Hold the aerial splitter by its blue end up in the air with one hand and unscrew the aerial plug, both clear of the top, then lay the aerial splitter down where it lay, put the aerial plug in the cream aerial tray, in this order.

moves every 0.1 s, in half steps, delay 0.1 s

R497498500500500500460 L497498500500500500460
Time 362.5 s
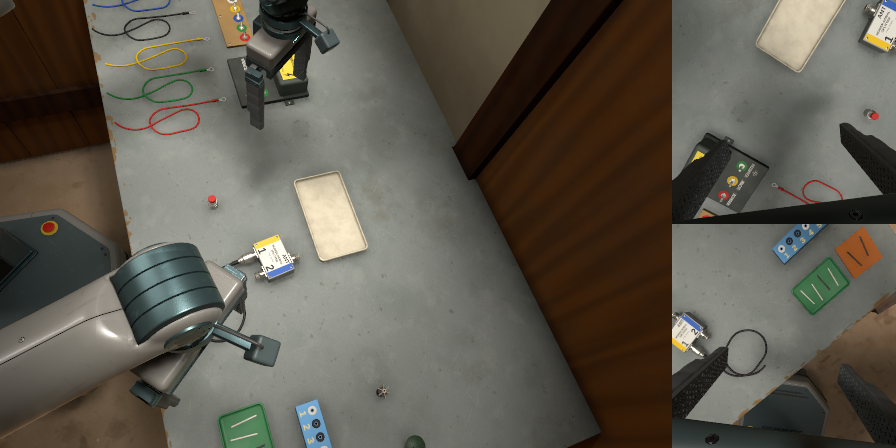C564 R480667272500600501448500415128e402613238 L500680387500600500448500415128e447625453

R497498500500526500460 L497498490500502500460
R497498500500568500460 L499496476500504500460
R497498500500604500460 L503496453500506500483
R496498498500624500460 L503498433501508502500
R494498499500630500474 L504500412501510502500
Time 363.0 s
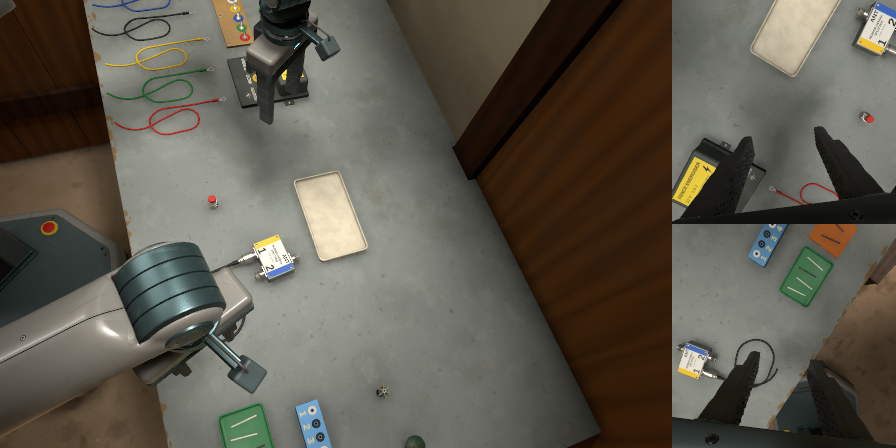C564 R480667272500600500414500449047e402612238 L500680381499600500446500416071e450623449

R494498499500632500500 L507502395503514500500
R497498500499632498500 L509504381503516500500e555462407
R497498500499632498500 L510508373501518502500e557464395
R497498500500632500500 L509512368501520502500e555468387
R496498501502632499500 L509518368501522502500
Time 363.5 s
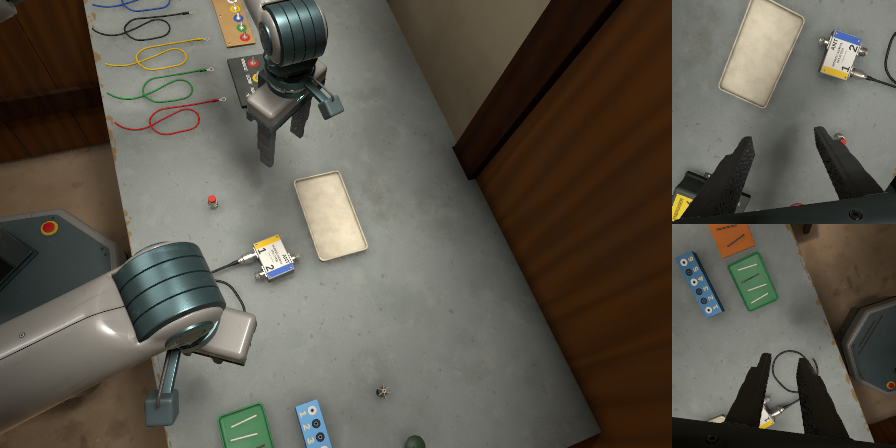C564 R480667272500600500406500533030e402610239 L503681359498600502437501422071e459617434

R494498499500632500500 L509524371501524502500
R494498499500632500500 L508530374501526502500
R497496500500634500500e500484513 L508540377501526502500
R497496500499632498500 L509552381501530502500
R497496500499606498500 L507566392503532500500
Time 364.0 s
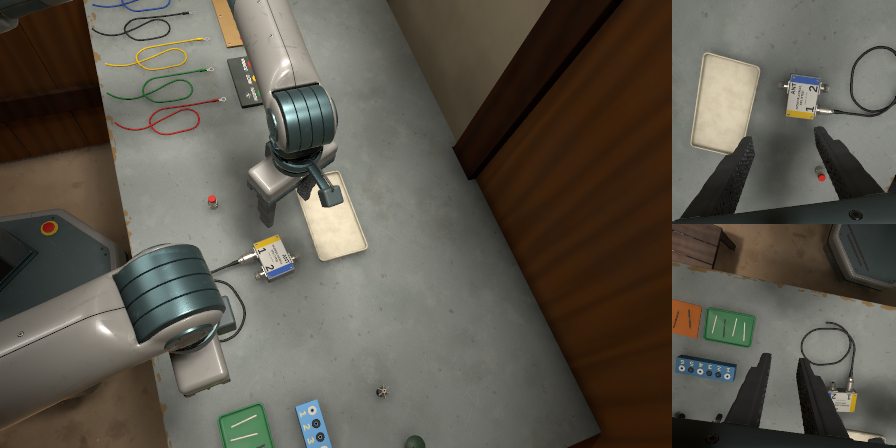C564 R480667272500600501483499599030e401606240 L505689330496600505423500436071e471615404

R497498500500564500500 L505580406503534500500e527538392
R497498500 L503586428503532500500e522544409
R497498500500508500500 L502584449501528502500e515544434
L500574470501520502500e511542457
L499558486e506532475
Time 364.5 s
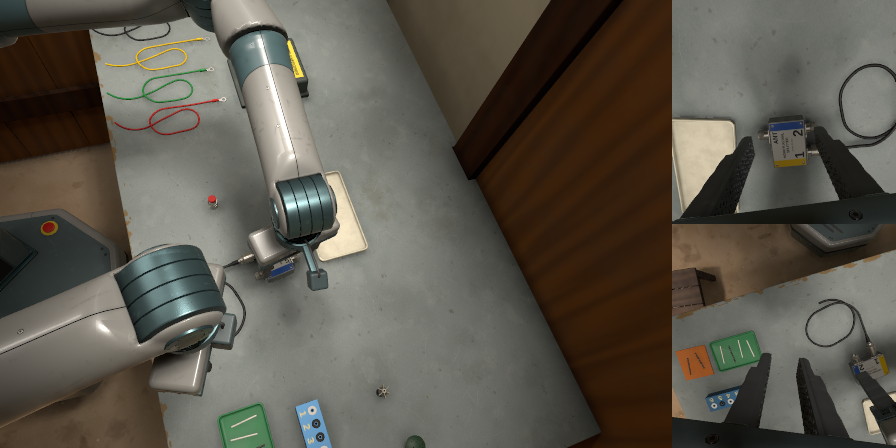C564 R480667272500600501511499599030e401605240 L506705316496600508412500453071e474621389

L498538494
R494498499 L498518497
hold
L497500500
hold
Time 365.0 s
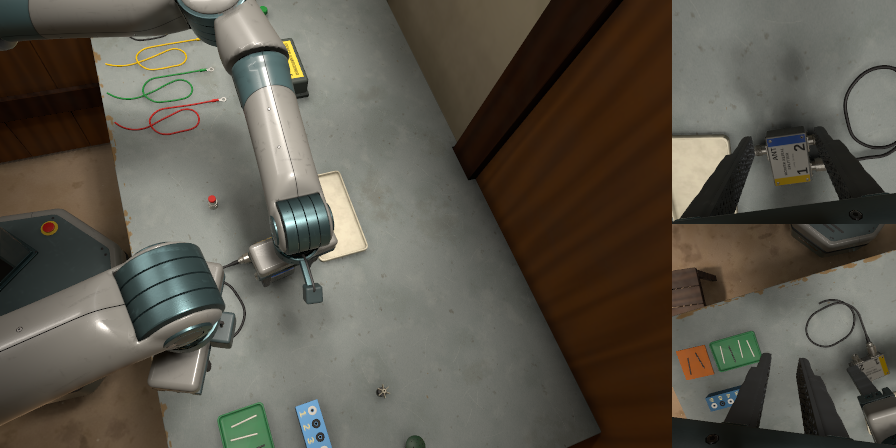C564 R480667272500600500511500599030e400605240 L507712315496600508410500456071e475625386

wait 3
R494496499 L494496499
L494494499
R493496498
hold
R494498499
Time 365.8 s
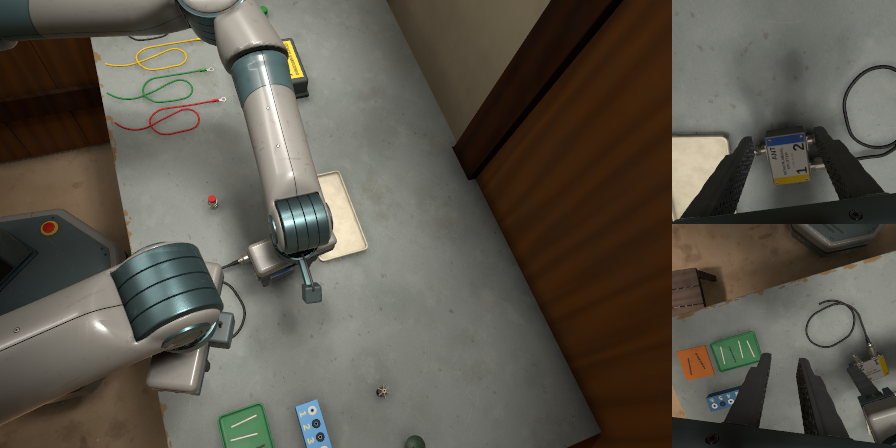C564 R479667272500600500511500599030e400604240 L506711315496600508410500456071e475625386

hold
hold
L497510500
L497524500500502500500
R497498500 L497540500
L497546500
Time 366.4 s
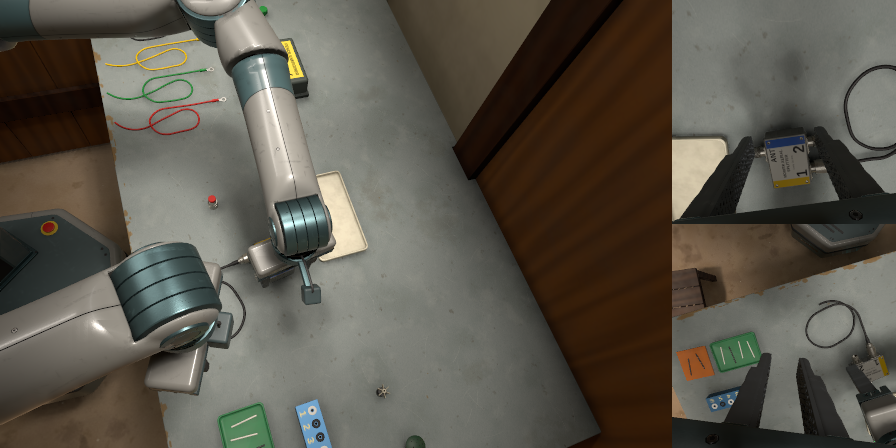C564 R479667272500600500511500599030e400604239 L506715315496600508410500456071e476627386

L498546501
L498542501
L497532500
L497524500
L497514500
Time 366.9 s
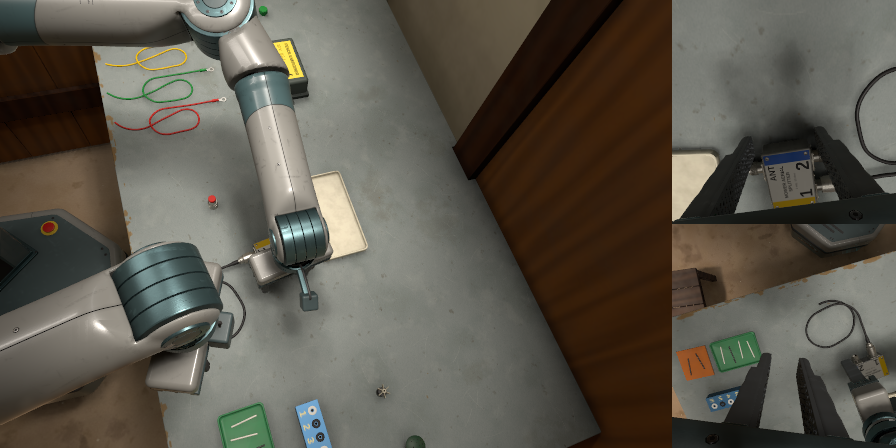C564 R479667272500600500511500599030e400604240 L506723315496600508410500457071e476632385

hold
hold
L497498500499500498460
L497498500499500498460
L497496500500500500460
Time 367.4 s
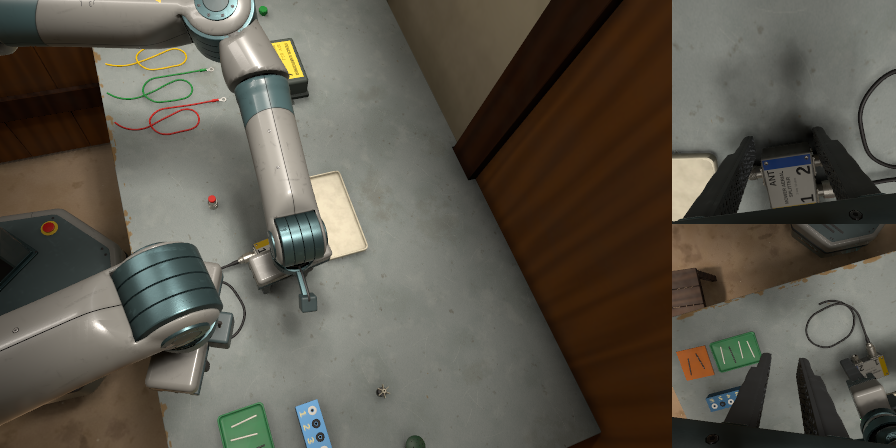C564 R479667272500600500511500599030e400604240 L506724315497600508410500457055e476633385

L497496500500500500490
L497496500500500500490
L497496500500500500490
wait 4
R498488511503500498500 L497482500e500490490
R500478527504500495500 L497466500
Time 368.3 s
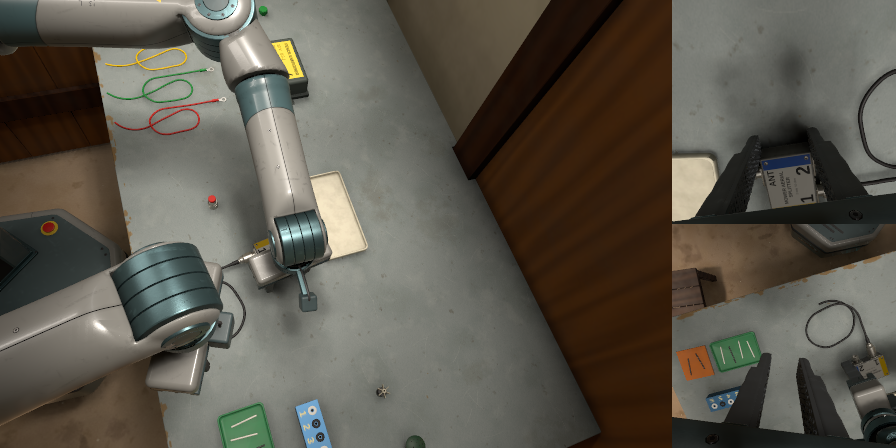C564 R479667272500600501511500599030e400604240 L506724315496600508410500457055e476632385

R503466545507500492500 L497444500496500505500
R505458561508498491500 L496426501494500512500
R509448576513498488500 L493406500491500522500
R514440589516498485500 L494392499487498530500
R516434602521496482500 L496386501484492532500e497476502
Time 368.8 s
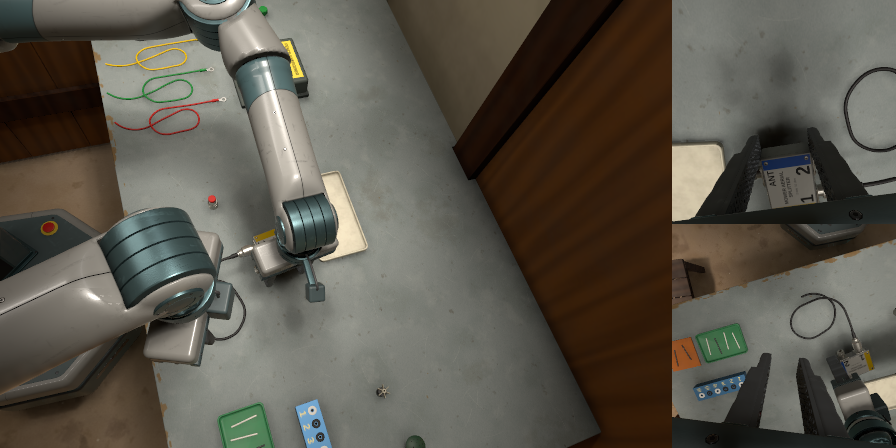C564 R481659283506600507510493599030e400600244 L506711315489599504410491457055e476627388

R518434608526496478500 L497390502484484532500
R518442608529496476500 L498396504483480530500
R518450604531494472500 L500402503481478532500
R517466590533494471500 L500408503481476532500
R516478575535494469500 L498416504480476530500
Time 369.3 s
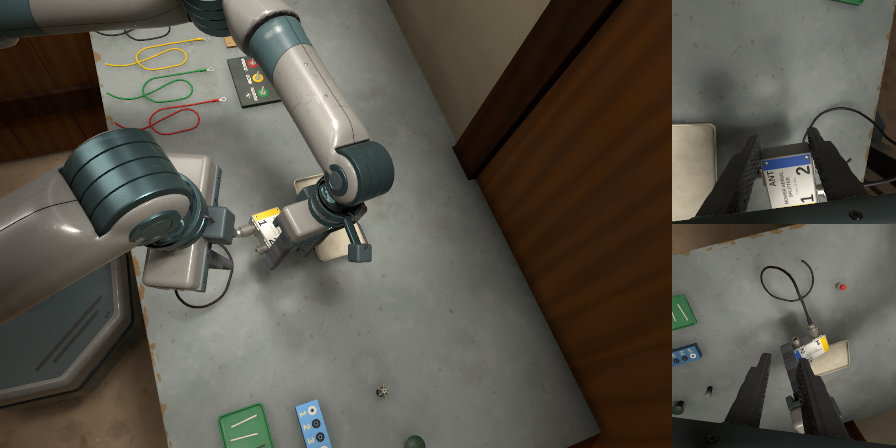C564 R486647305521594525504474596030e399598244 L506690316467594488421465449055e475624391

R513492558536494471500 L496424505480476530500
R509504546536494471500 L495430506477476530500e497506522
R506514535536494471500 L495436506476474528500
R505520524534496472500 L493440508478474524500
R502522516533496471500e486568428 L493448508483474518500
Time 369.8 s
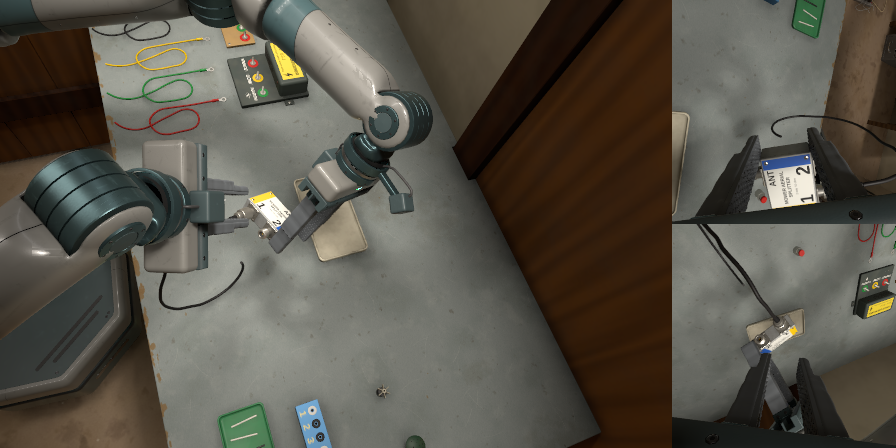C564 R489647317539579547492451587030e397608230 L506675317452581466441442444055e474625398

R500522510530496473500e484566435 L492456509492474509500
R496514505521496482500 L494470505
L492482503498490501500
R496500501 L496492501
hold
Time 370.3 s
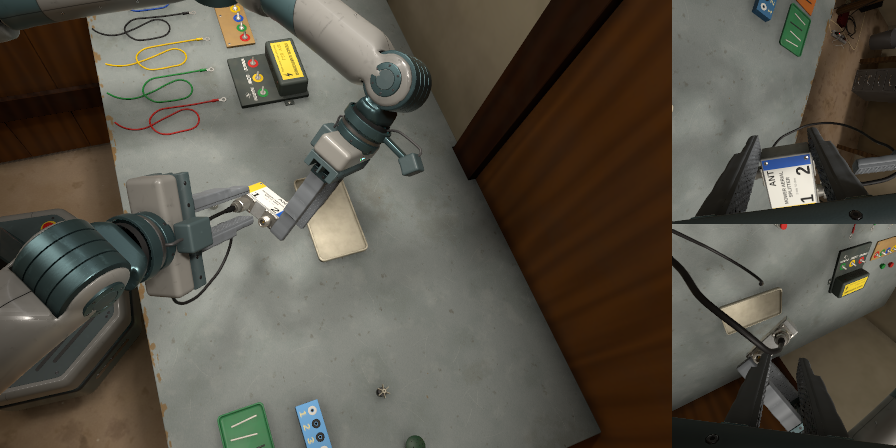C564 R490651318548564560483440578030e395616221 L505668318454577455452436440055e473625405

hold
L497496500501500502500
hold
hold
hold
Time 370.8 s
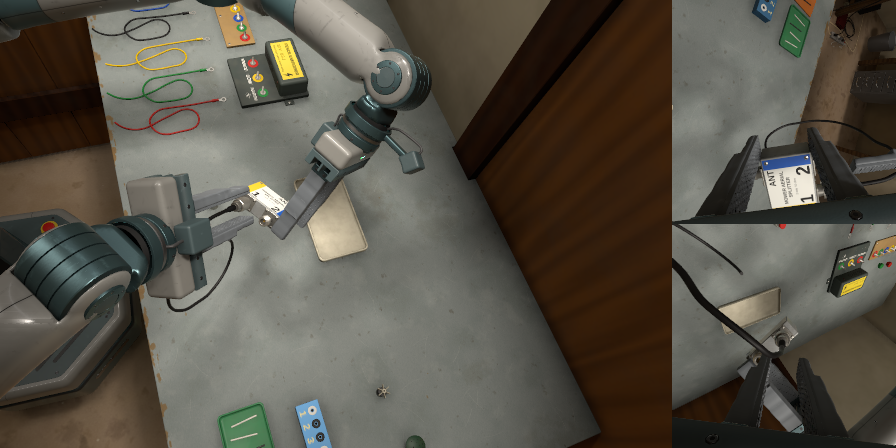C564 R490651318547564560483440578030e395616221 L506668318453576455452436440055e473625404

R497498500
hold
hold
hold
hold
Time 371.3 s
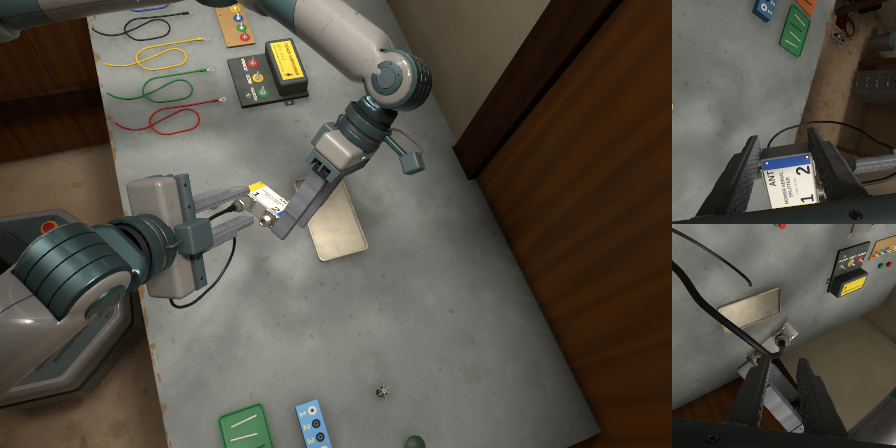C564 R490651318547564560483440578030e395616221 L506669318453576455452436440055e473625404

hold
hold
hold
hold
hold
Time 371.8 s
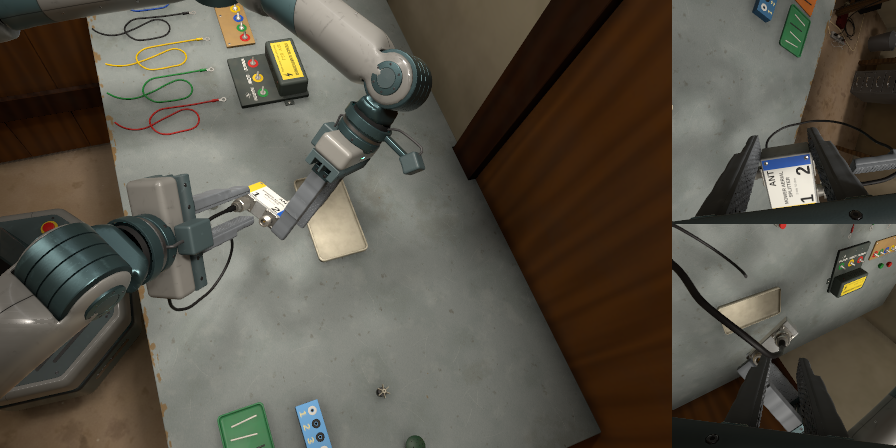C564 R490651318547564560483440578030e395616221 L506669318453576455452436440055e473625404

hold
hold
hold
hold
hold
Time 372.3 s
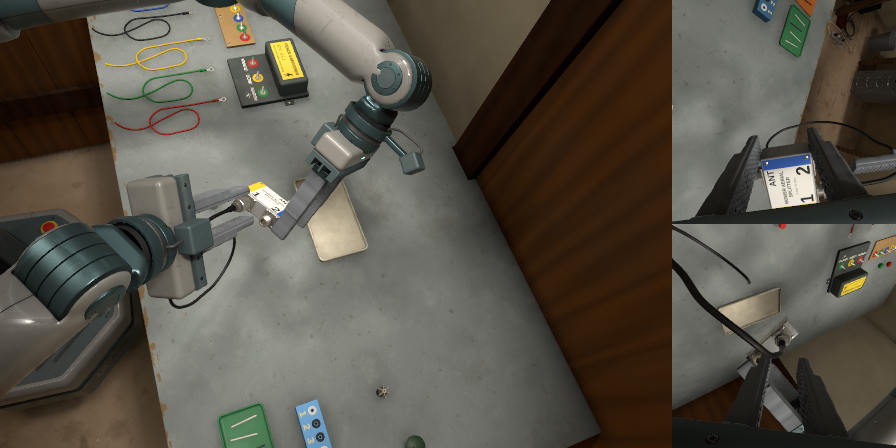C564 R490651318547564560483440578030e395616221 L506669318453576455452436440055e473625404

hold
hold
hold
hold
hold
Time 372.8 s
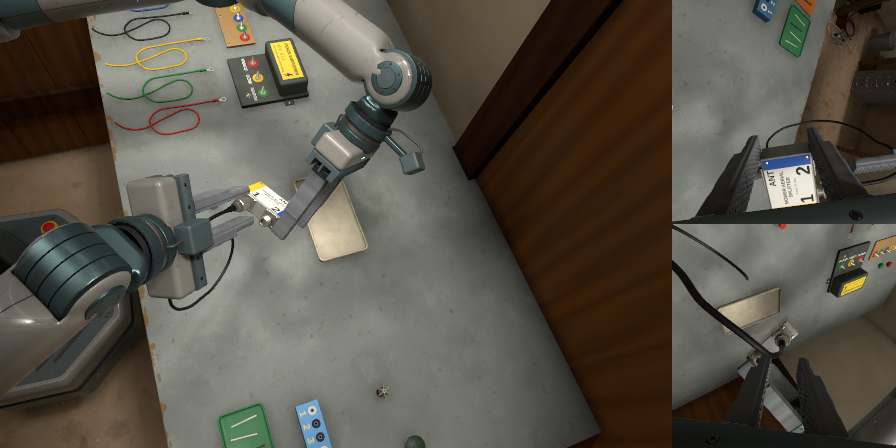C564 R490651318547564560483440578030e395616221 L506669318453576455452436440055e473625404

R492506503506508508500
R488514507512516516500
R484522509518522521500
R486524511520526523500
R490524513521526524500
R492522513519526526500
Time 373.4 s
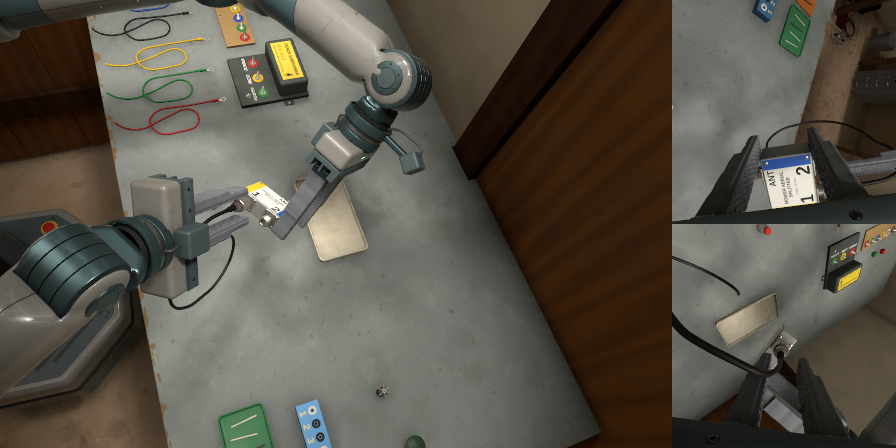C564 R488655320547564560501431573030e394616221 L506669318453576455452436440055e473625404

R496524515519526526500
R500522517518526524500
R502520516517524522500
R504514515514520519500
R502508509
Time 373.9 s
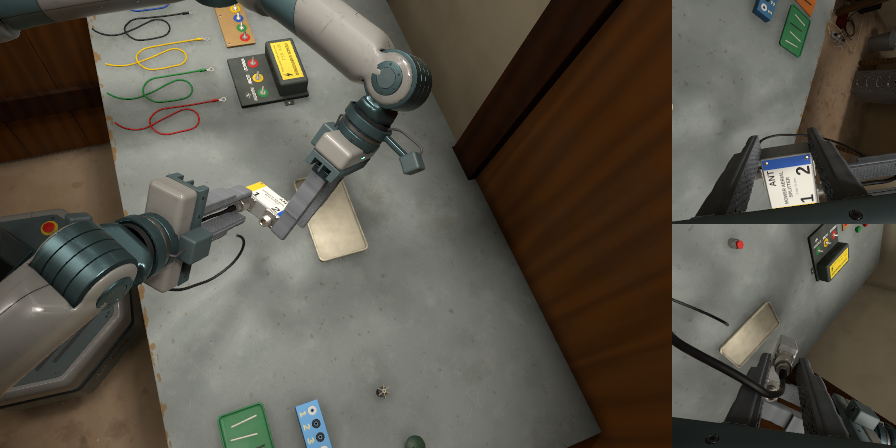C564 R489660323547565560526425560030e396615224 L506669318453576455452436440055e473625404

hold
R497500500501502502500
R497498500500502500470
hold
hold
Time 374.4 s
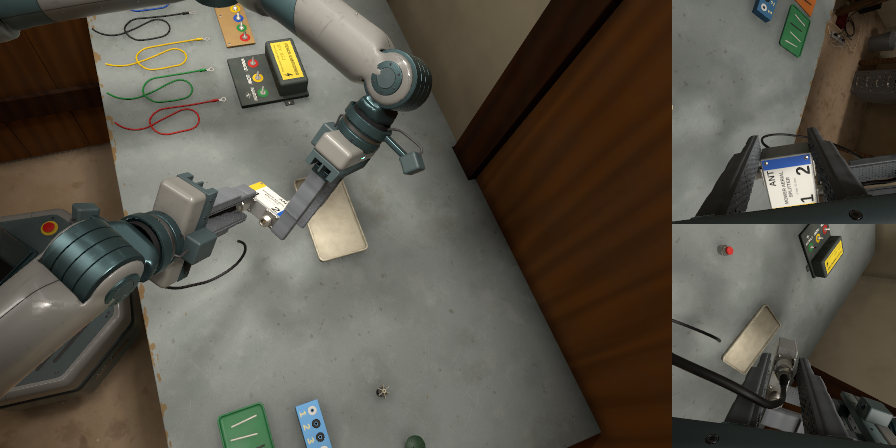C564 R489661324547565560531424557030e396615224 L506669318453576455452436440055e473625404

hold
hold
hold
hold
hold
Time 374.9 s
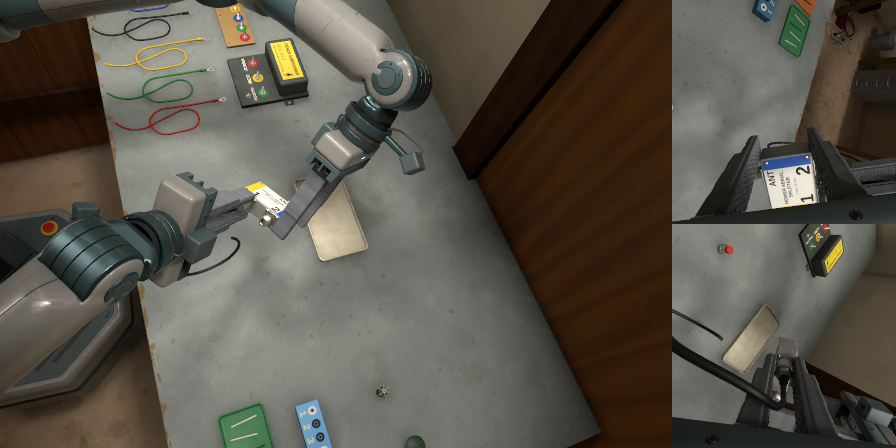C564 R489661324547565560531424557019e396615224 L506669318453576455452436440055e473625404

hold
hold
hold
R496496501478470471500
R496496501458440444500
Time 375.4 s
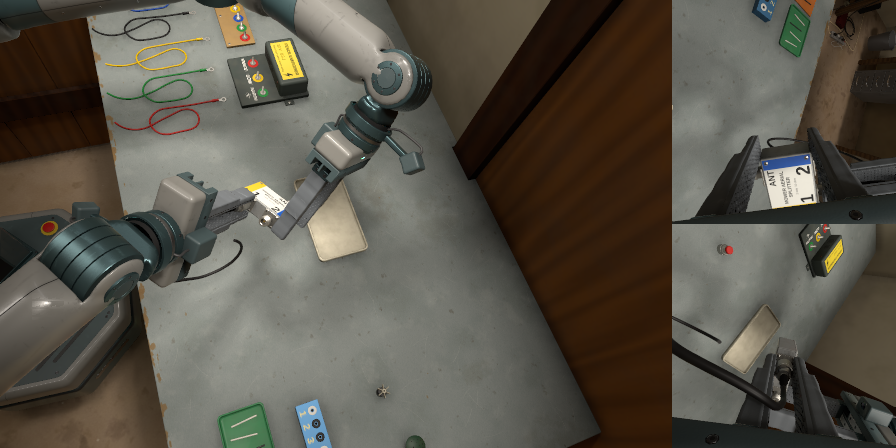C564 R489661324547565560531424558019e396615224 L506668318453576455452436440055e473625404

R494498499441416421500
R496496498435408416500 L494498499
R497498500433408413500
R497496500434406412500
R496496501434406412500
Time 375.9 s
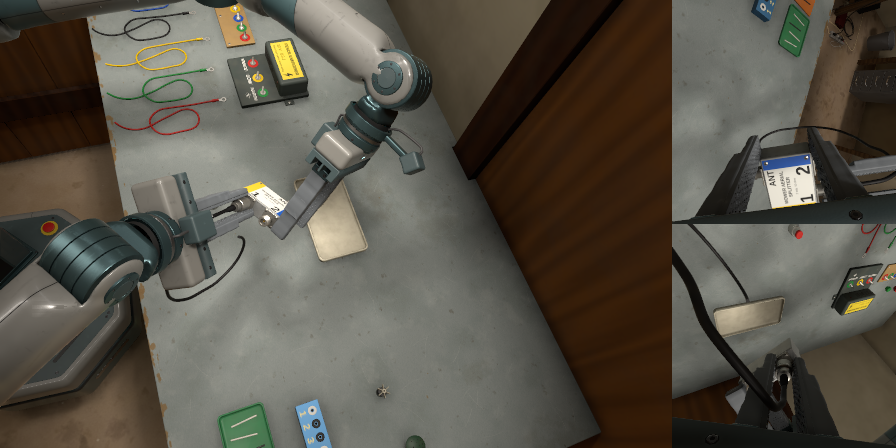C564 R489661324547565560453461579019e398623223 L506668318453576455452435440055e473625404

R497496500434406412500
R496496501433406413500
R496498501433406413500
R496496501433408413500e505518504
R497498500433406413500
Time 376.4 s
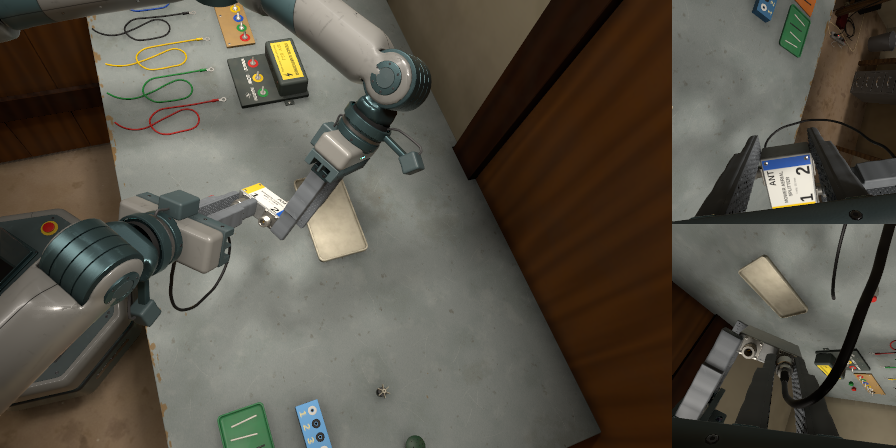C564 R489661324547565560412537529020e398628223 L506669318454576455453436440055e473625405

R496498498433406413500
R498496497434406412500
R498496497434408412500
R498494497434408412500
R496492498434408412500
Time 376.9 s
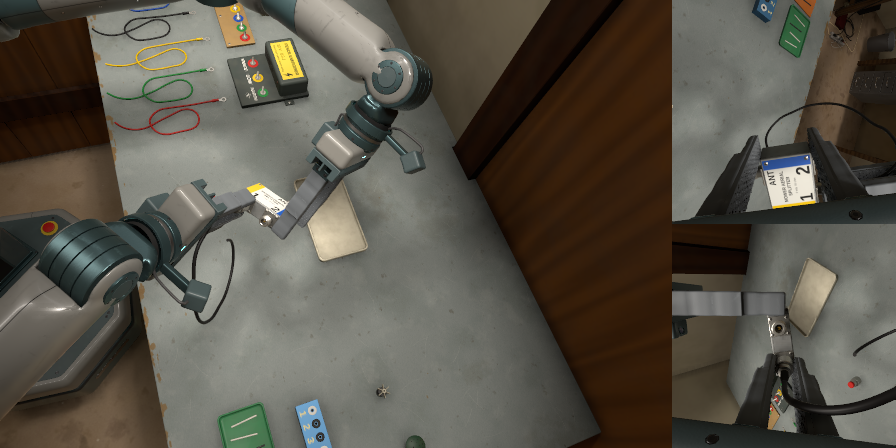C564 R489661324546565561458576451019e399631223 L506668318453576455453435440055e473625404

R496492498433406410500
R496492498433406410500
R496492498437412415500
R496492498456436441500
hold
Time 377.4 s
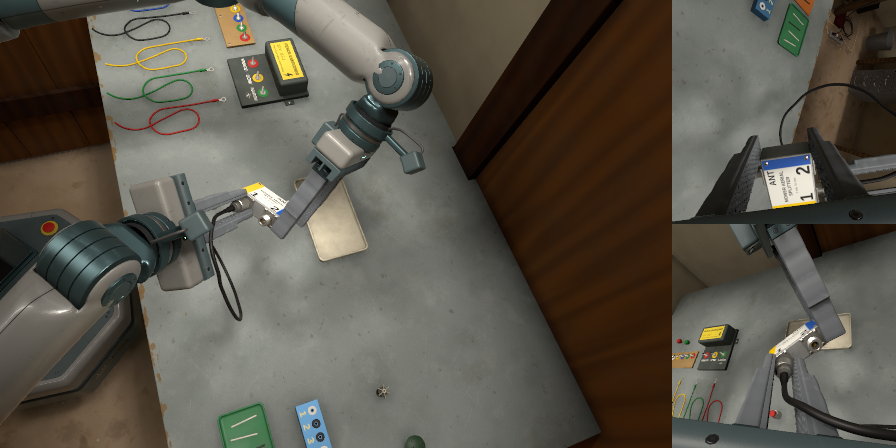C564 R489661324547564560545542421020e399633223 L505668318452576455453435440055e473625404

R496494501490488487500
R496494501496496495500
hold
hold
hold
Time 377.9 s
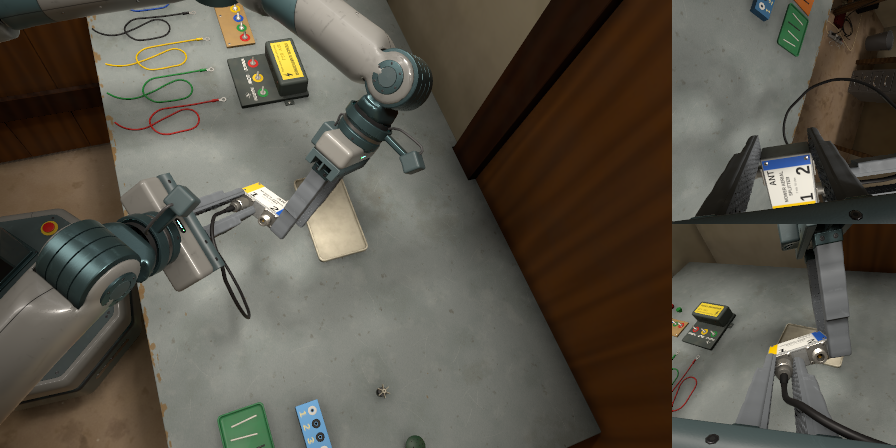C564 R489660324547564560555532423019e399633223 L505668318452575455453435440055e473625404

R494496499
hold
hold
hold
hold
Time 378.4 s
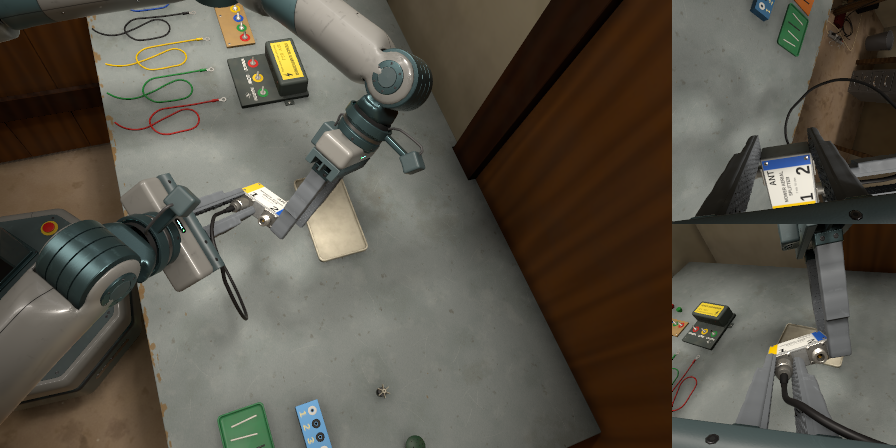C564 R489660324547564560555532423019e399633223 L505668318452575455453435440055e473625404

hold
hold
hold
hold
hold
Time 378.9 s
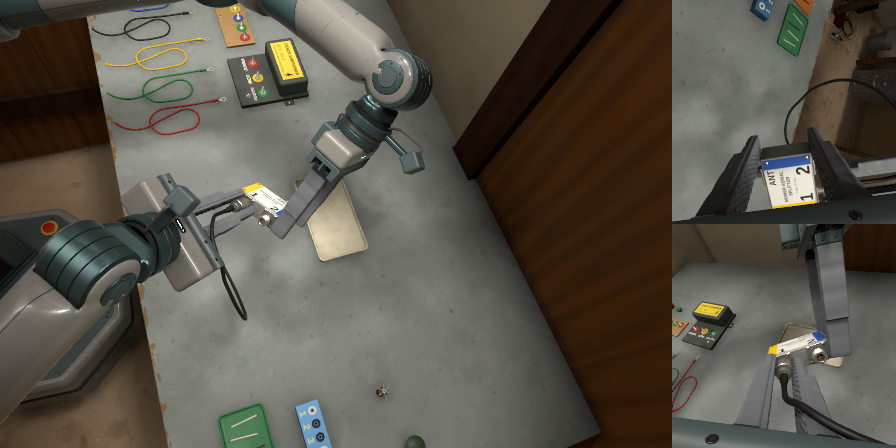C564 R489661324547564560555532423019e399633223 L505668318452575455453435440055e473625404

hold
hold
hold
hold
hold
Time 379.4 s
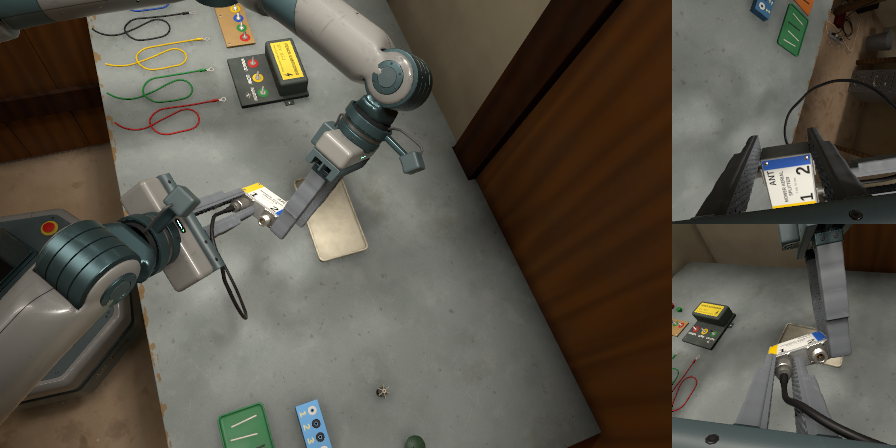C564 R489661324547564560555532423019e399633223 L505668318452575455453435440055e473625404

R494494499500500500511
hold
hold
R496500498514520519500
R497502500536550548500e500496503
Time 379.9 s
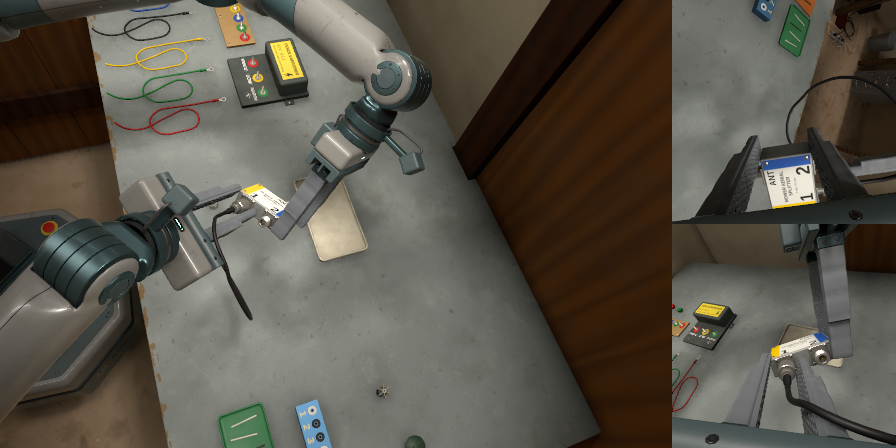C564 R489660324547564560553535422030e399633223 L506669318453576455453435440055e473625404

R500502500555576571500
R500502500564588582500
R497500500566590585500
R497502500566592585500
R497502500566592585500
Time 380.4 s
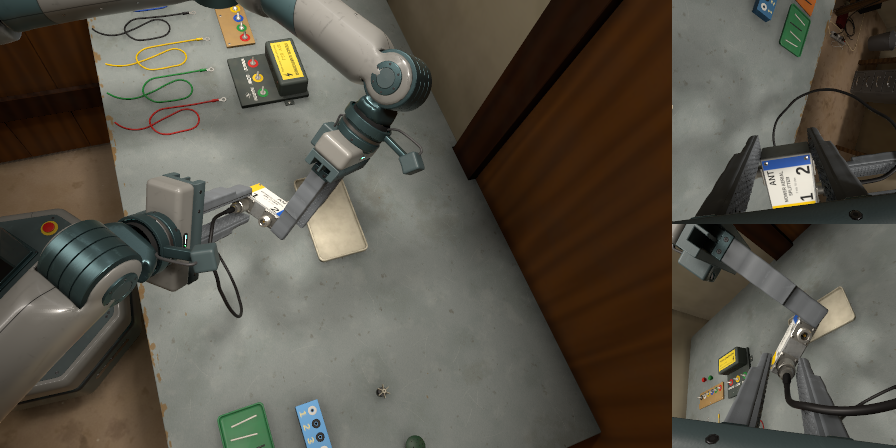C564 R489661324547564561475575439030e399631223 L506669318453576455452436440055e473625404

R497500500567592587500
R494498499567592587500e501490502
R496498498567592587500
R496498498567592587500
R496500498567594587500
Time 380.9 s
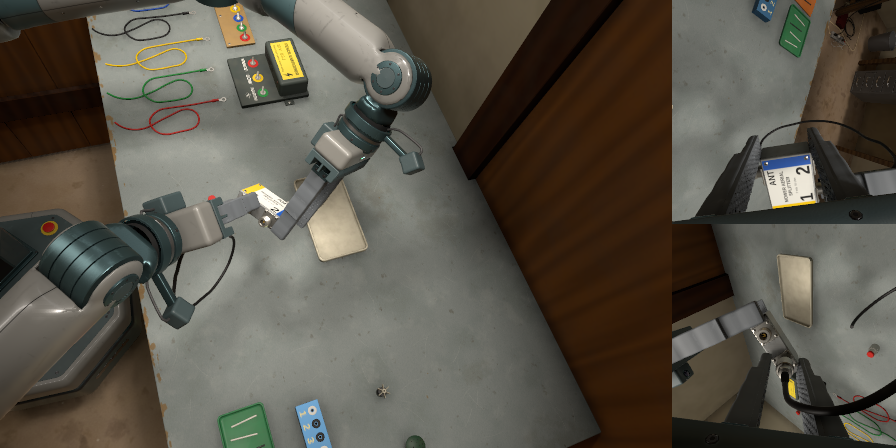C564 R489661324546565561414549514030e398628223 L506668318454576455452436440055e473625405

R497498500566594585500e501484504
R496496501566592585500
R496496501567592587500e498478504
R496496498567592587500
R496496498567594587500
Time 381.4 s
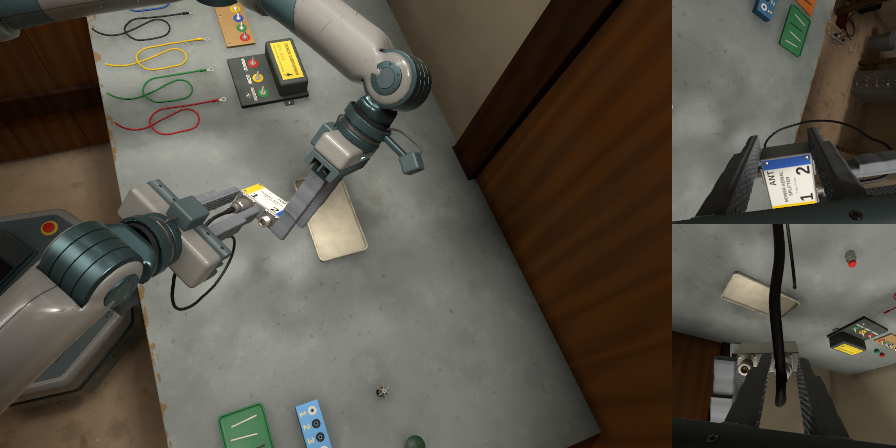C564 R489661324546564561439474575030e397624223 L506669318453576455452436440055e473625405

R496498498566594585500
R496498501566592585500
R497498500566592585500
R497498500567592587500
R497496500567594587500
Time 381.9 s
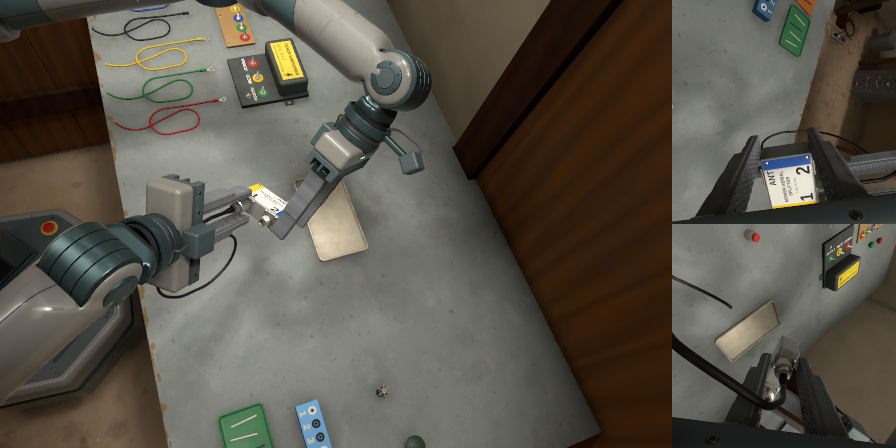C564 R489661324547564561524424561030e396618223 L506669318453576455452436440055e473625405

R494498499566592588500
R494498499566592588500e495458514
R496498498567592587500
R497496500566592585500
R497498500550572567500
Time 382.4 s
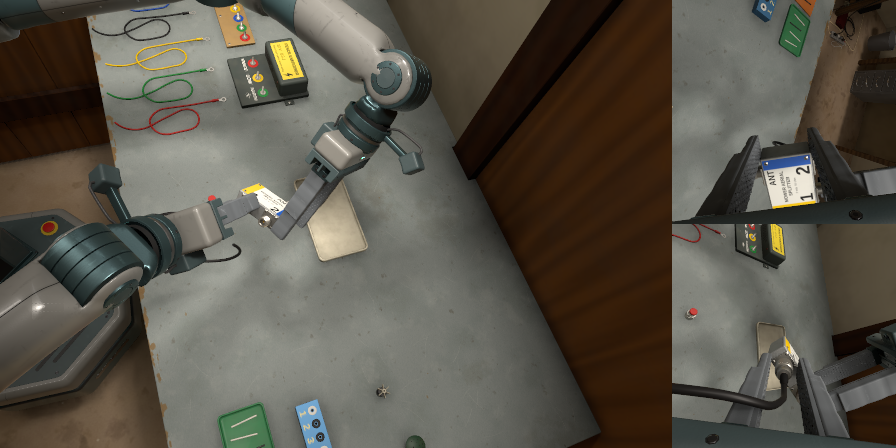C564 R489661324547564561586450486030e395608226 L506669318453576455452436440055e473625405

R497498500530542540500
hold
R496498498502504503470
hold
hold
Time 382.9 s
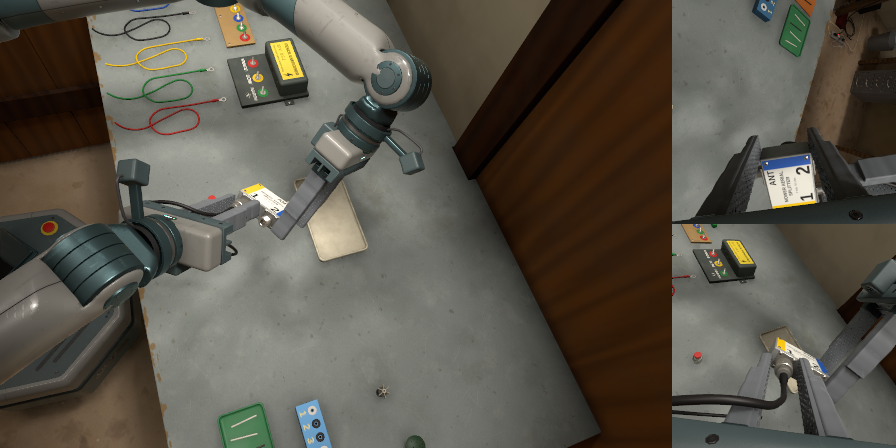C564 R489661324547564561588469465019e394605227 L506669318453576455452436440055e473625405

R496496501500500500500
R496496501499500498500
R496496501484480479500
R496498501464450452500
R496498501446424431500
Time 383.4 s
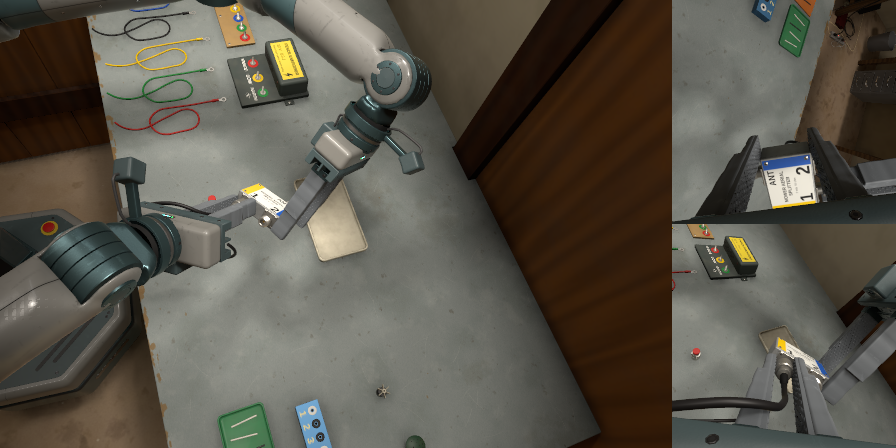C564 R489661324547564560588457477019e394606226 L505668318453576455452436440055e473625405

R496498498436412418500
R498496497434408415500
R499496498434408412500
R499496498434408412500
R499496498434406412500
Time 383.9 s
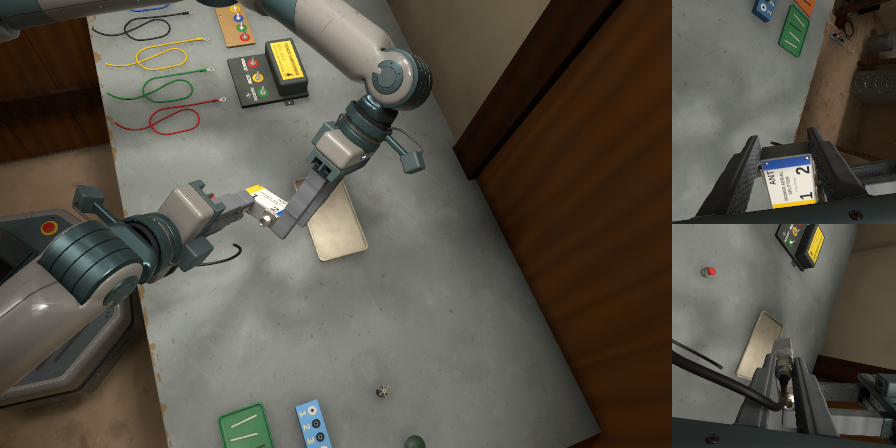C564 R489662324546565560538424552019e396616224 L506668318453576455453435440055e473625404

R497494500434406412500
R497494500434406412500
R497496500434406412500
R496496501434406412500
R496496501434406412500
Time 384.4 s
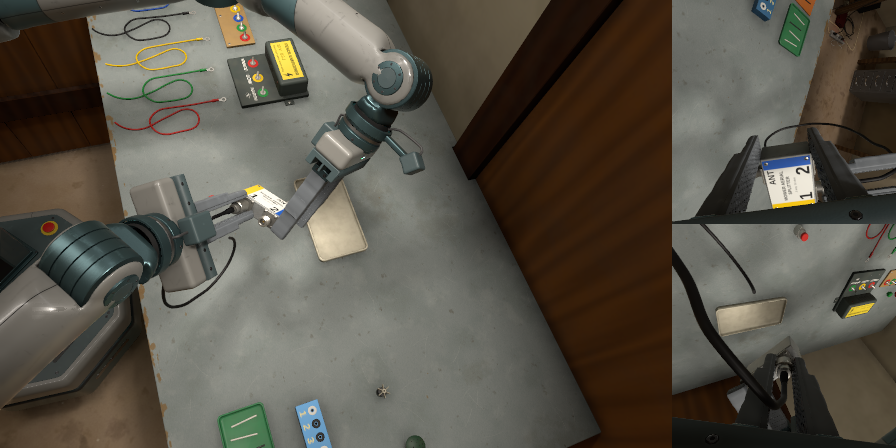C564 R489661323547565560450463578019e397623223 L505668318453576455453435440055e473625404

R496496501434406412500
R496496501434406412500
R496498501434406412500
R497496500433406413500
R498498497433406413500
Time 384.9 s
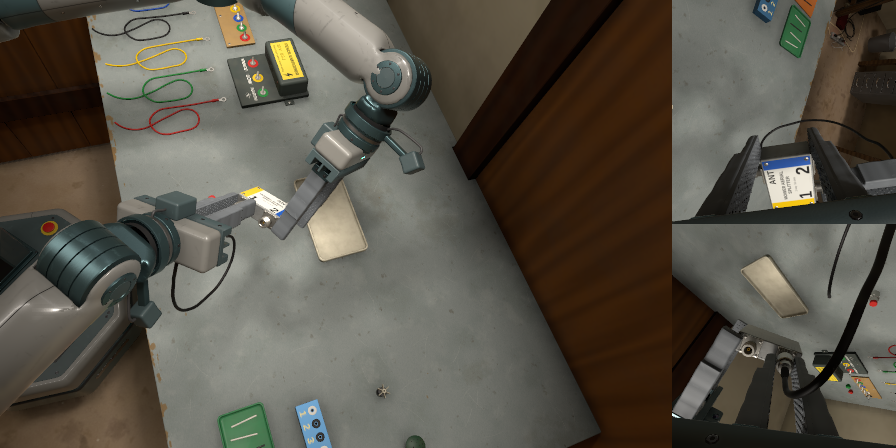C564 R489661324547564560412540526020e398628223 L506669318454576455453436440055e473625405

R498496497433406413500
R500496497434408412500
R500496497434408412500
R502494496433408410500e502508503
R499492496433408410500
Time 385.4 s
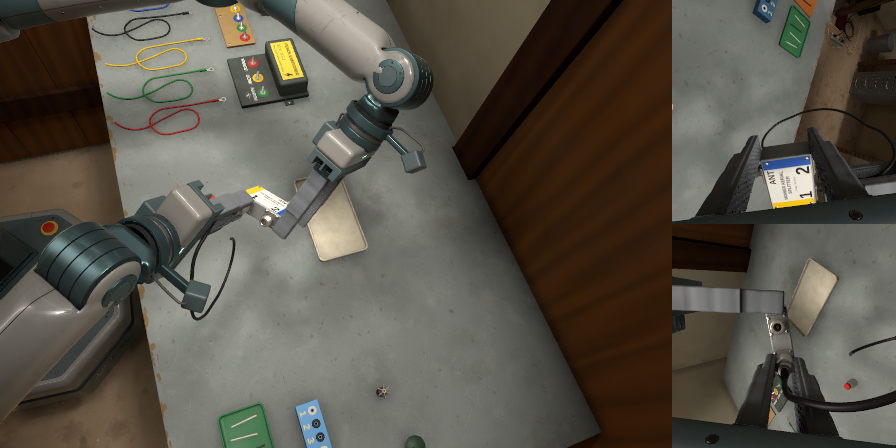C564 R489662323546565561461576448019e399632223 L506668318453576455453435440055e473625404

R498490497433408410500
R496490498434406412500
R496490498435408413500
R496492498450428433500
R494494499470458460500
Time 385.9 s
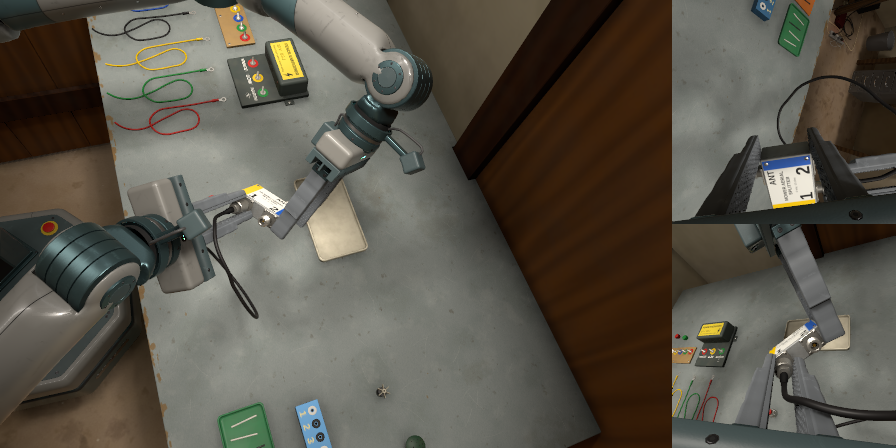C564 R489661323547564561546540421020e399633222 L505668318453576455453435440055e473625404

R494496499487482482500
hold
hold
hold
hold
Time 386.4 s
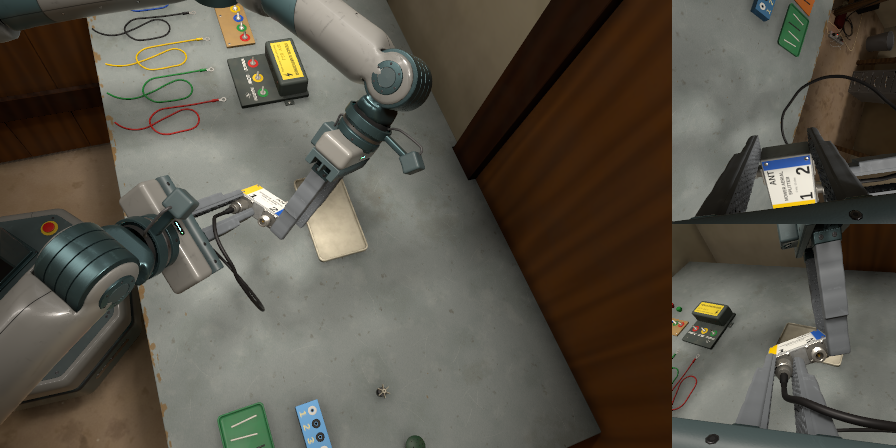C564 R489661323547564560555532423019e399633222 L505668318453576455453435440055e473625404

hold
hold
hold
hold
hold
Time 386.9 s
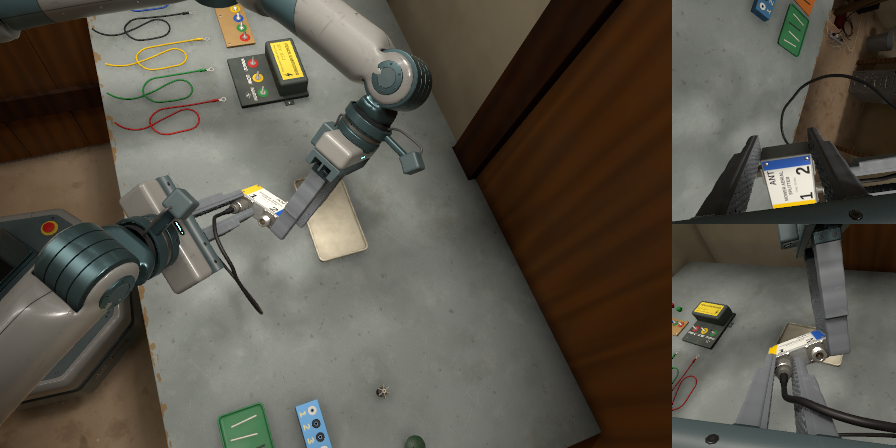C564 R489661323547564560555532423019e399633222 L505668318453576455453435440055e473625404

hold
hold
hold
hold
hold
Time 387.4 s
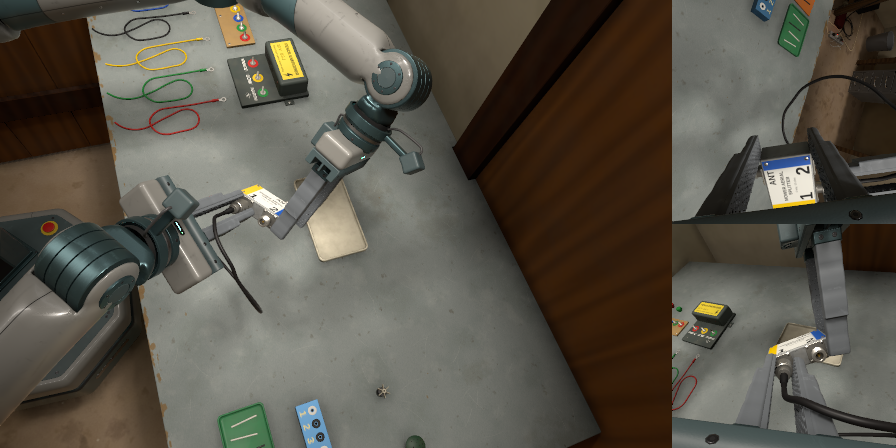C564 R489661323547564560555532423019e399633222 L505668318453576455453435440055e473625404

hold
hold
hold
hold
hold
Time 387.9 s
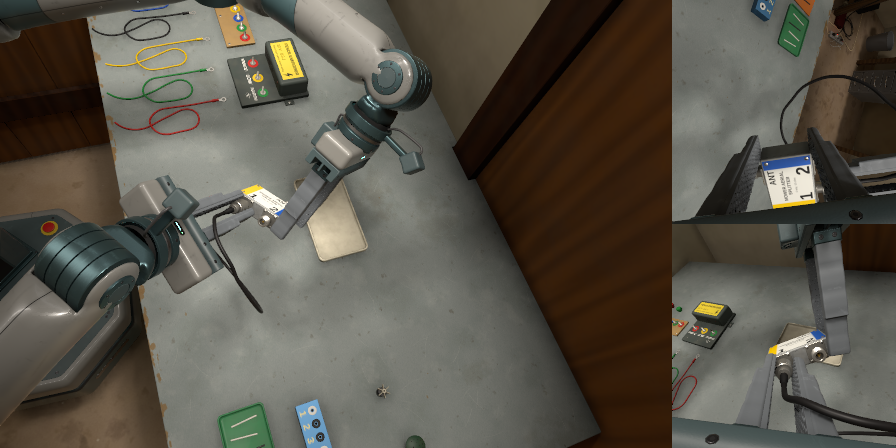C564 R489661323547564560555532423019e399633222 L505668318453576455453435440055e473625404

hold
hold
hold
R494494499500500500511
hold
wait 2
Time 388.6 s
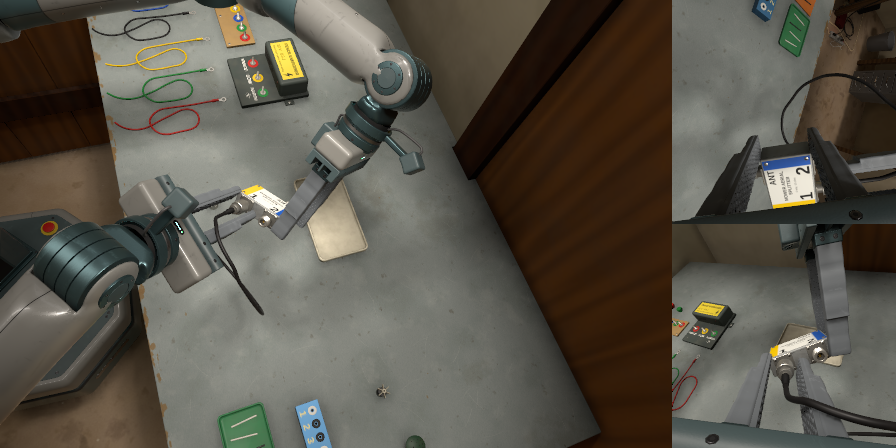C564 R489660323547564561555532423030e399633222 L506669318453576455453435440055e473625404

R496498498504504505500
R497500500520530527500
R498500501542558553500
R498500501558580574500
R498500501565588584500e505496506
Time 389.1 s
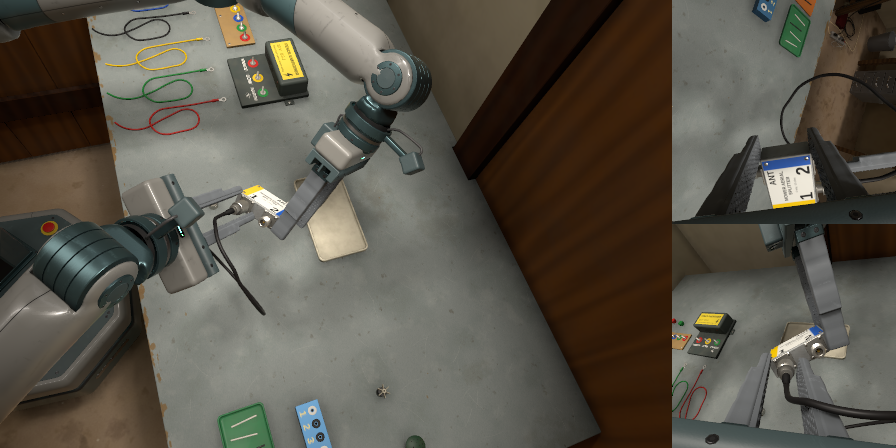C564 R489661323547564560539546420030e398633222 L506669318453576455453436440055e473625404

R498502501567592587500
R500502503567592587500
R498502504567592587500
R500500503566592585500e502490506
R498500501566592585500
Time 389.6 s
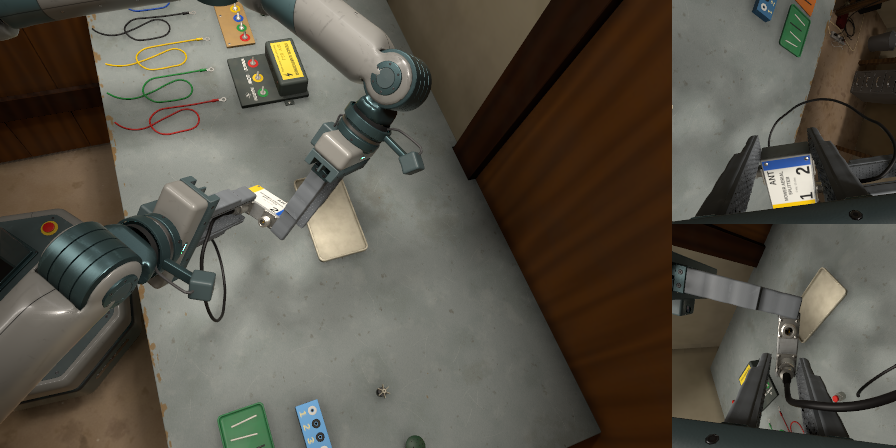C564 R489661324547564561445575463030e399631223 L506669318453576455452436440055e473624405

R497498500566592585500
R496498501567592587500
R496498501567594587500
R497498500567594587500e501484504
R497496500567592587500
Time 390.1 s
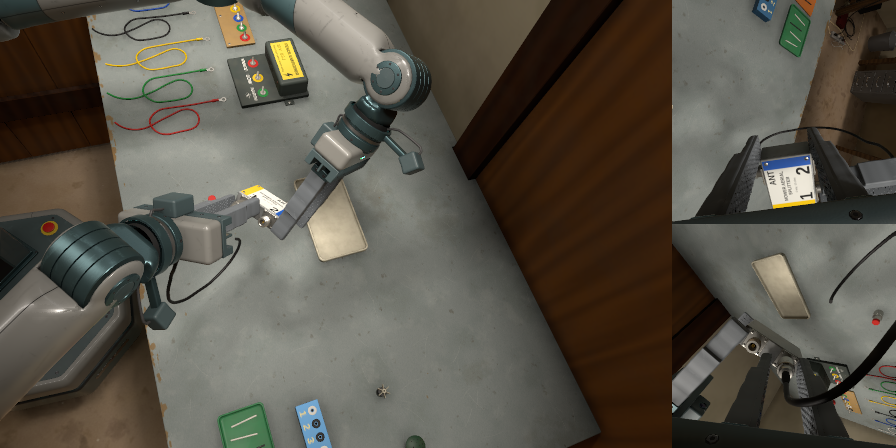C564 R489662324547565560413524542030e398627223 L506669318453576455452436440055e473624405

R496496498567592587500
R494498499567592587500
R496498498566594585500e498476504
R496498501566594585500
R497496500566594585500
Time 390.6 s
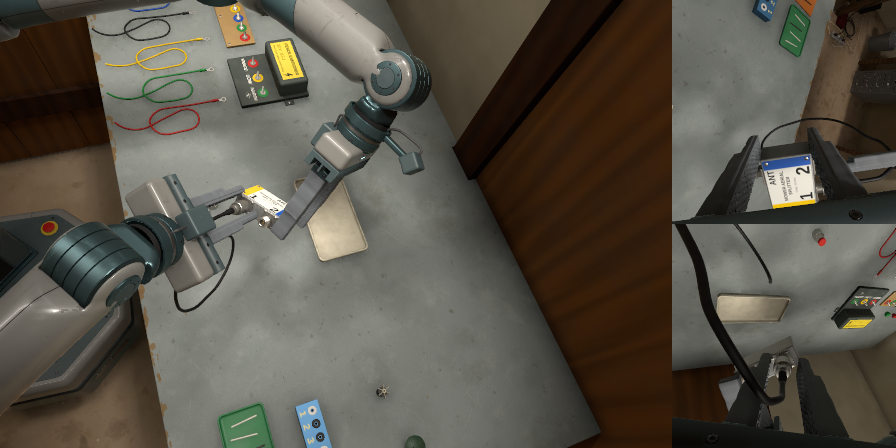C564 R489662324547564561467449579030e397622223 L506669318453576455452436440055e473625405

R494498499567592587500
R496498498567592587500
R496498498564588582500e497468510
R497496500544562559500
R496496501524534532500
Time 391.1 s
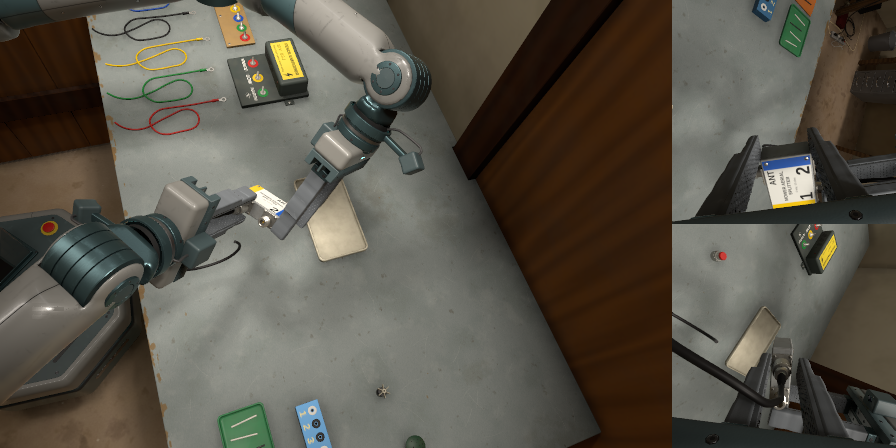C564 R489662324547564561546424545030e396617224 L506669318453576455452436440055e473625405

hold
R496498498502504503470
hold
hold
R497496500499500498500
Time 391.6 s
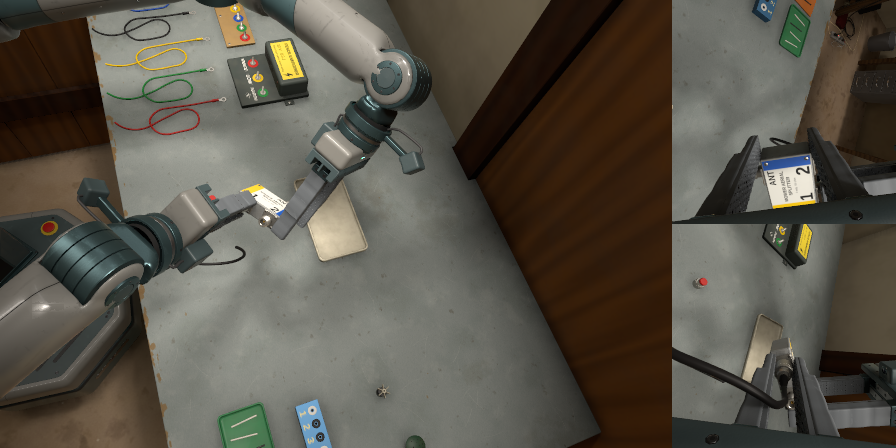C564 R489662324546564561563428529019e396615224 L506668318453576455453436440055e473625404

hold
hold
R497496500499498498500
R497498500498496497500
R497498500496496495500
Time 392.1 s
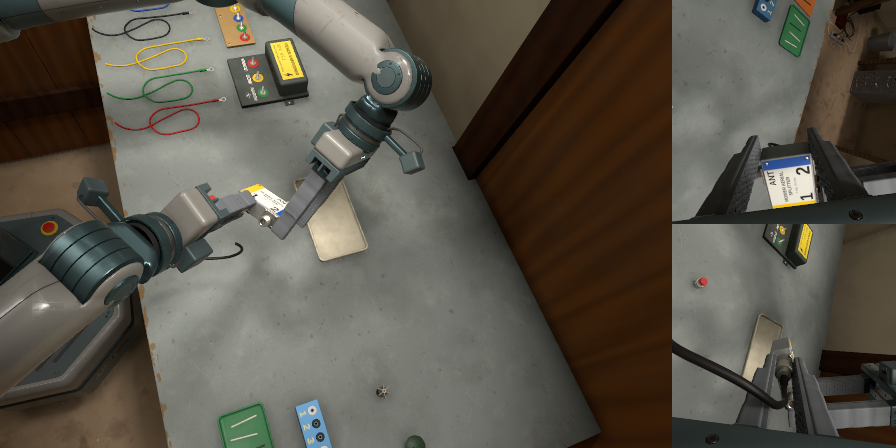C564 R489662324546565560562428529019e396615224 L506668318453576455453435440055e473625405

R497498500497494492500
R497496500497494492500
R497496500494492492500
R497496500494492492500
R497496500493490490500
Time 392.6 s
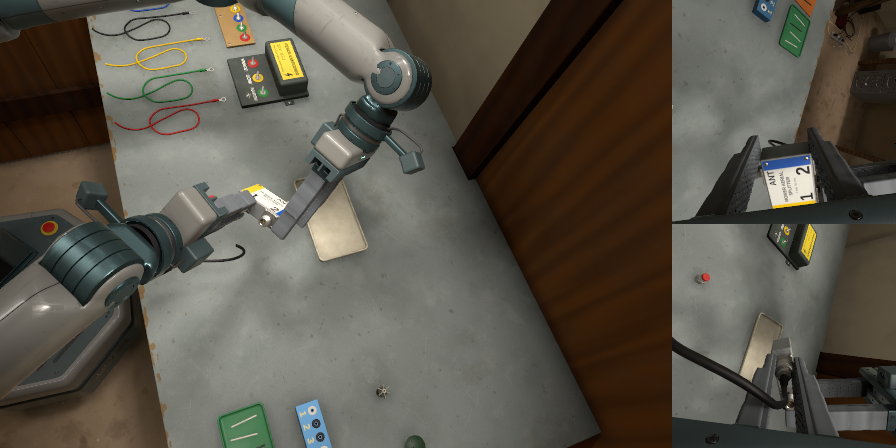C564 R489662324546565561558426535019e396615224 L506668318453576455453435440055e473625404

R497498500492490489500
R497496500492488489500
R497496500490488487500
R497496500492486486500
R497498500491486484500
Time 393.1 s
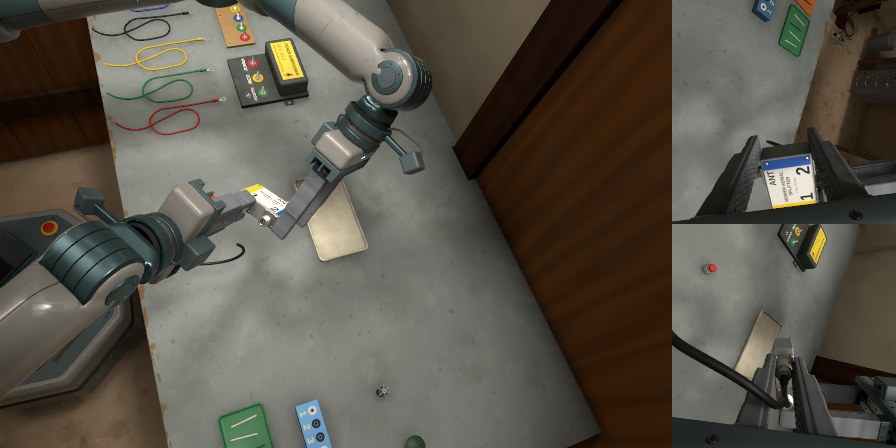C564 R489662324546565560549424543019e396616224 L506668318453576455453435440055e473625404

R497498500488484484500
R497496500488484484500
R497496500492488489500
hold
hold
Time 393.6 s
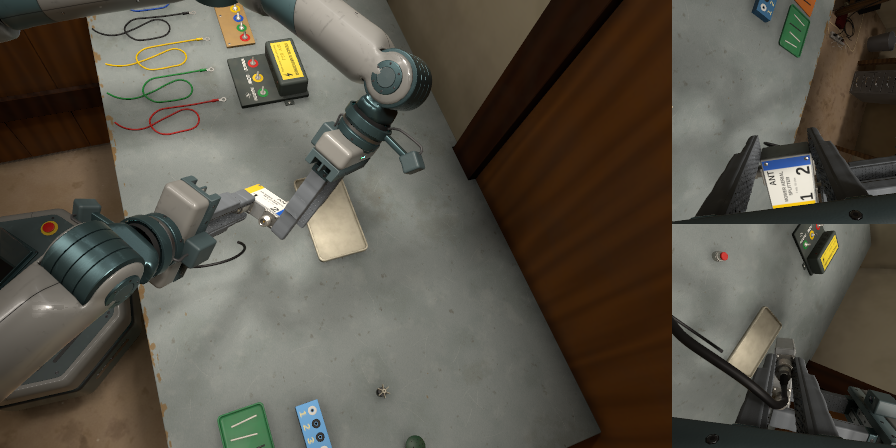C564 R489662324546565560538424553019e397617224 L506668318453576455453435440055e473625405

hold
hold
hold
R496496501498496494500
R497496500496494491500
R497496500492488489500
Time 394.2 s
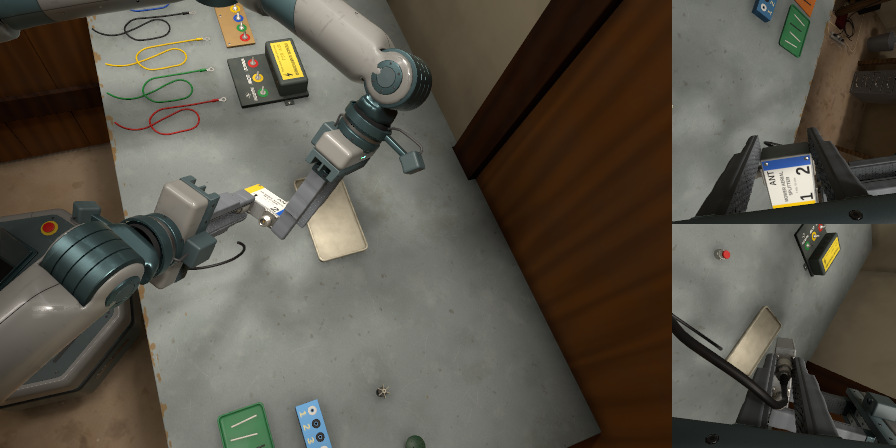C564 R489662324547565561536424554019e397618224 L506668318453576455453435440055e473625405

R497496500489484486500
R497496500486480481500
R497498500482476476500
R496496501480472473500
R496496501477468470500
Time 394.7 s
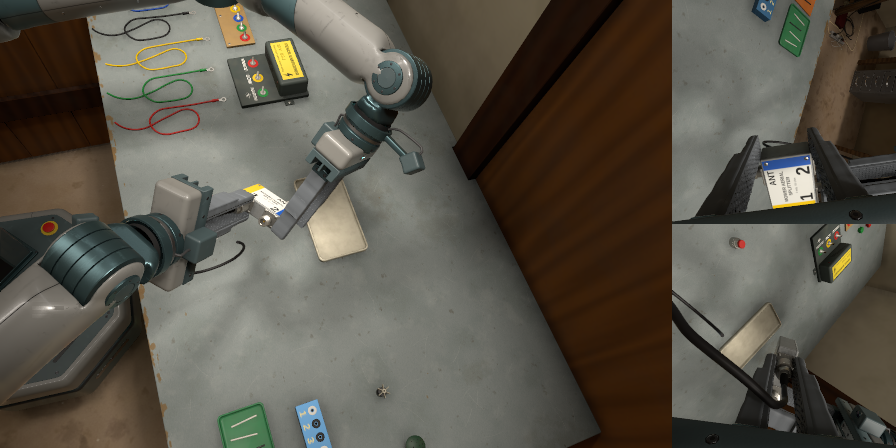C564 R489662324547565560516427567019e397619223 L506668318453576455453435440055e473625404

R496496501474462465500
R497496500470458460500
R498496501471456457500
R497498500471456457500
R496498501469456458500
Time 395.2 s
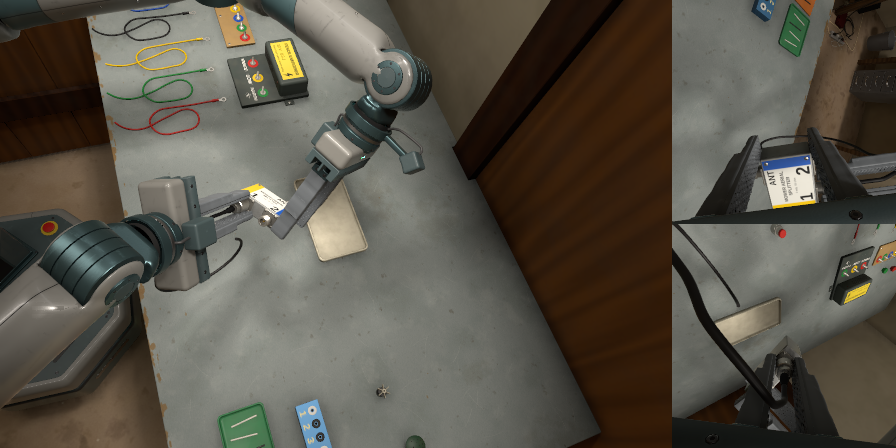C564 R489662324547564560476444579019e397622223 L506669318453576455452436440055e473625404

R496498501469456458500
R494496502468454457500
R496496501468454457500
R496496501469456458500
R497498500469456458500
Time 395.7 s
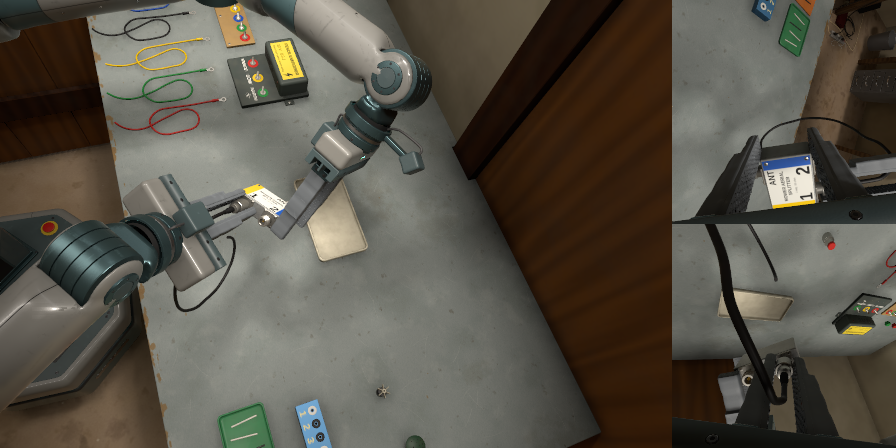C564 R489662324547564560438475575020e398625223 L505668318453576455453436440055e473625405

R496498501469454458500
R496498501467454459500
R496496501467456459500
R497498500469456458500
R494498499468454457500
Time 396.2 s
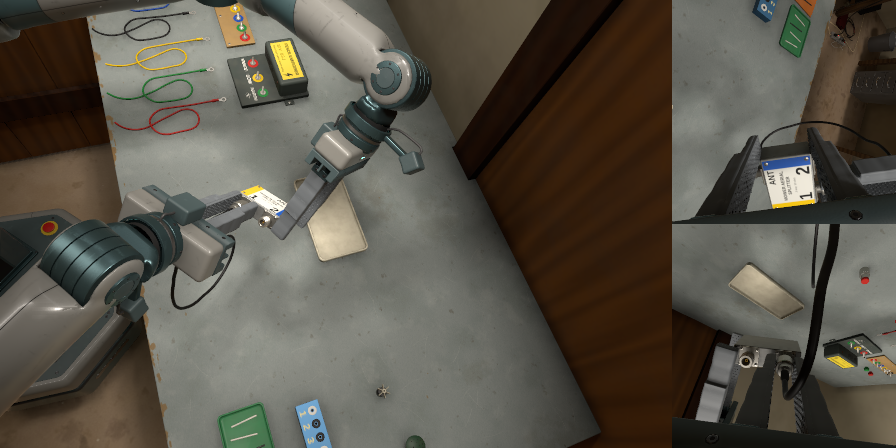C564 R489661324547565560416513552020e398627223 L506669318454576455453436440055e473625405

R496498498468454457500
R498498497469456458500
R499496498469456458500
R499496498468456457500
R499496498468456457500
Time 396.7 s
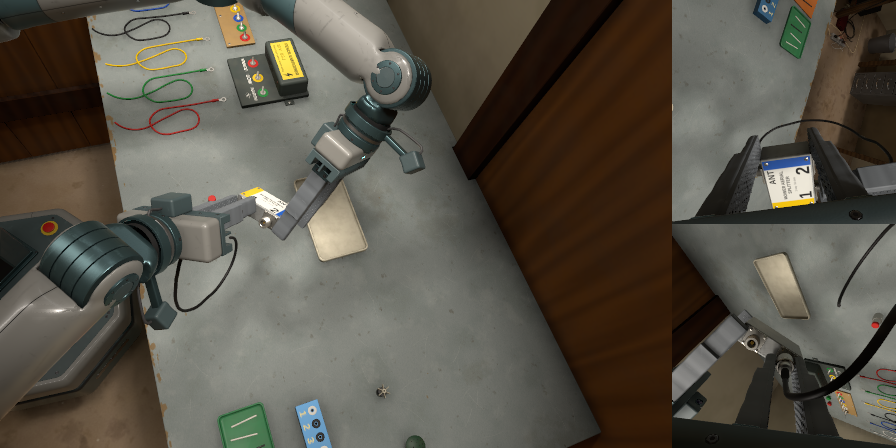C564 R489662324547564561413548516020e398629223 L506668318454576454453436440055e473625405

R499496498468456457500
R500496497468456457500
R500496497468456457500
R500496497468456457500
R502494499468456457500
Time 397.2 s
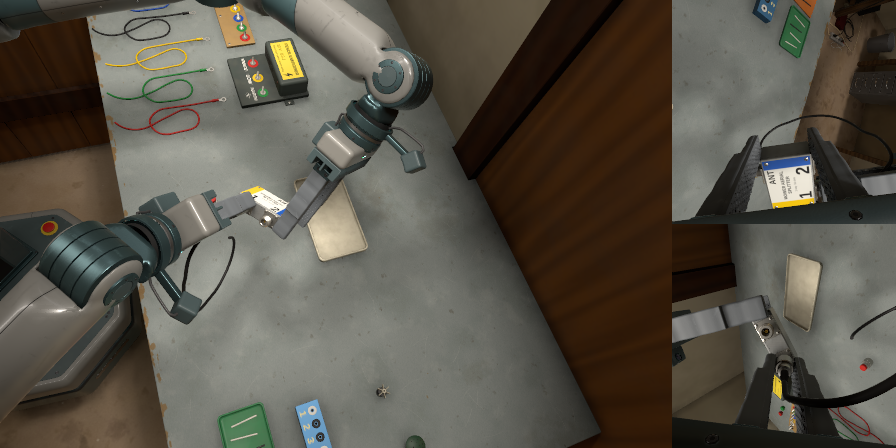C564 R489662324546565561433570476019e399631223 L506668318453576455453435440055e473625404

R502494499468456457500
R500494500468456457500
R500494500468456457500
R498494501469456458500
R498494501469454458500
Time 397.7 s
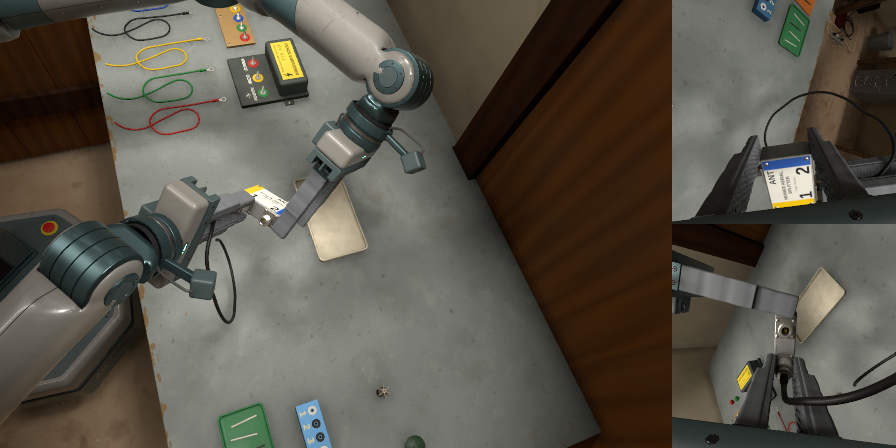C564 R489662324547565560465576445019e399632223 L506668318453576455453435440055e473625404

R497494502468454457500
R497494502469454455500
R497494502471456457500
R497494502469456458500
R497492502468454457500
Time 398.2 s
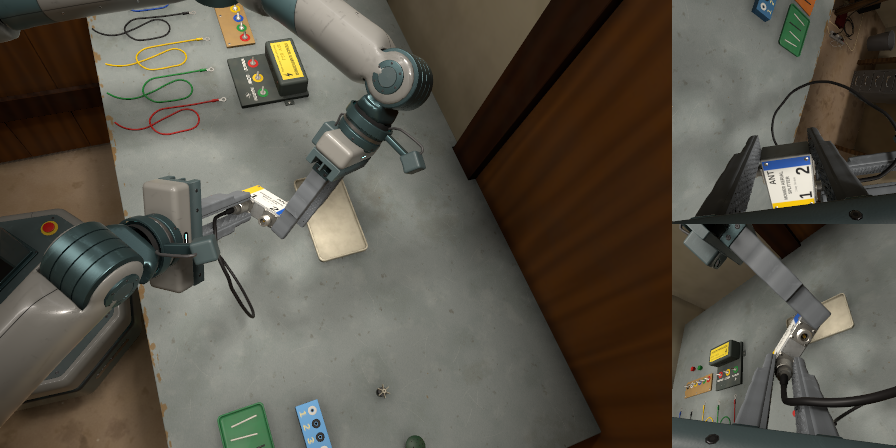C564 R489662324547565560512563423020e399633223 L506668318453576455453435440055e473625404

R497494502469454458500
R497494502471458462500
R497496502475464466500
R495496504481470472500
R494496502484478479500
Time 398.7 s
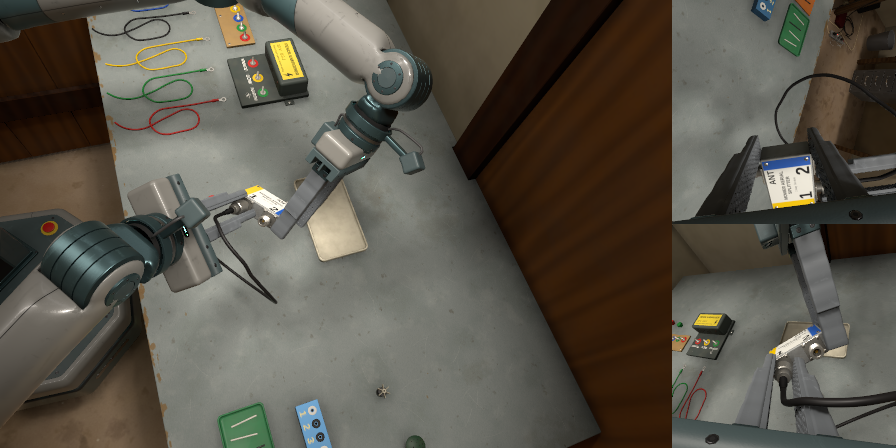C564 R490662324547565560546540421020e399634223 L505668318453576455453435440055e473625404

R496496501490486487500
hold
hold
hold
hold
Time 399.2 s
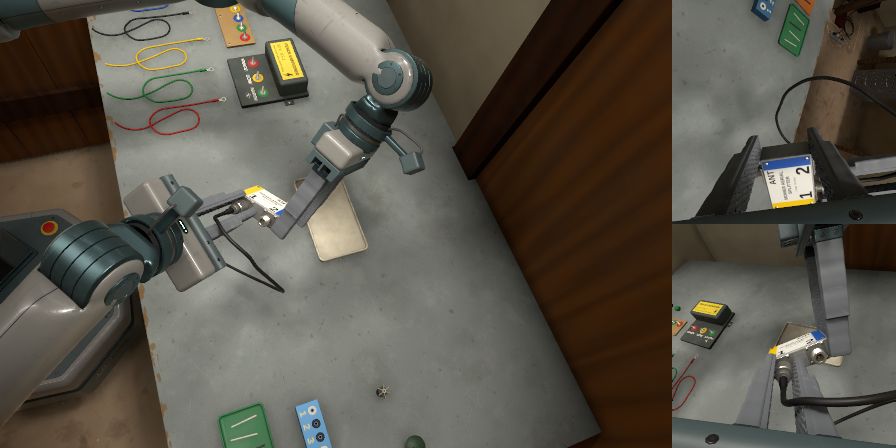C564 R489662324547565560555532423019e399634223 L506668318453576455453435440055e473625404

hold
hold
hold
hold
hold
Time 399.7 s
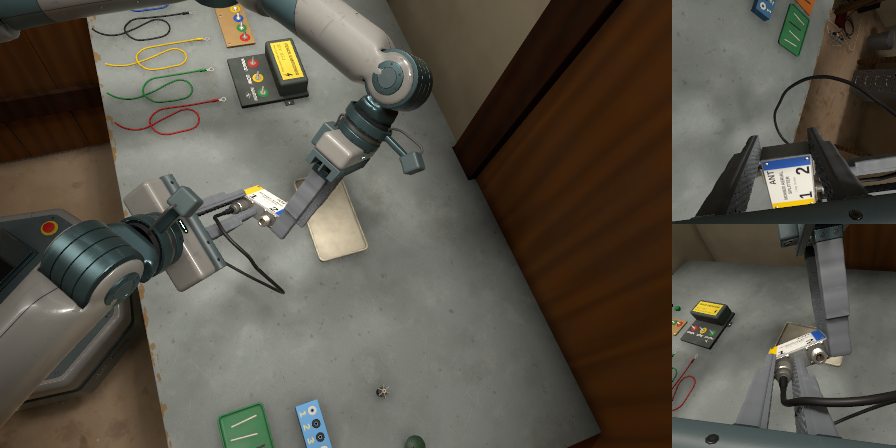C564 R489662324547565560555532423019e399634224 L506668318453576455453435440055e473625404

hold
R496496501
hold
hold
R496494501503500500500
R497494502504502502500
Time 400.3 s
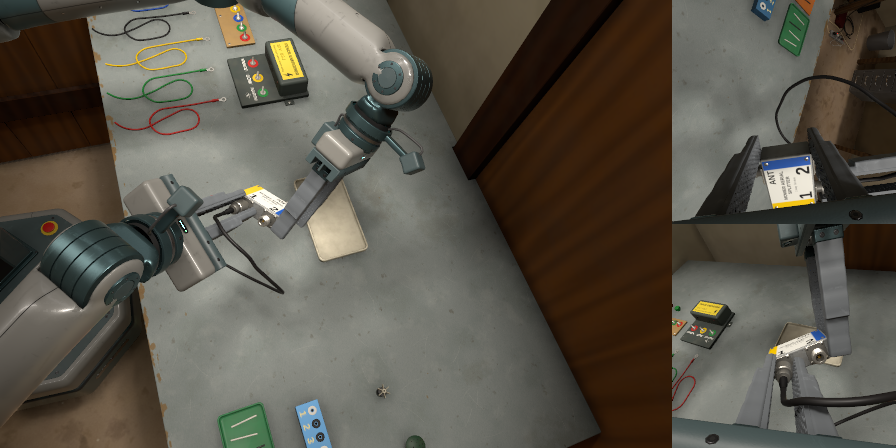C564 R489662324547565560555532423019e399634224 L505668318453576455453435440055e473625404

R498492504506506505500e505498506
R499490506509510508500e502490506
R499488506510512510500e502490506
R499490506511514512500e503496508
R501488504511512512500e506504508
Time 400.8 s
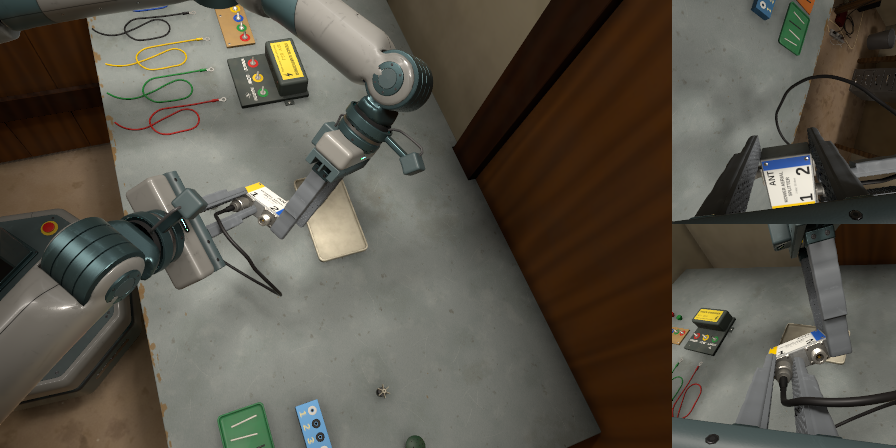C564 R490661325547564560548539421019e399632224 L505668318452576456453435440055e473625404

R501488504510512510500
R500490503507510510500
R497494502505506506511
R498496501
hold
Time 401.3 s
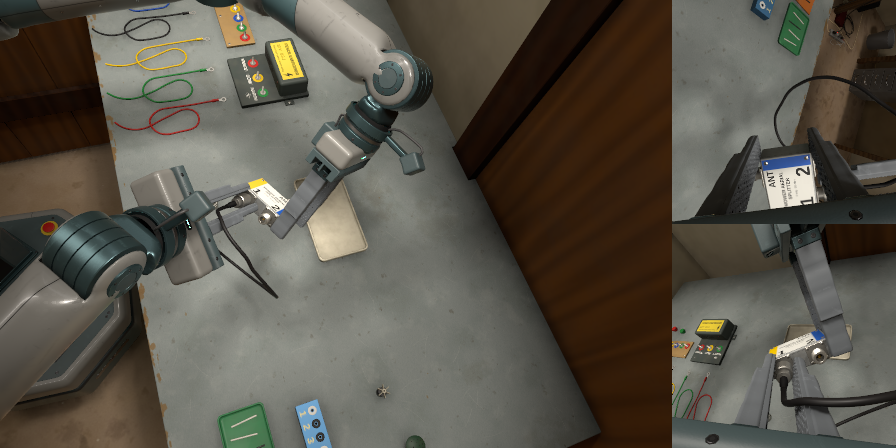C564 R490659326547565560540545420030e400631225 L506668318453576455453435440055e473624404

R498498497
hold
R496498498512516513500
R496498498530540537500
R497498500545562557500
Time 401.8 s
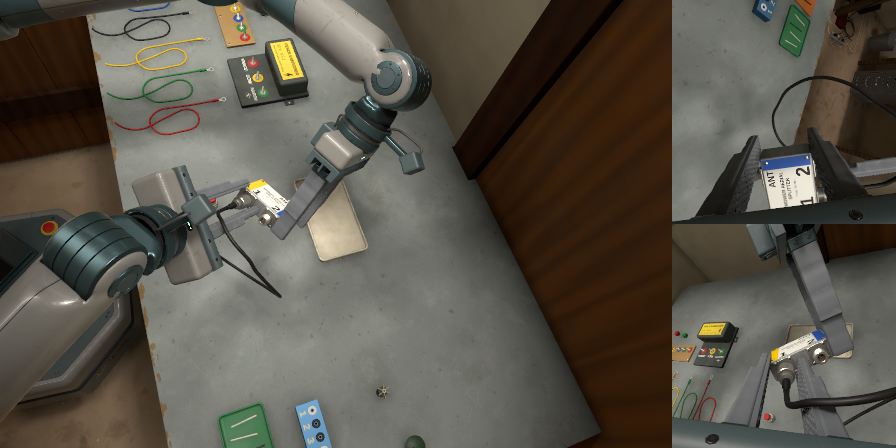C564 R490659325547564561530553421030e400632225 L506669318453576455453436440055e473624405

R497498500553572568500
R497498500555576571500
R496498498557576573500
R496496498544562559500e501492504
R496496498526538535500
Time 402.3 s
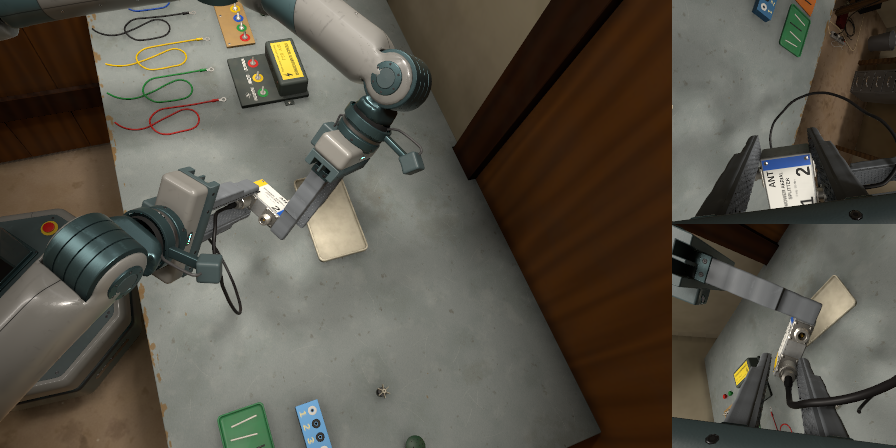C564 R491660325547564561460577450030e400631225 L506669318453576455452436440055e473624405

R496496501
hold
hold
R497498500
hold
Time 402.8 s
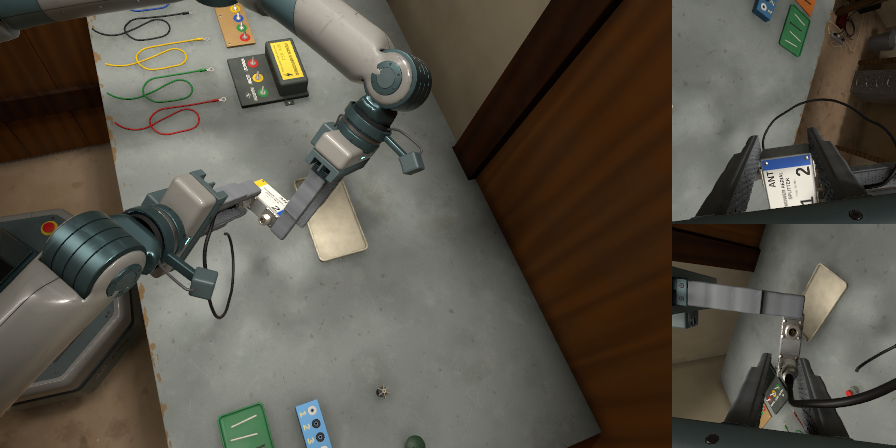C564 R490659325547564560452576457030e400629225 L506669318453576455452436440055e473625404

hold
hold
hold
hold
hold
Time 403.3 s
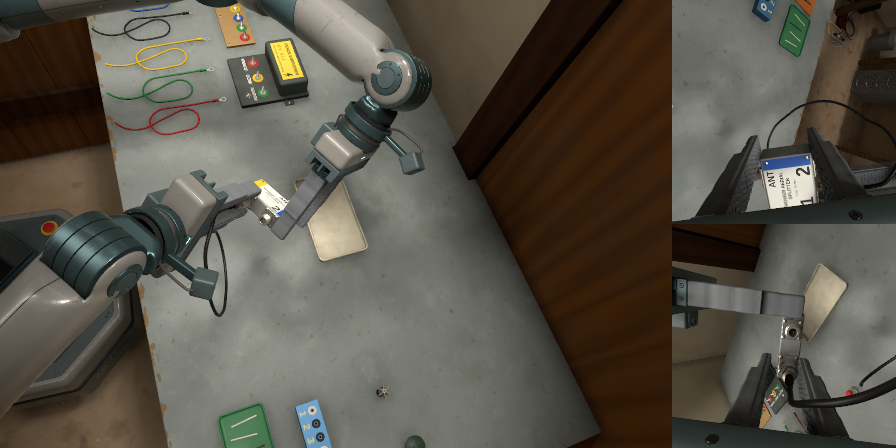C564 R491659325547564560452576457030e400629225 L506669318453576455452436440055e473625404

hold
hold
hold
hold
hold
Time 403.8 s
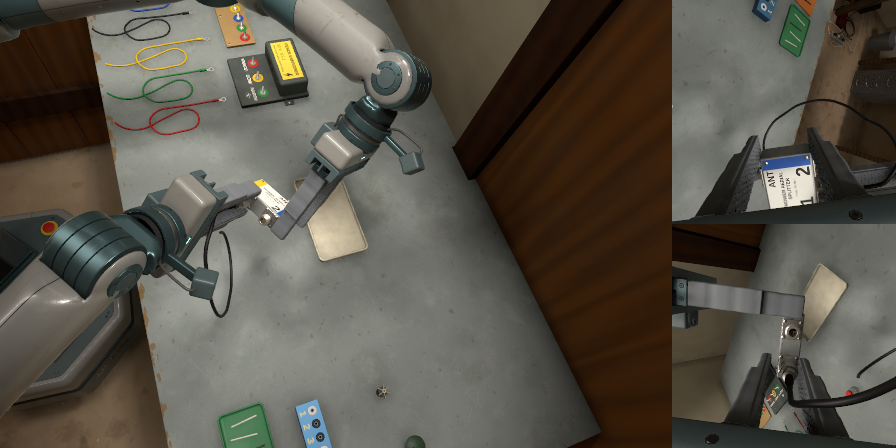C564 R491659325547564560452576457030e400629225 L506669318453576455452436440055e473625404

hold
hold
hold
hold
hold
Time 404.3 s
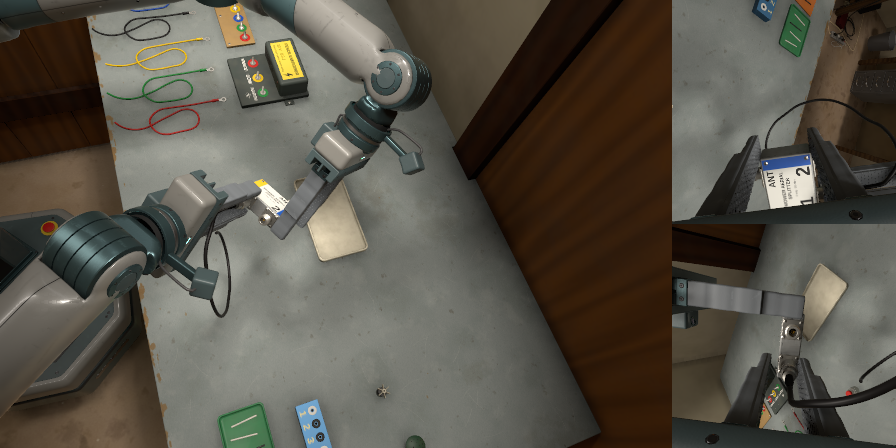C564 R491659325547564560452576457030e400629225 L506669318453576455452436440055e473625404

hold
hold
hold
hold
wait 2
R493500500500500500496
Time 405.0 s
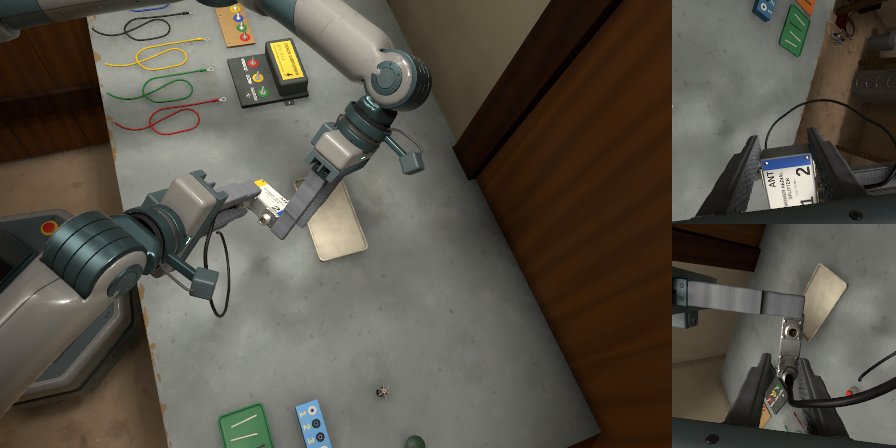C564 R491659325547564560452576457030e400629225 L506669318453576455452436440055e473625404

R488502501
R482500506
R480500510
R480498513
R483498510
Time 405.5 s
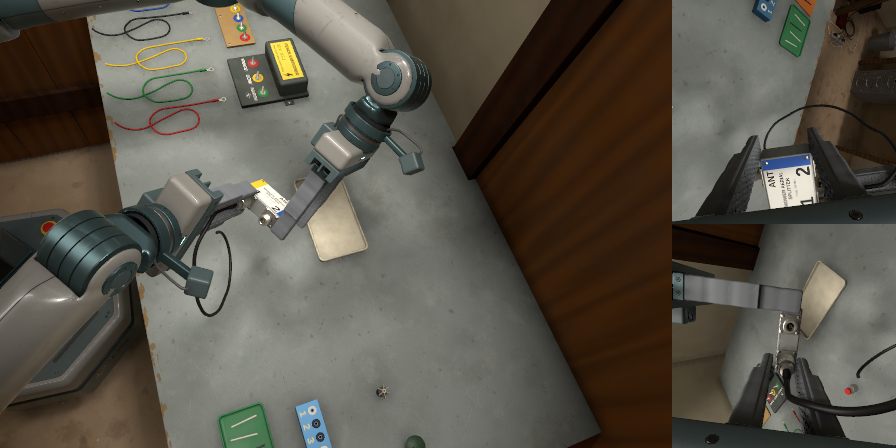C564 R488660326547564560452576457026e399629224 L506669318453576455452436440055e473625405

R488498507
hold
hold
R496498501500500500482
hold
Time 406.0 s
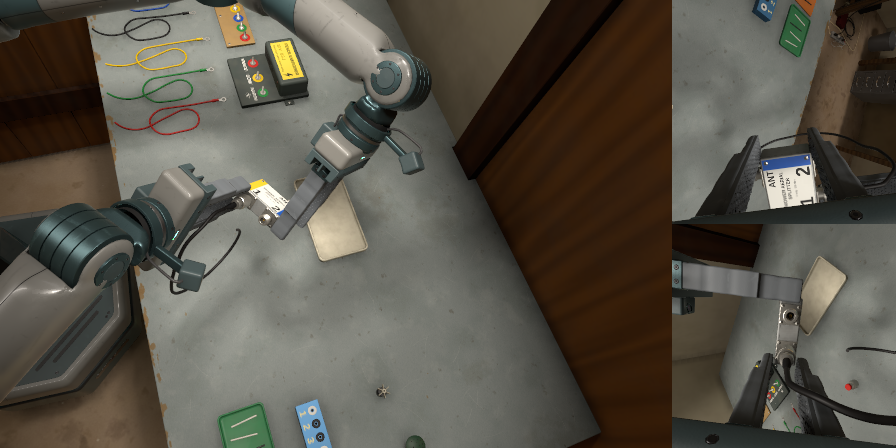C564 R487660328547564560452576457026e399629224 L506669318453576455452436440055e473625405

hold
hold
hold
R501498494
R502498493
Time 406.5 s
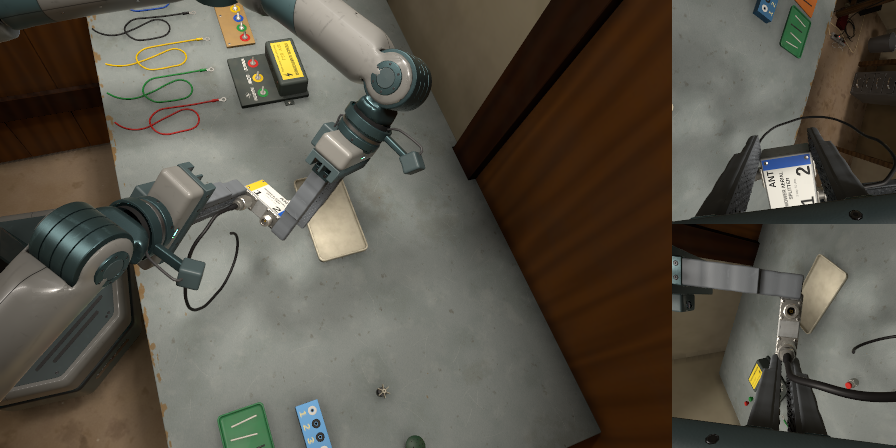C564 R486660328547565561451576457007e399629224 L506669318454576455453436440055e473625405

R504498492
R506498491
R507498490
R507498490
hold
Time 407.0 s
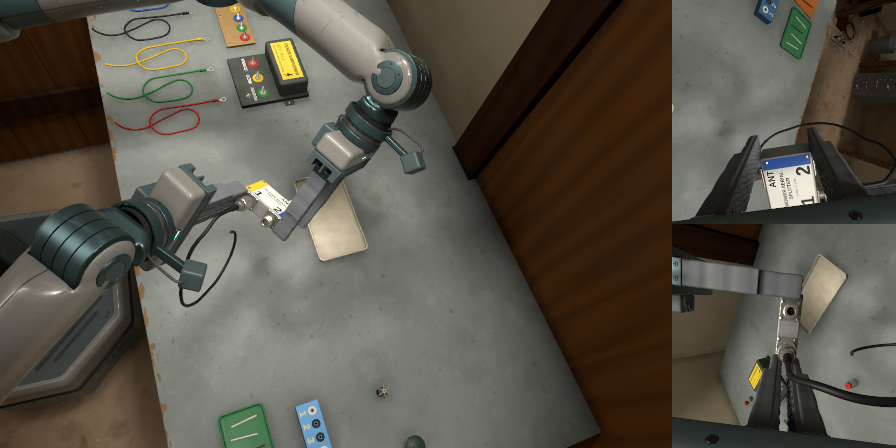C564 R487660328546565561451576456007e399629224 L506669318454576455453436439055e473625404

R506500491
hold
hold
hold
hold
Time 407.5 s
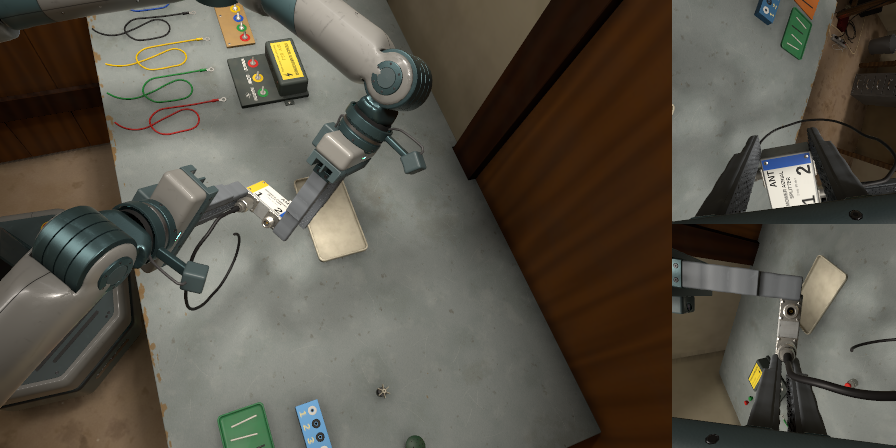C564 R487660327546565561452576456007e399629224 L506669318454576455453436439055e473625404

hold
hold
hold
hold
hold
R507500492500502497507
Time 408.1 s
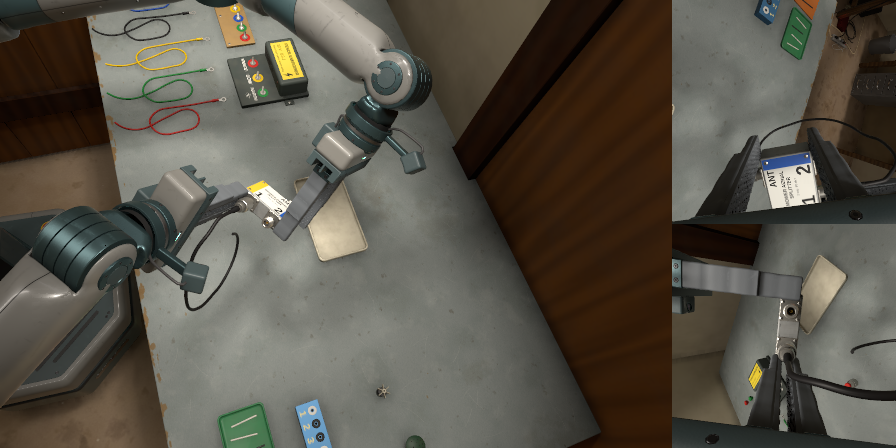C564 R487660327546565561452576456007e399629224 L506669318454576455453436439055e473625404

hold
R507500492498500497500
R506498491
R507498490498500497500
R507500490498500497500
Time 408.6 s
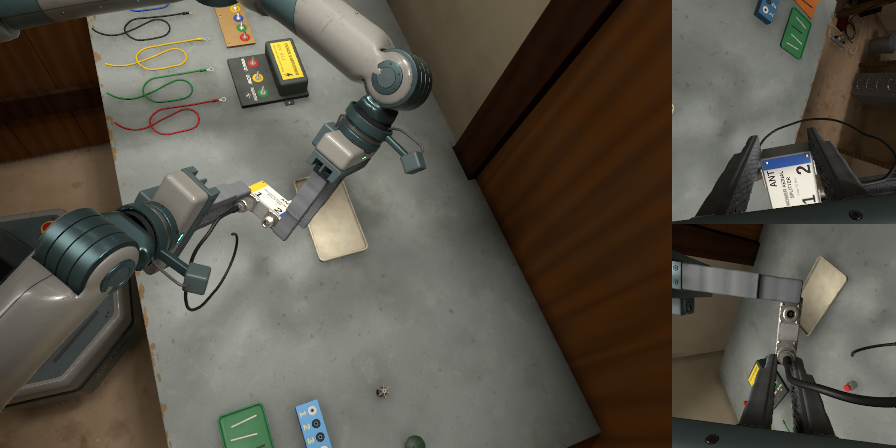C564 R488660327546564561453576456015e399630224 L506669318454576454453436439055e473625404

R512500489
R513500488498500497492
R516500485499502496492
R518500484499502496492
R520500480498504497494
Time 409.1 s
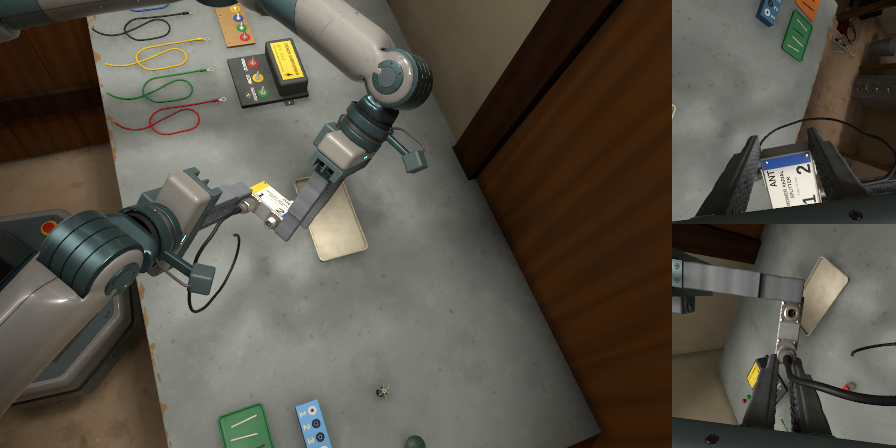C564 R488660327545564562454576455012e400630224 L507669318455576454454436439055e473625404

R520500480498504497494
R518500481498504497494
hold
hold
hold
hold
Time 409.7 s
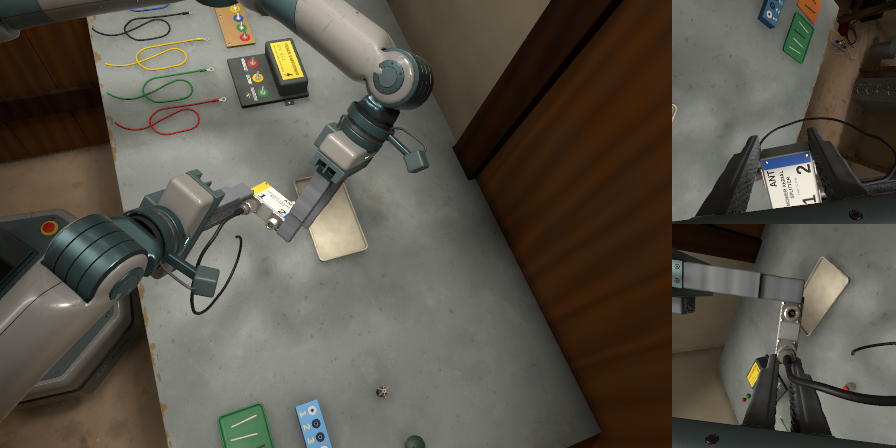C564 R489660326544564562454576454012e400631225 L508669317455577454454436438055e473625404

hold
R517500482498506497509
hold
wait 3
R517500480498506497490
R519500478
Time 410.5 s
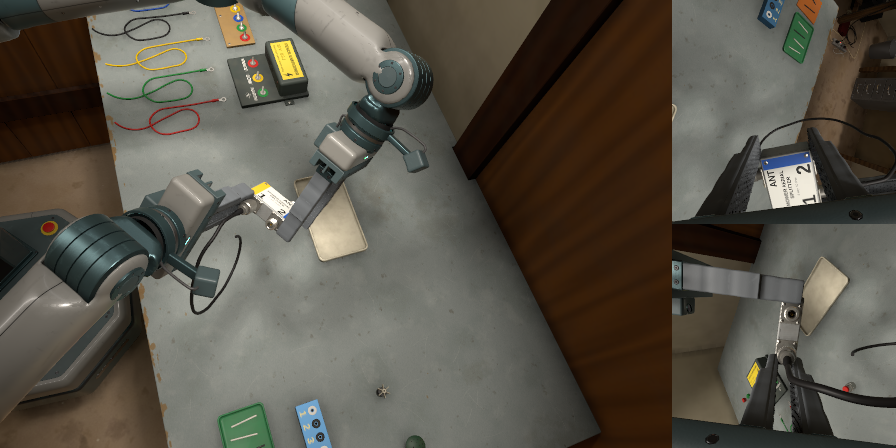C564 R489660326544564562454576454014e400631225 L508669317456577453454436438055e473625404

R522500476
R525500476
R526500475497504492500
R528502471494502489500
R530502470492500486500
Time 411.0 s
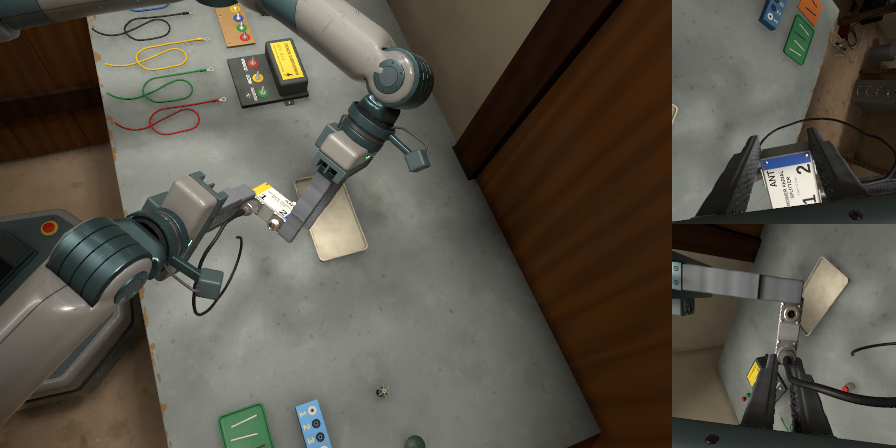C564 R490660326544564563455576454014e400632225 L508669317456577453455436438055e473625404

R532502469489498486500
R533502468489498486500
R535504467489498486500
R538504464489500486500
R539504461490500483500
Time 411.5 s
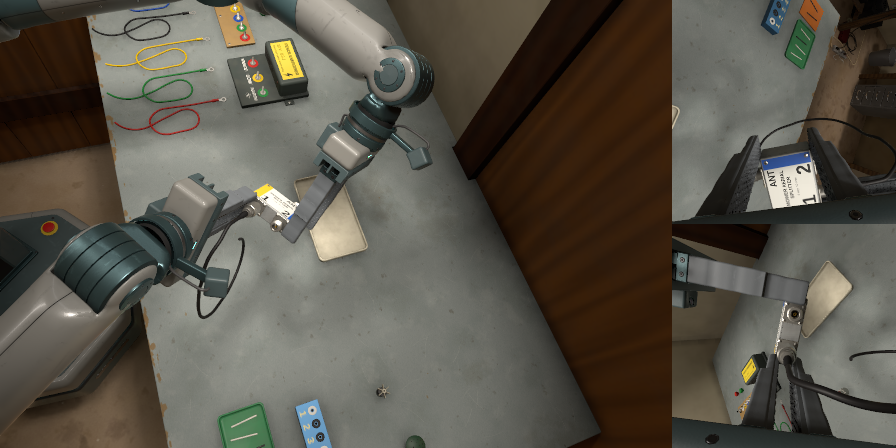C564 R490660325542564564463576447013e400633225 L509669317458576451456436437055e473625405

R535506464487496480500
R534506465484492475500
R532506466480490473500
R529506466478490471500
R529506466478488471500
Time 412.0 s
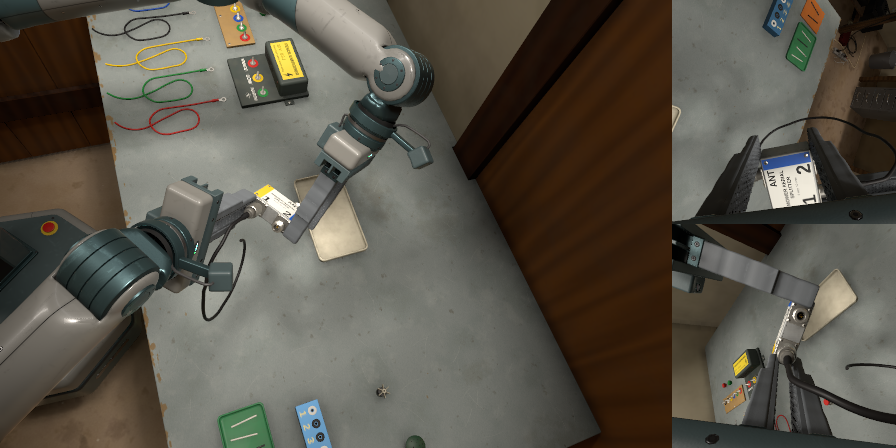C564 R490661324542564564477576439013e400634225 L510669317458576451457436437055e473625405

R529506466480488473500
R528506467480488473500
R527506470481490474500
R521506474482492476500
R514504479484496479500
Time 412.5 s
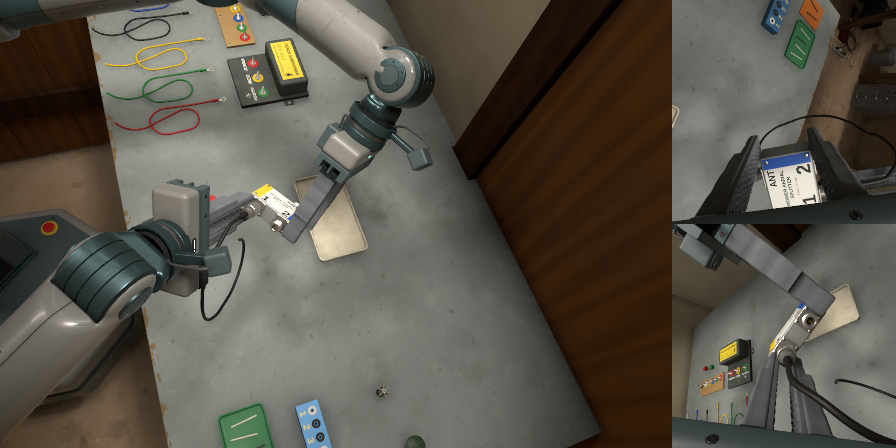C564 R490662324543564564502570429013e400636224 L509669317457576452456436437055e473625404

R505502486488500484500
R500500493492502489508
R495500496
R491496502
R488498504
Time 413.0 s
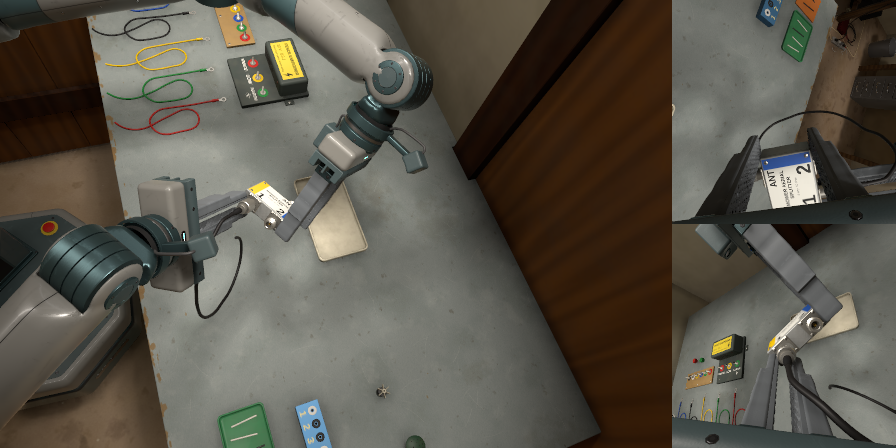C564 R487662325546564562509566425013e399634223 L507669317454576454454436439055e473625404

R488496504
R490496503
hold
hold
R496498498
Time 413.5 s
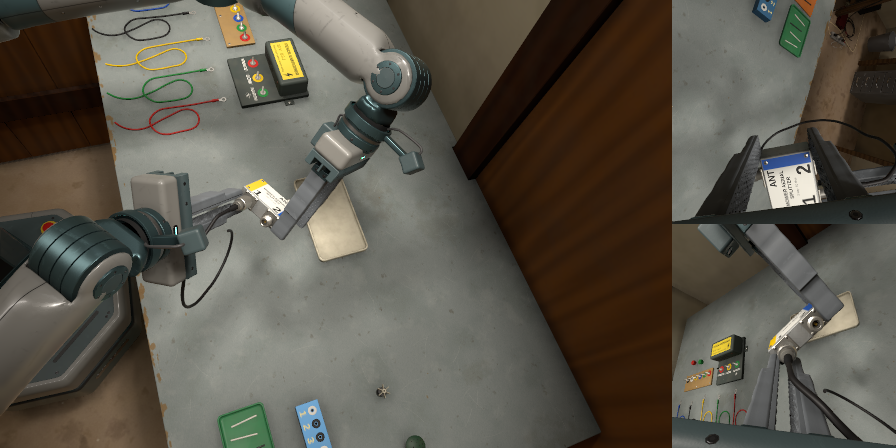C564 R486662326547564561508566425011e399633222 L506669318453576455453436440055e473625405

hold
hold
hold
hold
hold
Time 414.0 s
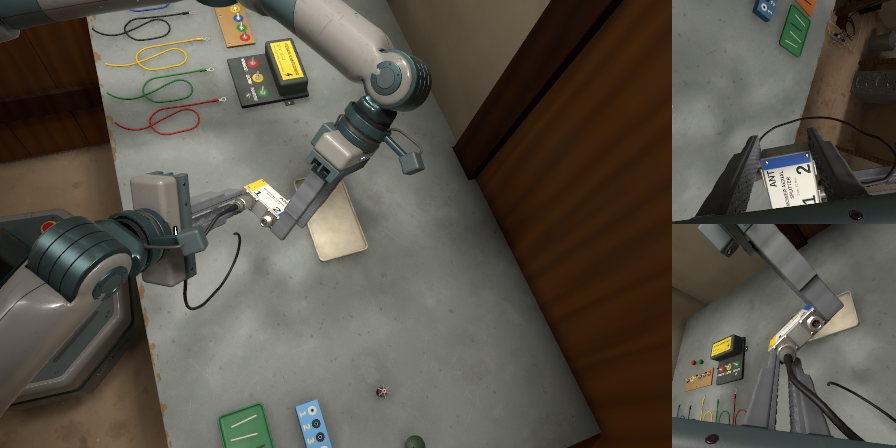C564 R486662326547564561508566425011e398633222 L506669318453576455453436440055e473625405

hold
hold
hold
hold
hold
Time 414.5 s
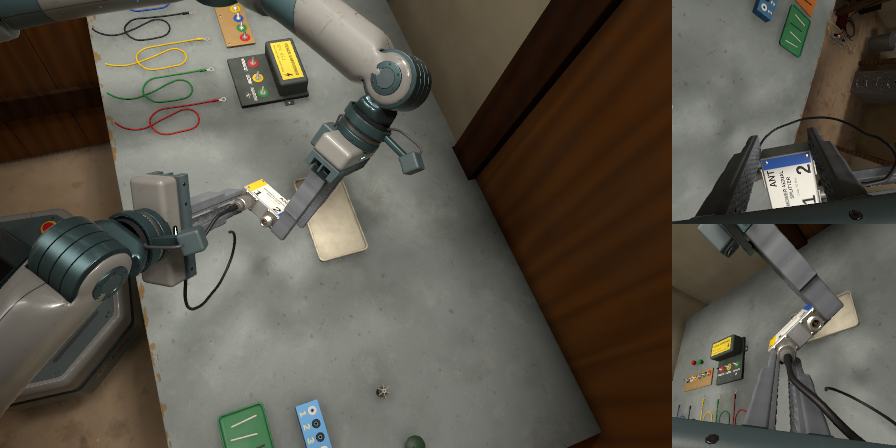C564 R486662326547564561508566425011e398633222 L506669318454576455453436440055e473625405

hold
hold
hold
hold
hold
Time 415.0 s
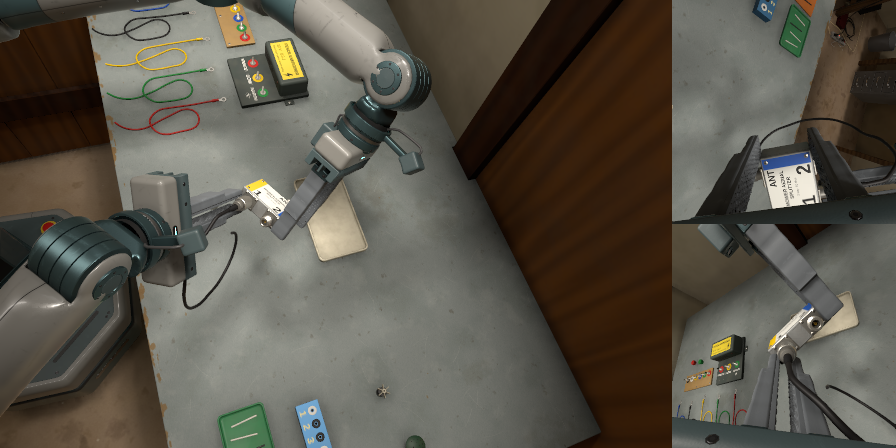C564 R486662326547564561508566425011e398633222 L506669318454576455453436440055e473625405

hold
hold
hold
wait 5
R494496499501498502519
R494494499504498505500
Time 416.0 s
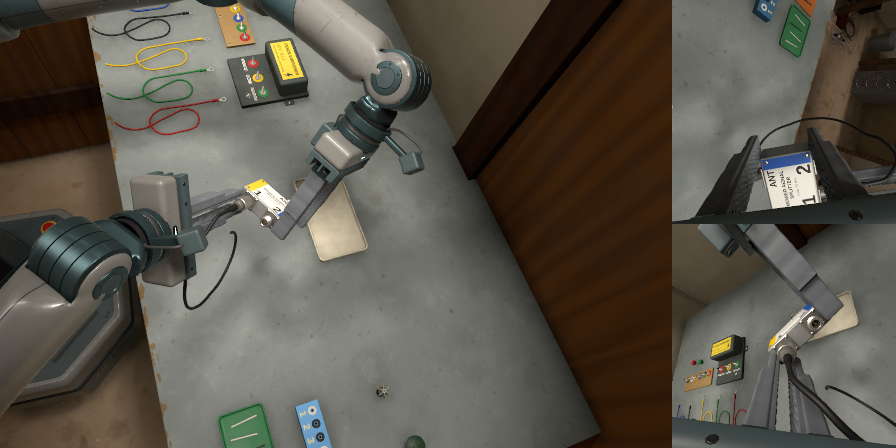C564 R486662326547564561508566425011e398633222 L506669318454576455453436440055e473625405

R503490498510506513500
R512486496514516519500
R521486494519526526500
R521486492523532530500
R515490494534550549500
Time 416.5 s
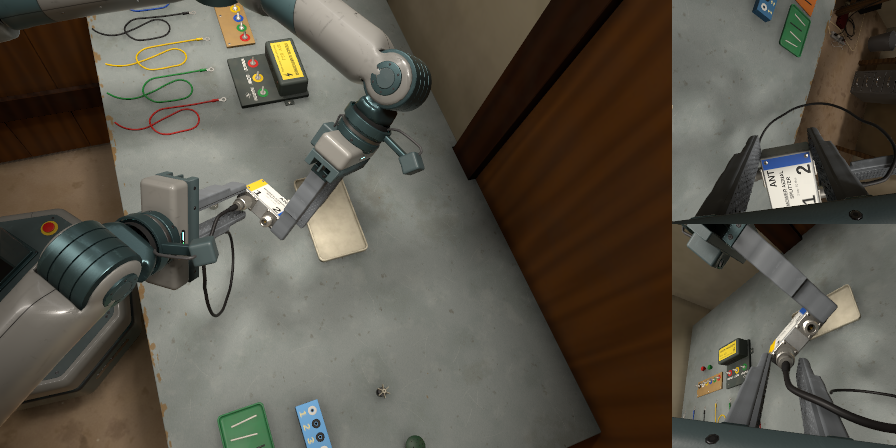C564 R489660325544564562493572431030e400633224 L506669318453576455453436440055e473625405

R506494495547568567500
R500496497557582580500
R499498498561588585500
R497498500562590586500
R497498500562592586500e498480501
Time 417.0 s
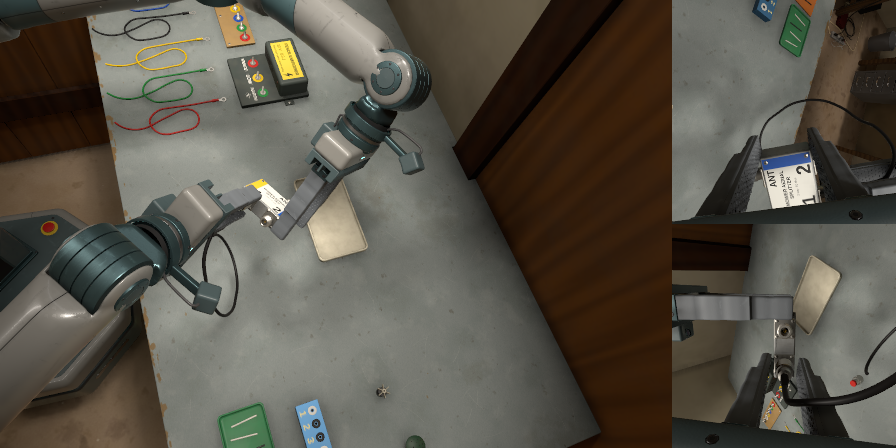C564 R490660324544564563430569479030e400631224 L506669318453576455452436440055e473625405

R494496499562592586500
R494496499563590588500
R494498499563590588500
R497498500563590588500
R497498500563590588500e498474504
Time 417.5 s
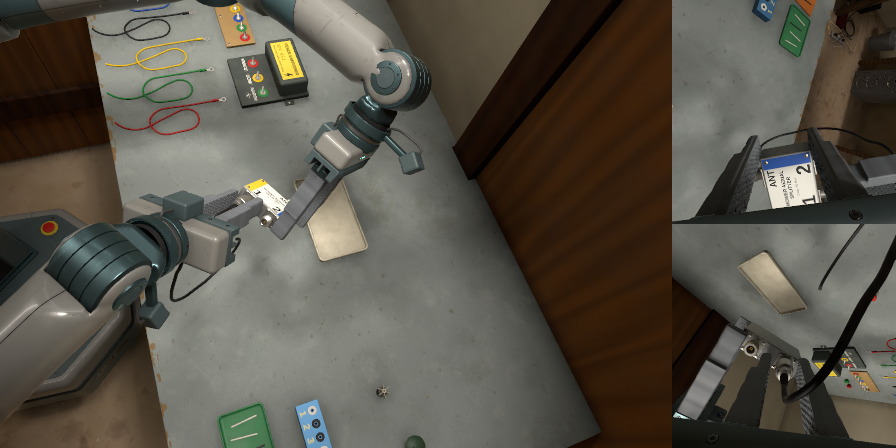C564 R490660324544564562416507553030e399626224 L506669318453576455452436440055e473625405

R497498500563590588500
R496496498563590588500
R496496498561590589500
R496496498560590587500
R497498500560592587500
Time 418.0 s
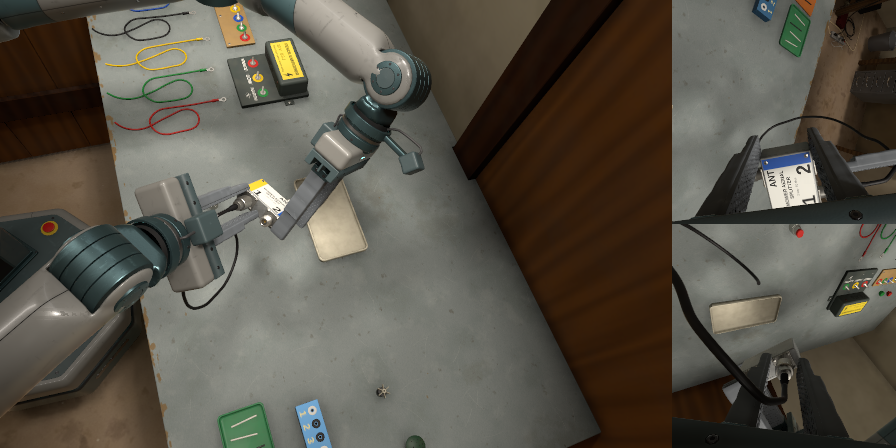C564 R490660324544564563482438576030e397619224 L506669318453576455452436440055e473625405

R496498501562592586500
R496498501563592588500
R496498498563590588500
R496498498563590588500
R497496500561590589500
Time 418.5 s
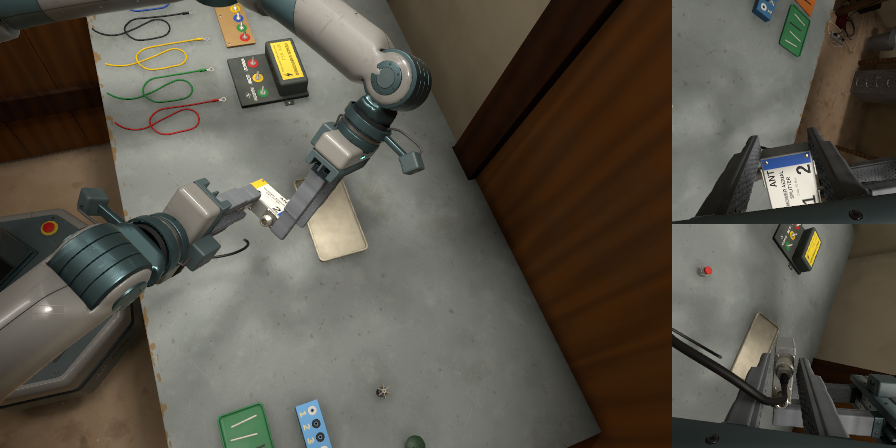C564 R490660324545564563566429526030e396611226 L506669318453576455452436440055e473625405

R496496501558586584500
R497496500541562559500
hold
R496498498508512511500
R496498498502502503470
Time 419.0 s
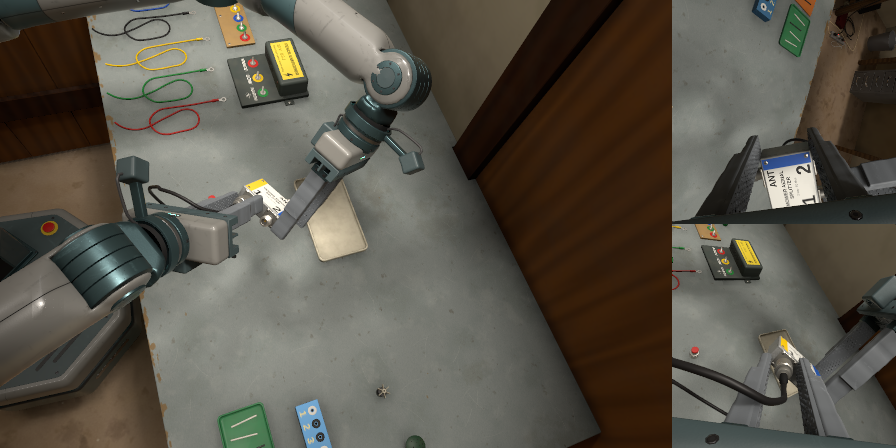C564 R490660324545564562589466471030e395604229 L506669318453576455453435440055e473625405

hold
hold
hold
R497498500496496495500
R497498500478470471500
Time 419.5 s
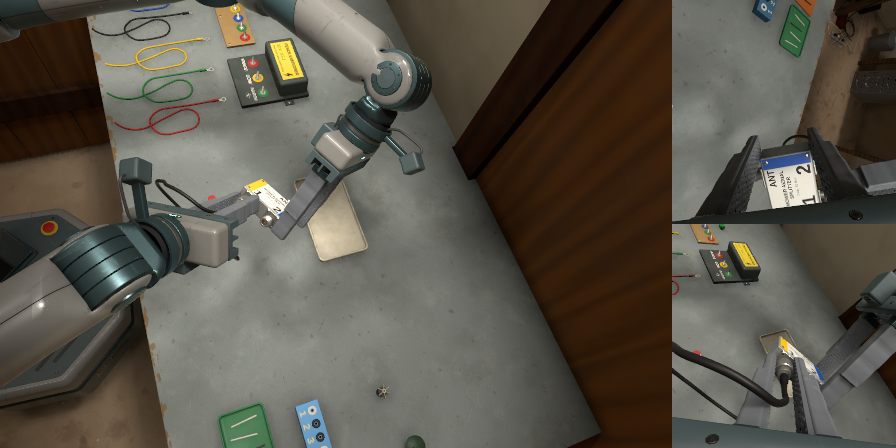C564 R490660324544564563590467470019e395604228 L506669318453576455453436440055e473625405

R497498500460442443500
R496498498444420422500
R496498498438412414500
R496498498437408412500
R497498500437408409500
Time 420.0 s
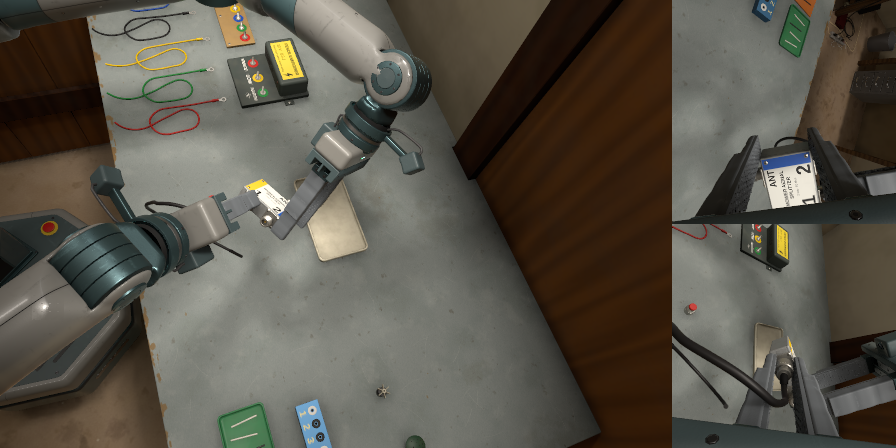C564 R490660324545564562566429525019e396612226 L506669318453576455453435440055e473625405

R497498500437408409500
R497498500437408409500
R497496500436408411500
R497496500436408411500
R497496500436408411500
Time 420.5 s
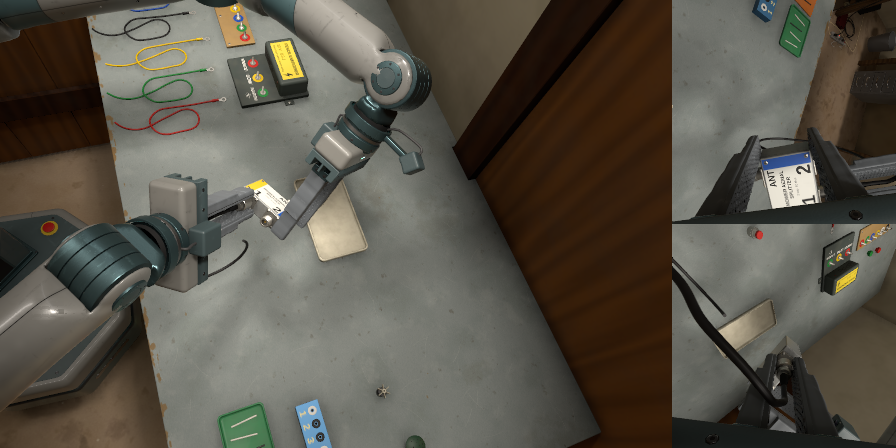C564 R490660324545564562490434574019e397620224 L506669318453576455453436440055e473625405

R497498500436408411500
R496498498436408411500
R496498498436408411500
R497496500436408411500
R497496500436408411500
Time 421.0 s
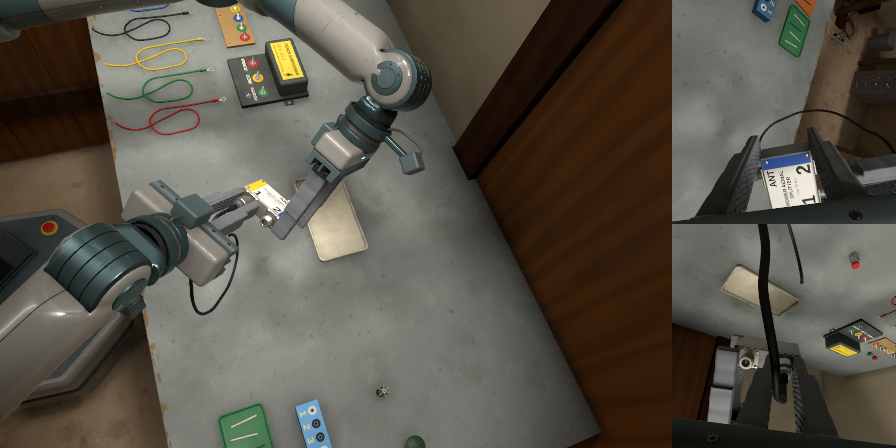C564 R490660324545564562415509552019e399628224 L506669318453576455453435440055e473625405

R497496500436408411500
R497498500436408411500
R496498498436406411500
R496498498436406411500
R497496500436408411500e504514505
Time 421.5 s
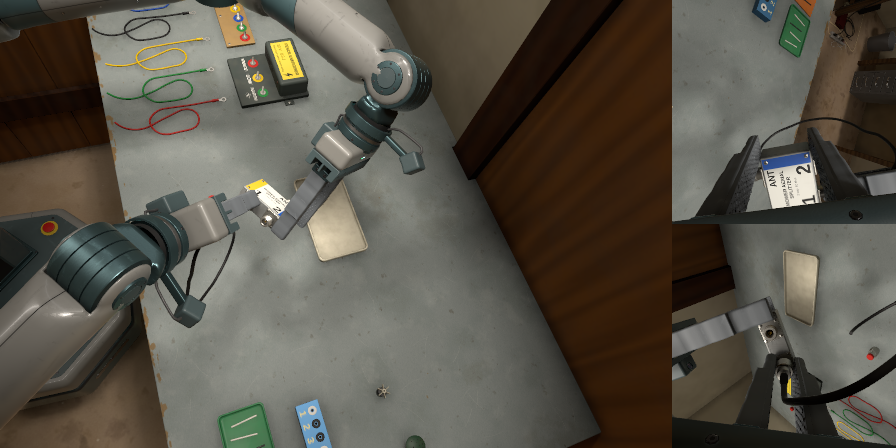C564 R490660324545564562433570475019e400633224 L506669318453576455453435440055e473625405

R497496500437408409500
R497496500436408411500
R496496498436408411500
R496496498436408411500
R497498500438412414500
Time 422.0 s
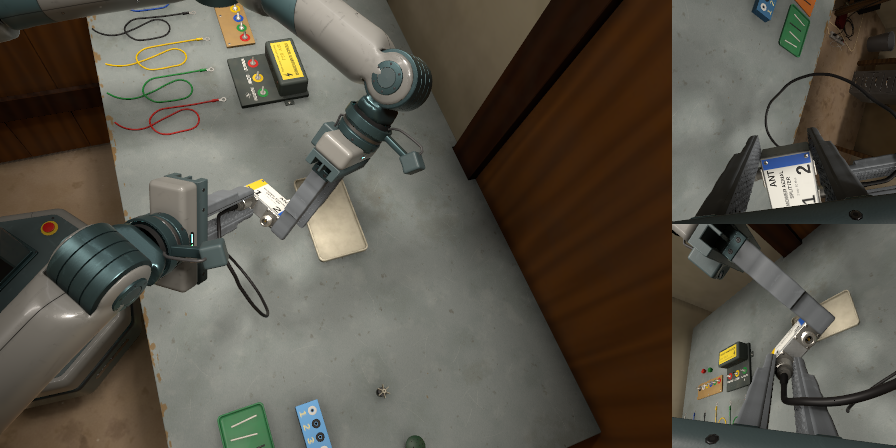C564 R490660324544564563518562424019e400635224 L506668318453576455453435440055e473625404

R497498500456438438500
R497498500475466466500
hold
hold
hold
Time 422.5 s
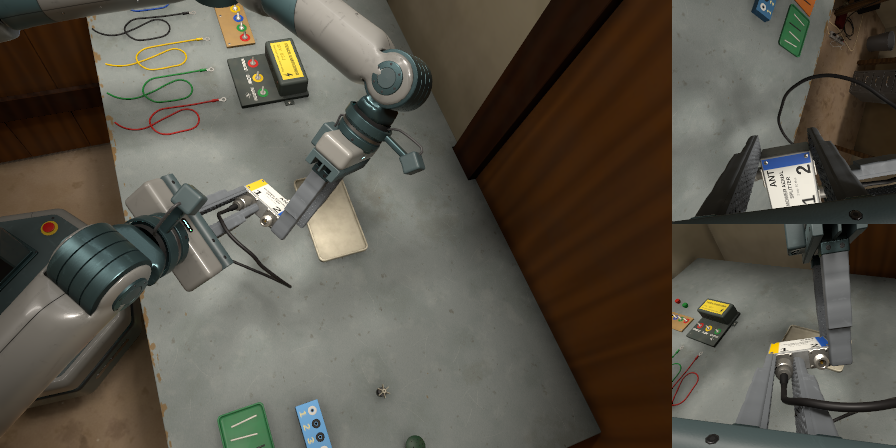C564 R490660324544564563560530426019e400636225 L506668318453576455453435440055e473625404

hold
hold
hold
hold
hold
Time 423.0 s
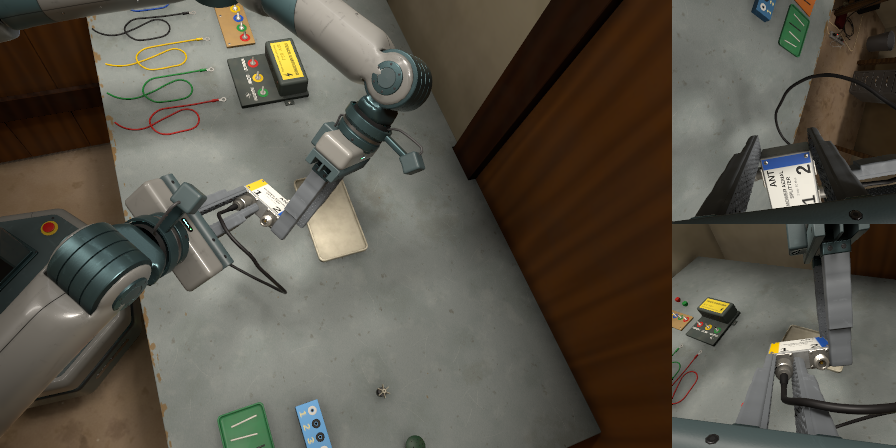C564 R490660324544564562561530426019e400636225 L506668318453576455453435440055e473625404

hold
hold
hold
hold
hold
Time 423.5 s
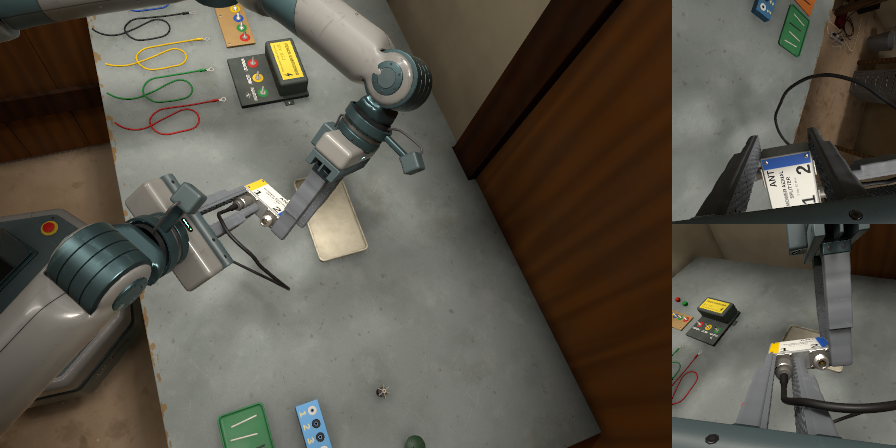C564 R490660324544564562560530426019e400636225 L506668318453576455453435440055e473625404

hold
hold
hold
hold
hold
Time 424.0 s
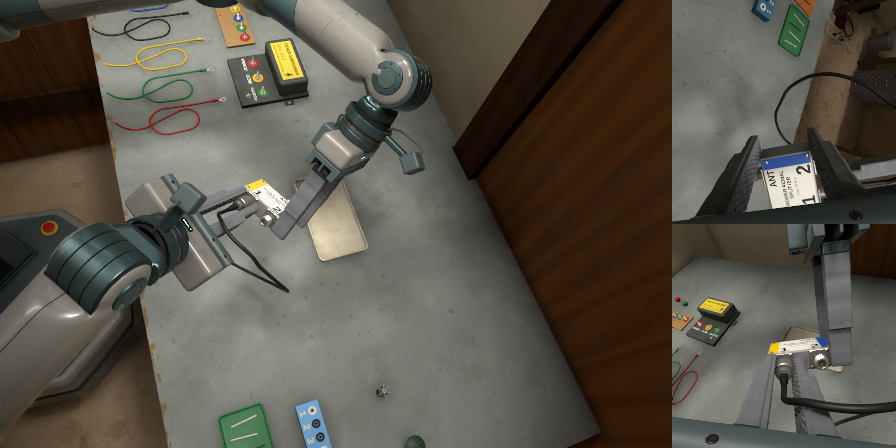C564 R490660324544564562560530426019e400636225 L506668318453576455453435440055e473625404

hold
hold
hold
hold
hold
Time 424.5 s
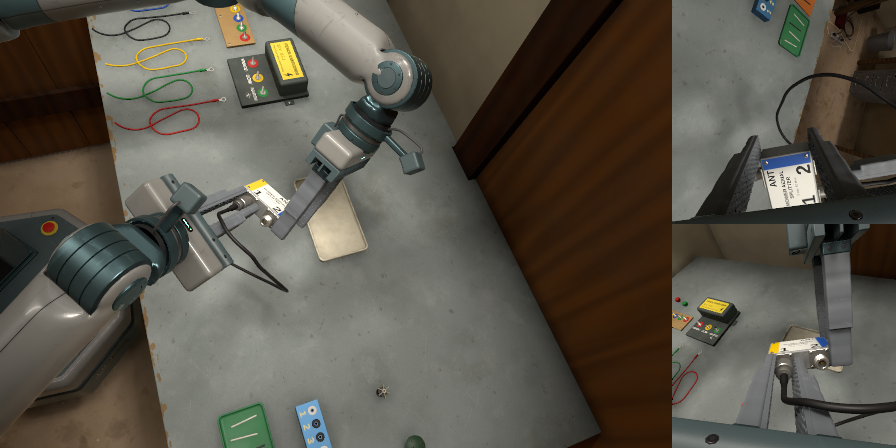C564 R490660324544564562560530426019e400636225 L506668318453576455453435440055e473625404

R497496500500500500511
hold
hold
R496498498
R496498498510514513500
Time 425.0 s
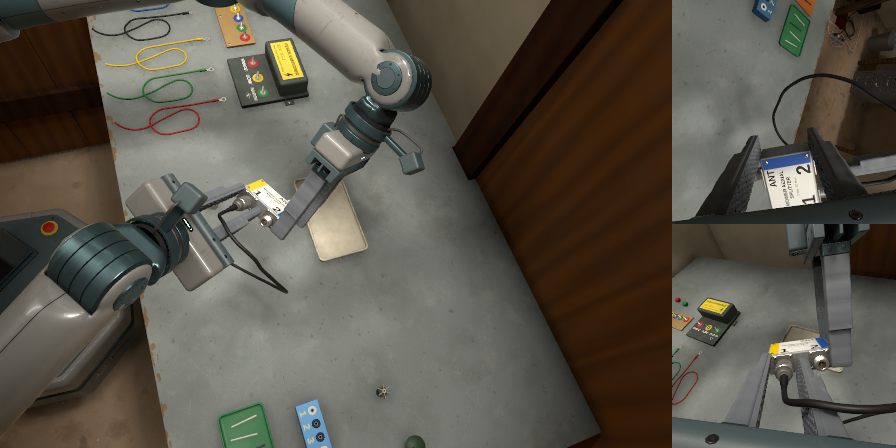C564 R490660324544564563560530426030e400636225 L506669318453576455453435440055e473625405

R496498498529542538500
R496498498546568565500
R497496500558584581500e502488503
R497496500563590588500
R497496500564592589500
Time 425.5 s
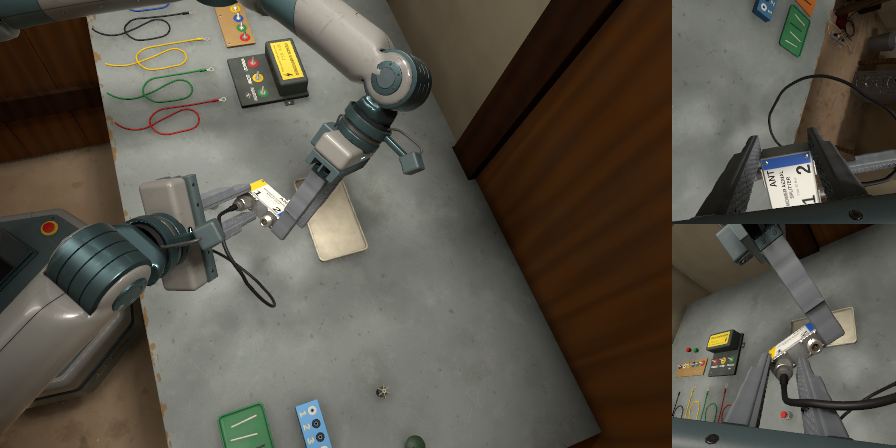C564 R490659324545564562504568427030e400634224 L506668318453576455453436440055e473624405

R494500499564592589500
R494498499564592589500
R494498499564592589500e498484501
R496496501564592589500
R497496500564592589500
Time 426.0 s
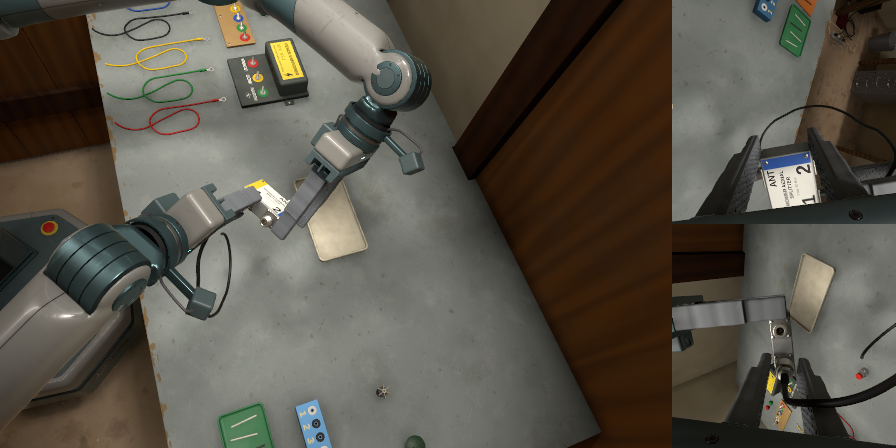C564 R490660324545564562425564488030e399631224 L506669318453576455452436440055e473625405

R497496500564592589500
R497498500564592589500
R497498500564592589500
R496496498564592589500
R496498498564592589500e496472501
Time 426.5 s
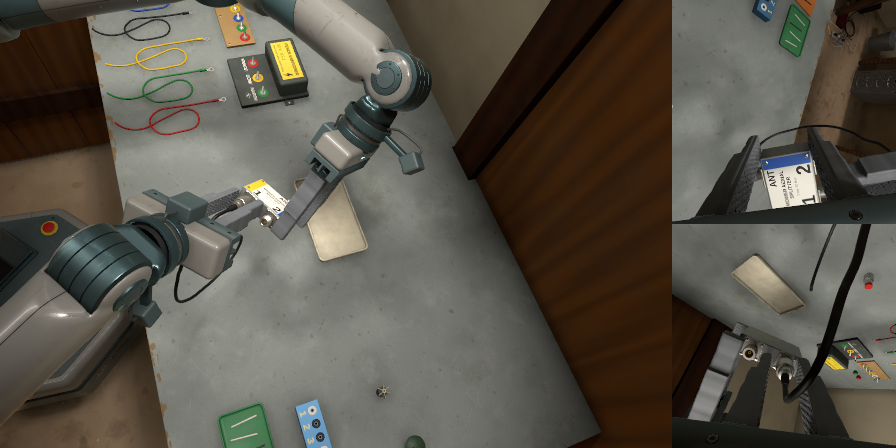C564 R490660324544564563420496560030e399627224 L506669318453576455452436440055e473625405

R494498499564592589500
R496498501563592591500
R496498501563592591500
R497496500561592589500
R496498498561592589500
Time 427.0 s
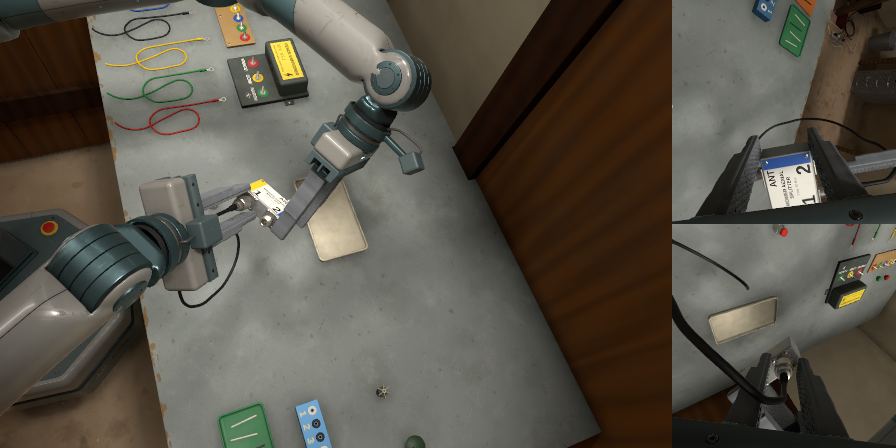C564 R490660324544564563496432573030e397619224 L506669318453576455452436440055e473625405

R496496498563592588500
R496498498564592589500
R497496500564592589500
R497498500563592591500
R496496501563592591500
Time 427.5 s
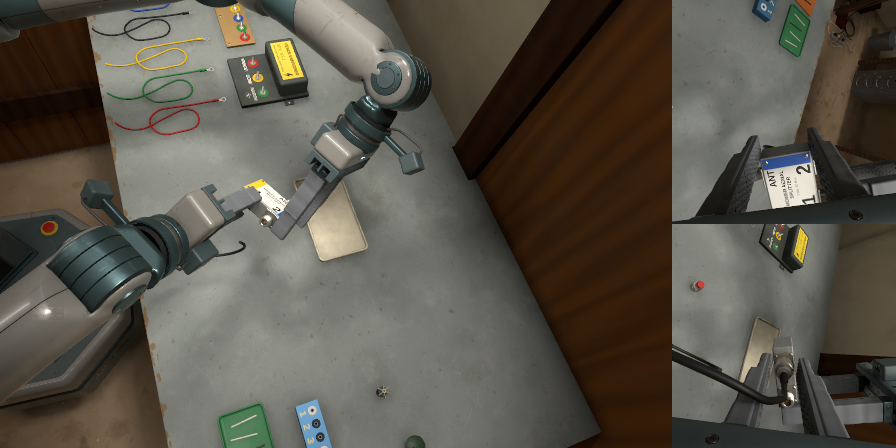C564 R490660324544564563575435513030e396611226 L506669318453576455452436440055e473625405

R496498498553580578500
R496498498534552549500
hold
hold
R497496500501502502470
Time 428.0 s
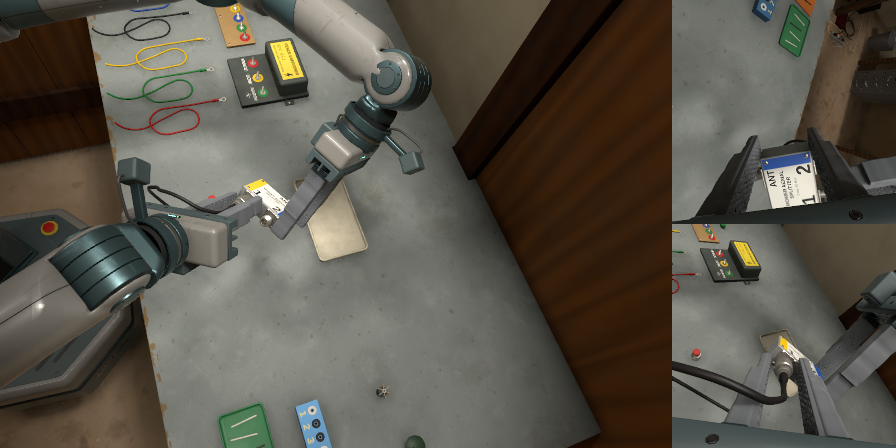C564 R490660324545564563589467470030e395605228 L506669318453576455453436440055e473625404

R497496500500500500500
hold
hold
R497498500489486486500
R497498500472458459500
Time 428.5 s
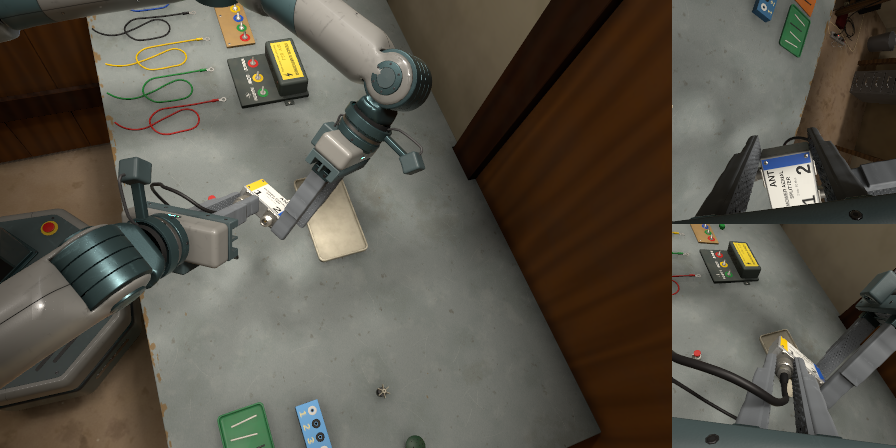C564 R490660324544564562590465472019e395605228 L506668318453576455453435440055e473625404

R497498500454432435500
R496498498445416419500
R496498498440412413500
R497498500439410411500
R496496501439408411500
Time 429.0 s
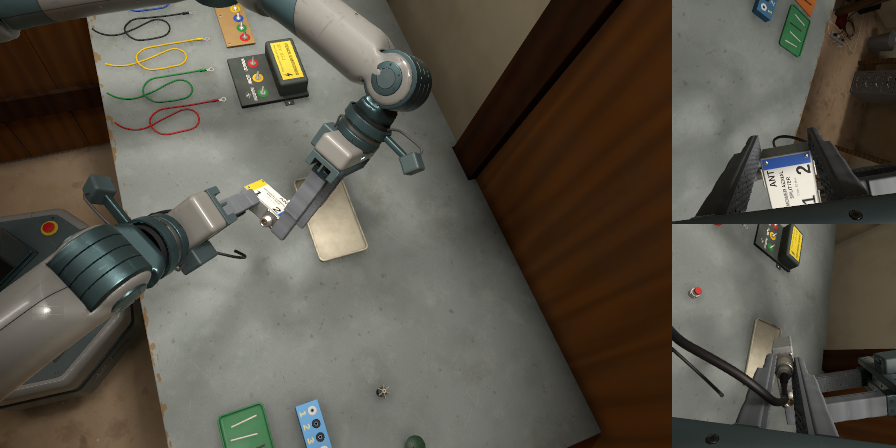C564 R490660324545564563554425538019e396614225 L506669318453576455453436440055e473625404

R496496501436408411500
R497498500437408412500
R497498500439408411500
R496498498439408411500
R496496498439408411500
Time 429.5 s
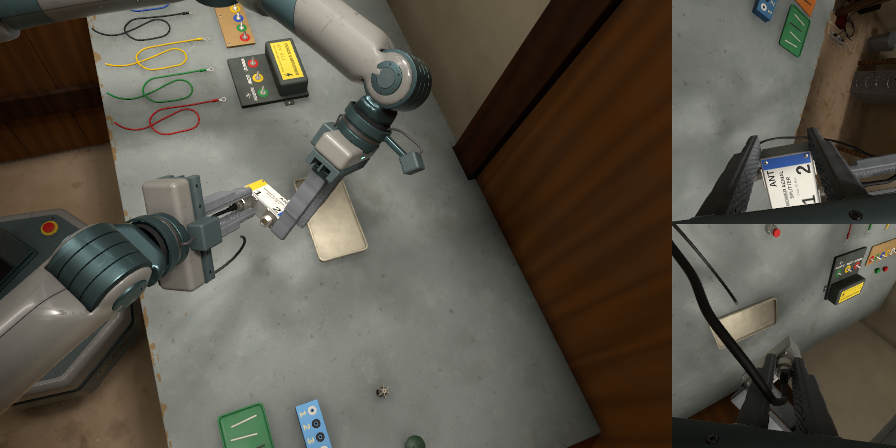C564 R490660324544564563467447578019e398623224 L506669318453576455453436440055e473625405

R496496498437408409500
R497498500436410411500
R497498500436410411500
R497498500437408412500
R497498500437408412500
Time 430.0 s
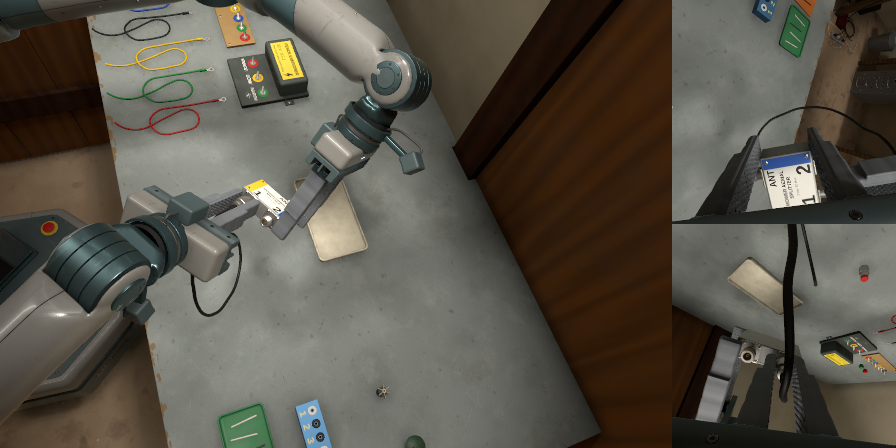C564 R490659324545564562412521542019e399629224 L506669318454576455453436440055e473625405

R496496498437408412500
R496496498437408409500
R496496498437408409500e506516505
R497496500437408409500
R497496500436410411500
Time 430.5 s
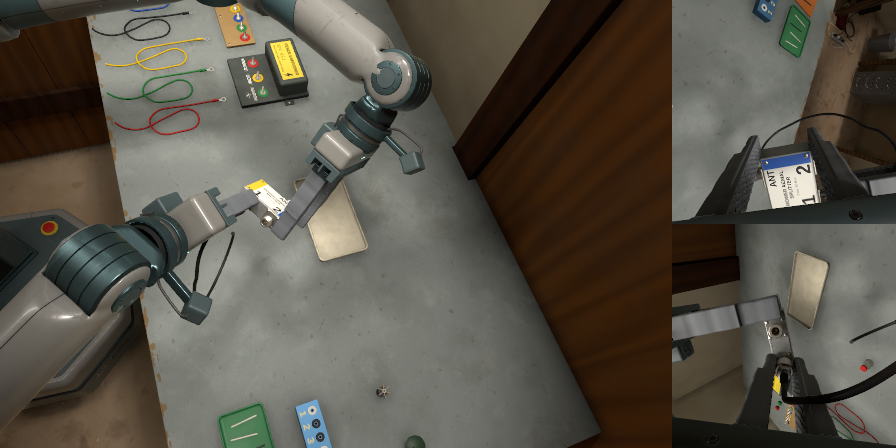C564 R490659324544564563443574465019e399633224 L506668318453576455453436440055e473624405

R497498500436410411500
R497498500436410411500
R497496500437408412500
R497496500437408412500
R497496500445422423500
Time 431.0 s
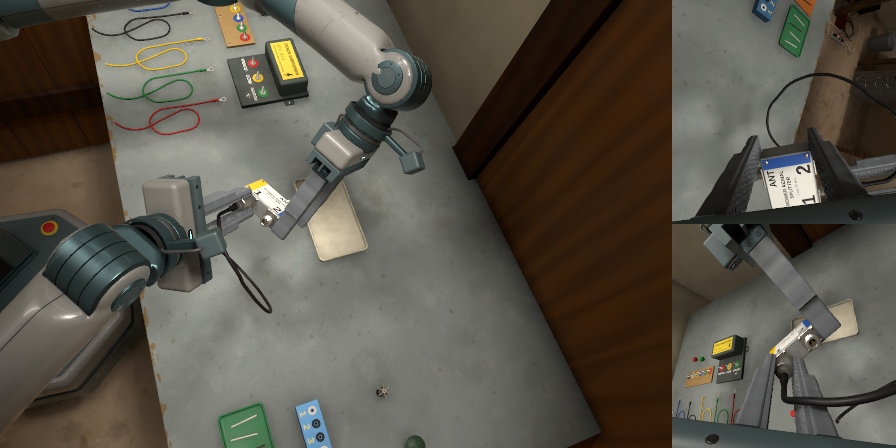C564 R490659324544564563530555422019e400635224 L506668318453576455453435440055e473624405

R497498500466450451500
hold
hold
hold
R497496500499500498500
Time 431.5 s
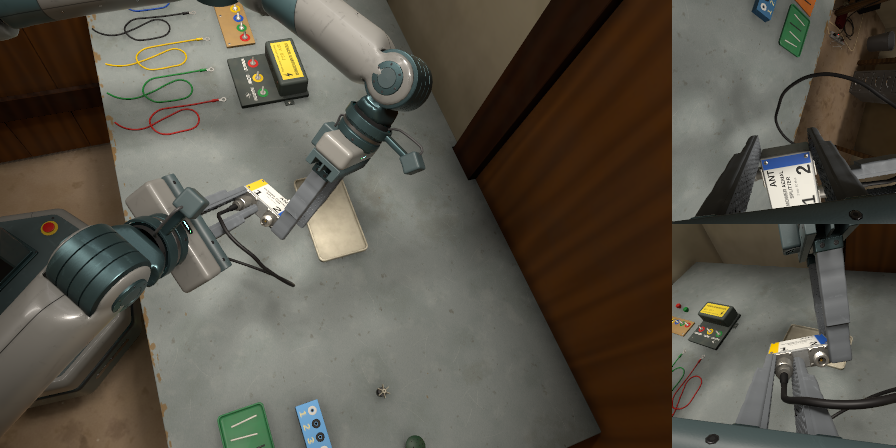C564 R490660324544564563557534425019e400636225 L506668318453576455453435440055e473624404

hold
hold
hold
hold
hold
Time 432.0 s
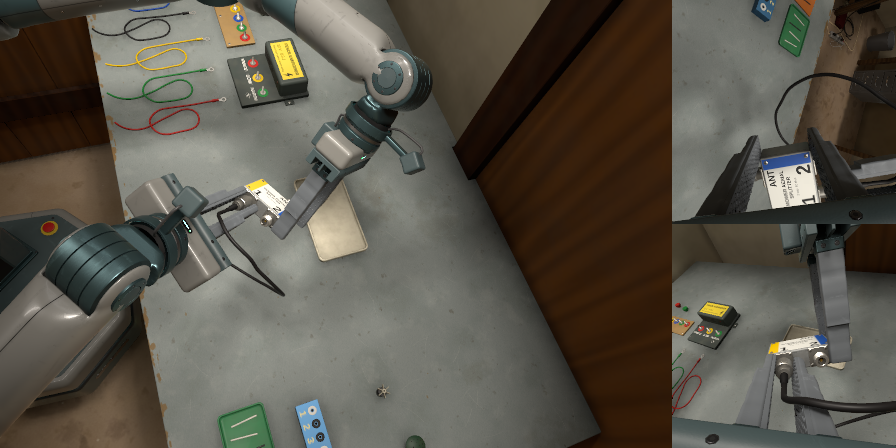C564 R490659324544564563557534425019e400636225 L506668318453576455453435440055e473624404

hold
hold
hold
hold
hold
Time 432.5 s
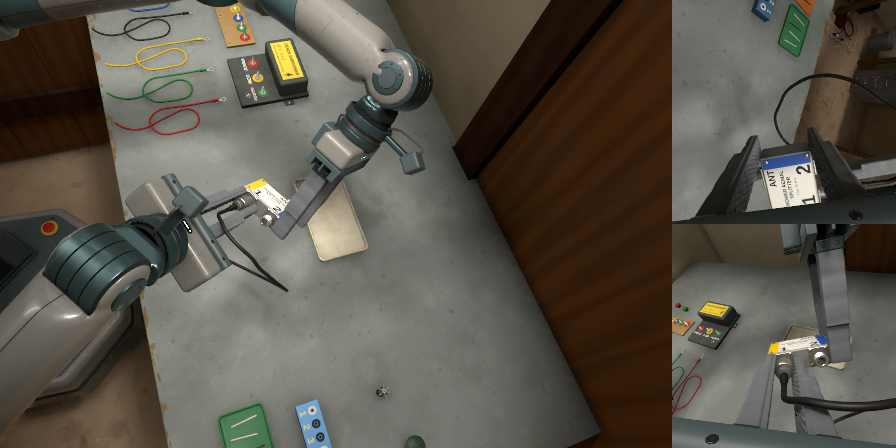C564 R490659324544564563557534425019e400636225 L506668318453576455453435440055e473624404

hold
hold
hold
hold
R499496498500500500511
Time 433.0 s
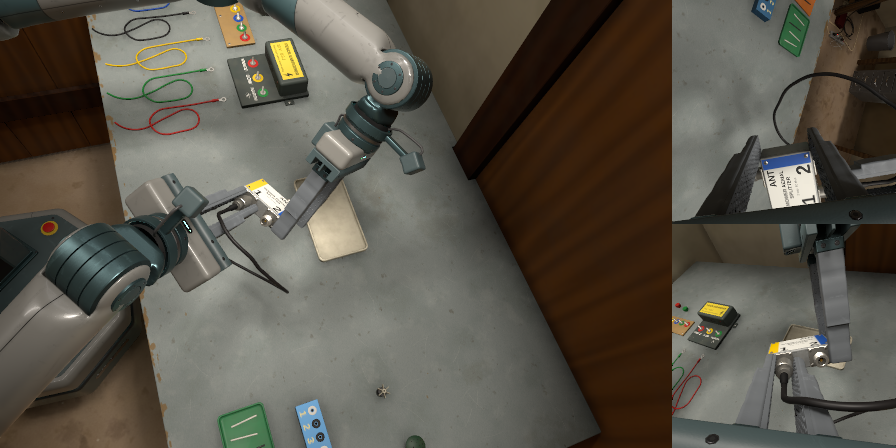C564 R490659324544564563557534425019e400636225 L506668318453576455453435440055e473624404

hold
R496498498
hold
R496498498504506505500
R497498500522530529500
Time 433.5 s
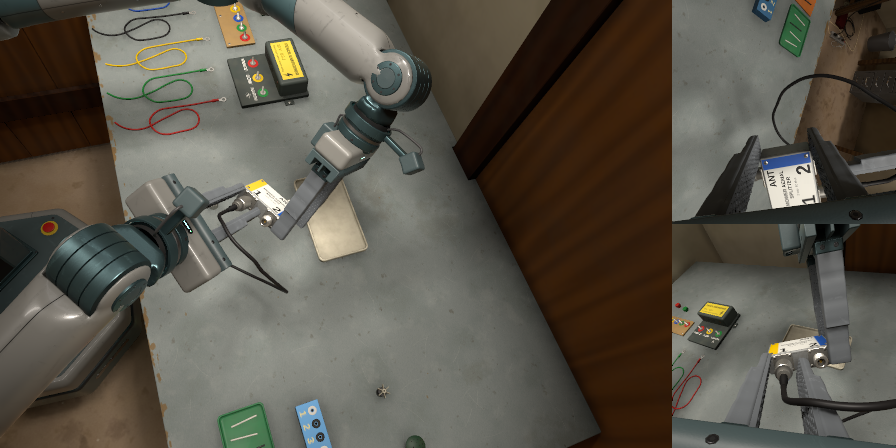C564 R490659324544564563556534425030e400636224 L506669318453576455453435440055e473624405

R497498500540558557500
R497498500555580577500
R494496499561588585500
R494496499563592588500e501486502
R494496499564592589500
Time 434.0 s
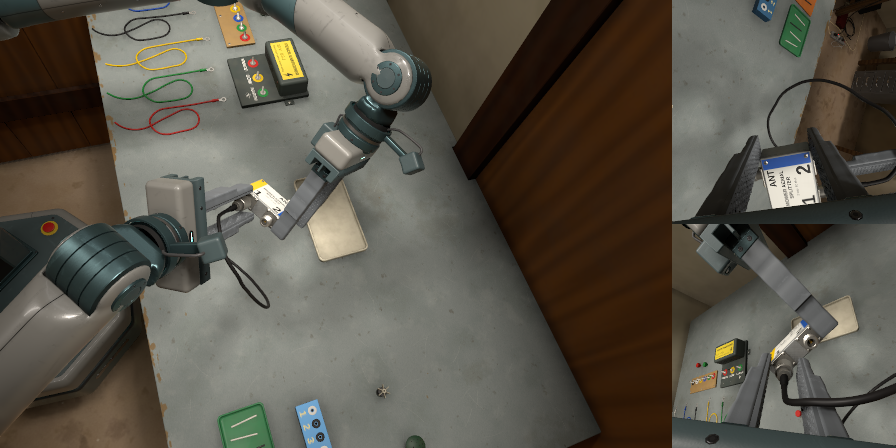C564 R490659324545564562488573433030e400634224 L506669318453576455453436440055e473624405

R497498500564592589500
R497498500564592589500
R497498500564592589500e500486503
R496498501564592589500
R494498499564592589500
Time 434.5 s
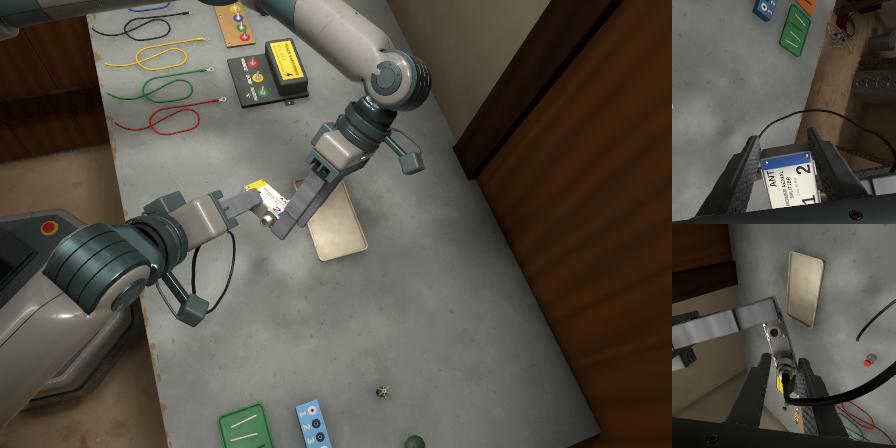C564 R490659324545564562421561493030e399632224 L506669318453576455452436440055e473624405

R496496498564592589500
R496498498564592589500
R497498500564592589500
R497496500564592589500e498472504
R497496500564592589500
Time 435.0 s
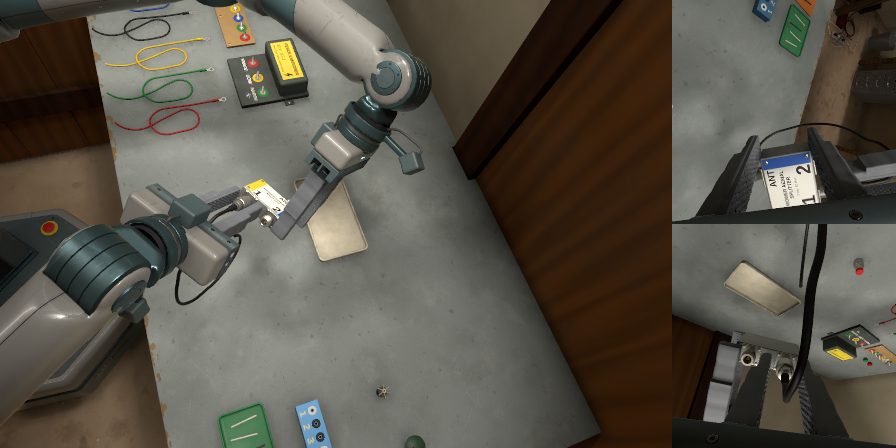C564 R490659324544564563424490564030e399628224 L506669318453576455452436440055e473625405

R497496500563592588500
R496498498561592589500
R494498499563592591500
R496498498564592589500
R497498500564592589500
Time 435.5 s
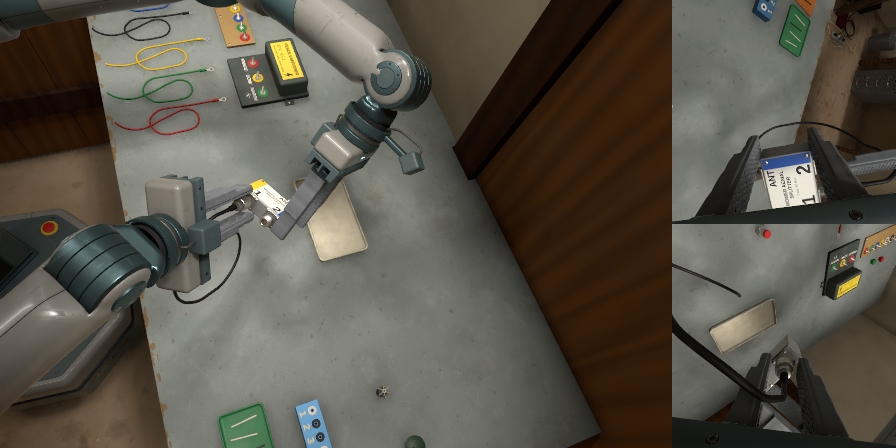C564 R490659324544564563511427567030e397619224 L506669318453576455452436440055e473625405

R496498498564592589500
R496496501563592591500
R496496501563592591500
R496498501563592591500
R496498498558588584500
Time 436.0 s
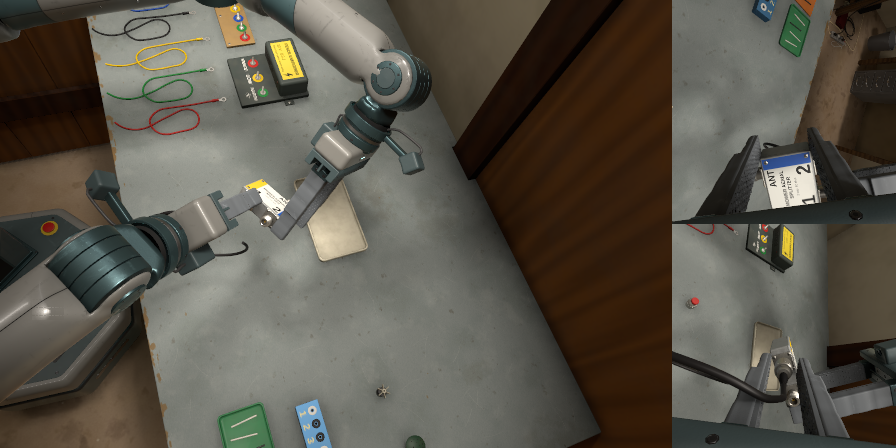C564 R490659324544564563579438507030e396612225 L506669318453576455452436440055e473625405

R496498498543564561500
hold
hold
R497498500502502503470
hold
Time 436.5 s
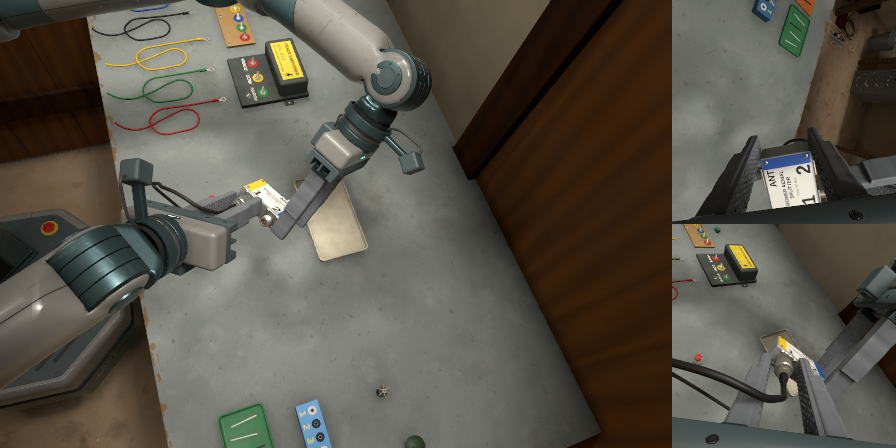C564 R490659324545564563589470466029e395605227 L506669318453576455453436440055e473625404

hold
hold
R496496498495496494500
R496496498478470471500
R496496498460442443500
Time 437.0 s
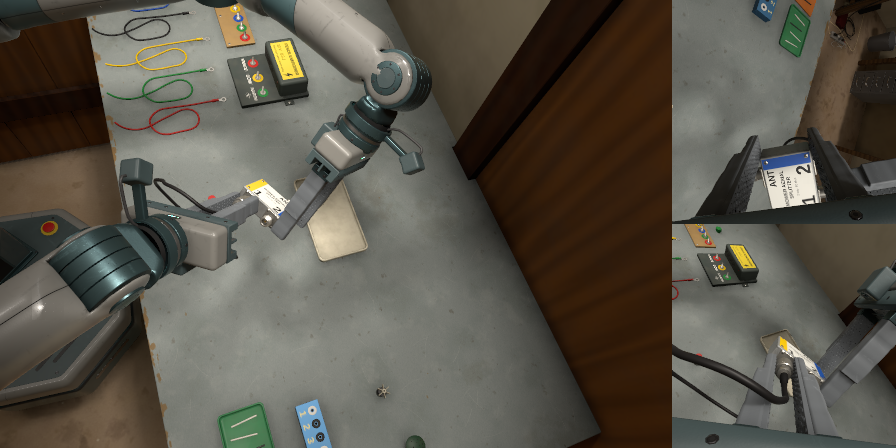C564 R490659324545564563589465472019e395606227 L506668318453576455453435440055e473625404

R497498500445420423500
R497498500440412413500 L497498500
R497498500439408411500
R497498500437408409500
R497496500437408409500
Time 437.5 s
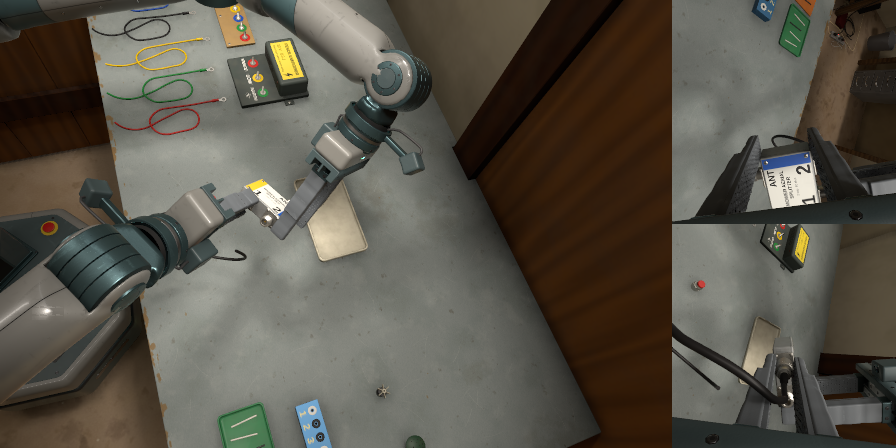C564 R490659324544564563556426537019e396614225 L506669318453576455453435440055e473625404

R497496500437408409500
R497496500436408411500
R496496498437408409500
R496496498437408409500
R496498498437408409500
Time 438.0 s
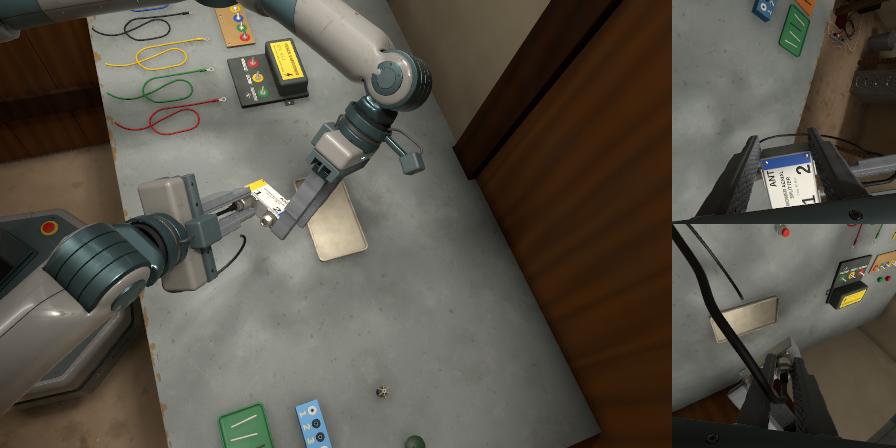C564 R490659324545564562459452578019e398624223 L506669318453576455453435440055e473625404

R497498500436408411500
R497496500436408411500
R497496500436408411500
R497496500437408409500
R496496498437408409500
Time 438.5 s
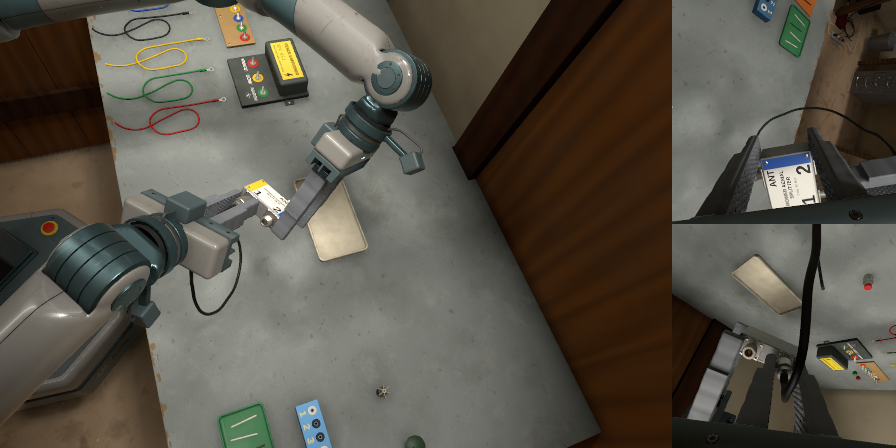C564 R490659324545564562411528535019e399630224 L506669318453576455453435440055e473625404

R496496498437408409500
R496496498436408411500
R497496500436408411500
R497498500436408411500
R497498500436408408500
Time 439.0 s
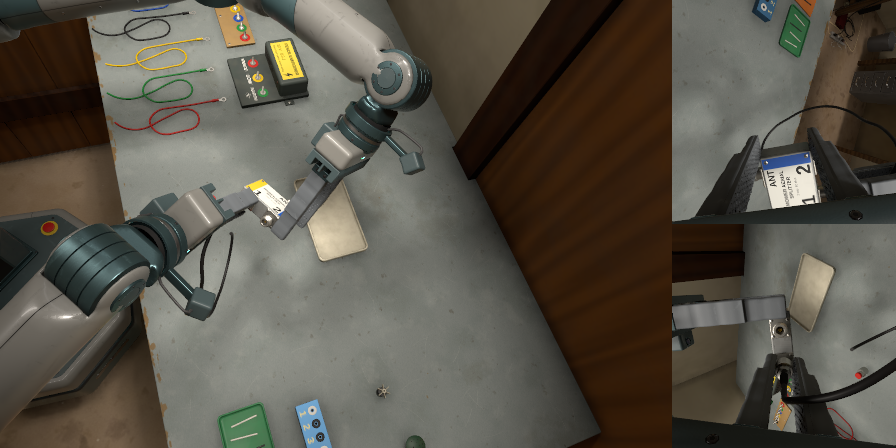C564 R490659324544564563451576457019e400634224 L506668318453576455453435440055e473625404

R496496498436408408500
R496496498436408411500
R496496498436408411500
R497496500438412414500
R497498500456438438500
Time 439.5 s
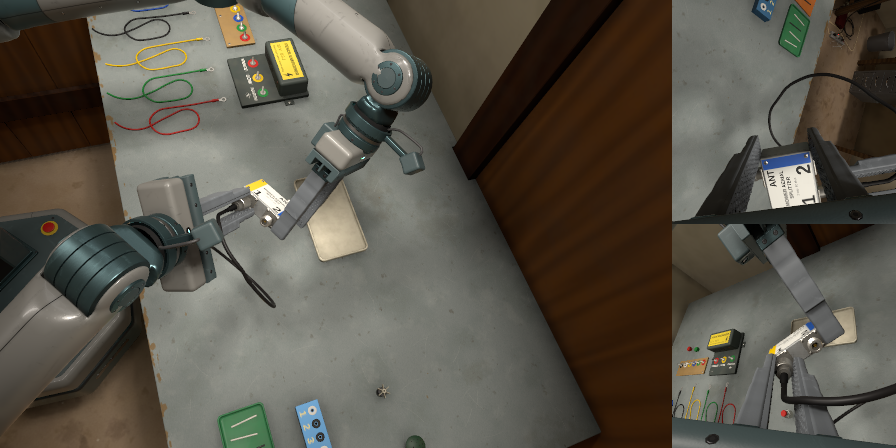C564 R490659324544564563539549422019e400637224 L506668318453576455453435440055e473625404

R497496500477466465500
hold
hold
hold
hold
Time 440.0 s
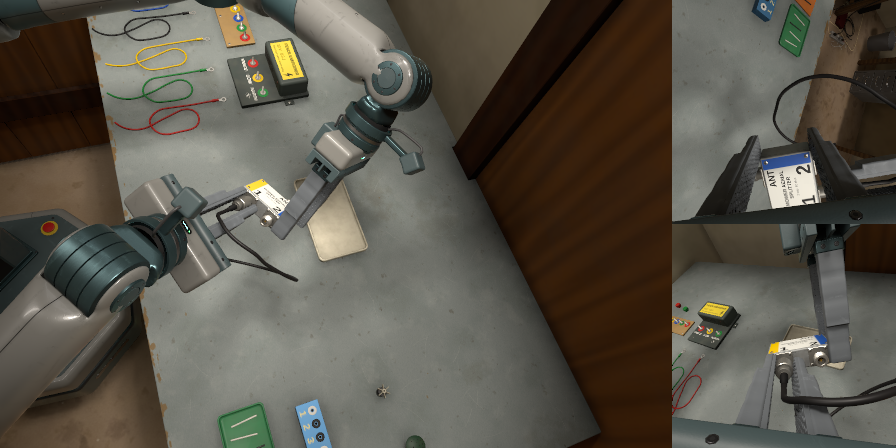C564 R490659324544564563557534425019e400637224 L506668318453576455453435440055e473625404

hold
hold
hold
hold
hold
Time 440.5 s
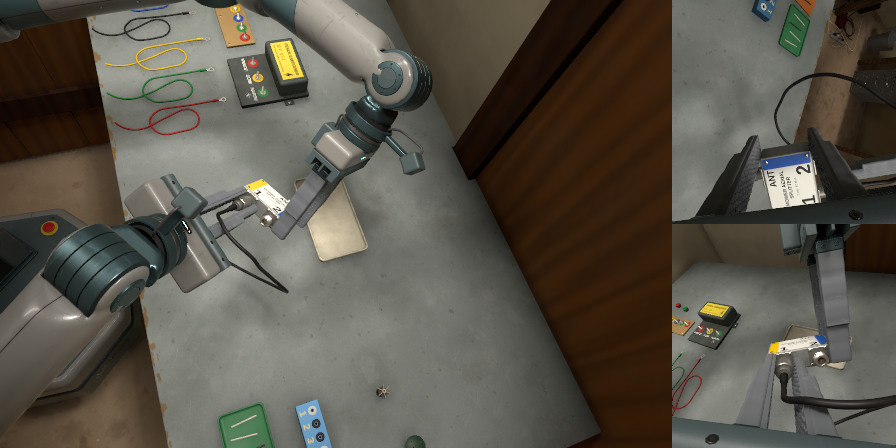C564 R490659324544564563557534425019e400637224 L506668318453576455453435440055e473625404

hold
hold
hold
hold
hold
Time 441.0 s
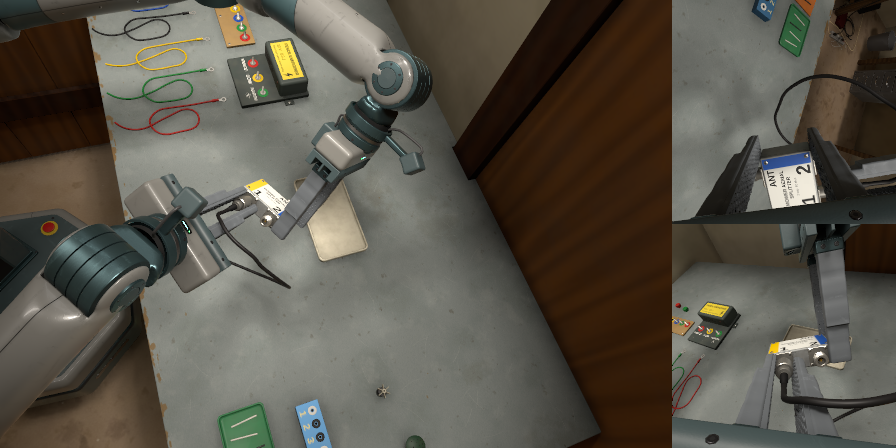C564 R490659324544564563557534425019e400637224 L506668318453576455453435440055e473625404

hold
R497496500500500500511
hold
hold
R496498498
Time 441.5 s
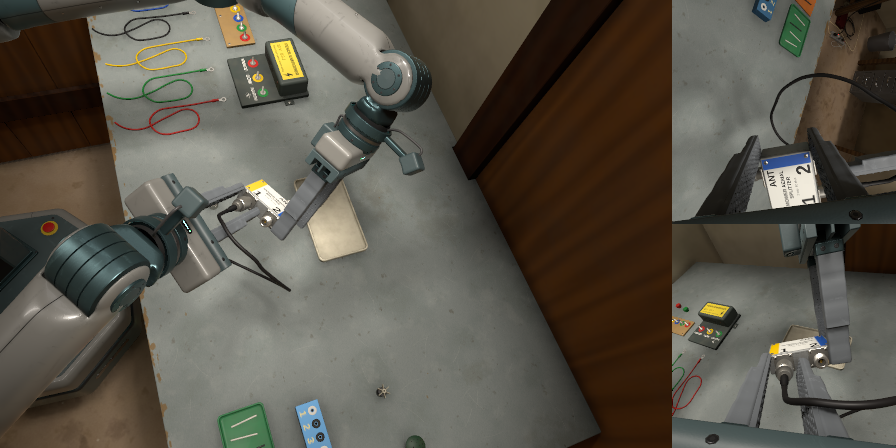C564 R490659324544564563557534425030e400637225 L506669318453576455453435440055e473625404

R496498498504506505500e502496503
R496498498522530529500
R496498498539558556500
R497498500555580577500
R497498500561588585500
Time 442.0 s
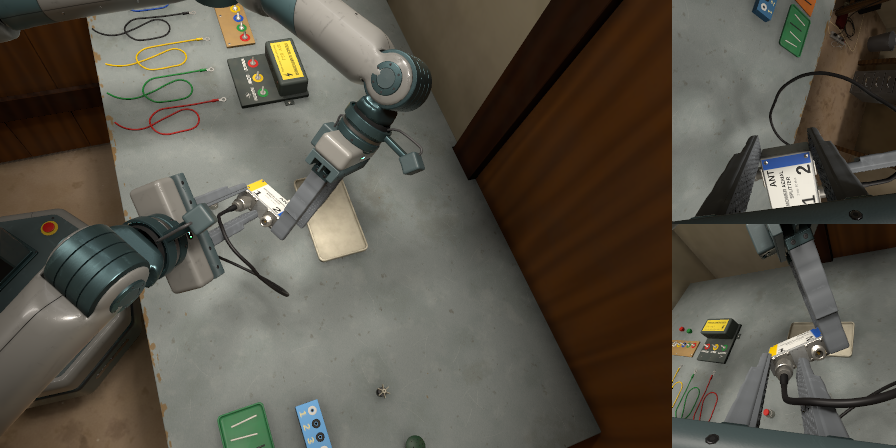C564 R490659324545564563533553422030e400636224 L506669318453576455453436440055e473625404

R497498500563592588500
R496498498564592589500e501490502
R494496499564592589500
R494496499564592589500
R496498501564592589500
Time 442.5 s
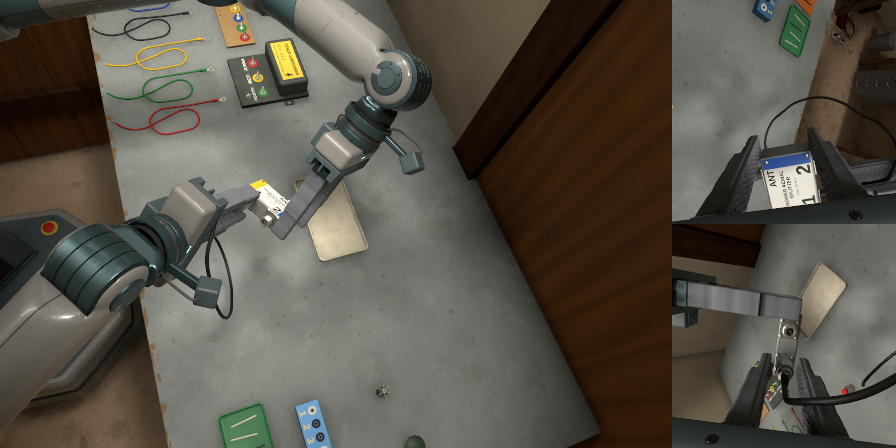C564 R490659323545564562438573470030e399633224 L506669318453576455452436440055e473624405

R497498500564592589500e500486503
R497498500564592589500
R497498500564592589500
R494496499564592589500
R494498499564592589500
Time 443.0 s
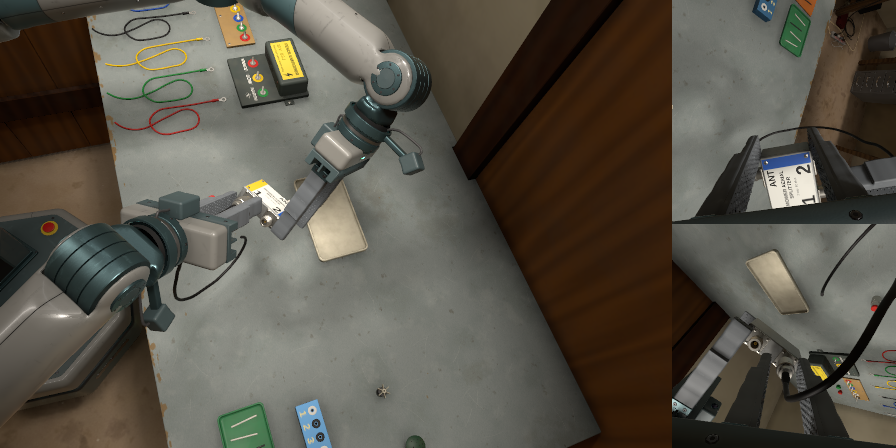C564 R490659324544564562413515547030e399629224 L506669318453576455452436440055e473625405

R497498500564592589500e496476501
R497498500564592589500
R497498500564592589500
R496496498563592591500
R496496498563592591500
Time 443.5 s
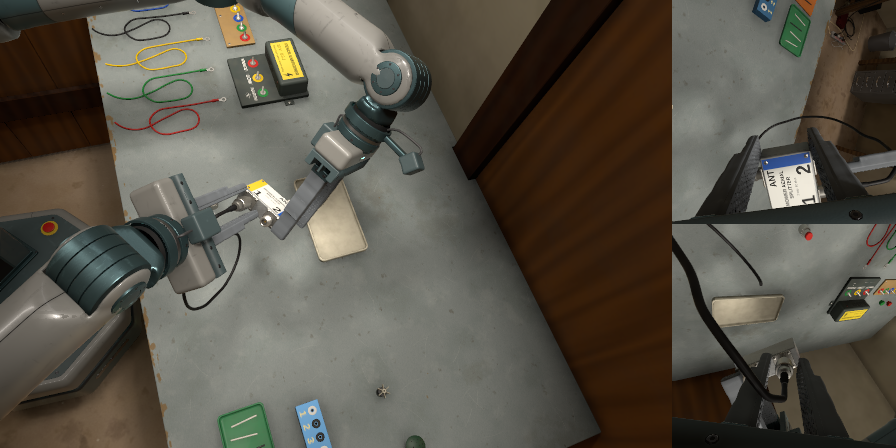C564 R490659324544564563474442577030e398623223 L506669318453576455452436440055e473625404

R496498498561592589500
R497498500561594589500
R496498501563594588500
R496496501564594589500
R496498498564592589500
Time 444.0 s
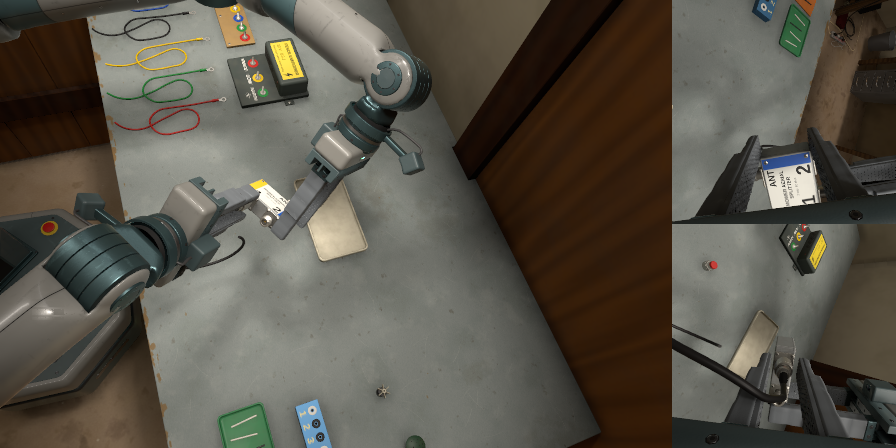C564 R490659324545564562561427531030e396614224 L506669318453576455452436440055e473625404

R496498498564592589500
R496498498559586586500
R494498499543562561500
R497496500522534533500
hold
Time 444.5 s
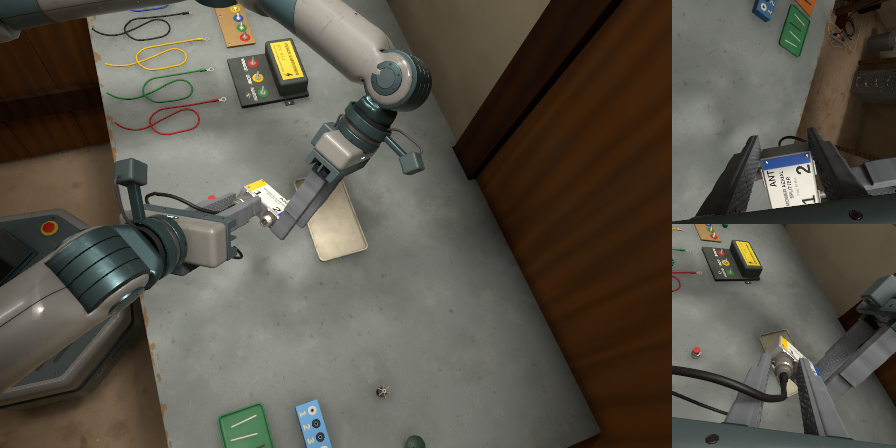C564 R490659324545564563589469468030e395607227 L506669318453576455453435440055e473625404

R497498500502502503470
R497498500500500500500
hold
hold
R496498498496496495500
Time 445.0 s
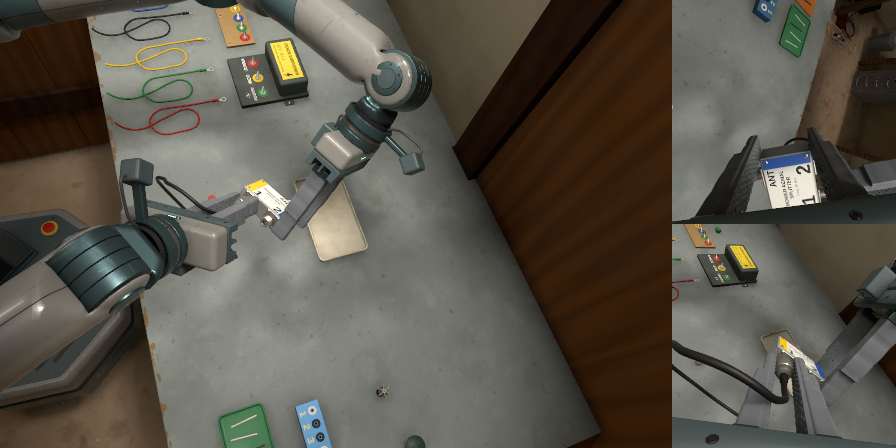C564 R490659324544564563590471467019e395607227 L506669318453576455453436440055e473625404

R497498500480470470500
R497498500460442443500
R497498500444420422500
R496496498438412414500
R496498498439408411500
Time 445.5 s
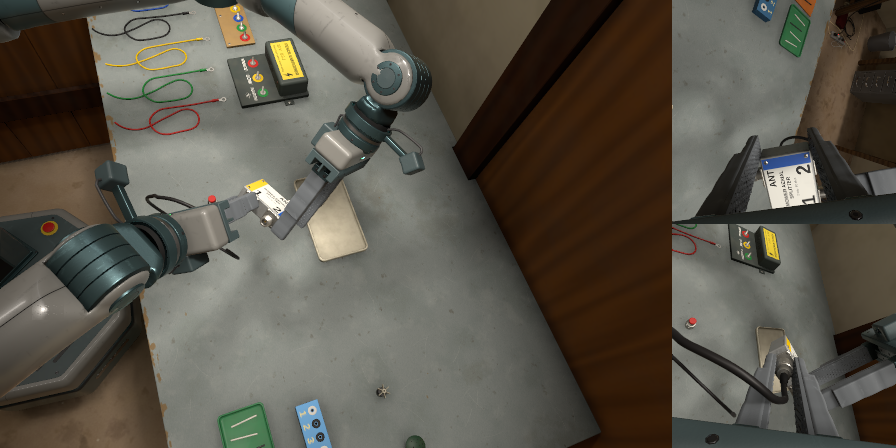C564 R490659324544564562575435514019e396613225 L506669318453576455453435440055e473625404

R497496500439408411500
R497498500437408409500
R497496500437408409500
R497498500437408409500
R497496500437408409500
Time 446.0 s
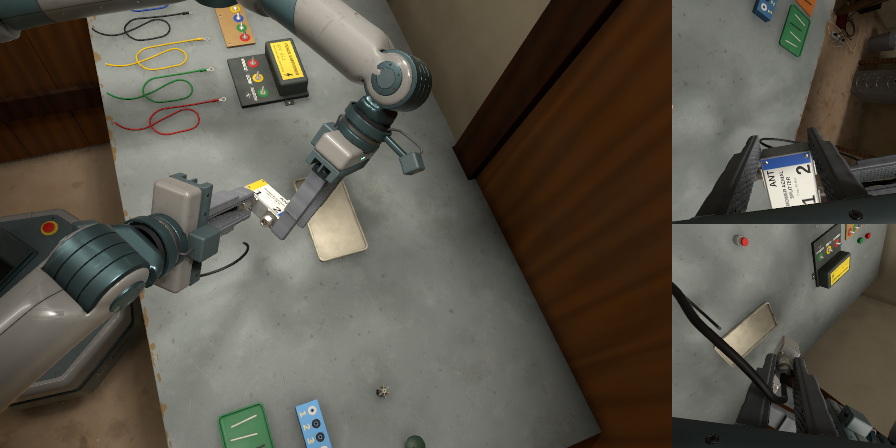C564 R490659324545564562495432573019e397622224 L506669318453576455453436440055e473625404

R497498500437408409500
R497496500436408411500
R497496500436408411500
R497496500436408411500
R497498500437406409500
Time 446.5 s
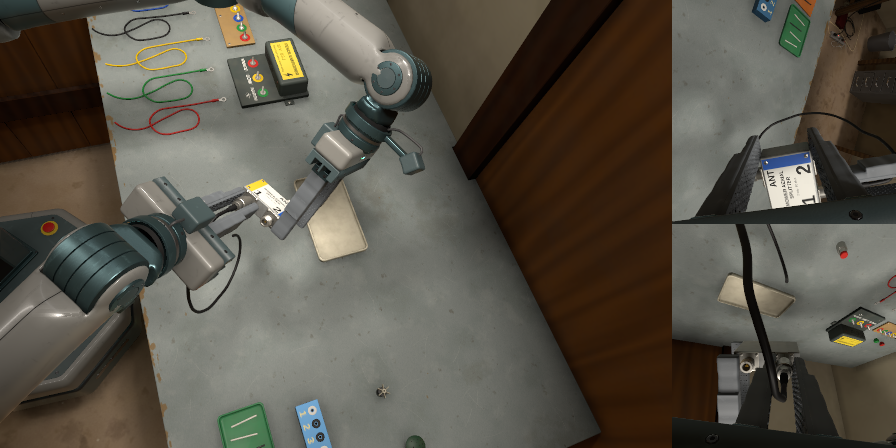C564 R490659324545564562420497560019e399628224 L506668318453576455453435440055e473625404

R496498498437406409500
R496496498437408409500
R497496500436408411500
R497496500436408411500
R497496500436408411500
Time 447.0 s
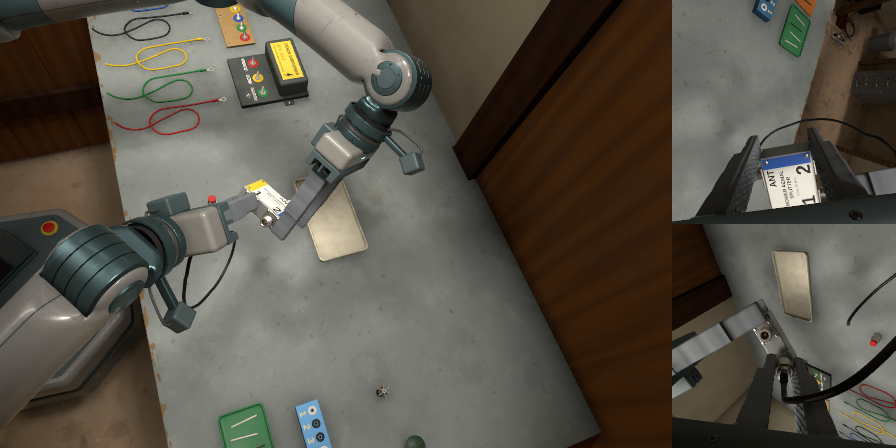C564 R490659323545564562425565487019e399633224 L506668318453576455453435440055e473625404

R497498500436408411500
R496498498437408409500e502510503
R496498498436408411500
R496496498436408411500
R497496500435408409500
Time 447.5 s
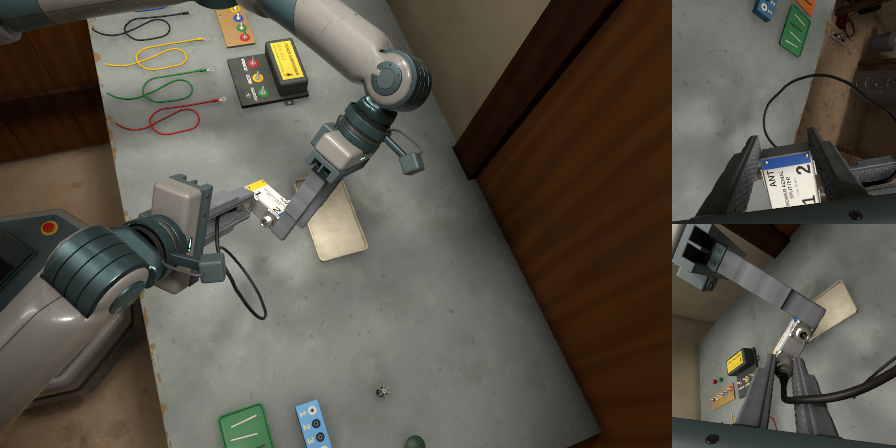C564 R490659323544564563504568427019e400635224 L506669318453576455453435440055e473626404

R497496500438412414500
R497498500456438438500
hold
R496498498490488487500
hold
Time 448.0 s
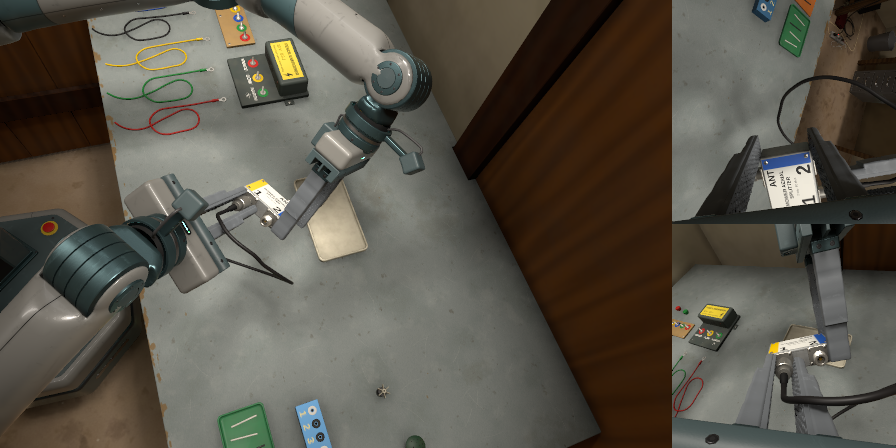C564 R490659323545564563556534425019e400636224 L506669318453576455453435440055e473626404

hold
R497496500500500500500
hold
hold
hold
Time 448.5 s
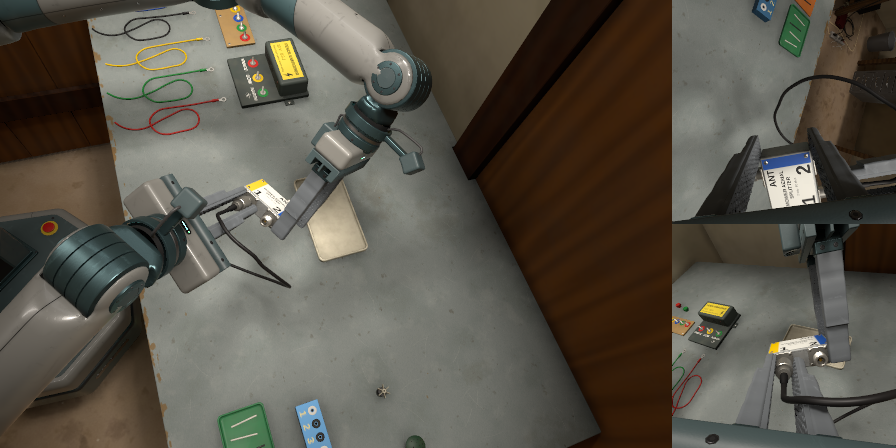C564 R490659323544564563557534425019e400636224 L506669318453576455453435440055e473626404

hold
hold
hold
hold
hold
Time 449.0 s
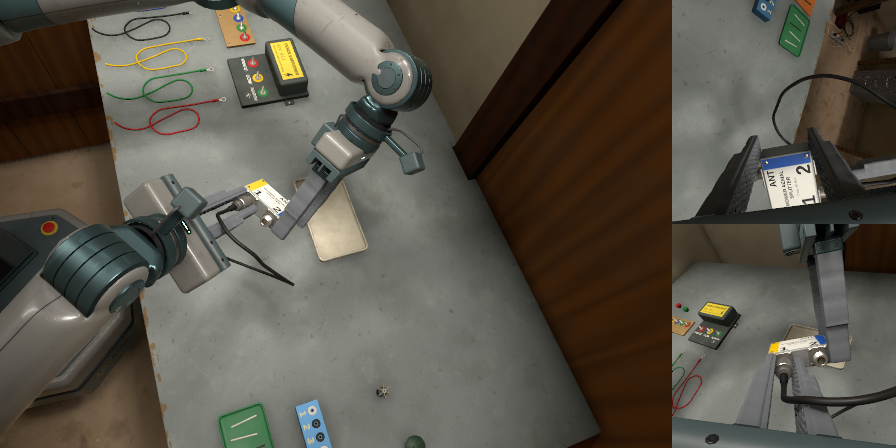C564 R490659323544564563557534425019e400636224 L506669318453576455453435440055e473626404

hold
hold
hold
hold
hold
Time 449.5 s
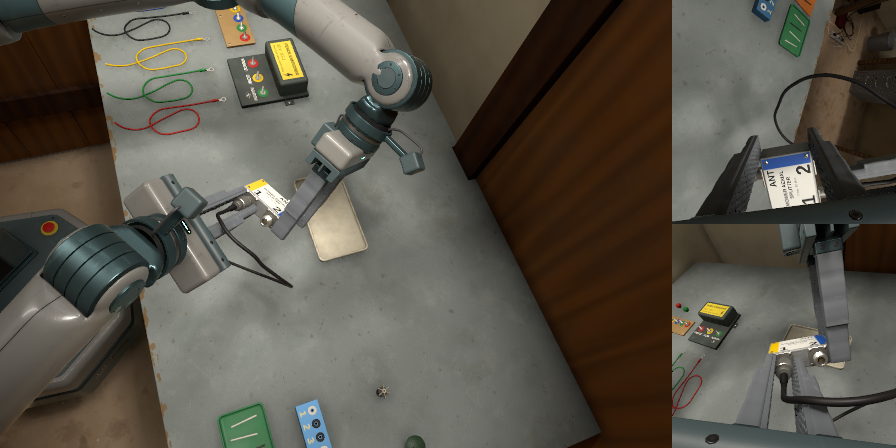C564 R490659323544564563557534425019e400636224 L506669318453576455453435440055e473626404

hold
hold
hold
hold
hold
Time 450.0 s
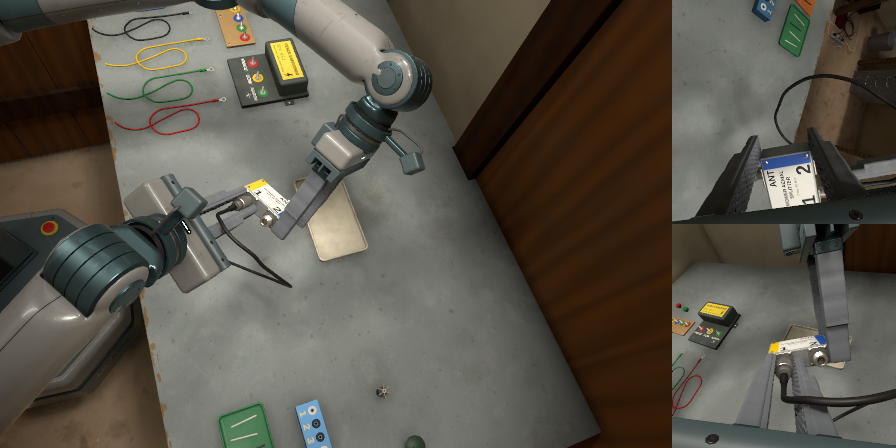C564 R490659323544564563557534425019e400636224 L506669318453576455453435440055e473626404

hold
hold
hold
hold
R497498500500500500511
hold
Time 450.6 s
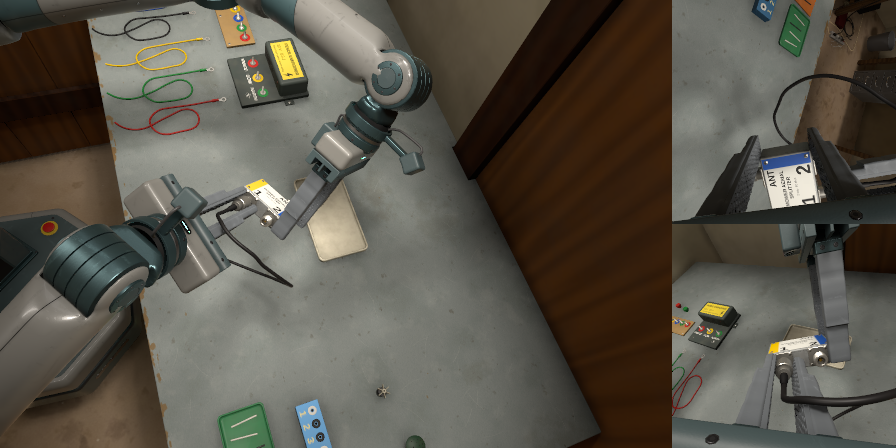C564 R490659323544564563557534425023e400636224 L506669318453576455453435440055e473626404

hold
hold
R496496498501502502500
R496496498517524522500
R495496496535554551500
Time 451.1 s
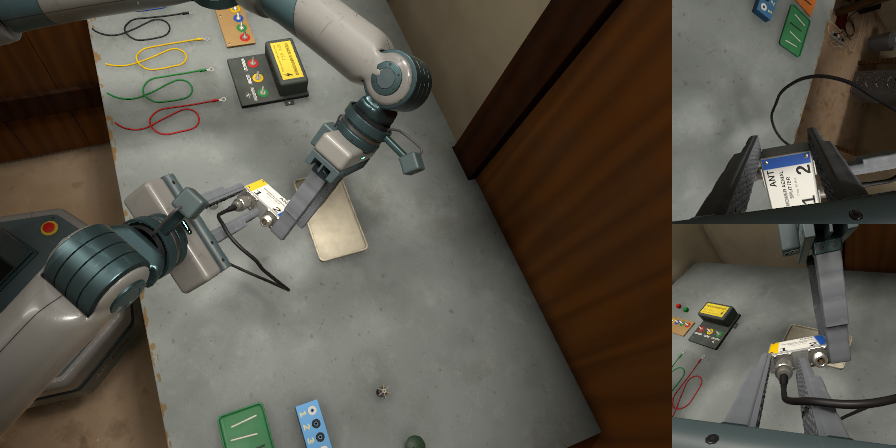C564 R490659323544564563556535425030e400636224 L506669318453576455453435440055e473625404

R495496496552576573500
R495494496561588585500
R493494498563590588500
R493494498564592589500
R493496498564592589500
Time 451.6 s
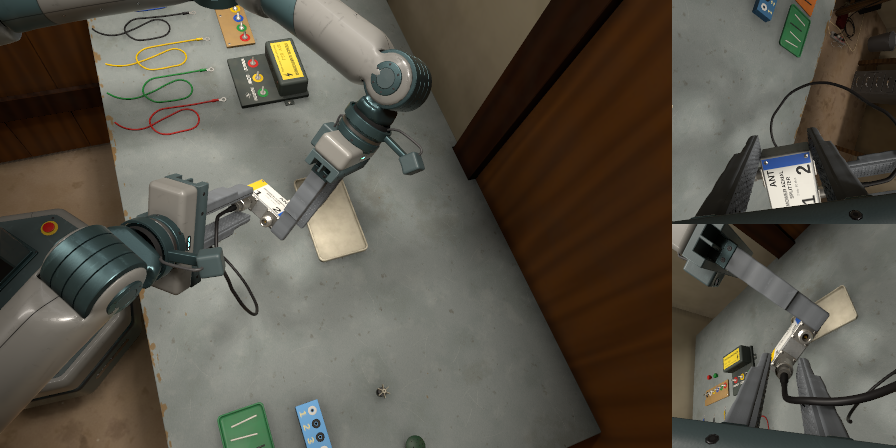C564 R489658323545564562483575436030e399635224 L506669318453576455453436440055e473625404

R495496496564592589500e496480498
R495496496564592589500
R495494496564592589500
R495494496564592589500
R495494496564592589500
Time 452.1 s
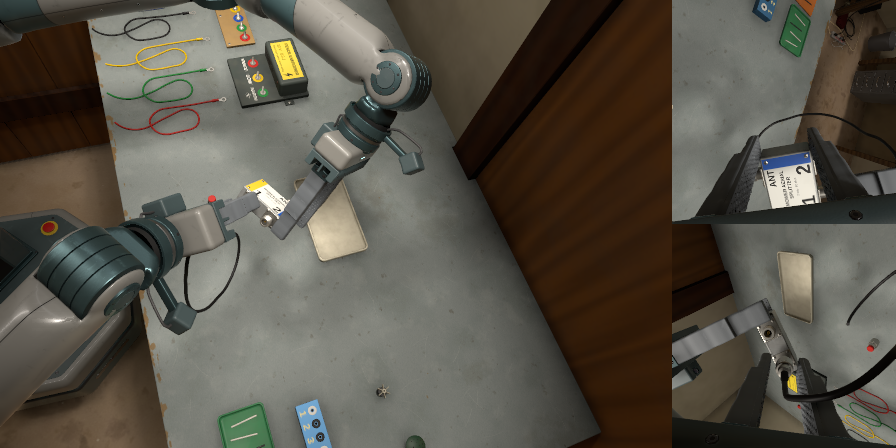C564 R489658322545564563413547514030e398629223 L506669318453576455452436440055e473626404

R495496496564592589500
R493496498564592589500
R493494498564592589500
R493494498563592591500
R496496498563592591500
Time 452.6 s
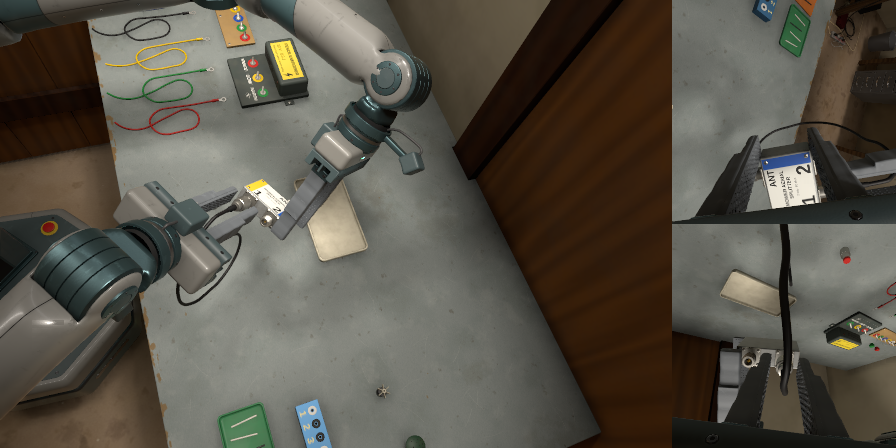C564 R489657322544564563439470573030e397624222 L506669318453576455452436440055e473626404

R496498498563592591500
R497496500563592588500
R497498500563594588500
R494496499563592588500
R494498499564592589500e496458511
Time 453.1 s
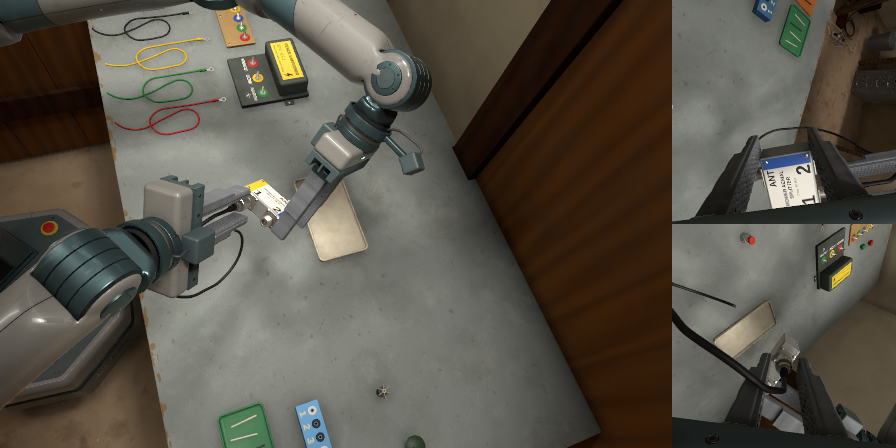C564 R489657322545564563526424559030e395617222 L506669318453576455452436440055e473626404

R496496498564592589500
R497498500563592591500
R497498500563592591500
R497498500561590589500
R496496498546568565500
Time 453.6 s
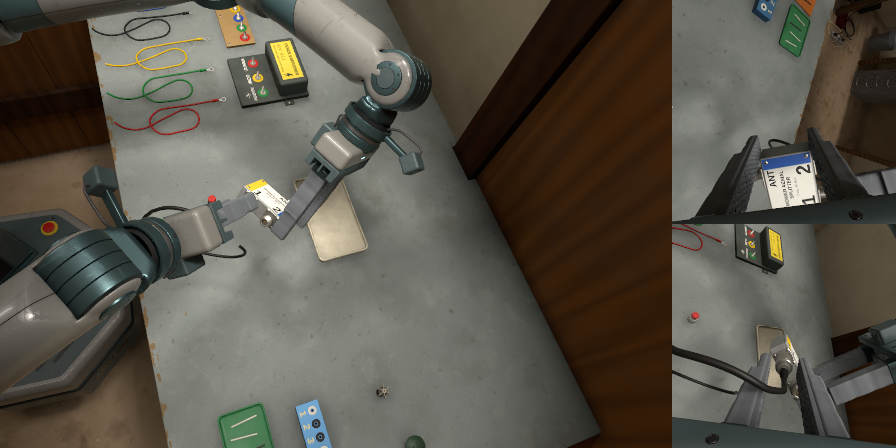C564 R489657322544564563587453486030e393606225 L506669318453576455452436440055e473626404

R496496498526540538500
hold
R496498498502504503470
hold
hold
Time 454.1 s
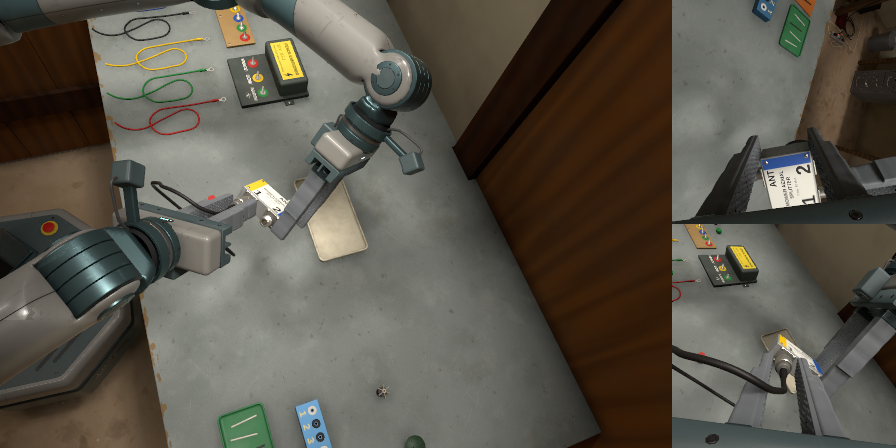C564 R489657322545564563589471466019e392603226 L506669318453576455453436440055e473626404

hold
R497498500499498498500
R497498500483476478500
R497498500463448447500
R497498500447424425500
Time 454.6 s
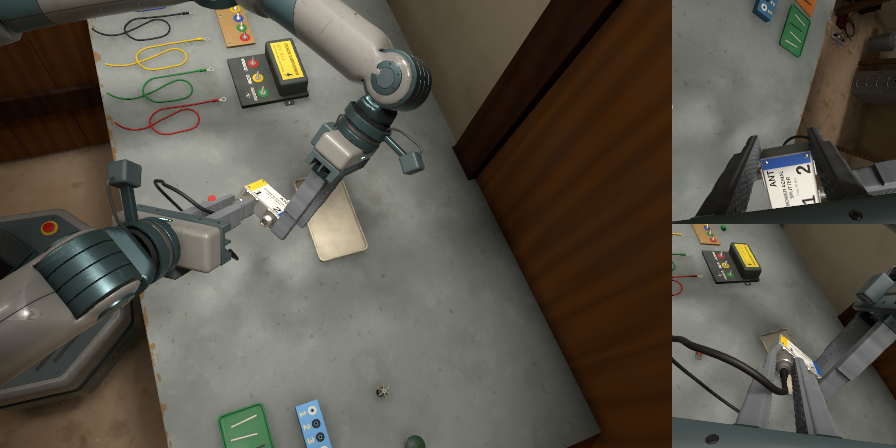C564 R489657322544564562589458480019e393605226 L506669318453576455453436440055e473626404

R497498500441412414500
R497496500439408411500
R497498500437408409500
R497498500437408409500
R497498500437408409500
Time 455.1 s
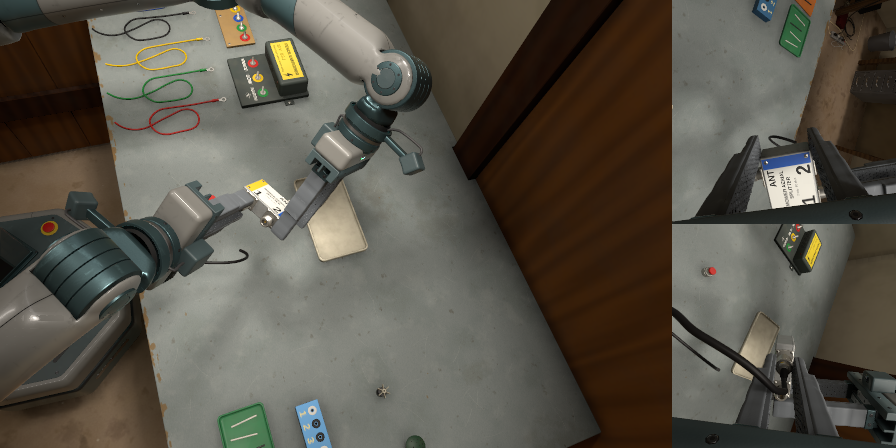C564 R489657322545564562535423554019e395615223 L506669318453576455452436440055e473626404

R497496500437408409500
R497496500436408411500
R497496500436408411500
R497498500437408409500
R496498498437408409500
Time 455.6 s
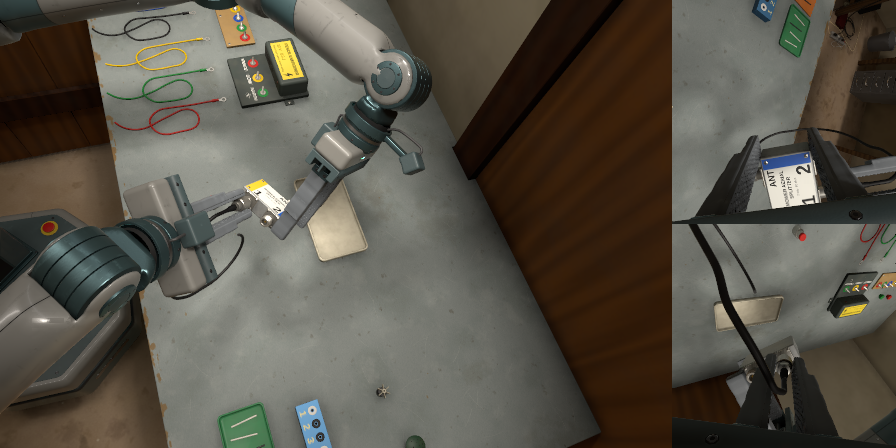C564 R489657322544564562454457578019e396622222 L506669318453576455453435440055e473626404

R496496498437408409500
R495494496436408411500
R496494498436408411500
R496494498436408411500
R496496498437410412500
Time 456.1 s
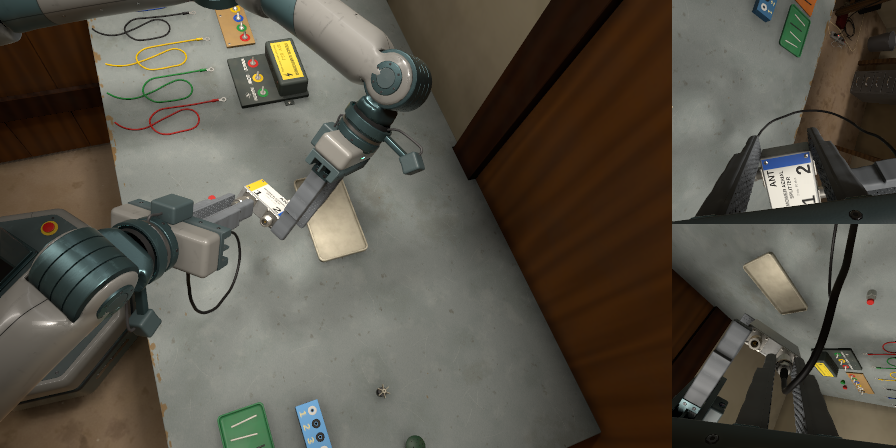C564 R488657321545564562411540523019e398629222 L506669318453576455453436440055e473626404

R495496496454432435500
R496496498474460462500
hold
hold
R497498500499500498500
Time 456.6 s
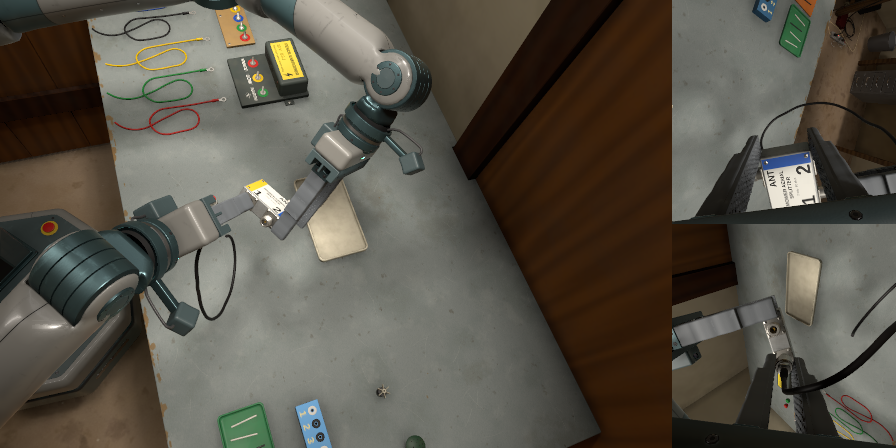C564 R488657321544564563425565486019e398632222 L506669318453576455453436440055e473626404

hold
hold
hold
hold
hold
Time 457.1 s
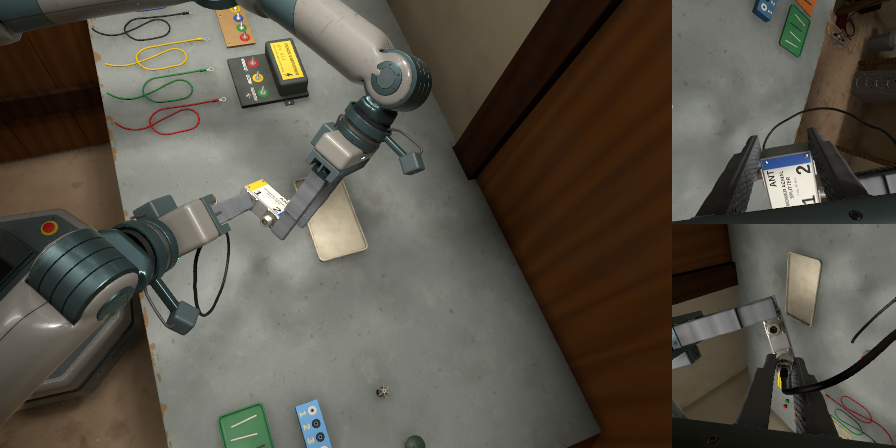C564 R488657321544564563425565486019e398632222 L506669318453576455453436440055e473626404

hold
hold
hold
hold
hold
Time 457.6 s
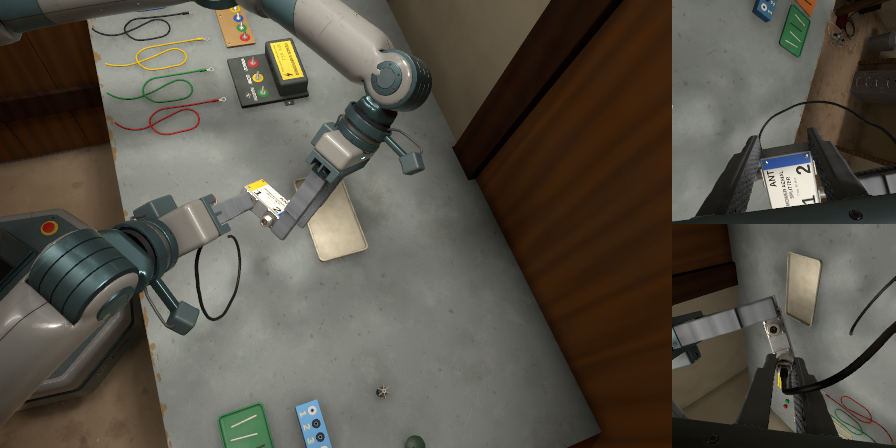C564 R488657321544564563425565486019e398632222 L506669318453576455453436440055e473626404

hold
hold
hold
hold
hold
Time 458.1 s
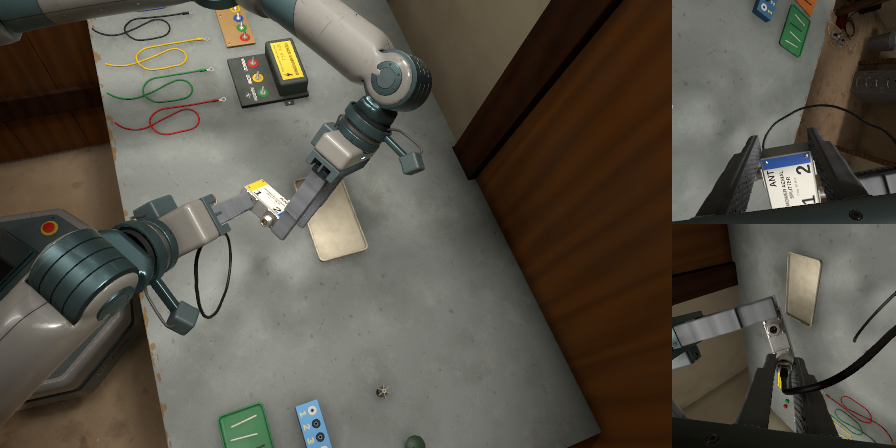C564 R488657321544564563425565486019e398632222 L506669318453576455453436440055e473626404

hold
hold
hold
hold
hold
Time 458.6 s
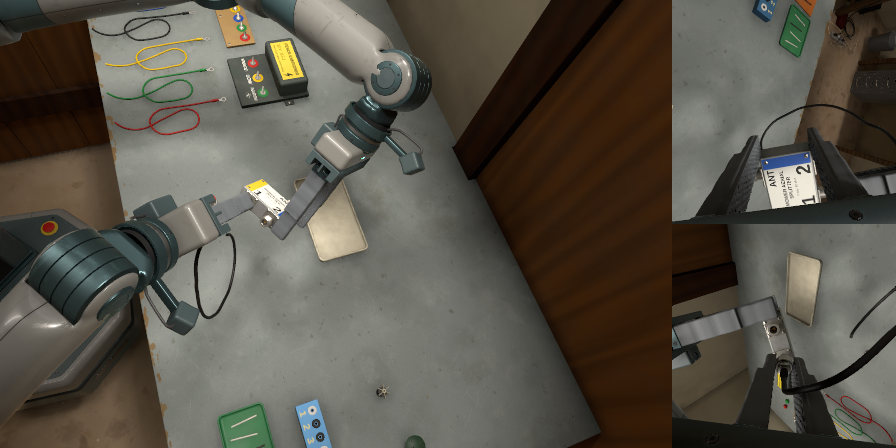C564 R488657321544564563425565486019e398632222 L506669318453576455453436440055e473626404

hold
hold
hold
hold
hold
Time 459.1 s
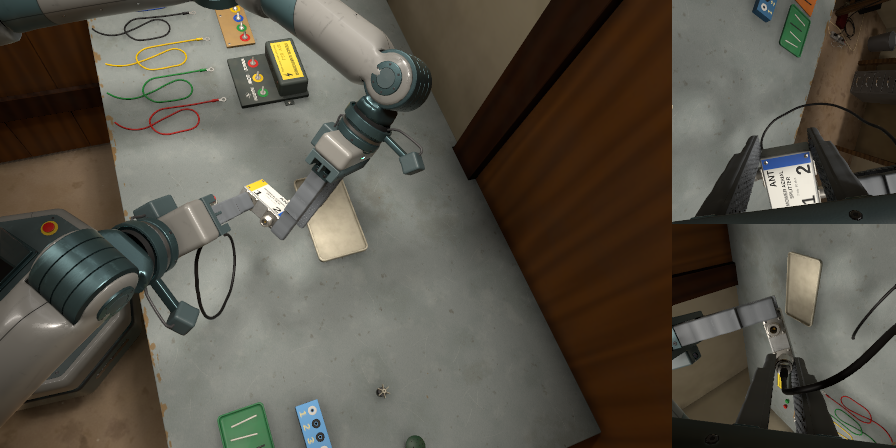C564 R488657321544564563425565486019e398632222 L506669318453576455453436440055e473626404

hold
hold
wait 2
R496496498
R491490492
R485482484 L497498500502502499500
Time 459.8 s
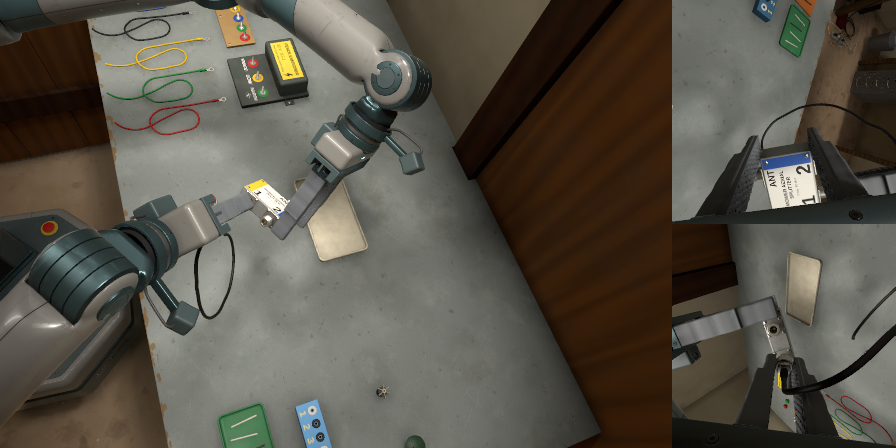C564 R488657321544564563425565486019e398632222 L506669318453576455453436440055e473626404

R475474474506500495500 L498506497507508492500
R468468467514500489500 L498516494514514485500
R456472458522500483500e448540424 L498530491519520478500
R449478451529500478500e435560413 L500542490521524474500
R444490452530500480500e432574416 L500554493521526472500e508494457
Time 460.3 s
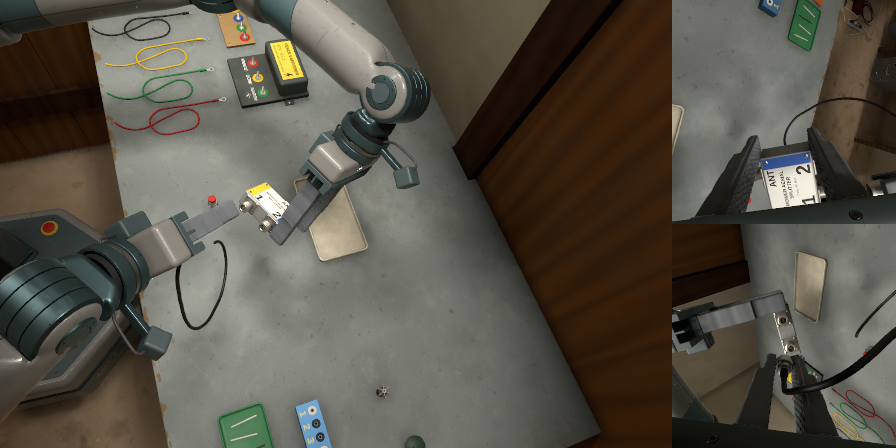C564 R483652315549556567430571492019e392634213 L506672317457583465442445440055e473624401

R445500456527500482500e435580426 L500564493521528472500e504496462
R452502466520500487500 L498572494520528470500e505496469
R459506475517502492500 L496584495517528470500e505506474
R474504485524512515500 L496590495517526470500
R487502492533522538500 L495596496516526468500
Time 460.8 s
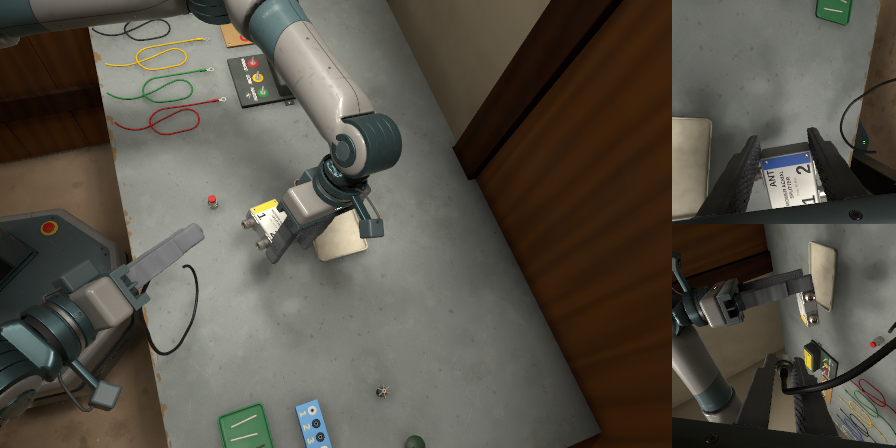C564 R473652306555538574436577508019e378647198 L506690315473595486420470449055e474624394

R493500498542528556500 L495600496515524469500
R496498501547530563500 L495598496511522472500
R497498500548532564500 L496590498509514476500e504524489
R497498500548532564500 L496582498509508478500e505524486
R496498498548534564500 L497570500507502480500e503518490
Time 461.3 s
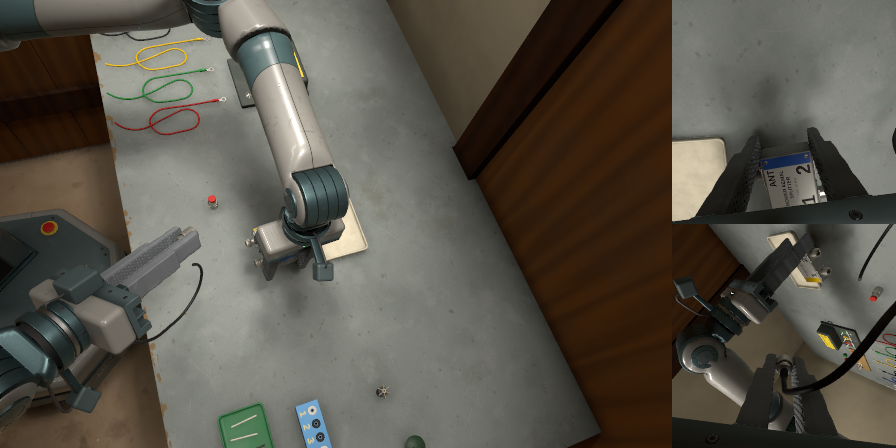C564 R473653306555537575417535543019e378647197 L506711315492600497409491459055e475629393

R496496498545532561500 L497562500505502484500e505520484
R494496499532522543500 L497552500504500489500
L497542500
R497498500 L497534500
L498526501500500497515
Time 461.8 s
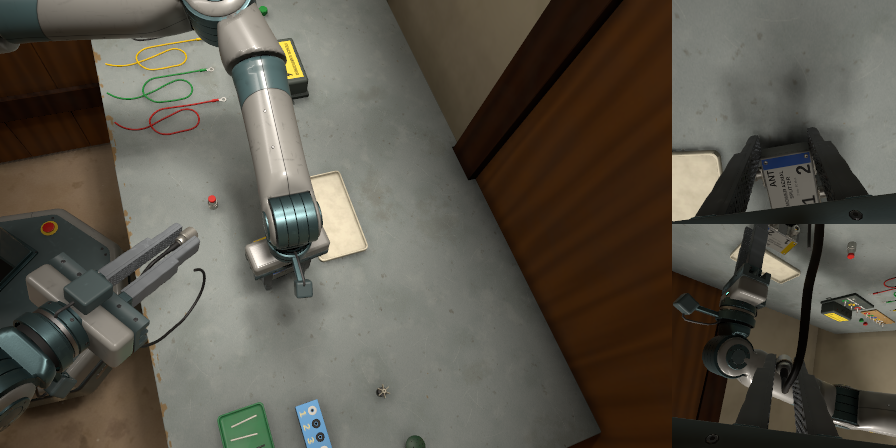C564 R472652306555537575419500559019e377646197 L506722315499600500409500459055e476632391

L498514501
R496498501
L497500500500500500500
hold
hold
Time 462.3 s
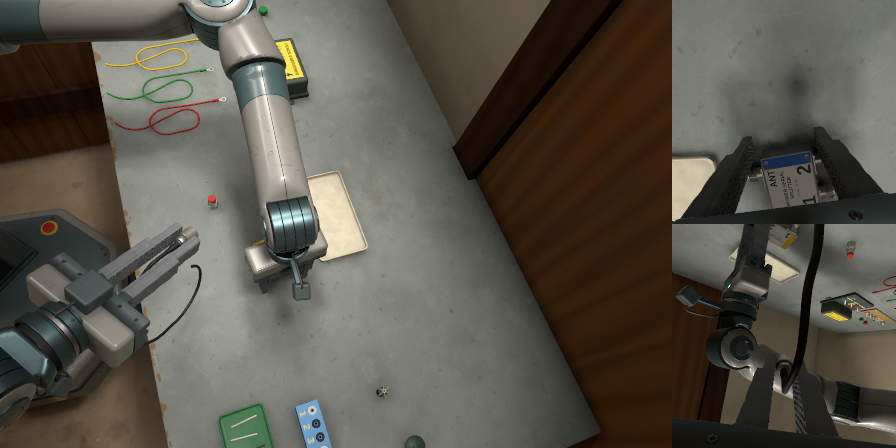C564 R472652306555537575419500559019e377646197 L506724315500600500409500459070e476634391

hold
hold
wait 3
L497482500
L497466500
L497442500500502500500
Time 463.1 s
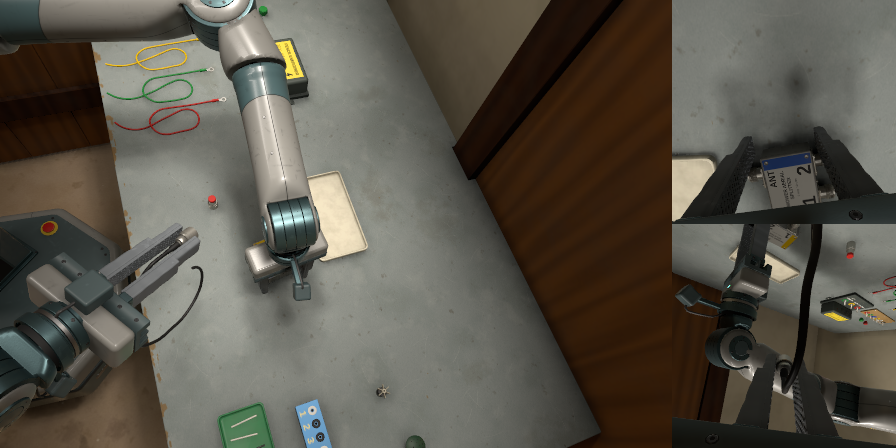C564 R472652306555537575419500559019e377646197 L506724315500600500409500459070e476633391

L496424501498506501500
L493406500493516500500e494460515
L492392499488528501500e491456524
L489384498486538501500e488458531
L486382498484542502464e488464531
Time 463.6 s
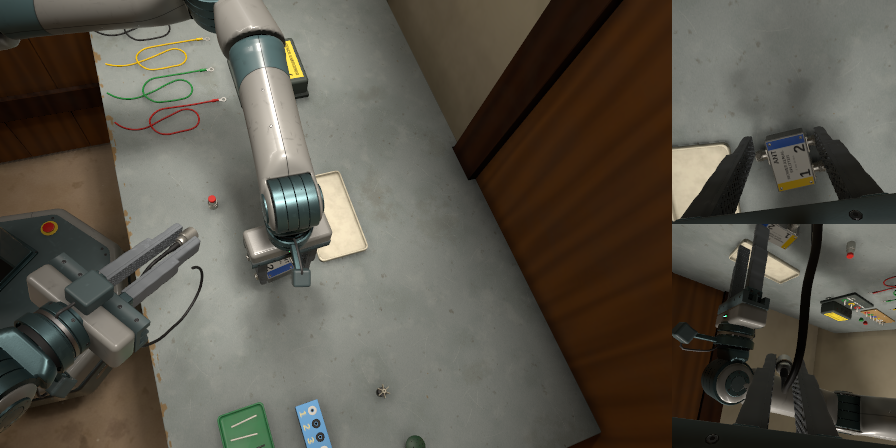C564 R472652306555537575419500559019e377647197 L506708315500600497406499466070e474626395

L482384499484542502500e489468528
L479388498484542502500e489472526
L473394498484542502500e490474523
L470398497484542502500
L466404498484542502500
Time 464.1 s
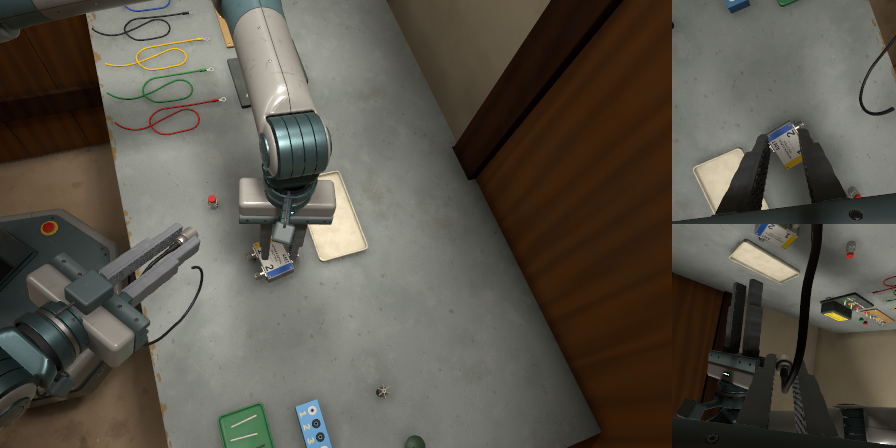C564 R472652306555537575419500559019e377647197 L502683315495599485400495500034e471618404

L460410497484544502500
L456420498484544502500
L450426497484542502500
L445436496484542502500e494490512
L439446495484542502500
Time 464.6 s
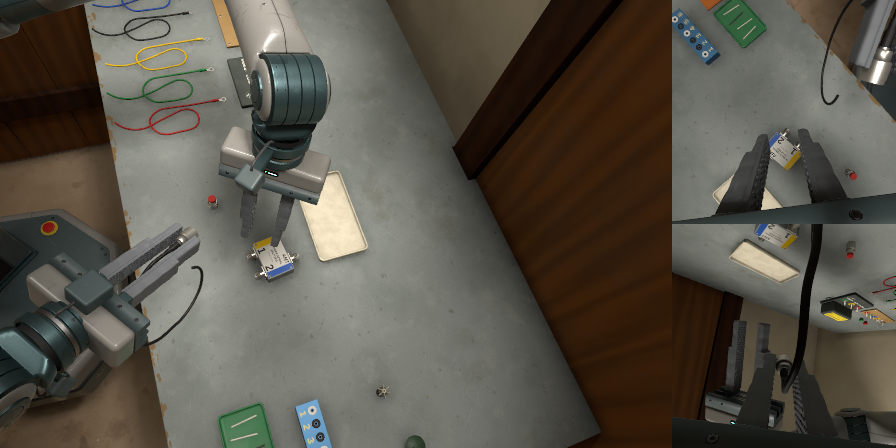C564 R472652306555537575419500559019e377647197 L494665314488596476405496531034e469615408

L434458495484542502500
L431468494484540502500
L436480495488532501500
L446490495492522503500
L465496496
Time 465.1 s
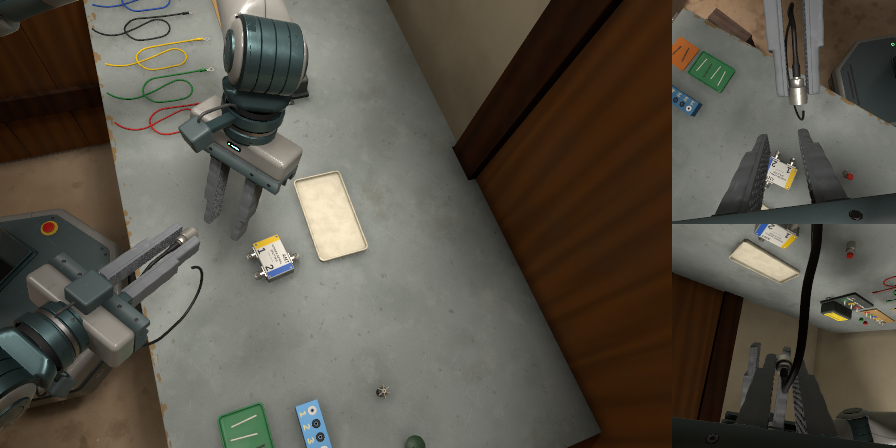C564 R472652306555537575419500559019e377647197 L482658313480593470416500555034e468616412

L480498497
hold
hold
hold
L488494491
L481490484
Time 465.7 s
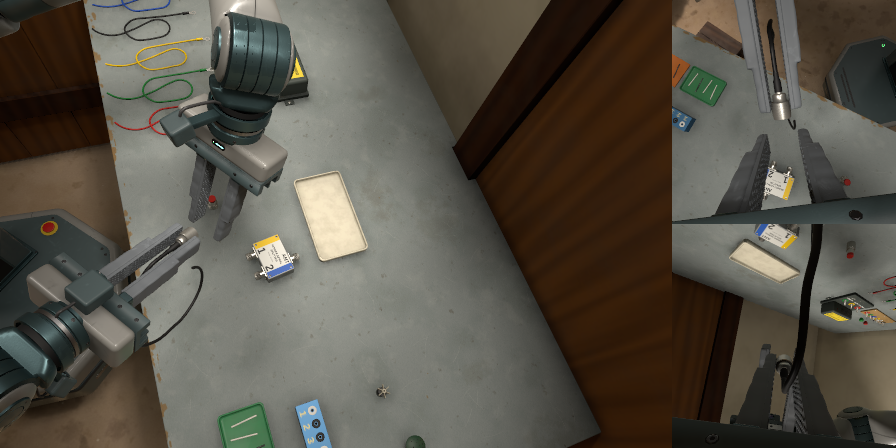C564 R472652306555537575419500559019e377647197 L478658313478593470419500559034e468616412

L476486478
L476486478e501486482
L481488482
L485490486
hold
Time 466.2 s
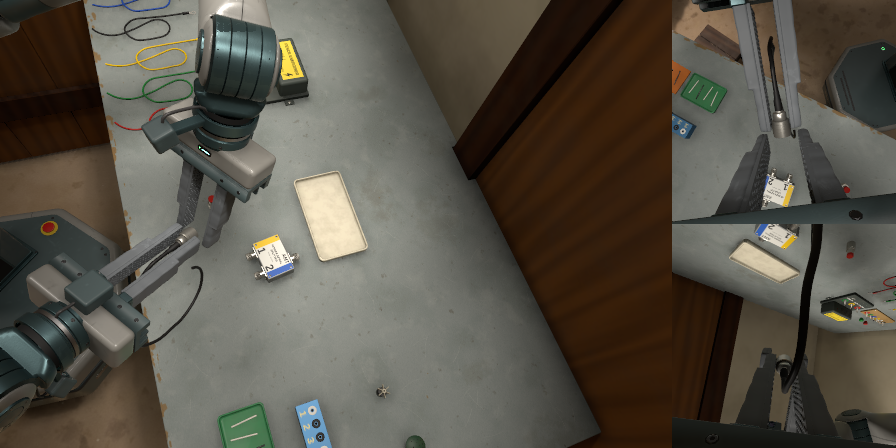C564 R472652306555537575419500559019e377647197 L474656309478593470419500559034e469614409

L494494495
hold
L496498498499500498466
L496498498
R497498500500500500500
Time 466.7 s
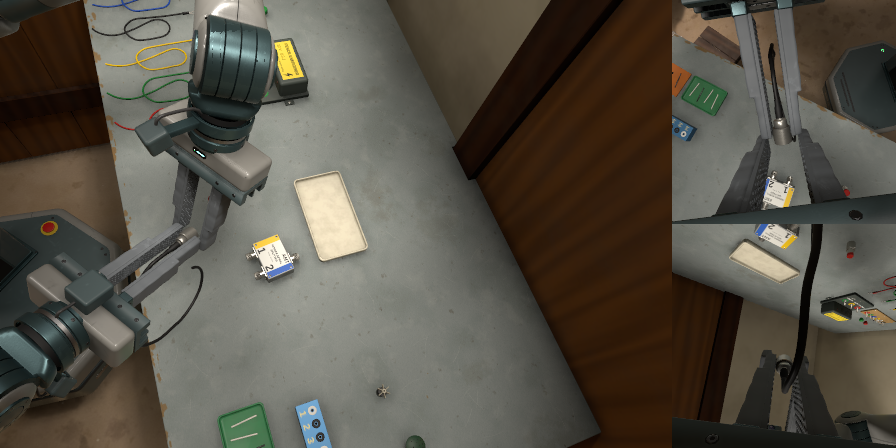C564 R472652306555537575419500559019e377647197 L473656308478593470419500559019e469613409

hold
R497498500
hold
hold
hold
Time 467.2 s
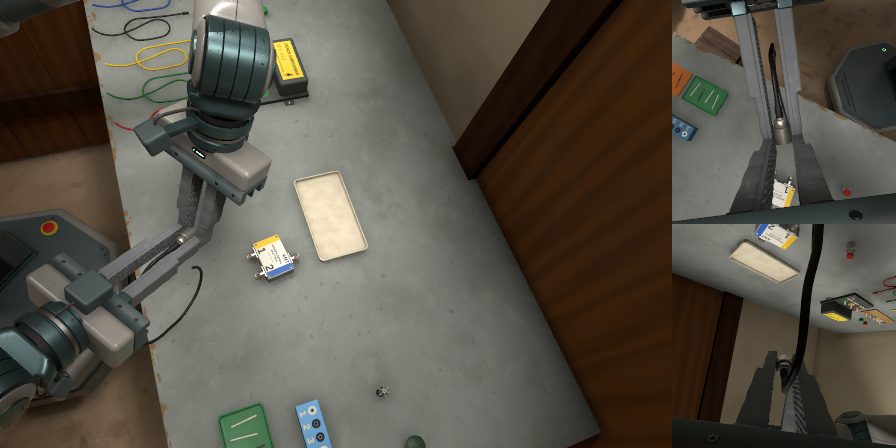C564 R472652306555537575419500559019e377647197 L473656308478593470419500559019e469613409

hold
hold
hold
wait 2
R497498500500500500525
hold
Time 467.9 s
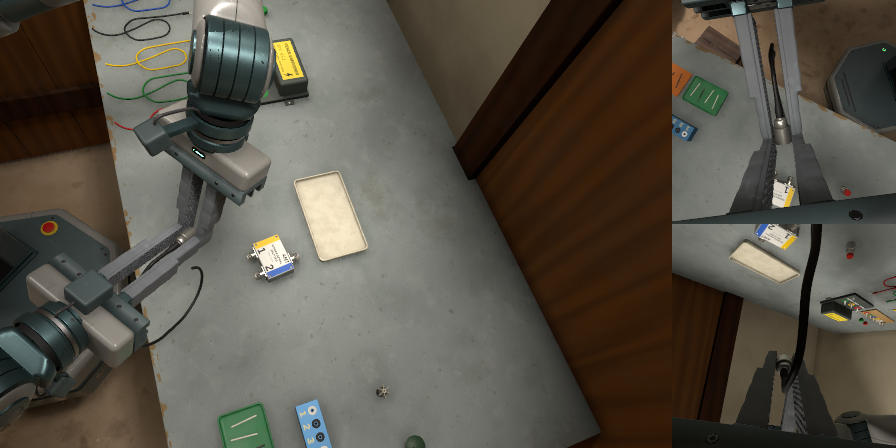C564 R472652306555537575419500559019e377647197 L473656308478593470419500559019e469613409

hold
hold
R492494493
R485488484
R473478468 L501498504
R460470453 L507496512
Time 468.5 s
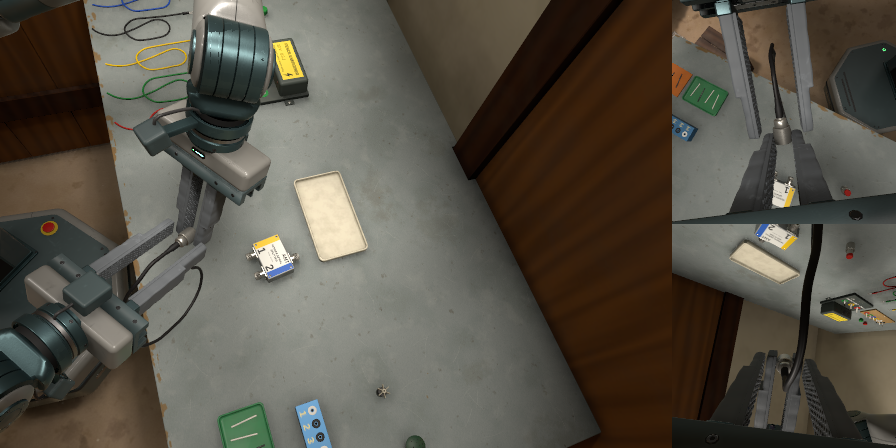C564 R472652305555537575419500559044e377646196 L473656308478593470419500559019e469614409

R448464437e441488454 L518496524
R437462422e430490450 L530494537503496500500
R431462417500500500500 L543494551504490499500e494504525
R432466419 L553494565509482498500e492498529
R440472430 L566494578512474499500e489498536
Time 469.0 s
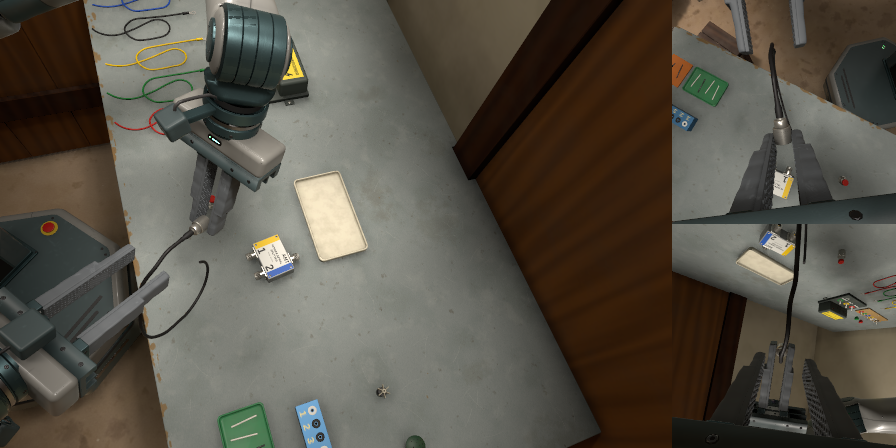C564 R460644290555537575420500560044e360643185 L479655315479593470417499556019e467615414

R451480444 L578496591515466496500e488498534
R466486461 L584496597518462497500e487496530
L587498597519458496500e488494524
L584500592519456496500e492494516
R494498499 L579504586521454494500e494492509
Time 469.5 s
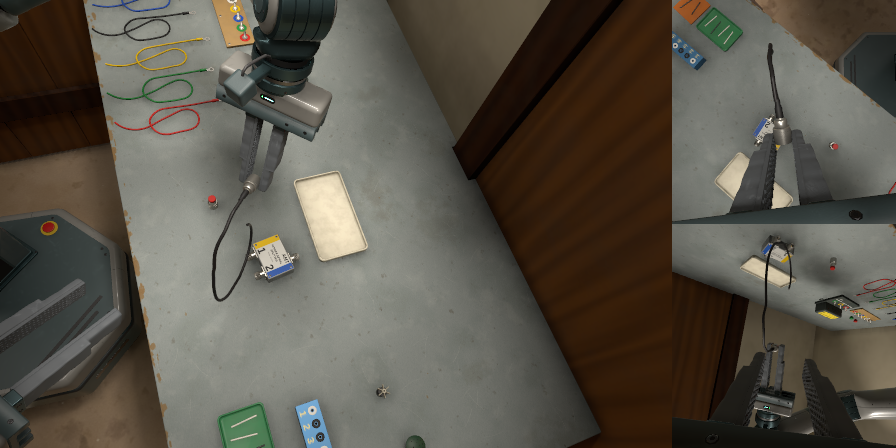C564 R452641280555537575420500559044e352644181 L497655334487596476406496533019e464614421

L573508578521454494500
L565512571522454496500
L559516563522454496500
L552522556521454494500
L546528548521454494500
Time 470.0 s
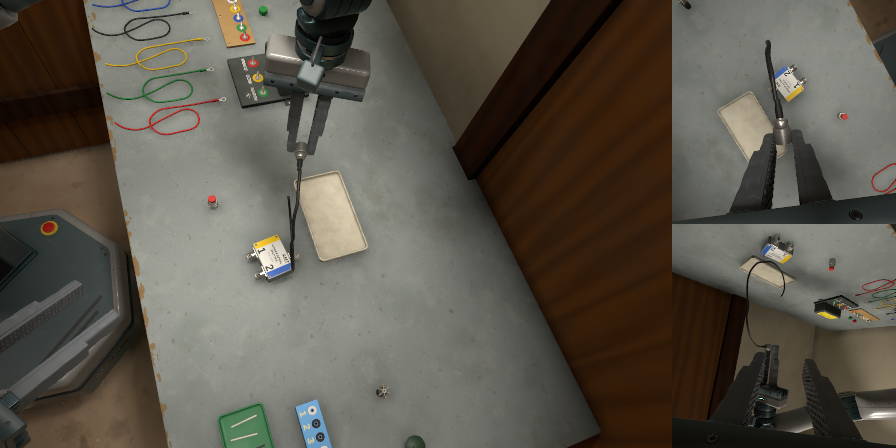C564 R452641280555537575420500559044e352644180 L512658349496599488400495500019e464613422

R497498500 L542532543519456496500
L540550537518462497500e508506484
L541576535512474496500e510522493
L537604530506486498500e510538500
L532622523e511550504
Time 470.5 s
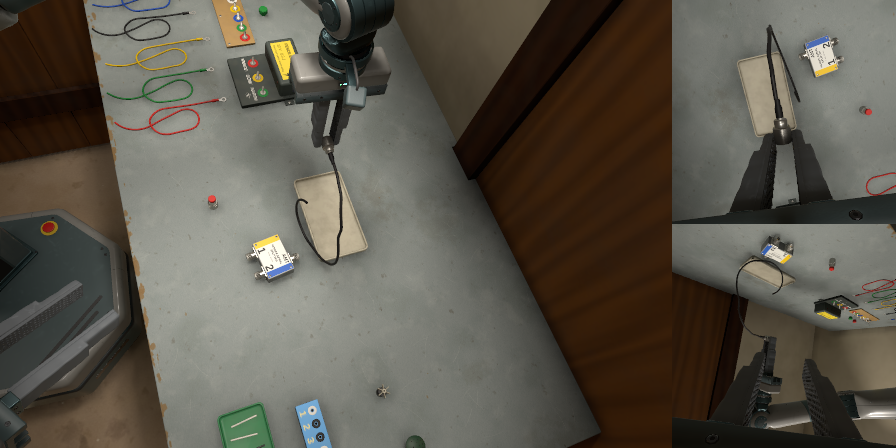C564 R452641280555537575419500559044e352644181 L521669358500600500404499473019e465617421

L524632515e512556503
L514636509e513554500
L507630502
L502622499
L500606500
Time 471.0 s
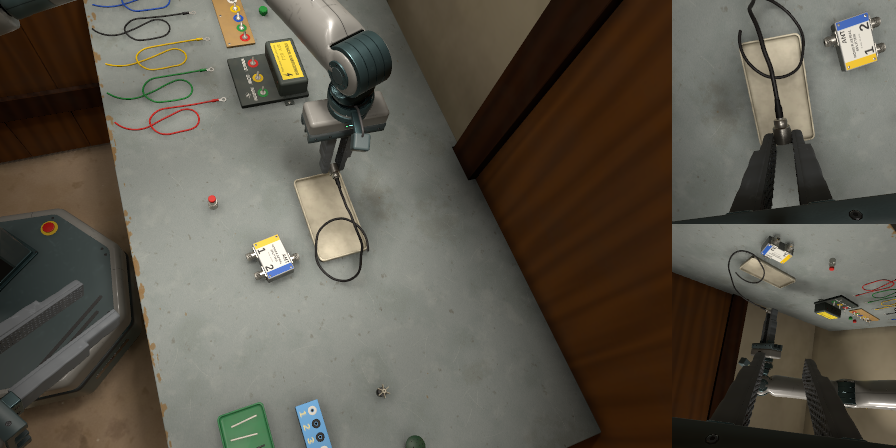C564 R452641280555537575419500559044e352644180 L526694361499600500404499471019e467626422

L497592500
L497574500
L497556500
L497536500
L497518500
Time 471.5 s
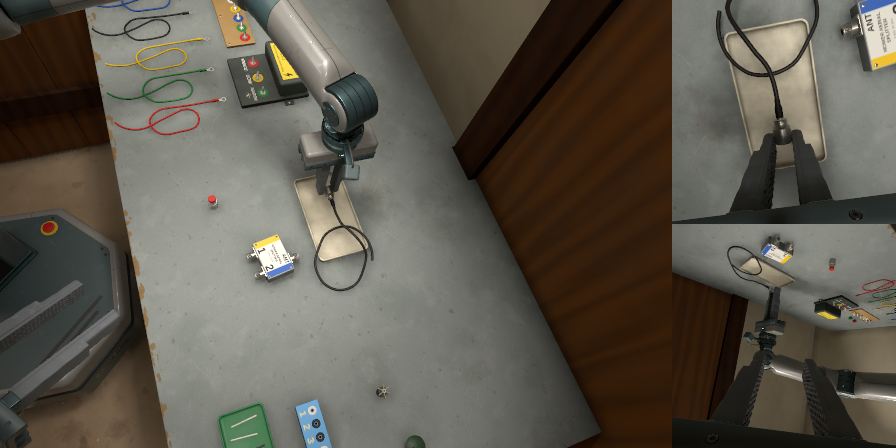C564 R452641280555537575419500559044e352644180 L526714361500600500404500471019e468634422

L497506500
hold
hold
hold
L497508500
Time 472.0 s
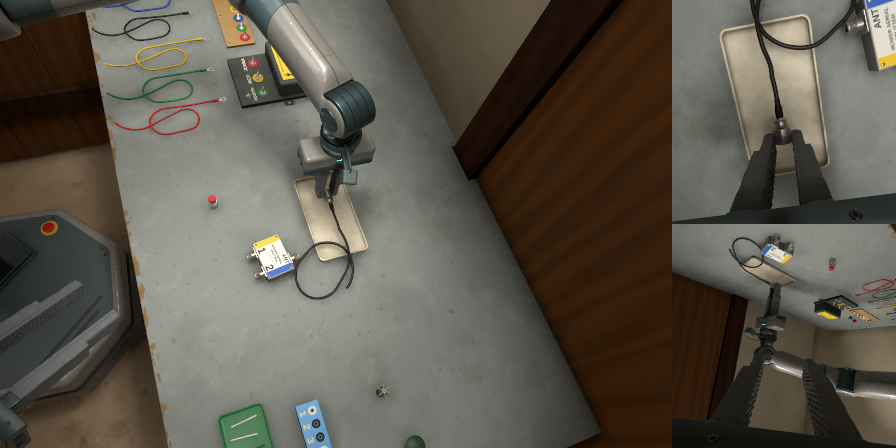C564 R452641280555537575419500559044e352644180 L526717360500600500404500471019e468635422

L497518500
L497526500e506508488
L497528500e506508488
L499524498
L497518500500500500517
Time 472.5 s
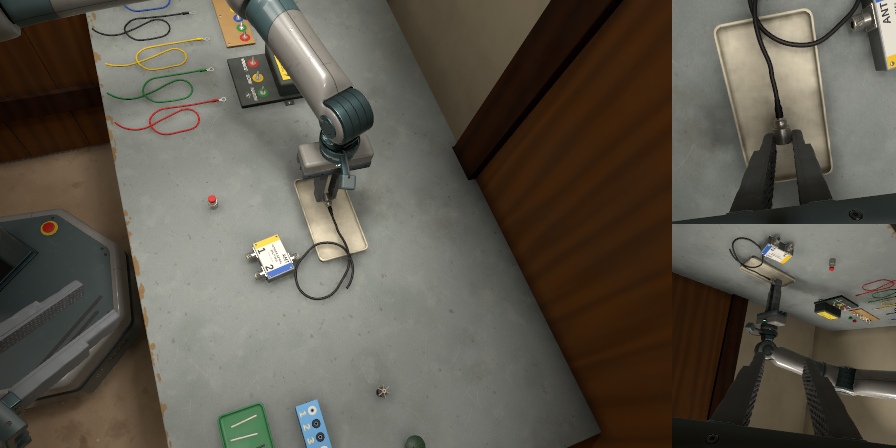C564 R452641280555537575419500559044e352644181 L526722361500600500404500471019e468637421

hold
L497504500
hold
hold
hold
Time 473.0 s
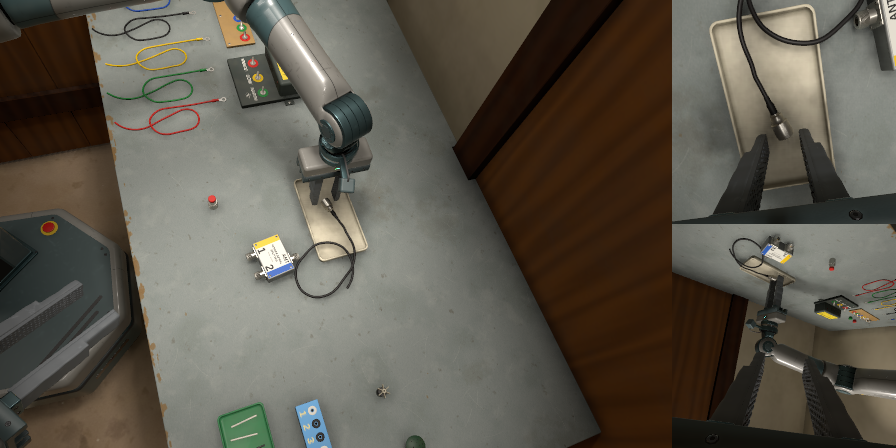C564 R452641280555537575419500559044e352644181 L526724361500600500404499471036e469637421

hold
L497480500
L496462501
L497436502
L496418508
L492398516e491458512
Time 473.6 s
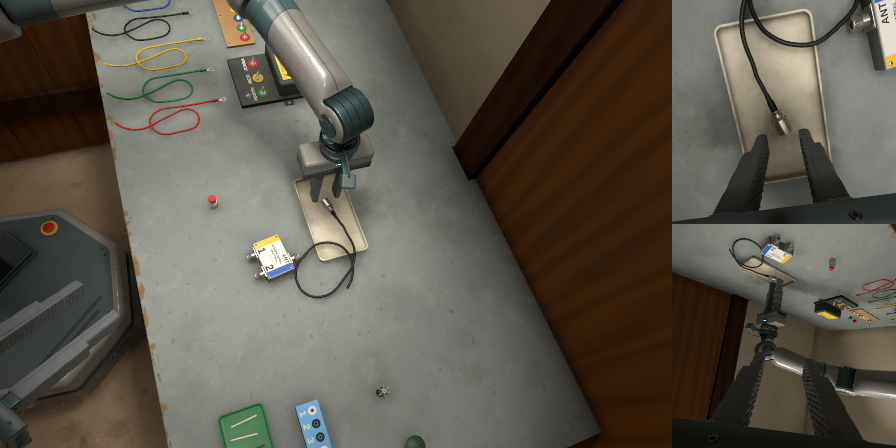C564 R452641280555537575419500559044e352644181 L526719361500600500404500471036e468636422

L488386524
L485384531
L483394535
L486412535
L487434532
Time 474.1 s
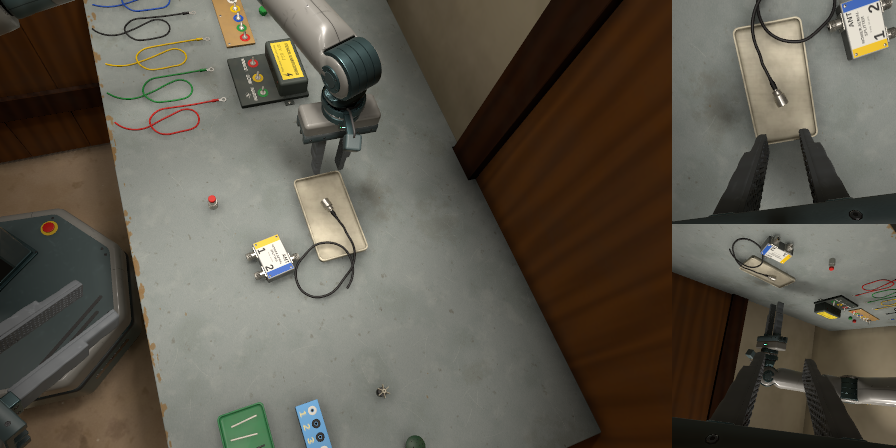C564 R452641280555537575419500559044e352644181 L524695366500600499404500471036e464627429

L490458520
hold
hold
hold
hold
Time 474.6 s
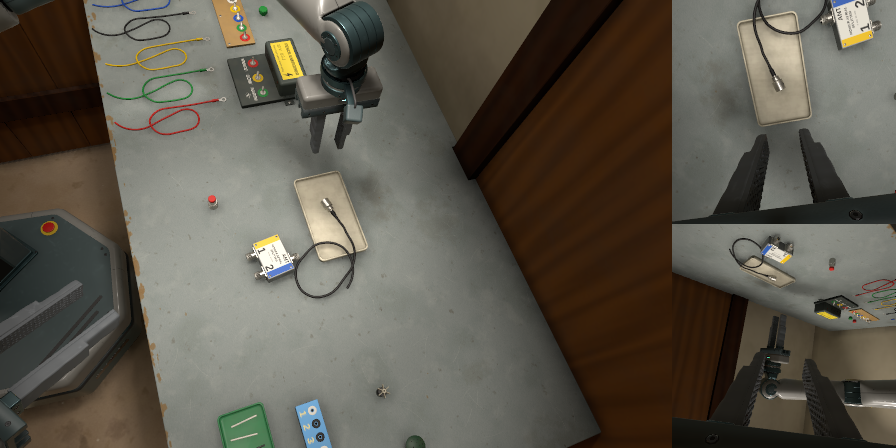C564 R452641280555537575419500559044e352644181 L523689370500600499404500471036e463625431

hold
hold
hold
hold
hold
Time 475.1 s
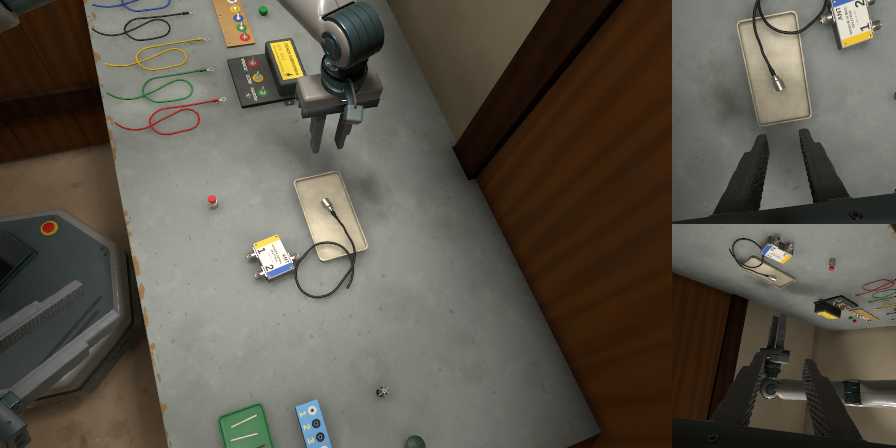C564 R452641280555537575419500559044e352644181 L523689370500600500404499471036e463625430

hold
hold
hold
hold
hold
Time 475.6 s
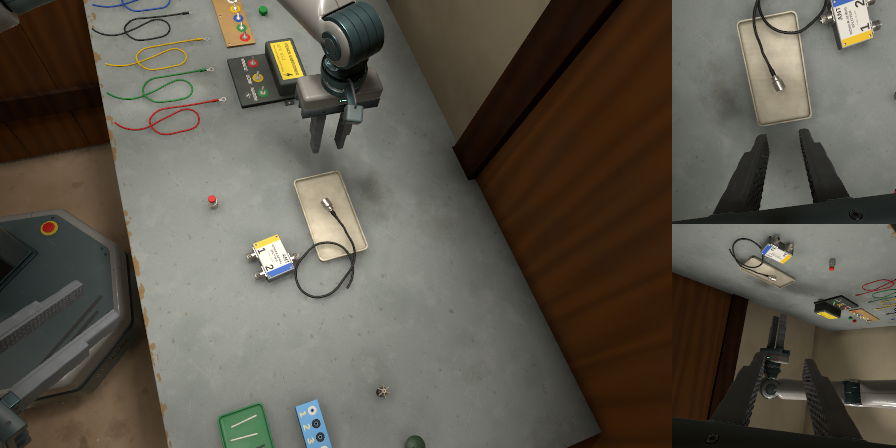C564 R452641280555537575419500559044e352644181 L523689370500600500404499471036e463625430

done
